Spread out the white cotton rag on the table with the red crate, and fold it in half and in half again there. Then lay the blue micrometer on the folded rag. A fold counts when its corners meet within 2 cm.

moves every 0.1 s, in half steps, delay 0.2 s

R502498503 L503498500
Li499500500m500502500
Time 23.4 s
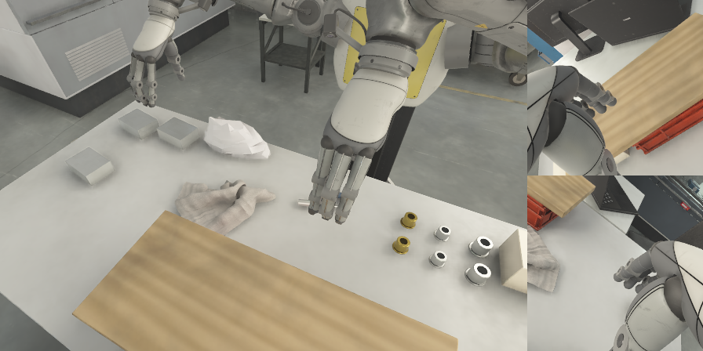C546 R436592408500600500452500412103t509490633i525612635m507613635r489613631e441560518 L520580321500600500548500588104t509510633i525388635m506387635r489387631e616553334

Li497500500m499521498r499511501
Li494500500m498547484r499545493
Li493500500m500558458r500563468
Lm501542454r501554444
Li497500500m502518467r502525450
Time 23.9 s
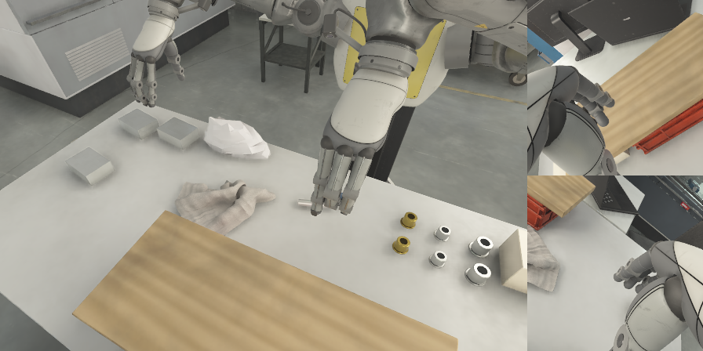C546 R436592408500600500452500412103t509490633i525612635m507613635r489613631e441559518 L520580321500600500548500588082t509510633i519388634m505435617r487432623e616553334

hold
Lm500501493
Lm500500495r500499497
Ri499500500m500498500
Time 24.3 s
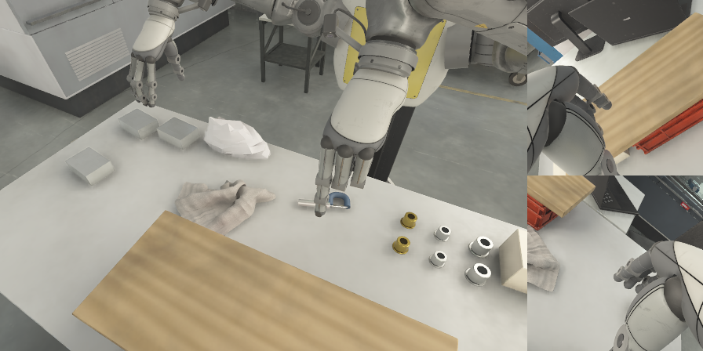C546 R436592408500600500452500412103t509490633i525612635m507613635r489613631e441559518 L520580321500600500548500588073t509510633i516388634m507453584r489457573e616553334

Ri497500500m499479498r500489501
Ri494500500m498453484r499455493
Ri493500499m500442458r499437468
Rm501458454r500447443
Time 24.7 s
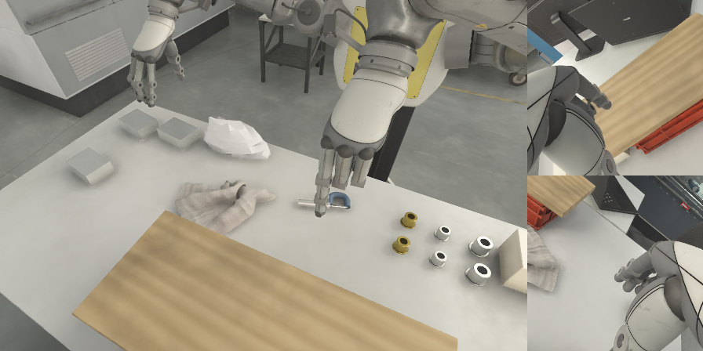C546 R436592408500600500452500412094t509490633i522612635m505589632r488596632e441559518 L520580321500600500548500588074t509510633i516388634m507453580r489456571e616553334

Rm502482467r501476449
Rr501495476
Rm500499493r501499493
Rm500500495r501500497
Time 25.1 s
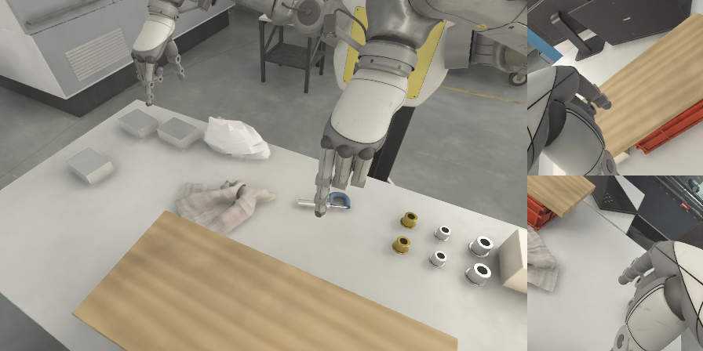C546 R436592408500600500452500412073t509490633i517612634m507547585r489543574e441559518 L520580321500600500548500588074t509510633i516388634m507453580r489456571e616553334

hold
hold
hold
R508502497500496500500t500504501i499492502 L500506510500504500500t501496501i500506501
R515508490500490500500t501507501i499489502 L496518521501508502500t501493501i500509501
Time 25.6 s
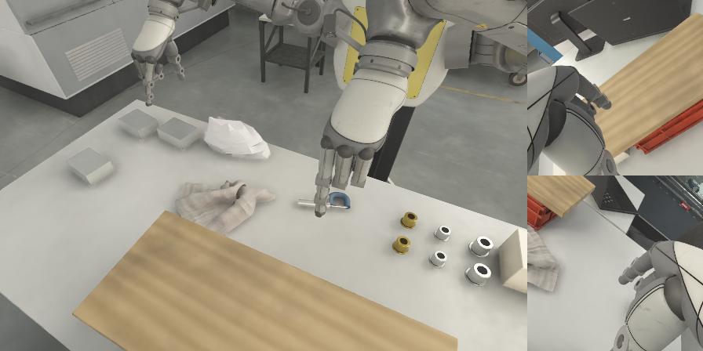C546 R436592408500600500452500412073t509490633i517612634m507547580r490543571e441559518 L520580321500600500548500588074t509510633i516388634m507453580r489456571e616553334

R525518480499480498500t502510500i500487501 L489534534501514502500t502490501i500511501
R533528474498472497500t502510500i500489500 L483548546502518503500t502490500i500510500
R539534469498466497500t501510500i500490500 L478558556501524504500t502491500i500511500
R543538464498462497500t502510500i500490500 L475564563502526503500t502491500i500511500
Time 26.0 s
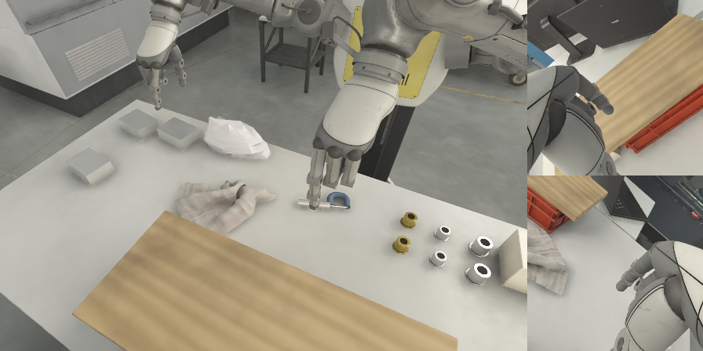C546 R440596404501600500464500407055t510501634i516597636m507547580r490543571e439565515 L517586327499600501555500583057t510499634i516400636m507453580r489456571e615557333

R546538461499460496500t502510500i500490500 L476566567502528503500t502490500i500511500
R546538461499460496500t502510500i500489500 L475568565504528505500t502490500i500511500
R546538461499462496500t502510500i500489500 L475566565504528505500t502491500i500511500
R546538461499462496500t502510500i500495500 L475568565505526503500t502491500i500507500
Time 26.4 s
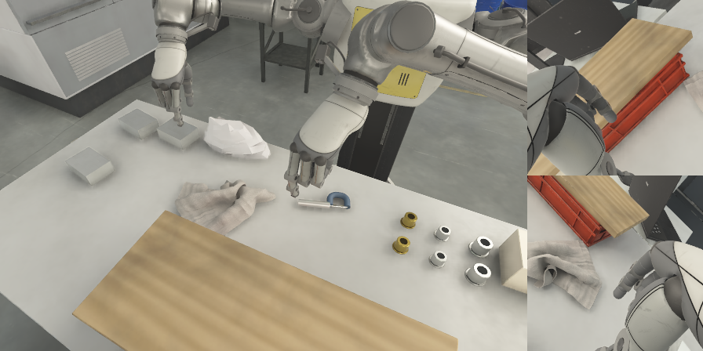C546 R449604396504600500491500400037t512513634i516585636m507547580r490543571e436576506 L512600340497600502570500571038t512488634i516415635m507453580r489456571e613566332

R546538461499462496500t501508500i500495500 L475566565504526502500t501492500i500505500
R544538463500462497500t500503500i500498499 L475566565504528502500t501492500i500504500e478560502
R543534464500464497500t500503499i501489498m500500499r500500499 L477562561504526505500t499500499i500505499
R538530467500468497500t500499500i500498500m500501500r499500500 L481554553504522505500t500490498i501516497m500500497r500500498
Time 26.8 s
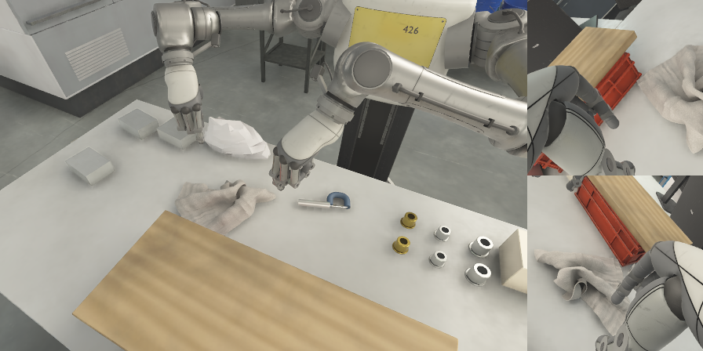C546 R458612388506600502518500402023t514522634i516578636m507547580r490543571e434587495 L506614354497600505583500556024t514477634i517422636m507453580r489456571e609576332

R530522476500476497500t500502500 L485538540502516503500t500499500i500501500m500499500r500501500
R520514487499484498500t500505500i500497500 L492526529503512500500t500497500i500501500
R511506494t501515497i501485496m500500497r500500497 L498510514t500502501i499492501m500500502r500500501
R504500499t500501500i499501500m500499500r501500500
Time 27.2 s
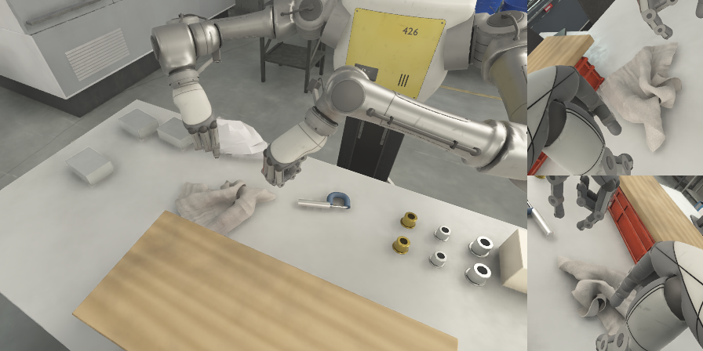C546 R464618383508600503536500407020t514524634i517574635m507547580r489543571e434593486 L502623362496600508589500545017t515474634i517428635m507453580r489457571e606583334

R503498500500500500500m500500501 L503498500
Ri499510502m500500502r500500502
R501498502
hold
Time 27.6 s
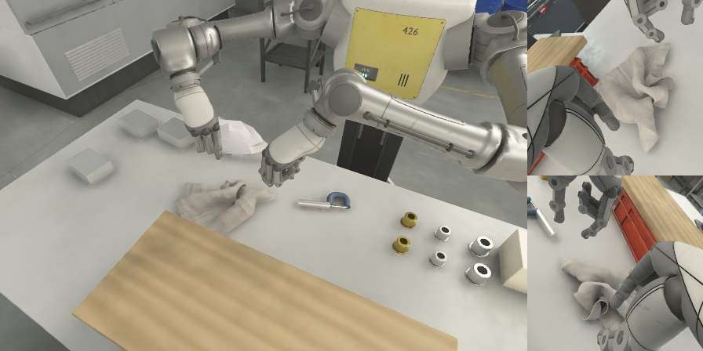C546 R464618382508600503537500407018t515526634i516574635m507547580r490543571e434593486 L502624363496600508589500545020t514474634i516424635m507453580r489456571e605584334

R502496503 L504496502
hold
R502496503
hold
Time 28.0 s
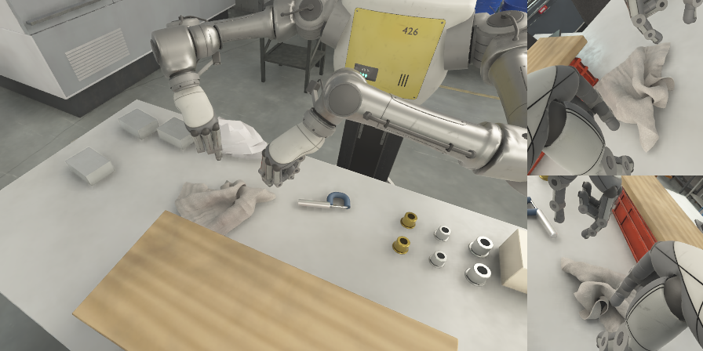C546 R464618383508600503536500407019t514526634i516576635m507547580r489543571e434593486 L502623363496600508589500545020t514474634i516424635m507453580r489456571e606584334

hold
R503498500
L500504503500502500500
L492512503498508501500
L482528506498516501500
L471546508500524500500
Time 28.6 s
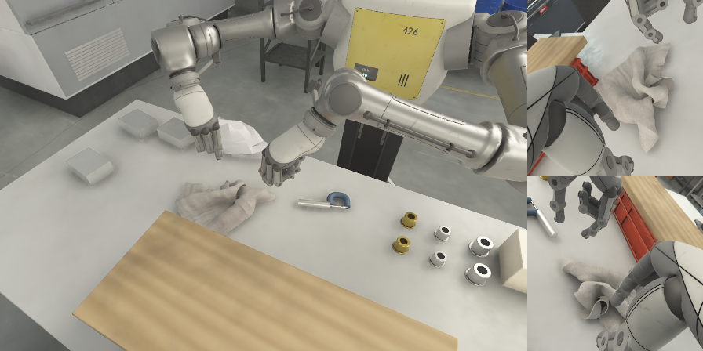C546 R464618383508600503536500407019t514526634i516576635m507547580r489543571e434593486 L502624363496600508590500544020t514474634i516424635m507453580r489456571e605584334

L467560506500526500500
L469562506501524502500
L481556505501516502500
L492544503500508503500
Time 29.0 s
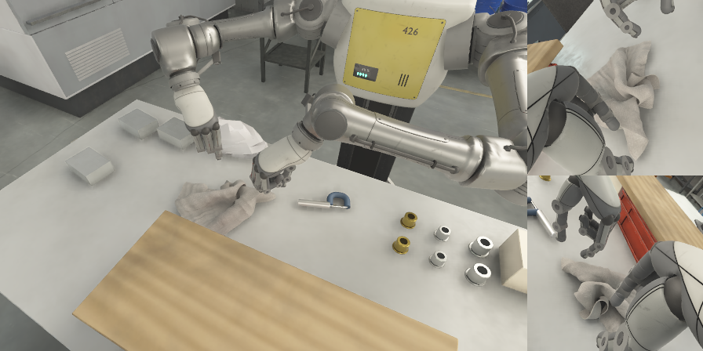C546 R464618383508600503536500407019t514526634i516576635m507547580r489543571e434593486 L495634364498600508596500529020t514474634i516424635m507453580r489456571e601592336

L501528502
hold
hold
Li500501501
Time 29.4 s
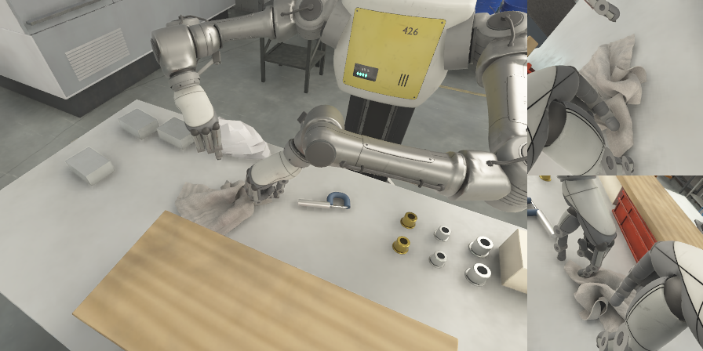C546 R464618383508600503536500407019t514526634i516576635m507547580r489543571e434593486 L493641365497600508597501523019t515474634i516424635m507453580r489456571e601595336

hold
Rt500501500i500499500 L503510500t501497500i500501500
Rt500506499i500494499m500500499r500500499 L503506500t501496500i500504500
Rt500501500i500499500m499500500r501500500 L503504500i500505500
Rt500502500i500498500m499500500r501500500 Lt501495500i500504500
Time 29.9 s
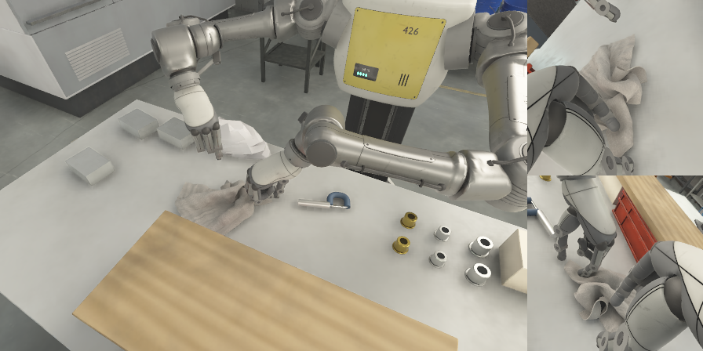C546 R464618383508600503536500407019t515526634i516575635m507547580r489543571e434593486 L493641365497600508597501523019t514474634i516425635m507453580r489456571e601595336

Rt500506499i501493499m500500498r500500498 L504504502t501496500i500505500
Rt500499500i500499500m501500500r499500500 Lt500496500i500505500
Rt500498501i500502501 Lt501496500
Ri499505501m500500502 Lt500496500i500505500
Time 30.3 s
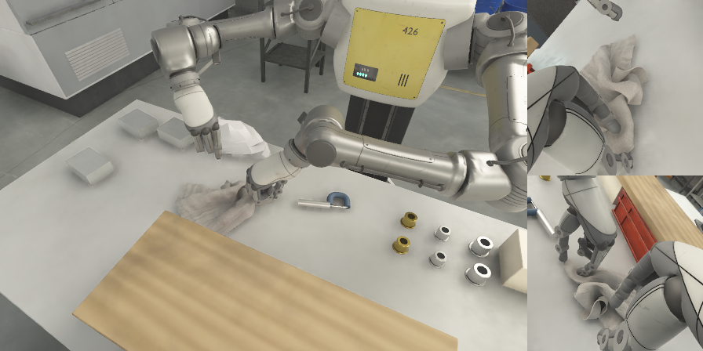C546 R464618383508600503536500407011t515531633i517569635m506547579r490544570e434593486 L493640365497600508597501523012t515470634i516430635m507453580r489456571e601595336

Lt501496500i501505500
Lt501496500i501505500
Lt501495500i501505500
Lt501495500i500504500
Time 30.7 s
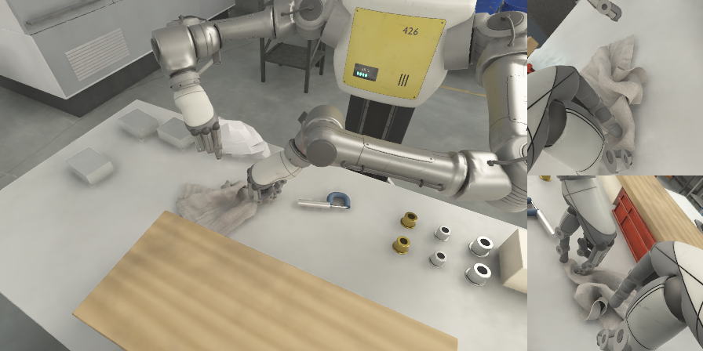C546 R464618383508600503536500407016t515528634i516574636m507547580r489543571e434593486 L493640365497600508597501523006t516467634i517436635m507453580r489456571e601595336

Lt501494500i500504500
Lt501494500i500505500
R506500501500498500500 L503500500500498500500t501493500
R510502503500496500500 L506490498500496500500t502492499i501505499
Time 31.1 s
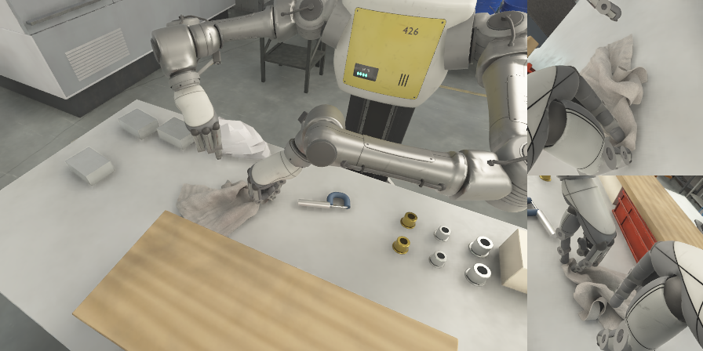C546 R464618383508600503536500407016t515528634i516574636m507547580r489543571e434593486 L494640365498600509597500523001t516465635i517441636m507453580r489456571e601595336

R517504502500492500500 L512478493500494500500t501492499i501505499
R528504503500486500500 L523464487500490500500t501493500
R538506503500482500500 L534462478500486500500t501492499e530488489
R547510504500482500500 L545468473500484500500t501490497i501508497
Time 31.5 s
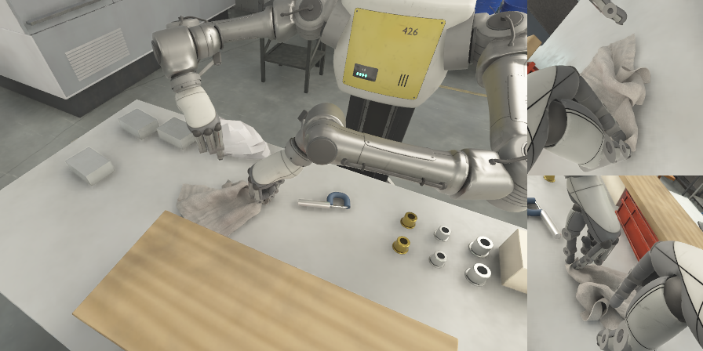C546 R466619383508600503540500408016t515528634i516574636m507547580r489543571e434594485 L495638364498600509597500526000t517460635i518443636m507453580r489456571e603592335

R548512503500480500500 L550476466500482500500t503478491i504522491m500500497r500500497
R548512503500480500500 L550476466500482500500t504467484i506533483
R542510502500482500500 L542478472500484500500t505464482i507535481m500500496r500500497
R532508502500488500500 L532482480500488500500t505463482m500500497r500500497
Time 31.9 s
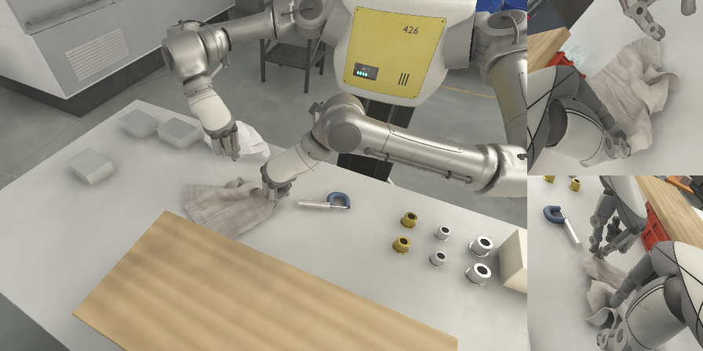C546 R475621383507600505552500415016t515528634i516574636m507547580r489543571e434596482 L503632358496600508593500537000t517458635i518443636m507453579r489456570e612589333

R520504502500492500500 L523488487499492498500t505464482m500500497r500500497
R511500501 Lt505464482m500500497r500500497
Lt505464482m500500497r500499497
Lt505464482m500500497r500499497
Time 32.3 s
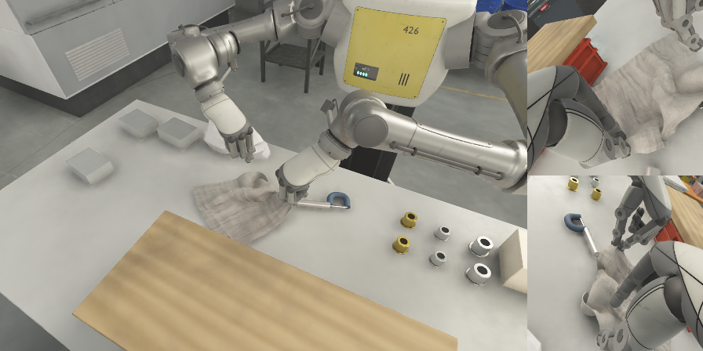C546 R480623384507600505559500419016t515528634i516574636m507547580r489543571e435598480 L509629354496600508590500545000t517458635i518444636m507453575r489456566e616587332

Lt505464482m500500497r500499497
Lt505464482m500500497r500499497
Lt505464482m500499497
R503498500 Lt505464482r500499499
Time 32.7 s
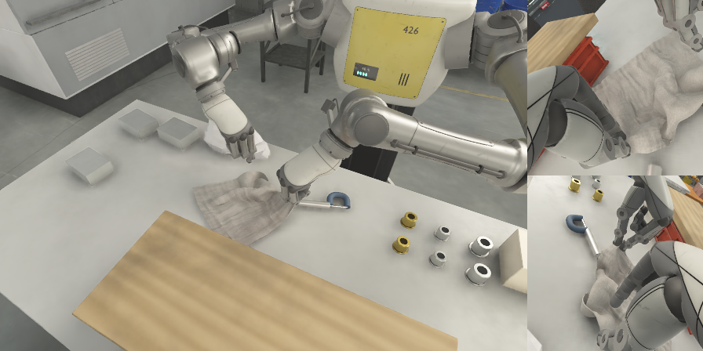C546 R480623384507600505559500419016t515528634i516574636m507547580r489543571e435598480 L509629354496600508590500545000t517458635i518444636m507453571r489455562e616587332

Lt505464482m500499498r500499499
Lt505464482m500499499
L503498500t505464482
Lt505464482
R503498500 L503496500t505464482
R500498500502504499500 L500490500500498500500t505464482
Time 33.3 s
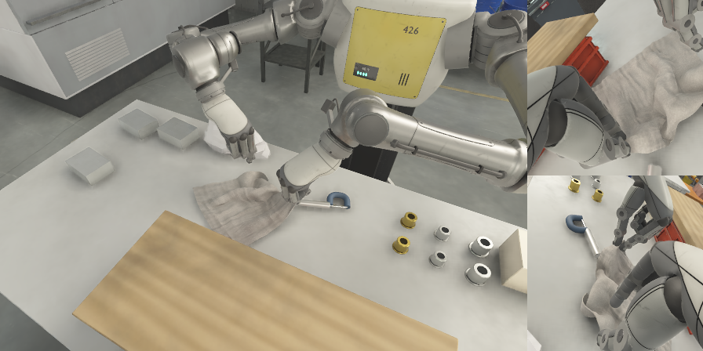C546 R480623384507600505559500419016t515528634i516574636m507547580r489543571e435598480 L509629354496600508590500545000t517458635i518444636m507451568r489454560e616587332

R496494498503508495500 L497480500500496500500t505464482
R488490494505516491500 L494466499501494502500t505464482
R483488491507522487500 L489454499501492502500t505464482
R479486489509528485500 L488442497498490501500t505464482
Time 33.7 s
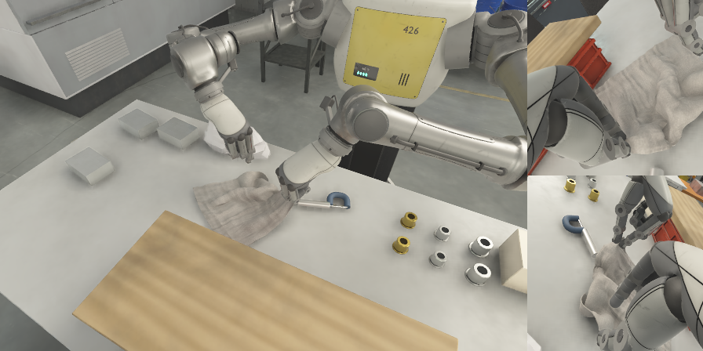C546 R479622383511599507554500416016t515528634i516574636m507547580r489543571e435598480 L508626353496600508588500547000t517458635i518444636m507451568r489454560e614585332

R476486489509530483500 L485438497499488498500t505464482
R474484490508532481500 L485432497500486500500t505464482
R474486490507532479500 L483432498500486500500t505464482
R476486489505532481500 L485432497498486501500t505464482
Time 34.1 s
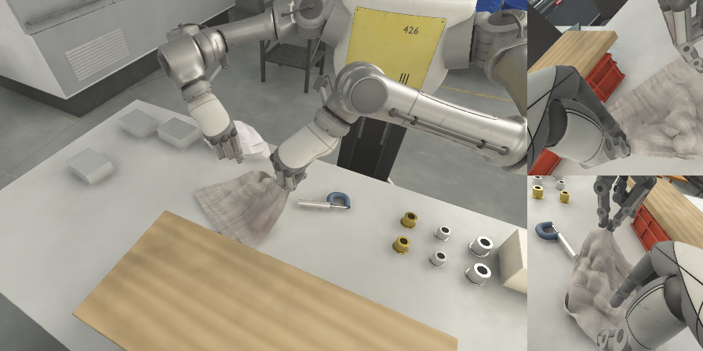C546 R475620381523597510539500408016t515528634i516574636m507547580r489543571e434597480 L505615353496600508585500553000t517458635i518444636m507451568r489454560e611579332

R476488489504532479500 L485434497500486500500t505464482
R477492487504532479500 L485434494500484500500t505464482e470466511
R479496486504532479500 L482432494500482500500t505464482
R480498485501530479500 L482432494498482501500t505464482
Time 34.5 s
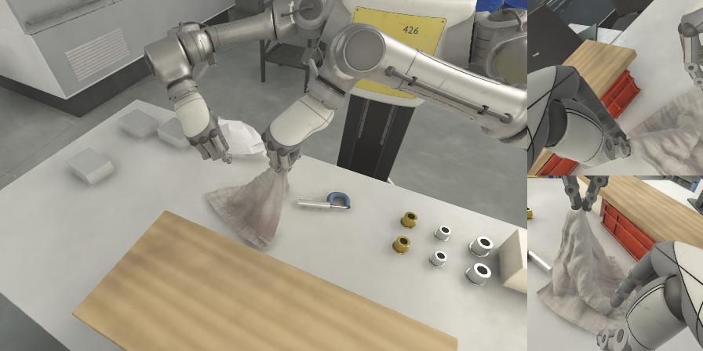C546 R469617378541591506514500401016t515528634i516574636m507547580r489543571e434597484 L501600351495600507578500562000t517458635i518444636m507451568r489454560e604568334

R479498486498530478500 L482432494498482501500t505464482
R480498488498532478500 L483434495500480500500t505464482
R482498486498532478500 L483434495500480500500t505464483
R483498488497528480500 L485438494498482501500t505464483
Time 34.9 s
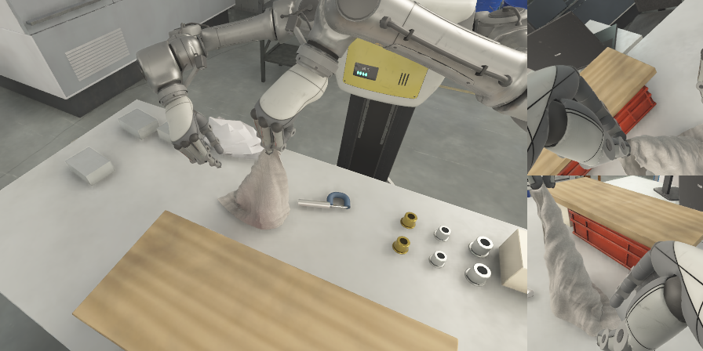C546 R465617374555583495492500400016t515528634i516574636m507547580r489543571e435599488 L496586350494600506569500572000t517458635i518444636m507451568r489454560e598558338

R487500490496524482500 L488446494498486501500t505464482
R491498492496520488500 L492458496500490500500t505464482
R496500495497514492500 L496472498500492500500t505464482
R499498498 L499486498t505464483
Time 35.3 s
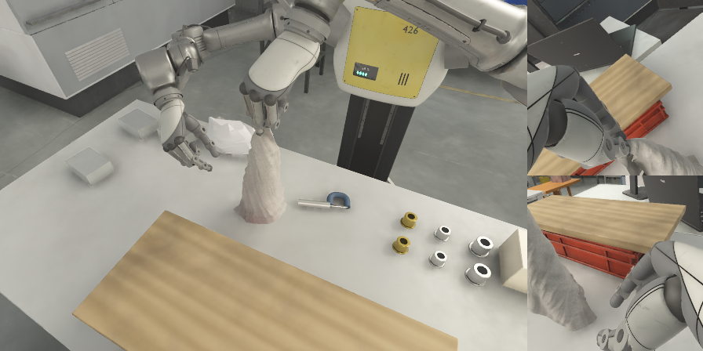C546 R462617371564575483474500403016t515528634i516574636m507547580r489543571e436602491 L493576349493600506561500579000t517458635i518444636m507451568r489454560e593550341

Lt505464483
R503498500500500500500 Lt505464483
Lt505464482
L504498502t505464482
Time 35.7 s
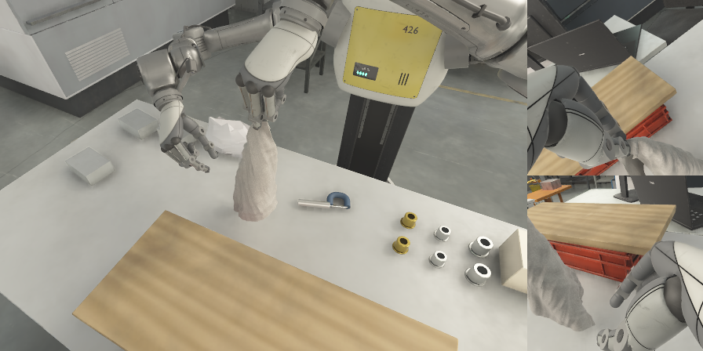C546 R462617371564574481471500404016t515528634i516574636m507547580r489543571e436602492 L493574348493600505560500580000t517458635i518444636m507451568r489454560e592549342

Lt505464483
Lt505464483
Lt505464483
Lt505464482
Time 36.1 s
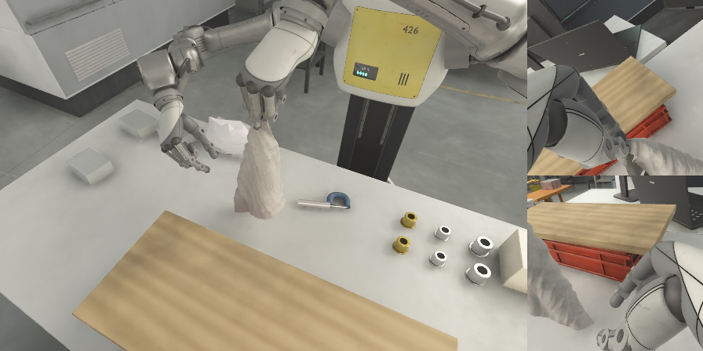C546 R462617371564574481472500404016t515528634i516574636m507547580r489543571e436602492 L493574348493600505560500580000t517458635i518444636m507451568r489454560e592549342

Lt505464482
Lt505464483
Lt505464483
Lt505464483
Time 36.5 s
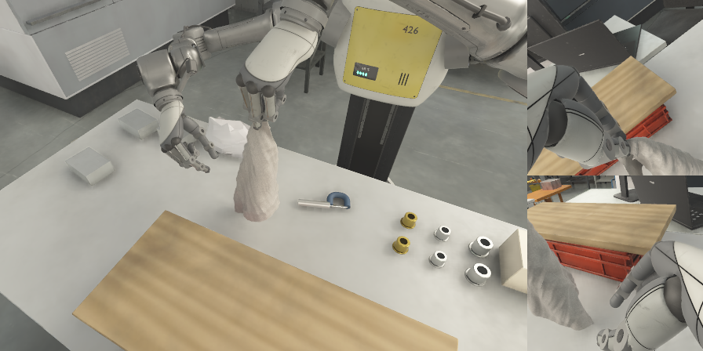C546 R462617371564574481472500404016t515528634i516574636m507547580r489543571e436602492 L493574348493600505560500580000t517458635i518444636m507451568r489454560e592549342

Lt505464482
Lt505464482
Lt505464483
Lt505464483
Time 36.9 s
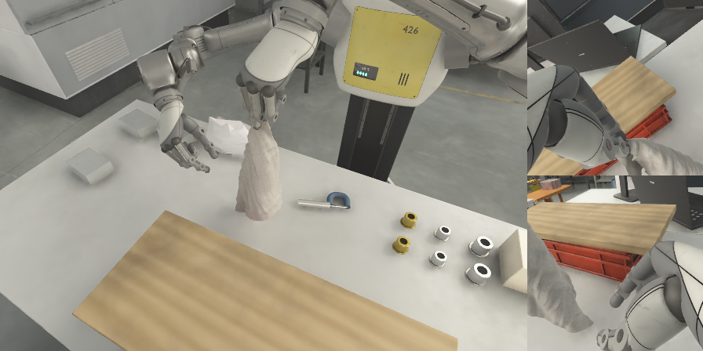C546 R462617371564574481472500404016t515528634i516574636m507547580r489543571e436602492 L493574348493600505560500580000t517458635i518444636m507451568r489454560e592549342

Lt505464483
Lt505464482
Lt505464482
Lt505464483
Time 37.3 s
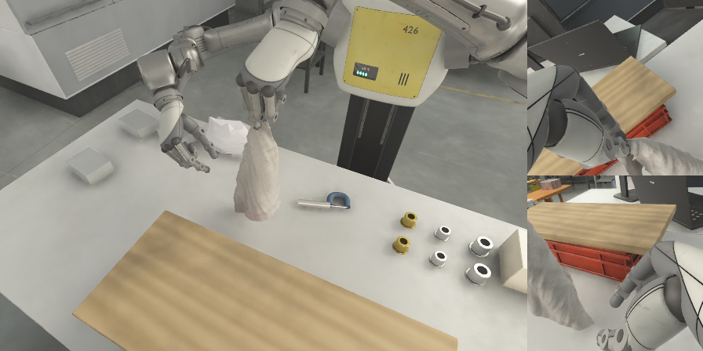C546 R462617371564574481472500404016t515528634i516574636m507547580r489543571e436602492 L493574348493600505560500580000t517458635i518444636m507451568r489454560e592549342

Lt505464483
Lt505464483
Lt505464482
Lt505464482
Lt505464483
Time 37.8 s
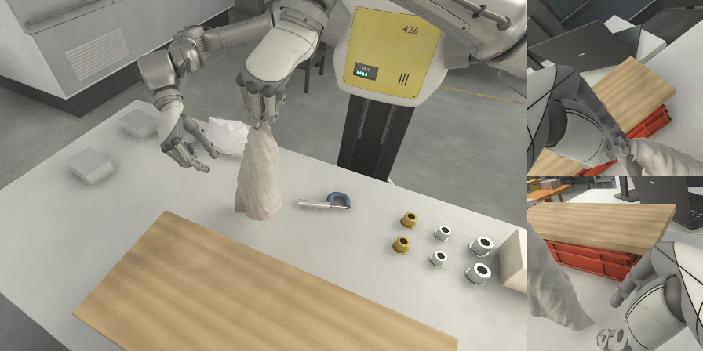C546 R462617371564574481472500404016t515528634i516574636m507547580r489543571e436602492 L493574348493600505560500580000t517458635i518444636m507451568r489454560e592549342

Lt505464483
Lt505464483
Lt505464482
Lt505464482
Lt505464483
Rt501503500i500497500 Lt505464483
R504496502t500505499i500495499m500500499 L504498502500496500500t505464483
R506496501t501510498i501491498m500500497r500500498 L503498500500490500500t505464482
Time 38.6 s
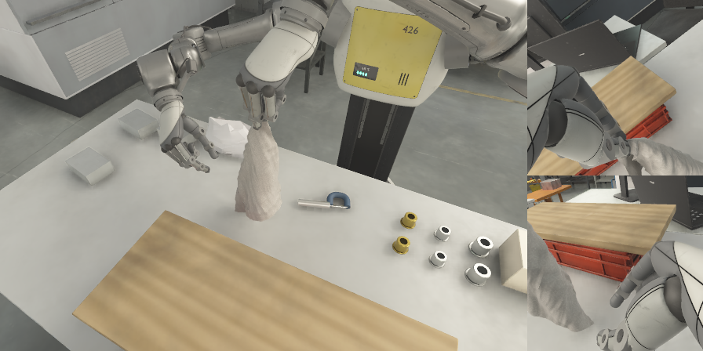C546 R462617371564574481472500404016t515528634i516573636m507547580r489543571e436602492 L493574348493600505560500580000t517458635i518444636m507451568r489454560e592549342

R510496500t500501500i500499500m499500500r500500501 L503496500500482500500t505464482
R513496500m500500501r500500501 L504496502500474500500t505464483
R514494499499500498500 L504496502498468501500t505464483
R516492500 L502496503498464501500t505464483
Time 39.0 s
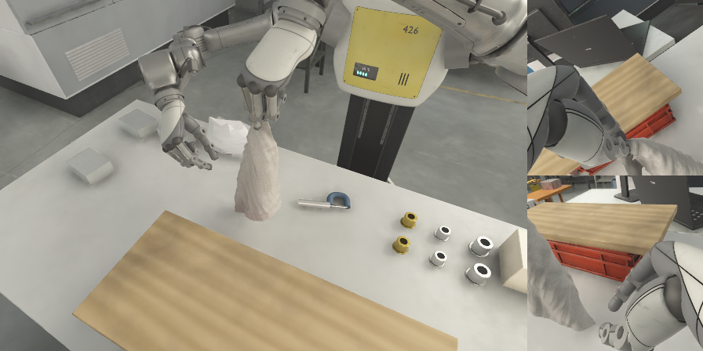C546 R463616371564574481472500404009t516533634i517569635m506547580r489543571e436602491 L493574348492600505550500587000t517458635i518444636m507451568r489454560e590547344

R517492499t500499500 L502496503500462500500t505464482
R517494499499500498500 L501496502499462498500t505464482
R517494499500500497500 L503496500499462498500t505464483e471474528
R517494499 L504496502500462500500t505464483e474464531
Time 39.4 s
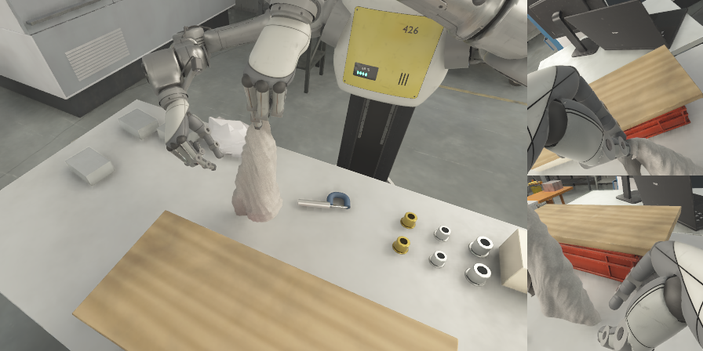C546 R466615370565573480472499404011t515531634i517570636m507547580r489543571e436602491 L493573348491600502526500597000t517458635i518444636m507451568r489454560e585543348

R517492499 L504496502500462500500t505464483e478460533
R517492499499500498500 L504496502500464500500t505464482e474464535
R516494500 L504496502500464500500t505464482e472470535
R516494500499500498500 L502496503500464500500t505464483e470474536
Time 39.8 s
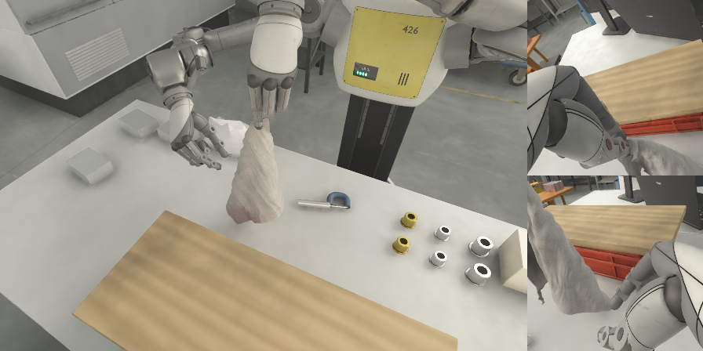C546 R469614370566573480472500404012t515531634i517570636m507547580r489543571e436603490 L493573348491600500499500600000t517458635i518444636m507451568r489454560e581535354

R517494499 L502496503500462500500t505464483e470474539
R517494499499500498500 L504498502500462500500t505464483e468478540
R517492499 L503496500500462500500t505464483e467484539
R517492499 L503496500500464500500t505464483e465486540
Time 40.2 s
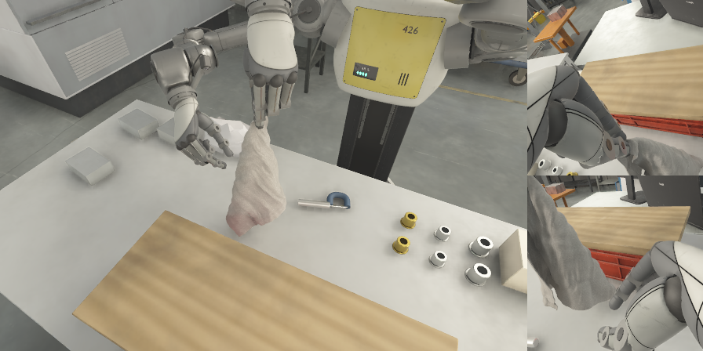C546 R472614370567572480472500404012t515531634i517570636m507547580r489543571e436603490 L493573348491600498473500596000t517458635i518444636m507451568r489454560e576530361

R514494499500500497500 L504496502500466500500t505464483
R514496499 L504496502500470500500t505464483e470494536
R510494500 L503498500499478498500t505464483
R508496501 L503496500499486498500t505464483e483496524
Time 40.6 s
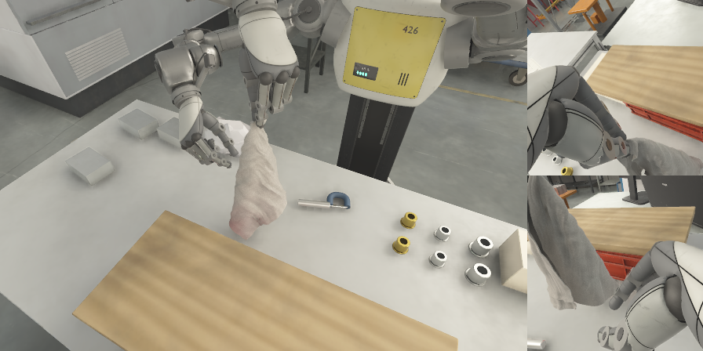C546 R474613369568571480472500404012t515531634i517570636m507547580r489543571e436604489 L493573348492600496450500587000t517458635i518444636m507451568r489454560e570527368

R506496501 L504498502500494500500t505464483
L504498502t505464483
Lt505464483
Lt505464483
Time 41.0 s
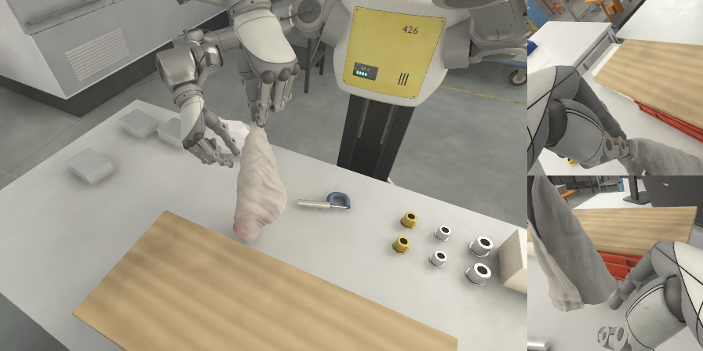C546 R475612369568571480472500404012t515531634i517570636m507547580r489543571e436604488 L493572348493600495445500583000t517458635i518444636m507451568r489454560e569526371

Lt505464483
Lt505464483
Lt505464483
Lt505464483
Lt505464483
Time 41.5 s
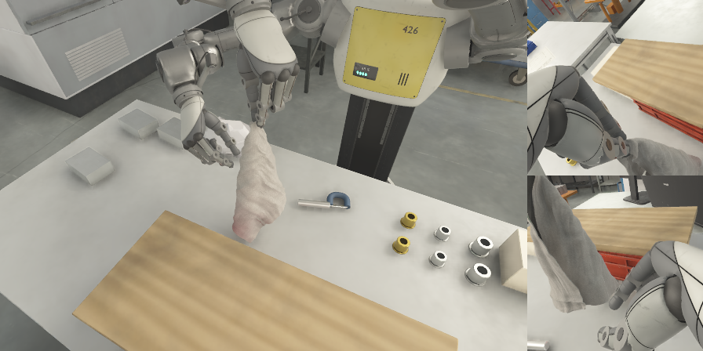C546 R475612369568571480472500404012t515531634i517570636m507547580r489543571e436604489 L493572348493600495445500584000t517458635i518444636m507451568r489454560e569526371

Lt505464483
Lt505464483
Lt505464483
Lt505464483
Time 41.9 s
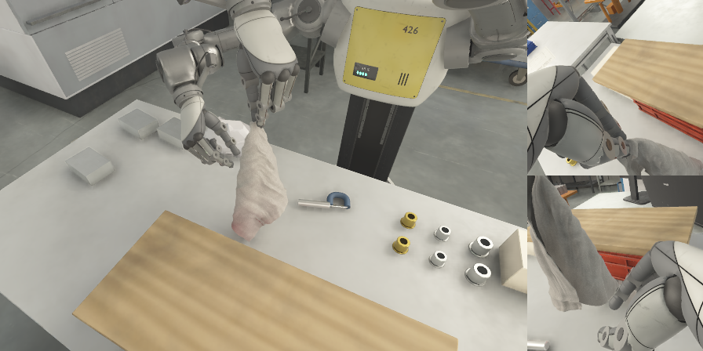C546 R475612369568571480472500404012t515531634i517570636m507547580r489543571e436604489 L493572348493600495445500584000t517458635i518444636m507451568r489454560e569526371

Lt505464483
R506498501t500502500i499498500 Lt505464483
R513502497498504497500t500501500i500498500 Lt505464483
R522506493497506492500t501508498i501492498m500500499r500500499 Lt505464483
R533510487496510488500t500501500i500498500m499500500r501500500 Lt505464483
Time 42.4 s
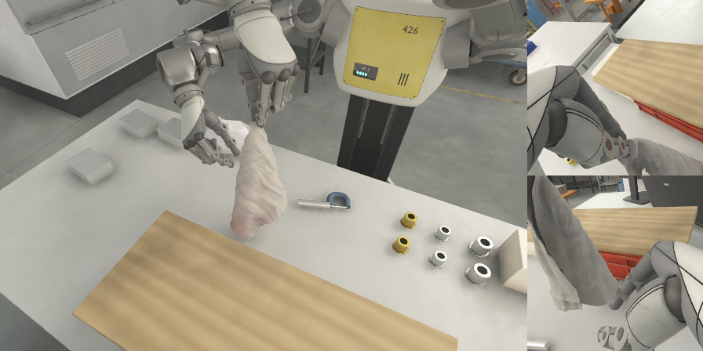C546 R476613369568570479471500404010t515532634i516569636m507547580r489543571e436604489 L493572348493600495445500584000t517458635i518444636m507451568r489454560e569526371

R540512483495512484500t500501500i500498500 Lt505464483
R544514481493512485500t500506498i501493498m500500499r500500498 Lt505464483
R537510479496510488500t500499500i500501500m500500501r499500500 Lt505464483
R528506478497504492500t499500500i500499500 Lt505464483
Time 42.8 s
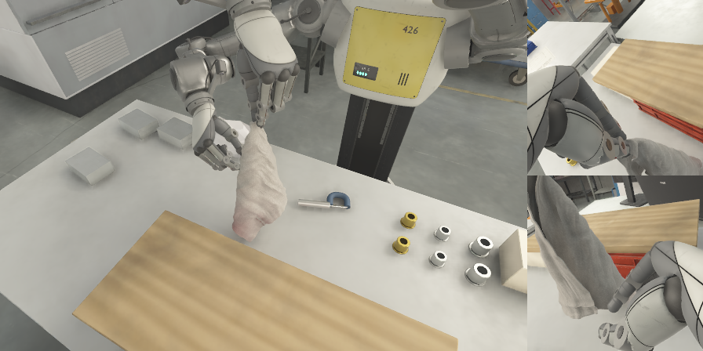C546 R483615365573562472464500407004t516535633i517564635m506547580r490544571e439612487 L493572348493600495445500584000t517458635i518444636m507451568r489454560e569526371

R522502480t500504499i501496499m500500498r500500499 Lt505464483
R519500482499498498500t501511497i502488496r500500497 Lt505464483
R519500485499498498500t500498501i499504501m500500501r500500501 Lt505464483
R519500488500496500500m500500502r500500502 Lt505464483
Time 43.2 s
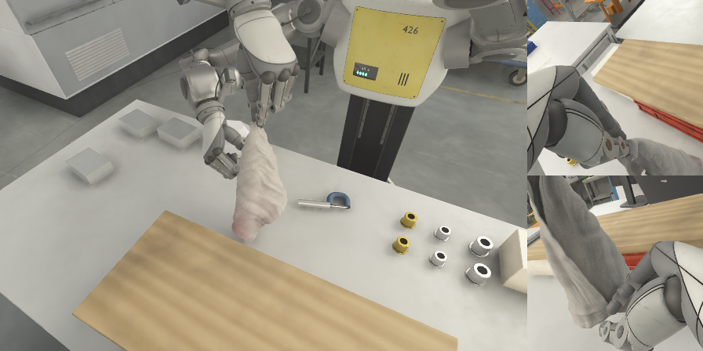C546 R488616361575559470463500407000t517541632i518558633m507547578r489544569e441617482 L493572348493600495445500584000t517458635i518444636m507451568r489454560e569526371

R518500491500496500500 Lt505464483
R512498496 Lt505464483
Lt505464483
Lt505464483
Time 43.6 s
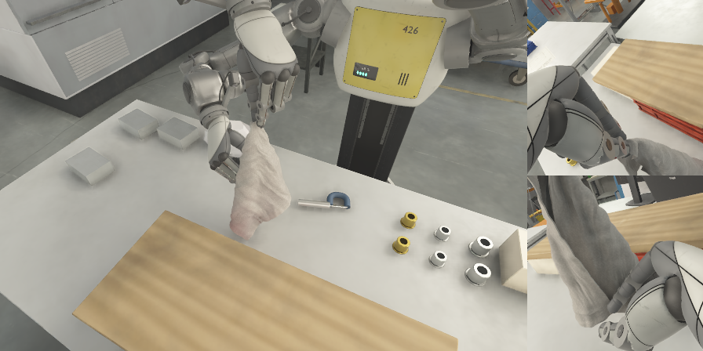C546 R491616359576559472465500406005t516535634i517566635m507547580r489544571e441618479 L493572348493600495445500584000t517458635i518444636m507451568r489454560e569526371

Lt505464483
R503498500 Lt505464483
Lt505464483
Lt505464483
Lt505464483
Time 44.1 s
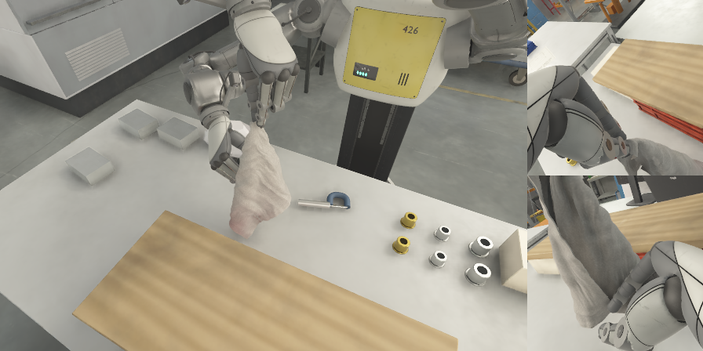C546 R491616359576559471465500406006t516534634i517566635m507547580r489544571e441618479 L493572348493600495445500584000t517458635i518444636m507451568r489454560e569526371

Lt505464483
Lt505464483
Lt505464483
Lt505464483
Lt505464483
Lt505464483
Lt505464483
R501496502 Lt505464483
R495492509501504502500 Lt505464483
R486486518500508503500 Lt505464483
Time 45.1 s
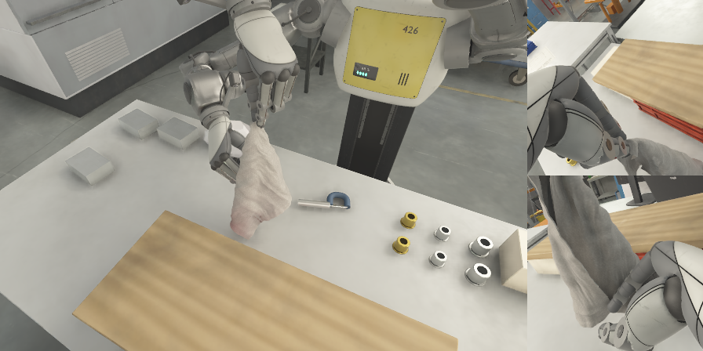C546 R491616359576559471465500406006t516534634i517566635m507547580r489544571e441618479 L493572348493600495445500584000t517458635i518444636m507451568r489454560e569526371

R479480525500514503500 Lt505464483
R480472526502518503500 Lt505464483
R485456520502522503500 Lt505464483
R494442515502526506500 Lt505464483
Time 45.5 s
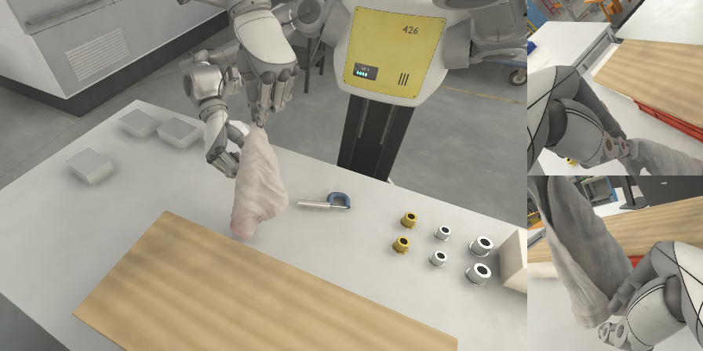C546 R487613362573560466458500409006t516534634i517566635m507547580r489544571e440616484 L493572348493600495445500584000t517458635i518444636m507451568r489454560e569526371

R499436511502528506500 Lt505464483
R501440507504528505500 Lt505464483
R502454506502522503500 Lt505464483
R501468504501514502500 Lt505464483
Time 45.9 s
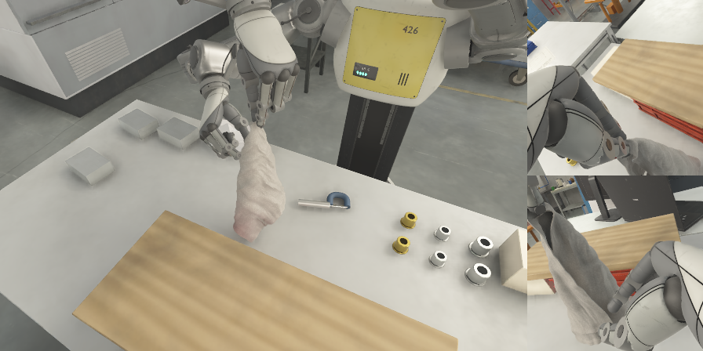C546 R484602365563563455442500419006t516534634i517566635m507547580r489544571e439612482 L493572348493600495445500584000t517458635i518444636m507451568r489454560e569526371

R501482504 Lt505464483
R501492502 Lt505464483
Lt505464483
Lt505464483
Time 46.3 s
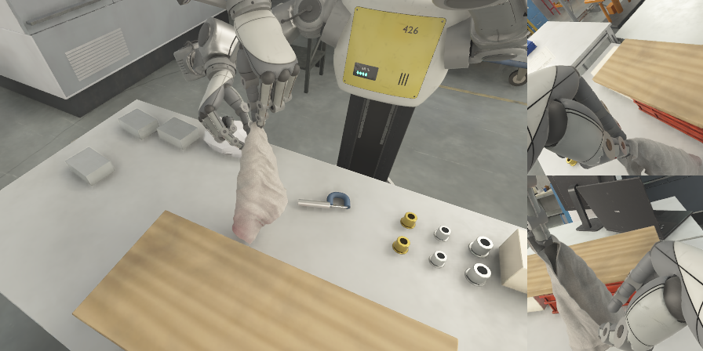C546 R484597365558564450435500424006t516534634i517566635m507547580r489544571e438610480 L493572348493600495445500584000t517458635i518444636m507451568r489454560e569526371

Lt505464483
Lt505464483
Lt505464483
Lt505464483
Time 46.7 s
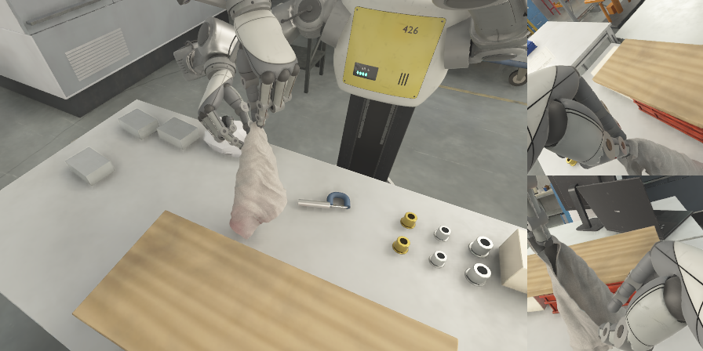C546 R484597365559564450435500424006t516534634i517566635m507547580r489544571e438610480 L493572348493600495445500584000t517458635i518444636m507451568r489454560e569526371

Lt505464483
Lt505464483
Lt505464483
Lt505464483
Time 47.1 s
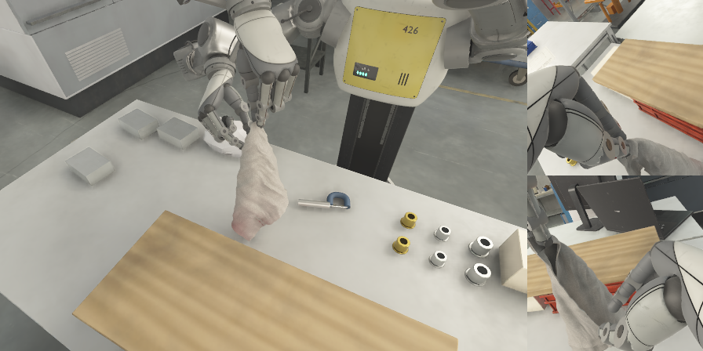C546 R484597365559564450435500424006t516534634i517566635m507547580r489544571e438610480 L493572348493600495445500584000t517458635i518444636m507451568r489454560e569526371

Lt505464483
Lt505464483
Lt505464483
Lt505464483
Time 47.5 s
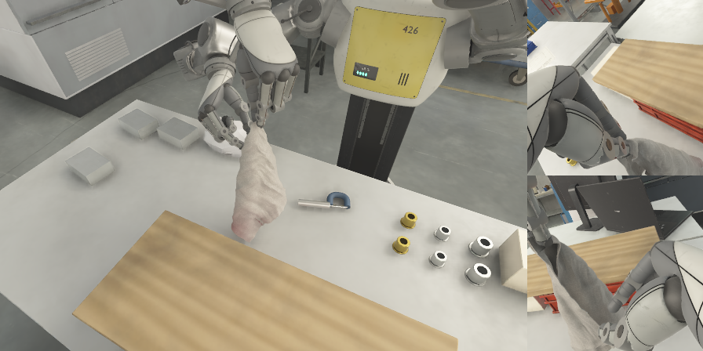C546 R484597365559564450435500424006t516534634i517566635m507547580r489544571e438610480 L493572348493600495445500584000t517458635i518444636m507451568r489454560e569526371

Lt505464483
R510492497 Lt505464483
R517486492 Lt505464483
R523482487 Lt505464483
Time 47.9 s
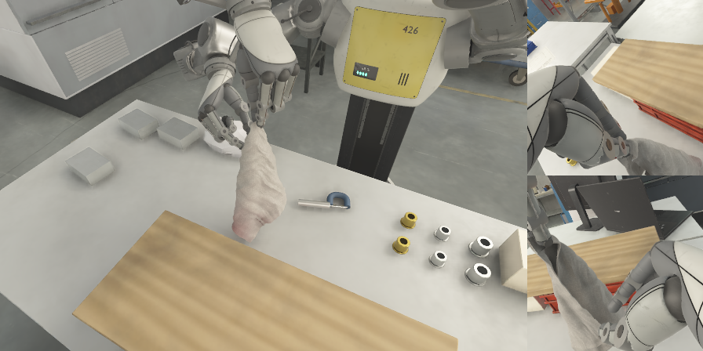C546 R484597365559564450435500424006t516534634i517566635m507547580r489544571e438610480 L493572348493600495445500584000t517458635i518444636m507451568r489454560e569526371

R526480485 Lt505464483
R528482483 Lt505464483
R526488485 Lt505464483
R522494485 Lt505464483
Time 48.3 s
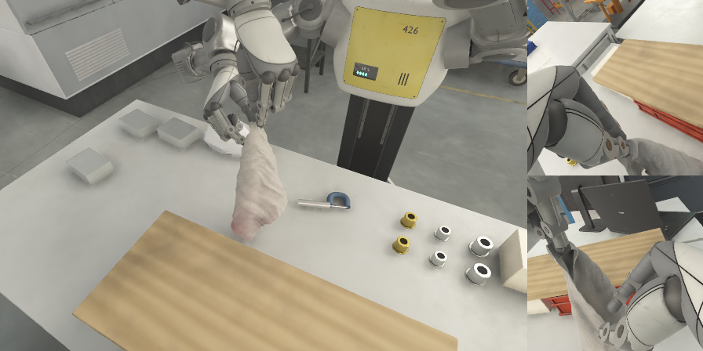C546 R489593362559564450435500424006t516534634i517566635m507547580r489544571e438609473 L493572348493600495445500584000t517458635i518444636m507451568r489454560e569526371

R520498487 Lt505464483
R521498488 Lt505464483
R521502491 Lt505464483
R519500492 Lt505464483
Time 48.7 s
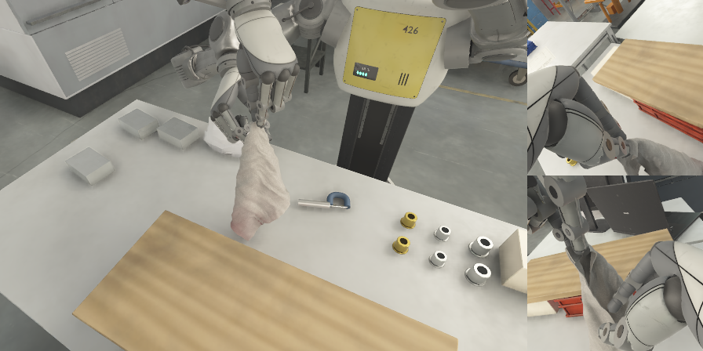C546 R492593359559564450435500424006t516534634i517566635m507547580r489544571e439609467 L493572348493600495445500584000t517458635i518444636m507451568r489454560e569526371

R517500492 Lt505464483
R513500494 Lt505464483
Lt505464483
Lt505464483
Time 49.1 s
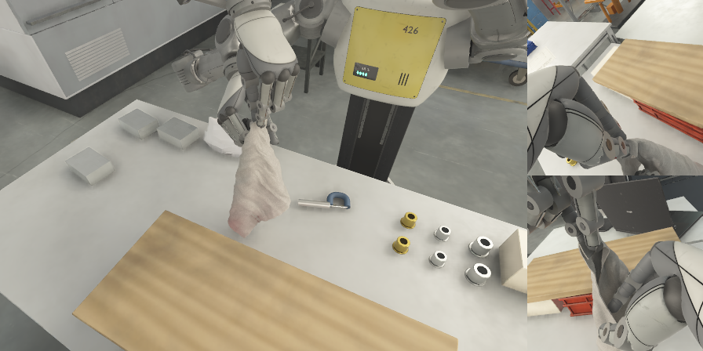C546 R495594357559564450435500424006t516534634i517566635m507547580r489544571e440610464 L493572348493600495445500584000t517458635i518444636m507451568r489454560e569526371

Lt505464483
Lt505464483
Lt505464483
Lt505464483
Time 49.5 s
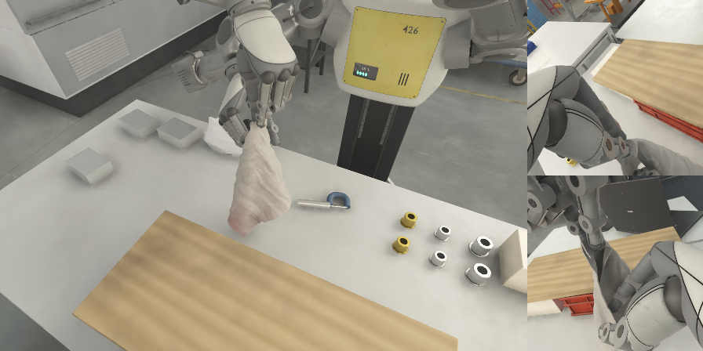C546 R495594357559564450435500424006t516534634i517566635m507547580r489544571e440610464 L493572348493600495445500584000t517458635i518444636m507451568r489454560e569526371

Lt505464483
Lt505464483
Lt505464483
Lt505464483
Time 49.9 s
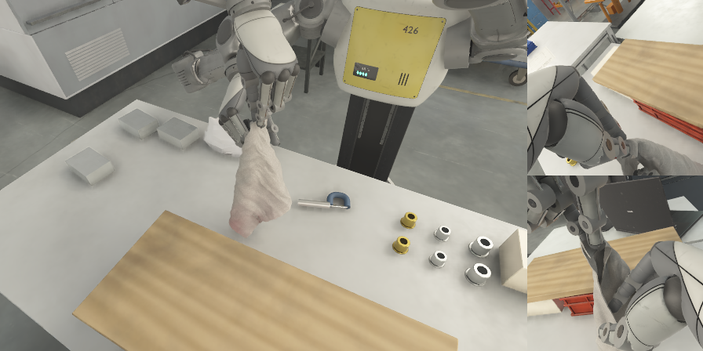C546 R495594357559564450435500424006t516534634i517566635m507547580r489544571e440610464 L493572348493600495445500584000t517458635i518444636m507451568r489454560e569526371

Lt505464483
Lt505464483
Lt505464483
Lt505464483
R504504502 Lt505464483
R506514501 Lt505464483
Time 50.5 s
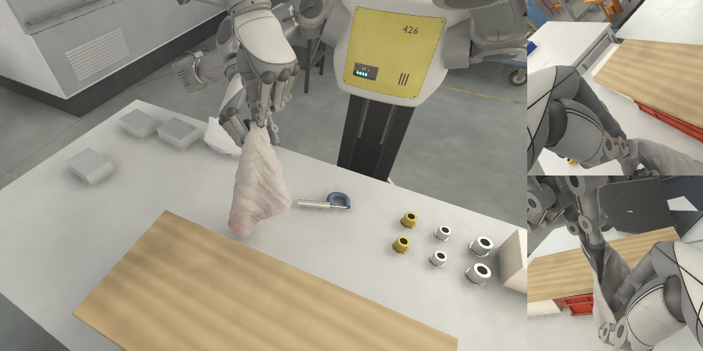C546 R495594357559564450435500424006t516534634i517566635m507547580r489544571e440610464 L493572348493600495445500584000t517458635i518444636m507451568r489454560e569526371

R507526502 Lt505464483
R508534504 Lt505464483
R507540505 Lt505464483
R505540503 Lt505464483
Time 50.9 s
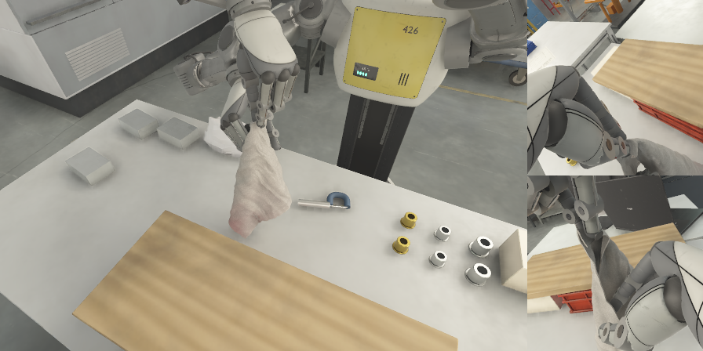C546 R496599357558564450435500424006t516534634i517566635m507547580r489544571e441614465 L493572348493600495445500584000t517458635i518444636m507451568r489454560e569526371

R505538503501498502500 Lt505464483
R504536505 Lt505464483
R501538504500496500500 Lt505464483
R501538504 Lt505464483
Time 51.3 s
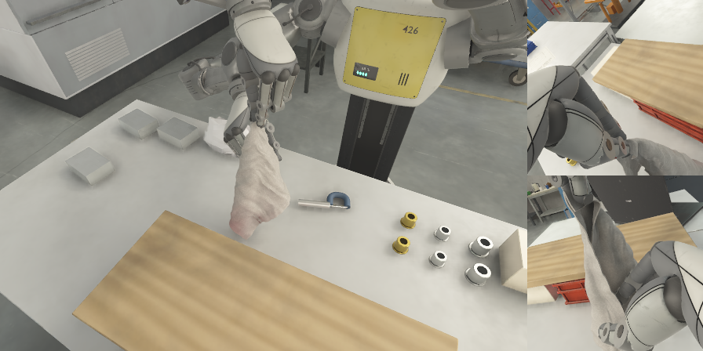C546 R496607358559564451436500423006t516534634i517566635m507547580r489544571e443620468 L493572348493600495445500584000t517458635i518444636m507451568r489454560e569526371

R501534504500498500500e505514519 Lt505464483
R502530503500498500500 Lt505464483
R502518503 Lt505464483
R502510503 Lt505464483
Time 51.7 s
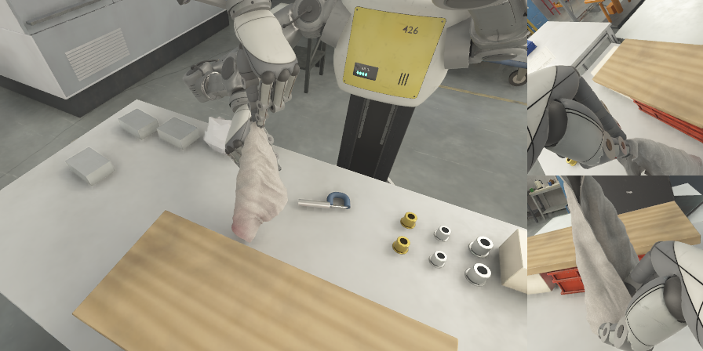C546 R496614359560564452437500422006t516534634i517566635m507547580r489544571e444623473 L493572348493600495445500584000t517458635i518444636m507451568r489454560e569526371

Lt505464483
Lt505464483
Lt505464483
Lt505464483
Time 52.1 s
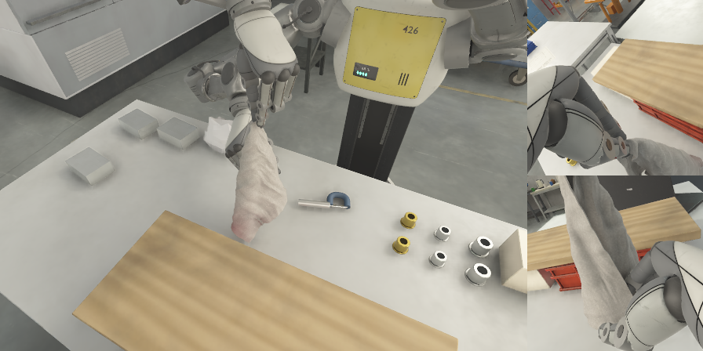C546 R496616359560564452437500422006t516534634i517566635m507547580r489544571e445624474 L493572348493600495445500584000t517458635i518444636m507451568r489454560e569526371

Lt505464483
Lt505464483
Lt505464483
R500498503t500502500i500498500 Lt505464483
R491498507t501505500i501495500 Lt505464483
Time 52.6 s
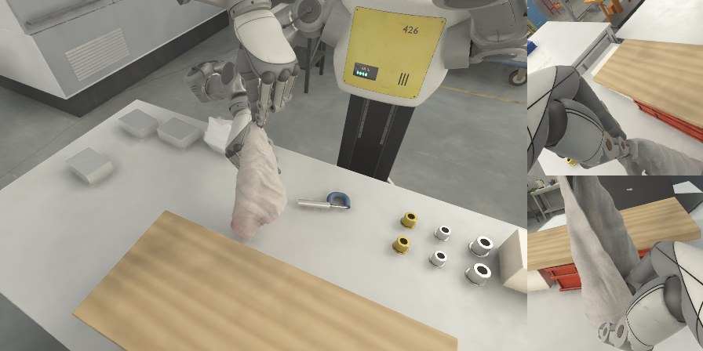C546 R496616359560564452437500422006t516534634i517566635m507547580r489544571e445624474 L493572348493600495445500584000t517458635i518444636m507451568r489454560e569526371

R484500512 Lt505464483
R486500511t501504500i501495500 Lt505464483
R493500508t500504500i500495500 Lt505464483
Ri500495500 Lt505464483
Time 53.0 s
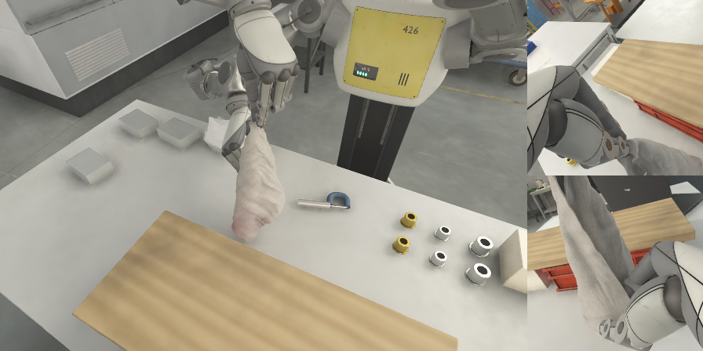C546 R493616361560564452437500422000t517539634i518561636m507547580r489544571e444623477 L493572348493600495445500584000t517458635i518444636m507451568r489454560e569526371

Rt500504500i500495499 Lt505464483
R503498500t501504500i501495499 Lt505464483
Rt501505500i501494499 Lt505464483
Rt501506500 Lt505464483
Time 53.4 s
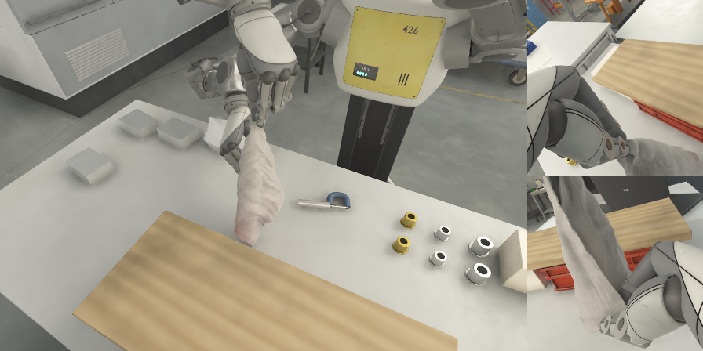C546 R493616361560564452437500422000t517542635i518558636m507547580r489544571e444623478 L493572348493600495445500584000t517458635i518444636m507451568r489454560e569526371

R498496501501498502500i500496499 Lt505464483
R488490507502496503500t502513496i502488496m500500499r500500499 Lt505464483
R473484511502492506500t503526489i504475489m500500497r500500497 L503500500500502503500t505464483e500496503
R457476516503490508500t505536482i507465481m500500496 L503502500498502504500t505464483e502492503
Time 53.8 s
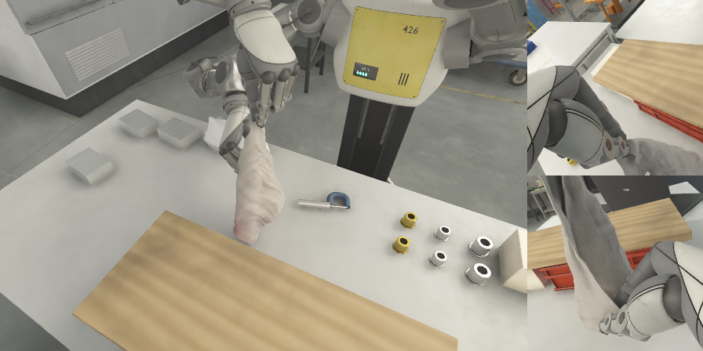C546 R492616362560565453438500421000t517542636i518558636m507547580r489544571e443621478 L493572348493600495445500584000t517458635i518444636m507451568r489454560e569526371

R446468519506486508500t505537482i507465481r500500497 L503502500498504504500t505464483e504492502
R439464520509482511500t504536483i506465481m500500497r500500497 L503502498498506504500t505464483
R437458517510480515500t505536482m500500497r500500497 L501504494498506504500t505464483
R435450511510478520500t505536482m500500497r500501497 L499506493497508505500t505464483
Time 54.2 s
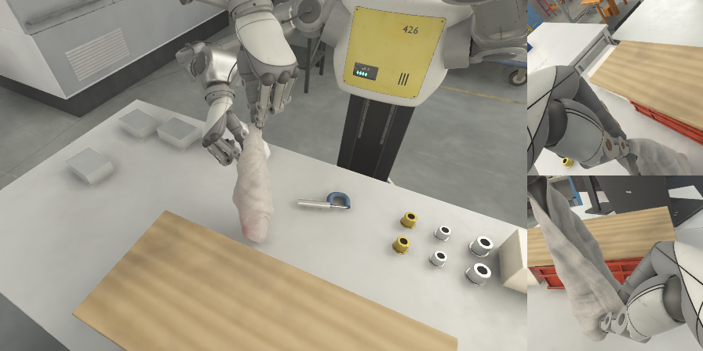C546 R481611365560570462446500416000t517543635i518556636m507547576r489544567e437607486 L492573348490599494448500585000t517458635i518444636m507451568r489454560e571524371

R434442506510476523500t505536482m500500497r500501497 L497510492497512505500t505464483
R436438502511474524500t505536482m500500497r500501497 L495510491498514507500t505464483
R439438500511472527500t505536482m500500497r500501497 L494512489498514507500t505464483
R445440495509470528500t505536482m500500497 L496512488496514508500t505464483
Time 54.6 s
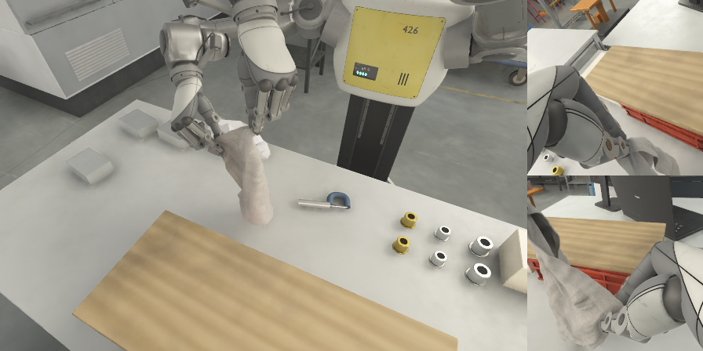C546 R467600367554581477461500408000t517543635i518556636m507547572r489545563e433589486 L491575346486599493454500589000t517458635i518444636m507451568r489454560e573524368

R450442491508472527500t505536483m500501497r500501498 L496512488496514508500t505464483
R456444483505472526500t505536483r500501499 L494512487496514508500t505464483
R463448478505472526500t505536483m500501499r500501499 L492512486498512507500t505464483
R470454478504474525500t505536483 L493512488498512507500t505464483
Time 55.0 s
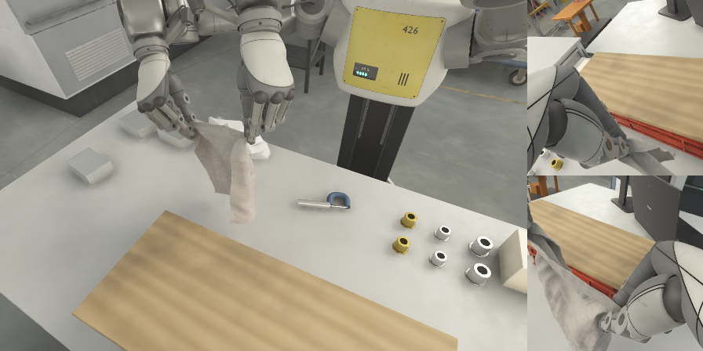C546 R455589366542591492481500402000t517543635i518556636m507548568r489546561e433580476 L489578343480598492463500593000t517458635i518444636m507451568r489454560e576524365

R477462480503478523500t505535483 L494510489498512507500t505464483
R484472487501484517500t505535483 L497506492498508507500t505464483
R491480492499490511500t505535483 L499502496498504504500t505464483
R496490498499496506500t505535483 Lt505464483
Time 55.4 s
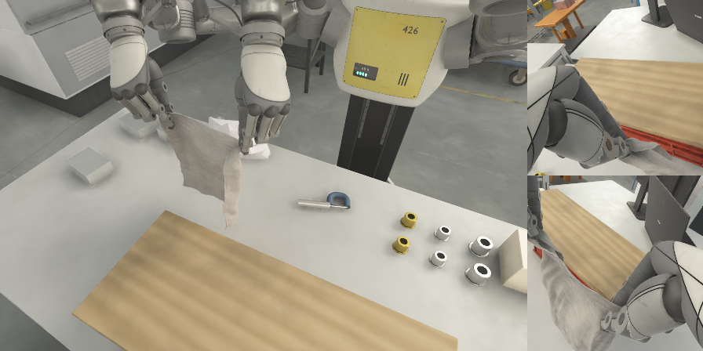C546 R449582362528596499497500400000t517544635i518556636m507548568r489547560e434575466 L487581341476597493471500596000t517458635i518444636m507451568r489454560e578526362

R500496500t505535483 L503498500500502500500t505464483
Rt505535483 L504498502t505464483
Rt505534483 Lt505464483
Rt505534483 Lt505464483
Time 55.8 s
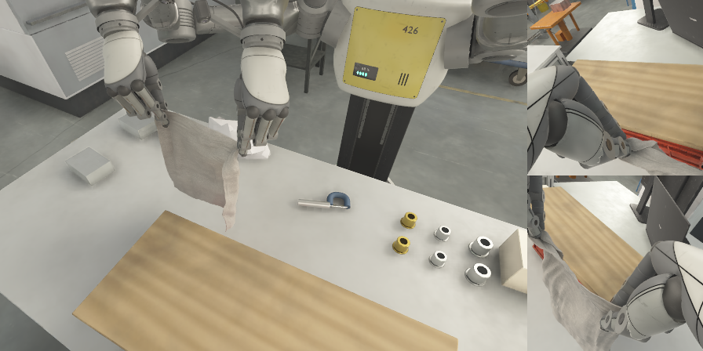C546 R448581362526597500499500400000t517544635i518557636m507548568r489547560e434574465 L486581341475597493472500596000t517458635i518444636m507451568r489454560e578526362

Rt505534483 Lt505464483
Rt504534483 Lt505464483
Rt504534483 Lt505464483
Rt505534483 Lt505464483
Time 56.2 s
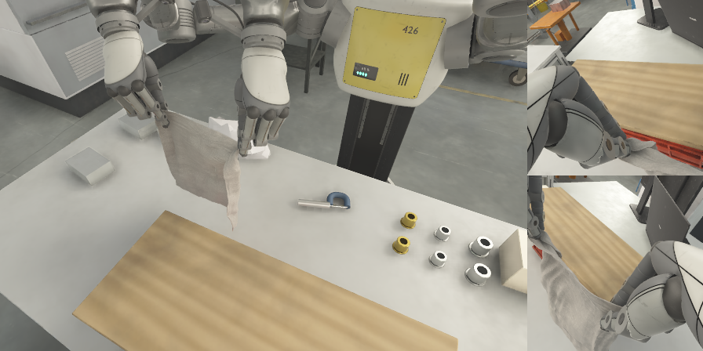C546 R448581362526597500499500400000t517544635i518556636m507548568r489547560e434574465 L486581341475597493472500596000t517458635i518444636m507451568r489454560e578526362

Rt505534483 Lt505464483
Rt505534483 Lt505464483
Rt505535483 Lt505464483
Rt505535483 Lt505464483
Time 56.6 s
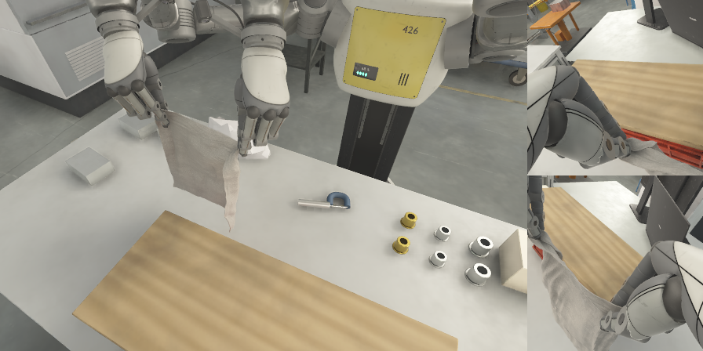C546 R448581361526597500499500400000t517544635i518556636m507548568r489547560e434574465 L486581341475597493472500596000t517458635i518444636m507451568r489454560e578526362

Rt505535483 Lt505464483
Rt505534483 Lt505464483
Rt505535483 Lt505464483
Rt505535483 Lt505464483
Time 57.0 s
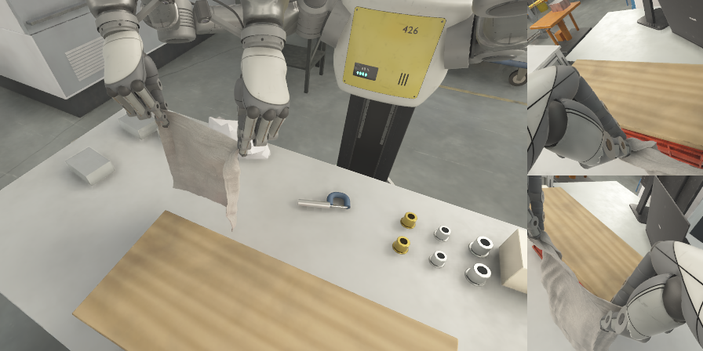C546 R448581361526597500499500400000t517544635i518556636m507548568r489547560e434574465 L486581341475597493472500596000t517458635i518444636m507451568r489454560e578526362

Rt505535483 Lt505464483
Rt505535483 Lt505464483
Rt505535483 Lt505464483
Rt505535483 Lt505464483
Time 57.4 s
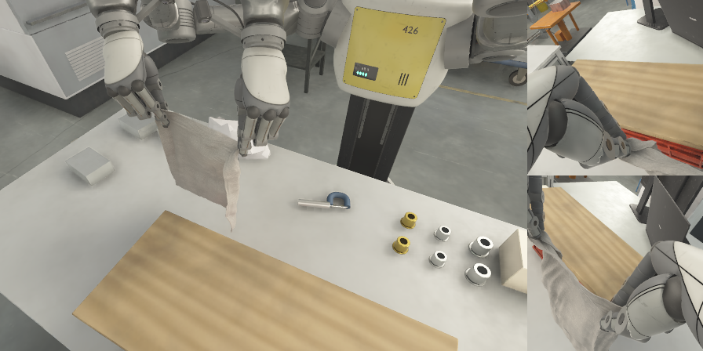C546 R448581361526597500499500400000t517544635i518556636m507548568r489547560e434574465 L486581341475597493472500596000t517458635i518444636m507451568r489454560e578526362

Rt505535483 Lt505464483
Rt505535483 Lt505464483
Rt505535483 Lt505464483
Rt505535483 Lt505464483
Rt505535483 Lt505464483
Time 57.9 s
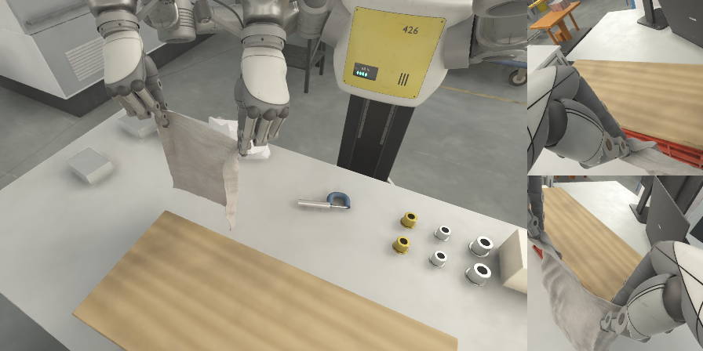C546 R448581361526597500499500400000t517544635i518556636m507548568r489547560e434574465 L486581341475597493472500596000t517458635i518444636m507451568r489454560e578526362

Rt505535483 Lt505464483
Rt504535483 Lt505464483
Rt504535483 Lt505464483
Rt504535483 Lt505464483
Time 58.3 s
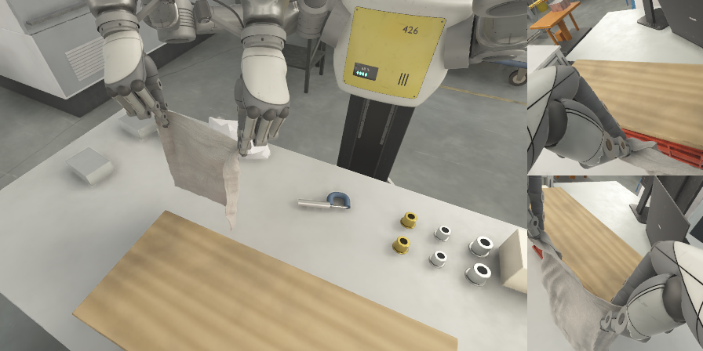C546 R448581361526597500499500400000t517544635i518556636m507548568r489547560e434574465 L486581341475597493472500596000t517458635i518444636m507451568r489454560e578526362

Rt505535483 Lt505464483
Rt505534483 Lt505464483
Rt505534483 Lt505464483
Rt505534483 Lt505464483
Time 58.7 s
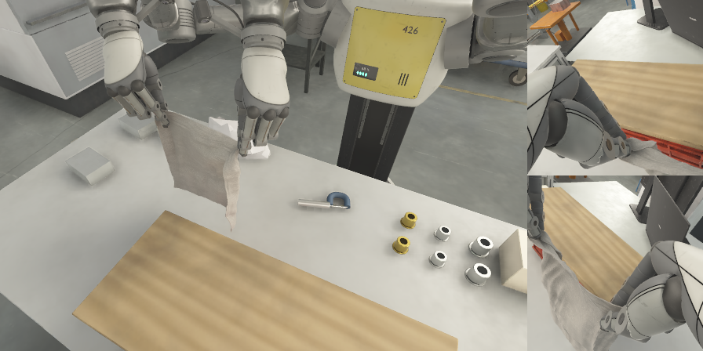C546 R448581361526597500499500400000t517544635i518556636m507548568r489547560e434574465 L486581341475597493472500596000t517458635i518444636m507451568r489454560e578526362

Rt505535483 Lt505464483
Rt505535483 Lt505464483
Rt505535483 Lt505464483
Rt505535483 Lt505464483
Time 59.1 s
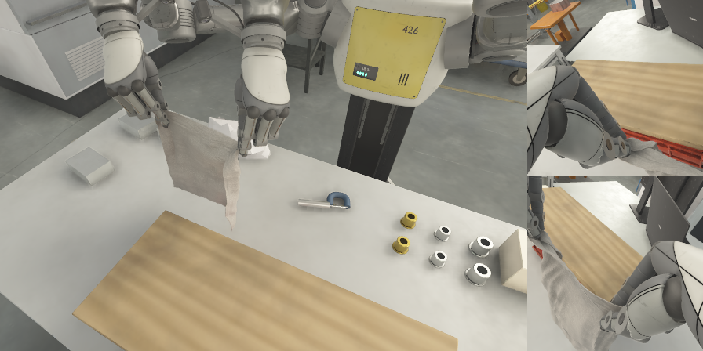C546 R448581362526597500499500400000t517544635i518556636m507548568r489547560e434574465 L486581341475597493472500596000t517458635i518444636m507451568r489454560e578526362

Rt505535483 Lt505464483
Rt505535483 Lt505464483
Rt505535483 Lt505464483
Rt505535483 Lt505464483
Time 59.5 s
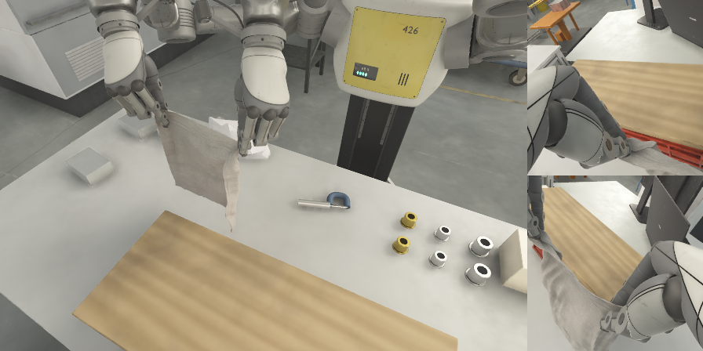C546 R448581361526597500499500400000t517544635i518556636m507548568r489547560e434574465 L486581341475597493472500596000t517458635i518444636m507451568r489454560e578526362

Rt505535483 Lt505464483
Rt505535483 Lt505464483
Rt505535483 Lt505464483
Rt505535483 Lt505464483
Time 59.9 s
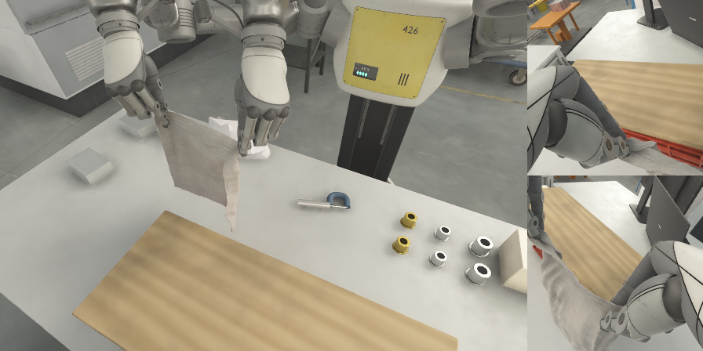C546 R448581361526597500499500400000t517544635i518556636m507548568r489547560e434574465 L486581341475597493472500596000t517458635i518444636m507451568r489454560e578526362

Rt505535483 Lt505464483
Rt505535483 Lt505464483
Rt505535483 Lt505464483
Rt504535483 Lt505464483
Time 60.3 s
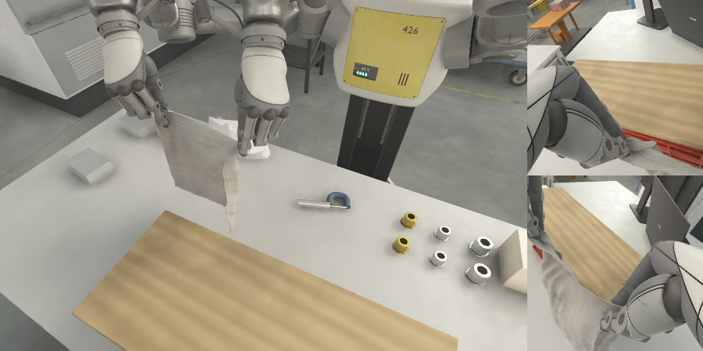C546 R448581361526597500499500400000t517544635i518556636m507548568r489547560e434574465 L486581341475597493472500596000t517458635i518444636m507451568r489454560e578526362

Rt505535483 Lt505464483
Rt505535483 Lt505464483
Rt505535483 Lt505464483
Rt505535483 Lt505464483
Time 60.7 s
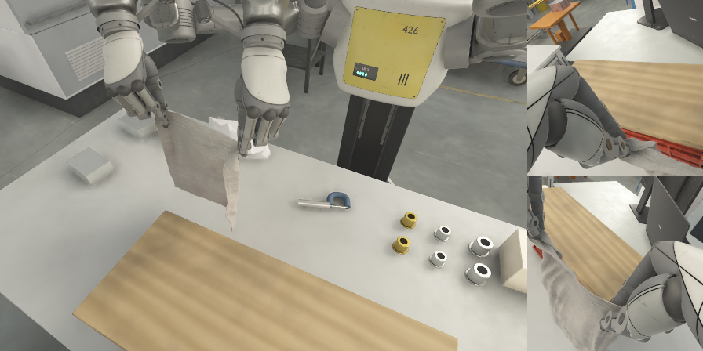C546 R448581361526597500499500400000t517544635i518556636m507548568r489547560e434574465 L486581341475597493472500596000t517458635i518444636m507451568r489454560e578526362

Rt505535483 Lt505464483
Rt505535483 Lt505464483
Rt505534483 Lt505464483
Rt505535483 Lt505464483
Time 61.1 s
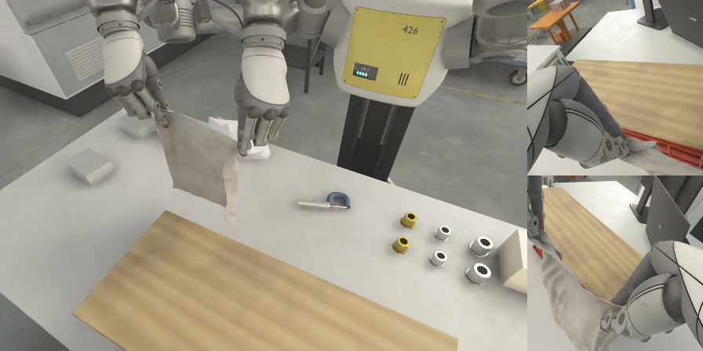C546 R448581361526597500499500400000t517544635i518556636m507548568r489547560e434574465 L486581341475597493472500596000t517458635i518444636m507451568r489454560e578526362

Rt505535483 Lt505464483
Rt505535483 Lt505464483
Rt505535483 Lt505464483
Rt505535483 Lt505464483
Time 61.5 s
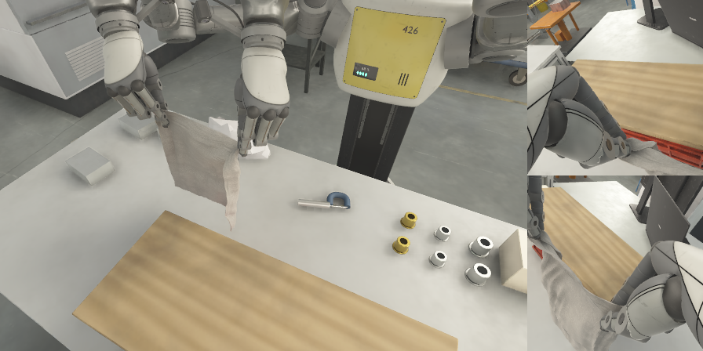C546 R448581361526597500499500400000t517544635i518556636m507548568r489547560e434574465 L486581341475597493472500596000t517458635i518444636m507451568r489454560e578526362

Rt505535483 Lt505464483
Rt505535483 Lt505464483
Rt505535483 Lt505464483
Rt505535483 Lt505464483
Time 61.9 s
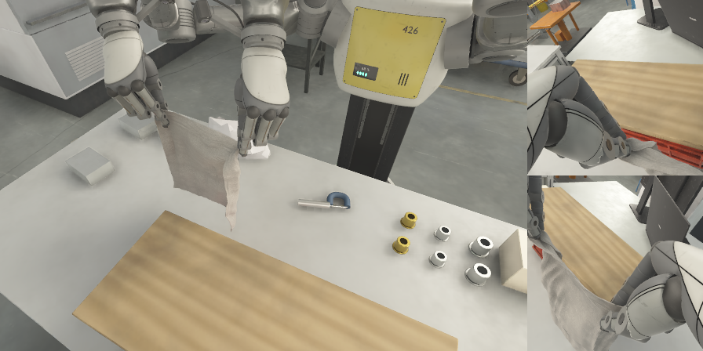C546 R448581362526597500499500400000t517544635i518556636m507548568r489547560e434574465 L486581341475597493472500596000t517458635i518444636m507451568r489454560e578526362

Rt505535483 Lt505464483
Rt505535483 Lt505464483
Rt505535483 Lt505464483
Rt505535483 Lt505464483
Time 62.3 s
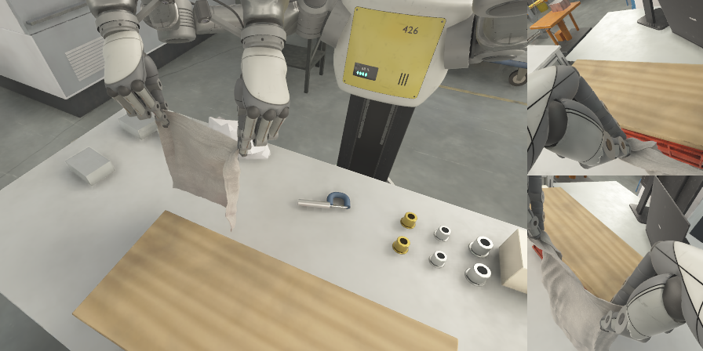C546 R448581362526597500499500400000t517544635i518556636m507548568r489547560e434574465 L486581341475597493472500596000t517458635i518444636m507451568r489454560e578526362

Rt505535483 Lt505464483
Rt505535483 Lt505464483
Rt505535483 Lt505464483
Rt505535483 Lt505464483
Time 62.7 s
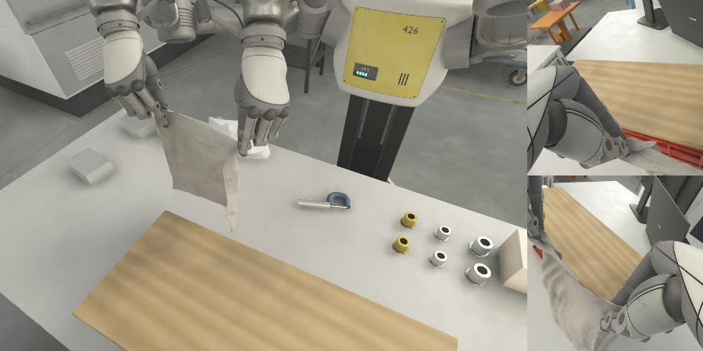C546 R448581361526597500499500400000t517544635i518556636m507548568r489547560e434574465 L486581341475597493472500596000t517458635i518444636m507451568r489454560e578526362

Rt505535483 Lt505464483
Rt505535483 Lt505464483
Rt505535483 Lt505464483
Rt505535483 Lt505464483
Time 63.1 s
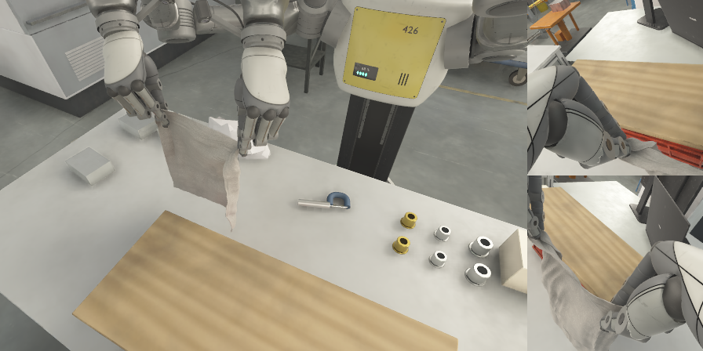C546 R448581361526597500499500400000t517544635i518556636m507548568r489547560e434574465 L486581341475597493472500596000t517458635i518444636m507451568r489454560e578526362

Rt505535483 Lt505464483
Rt505535483 Lt505464483
Rt505535483 Lt505464483
Rt505535483 Lt505464483
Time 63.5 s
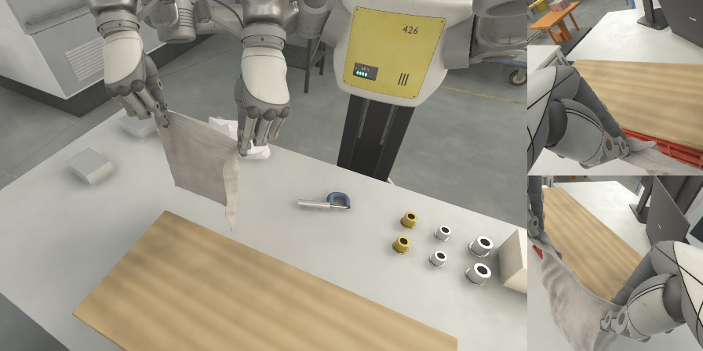C546 R448581362526597500499500400000t517544635i518556636m507548568r489547560e434574465 L486581341475597493472500596000t517458635i518444636m507451568r489454560e578526362

Rt505535483 Lt505464483
Rt505535483 Lt505464483
Rt505535483 Lt505464483
Rt505535483 L503498500t505464483
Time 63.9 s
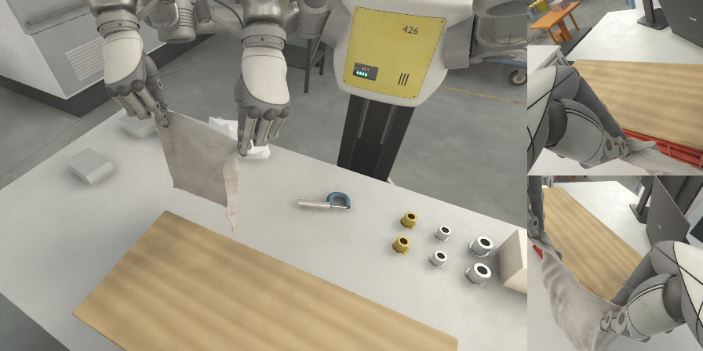C546 R448581361526597500499500400000t517544635i518556636m507548568r489547560e434574465 L486581341475597493472500596000t517458635i518444636m507451568r489454560e578526362

R503498498500498500500t505535483 L504498499501496502500t505464483
R501500492500496500500t505535483 L506500495502490503500t505464483
R502500483500492500500t505535483 L507502489505482506500t505464483
R500502477500490500500t505535483 L507502487506474508500t505464483
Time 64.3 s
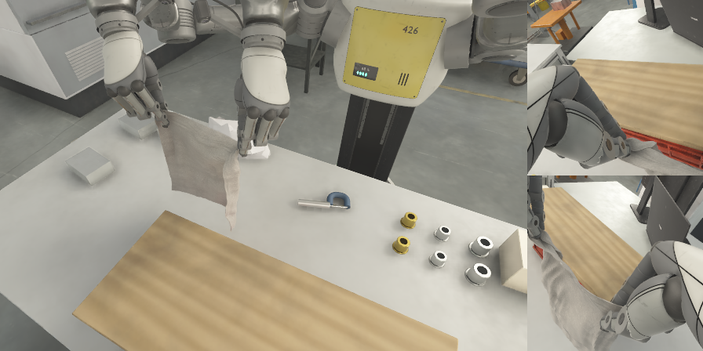C546 R448581361526597500500500400000t517544635i518556636m507548568r489547560e435574463 L486581340474596493469499595000t517458635i518444636m507451568r489454560e578526362

R501502472498488501500t505535483 L509502483507468509500t505464483
R501504469498488501500t505535483 L509502483509464511500t505464483
R501504469500488500500t505535483 L511504481508464514500t505464483
R501504469500488500500t505535483 L509506483508464514500t505464483
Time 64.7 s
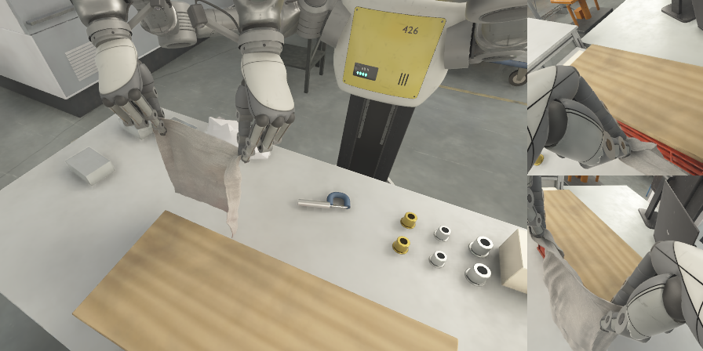C546 R447582355526597502508500400000t517544635i518556636m507548568r489547560e436575457 L487582337470595492450491586000t517458635i518444636m507451568r489454560e576528362

R500510474498486501500t505535483 L507512487507464515500t505464483
R499520483498486501500t505535483 L505520491504464515500t505464483
R495534494500488500500t505535483 L502530499505464516500t505464483
R496542501500490500500t505535483 L501540504504466518500t505464483
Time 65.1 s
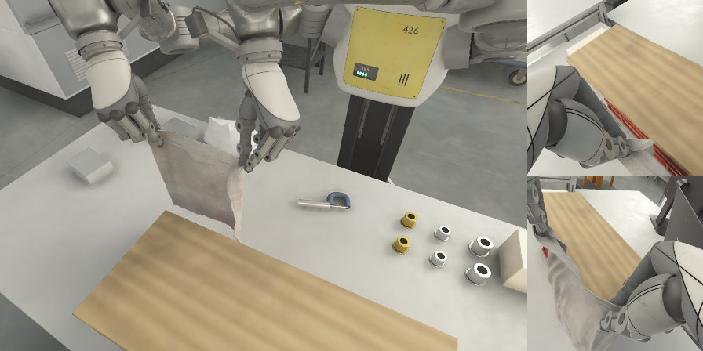C546 R447585350526597504518500402000t517544635i518556636m507548568r489547560e438576450 L488585333462592488431481570000t517458635i518444636m507451568r489454560e575532361

R499546511500490500500t505535483 L503546513502472516500t505464483
R505548522500488503500t505535483 L507548522503478513500t505464483
R510548535500488503500t505535483 L513550536502486509500t505464483
R517550545500490500500t505535483 L517552545502490506500t505464483
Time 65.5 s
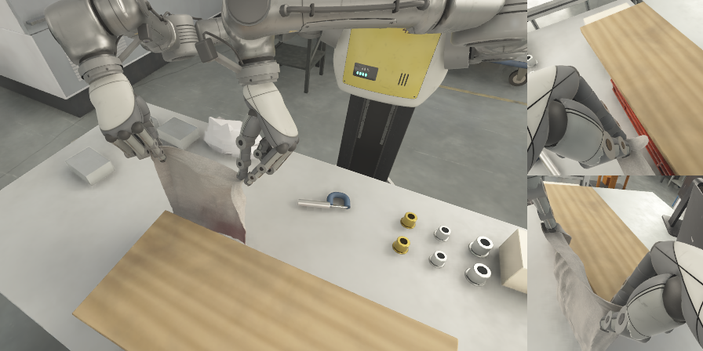C546 R446595351525597507525500403000t517544635i518556636m507548568r489547560e438581451 L487594335456588481421471554000t517458635i518444636m507451568r489454560e574536358

R520552551502490499500t505535483 L520552551502494503500t505464483
R519552554500490500500t505535483 L521552552502494503500t505464483
R520552551500490500500t505535483 L521554552501494502500t505464483
R520552551502490499500t505535483 L521554552501494502500t505464483
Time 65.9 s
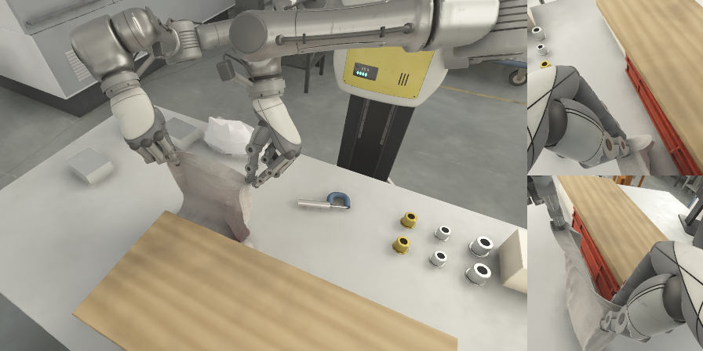C546 R448605360524597508532500405000t517544635i518556636m507548568r489547560e436586459 L490603344454586479419468550000t517458635i518444636m507451568r489454560e575539357

R520552551502488499500t505535483e496524547 L522554551502494503500t505464483
R520550551500488500500t505535483e496518547 L521552550502496503500t505464483
R522548551500486500500t505535483 L521550550502498503500t505464483
R521548550500486500500t505535483 L522548551t505464483
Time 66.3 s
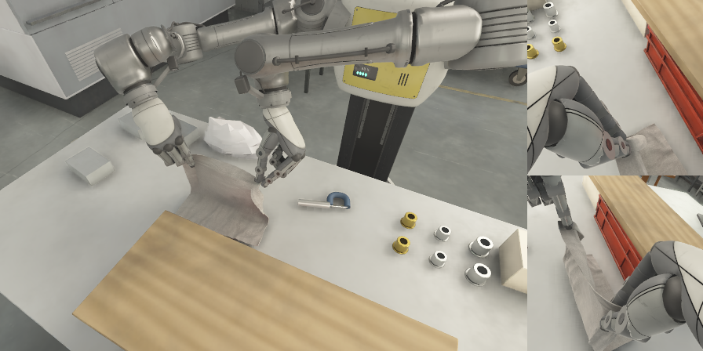C546 R452617371523597510540500408000t517544635i518556636m507548568r489547560e434592472 L494616355452585478418466546000t517458635i518444636m507451568r489454560e574544355

R523548548502486499500t505535483 L524548550501500502500t505464483
R523546548502486499500t504534483 L523548548502500503500t505464483
R523546548502484499500t505535483 L524546547t505464483
R522544547500484500500t505535483 L523544545t505464483
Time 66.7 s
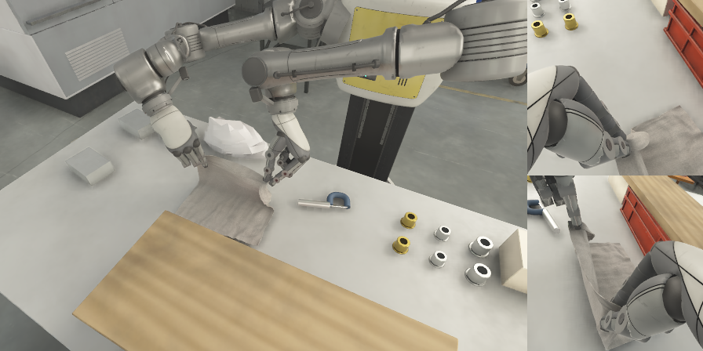C546 R457627381522597512549500413000t517544635i518556636m507548568r489547560e434596481 L498626365451584478418464545000t517458635i518444636m507451568r489454560e572548355

R521540542500486500500t505535483 L521540542501500502500t505464483
R518534536500488500500t505535483 L520534538t505464483
R517528528500490500500t505535483 L519526531t505464483
R513520523500490500500t504535483 L516520523t505464483
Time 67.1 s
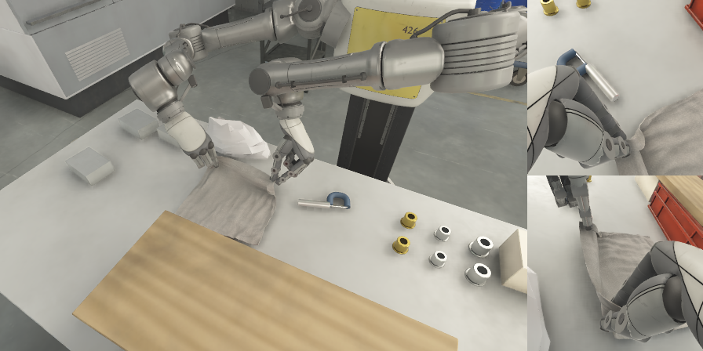C546 R460636390521597514557500418000t517544635i518556636m507548568r489547560e435599488 L502635374449584479419462545000t517458635i518444636m507451568r489454560e570552356

R508510514t504535483 L508512514t505464483
Rt504535483 L505502506t505464483
Rt504535483 Lt505464483
Rt504535483 Lt505464483
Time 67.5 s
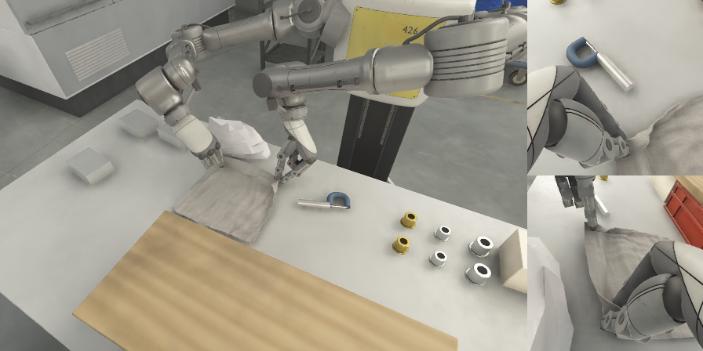C546 R462639393521597515561499421000t517544635i518557636m507548568r489547560e435600490 L504638377450584479419463545000t517458635i518444636m507451568r489454560e569553356

Rt504534483 Lt505464483
R501498502t504534483 Lt505464483
Rt504534483 Lt505464483
Rt505535483 Lt505464483
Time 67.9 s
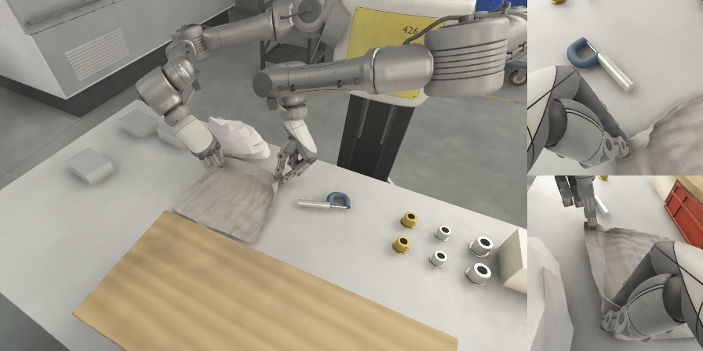C546 R462639393521597515561500421000t517544635i518557636m507548568r489547560e435600490 L504638377450584479419463545000t517458635i518444636m507451568r489454560e569553356

Rt505534483 Lt505464483
Rt504534483 Lt505464483
Rt504534483 Lt505464483
Rt504534483 Lt505464483
Rt505535483 Lt505464483
Rt504535483 Lt505464483
Rt505534483 Lt505464483
Rt505535483 Lt505464483
Rt505534483 Lt505464483
Rt505534483 Lt505464483
Rt504534483 Lt505464483
Rt504534483 Lt505464483
Rt504535483 Lt505464483
Rt504535483 Lt505464483
Rt505534483 Lt505464483
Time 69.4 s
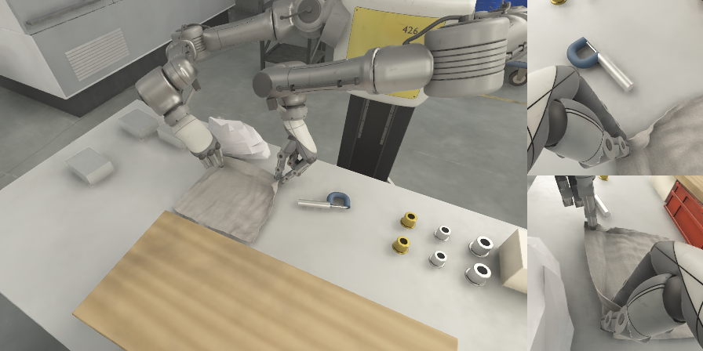C546 R462639393521597515561500421000t517544635i518557636m507548568r489547560e435600490 L504638377450584479419463545000t517458635i518444636m507451568r489454560e569553356

Rt505534483 Lt505464483
Rt505535483 Lt505464483
Rt504534483 Lt505464483
Rt504534483 Lt505464483
Rt504534483 Lt505464483
Rt504534483 Lt505464483
Rt504534483 Lt505464483
Rt504535483 Lt505464483
Rt505535483 Lt505464483
Rt505534483 Lt505464483
Rt505534483 Lt505464483
Rt504534483 Lt505464483
Rt504535483 Lt505464483
Rt504535483 Lt505464483
Rt504534483 Lt505464483
Rt504535483 Lt505464483
Rt504535483 Lt505464483
Rt505535483 Lt505464483
Rt505535483 Lt505464483
Rt504530486i506470485m500500501r500500501 Lt504469486i506529485m500500501r500500501
Rt501514493i502486493m500499506r500498505 Lt501488494i502510495m500501506r500502505
Rt499497498i499506500m500498509r500499506 L503500500t498508498i498487500m500503509r500501506
Rt499492499i499511500m500500507r500497508 Lt498514499i498482500m500502509r501503508
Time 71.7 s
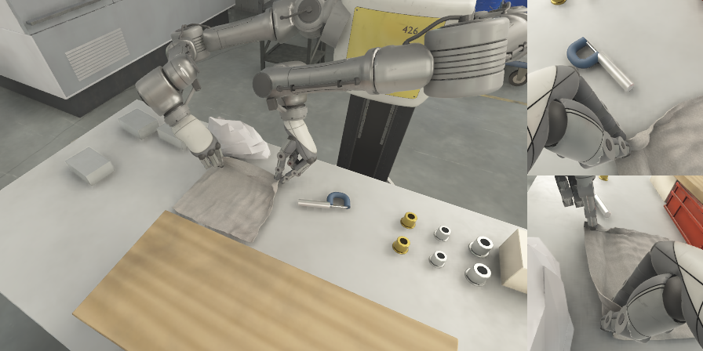C546 R462639393521597515561500421000t517544635i518557636m507548570r489546562e435600490 L504638377450584479419463545000t517458635i518444636m507452569r489454561e569553356

Rt499490501i499510500m500500504r500498507 Lt497517500i497481500m500500507r500501507
Rt499493501m500500502 Lt498510501i499490500r500501505
Ri500501500m500500502r500500502 Li500498500
Rt500501500m500500502 Lt500499500
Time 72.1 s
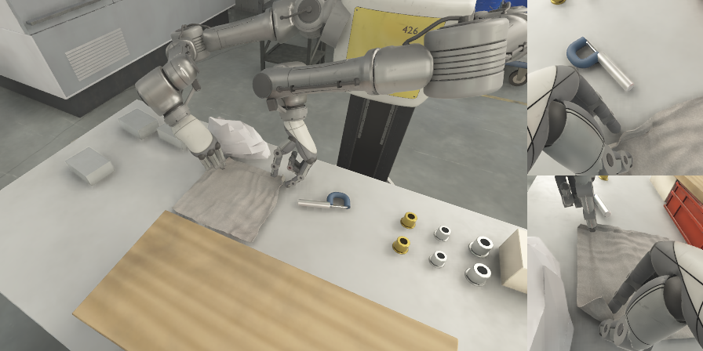C546 R462639393521597515561500421005t516535634i517566635m507547577r489543571e435600490 L504638377450584479419463545018t515473634i516425635m507453580r489457570e569553356

Rt500501500m500500502 L504490502502500499500
L508478501500502497500
R503500500 L514462502501506494500
L518452504502512493500
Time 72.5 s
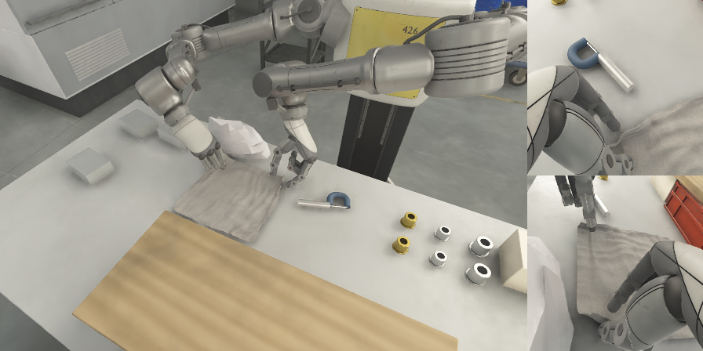C546 R462639393521597515561500421004t516536634i517566636m507547580r489543571e435600490 L504636377451584480419463545017t515472634i516426636m507453580r489457571e569552356

L515458503503526490500
L510472497501542489500
L508486494499554488500
L508490494499560488500
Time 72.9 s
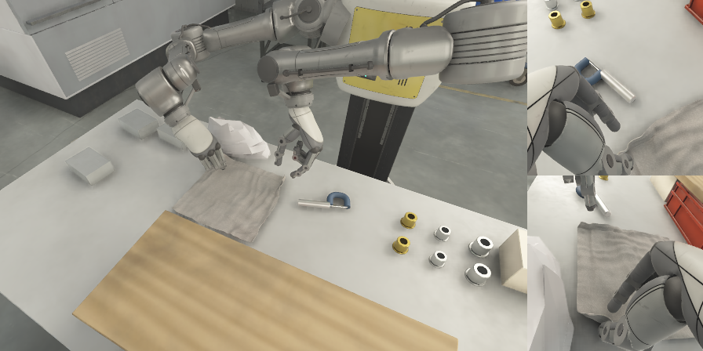C546 R462639393521597515561500421004t516536634i517566636m507547580r489543571e435601490 L507629378453588489426468559017t515472634i516426636m507453580r489457571e574547354

L506492495499562488500
L505492496496562488500e527484486
L505492496494562489500e525482490
L503492498494562489500
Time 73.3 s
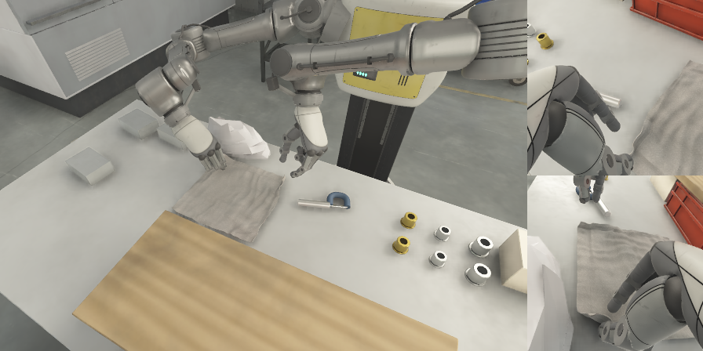C546 R462640393521597515561500421004t516536634i517566636m507547580r489543571e435601490 L508628377460592507455474585017t515472634i516426636m507453580r489457571e580543351

L505490496493562491500
R503498500 L505490496491562492500
L504492499491562492500
L504492499489562493500
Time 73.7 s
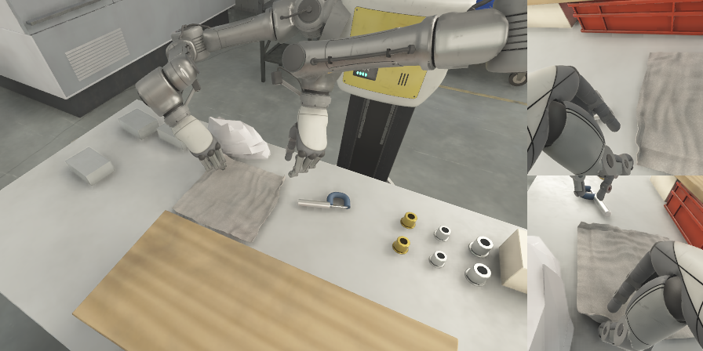C546 R462640393521597515561500421004t516536634i517566636m507547580r489543571e435601490 L509626377473595517494481598017t515472634i516426636m507453580r489457571e586540349

L504492499489562493500
L504492499488562494500
L506492501488562497500
L506492501487564500500
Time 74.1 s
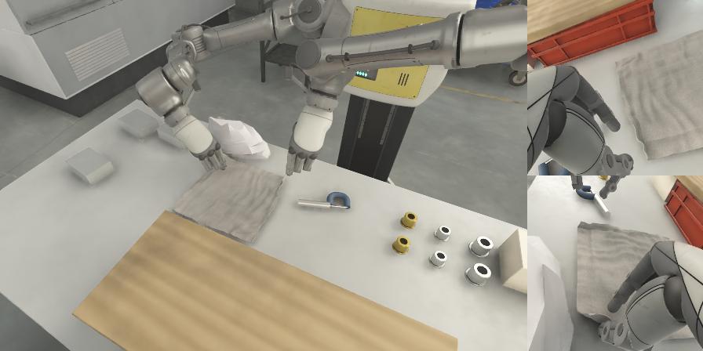C546 R462640393521597515561500421004t516536634i517566636m507547580r489543571e435601490 L510625376486597518536488592017t515472634i516426636m507453580r489457571e592539346

L507492499487562500500
L507492499487562500500e537498486
L506492501488558501500
L506492501490554503500
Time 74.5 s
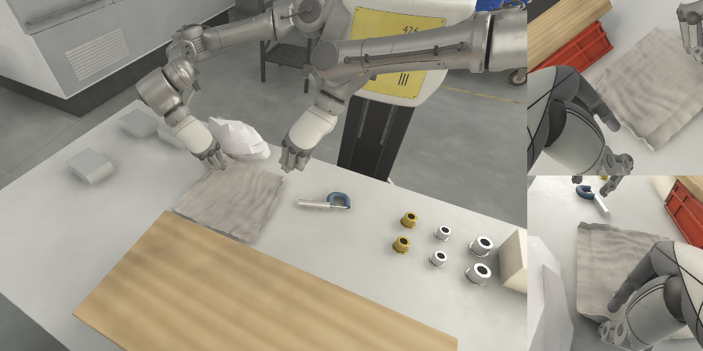C546 R462640393521597515561500421004t516536634i517566636m507547580r489543571e435601490 L511624376495599513573495568017t515472634i516426636m507453580r489457571e599538343

L507494502492544503500
L506496501494530502500
L506498501497516502500
L503498500
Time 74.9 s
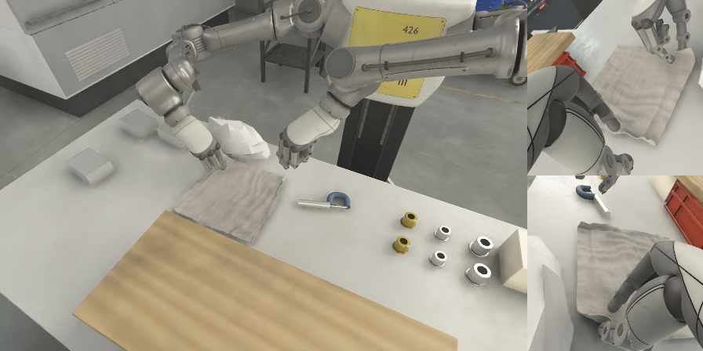C546 R462640393521597515561500421004t516536634i517566636m507547580r489543571e435601490 L511623376497600508591500542017t515472634i516426636m507453580r489457571e605539341

hold
hold
L503498500500500500500i500501500
R504498502 L501500502499504498500t501497500i500504500
R504498502500498500500 L498504504496510498500t500496499i500505499
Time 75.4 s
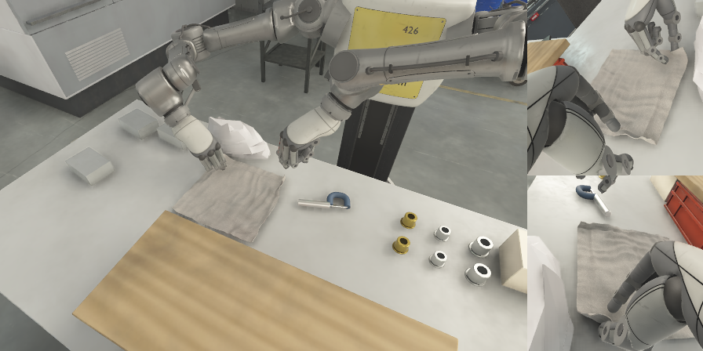C546 R462640393521597515561500421004t516536634i517566636m507547580r489543571e435601490 L511623376496600508592500540017t515472634i516426636m507453580r489457571e606539340

R502498503500496500500 L495508507490518497500t501487497i501514496m500500497r500500498
R502498503502494499500 L493512508488524497500t500499500i500502500m500500501r500500501
R504498505500494500500 L491514507486530496500t499498500i500503500m500500501r501500500
R505496503500494500500 L489516509485534497500t500492498i501508498m500500498r500499498
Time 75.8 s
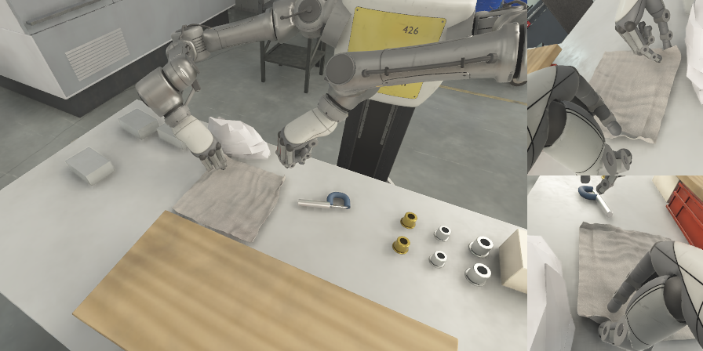C546 R462640393521597516563500422004t516536634i517566636m507547580r489543571e435601490 L510625377499600503596500529003t516464633i517436634m507453578r489457570e604540341

R507496505500494500500 L490516510483536498500t500502501i500499501m500499500r500500501
R507496505500492500500 L490518510484536500500i499494501m500500501r500500501
R504496505500492500500 L490518510484536500500
R504496505502492499500 L492518509484534502500e482506504
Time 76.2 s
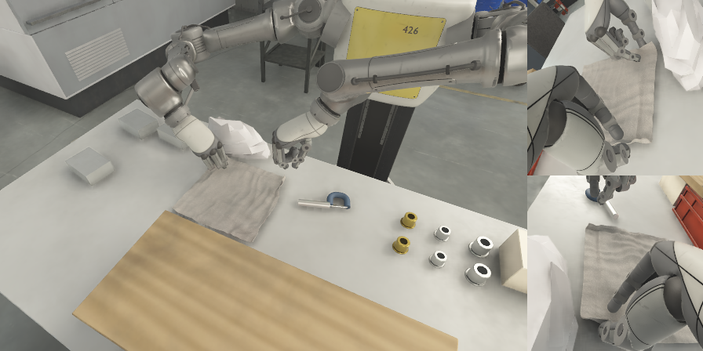C546 R463639394520597517566500425004t516536634i517566636m507547580r489543571e435601489 L508629378501600491600500504006t516465634i517434635m507453579r489457571e600542342

R505498503502492499500 L492518509484534502500
R507498505500492500500 L493522508487530503500t500501500
R507496505500490500500 L495530504491524502500
R506496508501488502500 L497536500497518502500
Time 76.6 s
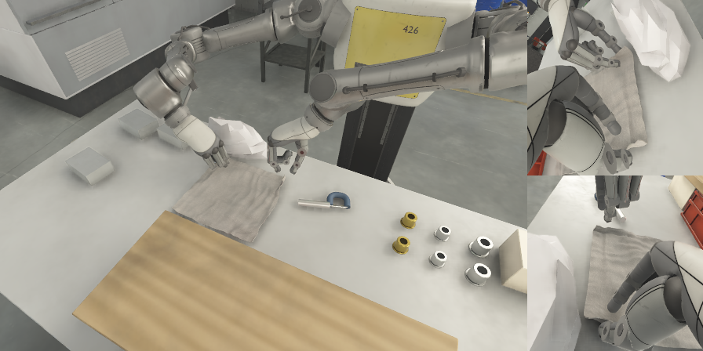C546 R463639395520596519570499429004t516536634i517566636m507547580r489543571e435601488 L505633379496598481598500481010t516468634i516431635m507453580r490456571e597543342

R506496508503490500500 L500536500500512500500
R505496506502492499500 L502528499
L501514502
hold
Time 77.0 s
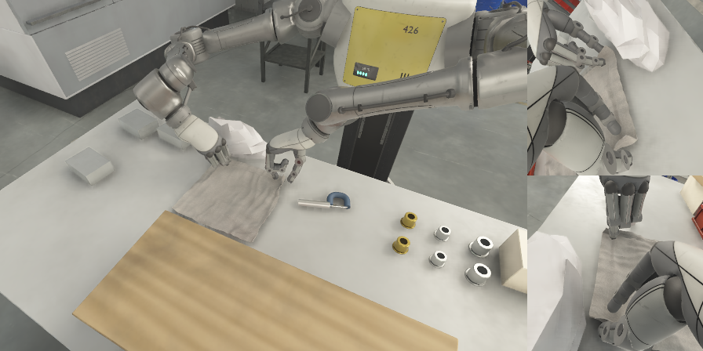C546 R464639396518596521575500434004t516536634i517566636m507547580r489543571e435601486 L504640379494598480596500471011t515468634i516431635m507453580r490456571e595548341

hold
Li500499501
Rt500502500i500498500 Lt500498500i500500501
R503498500t501505500i500495500 Lt501495500i500503500
Ri500495500 Li501505500
Rt501505500i501495500 Lt501496500i501506500
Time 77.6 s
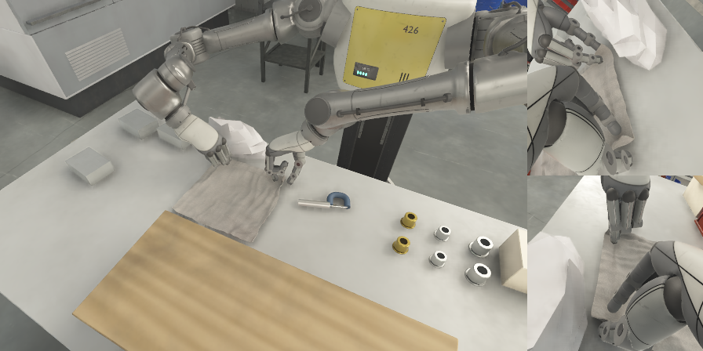C546 R464639397518596521576500435003t516537634i517565636m507547580r489543571e435601486 L504640379494598480596500472010t516468634i516431636m507453580r490456571e595548341

Rt501504500i501494500 Lt501496500
Rt501504500i501495500 L504502499500500500500i501506500
Rt501504500i501494499 Lt501496500i501507499
Rt501505500i501493498 Lt501496500i501507499
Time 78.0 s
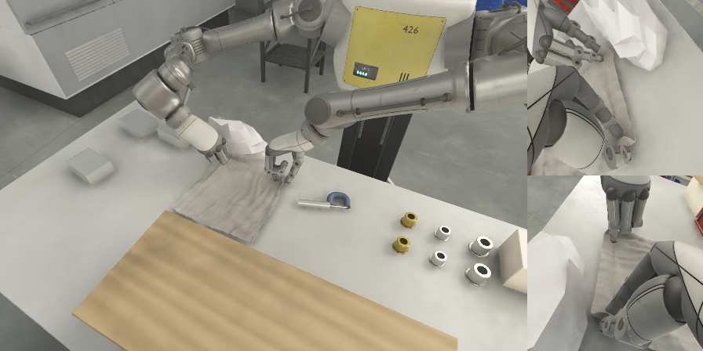C546 R464639397518596521576500435000t517542634i518559636m507547580r489543571e435601486 L504640379494598480596500472002t516462634i517435636m507453580r490456571e595549341

Rt501506500 Li501507499
Ri500497499 Lt501496500
Rt502515495i502485495m500500499r500500499 Li501506499
Rt504528488i505473488m500500496r500500497 Lt501496500i501506499
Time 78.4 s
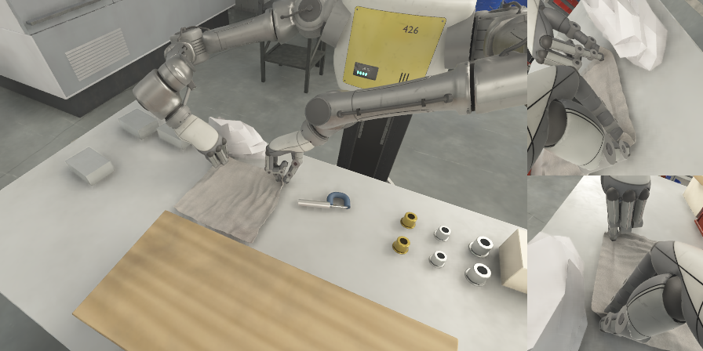C546 R464639396518596521576500435000t517543636i518558636m507547580r489543571e435601486 L504640379494598480596500471000t517458634i518441636m507453580r490456571e595549341

Rt505536482i507464481 Lt501495500
Rt505537482m500500497r500500497 Li501507498
Rt505536482m500500497r500500497 Lt501492497i502510497m500500499
Rt505535482m500500497r500500497 Lt502479492i504523491m500500497r500500497
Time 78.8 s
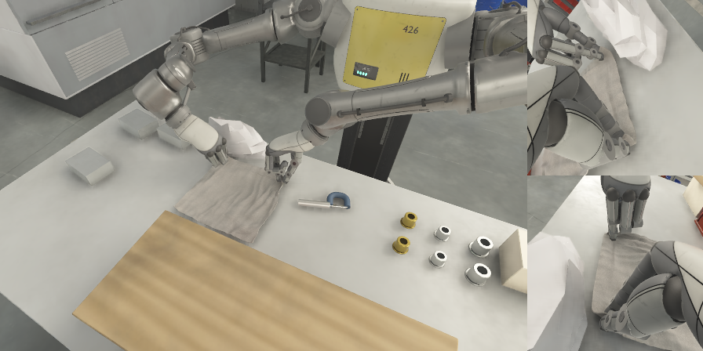C546 R464639396518596521576500435000t517544635i518556636m507547576r489543569e435601486 L504640379494598480596500471000t517457635i518442636m507453580r490456571e595549341

Rt505535482m500500497r500501497 L503502500t504468485i506534483m500500496
Rt505536482m500500497r500501497 Lt505466483i507535481r500500497
Rt505536483m500500497r500501497 Lt504465483m500500497r500500497
R502494499500504500500t505536483m500500497r500501497 L503498498503496500500t505465483m500500497r500500497
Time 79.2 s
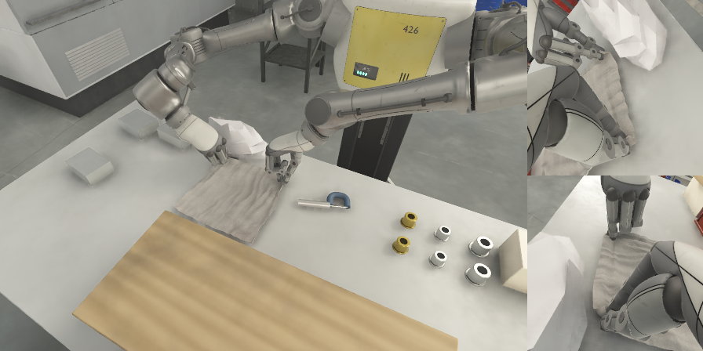C546 R464639396518596521576500435000t517544635i518556636m507547573r489544565e435601486 L504640379494598480596500471000t517457635i518444636m507453577r490456569e595548341

R499490496500508500500t505536483m500500497 L501492494504490499500t504465483m500500497r500500497
R494484492502516499500t505536482m500501498r500501498 L498484491507484499500t504465483m500500497r500500497
R493478491503524498500t505536482m500501498r500501499 L496476488512478499500t504468485i506531484m500500497r500499497
R491472489505530496500t505536482m500501499r500502499 L495470484514472499500t503476491i505523490m500500497r500499497
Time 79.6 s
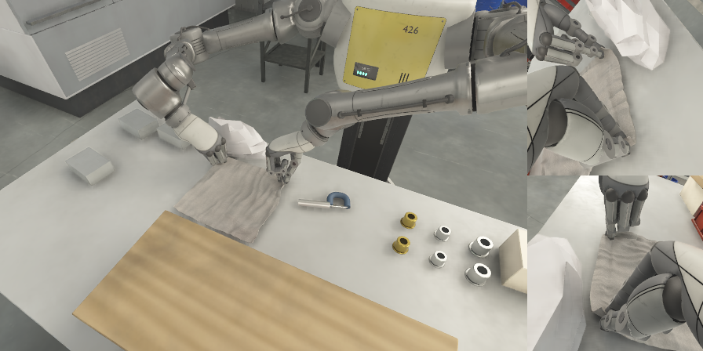C546 R463638396519596520573500432000t517544635i518556636m507547569r489545561e435600487 L504639378496598482597500476000t517457635i518444636m507453574r490456565e596548341

R490470485503534495500t505536482 L494468482516468498500t502482493i503517493m500500497r500499497
R489470483503534495500t505536482 L492468481514466499500t502482493m500500497
R489472483503534495500t505536482 L494470479516466500500t502482493m500499498r499499499
R489476483502532496500t505536482 L494474477517466502500t502482493r499498499
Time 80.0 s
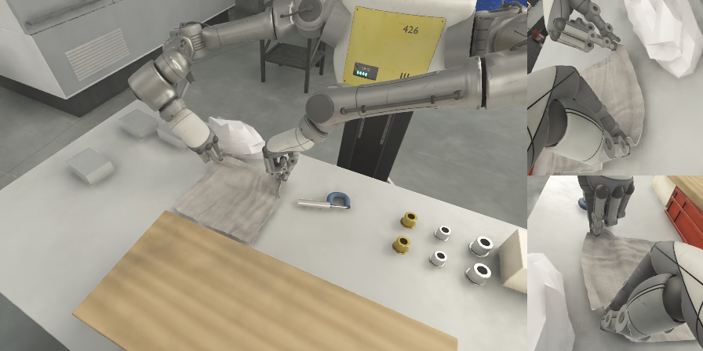C546 R461633393527595518557500418000t517544635i518556636m507548568r489547560e435597489 L502634375500600492600500496000t517457635i518444636m507453570r490455561e597546341

R490480480501530494500t505536482 L493478472515466503500t502482493m500499499
R488484479501530494500t505536482 L492482473515466503500t502482494
R488484481502530493500t505536482 L490482475515466503500t502482494
R488484481502530496500t505536482 L492482473514466504500t502482494
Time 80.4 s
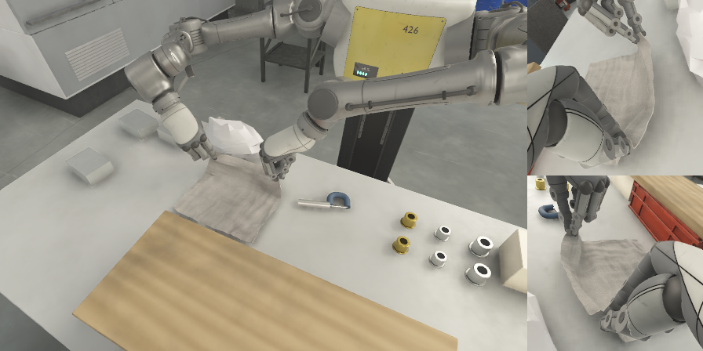C546 R459628388534593514537500407000t517544635i518556636m507548568r489547560e434595491 L500629370499600503598500520000t517457635i518444636m507452568r489453560e599546340

R490484480501528494500t505536483 L493482475513468507500t502482493e506492501
R490484480501528494500t505536483 L495482474513468507500t502482493e506492501
R488484481501530494500t505536482 L493482472513466507500t502482493
R488482481499530496500t505536482 L493482475512466509500t502482493
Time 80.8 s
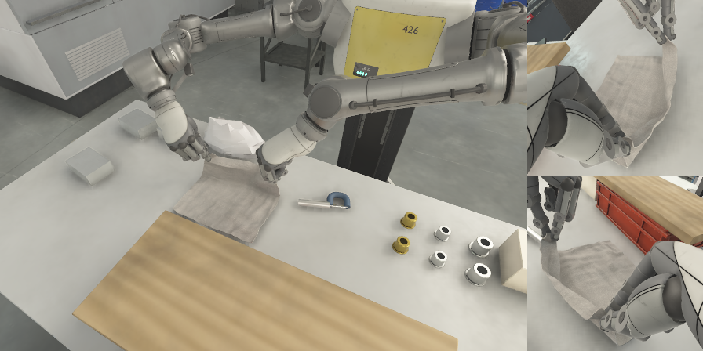C546 R456625384541591507517500401000t517544635i518556636m507548568r489547560e434594492 L498626365494599513591500542000t517457635i518444636m507452568r489453560e601544340

R488484481499530496500t505536482e498488501 L494482477512466509500t502481493
R491484482499526496500t505536483 L495484478510470510500t502481493
R493486485499522496500t505536482 L497486480509474508500t502481493
R497490490499518496500t505536483 L497490487508480507500t502481493
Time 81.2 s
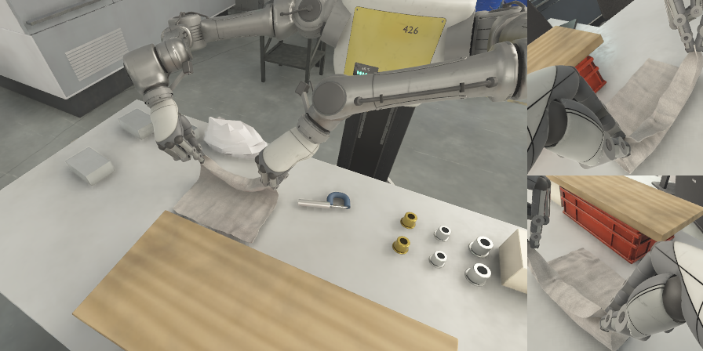C546 R453622380545589499496500400000t517544635i518556636m507548568r489547560e434591493 L496622360484597519578500563000t517458635i518444636m507452568r489453560e602544340

R498494494499512498500t505536482 L498492491504486505500t502481493
R499496498499506498500t505536482 Lt502481493
Rt505536482 Lt502481493
Rt505536483 L504498502500500500500t502481493
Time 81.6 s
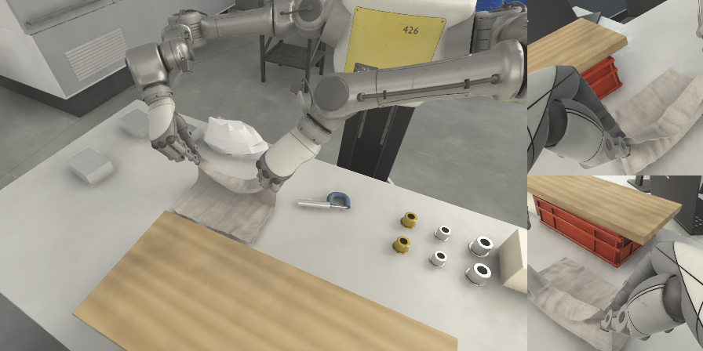C546 R452621377546588493486500401000t517544635i518556636m507548568r489547560e434591493 L494621357477595521569500572000t517458635i518444636m507452568r489453560e602543340

Rt505536483 Lt502481493
Rt505536482 L503498500t502481493
R500498500500504500500t505536482 L503498498501496502500t502481493
R496496498500510500500t505536482 L503498495502490503500t502481493
R492496496499518498500t505536482 L506496488504484505500t502481493
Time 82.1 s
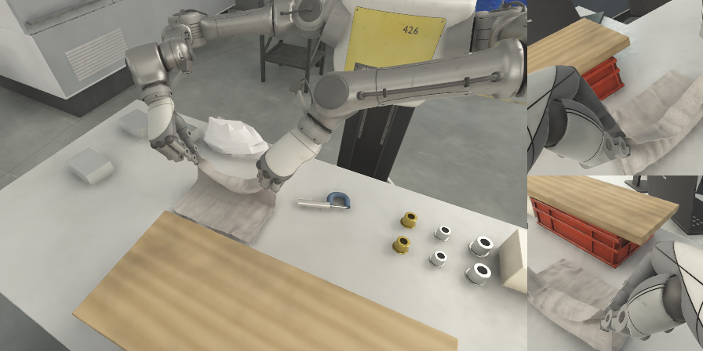C546 R452621377547588493485500401000t517544635i518556636m507548568r489547560e434591494 L494620357477595521569500573000t517458635i518444636m507452568r489453560e602543340

R487496493499524496500t505536482 L505496483506476508500t502481493
R486500486498528494500t505536482 L501500476507470509500t502481493
R484502480498532494500t505535483 L496504472506466511500t502481493
R485506474496532495500t505535483 L491506469505464509500t502481493
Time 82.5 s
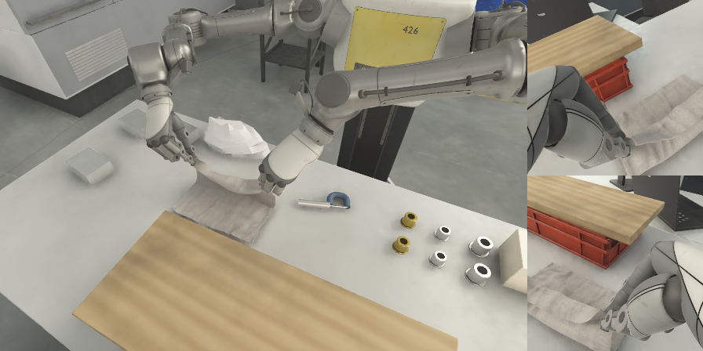C546 R449620375547587486472500404000t517544635i518556636m507548568r489547560e434591495 L495620354470593521558500581000t517458635i518444636m507452568r489453560e603544340

R485510471498532497500t505535483 L488510469503462508500t502480492i503519492
R484518470498534497500t505536483 L486518470503464508500t502481493i503518493
R485526468498534497500t505536483 L485528468502464509500t503478492i503521491
R485534468495534497500t505536482 L485536468502464509500t502480493i501519492
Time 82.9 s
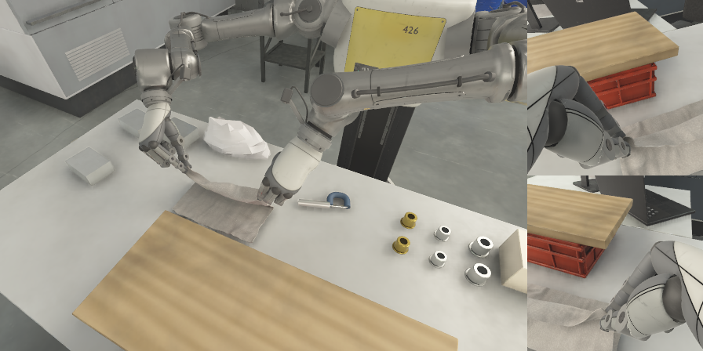C546 R446622369546585474451500413000t517544635i518556636m507548568r489547560e435595493 L492622347460590516536500593000t517457635i520444636m507452568r489453560e599546340

R486538470495532497500t505536482 L485538468499466508500t502478492i502521491
R489540476496528498500t505536482 L489538476499472506500t503475490i504524489
R494538482499522498500t505535483 L492536481499478506500t503472488i504527487
R496530485497516500500t505536482 L496530485500482503500t503474489i504525488
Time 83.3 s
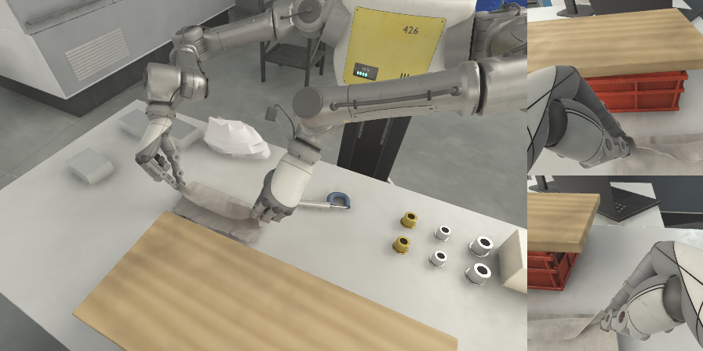C546 R442629362541583462432500426000t517544635i518556636m507548568r489547560e437605489 L488629340452588506513500599000t517457635i519444636m507452568r489453560e592553341

R497522490497510500500t505535482 L498524491500488503500t502482493i503517493
R499514496t505535482 L499512496t502483493
R503504500500502500500t505535483 L500504500498498501500t502483494
Rt505536483 Lt502482494
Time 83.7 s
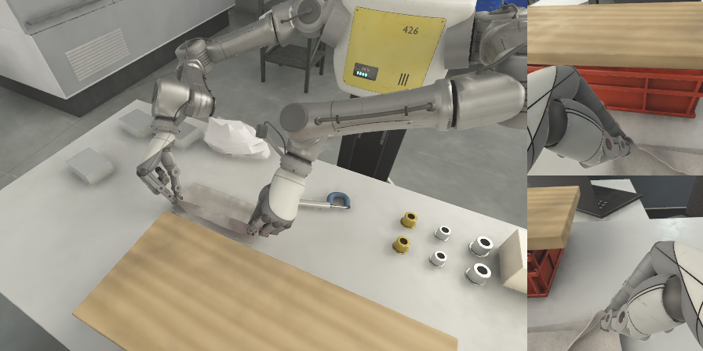C546 R440636359538582457425500434000t517544635i518556636m507548568r489547560e438611487 L486636337450587501502500600000t517457635i518444636m507452568r489453560e588557342

R503496500t505536483 Lt502482494
Rt505536483 Lt502482494
Rt505536483 Lt502482493
Rt505536482 Lt502483493
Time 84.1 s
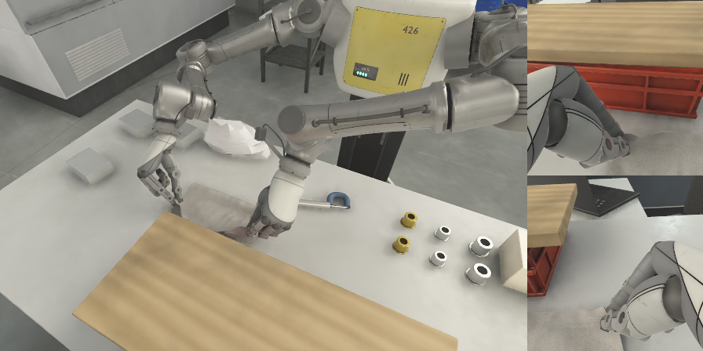C546 R440636359538582457425500434000t517544635i518556636m507548568r489547560e438612486 L486636337450586500501500600000t517457635i518444636m507452568r489453560e588557342

Rt505536482 Lt502483493
Rt505536482 Lt502482494
Rt505536482 Lt502482494
Rt505536483 Lt502482494
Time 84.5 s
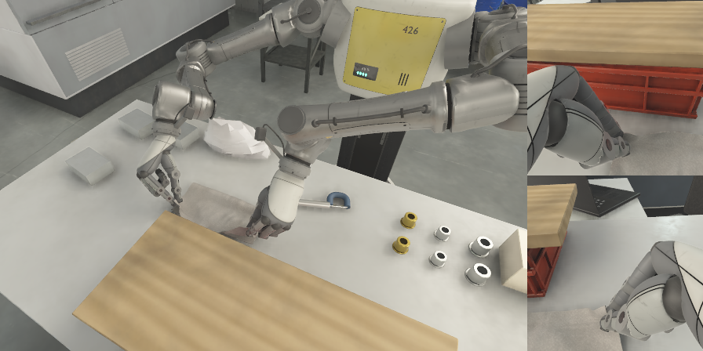C546 R440636359538582457425500434000t517544635i518556636m507548568r489547560e438612486 L486636337450586500501500600000t517457635i518444636m507452568r489453560e588557342

Rt505536483 Lt502482493
Rt505536482 Lt502483493
Rt505536482 Lt502482493
Rt505536482 Lt502482494
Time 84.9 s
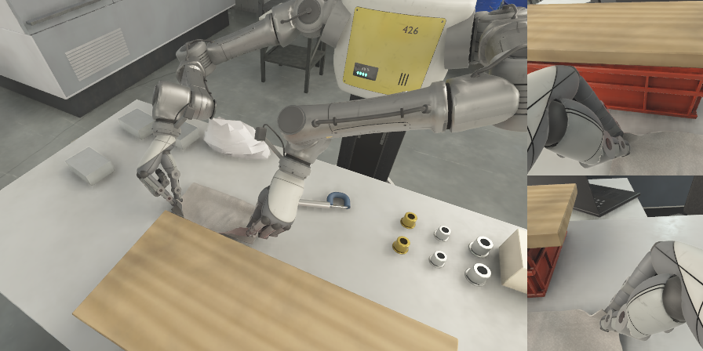C546 R440636359538582457425500434000t517544635i518556636m507548568r489547560e438612486 L486636337450586500501500600000t517457635i518444636m507452568r489453560e588557342

Rt505536482 Lt502482494
Rt505536482 Lt502482494
Rt505536483 Lt502483494
Rt505536482 Lt502483494
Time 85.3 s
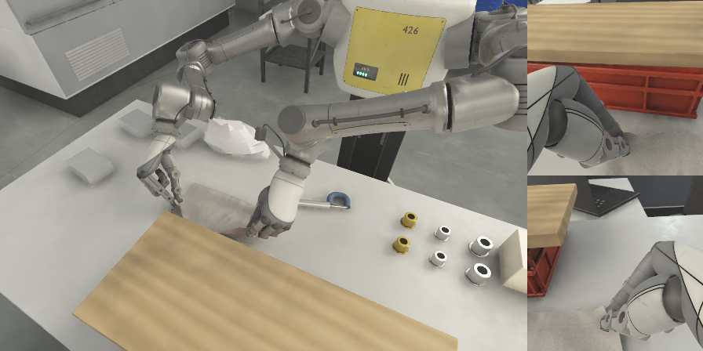C546 R440636359538582457425500434000t517544635i518556636m507548568r489547560e438612486 L486636337450586500501500600000t517456635i518444636m507452568r489453560e588557342

Rt505536482 Lt502483493
Rt505536482 Lt502483493
Rt505536482 Lt502483494
Rt505536483 Lt502482494
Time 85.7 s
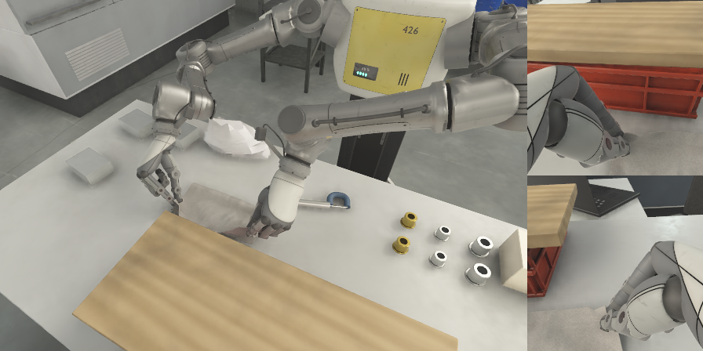C546 R440636359538582457425500434000t517544635i518556636m507548568r489547560e438612486 L486636337450586500501500600000t517457635i518444636m507452568r489453560e588557342

Rt505536482 Lt502482494
Rt505535482 Lt502482494
Rt505536482 Lt502483493
Rt505536483 Lt502483493
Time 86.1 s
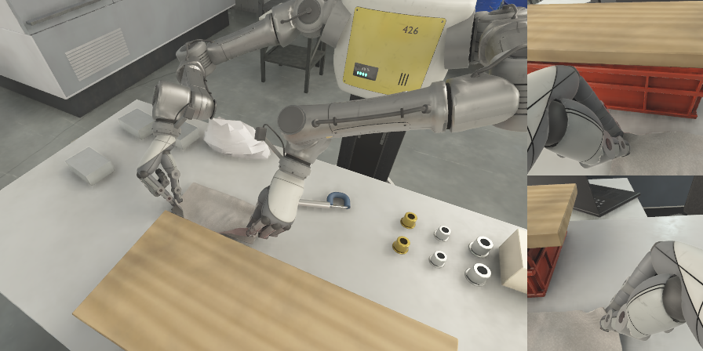C546 R440636359538582457425500434000t517544635i518556636m507548568r489547560e438612486 L486636337450586500501500600000t517457635i518444636m507452568r489453560e588557342

Rt505536483 Lt502483493
Rt505536483 Lt502482494
Rt505536483 Lt502482494
Rt505536482 Lt502482494
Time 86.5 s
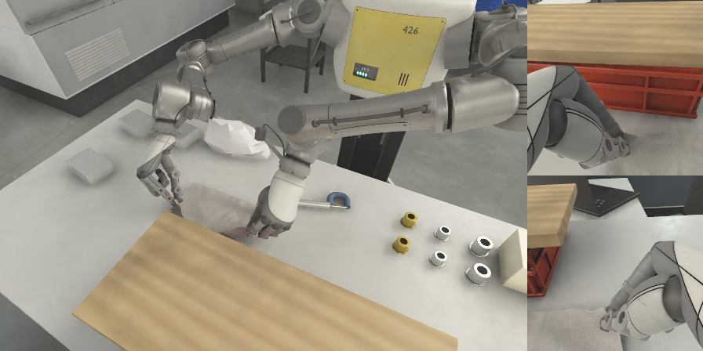C546 R440636359538582457425500434000t517544635i518556636m507548568r489547560e438612486 L486636337450586500501500600000t517457635i518444636m507452568r489453560e588557342

Rt505535482 Lt502482493
Rt505535482 Lt502482493
Rt505536483 Lt502482493
Rt505536483 Lt502482494
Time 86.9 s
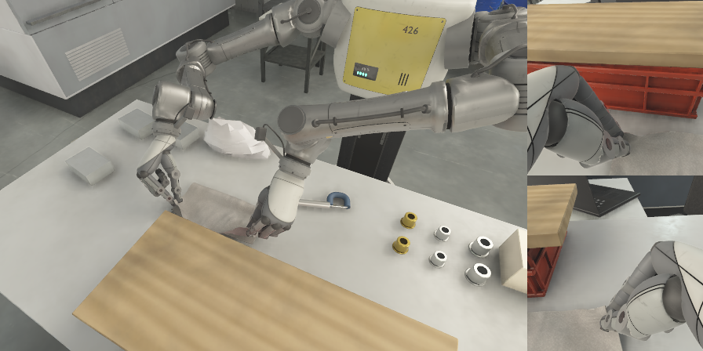C546 R440636359538582457425500434000t517544635i518556636m507548568r489547560e438612486 L486636337450586500501500600000t517457635i518444636m507452568r489453560e588557342

Rt505536483 Lt502482494
Rt505536483 Lt502482493
Rt505536483 Lt502483493
Rt505536483 Lt502483493
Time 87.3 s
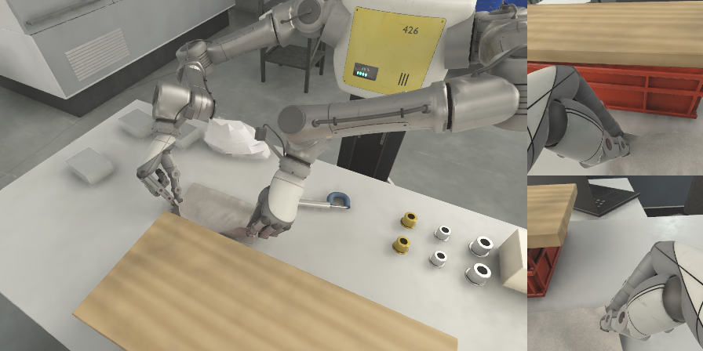C546 R440636359538582457425500434000t517544635i518556636m507548568r489547560e438612486 L486636337450586500501500600000t517457635i518444636m507452568r489453560e588557342

Rt505536482 Lt502482494
R504492505t505536482 L505492503t502482494
R506482508500498500500t505536482 L508482507500502500500t502482494
R510470515500496500500t505536482 L510470513500504500500t502482493
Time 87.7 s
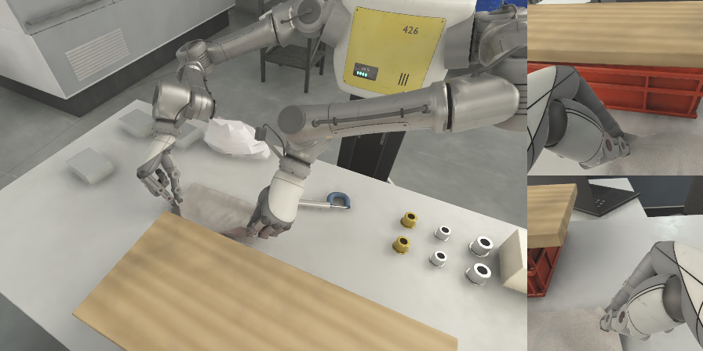C546 R440636359538582457425500434000t517544635i518556636m507548568r489547560e438611487 L486636337450586500501500600000t517457635i518444636m507452568r489453560e588557342

R512462519500494500500t505536483 L512462519500508500500t502482493
R514460524500492500500t505536483 L514460524500510500500t502482493e516470500
R517462528500490500500t505536483 L517462528500514500500t502482494
R516466530500490500500t505535482 L519470531500514500500t502482494
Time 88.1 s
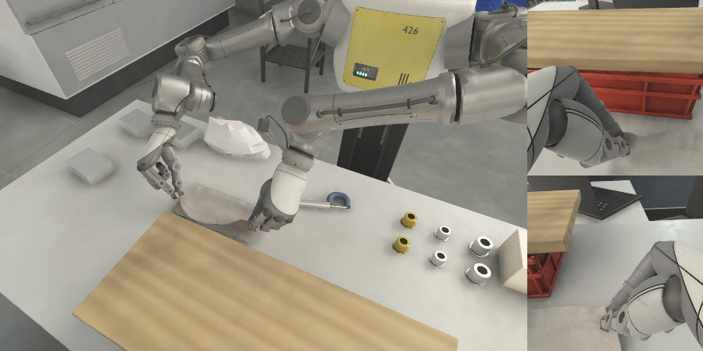C546 R442630362539582458427500432000t517544635i518556636m507548568r489547560e437607490 L488630340450587502505500600000t517457635i518444636m507452568r489453560e591551342

R518478532501492502500t505536482 L522480531500514500500t502482494
R516494523t505536482 L516492523t502483493
R506510508500500500500t505536483 L506510508502498499500t502483493
R497522492499506498500t505536483 L497522492502490499500t502483493
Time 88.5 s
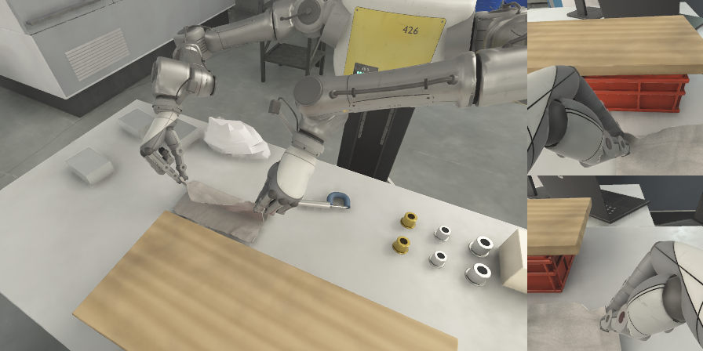C546 R445625369541582461431500427000t517544635i518556636m507548568r489547560e436602495 L491625346450587507514501599000t517456635i518444636m507452568r489453560e595547341

R492526481500508500500t505536482 L491528482500486500500t502482494
R493526478500508500500t505536482 L490526480500488500500t502482494
R492526481500508500500t505536482e505524478 L492528481501488502500t502482494
R493526485500508500500t505536483e505522481 L495528484500490500500t502482493
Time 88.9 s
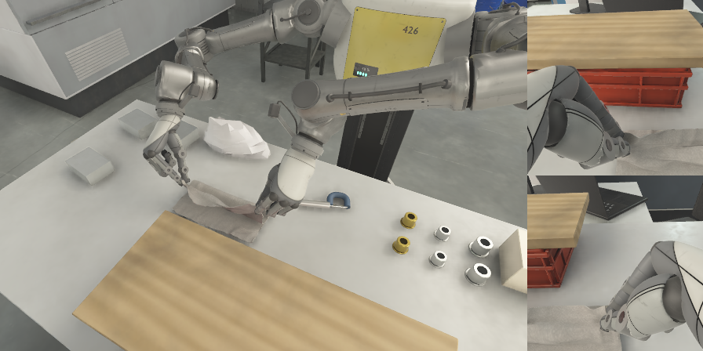C546 R444629366540582459429500430000t517544635i518556636m507548568r489547560e437607493 L490629344450587504508500600000t517457635i518444636m507452568r489453560e591551342

R494524487t505536483 L496524488498492501500t502483493
R498520491500504500500t505536482 L497518492t502483493
Rt505536482 Lt502482494
Rt505536482 Lt502482494
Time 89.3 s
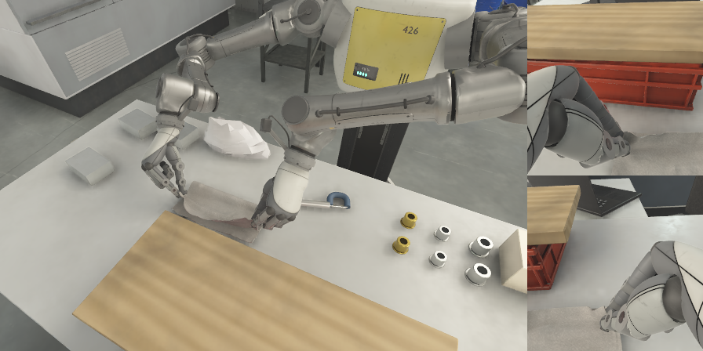C546 R442635363539582458426500433000t517544635i518556636m507548568r489547560e438610490 L488635341450587501501500600000t517457635i518444636m507452568r489453560e588555342

Rt505536482 L503496500t502482494
Rt505536483 Lt502482493
Rt505536483 Lt502483493
Rt505536482 Lt502483493
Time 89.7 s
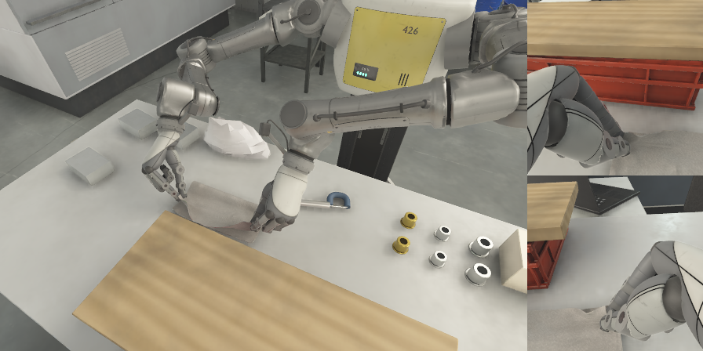C546 R442636363538582457425500434000t517544635i518556636m507548568r489547560e438611490 L488636341450586501501500600000t517457635i518444636m507452568r489453560e588556342

Rt505536482 Lt502482494
Rt505536482 Lt502482494
Rt505536482 Lt502483494
Rt505536483 Lt502481493i503518493
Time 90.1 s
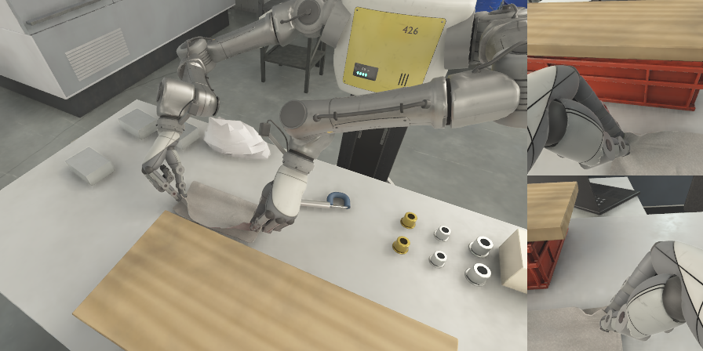C546 R442636363538582457425500434000t517544635i518555636m507548568r489547560e438611490 L488636340450587501501500600000t517457635i518444636m507452568r489453560e588556342

Rt505536482 Lt502481493
Rt504536482 Lt502482493i503517493
R503498500t504536482 Lt502482493
Rt504536482 Lt502480493i503517493
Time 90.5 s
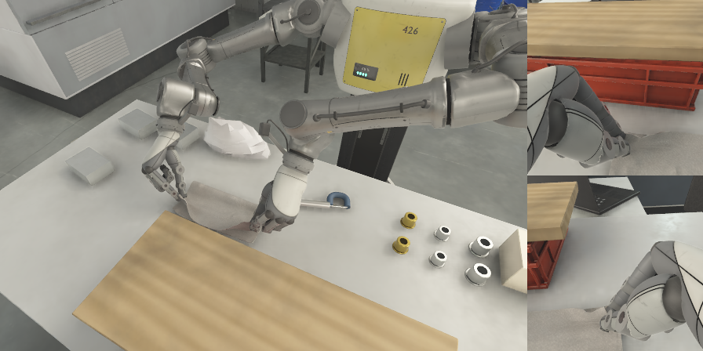C546 R442636363538582457425500434000t517544635i518555636m507548568r489547560e438611490 L488636341450586501501500600000t517457635i518446635m507452568r489453560e588556342

Rt504536482 Lt503479493
Rt504536483 Lt503479493
Rt504536483 Lt503479493
Rt504536482 Lt503479493
Rt504536483 Lt503479493
Rt505536483 Lt502479493
Rt505536482 Lt502479493
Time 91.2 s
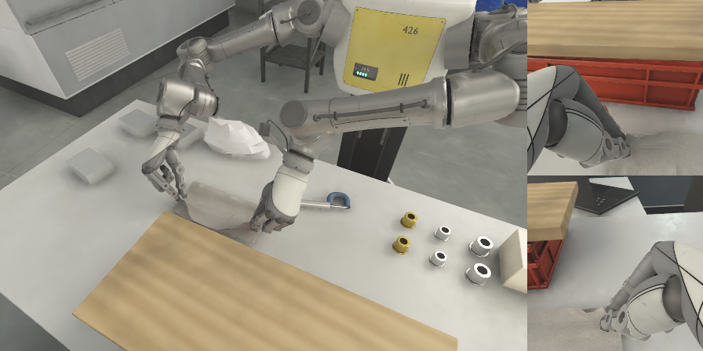C546 R442636363538582457425500434000t517544635i518555636m507548568r489547560e438611490 L488636340450586501501500600000t517458636i518446635m507452568r489453560e588556342

Rt505536482 Lt503479493
Rt505536482 Lt503479493
Rt505536482 Lt503479493i503517493
Rt505536482 Lt503479493
Rt505536482 Lt503479493
Rt505536483 Lt503479493
Rt504536483 Lt502479493
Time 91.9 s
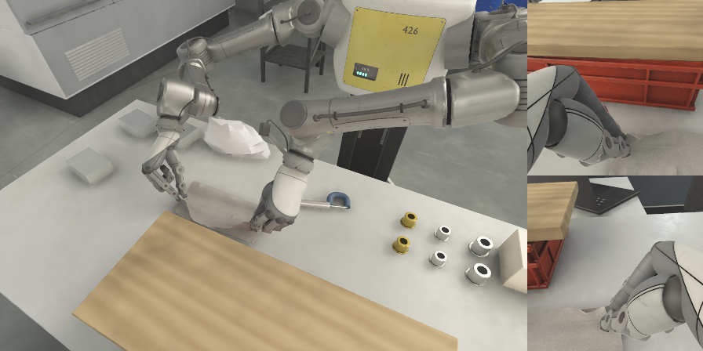C546 R442636363538582457425500434000t517544635i518555636m507548568r489547560e438611490 L488636341450586501501500600000t517458636i518446635m507452568r489453560e588556342

Rt504536483 Lt502479493
Rt505536483 Lt502479493
Rt505536482 Lt502479493
Rt505536482 Lt502479493
Rt505536482 Lt502479493
Rt505536482 Lt502479493
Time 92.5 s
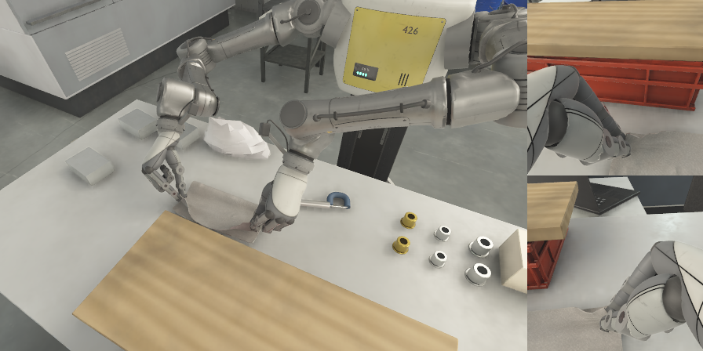C546 R442636363538582457425500434000t517544635i518555636m507548568r489547560e438611490 L488636341450586501501500600000t517457636i518446635m507452568r489453560e588556342

Rt504536482 Lt502479493
Rt504536482 Lt502479493
Rt504536482 Lt502479493
Rt504536482 Lt502479493
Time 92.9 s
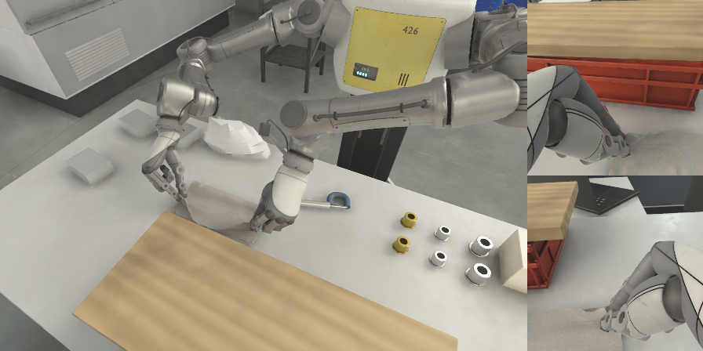C546 R442636363538582457425500434000t517544635i518555636m507548568r489547560e438611490 L488636340450586501501500600000t517457636i518446635m507452568r489453560e588556342

Rt504536482 Lt502479493
Rt504536482 L503500500t502479493
R500502497t505536482 L500504497t502479493
R498508494t505536482 L499510493t502479493
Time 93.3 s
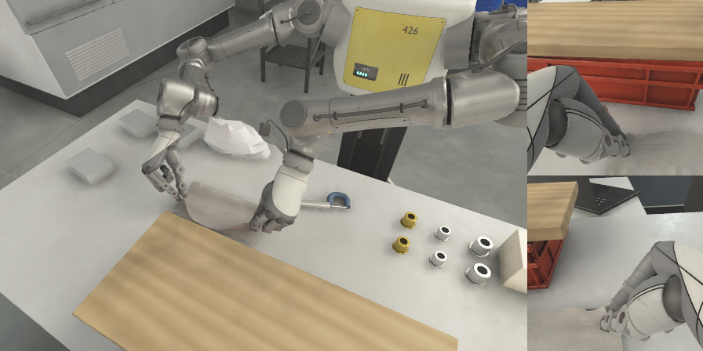C546 R442636363538582457425500434000t517544635i518555636m507548568r489547560e438611490 L488636340450586501501500600000t517457636i518446635m507452568r489453560e588556342

R495512491t505536483 L498512491t502479492
R498512491t505536482 L500512490t502479492
R501506494t505536482 L501506494t502479492
R502502499t505536482 Lt503479493
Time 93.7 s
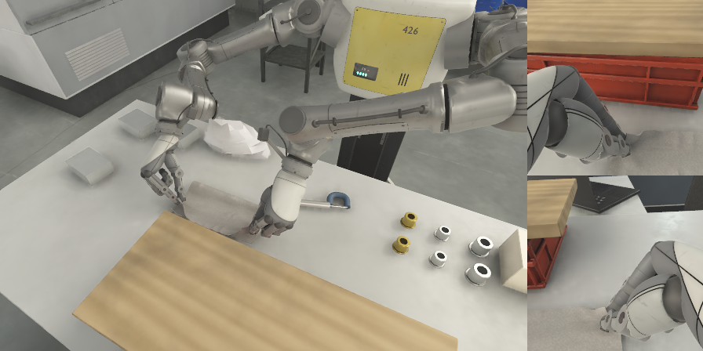C546 R441638361539582457425500434000t517544635i518555636m507548568r489547560e439612488 L487638339450587501501500600000t517457636i518446635m507452568r489453560e588558342

Rt505536483 Lt503479493
Rt505536483 Lt503479493
Rt505536483 Lt503479493
Rt505536482 Lt503479493
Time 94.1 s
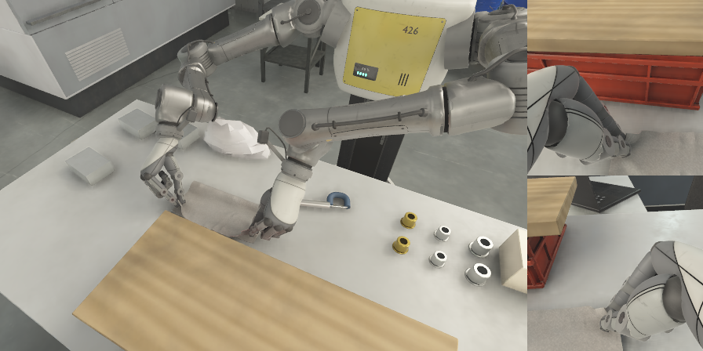C546 R441639361538582457425500434000t517544635i518555636m507548568r489547560e439613488 L487639338450586501501500600000t517457636i518446635m507452568r489453560e588558342

Rt505536482 Lt503479493
Rt505536482 Lt503479493
Rt505536482 Lt503479493
Rt505536482 Lt503479493
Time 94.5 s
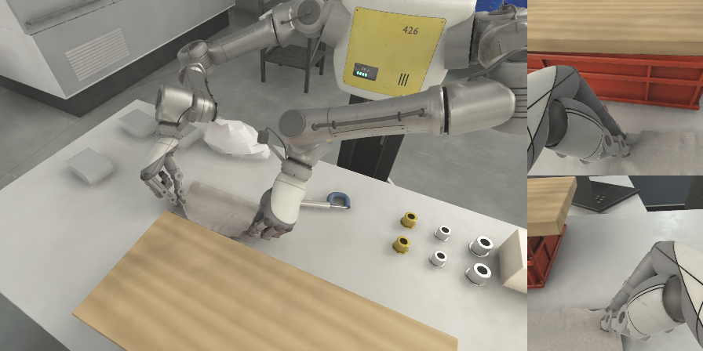C546 R441639361538582457425500434000t517544635i518555636m507548568r489547560e439613488 L487639338450586501501500600000t517457636i518446635m507452568r489453560e588558342

Rt503529486i505473486m500500501r500499501 Lt502484494i502513495m500500502r500501502
Rt500510494i501493496m500499506r500497506 Lt500497497i500499499m500501506r500502505
Rt498491499i498514501m500499509r500498507 Lt498510498i498486500m500502509r501503509
Rt498487499i498518500m500501508r500499506 Lt498514499i498481501m500500507r500501507
Rt497485500i498518500m500501504r500499506 Lt498515500i498483500m500499505r500501506
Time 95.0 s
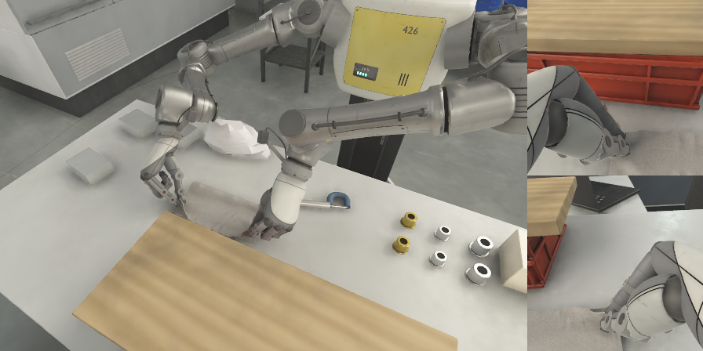C546 R441639361538582457425500434000t517542635i518555635m507548571r489545564e439613488 L487639338450586501501500600000t517457635i518444635m507452572r489455563e588558342

Rt498491500i499508500m500500502 Lt499507500i499493500m500500502
Rt500497500i500501500m500500502 Li500500499m500500502
Rt500501500m500500502 Lt500499500m500500502
R498492497501498502500m500499502 L503494495i500501500
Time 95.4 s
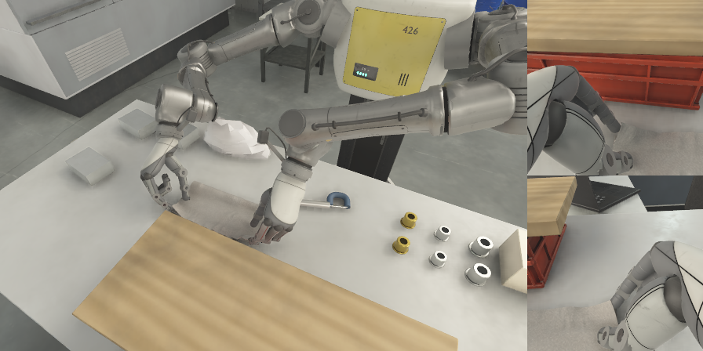C546 R441639361538582457425500434016t515528634i516573636m507548578r489543571e439613488 L487639338450586501501500600015t515471634i516427635m507453578r489456571e588558342

R488486491501496502500 L506486485500502497500m500500501
R487468493504484505500 L512468486501510494500
R492450499507470509500 L520448497498520491500
R498446504510456515500 L535442508499528488500
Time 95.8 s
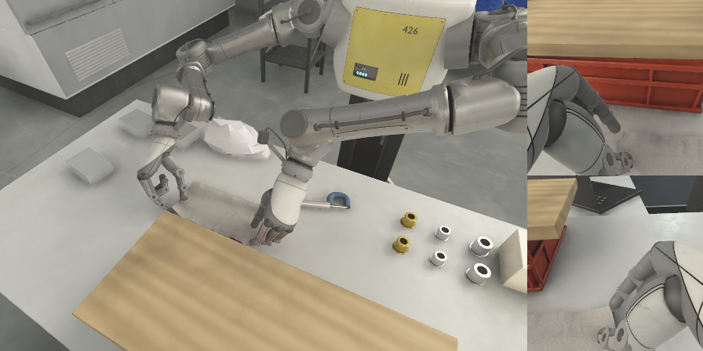C546 R439637359539583460428500430014t515530634i517572635m507547580r489543571e438609486 L488636336452588502504500600014t515470634i516428635m507453580r489456571e590556341

R504456505511448517500 L548450513497534487500
R507472505511442517500 L557466514497538487500
R508482504508438517500 L561478516497538487500
R511490504506436518500 L564484516497538487500
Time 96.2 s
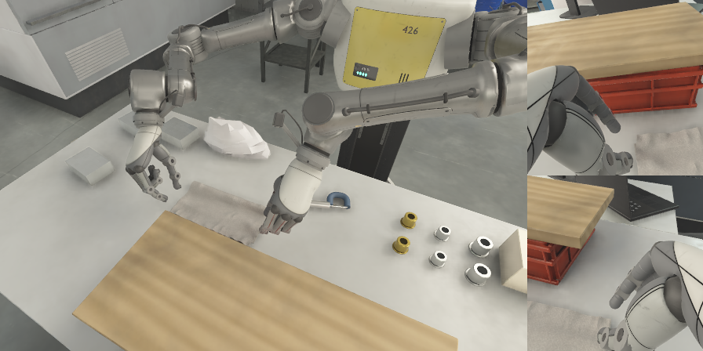C546 R439628361540589480456500410013t515530634i517572635m507547580r489543571e434596482 L497627339461591510526501597014t515470634i516428635m507453580r489456571e602547339

R511492504504438518500 L564484516496538488500
R512492506502438519500 L565484518496538488500e562476495
R512492506500438520500 L565484518494538489500
R512492506498436520500 L563484519493538488500
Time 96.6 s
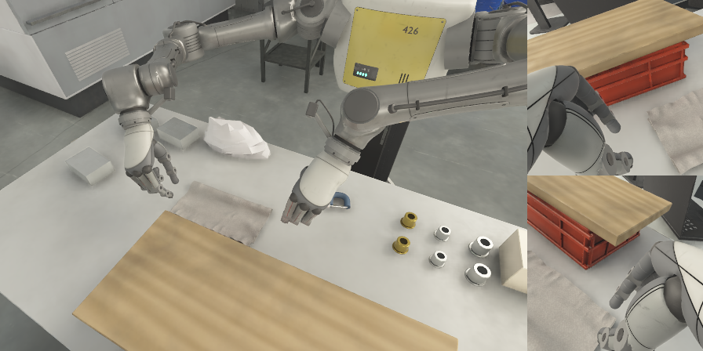C546 R440627363533594500499500400013t515530634i517572635m507547580r489543571e434593475 L510624342472595516551501586014t515470634i516428635m507453580r489456571e615542337

R511494507495438519500 L565484518491538489500
R512494509494438518500 L563484519493536491500
R512494509492438516500 L563484519493536491500
R515492509490438516500 L565486520493538491500
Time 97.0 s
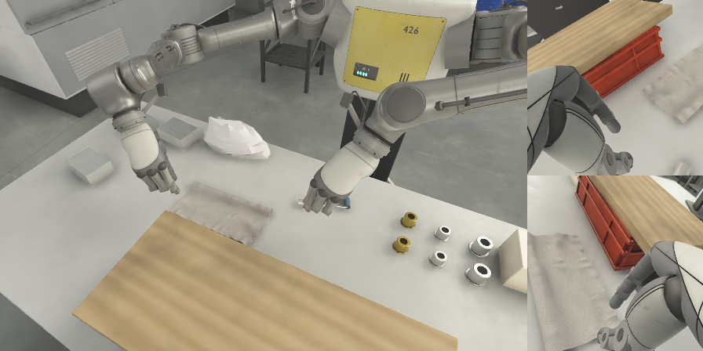C546 R441627364518598508542500409013t515530634i517572635m507547580r489543571e435592467 L523621346484597515571501570014t515470634i516428635m507453580r489456571e628538337

R513492510490438516500 L566486519491538492500
R510494510488442514500 L562486517489536493500
R510494510489446511500 L556488517491532495500
R506496508491458507500 L544490514493524495500
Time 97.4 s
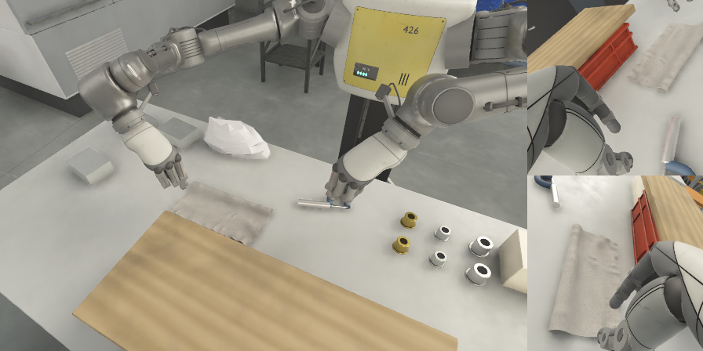C546 R443626366504600505577500436013t515530634i517572635m507547580r489543571e436592461 L536618349493599511587501549014t515470634i516428635m507453580r489456571e641537338

R507496505494472505500 L530494509496516495500
R502498503497484502500 L518496506498510497500
hold
hold
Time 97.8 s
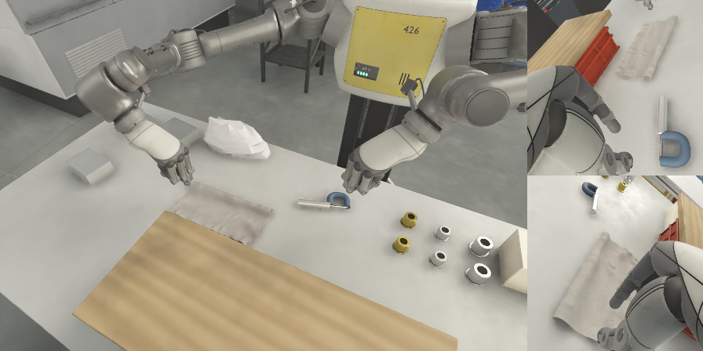C546 R444626367500600500589500455013t515530634i517572635m507547580r489543571e437593458 L542616351496600508593500537014t515470634i516428635m507453580r489456571e648537339

hold
R506506498t500497500i500503500
R511518494499500498500t499494500i500506500
R517534489498498497500
R519546488
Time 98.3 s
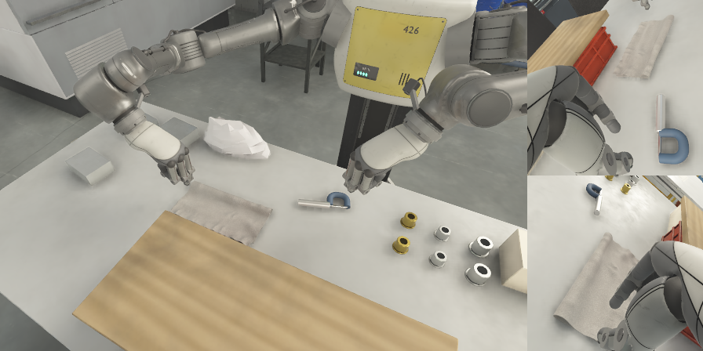C546 R444627366500600500590500455015t515528634i517573635m507547580r489543571e437594457 L543616351497600508593500537014t515470634i516428635m507453580r489456571e648537339

R515550490499498498500e507522489
R511548494
R504536499
R504526502
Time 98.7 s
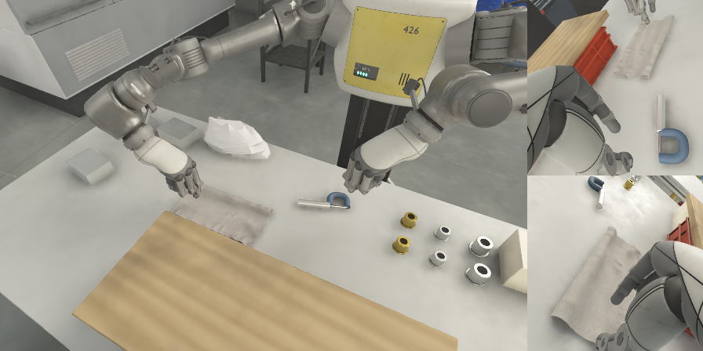C546 R447636364502600499590498457022t514524634i517578635m507547580r489543571e439598456 L543617351497600508593500537014t515470634i516428635m507453580r489456571e648537339

R502512503
hold
hold
hold
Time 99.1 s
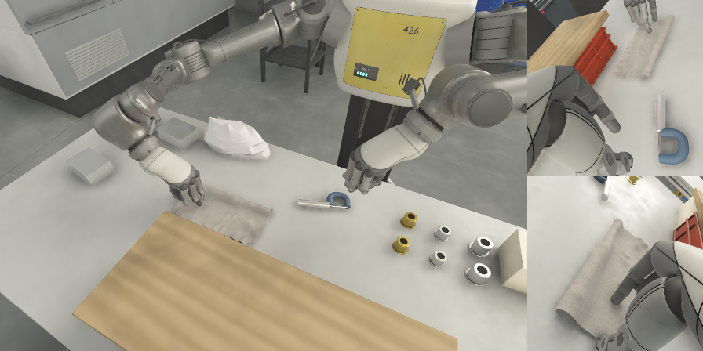C546 R447640364501600499590498457022t514524634i517578635m507547580r489543571e439600456 L543616351497600508593500537014t515470634i516428635m507453580r489456571e648537339

Rt500502500i499499500
R501504502t501505500i500495500
hold
Ri500495500
Rt501505500i500495500
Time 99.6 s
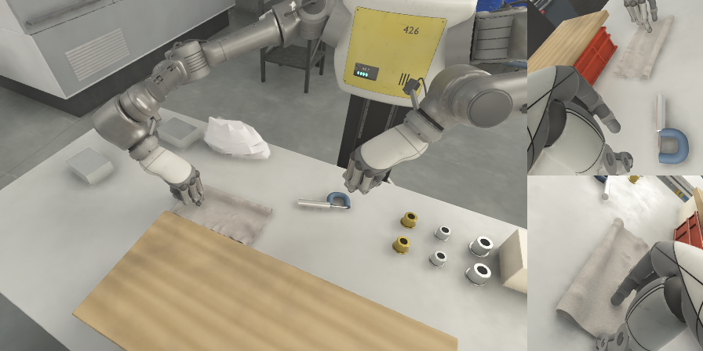C546 R447640364501600499590499457020t514525634i516574635m507547580r489543571e439600456 L543616351497600508593500537014t515470634i516428635m507453580r489456571e648537339

Rt501505500i500495500
Rt501506500i500495500
Rt501506500i500494500
Rt501507500i500494500
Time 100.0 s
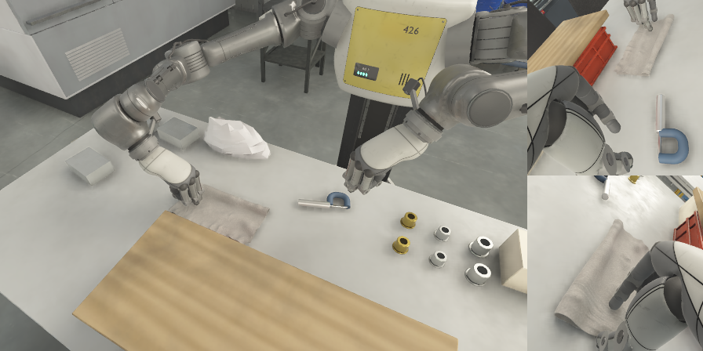C546 R447640364501600499590499457016t514526635i517569636m507547580r489543571e439600456 L543616351497600508593500537014t515470634i516428635m507453580r489456571e648537339

Rt501507500i500494500
Rt502508499i501494500
Rt502509499i501494500
Rt502509499i501493500
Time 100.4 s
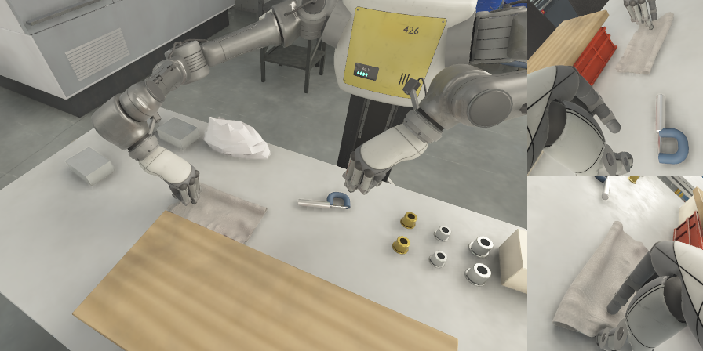C546 R447640364501600499590499457009t515529635i517562636m507547580r489543571e439600456 L543616351497600508593500537014t515470634i516428635m507453580r489456571e648537339

Ri501494499
Rt501506500i501494499
Rt501505500i501495499
Rt501506500
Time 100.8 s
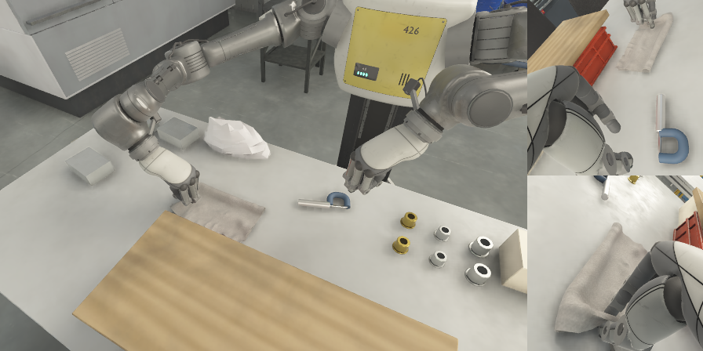C546 R447640363501600499590498457000t516536635i518556636m507547580r489543571e439600456 L543616351497600508593500537014t515470634i516428635m507453580r489456571e648537339

Rt501508500
Rt501509498i501493498
Rt503523492i503480492m500500497r500500498
Rt505534485i506469484r500500497
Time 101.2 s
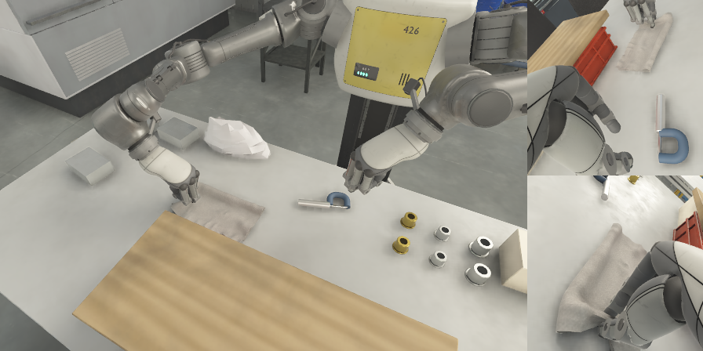C546 R447640363501600499590498457000t516537636i518555636m507547580r489543571e439600456 L543616351497600508593500537014t515470634i516428635m507453580r489456571e648537339

Rt505538483i506467481m500500496r500500497
Rt505539483i506467481m500500497r500500497
R504496502t505538483m500500497r500500497
R506486501502500503500t505538483m500500497r500500497
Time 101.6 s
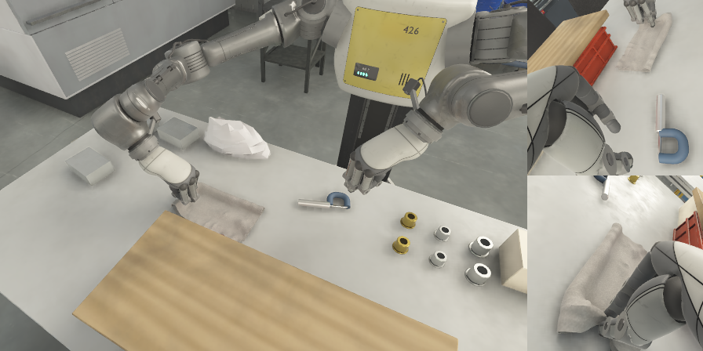C546 R447640363501600499590498457000t516538636i519553635m507547576r489543568e439600456 L543616351497600508593500537014t515470634i516428635m507453580r489456571e648537339

R507472499504500505500t505538483m500500497r500501497
R509460498503500508500t505538483m500500497r500501497
R515456496504500512500t505538483m500500497r500501497
R521460494507500515500t505538483m500500497r500501497
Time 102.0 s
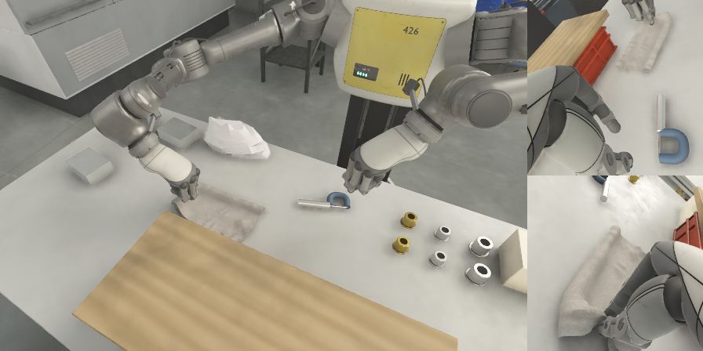C546 R448636363498600501590502457000t516538636i519553635m507547572r489544564e439597455 L543616351497600508593500537014t515470634i516428635m507453580r489456571e648537339

R525462490509500518500t505538483m500501497
R527466489509500518500t505538483r500501499
R523472490508500517500t505538483r500501499
R516482495506500511500t505538483m500501499 Le494498499
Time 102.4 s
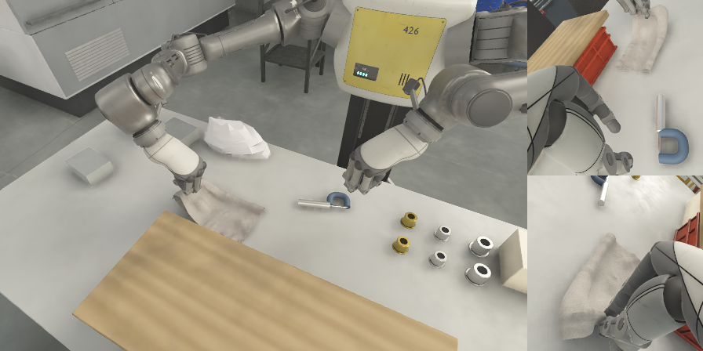C546 R452628361486599506589515457000t516538636i519553635m507548568r489545561e439592451 L543616351497600508593500537014t515470634i516428635m507453580r489456571e648537339

R509490498502500506500t505538483
Rt505538483
R501498502t505538483
Rt505538483
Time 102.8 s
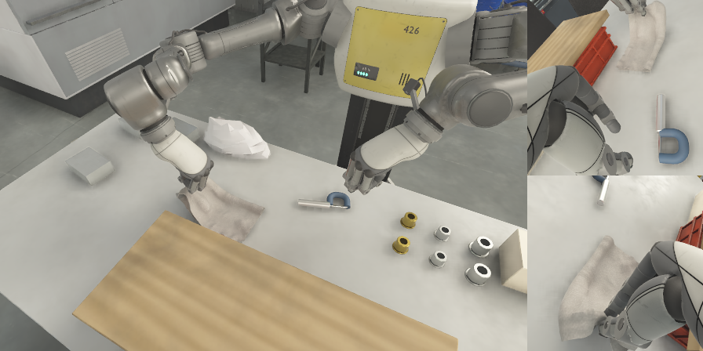C546 R453626361481598509588521458000t516538636i519553635m507549568r489546560e440590448 L543616351497600508593500537014t515470634i516428635m507453580r489456571e648537340

Rt505538483
R503498500t505538483
R507498499502500503500t505538483
R510496497503500508500t505538483
R518494494507502515500t505538483
R524492491510502523500t505538483
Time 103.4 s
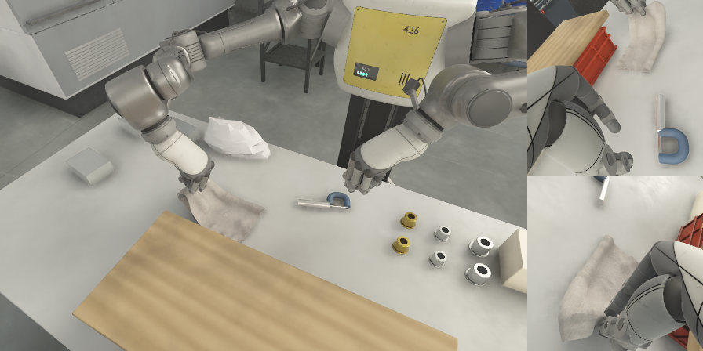C546 R454626360479597510588523458000t516538636i519553635m507549567r489546560e440589447 L543616351497600508593500537014t515470634i516428635m507453580r489456571e648537340

R530492489512502529500t505538483
R533492487515502532500t505538483
R536496484515502532500t505538483
R535502483518500532500t505538483
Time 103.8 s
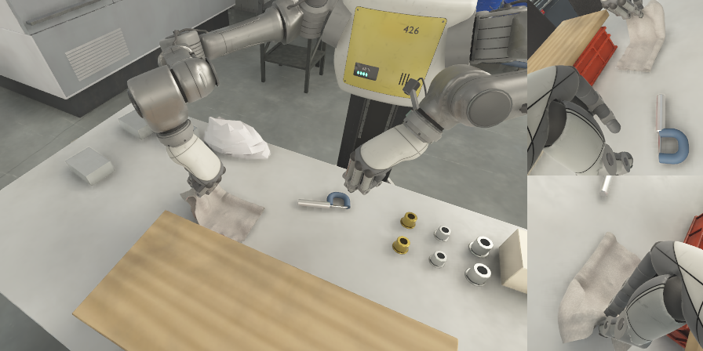C546 R459625358462591519581542459000t516538636i519553635m507549567r489546560e443586440 L543616351497600508593500537014t515470634i516428635m507453580r489456571e648537340

R533506484518500532500t505538483
R534508486516500533500t505538483e535474442
R536512487515500532500t505538483e537466443
R534516486515498532500t505538483e541462442
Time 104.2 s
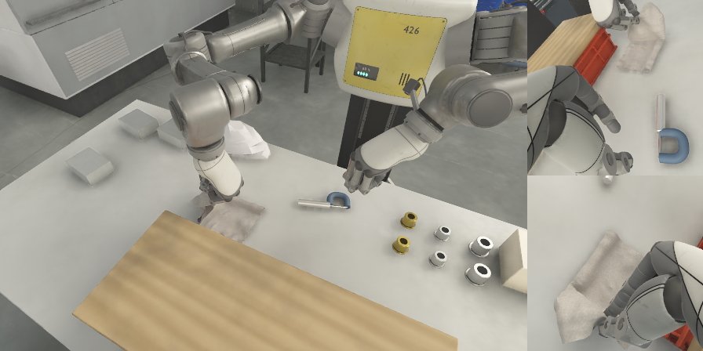C546 R465625355443577529569564466000t516538636i519553635m507549567r489546560e450582428 L543617351497600508593500537014t515470634i516428635m507453580r489456571e648537340

R536522484515498532500t505538483e547468440
R536526484514500530500t505538483e551474442
R534528486511500524500t505538483e550476448
R531526488508500519500t505538483e547484453
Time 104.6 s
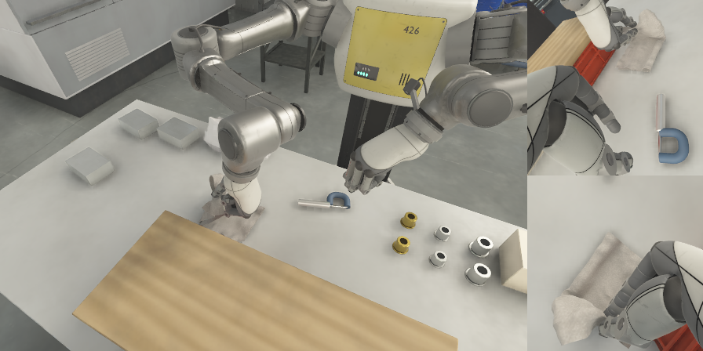C546 R471629352428558537552581474000t516538636i519553635m507549567r489546560e458575417 L543616351497600508593500537014t515470634i516428635m507453580r489456571e648536340

R524522491507500515500t505538483e540488463 L500498503
R518514494505500509500t505538483e532490472
R509508498502500506500t505538483
Rt505538483
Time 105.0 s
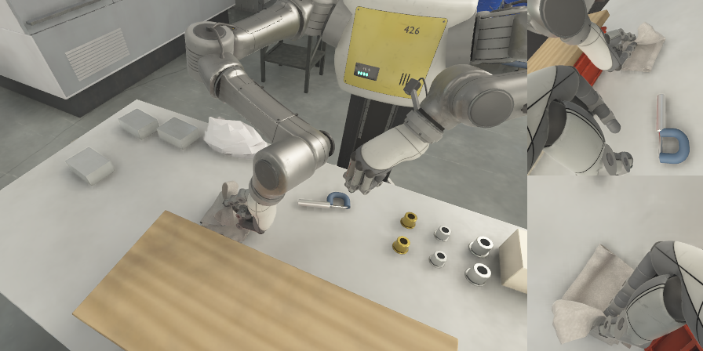C546 R476634349422547540542588479000t516538636i519553635m507549567r489546560e466571409 L543617351497600508593500537014t515470634i516428635m507453580r489456571e648537340

Rt505538483
R500498503t505538483
Rt505538483
Rt505538483
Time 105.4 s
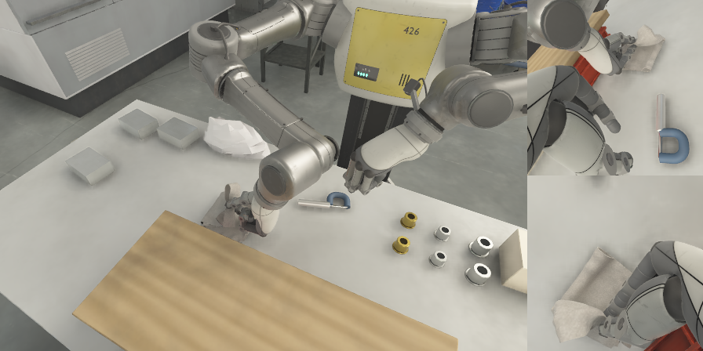C546 R476634349421547540541589479000t516538636i519553635m507549567r489546560e467571408 L543616351497600508593500537014t515470634i516428635m507453580r489456571e648537340

R500500503t505538483
R498500504t505538483
Rt505538483
Rt505538483
Rt505538483
Rt505538483
R504498499t505538483
R510500497t505538483
R516500495t505538483
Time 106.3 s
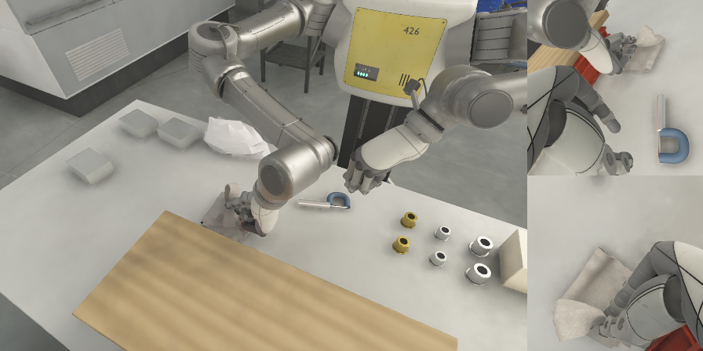C546 R476634349421547540541588479000t516538636i519553635m507549567r489546560e467571408 L543617351497600508593500537014t515470634i516428635m507453580r489456571e648537340

R518500494t505538483
R515498493t505538483
R509498498t505538483
Rt505538483
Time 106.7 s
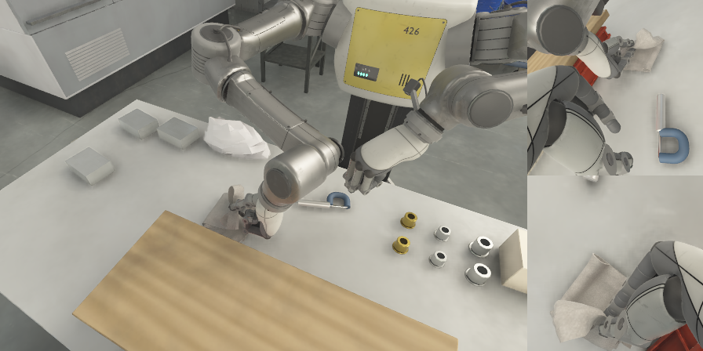C546 R479635348421547540541588479000t516538636i519553635m507549567r489546560e470572406 L543617351497600508593500537014t515470634i516428635m507453580r489456571e648537340

Rt505538483
Rt505538483
Rt504534485i505471484m500499501r500500501
Rt502519492i502488494m500499505r500499505
Rt500501498i499508500m500498511r500497507
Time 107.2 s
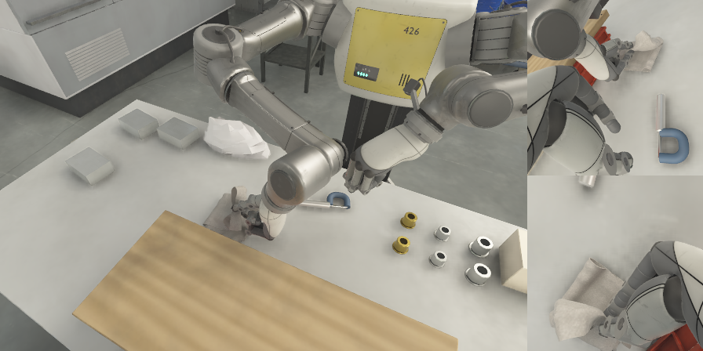C546 R480634347421547540541588479000t516538636i519553635m507549568r489546560e470572406 L543616351497600508593500537014t515470634i516428635m507453580r489456571e648537340

Rt499494499i497518502m500500509r500499506
Rt499493499i497516500m500500507r500499506
Rt499493500r500500505
Rt500498500i500501499
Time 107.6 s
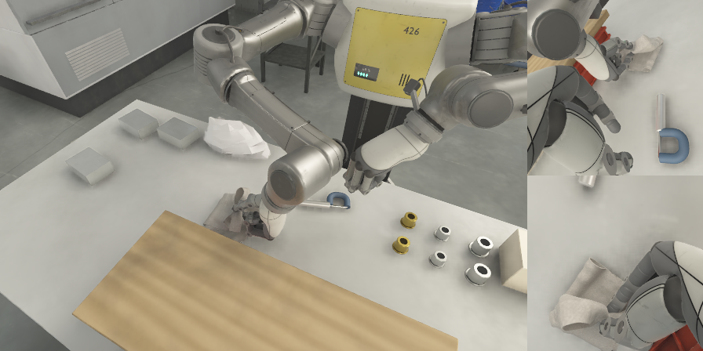C546 R480634347421547540541588479003t516536634i517565636m507547578r489544567e470572406 L543617351497600508593500537014t515470634i516428635m507453580r489456571e648537340

hold
hold
hold
hold
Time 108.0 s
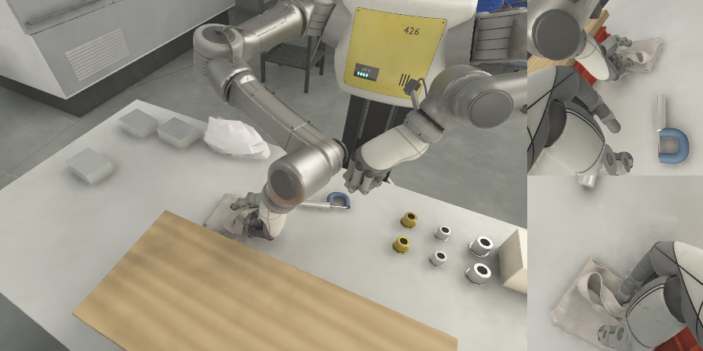C546 R480634347421547540541589479009t516533634i517569635m507547580r489544571e470572406 L543617351497600508593500537014t515470634i516428635m507453580r489456571e648537340

hold
R503500500
R510502497
R518502494498500497500
R525500490498500494500
R529496488495498491500
R533492487494498489500
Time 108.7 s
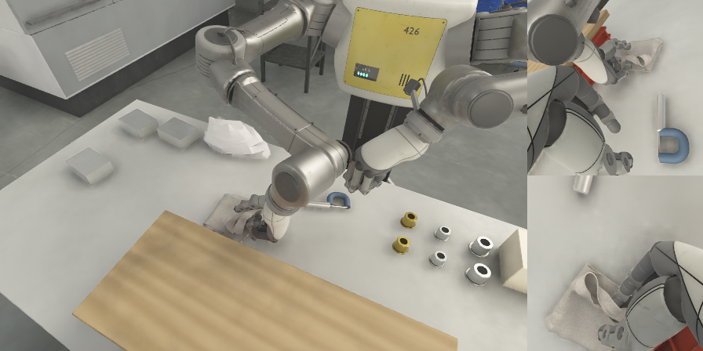C546 R483635346422548540543588478009t516533634i517569635m507547580r489544571e471573405 L543617351497600508593500537014t515470634i516428635m507453580r489456571e648537340

R527478489492500483500
R516462495490500477500
R507450499486500473500
R504444502482500468500
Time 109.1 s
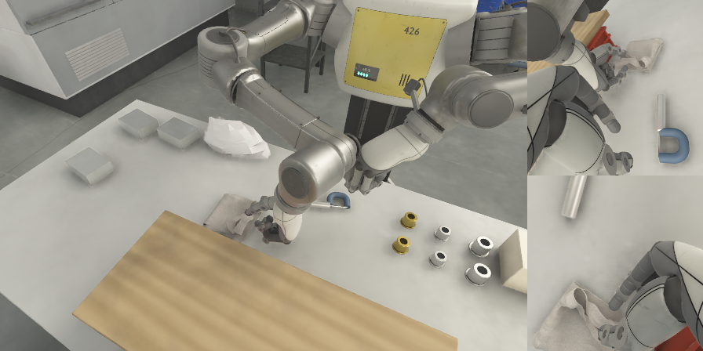C546 R489632343428559536553581474009t516533634i517569635m507547580r489544571e471571405 L543617351497600508593500537014t515470634i516428635m507453580r489456571e648537340

R501442502482502468500
R501446502486502470500e469484529
R501456502490500477500e479486522
R500470500493500485500e489494511
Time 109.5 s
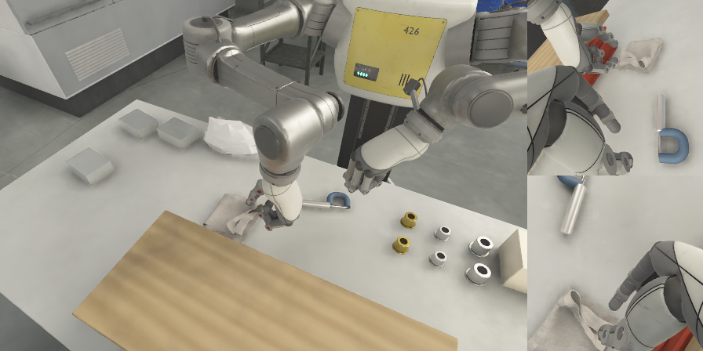C546 R490621342442577529568564465009t516533634i517569635m507547580r489544571e463568412 L543616351497600508593500537014t515470634i516428635m507453580r489456571e648537340

R501484502495500491500e493498508
R500492503e498500501
hold
hold
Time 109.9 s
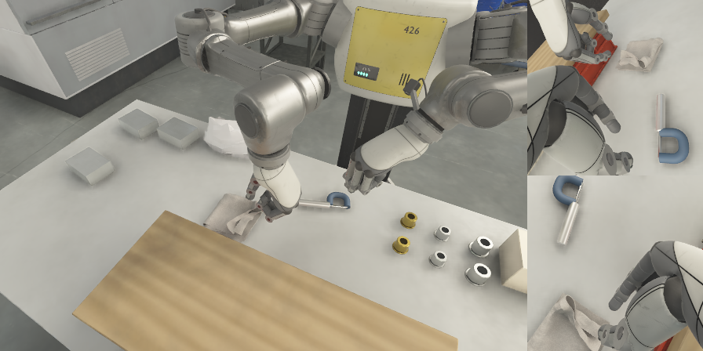C546 R490617342448582525573557463009t516533634i517569635m507547580r489544571e461566415 L543617351497600508593500537014t515470634i516428635m507453580r489456571e648537340

hold
R497502502499500496500t499496500i499504500
R490506503495500491500t499492500i500507500
R479512506491500482500t499490500i500510500
R471518508487500474500t498489500i500511500
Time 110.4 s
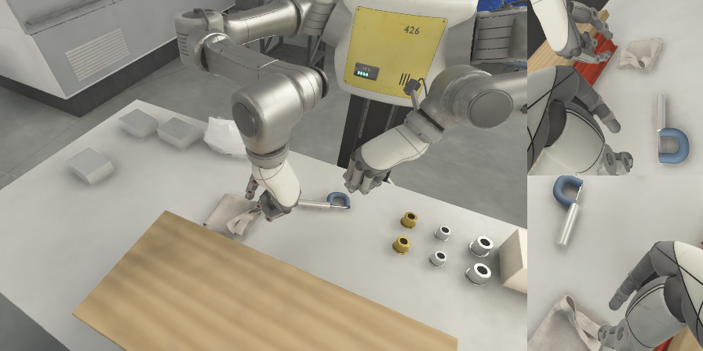C546 R490618342451584525575555463014t515529634i516572635m507547580r489544571e460567416 L543617351497600508593500537014t515470634i516428635m507453580r489456571e648536340

R465522507484500470500t498489500i499511500
R462526507484500467500i500507500
R461526508483500465500i500504500
R462528507483500465500
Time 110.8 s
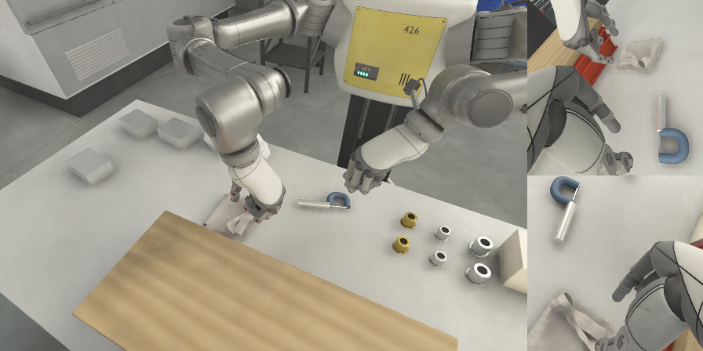C546 R484623343469594516584535458034t513516634i516585635m507547580r489544571e451574425 L543616351497600508593500537014t515470634i516428635m507453580r489456571e648537340

R467534506482502468500
R475540504485502471500
R490546500489500476500
R502544496491500482500
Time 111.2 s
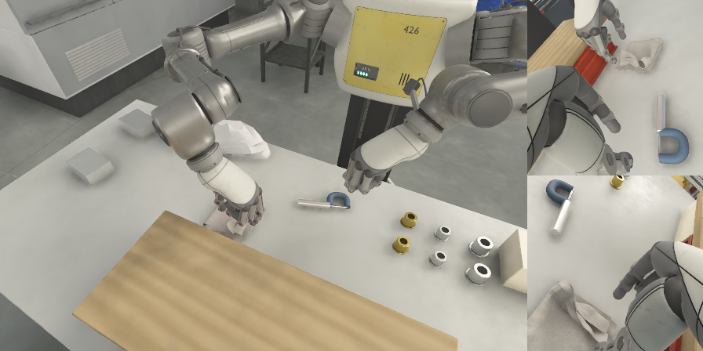C546 R478630343491600504589510455036t513515634i516587635m507547580r489544571e445584435 L543616351497600508593500537014t515470634i516428635m507453580r489456571e648537340

R517528489494500489500e507522492
R529508485
R536498482
R538496483
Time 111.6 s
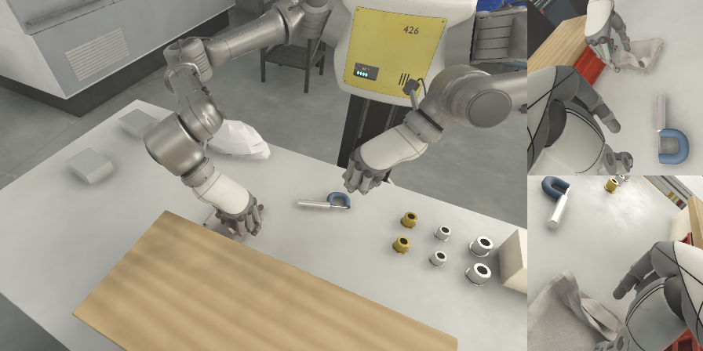C546 R481637340500600500589500455036t513515634i516587635m507547580r489544571e446590435 L543617351497600508593500537014t515470634i516428635m507453580r489456571e648537340

R536494482501500504500
R536492482502500506500
R539490482505500509500
R536484484507500512500
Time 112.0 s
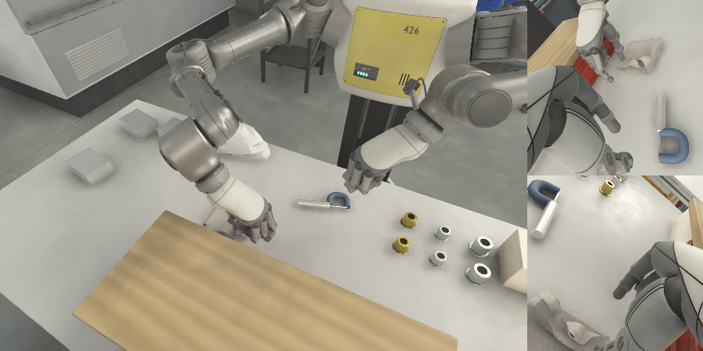C546 R488636336498600501589502455036t513515634i516587635m507547580r489544571e449589430 L543616351497600508593500537014t515470634i516428635m507453580r489456571e648537340

R525470493508500519500
R509460505511500527500
R498452514515500532500
R495450517516500533500
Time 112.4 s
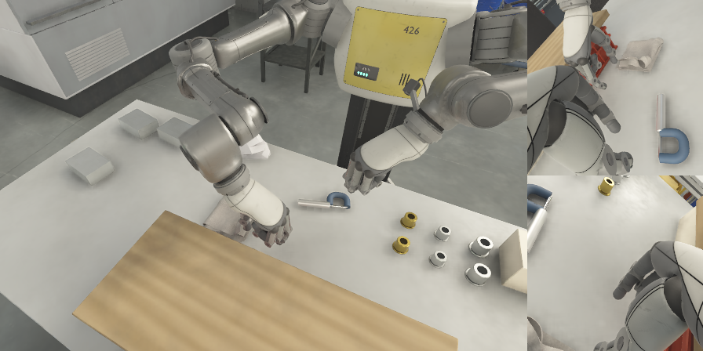C546 R492631335485599507588517456036t513515634i516587635m507547580r489544571e453583423 L543617351497600508593500537014t515470634i516428635m507453580r489456571e648537340

R492450516518500532500
R494454515515500529500
R494466512512500521500
R497478510507500515500e514476486
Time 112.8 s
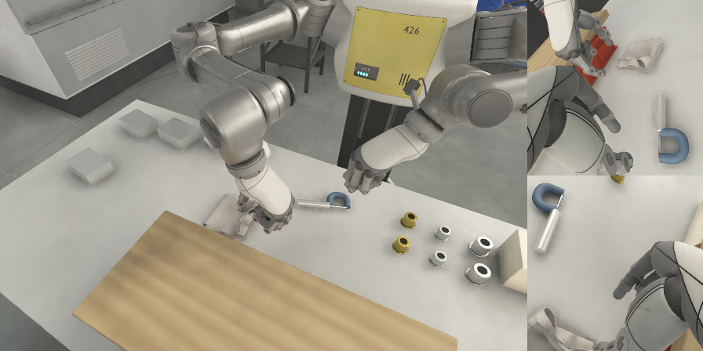C546 R490621338464591518582540459036t513515634i516587635m507547580r489544571e457572418 L543616351497600508593500537014t515470634i516428635m507453580r489456571e648537340

Re510484490
R500494503
hold
hold
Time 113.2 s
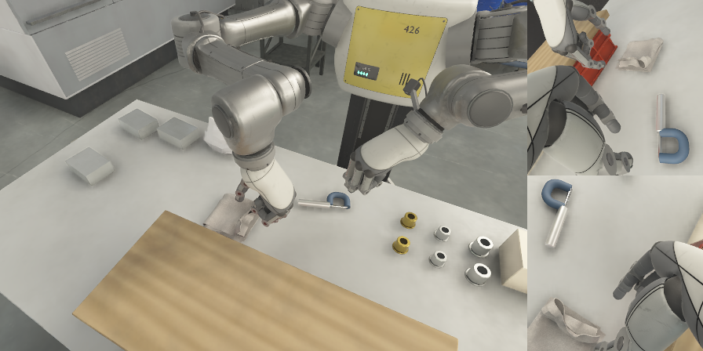C546 R489619339458588521579547460036t513515634i516587635m507547580r489544571e458568417 L543617351497600508593500537014t515470634i516428635m507453580r489456571e648537340

R499502506498500497500t500503500i500498500
R496504508497500492500t501506500i500495500
R490510510493500485500t501507500i500492500
R486514514488500479500t501508500i500495500
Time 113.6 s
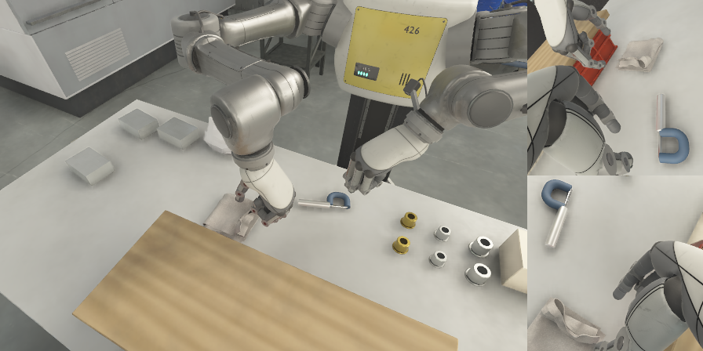C546 R489619340460589520580545460032t513517634i516585635m507547580r489544571e457569418 L543616351497600508593500537014t515470634i516428635m507453580r489456571e648536340

R481518518486500473500t500502500i500495500
R480520520485500468500t500502500i500496500
R479522522485500468500t500499500i500499500
R479524522485500468500t501508499i501493499m500500499r500500499
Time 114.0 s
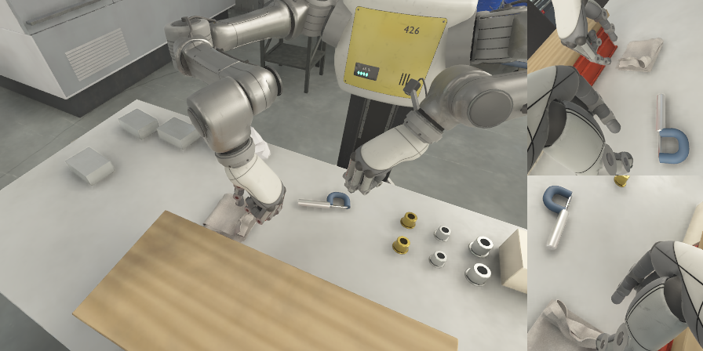C546 R486623342477597512586526457023t514523634i516578635m507547580r489544571e450576427 L543616351497600508593500537014t515470634i516428635m507453580r489456571e648536340

R479524522484500470500t500501500i500499500m500500501r500499500
R482524519484500470500t500502500i500498500m500500501
R485526517486500473500i499502500
R489530511491500479500
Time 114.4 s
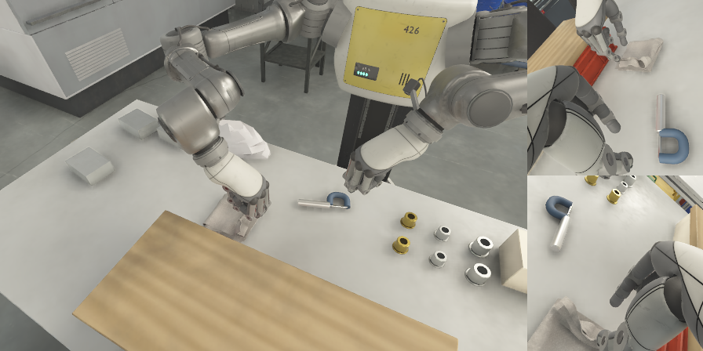C546 R483628345498600500589502455019t515526634i517575635m507547580r489543571e443585439 L543616351497600508593500537014t515470634i516428635m507453580r489456571e648537340

R493532508493500485500
R497530505495500491500
R499528506497500492500
R501522504e501512502
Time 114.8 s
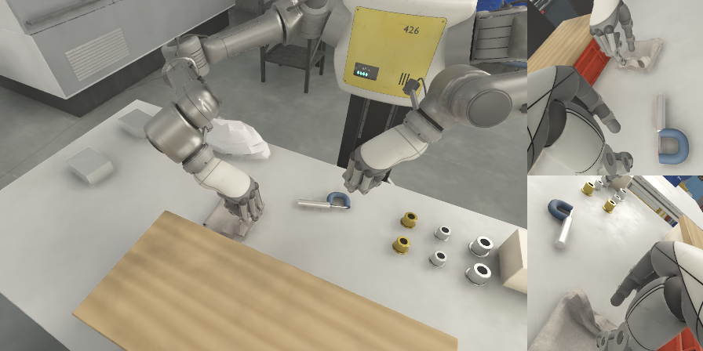C546 R482635347510599495589489456019t515526634i516576635m507547580r489543571e442592444 L543617351497600508593500537014t515470634i516428635m507453580r489456571e648537340

R500514503499500498500
hold
hold
hold
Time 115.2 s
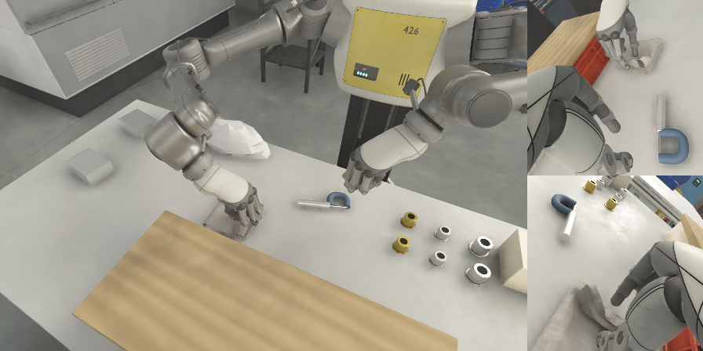C546 R481638347512599494589487456019t515526634i516576635m507547580r489543571e442594445 L543616351497600508593500537014t515470634i516428635m507453580r489456571e648537340

hold
hold
R503496500
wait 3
R502500503t501503500i500498500
R502502503t501505500i500496500
R503502500
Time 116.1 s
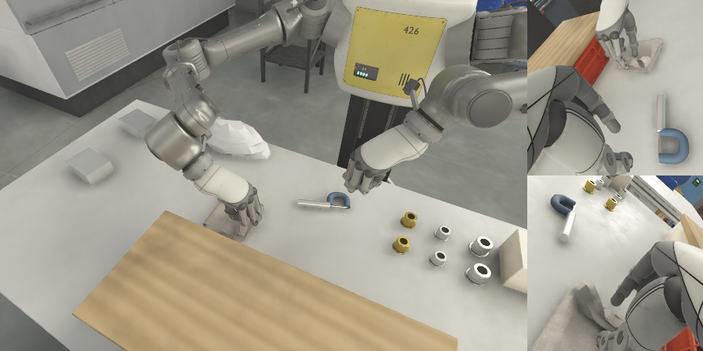C546 R482638347512599494589487456019t515526634i516576635m507547580r489543571e442594445 L543616351497600508593500537014t515470634i516428635m507453580r489456571e648537340

R506500498t501504500i500496500
R506500498t501503500i500496500
R507500499t501503500
R507498499t500503500i500496500
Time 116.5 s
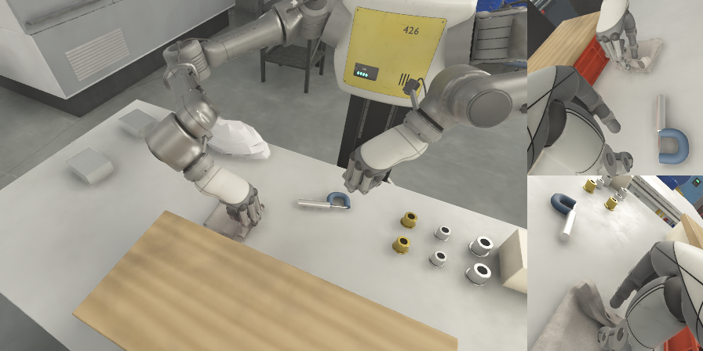C546 R482639347512599494589487456012t515531634i516572635m507547580r489543571e442594444 L543616351497600508593500537014t515470634i516428635m507453580r489456571e648537340

R507498499t500503500i500496500
R507498499t500503500i500496500
R507498499t500504500i500496500
R506498498i501496500
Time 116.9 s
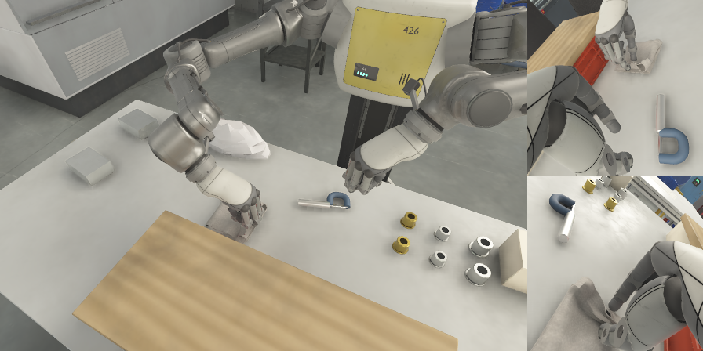C546 R483639346512599494589487456006t516535634i517567635m507547580r489543571e442594444 L543616351497600508593500537014t515470634i516428635m507453580r489456571e648537340

R506498498t501504500i501496500
R507500499t501504500i501496500
R507498499i500496500
Rt501504500i500496500
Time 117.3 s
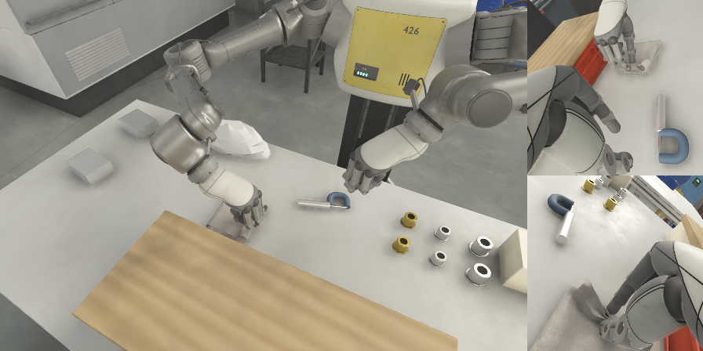C546 R484639345512599494589487456000t517539634i518562635m507547580r489543571e443595443 L543616351497600508593500537014t515470634i516428635m507453580r489456571e648537340

Ri500495500
R501494502502500503500t501504500i501495500
R501490502506500511500t501505500i501494499
R501482502509500518500t501506500i501493498
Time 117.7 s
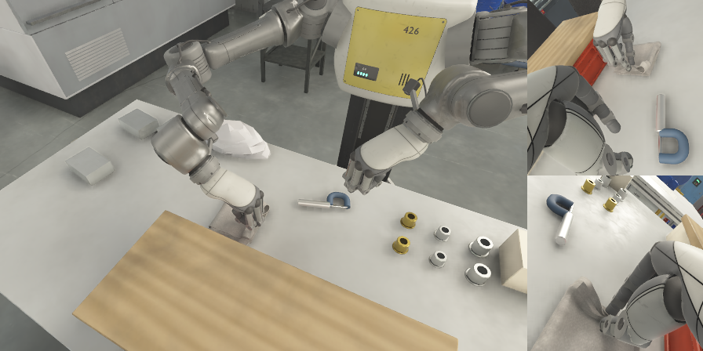C546 R485639345512599494589487456000t517541635i517559636m507547580r489543571e443594443 L543616351497600508593500537014t515470634i516428635m507453580r489456571e648537340

R500476503511500524500t501507499
R498472504513500526500t501510497i501490497m500500499
R497474505513500526500t503523491i504478491m500500497r500501497
R495480504510500523500t504533484i506467484m500500496r500500497
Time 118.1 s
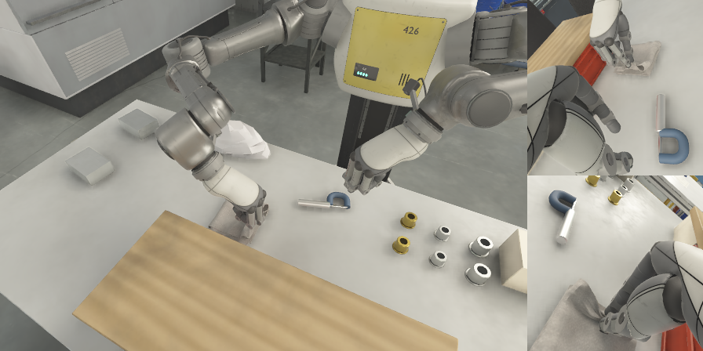C546 R484636346499600501589502455000t517542636i518558636m507547580r489543571e444587438 L543617351497600508593500537014t515470634i516428635m507453580r489456571e648537340

R497486502508500517500t505536482i507465481r500500497
R498492504t505536482m500500497r500500497
Rt505536482m500500497r500500497
R501496502498500501500t505536482m500500497r500500497
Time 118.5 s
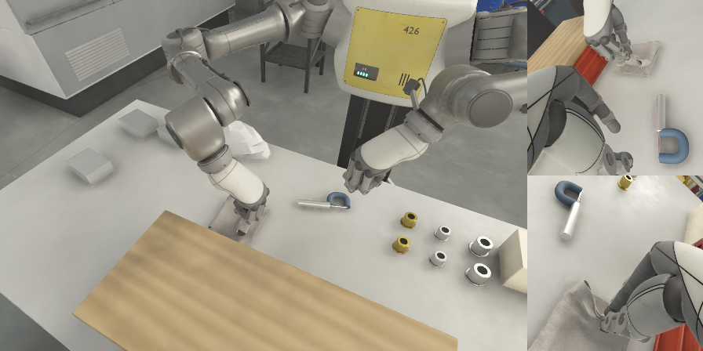C546 R483632346485599508588517456000t517543635i518557636m507547577r489543568e445583435 L543616351497600508593500537014t515470634i516428635m507453580r489456571e648537340

R501498502t505536482m500500497r500501497
Rt505536482m500500497r500501497
Rt505536482m500500497r500501497
R501498502t505536482m500500497r500501497
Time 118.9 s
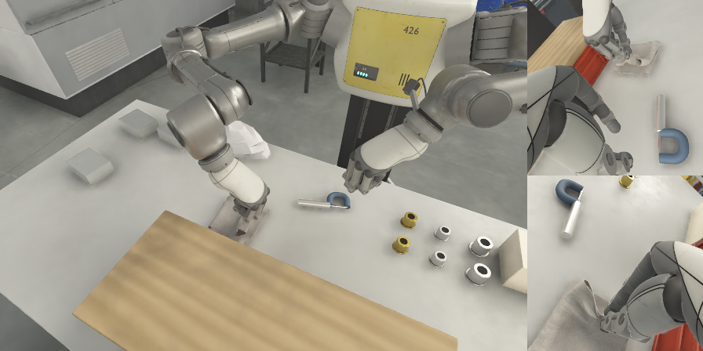C546 R482632347484598507588517456000t517543635i518557636m507547573r489544564e445583435 L543616351497600508593500537014t515470634i516428635m507453580r489456571e648537340

R501496502501500502500t505536482m500500497
R500492503504502505500t505536482m500501498r500501499
R495486504507502512500t505536482m500501498r500502499
R492480503510504520500t505536482
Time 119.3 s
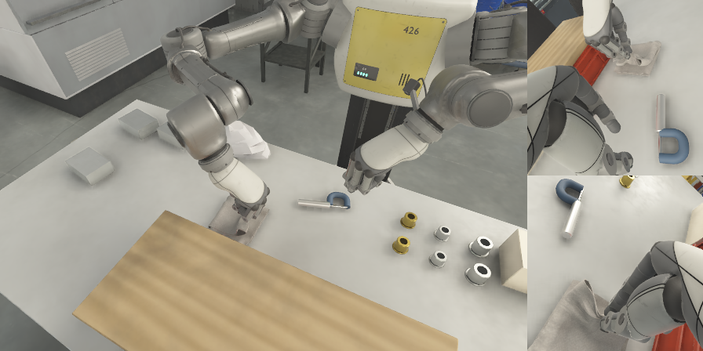C546 R482632347484598508588518456000t517543635i518557636m507548569r489545561e445582435 L543616351497600508593500537014t515470634i516428635m507453580r489456571e648537340

R491476505513504526500t505536482
R491476505516506530500t505536482e523458464
R491482505518506532500t505536482
R491488505515506529500t505536482
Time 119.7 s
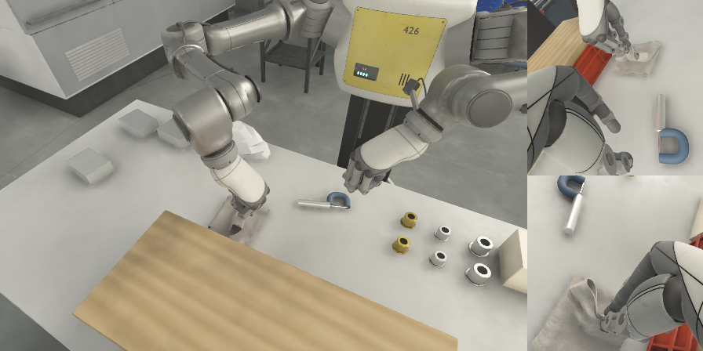C546 R480628347470594516583534456000t517543635i518557636m507548567r489547560e448575430 L543617351497600508593500537014t515470634i516428635m507453580r489456571e648537340

R494494502513504523500t505536482
R494496502508502517500t505536482
R497498502506500511500t505536482
R500498503t505536482
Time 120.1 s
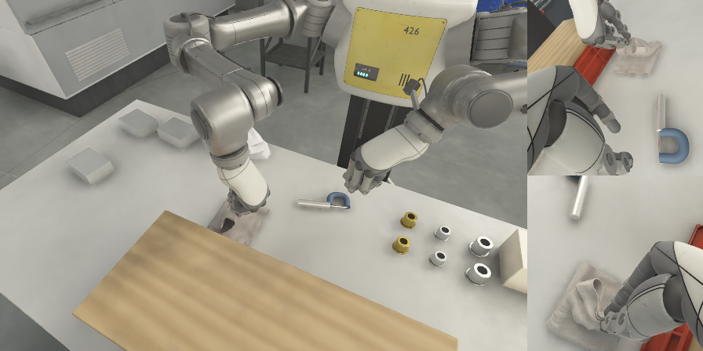C546 R477626348454585527573553457000t517543635i518557636m507548567r489547560e452571425 L543616351497600508593500537014t515470634i516428635m507453580r489456571e648537340

Rt505536482
Rt505536482
Rt505536482
Rt505536482
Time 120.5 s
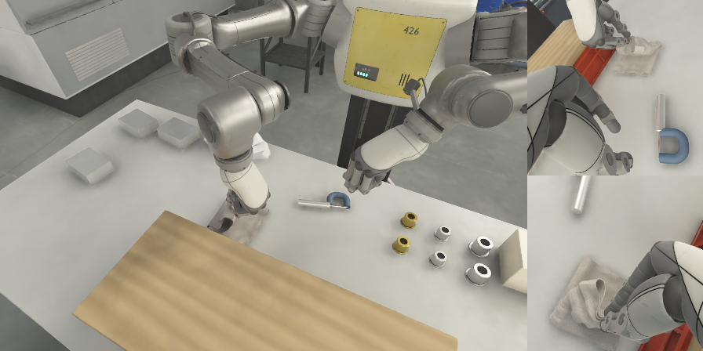C546 R477626348452583529571556458000t517543635i518557636m507548567r489547560e453570424 L543616351497600508593500537014t515470634i516428635m507453580r489456571e648537340

Rt505536482
R500498503t505536482
Rt505536482
Rt505536482
Rt505536482
Rt505536482
R500498503t505536482
R497494505498500497500t505536482
R493488508494500492500t505536482
R486478511490498485500t505536482
R480472516488496479500t505536482
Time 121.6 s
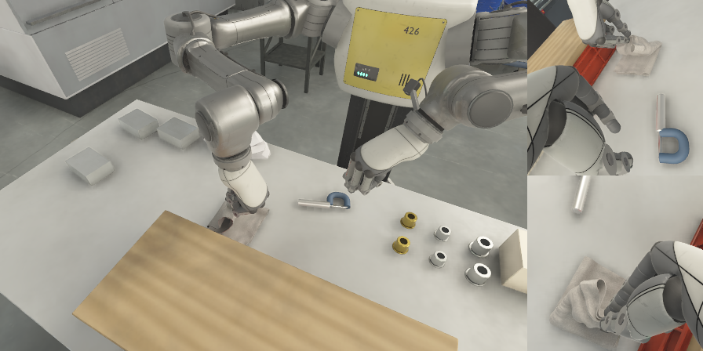C546 R476625349454584527573554457000t517543635i518557636m507548567r489547560e451570426 L543617351497600508593500537014t515470634i516428635m507453580r489456571e648537340

R470470521486494476500t505536482
R467474523485494471500t505536482
R468480520486494473500t505536482
R471488518489496476500t505536482
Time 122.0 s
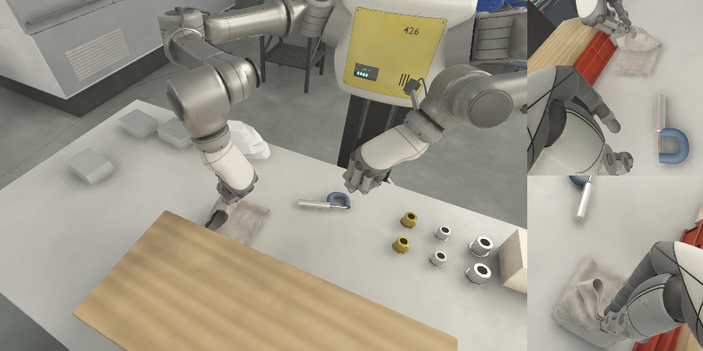C546 R471620352468593517582536456000t517543635i518557636m507548567r489547560e445571436 L543616351497600508593500537014t515470634i516428635m507453580r489456571e648537340

R477494513491496482500t505536482
R485496510493498488500t505536482
R493496508t505535482
Rt505535482
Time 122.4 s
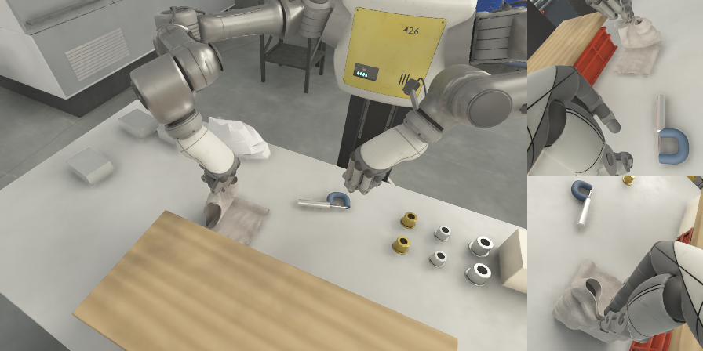C546 R467618354480598509587522456000t517543635i518557636m507548567r489547560e441574443 L543616351497600508593500537014t515470634i516428635m507453580r489456571e648537340

R503498500502500499500t505535482
Rt505536483
Rt505536483
Rt505536483
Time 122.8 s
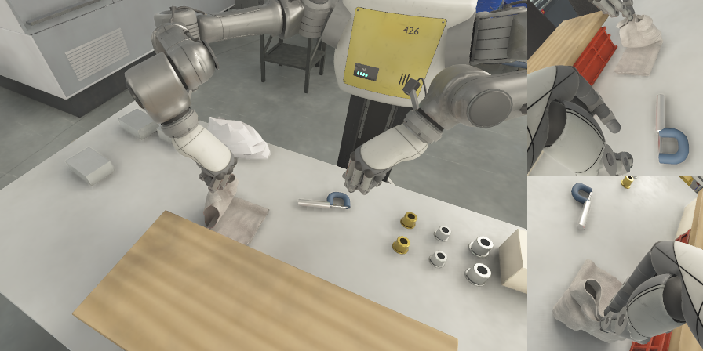C546 R467618354482598509587521456000t517543635i518557636m507548567r489547560e441574443 L543616351497600508593500537014t515470634i516428635m507453580r489456571e648537340

R502498503t505536483
Rt505535483
R506500501501500504500t505535483
R512502496503500508500t505535483
R524506491507500515500t505535483
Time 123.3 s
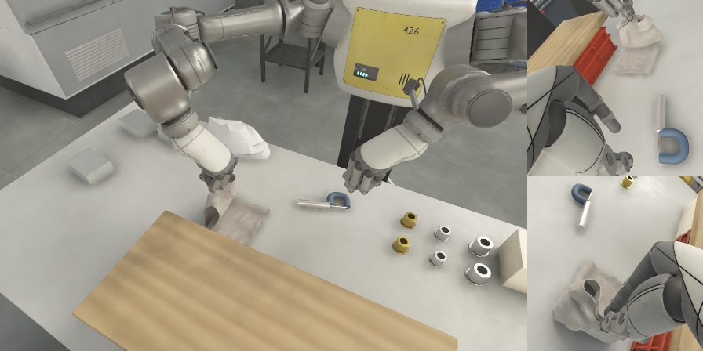C546 R467618354481598510587521456000t517543635i518557636m507548567r489547560e441574443 L543616351497600508593500537014t515470634i516428635m507453580r489456571e648537340

R533508487509500521500t505536483e523484454
R540512483513500526500t505536483
R544516481514500530500t505536483
R542522482515500532500t505536482
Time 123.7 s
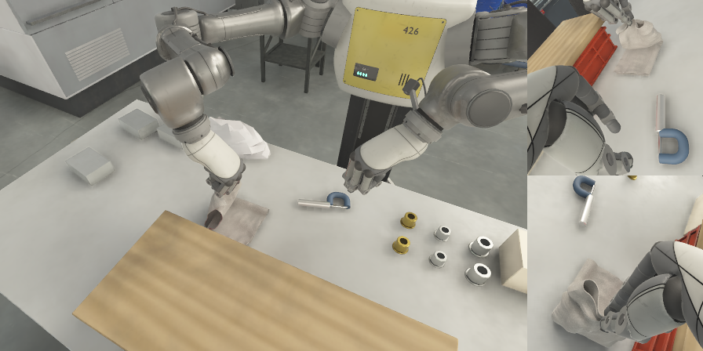C546 R471620352470594515584533458000t517543635i518557636m507548567r489547560e445571436 L543617351497600508593500537014t515470634i516428635m507453580r489456571e648537340

R540528483515500532500t505536482
R537532486515500529500t505536482
R536534487514498527500t505536483
R531532491511498524500t505536483
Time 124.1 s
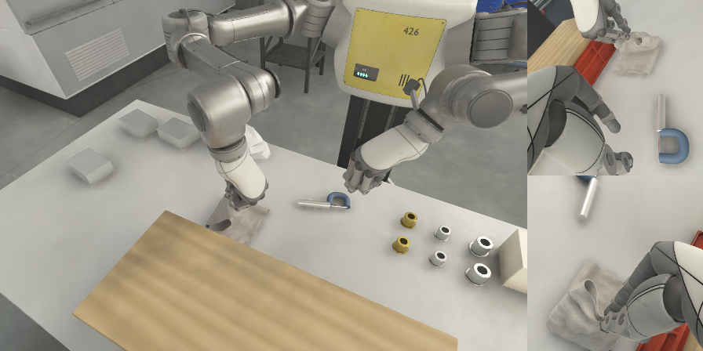C546 R478625349451584525575555462000t517543635i518556636m507548567r489547560e453570423 L543616351497600508593500537014t515470634i516428635m507453580r489456571e648537340

R527530492509500521500t505536483
R522528493508500519500t505536482
R518526494508500519500t505536482
R515522496507500515500t505536483
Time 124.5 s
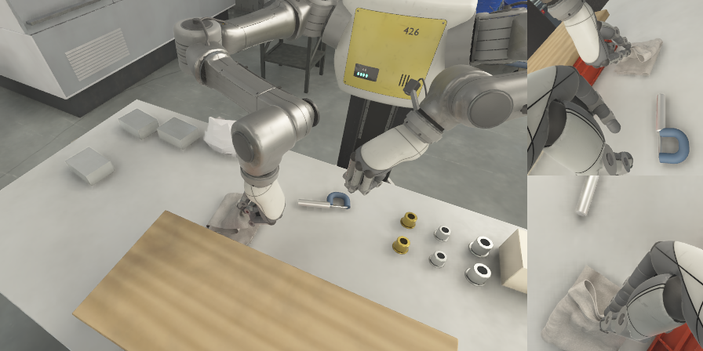C546 R484631347438572531564569468000t517543635i518556636m507548567r489547560e461572414 L543616351497600508593500537014t515470634i516428635m507453580r489456571e648537340

R510516497505500509500t505536483
Rt505536483
Rt505536483
Rt505536483
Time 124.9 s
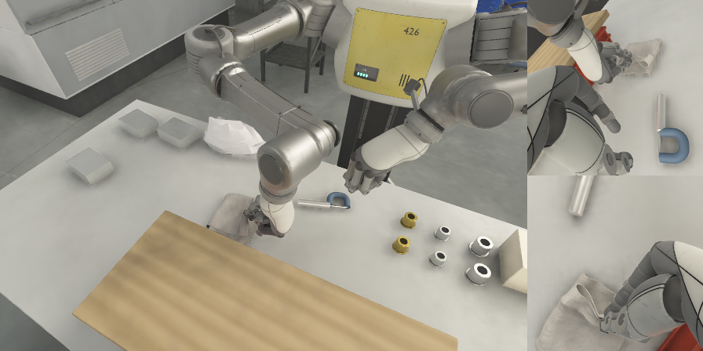C546 R486635345432564535558576471000t517542635i518556636m507548567r489547560e466574410 L543617351497600508593500537014t515470634i516428635m507453580r489456571e648537340

Rt505536483
Rt505536482
Rt505536482
R497492505498500497500t505536483
R492484506497500492500t505536483
R485472510492502486500t505536483
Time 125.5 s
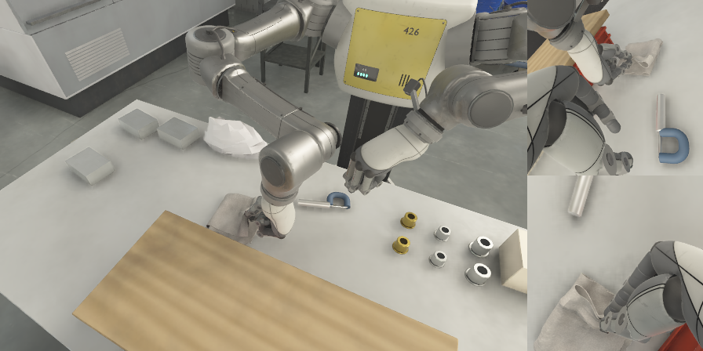C546 R486635345432565534558576471000t517542635i518556636m507548567r489547560e465574410 L543617351497600508593500537014t515470634i516428635m507453580r489456571e648537340

R479464512488502479500t505536483
R471454515486504473500t505536482
R468448518485504468500t505536482e454484552
R465446517482504468500t505536483
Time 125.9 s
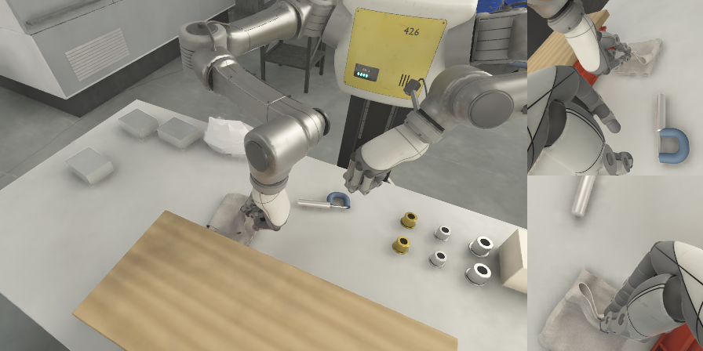C546 R483630347440574530566567466000t517543635i518556636m507548567r489547560e458572418 L543617351497600508593500537014t515470634i516428635m507453580r489456571e648537340

R464448518482506468500t505536483
R460452521482508468500t505536483
R458452521484508470500t505536482
R456458522484508470500t505536482
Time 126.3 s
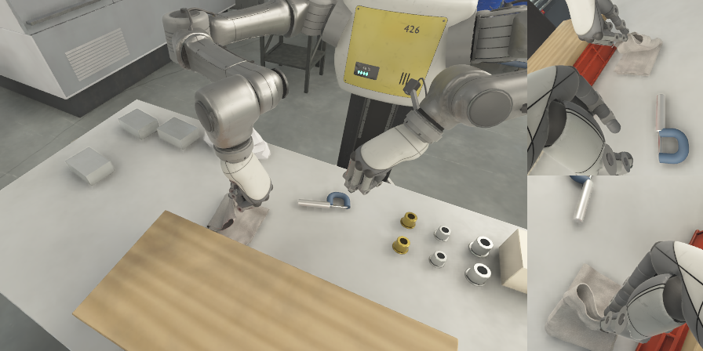C546 R477620350460589522577546456000t517543635i518556636m507548567r489547560e448569431 L543617351497600508593500537014t515470634i516428635m507453580r489456571e648536339

R456466522482510471500t505536482
R459488522485512474500t505536483
R460508521485512478500t505535483
R464520518488510481500t505535482
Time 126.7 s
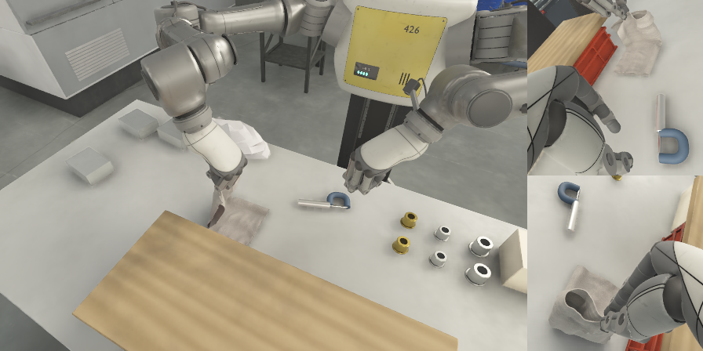C546 R469613353480597512581523447000t517543635i518557636m507548567r489547560e441571444 L543616351497600508593500537014t515470634i516428635m507453580r489456571e648536339

R466520519488510484500t505535482
R474516515490508487500t505535483
R481510512493506491500t505535483
Rt505535483
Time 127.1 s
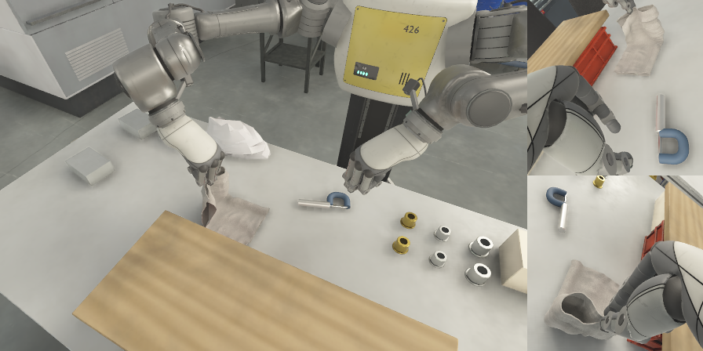C546 R462617357494600504579508439000t517543635i518557636m507548567r489547560e437576454 L543617351497600508593500537014t515470634i516428635m507453580r489456571e648536339

R500500503499502498500t505535483
Rt504535483
Rt504535483
Rt504535483
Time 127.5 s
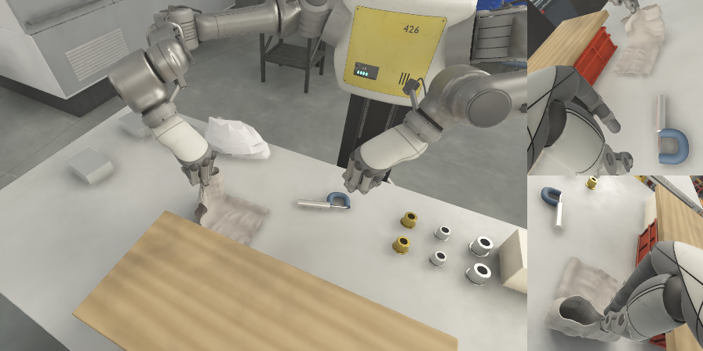C546 R460618357497600502578504437000t517543635i518557636m507548567r489547560e436577456 L543616351497600508593500537014t515470634i516428635m507453580r489456571e648536339

R501498502t504535483
Rt504535483
R507500499t504535483
R516500495501500502500t504535483e503496485
R527502489502500503500t504535483e507496477
R536504484504500505500t504535483e509498470
R542510482504500505500t504535483
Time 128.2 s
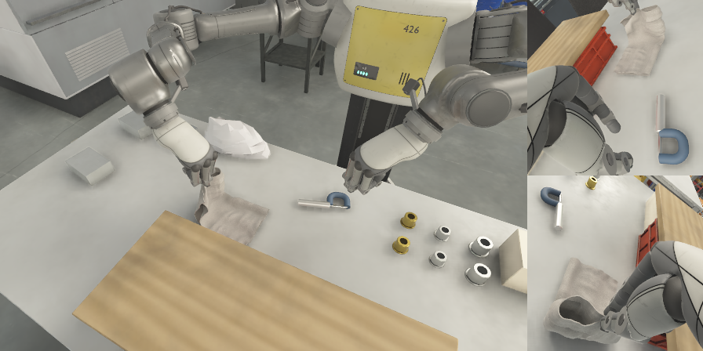C546 R462618357496600503578504437000t517543635i518557636m507548567r489547560e437576454 L542616351497600508593500537014t515470634i516428635m507453580r489456571e648536339

R541510481504500505500t505535483
R538514483504500505500t505535483
R536516484505500506500t505535483
R533514487503500508500t505535483
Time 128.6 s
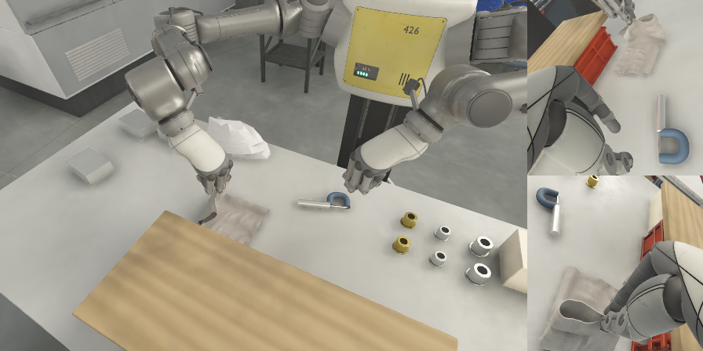C546 R469621353493600506578509438000t517543635i518557636m507548567r489547560e439577448 L543616351497600508593500537014t515470634i516428635m507453580r489456571e648537340

R529512488502500506500t505535483
R519506492t505535483
R510504497t505535483
R503498500500500500500t505535483
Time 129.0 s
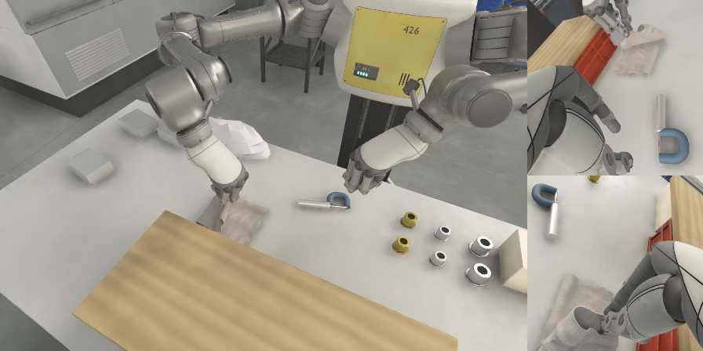C546 R475624350489599508577514438000t517543635i518557636m507548567r489547560e441578444 L543617351497600508593500537014t515470634i516428635m507453580r489456571e648537340

R501498502t505535483
Rt505535483
Rt505535483
R501500502500498500500t505535483
R507504499500494500500t505535483
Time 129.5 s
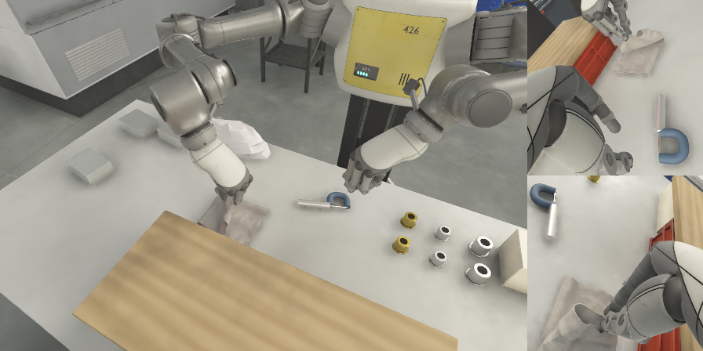C546 R476624349489599509577514438000t517543635i518557636m507548567r489547560e441578443 L543616351497600508593500537014t515470634i516428635m507453580r489456571e648537340

R515508496500490500500t505535483
R524514489500484500500t505535483
R532520485500478500500t505535483
R533524487500478500500t505535483
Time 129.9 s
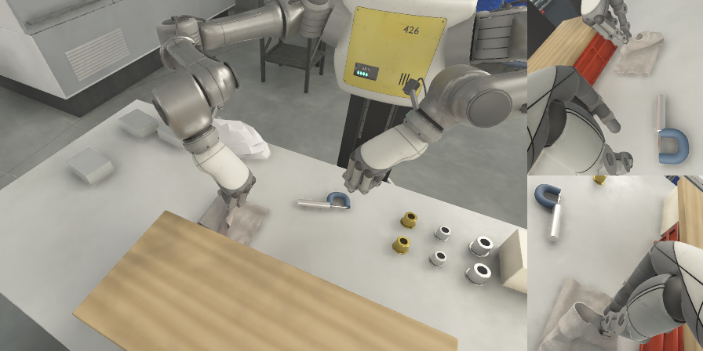C546 R478626348489599508581514443000t517543635i518557636m507548567r489547560e442579441 L543616351497600508593500537014t515470634i516428635m507453580r489456571e648537340

R530526489500480500500t505535483
R525526490500484500500t505535483
R522524493500486500500t505535483
R521520494498488501500t505535483
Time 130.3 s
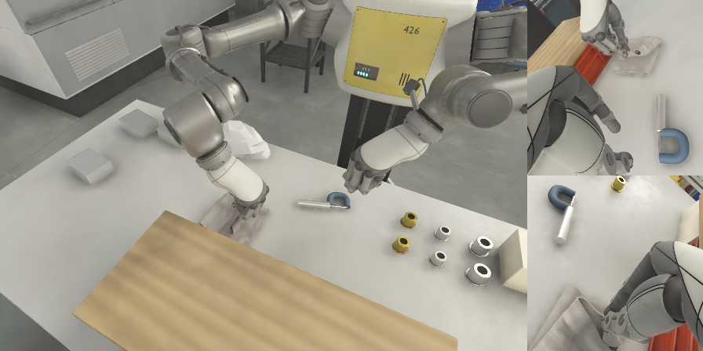C546 R484632345488599507589514456000t517543635i518557636m507548567r489547560e445583435 L543617351497600508593500537014t515470634i516428635m507453580r489456571e648537340

R516518495498490501500t505535483e510506484
R512510499t505535483
Rt505535483
R501498502t505535483
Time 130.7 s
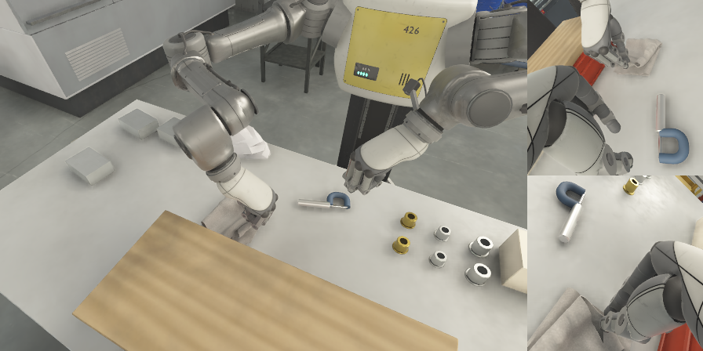C546 R487636344487599505591514462000t517543635i518557636m507548567r489547560e447584432 L543617351497600508593500537014t515470634i516428635m507453580r489456571e648537340

Rt505535483
Rt505535483
R504500502502500503500t505535483
R506504501503500508500t505535483
R510508500504502512500t505535483
R511512501507502515500t505535483
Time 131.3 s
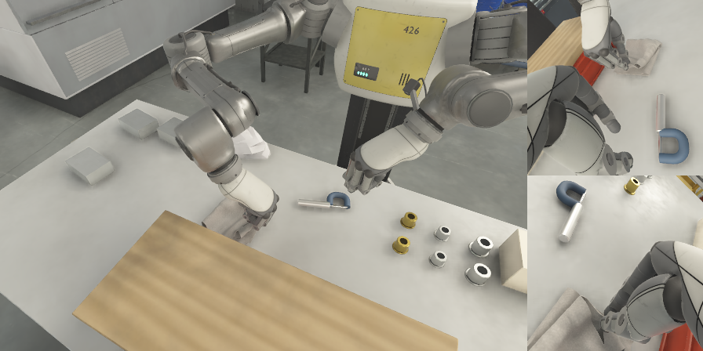C546 R488636344485599506591516462000t517543635i518557636m507548567r489547560e448584431 L543616351497600508593500537014t515470634i516428635m507453580r489456571e648537340

R511510501507502515500t505535483
R508506501504502512500t505535483
R506502501t505535483
R501500502t505535483
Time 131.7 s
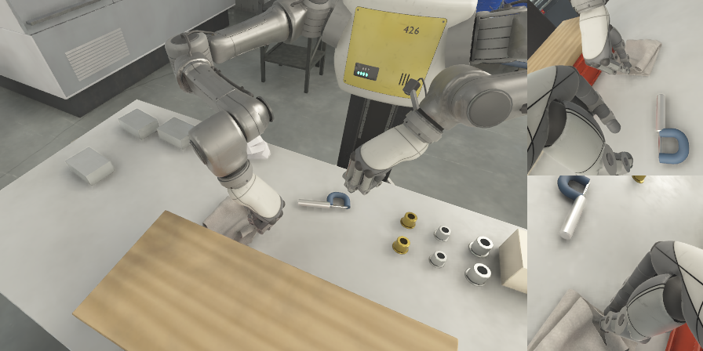C546 R489638344476597511589526461000t517543635i518557636m507548567r489547560e450583427 L543617351497600508593500537014t515470634i516428635m507453580r489456571e648537340

Rt505535483
Rt505535483
Rt504535483i506466482
Rt503525489i504476488m500499503r500499503
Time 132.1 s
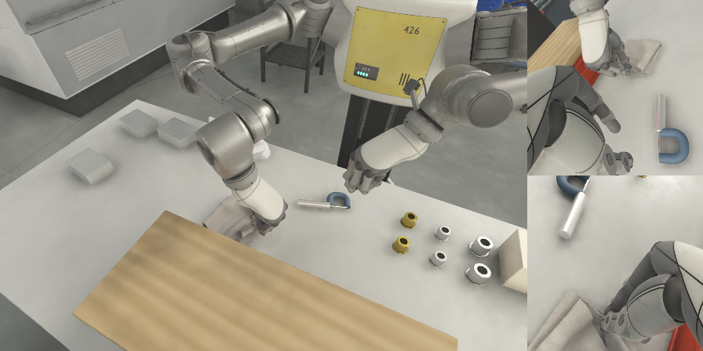C546 R489638343475596511588527461000t517543635i518557636m507548567r489547560e450583427 L543616351497600508593500537014t515470634i516428635m507453580r489456571e648537340

Rt500506496i500497497m500499506r500499505
Rt498492499i498510500m500499511r500497508
Rt498490499i498511499m500500510r500499506
Rt498489500i498511500r500499505
Rt499495500i499505500r500499504
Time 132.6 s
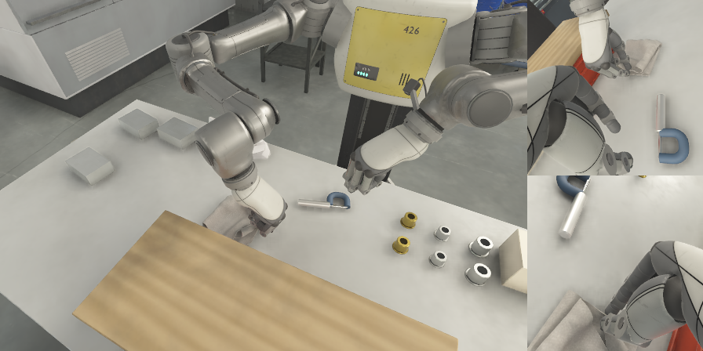C546 R489639343475596511588527461000t517540634i517561635m507547576r489545567e450583427 L543617351497600508593500537014t515470634i516428635m507453580r489456571e648537340

Ri500501500
hold
Ri500499500
R501498502
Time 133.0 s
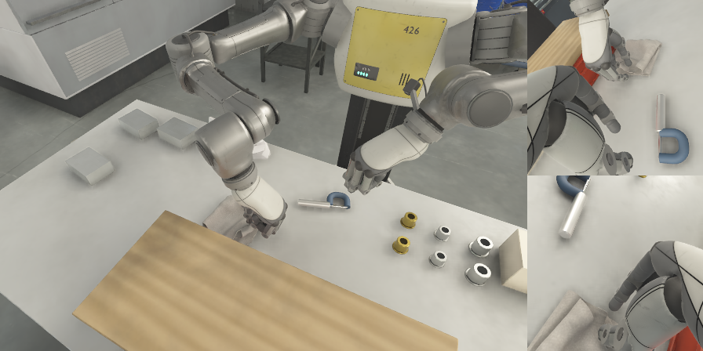C546 R489639343475596511588527461008t516533634i517568635m507548580r489543572e450583427 L543616351497600508593500537014t515470634i516428635m507453580r489456571e648537340

R508498497
R517494492501502502500
R520484490502502506500
R517472486504502512500
R509452488508504519500
R500436490513504526500
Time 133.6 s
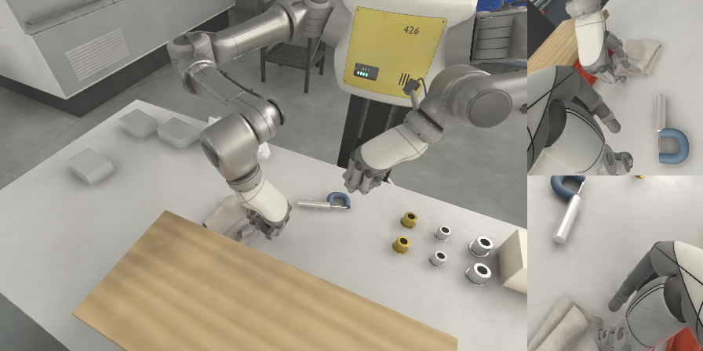C546 R492637342473595513587530461008t516533634i517568635m507548580r489543572e453580423 L543617351497600508593500537014t515470634i516428635m507453580r489456571e648537340

R495430491512504529500
R497436492513504526500
R498452494509502521500
R498466497507502515500
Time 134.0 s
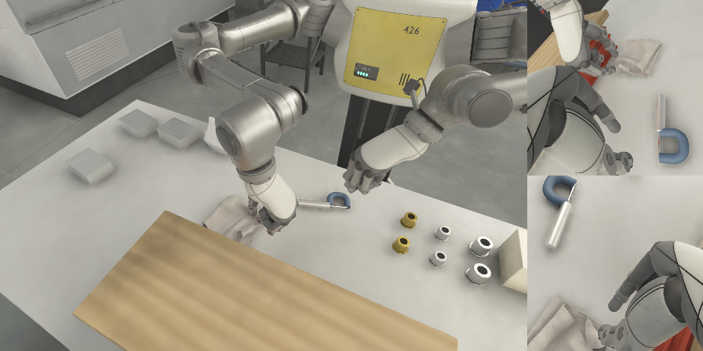C546 R491625339457588521579548461008t516533634i517568635m507547580r489543572e460570416 L543617351497600508593500537014t515470634i516428635m507453580r489456571e648537340

hold
R498492501
R500498503
hold
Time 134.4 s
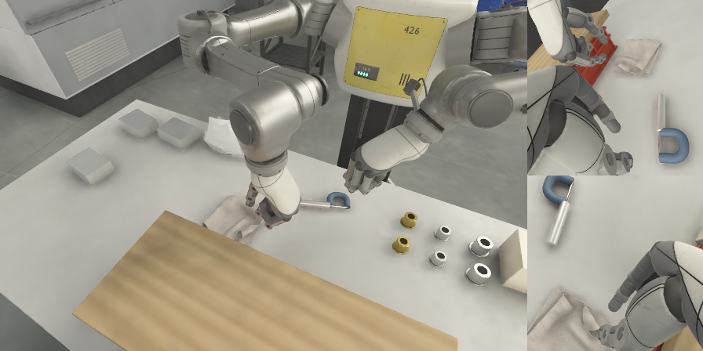C546 R490619339450583525574556462008t516533634i517568635m507547580r489543572e462567413 L543617351497600508593500537014t515470634i516428635m507453580r489456571e648537340

hold
R497500502498500497500
R494504502495500491500
R490508503492500483500e481514518
R485512504489500476500e471520531
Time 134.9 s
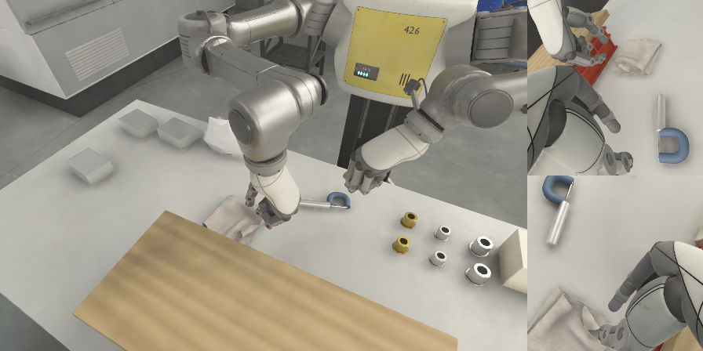C546 R490619338452585524576553462008t516533634i517568635m507547580r489543572e461567414 L543616351497600508593500537014t515470634i516428635m507453580r489456571e648537340

R481514505485500471500
R478518505484500467500
R477518503483500465500
R478520502482500464500
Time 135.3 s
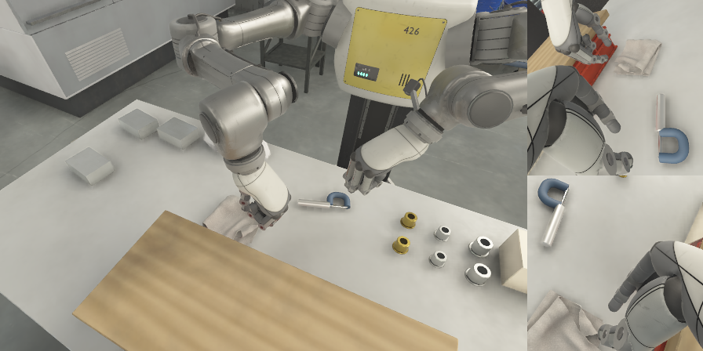C546 R487623338470594515584534458008t516533634i517568635m507547580r489543572e454572421 L543616351497600508593500537014t515470634i516428635m507453580r489456571e648537340

R478518502483500465500
R478520505483500465500
R478520505481500466500
R480520503482500468500
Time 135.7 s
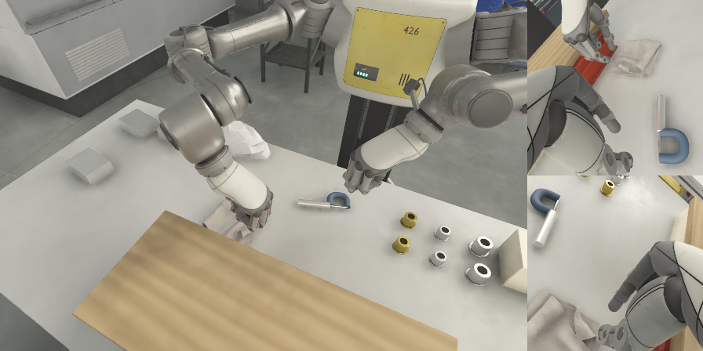C546 R484627338494600503589507455008t516533634i517568635m507547580r489543572e448582430 L543616351497600508593500537014t515470634i516428635m507453580r489456571e648537340

R486524501487500474500
R493532501491500479500
R497534500493500485500e504534505
R502532499495500491500e506526501
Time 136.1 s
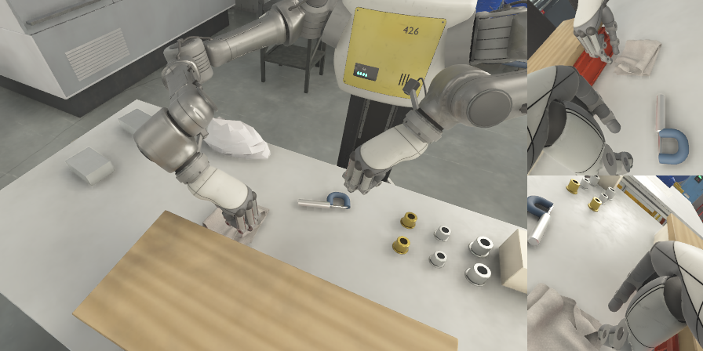C546 R481632338513599493588485456008t516533634i517568635m507547580r489543572e446591436 L543616351497600508593500537014t515470634i516428635m507453580r489456571e648537340

R506524501496500495500e504518499
R511516501498500497500
R514506504
R517502505
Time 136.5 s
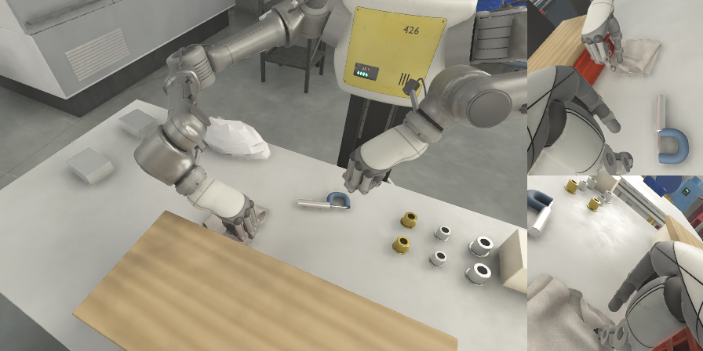C546 R482638337518598491588480456008t516533634i517568635m507547580r489543572e446595437 L543617351497600508593500537014t515470634i516428635m507453580r489456571e648537340

R517500502
R516500500
R511498501
hold
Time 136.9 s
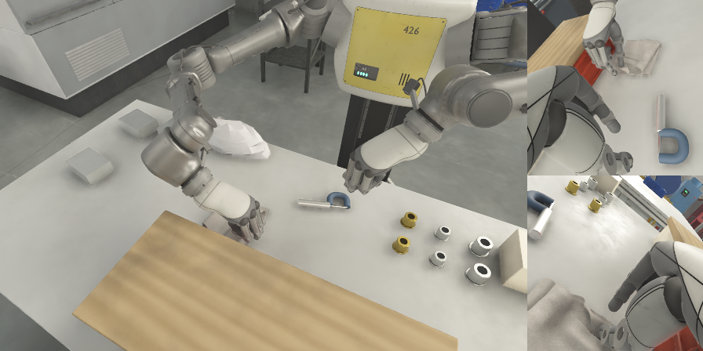C546 R485639337518598491588480456008t516533634i517568635m507547580r489543572e446596437 L543616351497600508593500537014t515470634i516428635m507453580r489456571e648537340

hold
hold
R500488500
R502478499
R503472500
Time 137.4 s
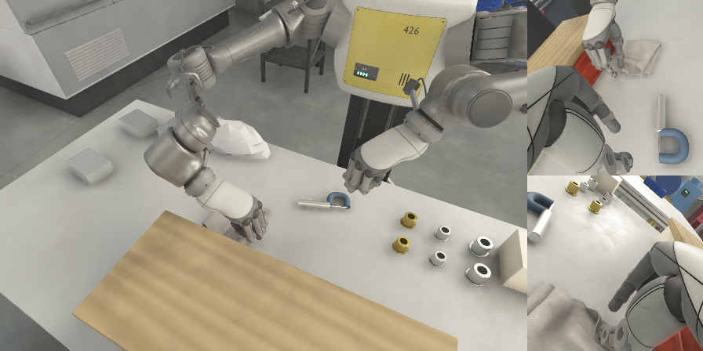C546 R486638337518598491588480456008t516533634i517568635m507547580r489543572e446596437 L543617351497600508593500537014t515470634i516428635m507453580r489456571e648537340

R503474500
R501482502
hold
hold
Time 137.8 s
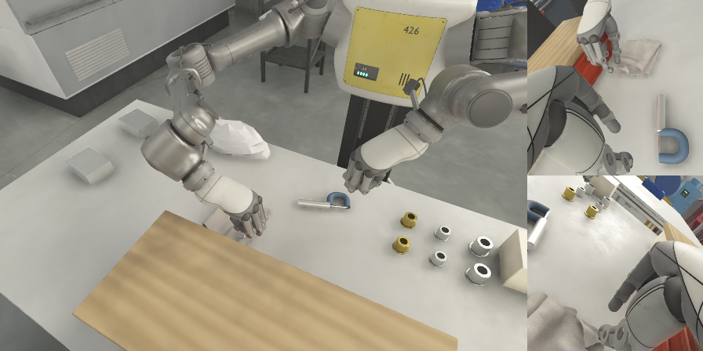C546 R486633337518598491588480456008t516533634i517568635m507547580r489543572e446594436 L543616351497600508593500537014t515470634i516428635m507453580r489456571e648537340

hold
R502498503499504498500
R503498508499510498500
R503498513499520498500
R501498517499528498500
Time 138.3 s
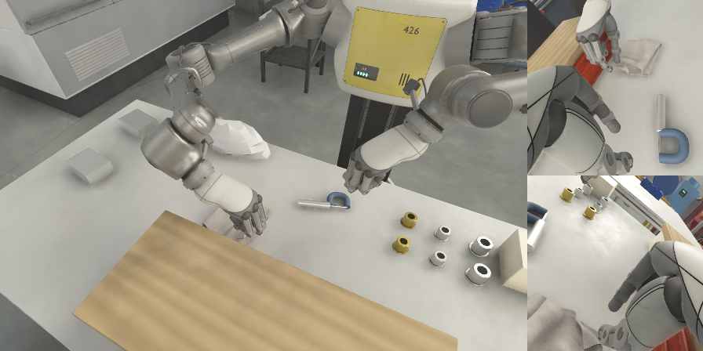C546 R486633337519598490586479454008t516533634i517568635m507547580r489543572e445594438 L543617351497600508593500537014t515470634i516428635m507453580r489456571e648537340

R502498522499534498500e476490550
R503498523499538498500
R505498522498538497500
R505500519498534497500
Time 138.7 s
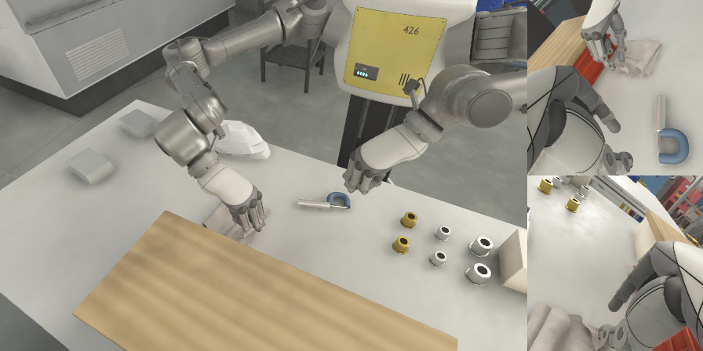C546 R486633341516598485573478435008t516533634i517568635m507547580r489543572e440592448 L543616351497600508593500537014t515470634i516428635m507453580r489456571e648537340

R504508515497526500500
R504516512497518500500
R507522505499512498500
R504522499
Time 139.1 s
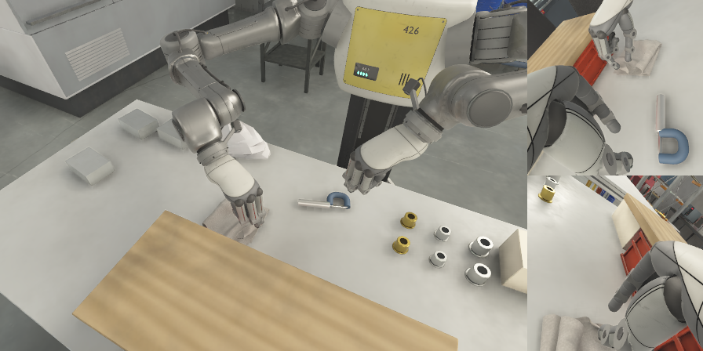C546 R486635343514597481559476423008t516533634i517568635m507547580r489543572e438592455 L543616351497600508593500537014t515470634i516428635m507453580r489456571e648537340

R503516490500502500500
R502506486
R502500483
R502498483
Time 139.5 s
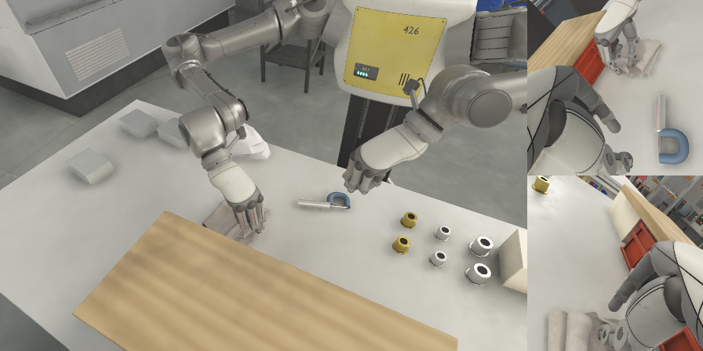C546 R487638342514597480557476421008t516533634i517568635m507547580r489543572e438595454 L543617351497600508593500537014t515470634i516428635m507453580r489456571e648537340

R502498483
R502496483
R501498482
R502498483
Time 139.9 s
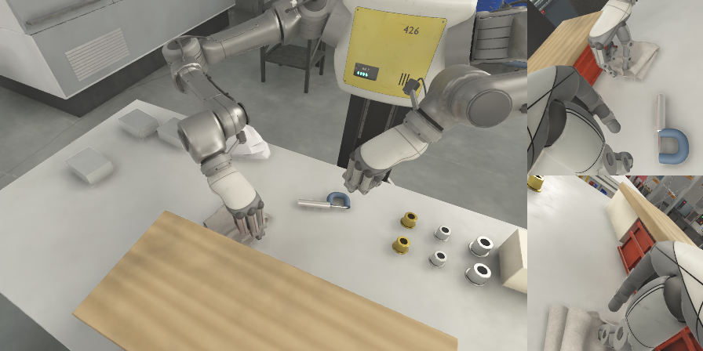C546 R487638338514597481557476421008t516533634i517568635m507547580r489543572e440595451 L543616351497600508593500537014t515470634i516428635m507453580r489456571e648537340

hold
hold
hold
R503498508
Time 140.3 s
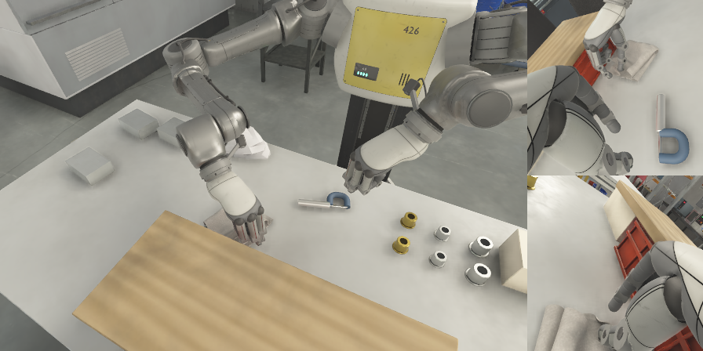C546 R487638336514597481557476421008t516533634i517568635m507547580r489543572e440595449 L543617351497600508593500537014t515470634i516428635m507453580r489456571e648537340

R506500513500498500500
R506500521500492500500
R508500527500486500500
R509498528500484500500
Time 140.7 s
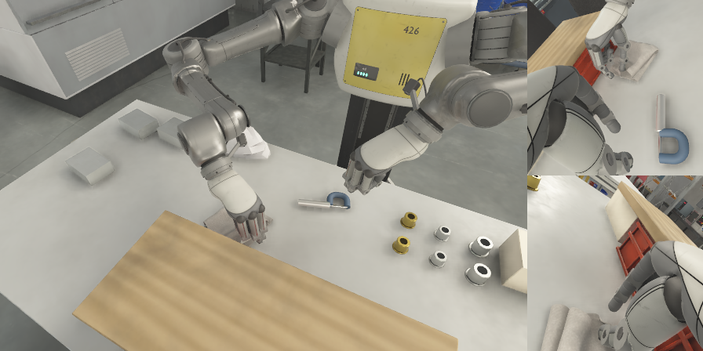C546 R488639338514597481558476422008t516533634i517568635m507547580r489543572e440595450 L543616351497600508593500537014t515470634i516428635m507453580r489456571e648537340

R511498530500484500500
R511498530500484500500e496494508
R509498528500486500500
R509498524500488500500
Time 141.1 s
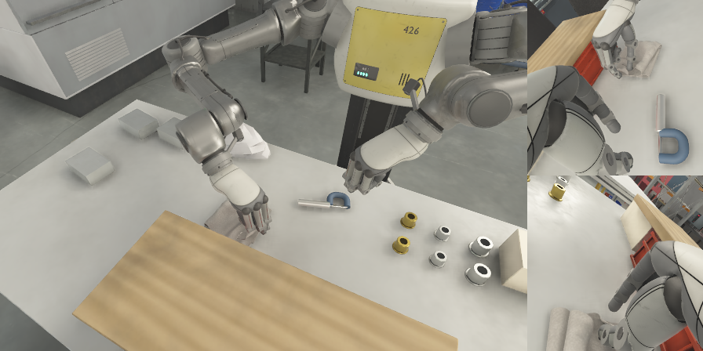C546 R489639344516597482567476430008t516533634i517568635m507547580r489543572e439595453 L543616351497600508593500537014t515470634i516428635m507453580r489456571e648537340

R506498518500490500500
hold
hold
R502498503
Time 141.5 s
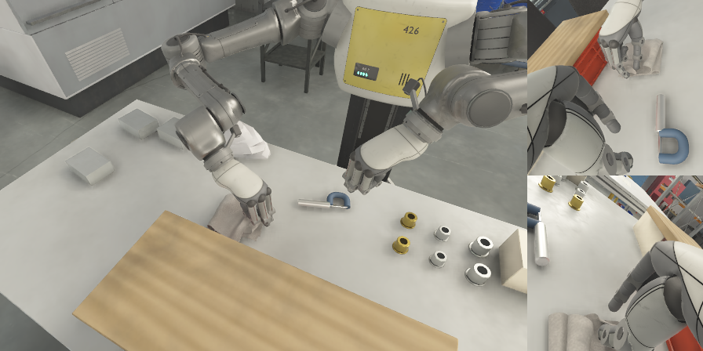C546 R491639347517597483571476434008t516533634i517568635m507547580r489543572e438594455 L543616351497600508593500537014t515470634i516428635m507453580r489456571e648537340

R502498503
R501498502
R502496499
R502492496500498500500
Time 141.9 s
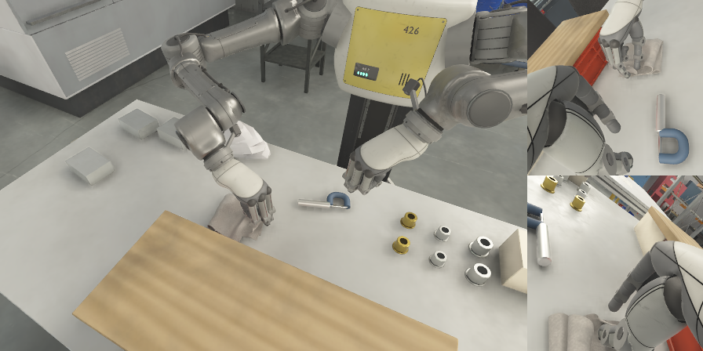C546 R491639347518597483571476434008t516533634i517568635m507547580r489543572e438594455 L543616351497600508593500537014t515470634i516428635m507453580r489456571e648537340

R503492490500496500500
R503496485500494500500
R504498482500492500500
R504498482500490500500
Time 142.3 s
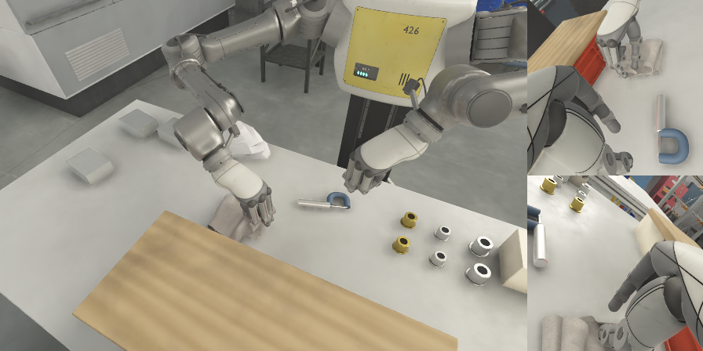C546 R491638345518597484573476436008t516533634i517568635m507547580r489543572e439594452 L543616351497600508593500537014t515470634i516428635m507453580r489456571e648537340

R503498485500490500500
R504498486500490500500
hold
hold
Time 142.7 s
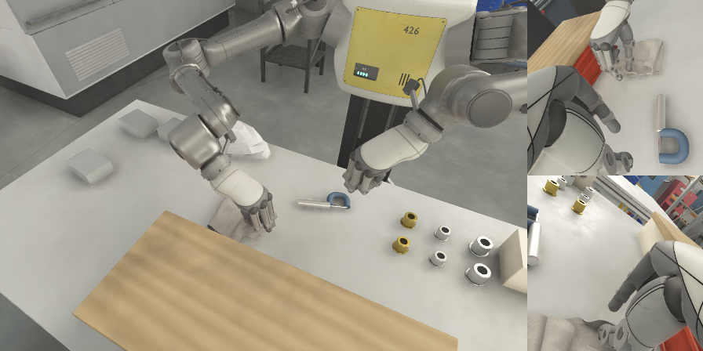C546 R491638342520597485577476441008t516533634i517568635m507547580r489543572e441595447 L543617351497600508593500537014t515470634i516428635m507453580r489456571e648537340

R501498502
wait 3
R500500503502498503500t500502500i500497500
R498500501504496505500t500503500i500496500
R498498501503494508500i500496500
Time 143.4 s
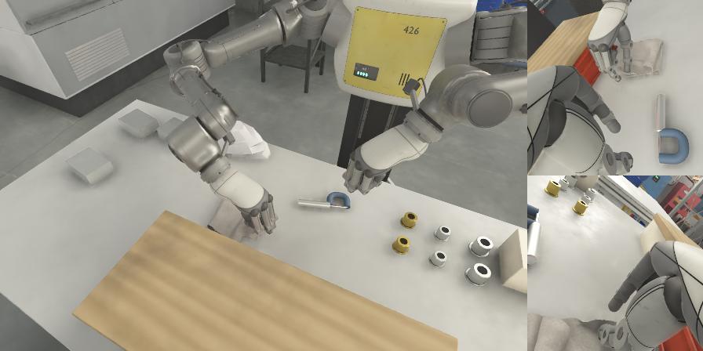C546 R491638341519597486578476442008t516533634i517568635m507547580r489543572e442595446 L543616351497600508593500537014t515470634i516428635m507453580r489456571e648537340

R498498501503494508500t500503500i500496500
R497500502505494506500i500496500
R497500502505496506500t500503500i500495500
R498500501504496505500i501495500
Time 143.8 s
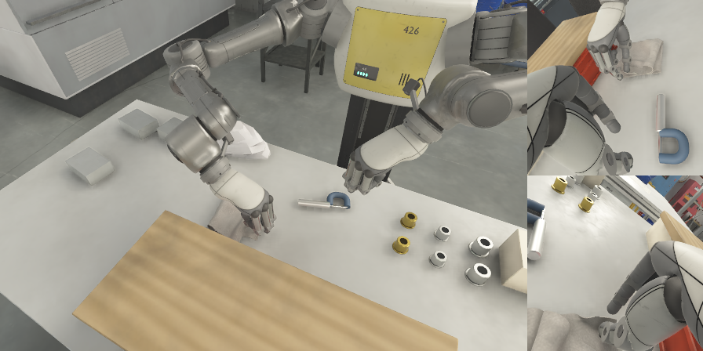C546 R491638341515598489581481444002t516536634i517563635m507547580r489543572e442594444 L543617351497600508593500537014t515470634i516428635m507453580r489456571e648537340

R498498501502496506500t501503501i501495500
Rt501503501i501495500
R501498502501498502500t501504500i501495499
Rt501506500i501495499
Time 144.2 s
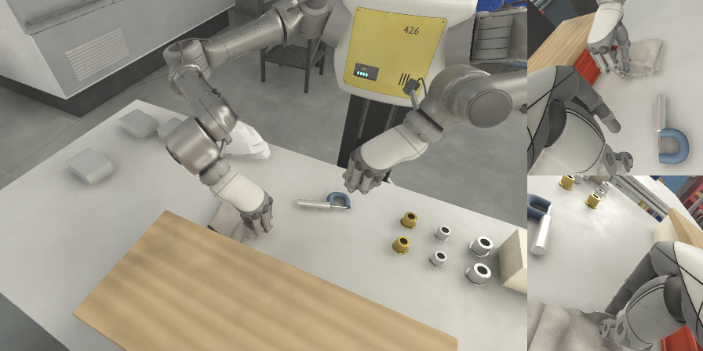C546 R490639341512599492583486446000t517539634i518557636m507547580r489543572e443593442 L543617351497600508593500537014t515470634i516428635m507453580r489456571e648537340

R501498502i500496499
R500496500501498504500t501503499i500498499
R499494498503496508500t501514495i502485494m500500498r500500498
R496492495506492511500t503527488i505473487m500500496r500500497
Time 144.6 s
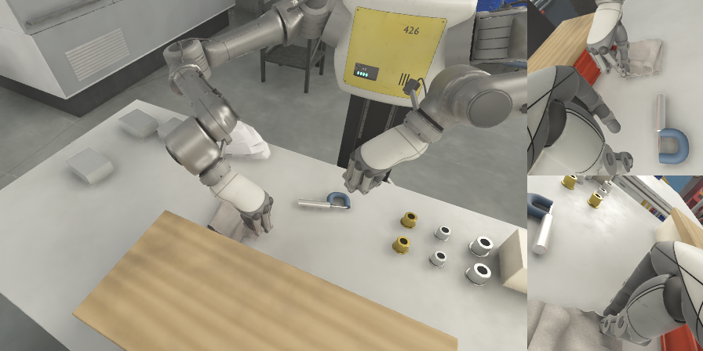C546 R490639342512599493584486447000t517541636i518556636m507547580r489543572e443592441 L543616351497600508593500537014t515470634i516428635m507453580r489456571e648537340

R497490492510486515500t505537483i507467481r500500497
R498494491510482520500t505537483m500500497r500500497
R499496488510478523500t505537483m500500497r500500497
R498500491509480521500t505539482m500500497r500500497
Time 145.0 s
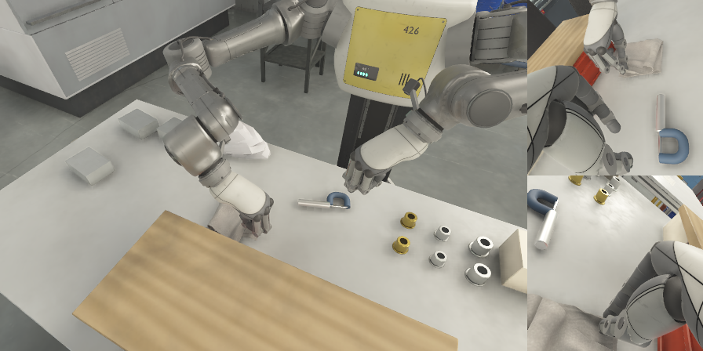C546 R489637340504600498588496453000t517539635i519552635m507548577r489543569e446589435 L543616351497600508593500537014t515470634i516428635m507453580r489456571e648537340

R499502493506482518500t505539482m500500497r500501497
R501504494506486513500t505539482m500500497r500501497
R500502497503492510500t505539482m500500497r500501497
R502500499501496504500t505539482m500500497r500501497
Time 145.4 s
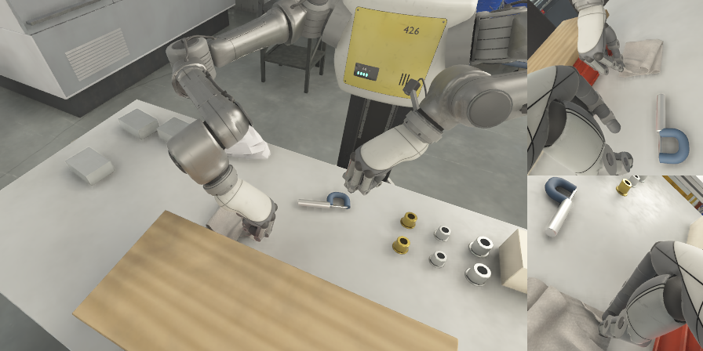C546 R487638338490599504593511466000t516538636i519549634m507548573r489544565e451586427 L543617351497600508593500537014t515470634i516428635m507453580r489456571e648537340

Rt505539482m500500497
Rt505539482m500501497r500501498
Rt505539482r500501499
Rt505539482r500501499
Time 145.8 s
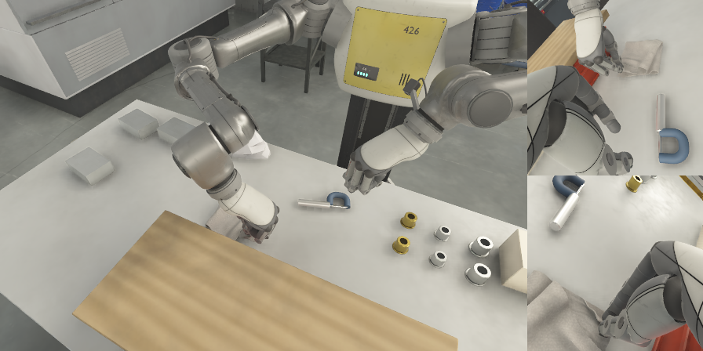C546 R487639338487599504594514468000t516538636i519549634m507548569r489545561e451585426 L543616351497600508593500537014t515470634i516428635m507453580r489456571e648537340

Rt505539482
Rt505539482
Rt505539482
Rt505539482
Rt505539482
Rt505539482
Rt505539482
Rt505539482
Rt505539482
Rt505539482
Rt505539482
Rt505539482
Rt505539482
Rt505539482
Rt505539482
Rt505539482
Rt505539482
Rt505539482
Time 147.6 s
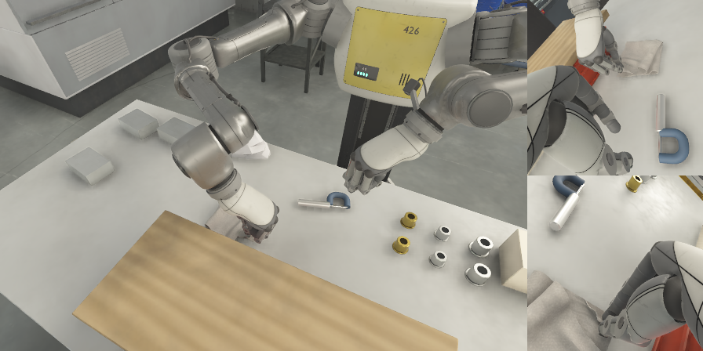C546 R487639338487599504594514468000t516538636i519549634m507549568r489546560e451585426 L543616351497600508593500537014t515470634i516428635m507453580r489456571e648537340

Rt505539482
Rt505539482
Rt505539482
Rt505539482
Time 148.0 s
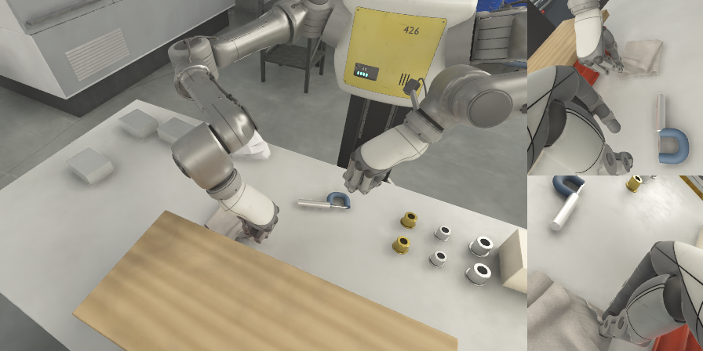C546 R487639338487599504594514468000t516538636i519549634m507549568r489546560e451585426 L543616351497600508593500537014t515470634i516428635m507453580r489456571e648537340

Rt505539482
Rt505539482
Rt505539482
Rt505539482
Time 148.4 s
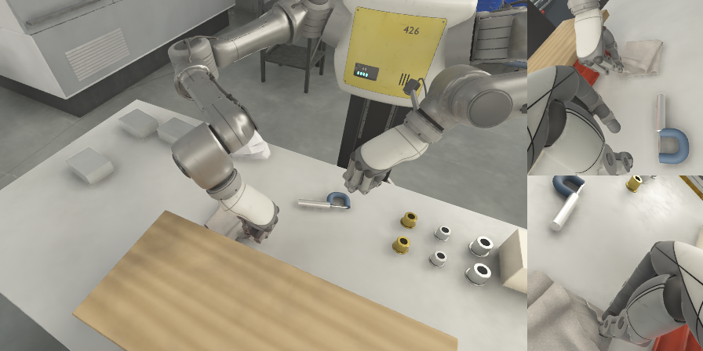C546 R487639338487599504594514468000t516538636i519549634m507549568r489546560e451585426 L543616351497600508593500537014t515470634i516428635m507453580r489456571e648537340

Rt505539482
Rt505539482
Rt505539482
Rt505539482
Rt505539482
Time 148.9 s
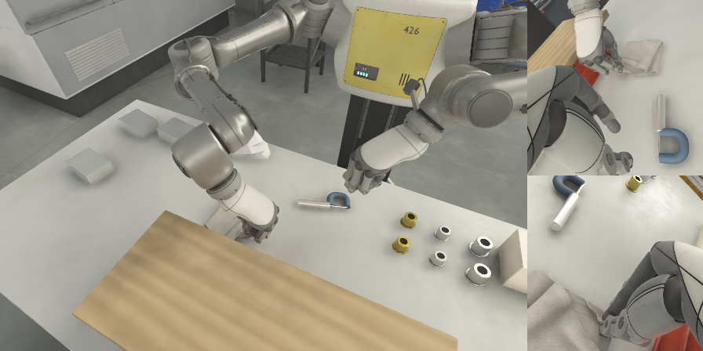C546 R487639338487599504594514468000t516538636i519549634m507549568r489546560e451585426 L543616351497600508593500537014t515470634i516428635m507453580r489456571e648537340

Rt505539482
Rt505539482
Rt505539482
Rt505539482
R501498502499500496500t505539482
R502498503498500491500t505539482e500502500
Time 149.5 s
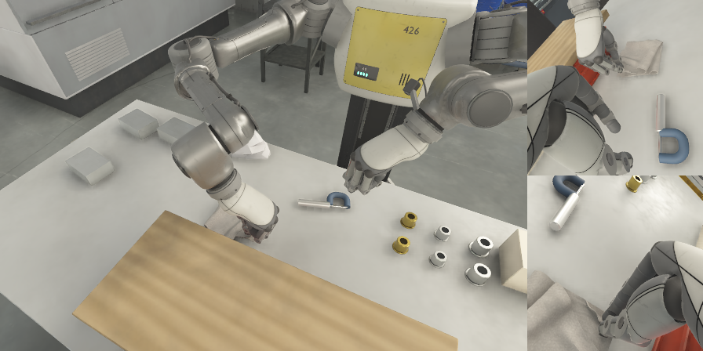C546 R487639338487599504594514468000t516538636i519549634m507549568r489546560e451585426 L543616351497600508593500537014t515470634i516428635m507453580r489456571e648537340

R504500502494500487500t505539482
R504500502493500485500t505539482
R504500502494500487500t505539482i506472483
R504498502497500490500t505539482
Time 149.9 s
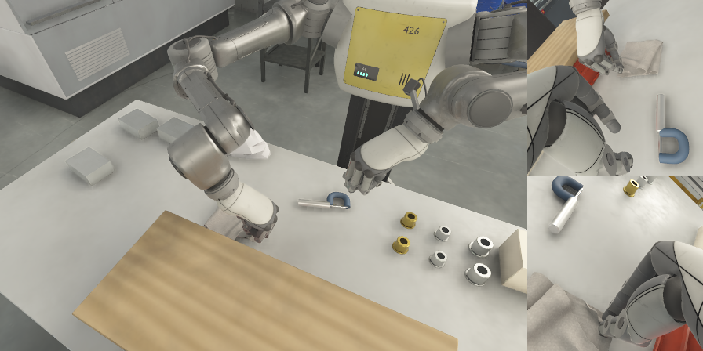C546 R488639338494600502595507468000t516538636i519549633m507549568r489546560e450587428 L543616351497600508593500537014t515470634i516428635m507453580r489456571e648537340

Rt505539482
Rt505539482
Rt505539482
Rt505539482
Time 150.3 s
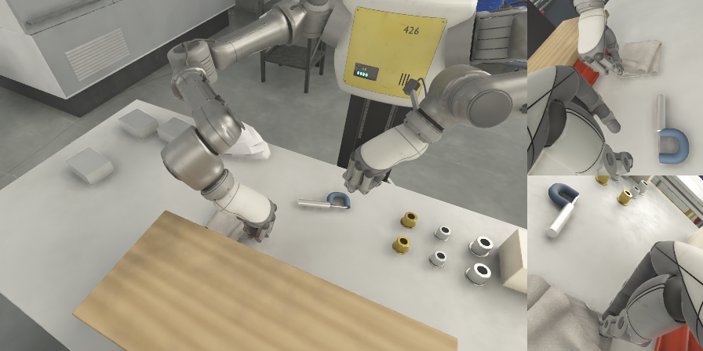C546 R489639338500600500595500468000t516538636i519549634m507549568r489546560e450588428 L543616351497600508593500537014t515470634i516428635m507453580r489456571e648537340

R501498502t505538483i506473484
Rt503526490i503485492m500499504r500499503
Rt501508496i500505500m500498508r500499506
Rt500498498i497519503m500499507r500496508
Rt500497499i498518502m500500507r500498508
Rt499495500i497515501m499500506
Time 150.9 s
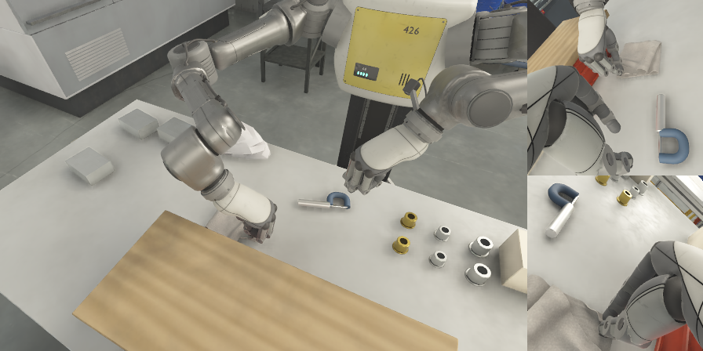C546 R489639338500600500595500468000t517540634i518556634m507547574r489544566e450588428 L543616351497600508593500537014t515470634i516428635m507453580r489456571e648537340

Ri499503500m500500502
Rt500499500i500499500m500500502
Rm500500501
Ri500498500
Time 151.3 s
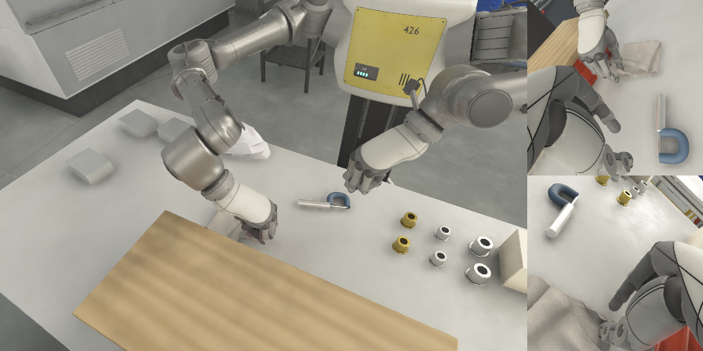C546 R489639338500600500595500468006t516535634i516567636m507547579r489543571e450588428 L543616351497600508593500537014t515470634i516428635m507453580r489456571e648537340

R501498502499500498500
R500498503498500494500
R498498504496500488500
R498498507494500482500
R499498506492500481500
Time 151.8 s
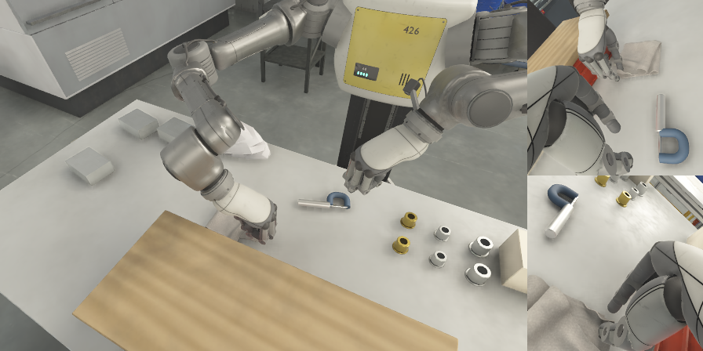C546 R489639338502600499595497468005t516535634i517566636m507547580r489543571e449590429 L543616351497600508593500537014t515470634i516428635m507453580r489456571e648537340

R507498505495500484500
R513498500496500488500
R513502500498500494500
R508500501
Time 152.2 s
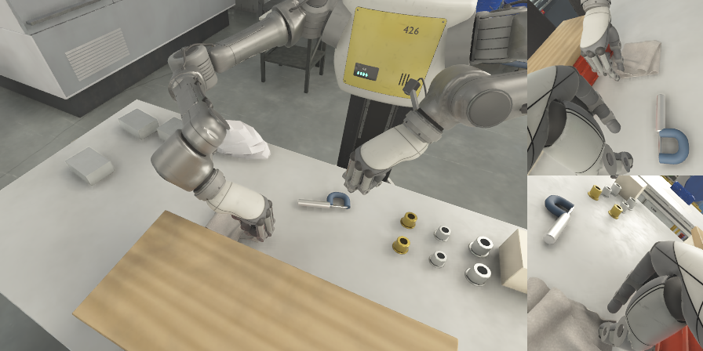C546 R490639338514599495594485469005t516535634i517566636m507547580r489543571e449594432 L543616351497600508593500537014t515470634i516428635m507453580r489456571e648537340

R506484501501500502500t500501500
R503470500503500508500
R503462500505502516500
R504464499509504524500
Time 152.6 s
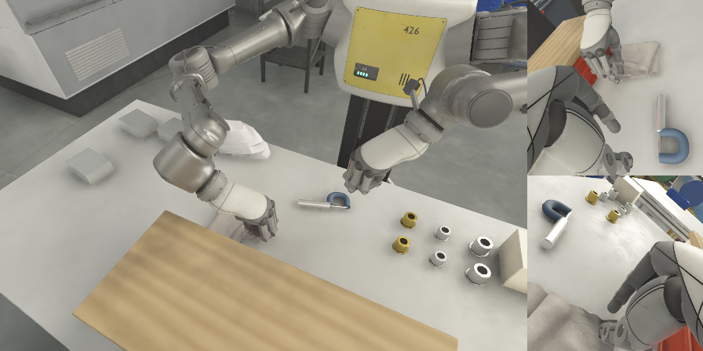C546 R491637338515599495594484469005t516535634i517566636m507547580r489543571e449592431 L543617351497600508593500537014t515470634i516428635m507453580r489456571e648537340

R506466498511506530500
R505468496512506534500e516442469
R505468496514506537500
R505468496514506537500
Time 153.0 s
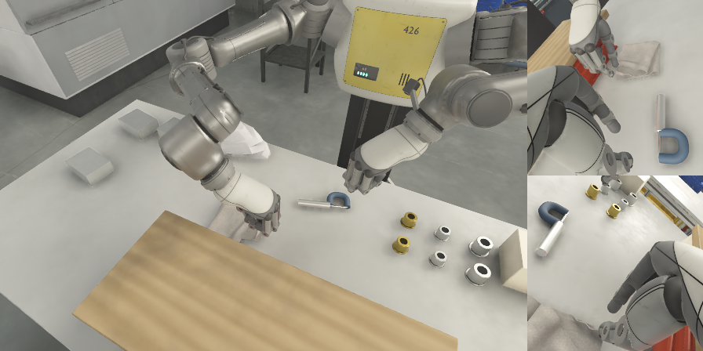C546 R491631337498600501594503465004t516536634i517566636m507547580r489543571e450582427 L543616351497600508593500537014t515470634i516428635m507453580r489456571e648537340

R508470497514506537500
R505470496514506537500
R505472496514506534500
R503476498512504529500
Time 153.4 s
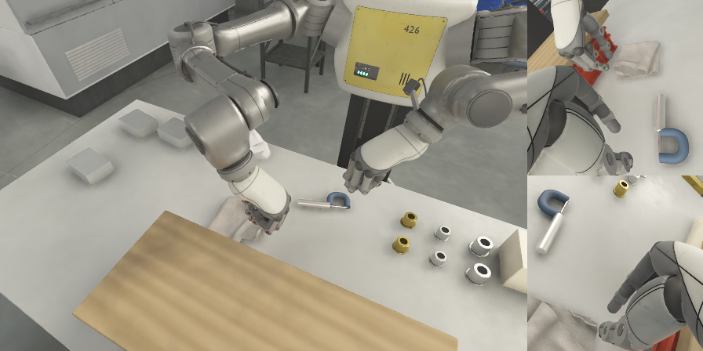C546 R491625337472595512588530463004t516536634i517566636m507547580r489543571e456572419 L543617351497600508593500537014t515470634i516428635m507453580r489456571e648536339

R504482499509502521500
R501490502506502513500
R500494503
hold
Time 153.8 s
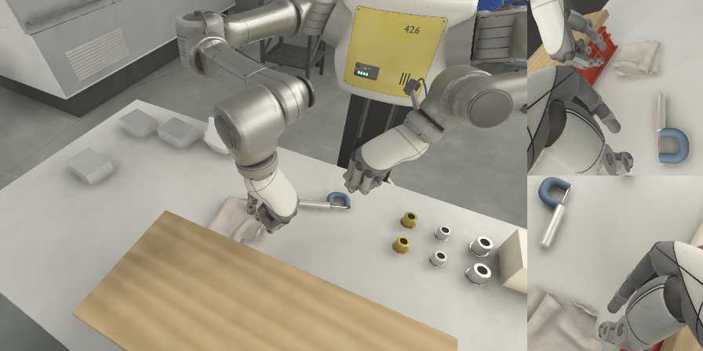C546 R491620336456587520580549464004t516536634i517566636m507547580r489543571e462566414 L543617351497600508593500537014t515470634i516428635m507453580r489456571e648536339

hold
hold
R500502503498500497500t500498500i500502500
R498506504495498491500
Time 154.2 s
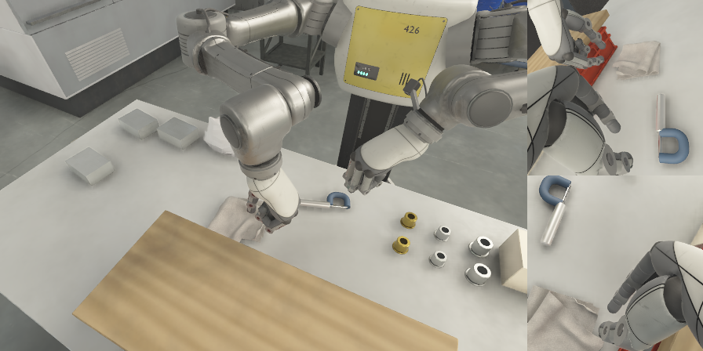C546 R491620336455587521579550464004t516536634i517566636m507547580r489543571e462566414 L543616351497600508593500537014t515470634i516428635m507453580r489456571e648536339

R497512505492498483500
R496518508489496476500t500499500
R495524509486496470500e468536533
R491526512486496466500e466540534
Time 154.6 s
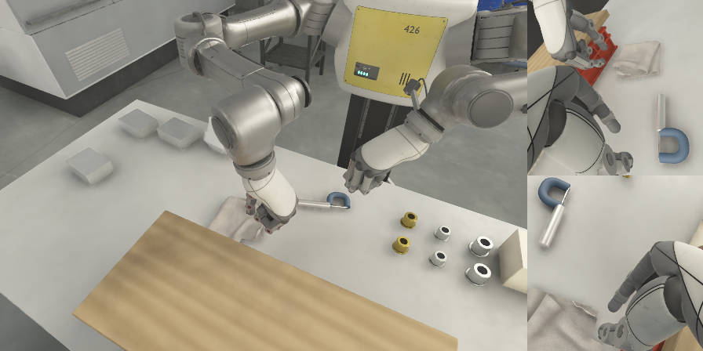C546 R491623336464592516584540463007t516534634i517567636m507547580r489543571e458570417 L543616351497600508593500537014t515470634i516428635m507453580r489456571e648536339

R493528511487494464500
R493528511486494466500
R492528509487496467500
R493530508489498470500
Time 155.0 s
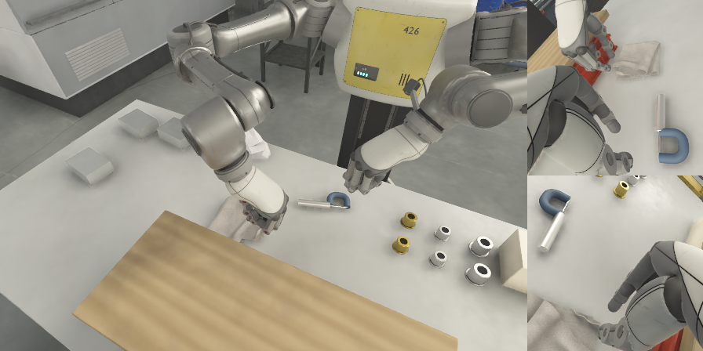C546 R490629338486599505592515464007t516534634i517567636m507547580r489543571e451579425 L543616351497600508593500537014t515470634i516428635m507453580r489456571e648537340

R497532505491498476500
R501534504492498483500
R507530502496500488500
R513520500497500492500
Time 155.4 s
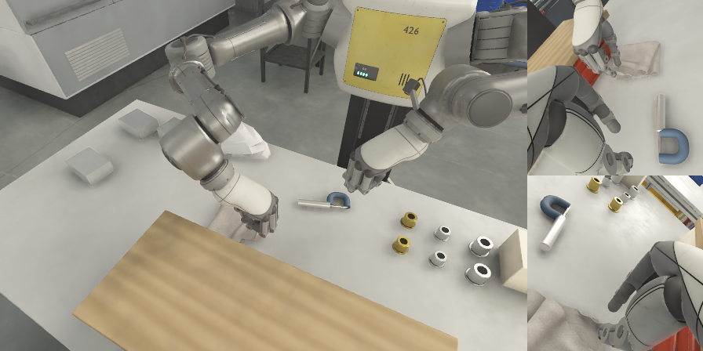C546 R490635338504600498594496465007t516534634i517567636m507547580r489543571e448588431 L543616351497600508593500537014t515470634i516428635m507453580r489456571e648537340

R518508496498500494500
R520502497499500496500
R519500495499500496500
R518504496
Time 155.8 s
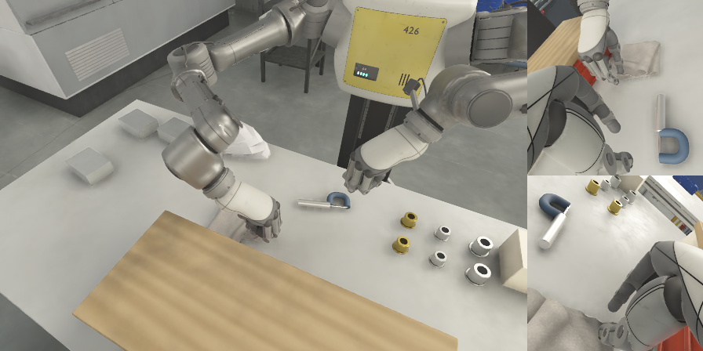C546 R493638337508600497593491465007t516534634i517567636m507547580r489543571e449591431 L543616351497600508593500537014t515470634i516428635m507453580r489456571e648537340

R512506499
R506508501
hold
hold
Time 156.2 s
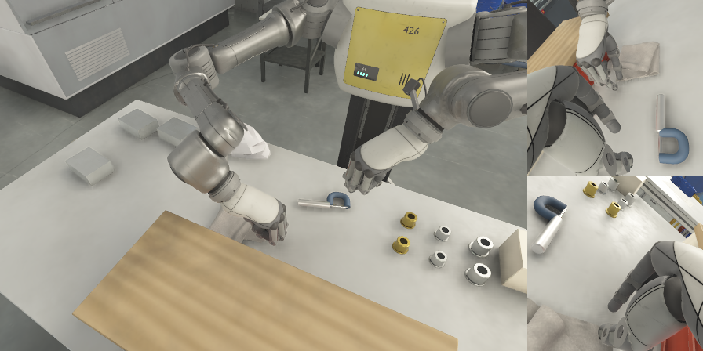C546 R495639337510599497593490465007t516534634i517567636m507547580r489543571e450592430 L543616351497600508593500537014t515470634i516428635m507453580r489456571e648537340

hold
R501492502500502503500
R503478500501502504500e501480494
R503466500502502509500
R497462500500504513500
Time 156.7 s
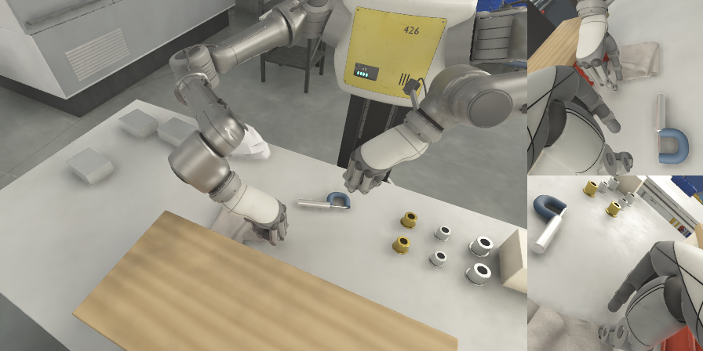C546 R495639337508600497593491464007t516534634i517567636m507547580r489543571e450591429 L543617351497600508593500537014t515470634i516428635m507453580r489456571e648537340

R484474500493506521500
R469486499488506527500
R460494498486506531500
R458496498486506534500
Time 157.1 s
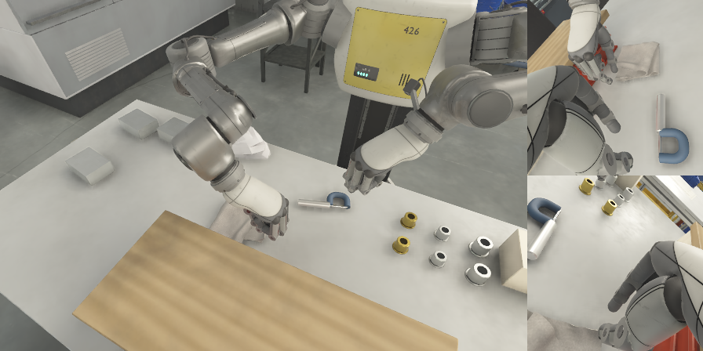C546 R493633336497600495592501461007t516534634i517567636m507547580r489543571e448585430 L543616351497600508593500537014t515470634i516428635m507453580r489456571e648537340

R460496498488504533500
R466494499488502530500
R474496500490502523500
R483496501494500515500
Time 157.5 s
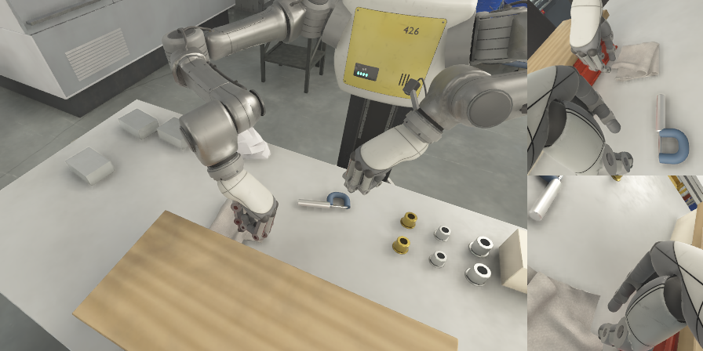C546 R483632335475596486589518458007t516534634i517567636m507547580r489543571e446581433 L543616351497600508593500537014t515470634i516428635m507453580r489456571e648537340

R491498502498500507500
hold
hold
hold
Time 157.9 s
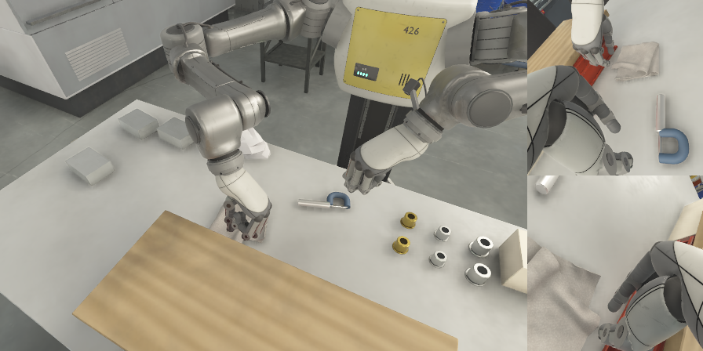C546 R480632334466592483587524456007t516534634i517567636m507547580r489543571e446580434 L543616351497600508593500537014t515470634i516428635m507453580r489456571e648537340

R502510499
R502520496
R501530494
R501530494
R500526497e505510493
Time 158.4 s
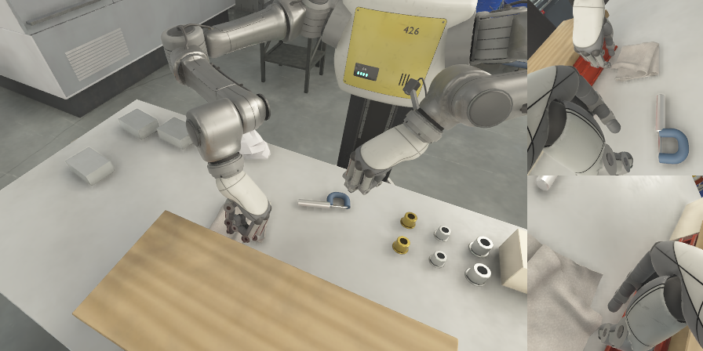C546 R480635334466592483587524457007t516534634i517567636m507547580r489543571e446582433 L543616351497600508593500537014t515470634i516428635m507453580r489456571e648537340

R500518500
hold
hold
R500504503
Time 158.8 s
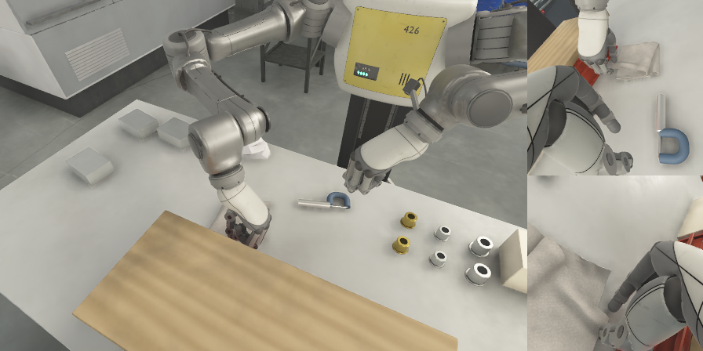C546 R480639333466592483587524456007t516534634i517566635m507547580r489543571e447583433 L543616351497600508593500537014t515470634i516428635m507453580r489456571e648536339

Ri500502500
Rt500501500i500499500
R498504504t501505500i501496500
R497504505
R494506505t501504500i501496500
R494506505t501504500i500497500
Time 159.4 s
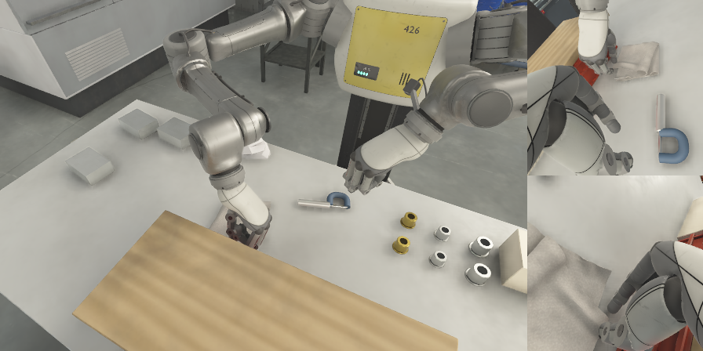C546 R480640333466592483587524456001t516537634i517562635m507547580r489543571e447583433 L543617351497600508593500537014t515470634i516428635m507453580r489456571e648537339

R494506505t501504500i500498501
R494506505i500498501
Rt500504500i500497501
Rt501504500i501496500
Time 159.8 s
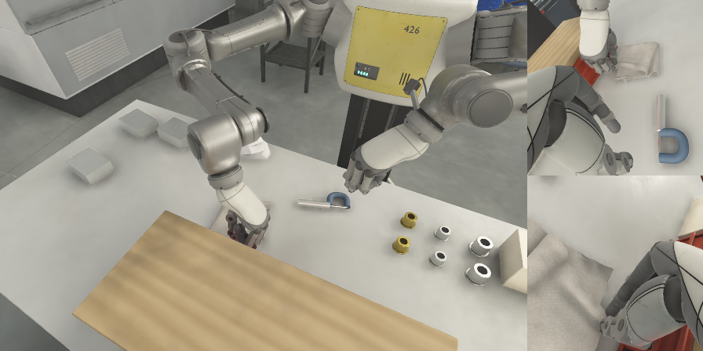C546 R479640333466592482587524456000t517542634i518558635m507547580r489543571e446584433 L543616351497600508593500537014t515470634i516428635m507453580r489456571e648537339

Ri501495499
R498504504t501505500i501495499
R499496506t501506500
R502486506502498499500t501507500
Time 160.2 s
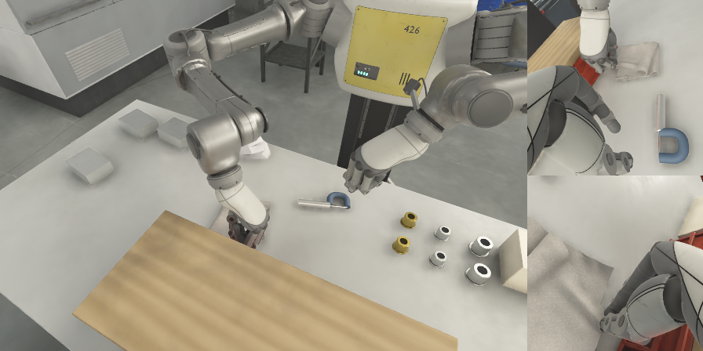C546 R479640333466592483587524456000t517543635i518555636m507547580r489543571e446584433 L543617351497600508593500537014t515470634i516428635m507453580r489456571e648537339

R505478506502496493500t502516495i502487495m500500499r500500499
R511476507504494489500t503526489i504476489m500500496r500500497
R511480507504492489500t504532485i506470485
R508484504503494490500t504535484i506469483m500500497r500500497
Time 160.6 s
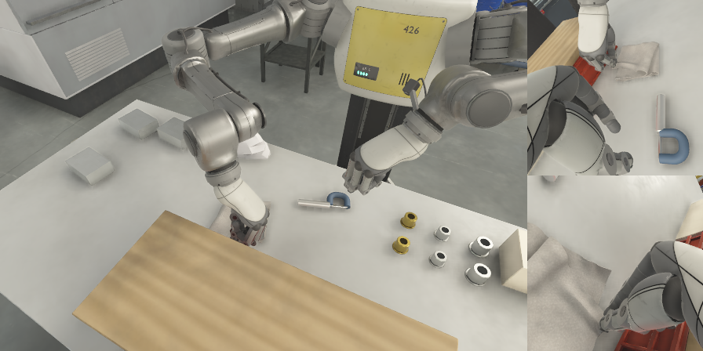C546 R479637334470594483589521459000t517544636i518554635m507547579r489543570e446582434 L543616351497600508593500537014t515470634i516428635m507453580r489456571e648536339

R504490502502496493500t501504499i500502501m500500497r500500497
R502496503t501502499r500501498
Rm500500501r500501501
Rt501503499i500499500m500500503r500500503
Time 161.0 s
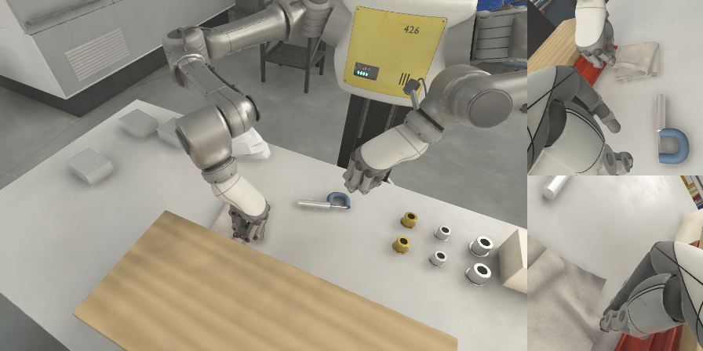C546 R481635334475596484591517462000t517543636i518556636m507547575r489544566e446582433 L543616351497600508593500537014t515470634i516428635m507453580r489456571e648536339

Rt501509497i500494498m500500502r500500502
Rm500500498r500500498
Rt501505498i500497499r500500498
R501498502i501496499m500500499r500500499
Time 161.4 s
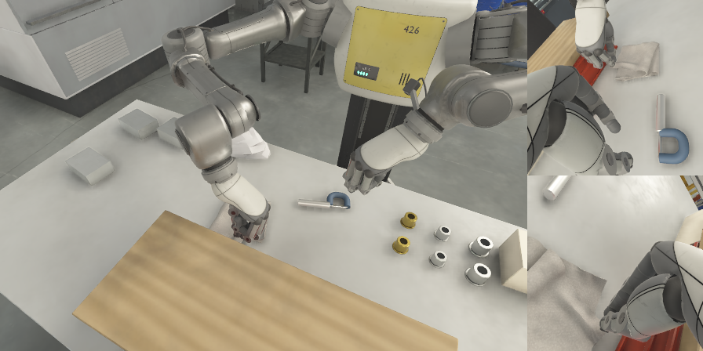C546 R481635335475596484591517462000t517544635i518556636m507547576r489544568e446582433 L543616351497600508593500537014t515470634i516428635m507453580r489456571e648536339

Rm500500502r500500502
Rt501506498m500500501r500500501
hold
Rt501506498
Rr500500499
Rm500500499
hold
Rm500500499r500500499
hold
Rt501505498m500500499
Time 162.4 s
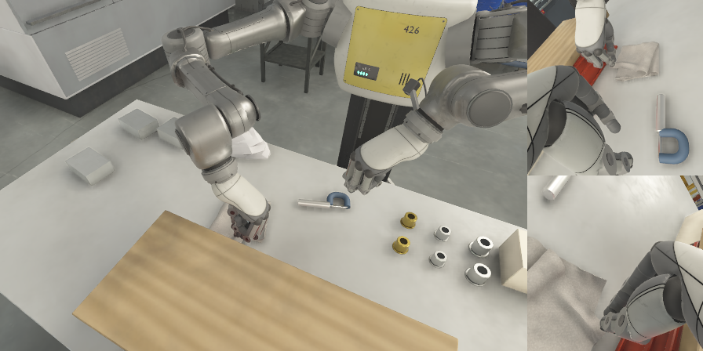C546 R481635335475596484591517462000t517543635i518556636m507547574r489544566e446582433 L543616351497600508593500537014t515470634i516428635m507453580r489456571e648536339

hold
Ri501497499
Rt500501499i500501500m500500501r500500501
Rt499492499i499511501m500500504r500500503
Rt498486499i499513500m500500506r500499505
Rt498487499i498519501
Ri498516500
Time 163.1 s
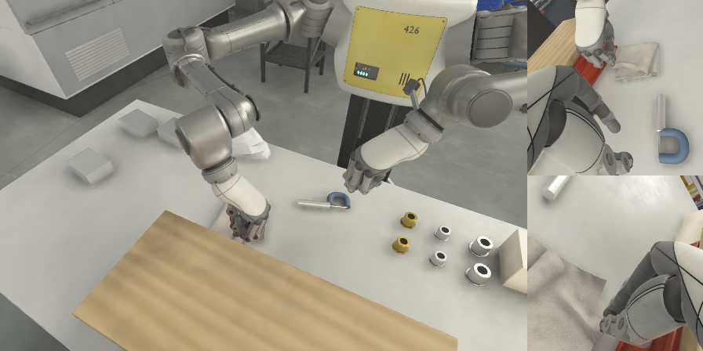C546 R481635335475596484591517462000t517539634i518558636m507547577r489544568e446582433 L543616351497600508593500537014t515470634i516428635m507453580r489456571e648536339

Rt500497500i499507499
Ri499501499
Rt500501501
R494498502496502498500
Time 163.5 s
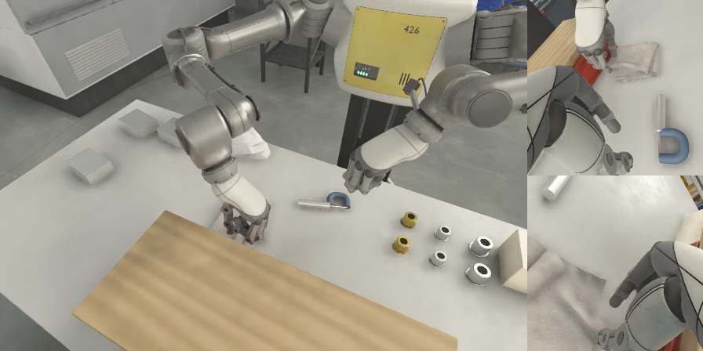C546 R481635335475596484591517462016t515528633i517573636m507547580r489543571e446582433 L543616351497600508593500537014t515470634i516428635m507453580r489456571e648536339

R485498504490502497500
R477500506486504496500
R474500505483504495500
R475504504486504496500
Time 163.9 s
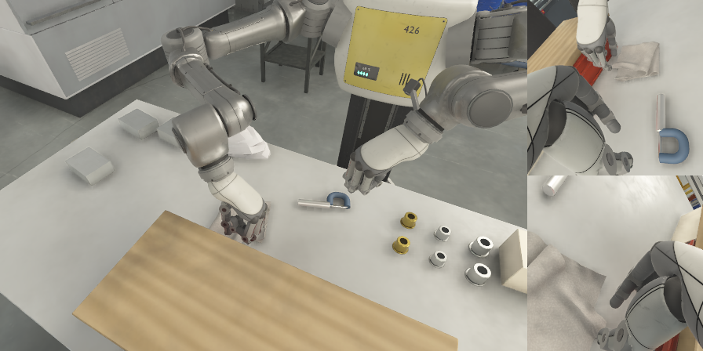C546 R478635335477595479591514460015t515529634i516573636m507547580r489543571e444583437 L543616351497600508593500537014t515470634i516428635m507453580r489456571e648536339

R485508504489504496500
R492512503
R498516501497500500500
R501516502
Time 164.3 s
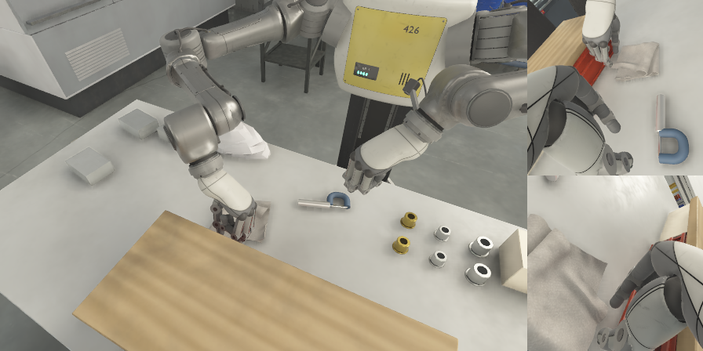C546 R474637335479594473590508457015t515529634i516573636m507547580r489543571e442586442 L543616351497600508593500537014t515470634i516428635m507453580r489456571e648537339

R501518502
R501510502
hold
Ri500499500
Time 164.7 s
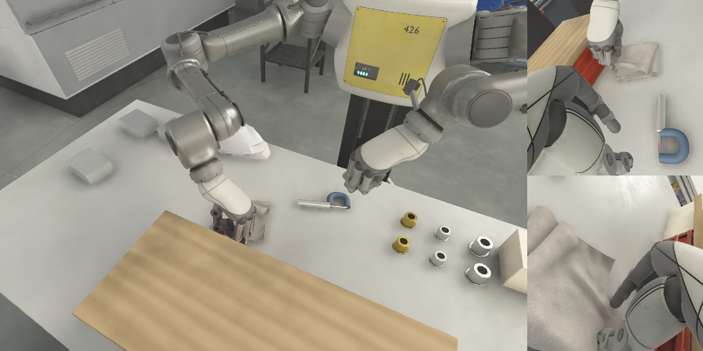C546 R474640335479594472590508457014t515529634i516573635m507547580r489543571e442588442 L543616351497600508593500537014t515470634i516428635m507453580r489456571e648536339

hold
Rt500501500
R498502504500506500500t501505500i501495500
R498502507499510498500
R498502507500508500500t501505500i501494500
R497502505502502503500t501504500i501494500
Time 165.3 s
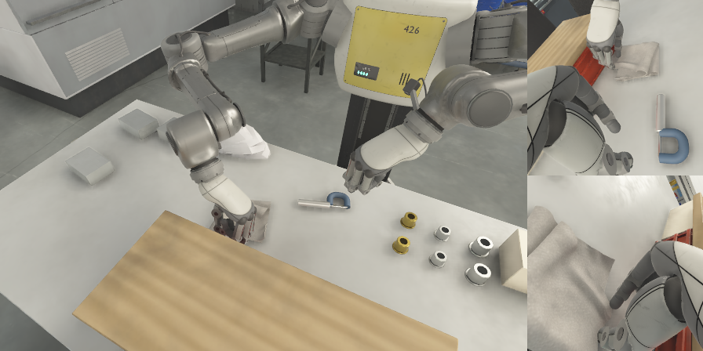C546 R474640335479594472589507454010t516533634i516570636m507547580r489543571e442588443 L543616351497600508593500537014t515470634i516428635m507453580r489456571e648537339

R495502504504500505500t501504500i501494500
R497502502504500505500t501504500i501493500
R497504502504500505500t501504500i501493500
R495504504502500506500t501504500i501493499
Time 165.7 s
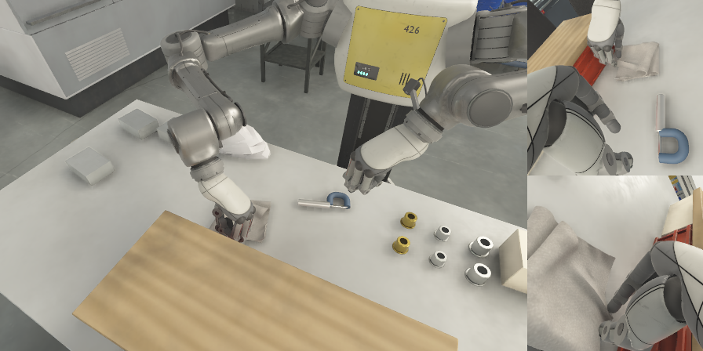C546 R474640335476594474588509453002t516537634i517564636m507547580r489543571e442588443 L543616351497600508593500537014t515470634i516428635m507453580r489456571e648537339

R497504505503500508500t501504500i501492499
R497504505t501504500i501493499
R498502504502500503500t501504500
Rt501505500i501494498
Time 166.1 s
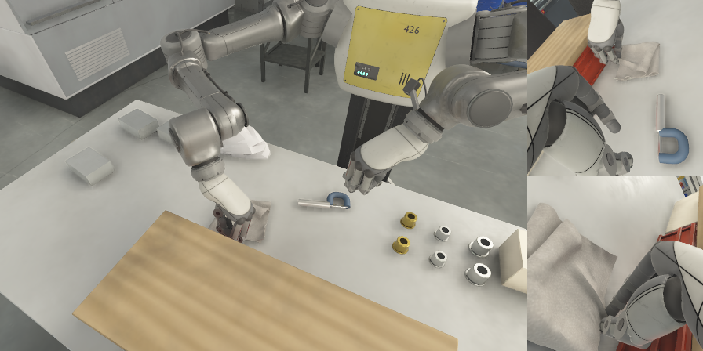C546 R473640336473593475588513453000t517541635i518558636m507547580r489543571e442587442 L543617351497600508593500537014t515470634i516428635m507453580r489456571e648537339

Rt501507499
Rt501506498
R500498503503498500500t502518493i503481493m500500498r500501498
R501494502t504529487i506469486m500500496r500500497
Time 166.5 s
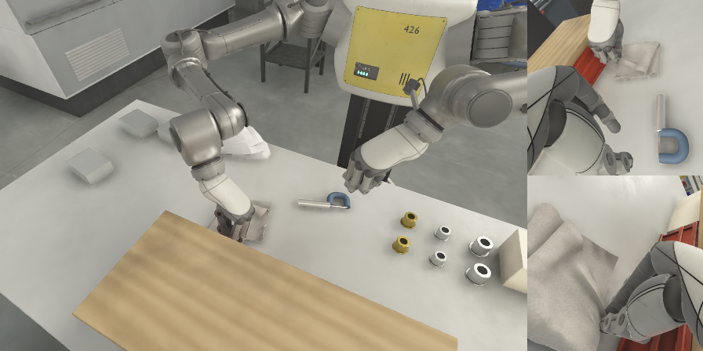C546 R473640336473593475587513453000t517542635i518558636m507547580r489543571e442587442 L543616351497600508593500537014t515470634i516428635m507453580r489456571e648537339

R504486502504496499500t504535483i507465482r500500497
R507480502506494498500t504530487i506472486m500500497r500500497
R510480503506492498500t503524491i504477490m500500497r500500497e506484485
R510482503503494498500t503524491i504480491m500500497r500500497
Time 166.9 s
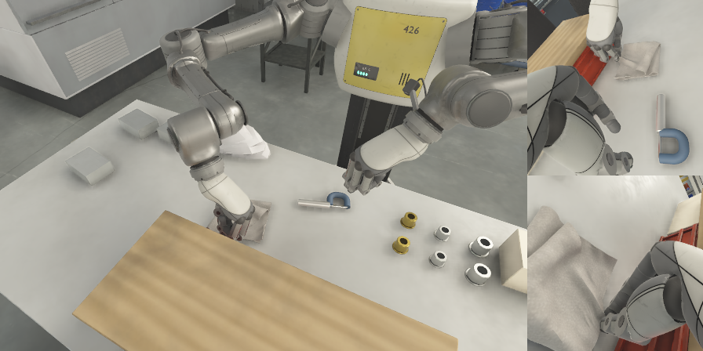C546 R473638336474594478589514456000t517541635i518554635m507547576r489543568e442585441 L543616351497600508593500537014t515470634i516428635m507453580r489456571e648536339

R507486502502496499500t502520493i503483493m500500497r500501497
R504492502t503520493m500500497r500501497
Rt502520493m500500497r500501497
Rt502520493m500500497r500501497
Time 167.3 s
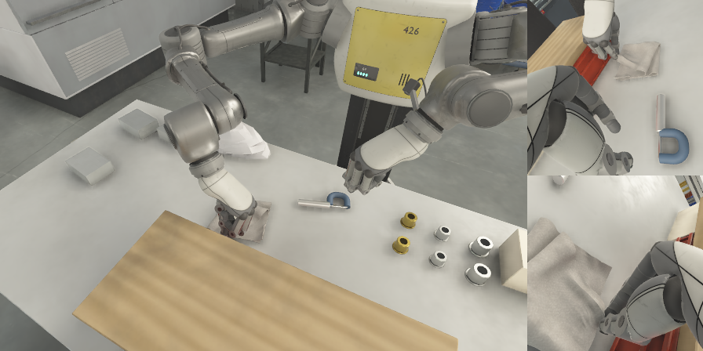C546 R474635336476595478590514460000t517541635i518555635m507547572r489544564e443583440 L543616351497600508593500537014t515470634i516428635m507453580r489456571e648537340

Rt502520493m500500497
R502496503500500497500t502520493m500501498r500501499
R502492503501498492500t502520493m500501498r500502499
R504486505500494484500t502520493
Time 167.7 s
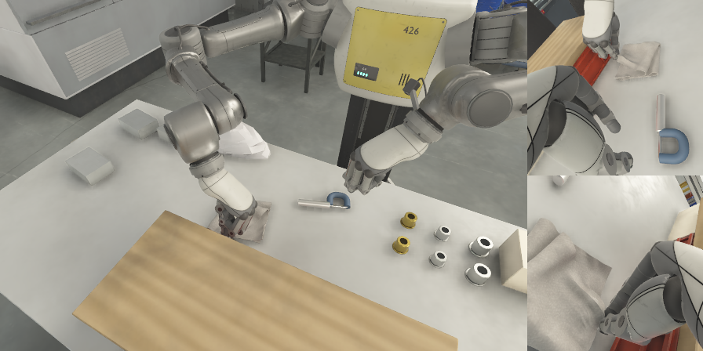C546 R475635336476595478591513460000t517541635i518555635m507548569r489545561e443583440 L543616351497600508593500537014t515470634i516428635m507453580r489456571e648537340

R505480503498490478500t502520493
R509480505500488474500t502520493
R514484504502486473500t502520493
R519494505502486473500t502520493
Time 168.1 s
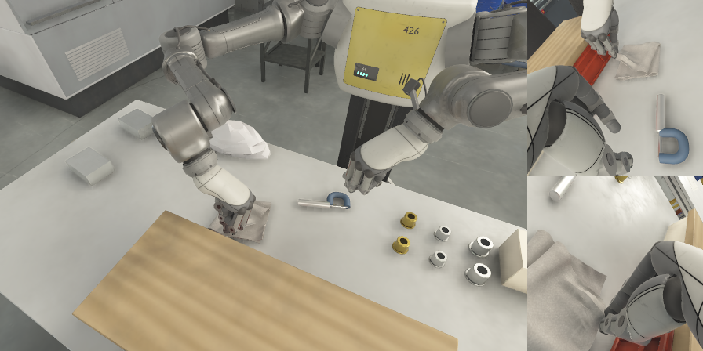C546 R476632337491597477594501465000t517541635i518555635m507548567r489547560e443585440 L543616351497600508593500537014t515470634i516428635m507453580r489456571e648537340

R524500504503484475500t503524491i504480491
R522508505503486478500t502520493i503483493
R518512506504486482500t502520493
R514512504503490488500t502520493
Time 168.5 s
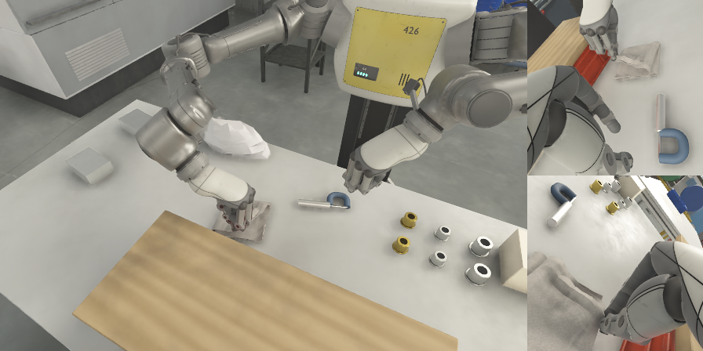C546 R481632338511597479596484475000t517541635i518555635m507548567r489547560e444590438 L543616351497600508593500537014t515470634i516428635m507453580r489456571e648537340

R510508503503492490500t502520493
R507504502t502520493
Rt502520493
Rt502520493
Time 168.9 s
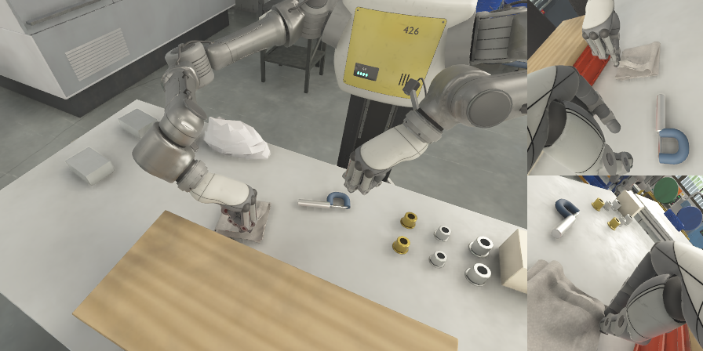C546 R483635338519596482595477480000t517541635i518555636m507548567r489547560e446593436 L543617351497600508593500537014t515470634i516428635m507453580r489456571e648537340

Rt502520493
Rt502520493
R504500502497502502500t502520493
R507502499495506507500t502520493
R509508498493508508500t502520493
R513510497492508509500t502520493e495496509
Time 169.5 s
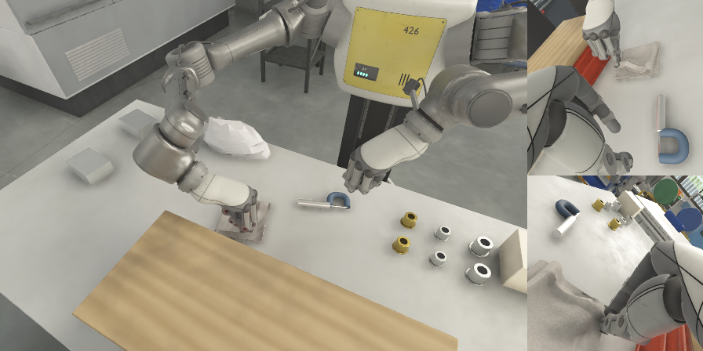C546 R484635338518596480596478480000t517541635i518555636m507548567r489547560e446593437 L543617351497600508593500537014t515470634i516428635m507453580r489456571e648537340

R512514499492506509500t502520493e497498505
R507512499493504508500t502520493
R506508501t502520493
Rt502520493
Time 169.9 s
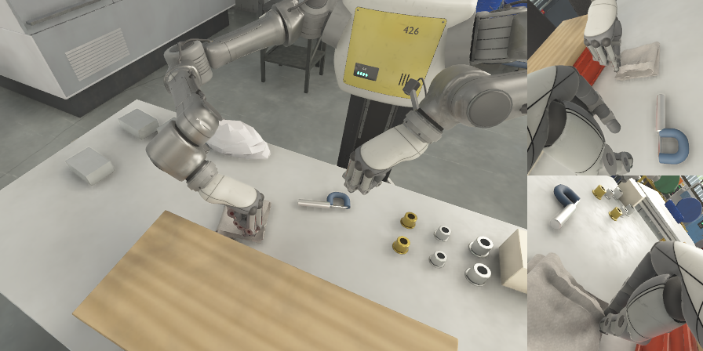C546 R485638337510596475596483476000t517541635i518555636m507548567r489547560e444592439 L543616351497600508593500537014t515470634i516428635m507453580r489456571e648537340

Rt502520493
Rt502520493
Rt502520493
R502492499500502497500t502520493
R502486496501504494500t502520493
R504486492501504494500t502520493
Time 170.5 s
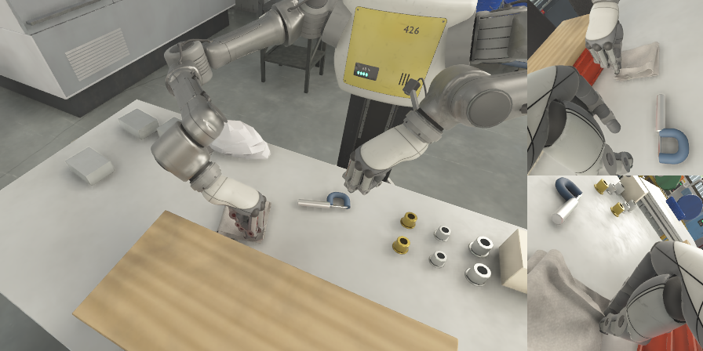C546 R486638337510596474596484475000t517541635i518555636m507548567r489547560e444593439 L543617351497600508593500537014t515470634i516428635m507453580r489456571e648537339

R504494489501504494500t502520493
R504504492499504498500t502520493
R502510499497502502500t502520493
R501508502t502520493
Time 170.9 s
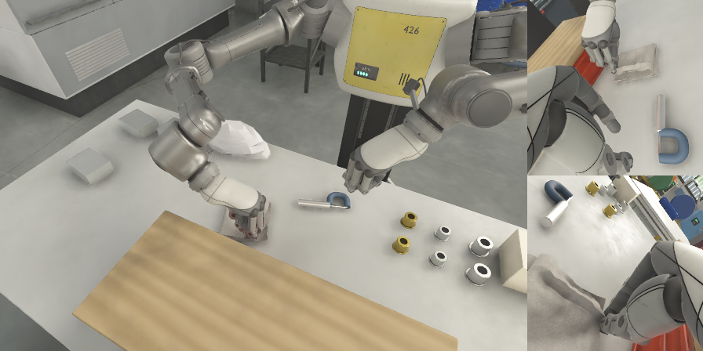C546 R486637335513596475594480473000t517541635i518555636m507548567r489547560e445593438 L543616351497600508593500537014t515470634i516428635m507453580r489456571e648537340

Rt502520493
Rt502520493
Rt502520493
Rt502520493
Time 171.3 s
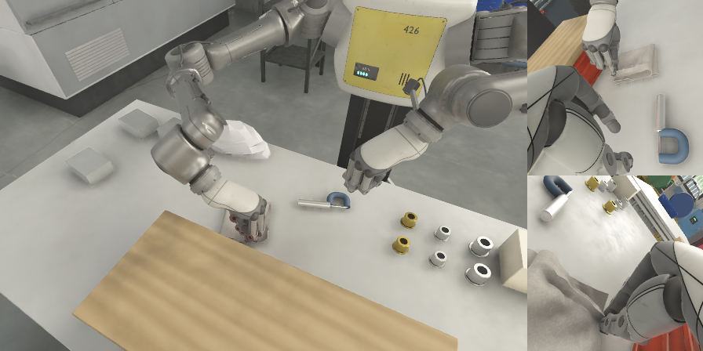C546 R486638334511596473594481472000t517541635i518555636m507548567r489547560e445594438 L543616351497600508593500537014t515470634i516428635m507453580r489456571e648537340

R501496504500498503500t502520493
R502494506499496506500t502520493
R505494509500492510500t502520493
R507494512502488516500t502520493
R507498512502488519500t502520493
R506502508502490516500t502520493
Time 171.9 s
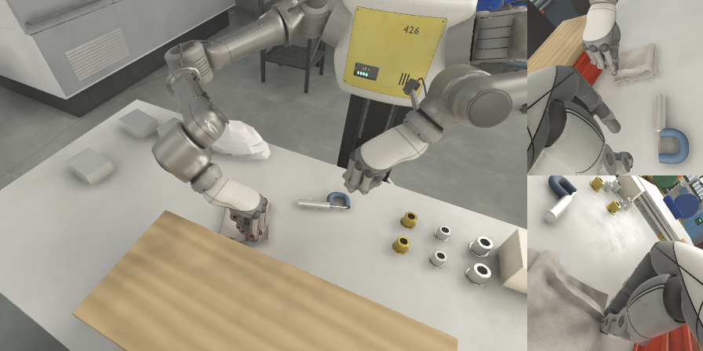C546 R486638336508596474596486476000t517541635i518555636m507548567r489547560e445592437 L543616351497600508593500537014t515470634i516428635m507453580r489456571e648537340

R504506505501492512500t502520493
R504506502502494509500t502520493
R502504503502498506500t502520493
Rt502520493
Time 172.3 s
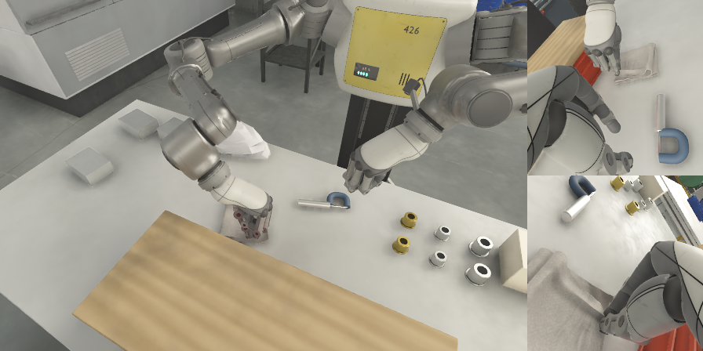C546 R487639337499597475598496483000t517541635i518555636m507548567r489547560e446590436 L543616351497600508593500537014t515470634i516428635m507453580r489456571e648537340

Rt502520493
Rt502520493
Rt502520493i503483493
R503500500t502514495i502489496m500500503r500499502
R506502501t500500498i500505500m500498507r500497507
R506502501t499490499i498517501m500499508r500499508
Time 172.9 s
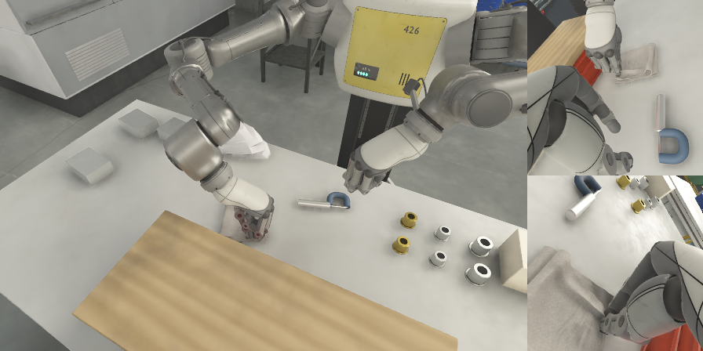C546 R487639337498597476599498483000t517541635i518555636m507548568r489547560e446590435 L543616351497600508593500537014t515470634i516428635m507453580r489456571e648537339

R507500502t498488499i497521501m500500507r500497508
R508500501t498487500i498516499m500500503r500499505
R508500501t498490500i499504499m500500502r500499503
R508498501t499493500i500498499m500500502
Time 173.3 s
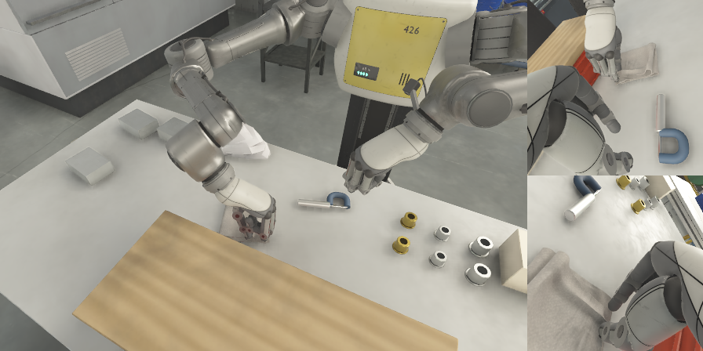C546 R488640337498597476599498483013t515531634i516574636m507547577r489543570e446590435 L543616351497600508593500537014t515470634i516428635m507453580r489456571e648537339

R507498499t500499500i500499500m500500503
R507500499t501508499i501496499m500500502r500500499
R507500499t501515498i501491498m500500498r500500497
Rt502520496i502485496m500500496
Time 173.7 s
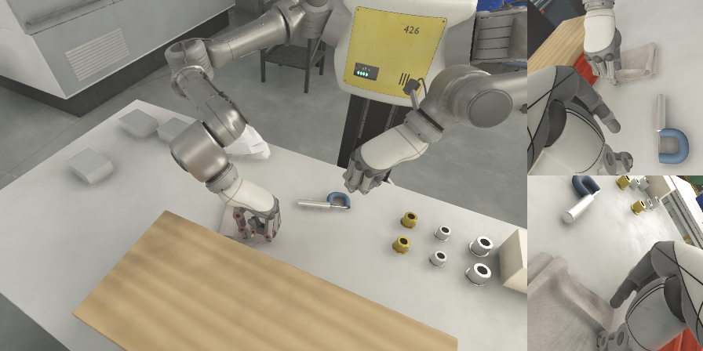C546 R490640336498597476599498483015t515528634i516573635m507547579r489544571e446590434 L543616351497600508593500537014t515470634i516428635m507453580r489456571e648537339

Rt501517496i502486496r500500497
R501494502t500507498i501494498m500500497r500500497
R501486502t499500501i500501501m500500497r500500497
R500476503t499498501i499503501m500500497r500501497
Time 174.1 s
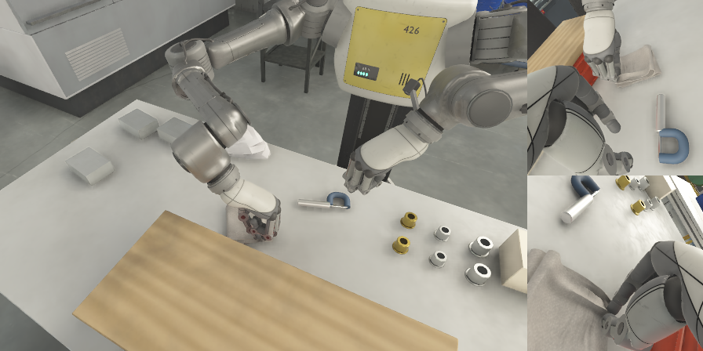C546 R490640336498597476599498483000t518544631i518561632m507547575r489544567e447590434 L543617351497600508593500537014t515470634i516428635m507453580r489456571e648537339

R502468503500500503500t499497502i499504502m500500497r500501497
R507462502504504512500t499496501e505464483
R517458502510508523500t498488502i499508502m500500505r500499506e510448477
R521458501514510527500t498488501i499507501r500499506e517442466
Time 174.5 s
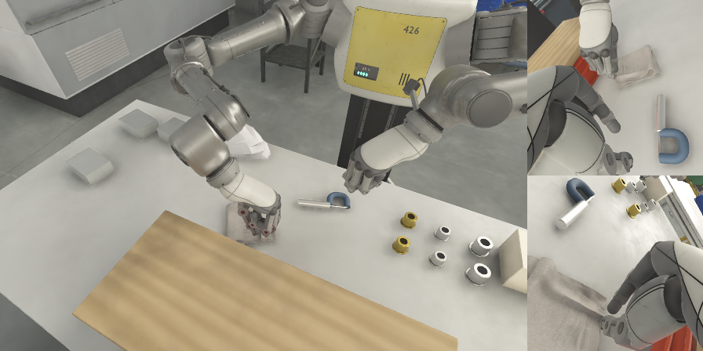C546 R490634336494597477598501482000t517541633i517564634m507547572r489545563e446586433 L543617351497600508593500537014t515470634i516428635m507453580r489456571e648537340

R521460501514510527500r500499506
R514472502512508521500m499500502r500500503
R508478501507506515500m499500502
R502490503503504508500m500500502
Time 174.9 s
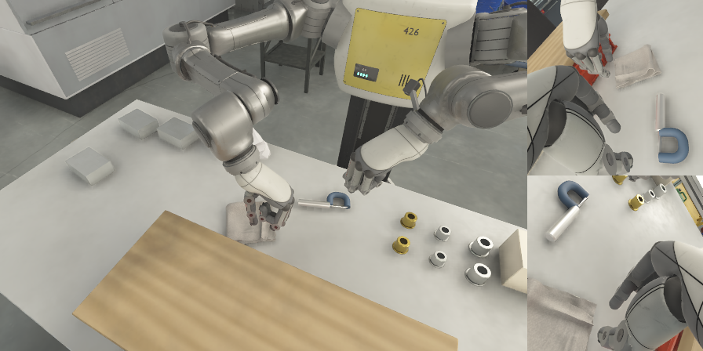C546 R493627337476596487595521477013t515530634i516571635m507547577r489543570e450575427 L543616351497600508593500537014t515470634i516428635m507453580r489456571e648537340

R502494503m500500502
hold
hold
R500502503499496498500
R495506504498492494500
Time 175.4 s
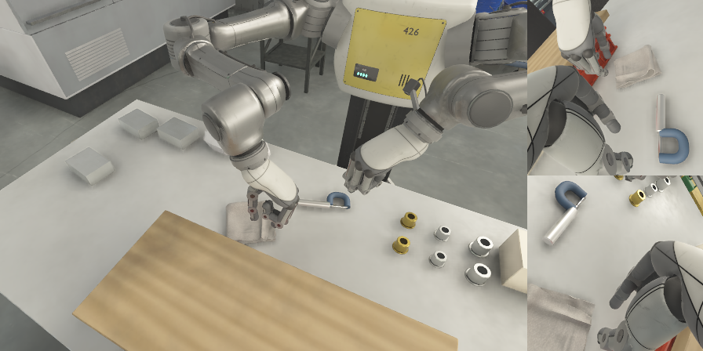C546 R494626337472596489594524475014t515529634i516572635m507547580r489544571e451574426 L543616351497600508593500537014t515470634i516428635m507453580r489456571e648537340

R489512506494488487500
R485516507492482483500
R482520509491478479500
R479522509491474476500
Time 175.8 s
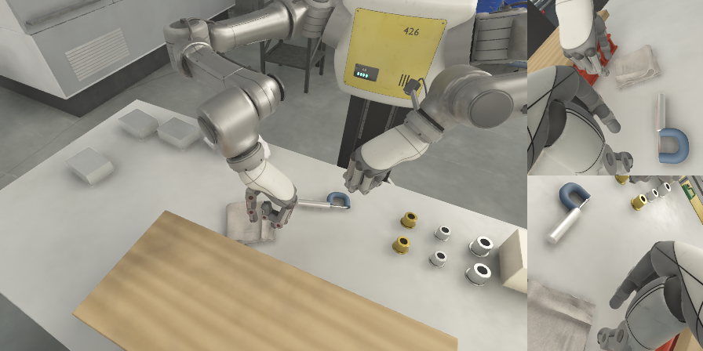C546 R493627337479597485597518481014t515529634i516572635m507547580r489544571e449578429 L543616351497600508593500537014t515470634i516428635m507453580r489456571e648537340

R479522509491474476500
R482524506493476478500
R487530506496484485500
R492534503498492491500
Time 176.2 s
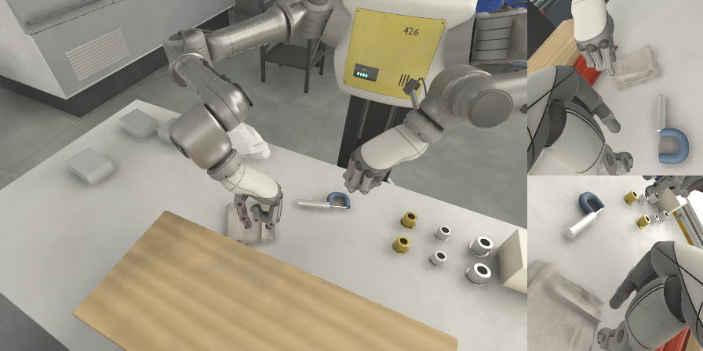C546 R489632338498597477600502498014t515529634i516572635m507547580r489544571e447586432 L543616351497600508593500537014t515470634i516428635m507453580r489456571e648537340

R498532504
R502524503
hold
R501502502
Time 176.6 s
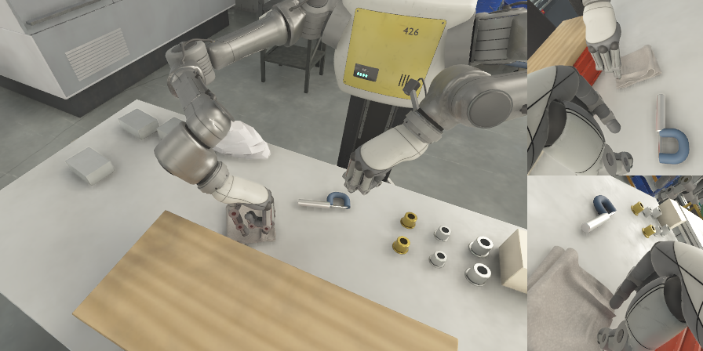C546 R488639339505597476600495504014t515529634i516572635m507547580r489544571e448591432 L543617351497600508593500537014t515470634i516428635m507453580r489456571e648537340

hold
hold
R503502500t500498500i500503500
R504502502t499493500i500506500
R507502502t499491500i500507500
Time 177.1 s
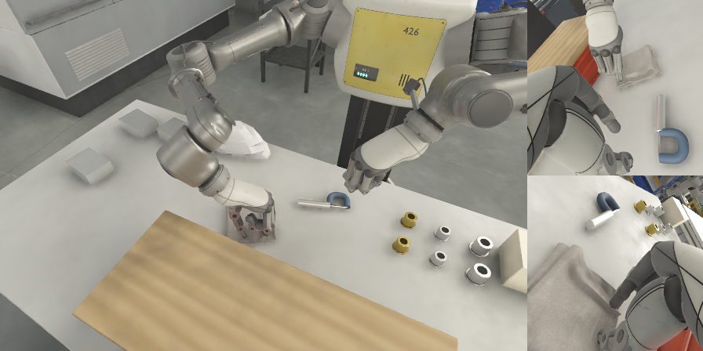C546 R488640339505597476600496504014t515529634i516572635m507547580r489544571e448591432 L543616351497600508593500537014t515470634i516428635m507453580r489456571e648537340

R507502502t499491501
R506502501t499493501e505498491
R504502502t499494501e504494492
R504502502e504496492
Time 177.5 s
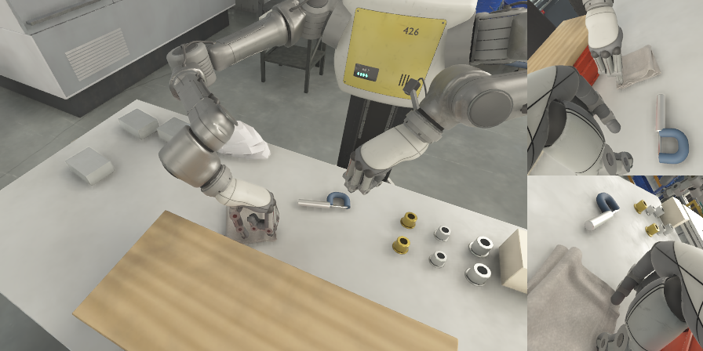C546 R489640339505597476600496504024t514523634i517578635m507547580r489544571e448591432 L543616351497600508593500537014t515470634i516428635m507453580r489456571e648537340

R501502502500500500500e503502495
Rt500498500e505508493
Rt500499500
hold
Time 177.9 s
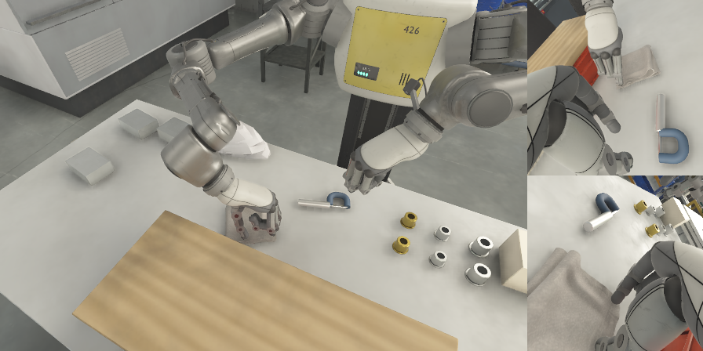C546 R490640339504597476600496504027t513520634i517579635m507547580r489544571e448590432 L543616351497600508593500537014t515470634i516428635m507453580r489456571e648537339

R501500502t500504500i500498500
R501490502t501509499i501493499m500500498r500500498
R501480502500500500500t501513498i501490498m500500496r500500497
R501466502501502504500t501510499r500500497
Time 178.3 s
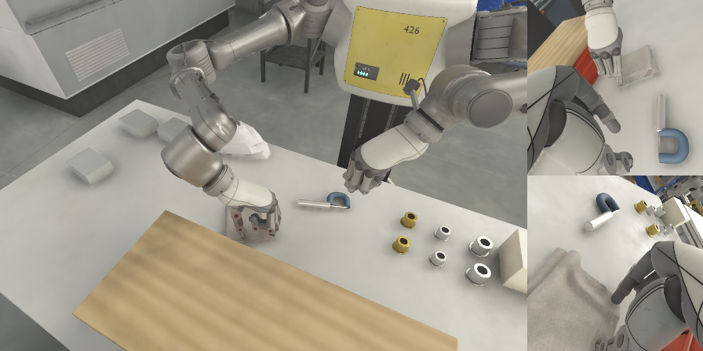C546 R490639339504597476600496504023t514523634i517577635m507547579r489544571e448590432 L543617351497600508593500537014t515470634i516428635m507453580r489456571e648537339

R502456503503508510500t499495501i499506501m500500502r500500502
R504454505505512516500m500500502
R505456506508516519500m500500502
R504464505508516519500m500500502
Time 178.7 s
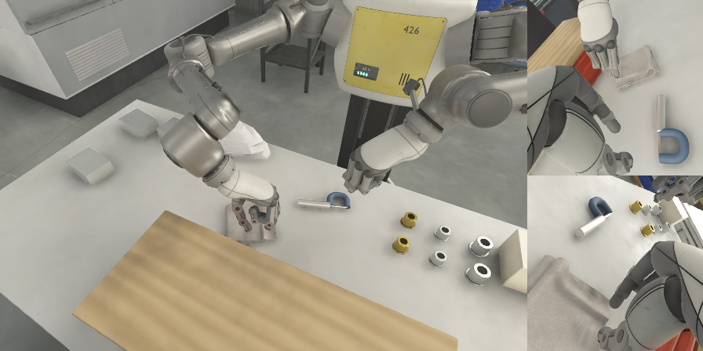C546 R489632339497597478600503499020t514525634i517577635m507547578r489543571e447584432 L543616351497600508593500537014t515470634i516428635m507453580r489456571e648537340

R504470505506514518500e506458488
R502478503506510513500e506466485
R502482503505506509500e507482487
R501490502501504504500
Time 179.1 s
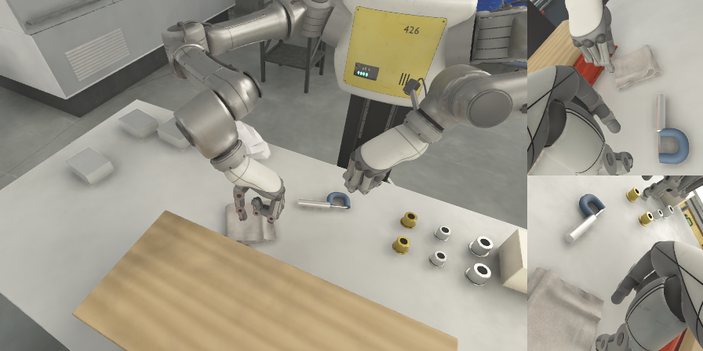C546 R489626340483597484598515490024t514522634i517579635m507547580r489544571e448576430 L543617351497600508593500537014t515470634i516428635m507453580r489456571e648537340

R501496502
R501500502500500500500
hold
hold
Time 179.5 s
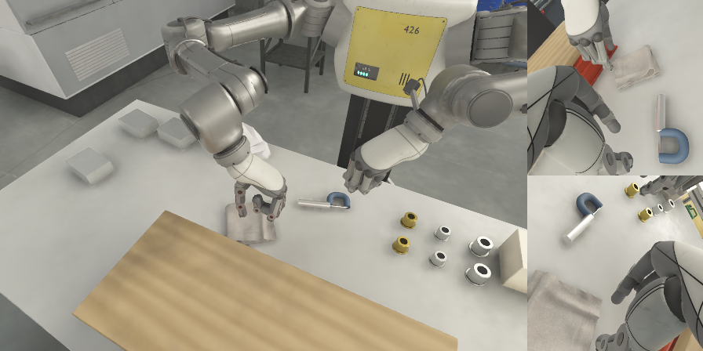C546 R489625340481597485598517488024t514522634i517579635m507547580r489544571e448575430 L543616351497600508593500537014t515470634i516428635m507453580r489456571e648537339

R502500503500504500500
R504500505500510497500
R504502505502520496500
R504504505503528495500
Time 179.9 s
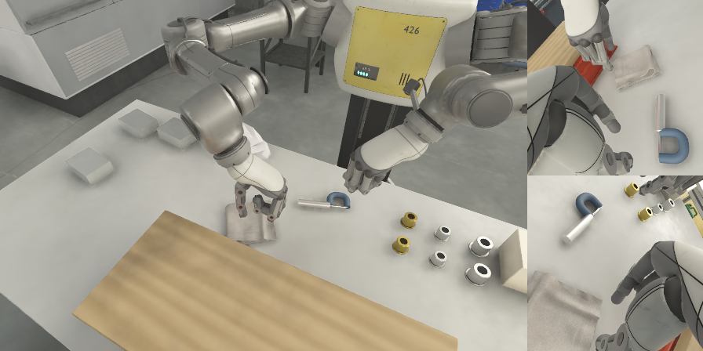C546 R490625340481597486598517486024t514522634i517579635m507547580r489544571e448576430 L543617351497600508593500537014t515470634i516428635m507453580r489456571e648537339

R507508505502532493500
R508508507504536492500
R509510508503538490500
R508510507501538492500e490500516
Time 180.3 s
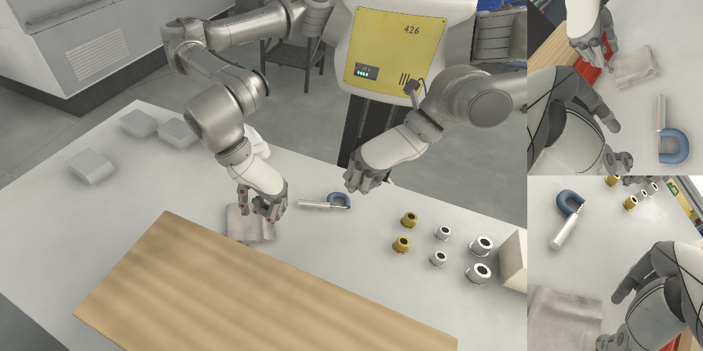C546 R491627341483598492593513465024t514522634i517579635m507547580r489544571e446576433 L543616351497600508593500537014t515470634i516428635m507453580r489456571e648537339

R506508508501538492500e489500519
R508506507501538492500
R508508507500538490500
R508508507498536491500
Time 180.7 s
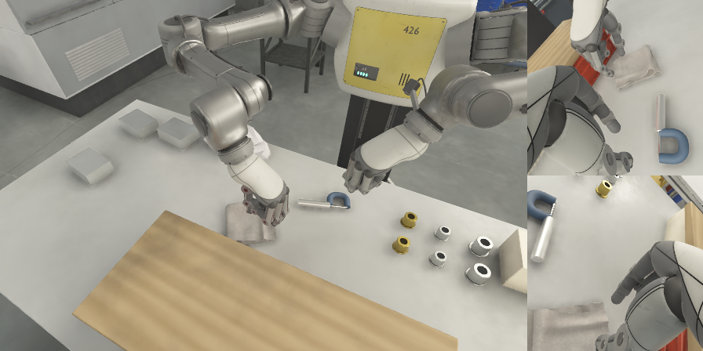C546 R492629342488599498580509441024t514522634i517579635m507547580r489544571e444577437 L543617351497600508593500537014t515470634i516428635m507453580r489456571e648537340

R507510509498538491500
R507510509498538491500
R506510508498538491500
R508510507498538491500
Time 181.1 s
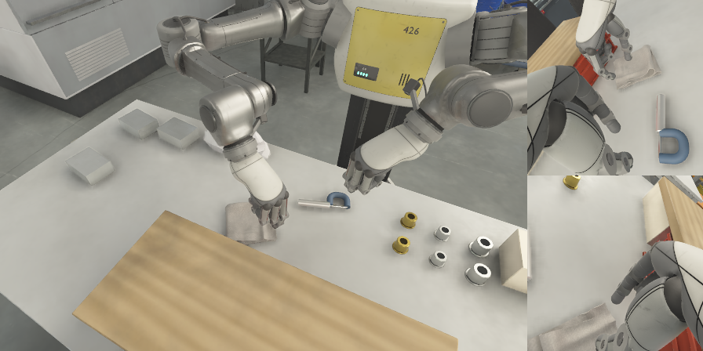C546 R494631344494600499562503422024t514522634i517579635m507547580r489544571e442579442 L543616351497600508593500537014t515470634i516428635m507453580r489456571e648537340

R509510508498536491500
R506510508497534492500
R505522506496528495500
R504532505498520497500
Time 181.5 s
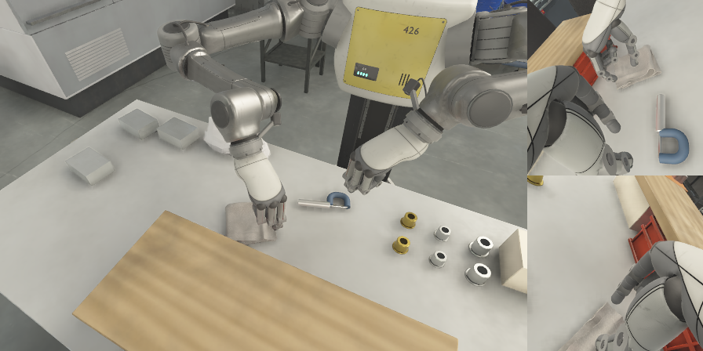C546 R496633345500600499540499408024t514522634i517579635m507547580r489544571e441583445 L543616351497600508593500537014t515470634i516428635m507453580r489456571e648537340

R502534503499512498500
R501524502
R501512502
hold
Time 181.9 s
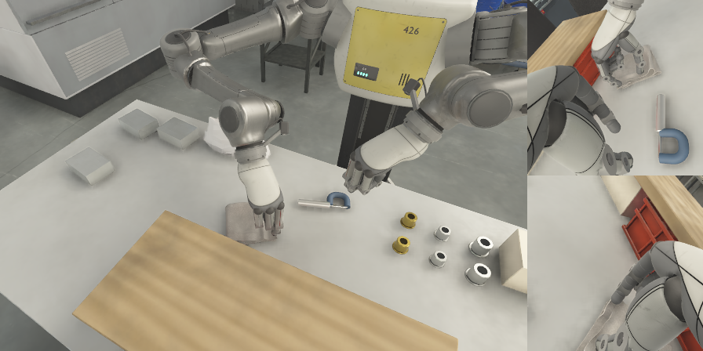C546 R496639345501600498530498405024t514522634i517579635m507547580r489544571e441589446 L543617351497600508593500537014t515470634i516428635m507453580r489456571e648537340

hold
hold
R501502504t500499499i500502500
R501502507t499495499i500505500
R499504508497500500500t499492499i500506500
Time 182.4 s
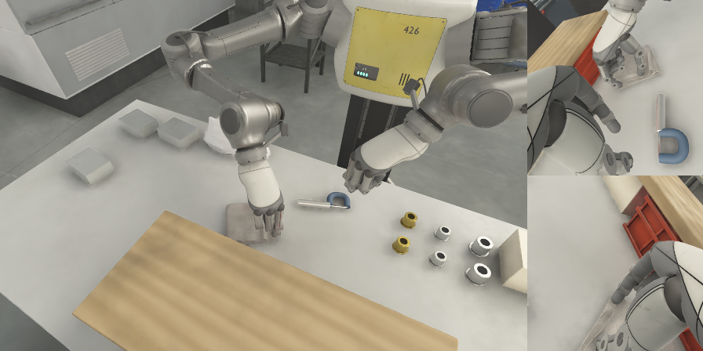C546 R496640345501600498531498405024t514522634i517579635m507547580r489544571e441589446 L543617351497600508593500537014t515470634i516428635m507453580r489456571e648537340

R497502510t499491500e498502507
Rt499493500e498496504
Rt499494501
hold
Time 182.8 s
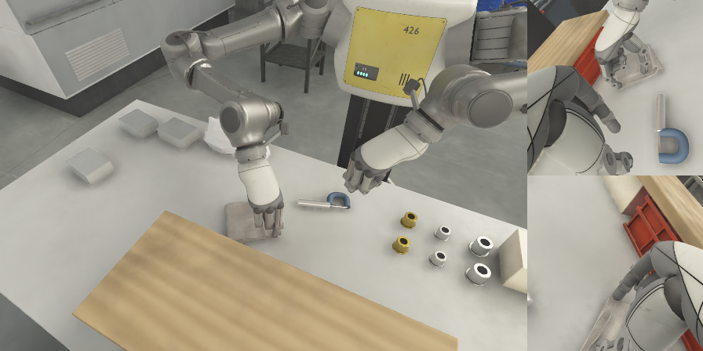C546 R496640346501600497530497405034t513516633i516585635m507547580r489544571e440589447 L543616351497600508593500537014t515470634i516428635m507453580r489456571e648537340

Rt500498501
Ri500499500
Rt500506500i500495500m500500499r500500499
R500502503t501513499i501489499m500500497r500500497
R498492504t502523496i502479496m500500496
R499484506t503533492i504470491r500500497
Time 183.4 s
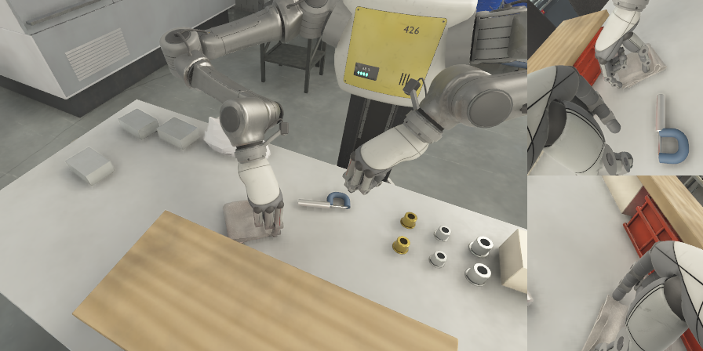C546 R496640346501600497530497405033t513515634i517582635m507547580r489544571e440588447 L543616351497600508593500537014t515470634i516428635m507453580r489456571e648537339

R502482506500494500500t502525493i503477493m500500497r500500497
R505488506500486500500t497486503i497516504m500500502r500500503
R505496506503482500500
R504502505503486500500
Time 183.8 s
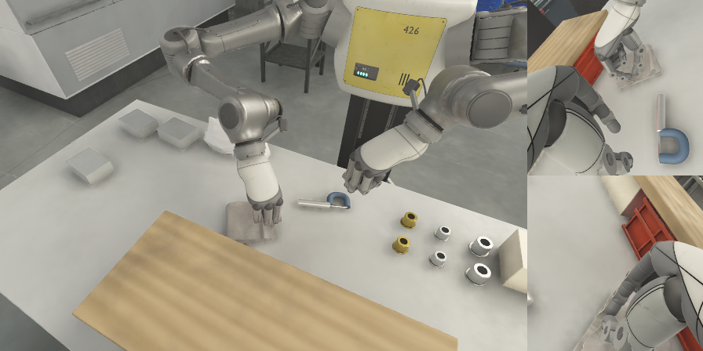C546 R495637347501600497533497406000t518543629i520556629m507547576r489544567e440586448 L543617351497600508593500537014t515470634i516428635m507453580r489456571e648537340

Rt499493501m500500502
Rt500500499
Rt500501500
Rt500499500
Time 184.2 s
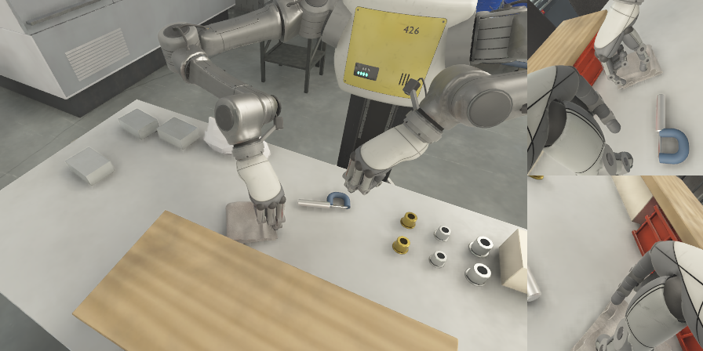C546 R496638348501600499540498409024t514522634i516579635m507547579r489544571e440585447 L543617351497600508593500537014t515470634i516428635m507453580r489456571e648537340

Rt500499500
hold
R502500499500504500500
R502500496501508502500
R502500493501514502500
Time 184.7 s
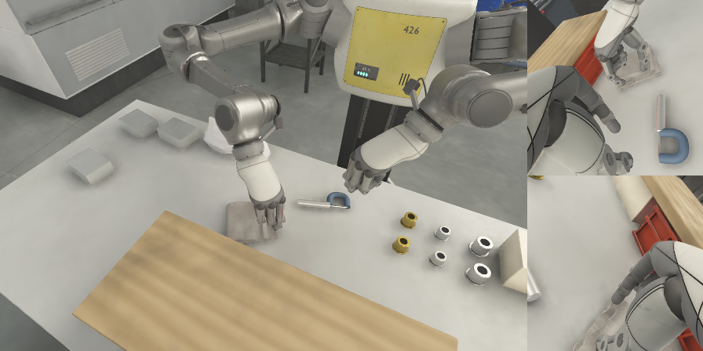C546 R496638348501600499540498408024t514522634i516579635m507546580r489544571e440585447 L543616351497600508593500537014t515470634i516428635m507453580r489456571e648537340

R504500492501516502500
R502506493503512500500
R502508496503508500500
R502510499
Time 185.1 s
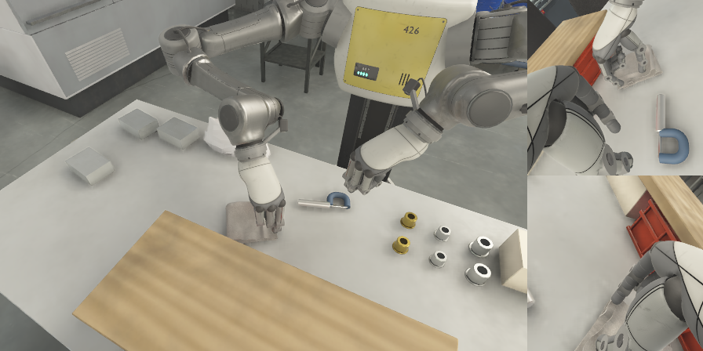C546 R496638346500600500531500405024t514522634i516579635m507546580r489544571e441587445 L543616351497600508593500537014t515470634i516428635m507453580r489456571e648537340

R501508502
hold
R500504503
hold
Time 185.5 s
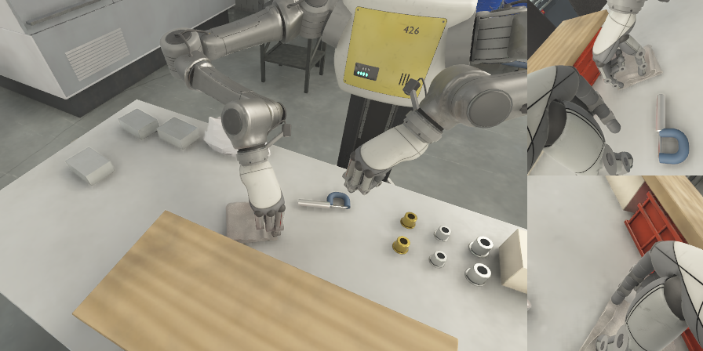C546 R496640345500600501529501404024t514522634i516579635m507546580r489544571e441588444 L543616351497600508593500537014t515470634i516428635m507453580r489456571e648537340

hold
R501504502501500502500t500500501i500501500
R501504502504500502500
hold
R500504503503500500500
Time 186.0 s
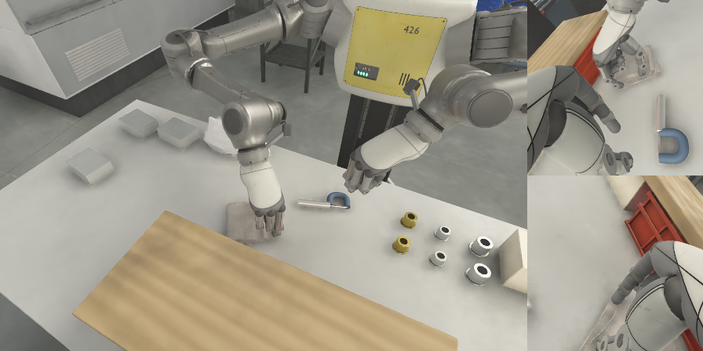C546 R496640345499600502529502404024t514522634i516579635m507547580r489544571e441587444 L543616351497600508593500537014t515470634i516428635m507453580r489456571e648537339

hold
hold
R501504504t500498500i501502501
R499504506t499494500i501507501
R499504506500500500500t499493500i501508501
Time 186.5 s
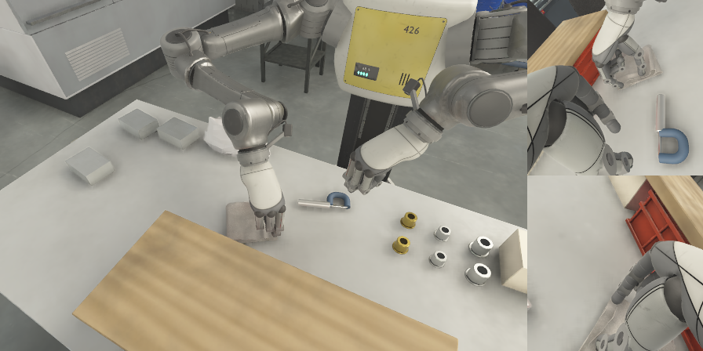C546 R496640345499600503529503404024t514522634i516579635m507547580r489544571e441587443 L543616351497600508593500537014t515470634i516428635m507453580r489456571e648537339

R499504506t499493499i500508500
Rt499495499i500507500
Rt500499500
Rt500501500
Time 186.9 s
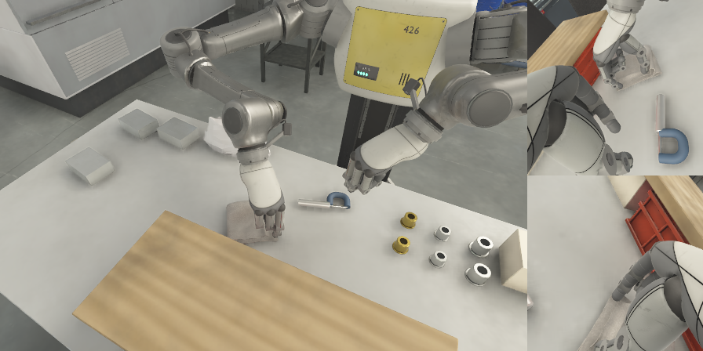C546 R496640346499600502529502404035t513515634i517585635m507547580r489544571e441587444 L543616351497600508593500537014t515470634i516428635m507453580r489456571e648537339

Rt500502500i499501500
Rt500507500i500495500m500500499r500500499
Rt501511499i501489499m500500497r500500497
Rt501515498i501484498m500500496
Rt501511498r500500497
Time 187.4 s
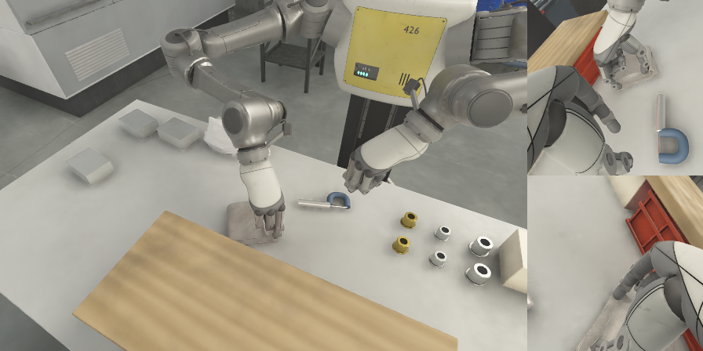C546 R496640346499600502529502404027t514521634i517583635m507547578r489544570e441587444 L543616351497600508593500537014t515470634i516428635m507453580r489456571e648537339

Rt500505499i500494499m500500497r500500497
Rt499501501i500500501m500500497r500500497
Rt499499501m500500497r500501497
Rt499499501m500501497
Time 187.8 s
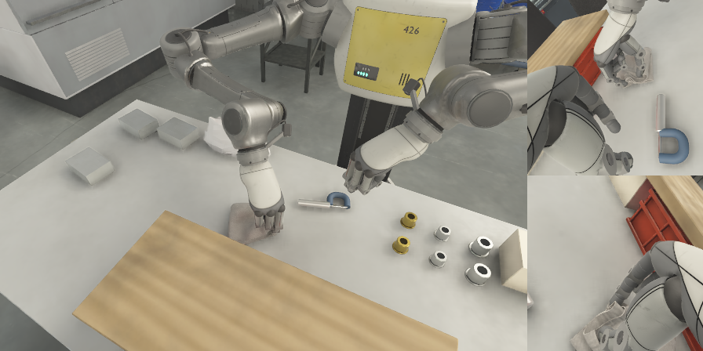C546 R496640346499600503529503404012t515530632i517571634m507547574r489544566e441587444 L543616351497600508593500537014t515470634i516428635m507453580r489456571e648537340

Rm500501499
Rt499497501i499504501m500500501r500500501
Rt498492501i499509501m500500502r500499505
Rt498488501i499512501m500497505r500499506
Rt498489500i499512501m500498505r500499506
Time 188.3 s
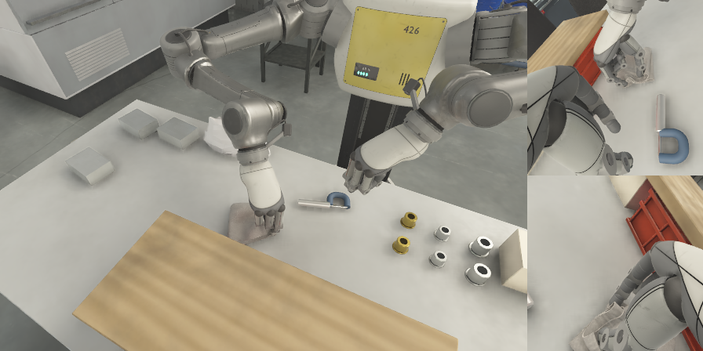C546 R496640346499600503529503404014t515529634i517572635m507547573r489545565e441587444 L543616351497600508593500537014t515470634i516428635m507453580r489456571e648537339

Rt499492500i500510501m500501506r500500503
Rt499495499i500508500
Rt500499500
Rt500501500
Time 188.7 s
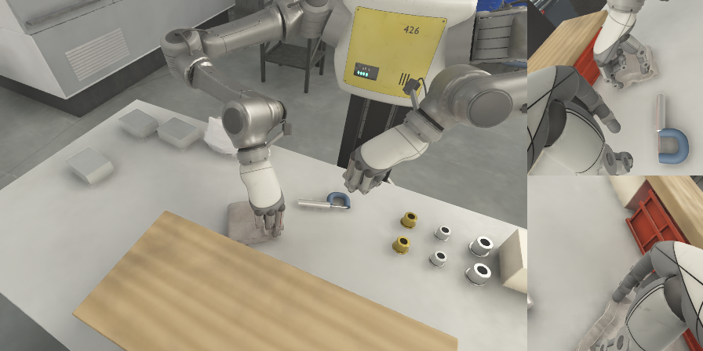C546 R496640346499600502529502404033t513516634i516584635m507547580r489544571e441587444 L543616351497600508593500537014t515470634i516428635m507453580r489456571e648537339

hold
Rt500504500i500498501
Rt501509499i501492500m500500498r500500498
Rt501513498i501487499m500500496r500500497
Rt500511498r500500497
Rt500505499m500500497r500500497
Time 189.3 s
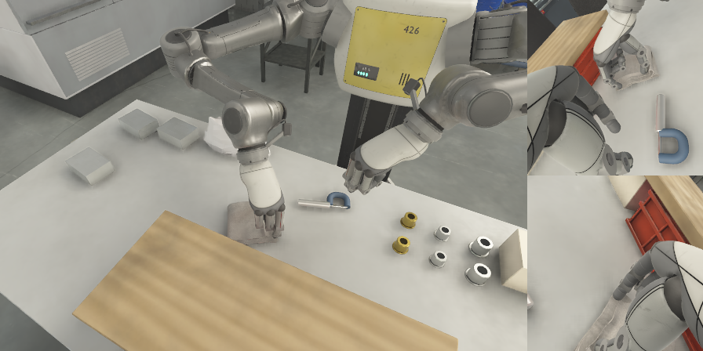C546 R496640346499600502529502404026t514522634i516582635m507547579r489544570e441587444 L543616351497600508593500537014t515470634i516428635m507453580r489456571e648537339

Rt499501500i500499500m500500497r500500497
Rt499499501m500500497r500500497
Rt499498501i500502501m500500497r500501497
Rm500500499r500501499
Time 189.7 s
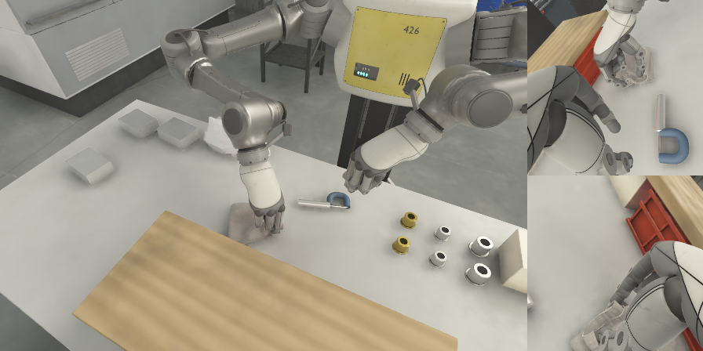C546 R496640346499600502529503404015t515529633i517574634m507547575r489544566e441587444 L543616351497600508593500537014t515470634i516428635m507453580r489456571e648537339

R501494504m500500501r500500501
R500484503m500500503r500500503
R501472502m500500503
R503464500t499496501i499503501m500500506r500499505
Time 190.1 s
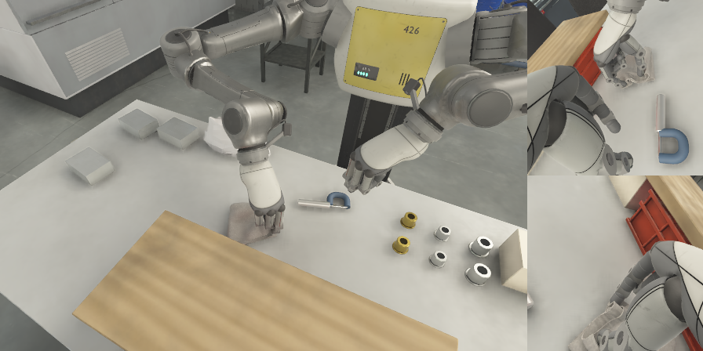C546 R496639346499600503529503404017t515528633i517575635m507547574r489544565e441586444 L543616351497600508593500537014t515470634i516428635m507453580r489456571e648537339

R502462503t498492501i499506501
R501468502t498491500i499508500m500500502
Rm500500501r500500501
hold
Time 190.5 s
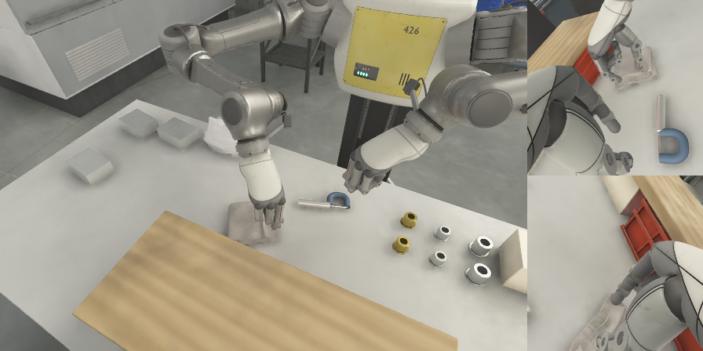C546 R496633346499600503529503404025t514522634i516580636m507547580r489543571e441582444 L543616351497600508593500537014t515470634i516428635m507453580r489456571e648537340

hold
R501498502
Rt499495501i500506501
Rt498486502i500515502
Rt496479501i500522500
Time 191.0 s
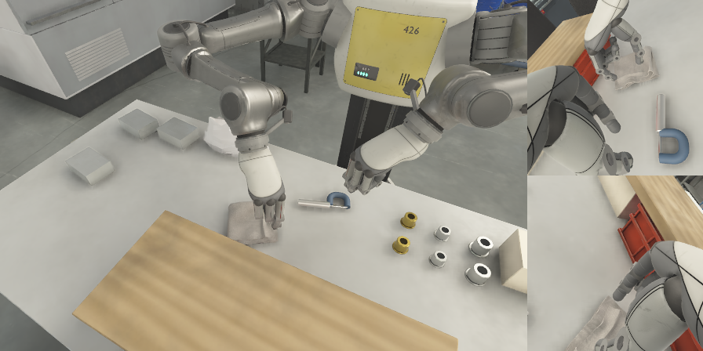C546 R496632346499600503529503404032t513518634i516584635m507547580r489543571e441582444 L543616351497600508593500537014t515470634i516428635m507453580r489456571e648537340

Rt497480499i501520498
Rt498486497i501512497
Rt499493498
hold
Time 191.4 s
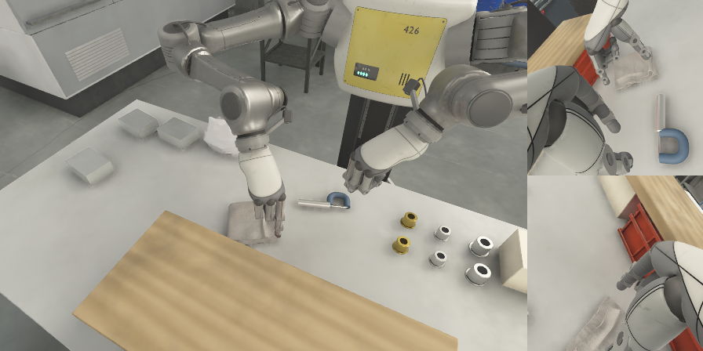C546 R496632346499600503529503404067t509495635i516609635m507547580r489543571e441582444 L543616351497600508593500537014t515470634i516428635m507453580r489456571e648537340

hold
R511496507500504500500t501505501i500501500 L507496499
R521494511497510500500t501508501i499497500 L518494496500502500500
R538492516497518500500t502511501i500494500 L528490493500504500500
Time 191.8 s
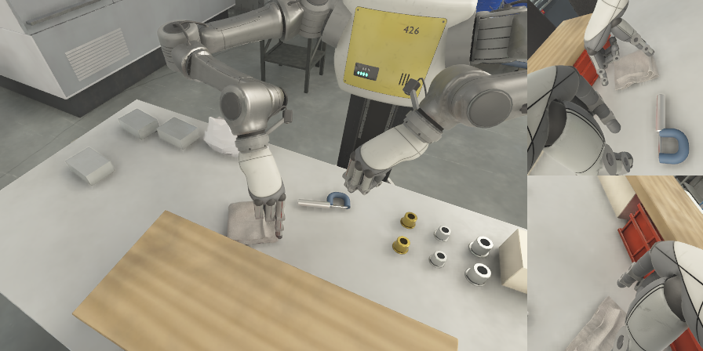C546 R497632347499600503528503404070t509491633i517607636m507547580r489543571e441582444 L543616351497600508593500537014t515470634i516428635m507453580r489456571e649537340

R549492520497522500500t502510500i500491500 L535488490500504500500
R553492522497524500500t502510499i500491499 L539488487500504500500
R553494522497524500500t502509496i500490496 L539488487500504500500
R551500523500522500500t502509493i500490493 L537490489500504500500
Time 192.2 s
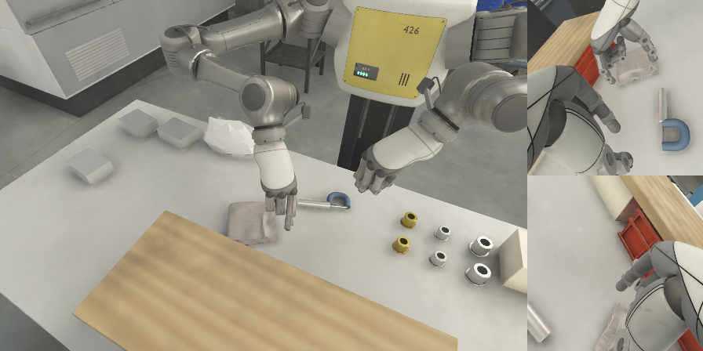C546 R505630350500600501514501401051t511505634i516598636m507547580r489543571e442585441 L549614349497600508594500534014t515470634i516428635m507453580r489456571e657538341

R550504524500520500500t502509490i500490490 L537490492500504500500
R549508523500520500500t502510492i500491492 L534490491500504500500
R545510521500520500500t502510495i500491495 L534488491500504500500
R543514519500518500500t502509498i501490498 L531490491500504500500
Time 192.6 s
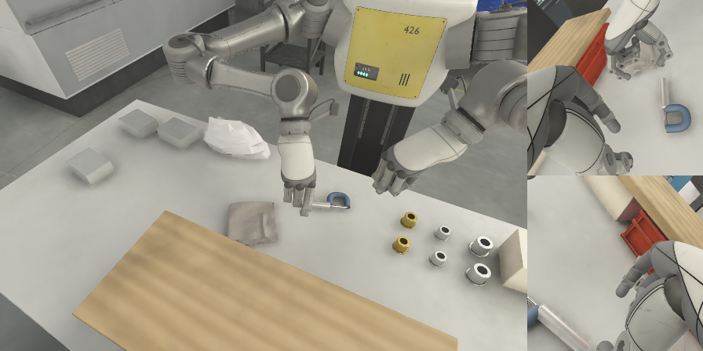C546 R515631354500600500498500400032t514517624i516584625m507547580r489543571e446589436 L557612346497600508595500531014t515470634i516428635m507453580r489456571e666540343

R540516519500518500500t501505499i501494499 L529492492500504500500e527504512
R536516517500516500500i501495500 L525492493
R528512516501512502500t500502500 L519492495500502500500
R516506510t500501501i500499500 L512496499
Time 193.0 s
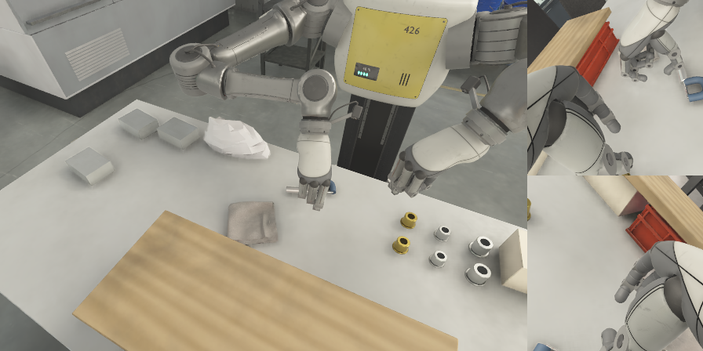C546 R524634358500600500485500401019t516525622i517575623m507547580r489543571e450593429 L563611344497600508596501529014t515470634i516428635m507453580r489456571e673541346

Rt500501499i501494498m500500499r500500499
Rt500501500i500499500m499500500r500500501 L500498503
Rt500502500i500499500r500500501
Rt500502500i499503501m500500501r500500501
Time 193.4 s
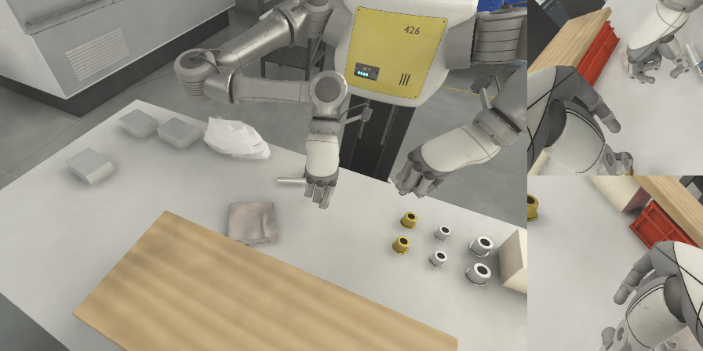C546 R526635359500600500483500401016t516526622i518570623m507547579r489543571e452594427 L565611343497600508596501528014t515470634i516428635m507453580r489456571e674542347

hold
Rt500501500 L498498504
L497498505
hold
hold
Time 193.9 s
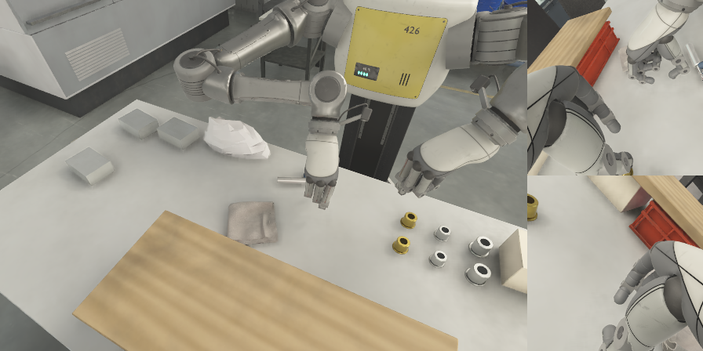C546 R526635359500600500483500401015t516528622i517573624m507547580r489543572e452594427 L564610344497600508596500528014t515470634i516428635m507453580r489456571e674541347

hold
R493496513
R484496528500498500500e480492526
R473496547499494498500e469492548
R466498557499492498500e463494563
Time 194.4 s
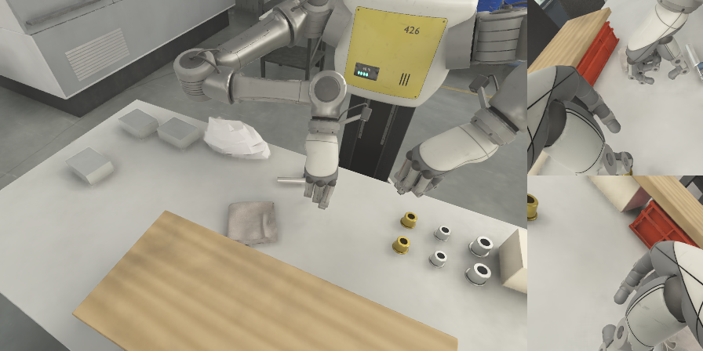C546 R525635360500600500483500401015t516529622i517573624m507547580r489543572e450594429 L564611344497600508596500528014t515470634i516428635m507453580r489456571e674541347

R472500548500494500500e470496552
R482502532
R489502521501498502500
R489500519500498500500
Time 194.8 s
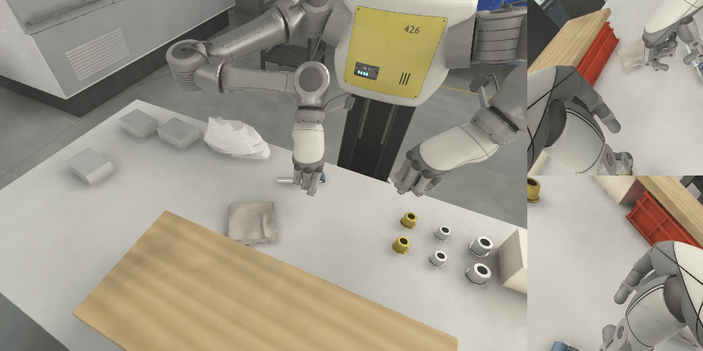C546 R519635369500600500487500401015t516529622i517573624m507547580r489543572e444593439 L564610344497600508596500528014t515470634i516428635m507453580r489456571e674541347

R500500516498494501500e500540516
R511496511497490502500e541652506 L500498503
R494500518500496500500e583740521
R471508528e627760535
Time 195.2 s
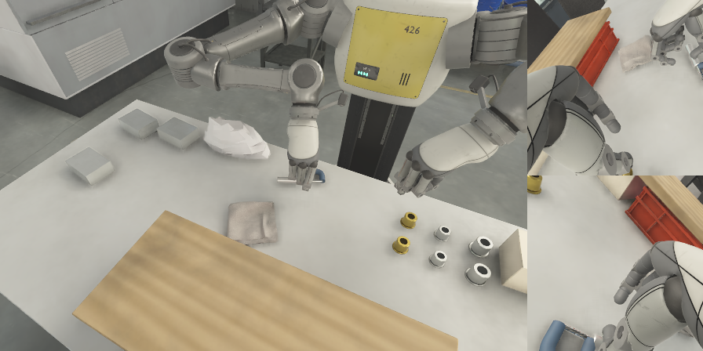C546 R518635373499600499491499400015t516529622i517573624m507547580r489543572e446604442 L564610344497600508596500528014t515470634i516428635m507453580r489456571e674542347

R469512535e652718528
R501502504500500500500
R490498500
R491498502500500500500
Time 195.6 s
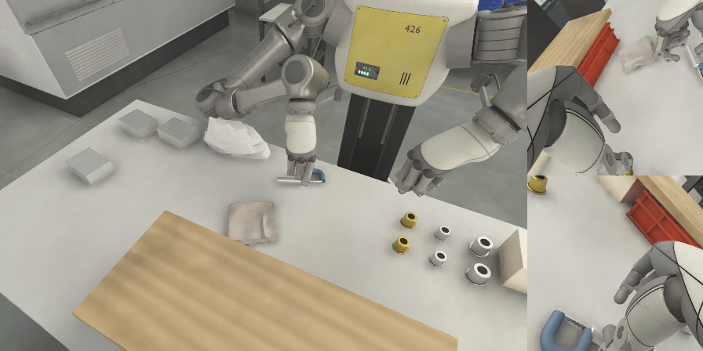C546 R517634375499600499492498400015t516529622i517573624m507547580r489543572e455628446 L565610344497600508596501528014t515470634i516428635m507453580r489456571e674541347

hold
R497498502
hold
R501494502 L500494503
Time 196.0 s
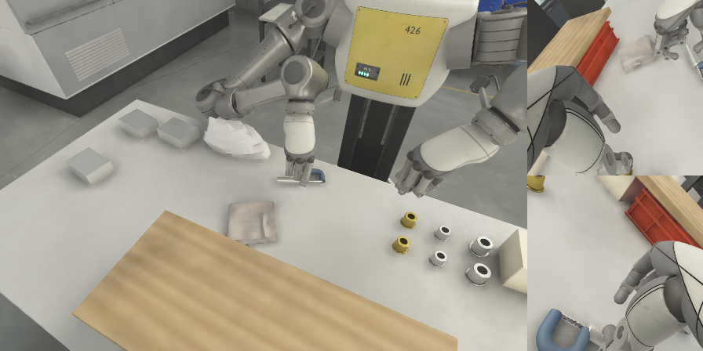C546 R515634374499600498492498400015t516529622i517573624m507547580r489543572e455628446 L564610344497600508596500528014t515470634i516428635m507453580r489456571e674542347

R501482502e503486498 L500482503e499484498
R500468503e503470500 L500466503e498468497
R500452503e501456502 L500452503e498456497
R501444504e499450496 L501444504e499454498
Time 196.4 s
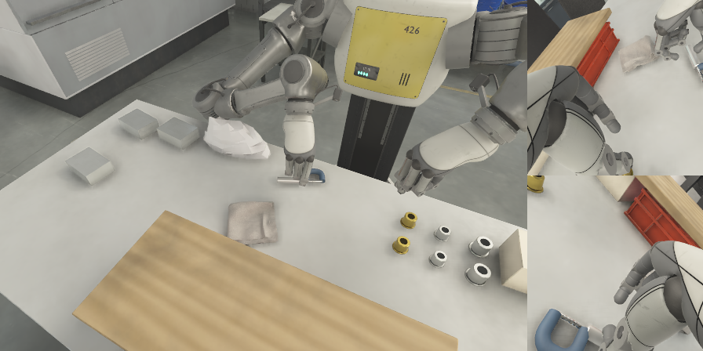C546 R515632374499600499492499400015t516529622i517573624m507547580r489543572e455625445 L564608344497600508596500529014t515470634i516428635m507453580r489456571e674538347

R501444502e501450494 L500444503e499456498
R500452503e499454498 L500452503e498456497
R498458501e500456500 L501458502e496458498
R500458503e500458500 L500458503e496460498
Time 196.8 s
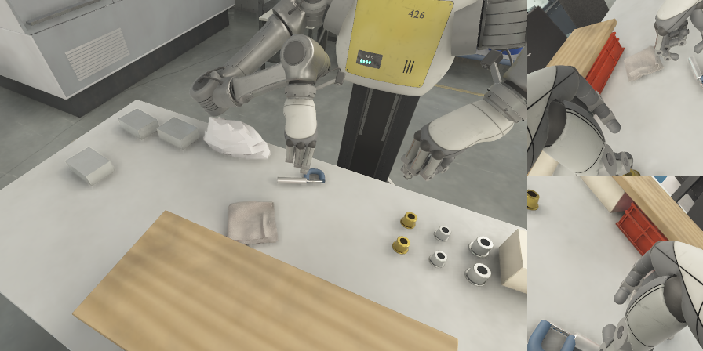C546 R515621374499600498492498400015t516529622i517573624m507547580r489543572e455615445 L564597344497600508596501529014t515470634i516428635m507453580r489456571e674529347

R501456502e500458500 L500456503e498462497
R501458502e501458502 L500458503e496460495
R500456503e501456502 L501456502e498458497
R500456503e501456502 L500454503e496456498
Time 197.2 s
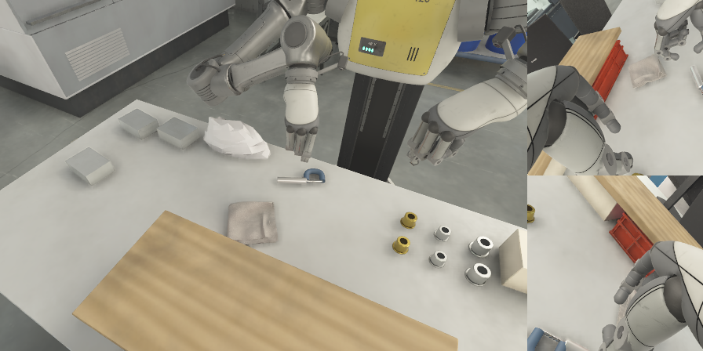C546 R515613374499600498492498400015t516529622i517573624m507547580r489543572e455606445 L564589344497600508596500528014t515470634i516428635m507453580r489456571e674520347

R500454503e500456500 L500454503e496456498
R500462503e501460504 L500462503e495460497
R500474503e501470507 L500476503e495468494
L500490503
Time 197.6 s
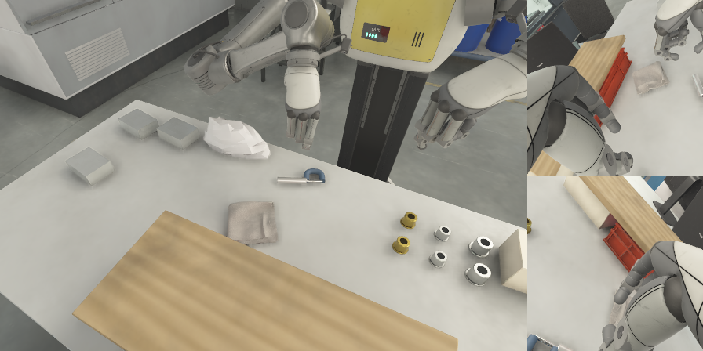C546 R515604374499600498492498400015t516529622i517573624m507547580r489543572e455597445 L564580344497600508596500528014t515470634i516428635m507453580r489456571e674511347

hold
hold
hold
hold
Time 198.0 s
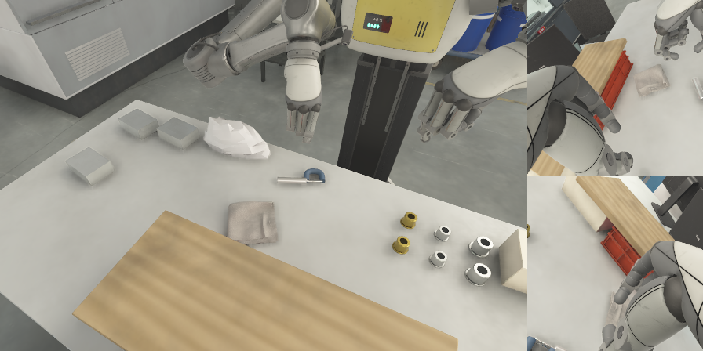C546 R515602374499600499492498400015t516529622i517573624m507547580r489543572e455595446 L564578344497600508596500528014t515470634i516428635m507453580r489456571e674509347

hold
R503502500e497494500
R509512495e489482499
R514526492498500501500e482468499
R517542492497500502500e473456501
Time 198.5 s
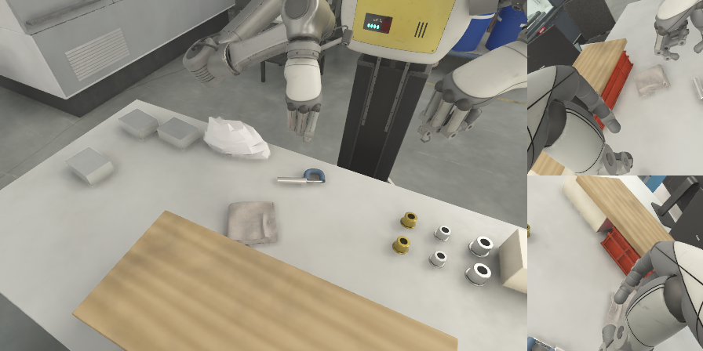C546 R516602374499600498492498400015t516529622i517573624m507547580r489543572e454594446 L564578344497600508596500528014t515470634i516428635m507453580r489456571e674509347

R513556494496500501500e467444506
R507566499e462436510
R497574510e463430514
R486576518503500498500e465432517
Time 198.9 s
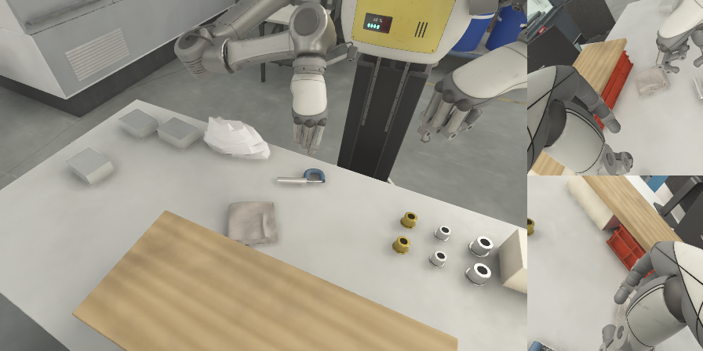C546 R519612372498600497492497400015t516529622i517573624m507547580r489543572e448583446 L564578344497600508596500528014t515470634i516428635m507453580r489456571e674509347

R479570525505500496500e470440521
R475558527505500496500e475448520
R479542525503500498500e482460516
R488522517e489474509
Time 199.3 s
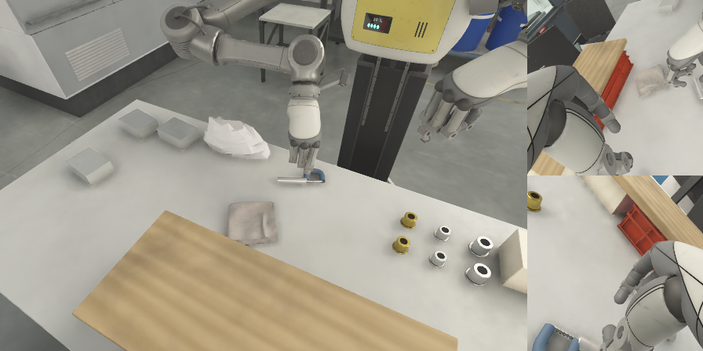C546 R516627375499600499492499400015t516529622i517573624m507547580r489543572e442571449 L564578344497600508596500528014t515470634i516428635m507453580r489456571e674509347

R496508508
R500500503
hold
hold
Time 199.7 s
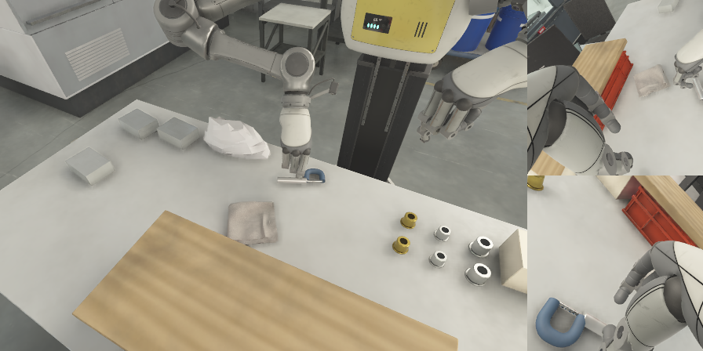C546 R514632378500600500492500400015t516529622i517573624m507547580r489543572e441568451 L564578344497600508596500528014t515470634i516428635m507453580r489456571e674509347

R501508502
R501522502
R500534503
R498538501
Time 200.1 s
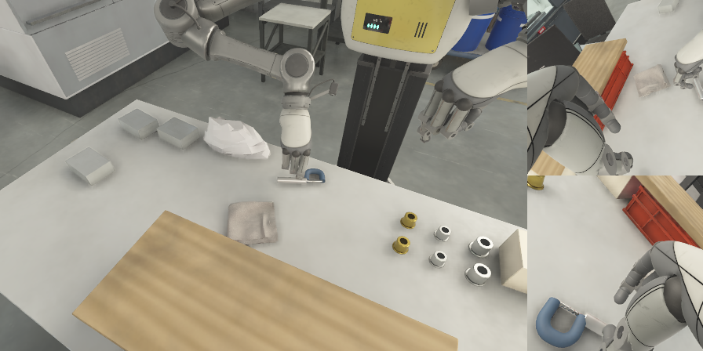C546 R514634378500600500492500400015t516529622i517573624m507547580r489543572e441570451 L564578344497600508596500528014t515470634i516428635m507453580r489456571e674509347

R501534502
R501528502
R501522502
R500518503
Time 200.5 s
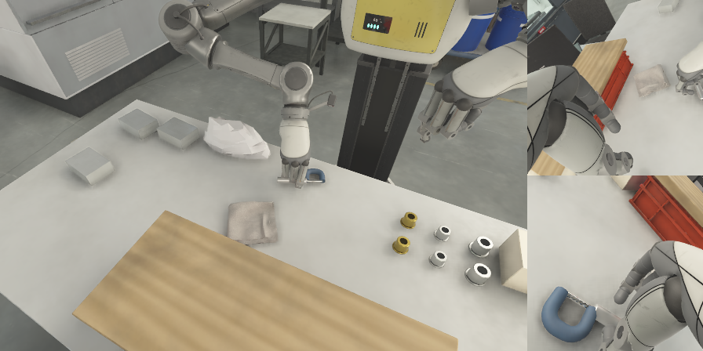C546 R514641378500600500492500400015t516529622i517573624m507547580r489543572e443575452 L564578344497600508596500528014t515470634i516428635m507453580r489456571e674509347

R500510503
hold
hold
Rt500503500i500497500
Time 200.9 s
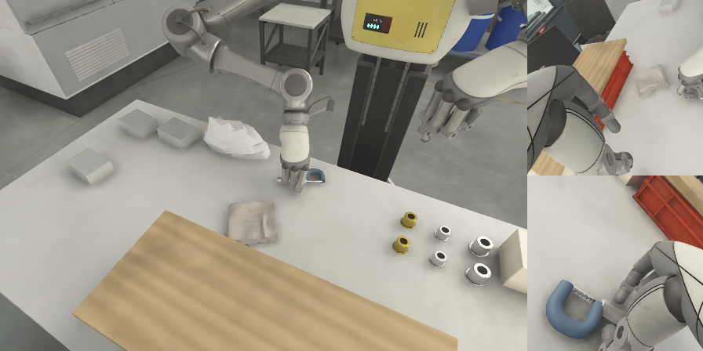C546 R514643378500600500492500400015t516529622i518573623m507547580r489543572e443577453 L564578344497600508596500528014t515470634i516428635m507453580r489456571e674509347

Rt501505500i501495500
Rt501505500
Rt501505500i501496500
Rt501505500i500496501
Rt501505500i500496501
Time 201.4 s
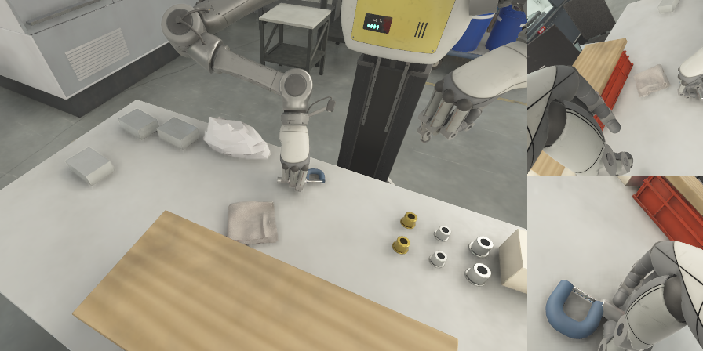C546 R514643378500600500492500400007t517534622i519568623m507547580r489543572e443577453 L564578344497600508596500528014t515470634i516428635m507453580r489456571e674509347

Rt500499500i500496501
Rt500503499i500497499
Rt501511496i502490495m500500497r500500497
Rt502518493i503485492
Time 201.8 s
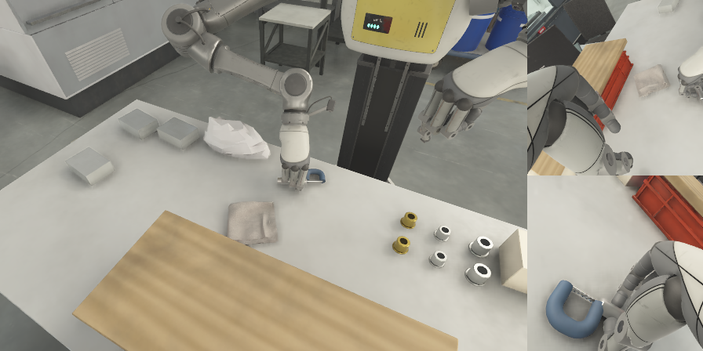C546 R514643378500600500492500400004t517535622i518565624m507547580r489543572e443577453 L564578344497600508596500528014t515470634i516428635m507453580r489456571e674509347

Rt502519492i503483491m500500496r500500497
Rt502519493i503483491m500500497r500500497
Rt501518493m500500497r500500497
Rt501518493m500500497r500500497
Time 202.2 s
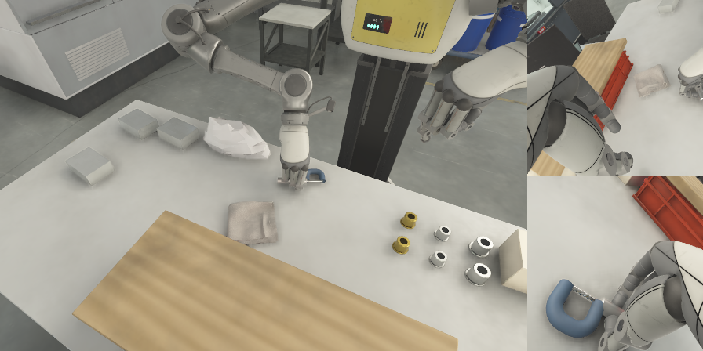C546 R514643378500600500492500400001t518539621i519564623m507547576r489543568e443577453 L564578344497600508596500528014t515470634i516428635m507453580r489456571e674509347

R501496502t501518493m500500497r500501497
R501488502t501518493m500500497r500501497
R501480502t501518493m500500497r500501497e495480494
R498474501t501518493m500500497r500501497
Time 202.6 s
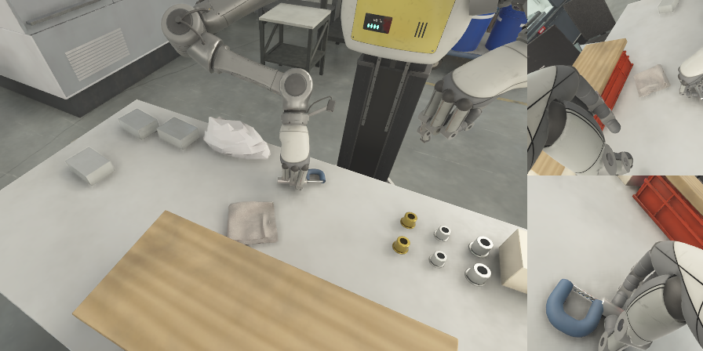C546 R514643378500600500492500400001t518539622i519564623m507547572r489544564e443577452 L564578344497600508596500528014t515470634i516428635m507453580r489456571e674509347

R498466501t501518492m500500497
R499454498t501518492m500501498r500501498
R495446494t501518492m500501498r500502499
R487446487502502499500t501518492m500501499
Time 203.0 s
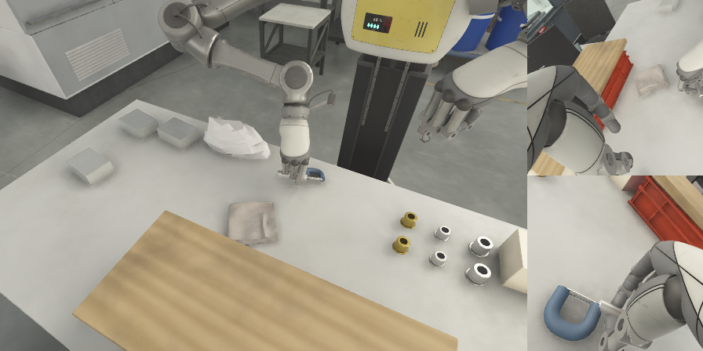C546 R513636378500600500492500400001t518539622i519564623m507547569r489545561e442572451 L564578344497600508596500528014t515470634i516428635m507453580r489456571e674509347

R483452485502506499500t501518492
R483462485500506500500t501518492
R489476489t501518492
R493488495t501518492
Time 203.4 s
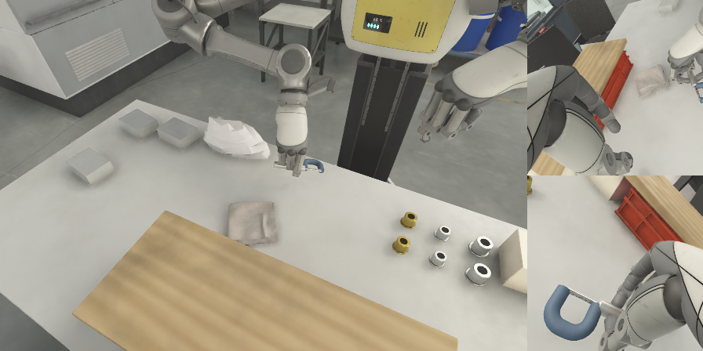C546 R511627375500600500489500401001t518539622i519564623m507548568r489547560e440564450 L564578344497600508596500528014t515470634i516428635m507453580r489456571e674509347

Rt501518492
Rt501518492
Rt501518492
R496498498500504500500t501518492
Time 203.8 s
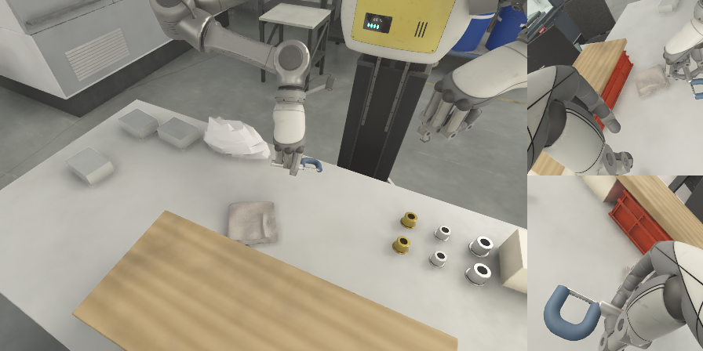C546 R510626374500600500489500401001t518539622i519564623m507548568r489547560e440563450 L564578344497600508596500528014t515470634i516428635m507453580r489456571e674509347

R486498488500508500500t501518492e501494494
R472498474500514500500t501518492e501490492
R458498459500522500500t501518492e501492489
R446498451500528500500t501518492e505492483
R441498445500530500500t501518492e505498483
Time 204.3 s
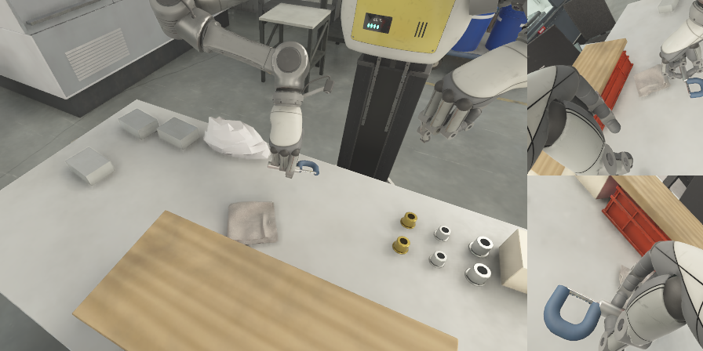C546 R506626370500600500481500402001t518539622i519564623m507548568r489547560e440562449 L564578344497600508596500528014t515470634i516428635m507453580r489456571e674509347

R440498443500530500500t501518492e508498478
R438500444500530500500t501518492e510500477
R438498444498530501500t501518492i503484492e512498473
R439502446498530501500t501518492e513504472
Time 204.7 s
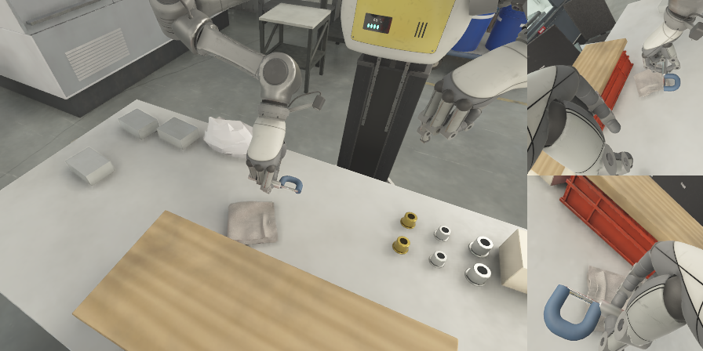C546 R493627358500600501461501408001t518539622i519564623m507548568r489547560e442562445 L564578344497600508596500528014t515470634i516428635m507453580r489456571e674509347

R451514454498526501500t501518492e515512473
R469532471498516501500t501518492e514524482
R486544488498508501500t501518492e513532490
R494546499t501518492e510534497
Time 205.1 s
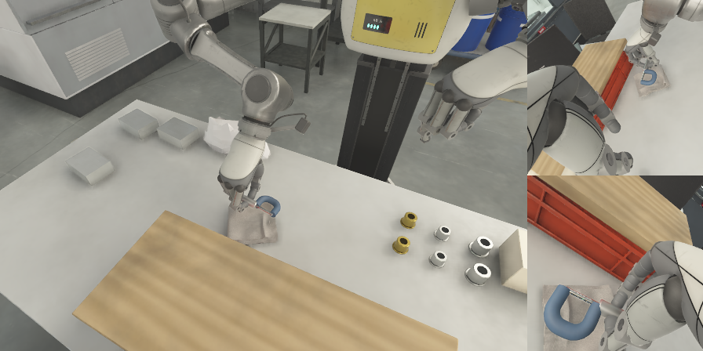C546 R482629348500600501444501417001t518539622i519564623m507548568r489547560e444563440 L564578344497600508596500528014t515470634i516428635m507453580r489456571e674509347

R498538501t501518491e507526499
R500528503t501518491e506520498
R501518502t501518492e506514495
R502514503t501518492e504512499
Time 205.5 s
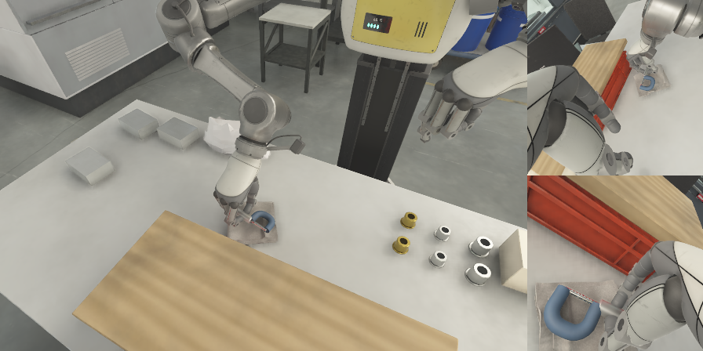C546 R481638347500600501443500418001t518539622i519564623m507548568r489547560e446569440 L564578344497600508596500528014t515470634i516428635m507453580r489456571e674509347

R502510503t501518492e504512499
Rt501518492e503506498
Rt502519492i504483491
Rt502518492
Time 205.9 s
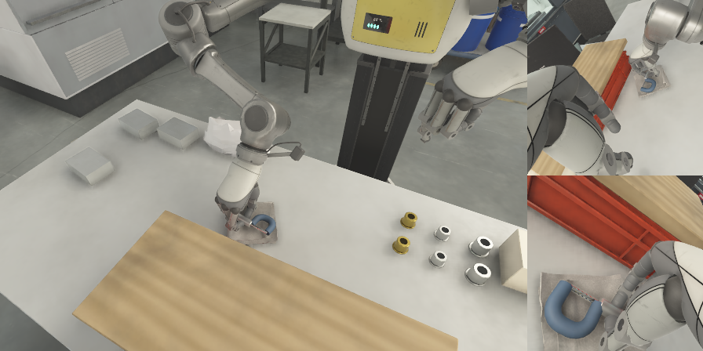C546 R481641347500600500443500418001t518539622i519564623m507548568r489547560e446571440 L564578344497600508596500528014t515470634i516428635m507453580r489456571e674509347

Rt502518493i500482491
Rt502518493i491486493
Rt502518492
R498500501t501515493i493488493m500500501r500499501
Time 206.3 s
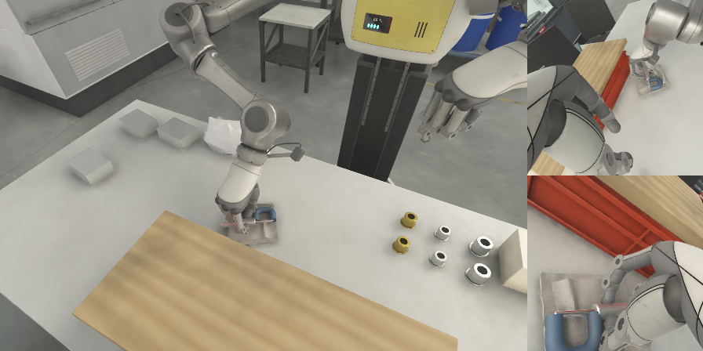C546 R481642347500600500443500418000t518540622i531561623m507548568r489547560e446570440 L564578344497600508596500528014t515470634i516428635m507453580r489456571e674509347

R496502501t500505497i500495497m500499505r500498504
R494502499t499494499i500505499m500499509r500499506
R494500499t498490500i498508500m500501508r500497508
Rt498490501i498509501m500500507r500498507
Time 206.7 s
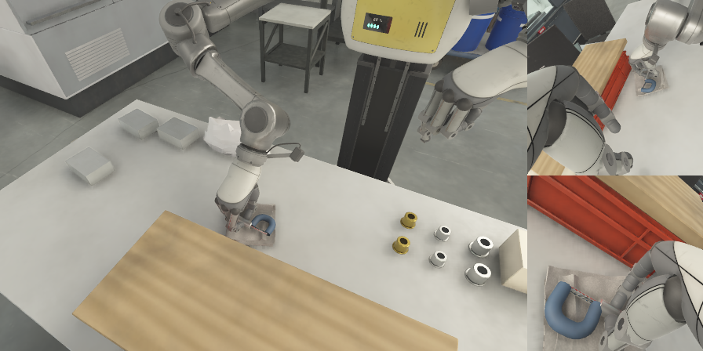C546 R481642346500600500443500418000t518539622i520564623m507548571r489545563e446571440 L564578344497600508596500528014t515470634i516428635m507453580r489456571e674509347

Ri499505501m500499505
R500490503t500498500
R500480503r500500501
R501466502t500501500i500499500
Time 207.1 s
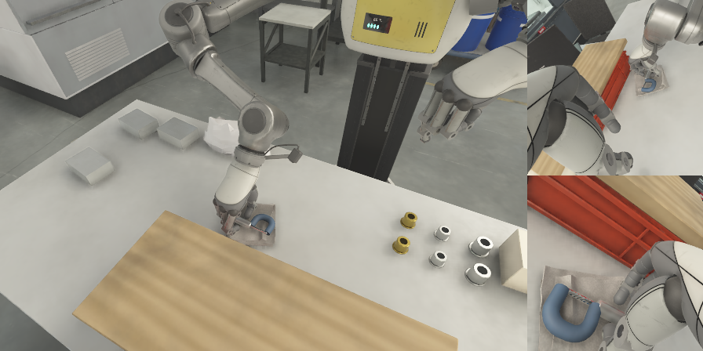C546 R480642346500600500443500418014t516529622i518572624m507547580r489543571e446570440 L564578344497600508596500528014t515470634i516428635m507453580r489456571e674509347

R501456502
R505444503e493464495
R512432509e492458496
R528426516e497460490
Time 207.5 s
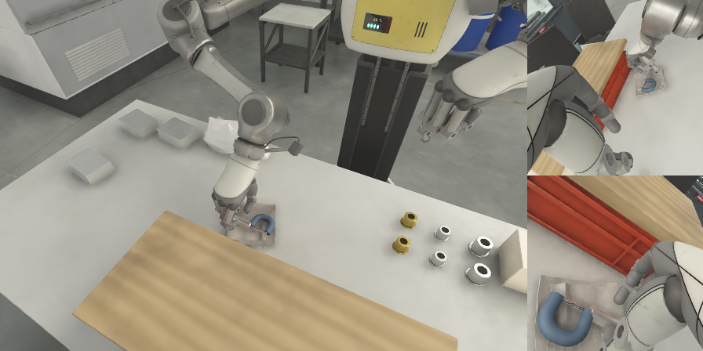C546 R480635346500600500443500418013t516530622i518572624m507547581r489543571e445566440 L564578344497600508596500528014t515470634i516428635m507453580r489456571e674509347

R550432524e500470487
R564440529e505476481
R568446531e508482478
R558456528e510482477
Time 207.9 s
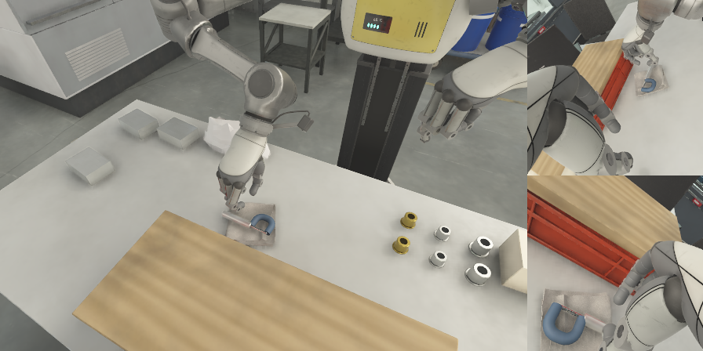C546 R487621350500600500443500418013t516530622i518572624m507547581r489543571e444559439 L564578344497600508596500528014t515470634i516428635m507453580r489456571e674509347

R545468521
R526482513
R512490506
hold
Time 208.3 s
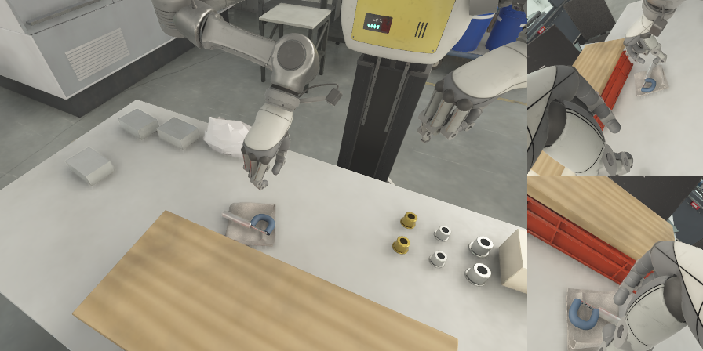C546 R498613354500600500443500418013t516530622i518572624m507547581r489543571e446556435 L564578344497600508596500528014t515470634i516428635m507453580r489456571e674509347

R500498503
hold
hold
hold
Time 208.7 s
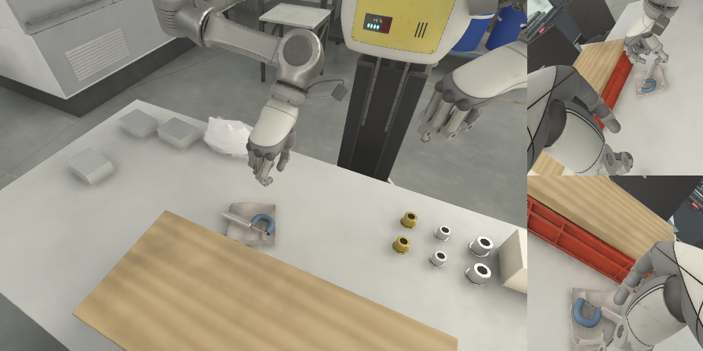C546 R498612354500600500443500418013t516530622i518572624m507547581r489543571e446556435 L564578344497600508596500528014t515470634i516428635m507453580r489456571e674509347

hold
hold
hold
hold
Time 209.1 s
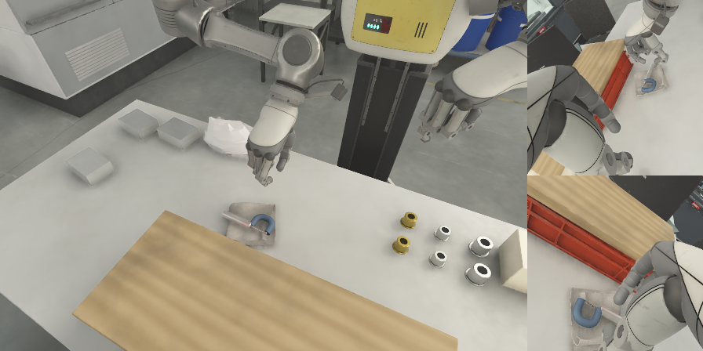C546 R498612354500600500443500418013t516530622i518572624m507547581r489543571e446556435 L564578344497600508596500528014t515470634i516428635m507453580r489456571e674509347

hold
hold
hold
hold
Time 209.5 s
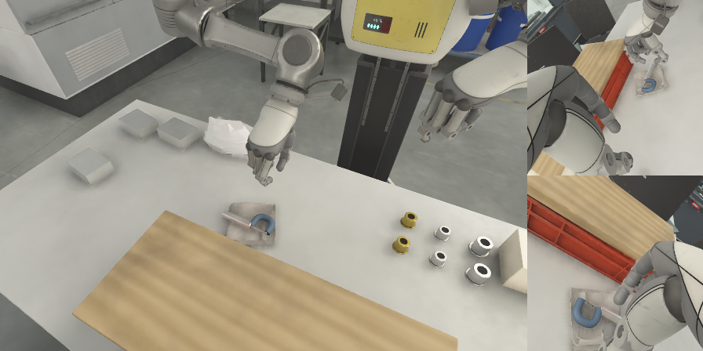C546 R498612354500600500443500418013t516530622i518572624m507547581r489543571e446556435 L564578344497600508596500528014t515470634i516428635m507453580r489456571e674509347

done
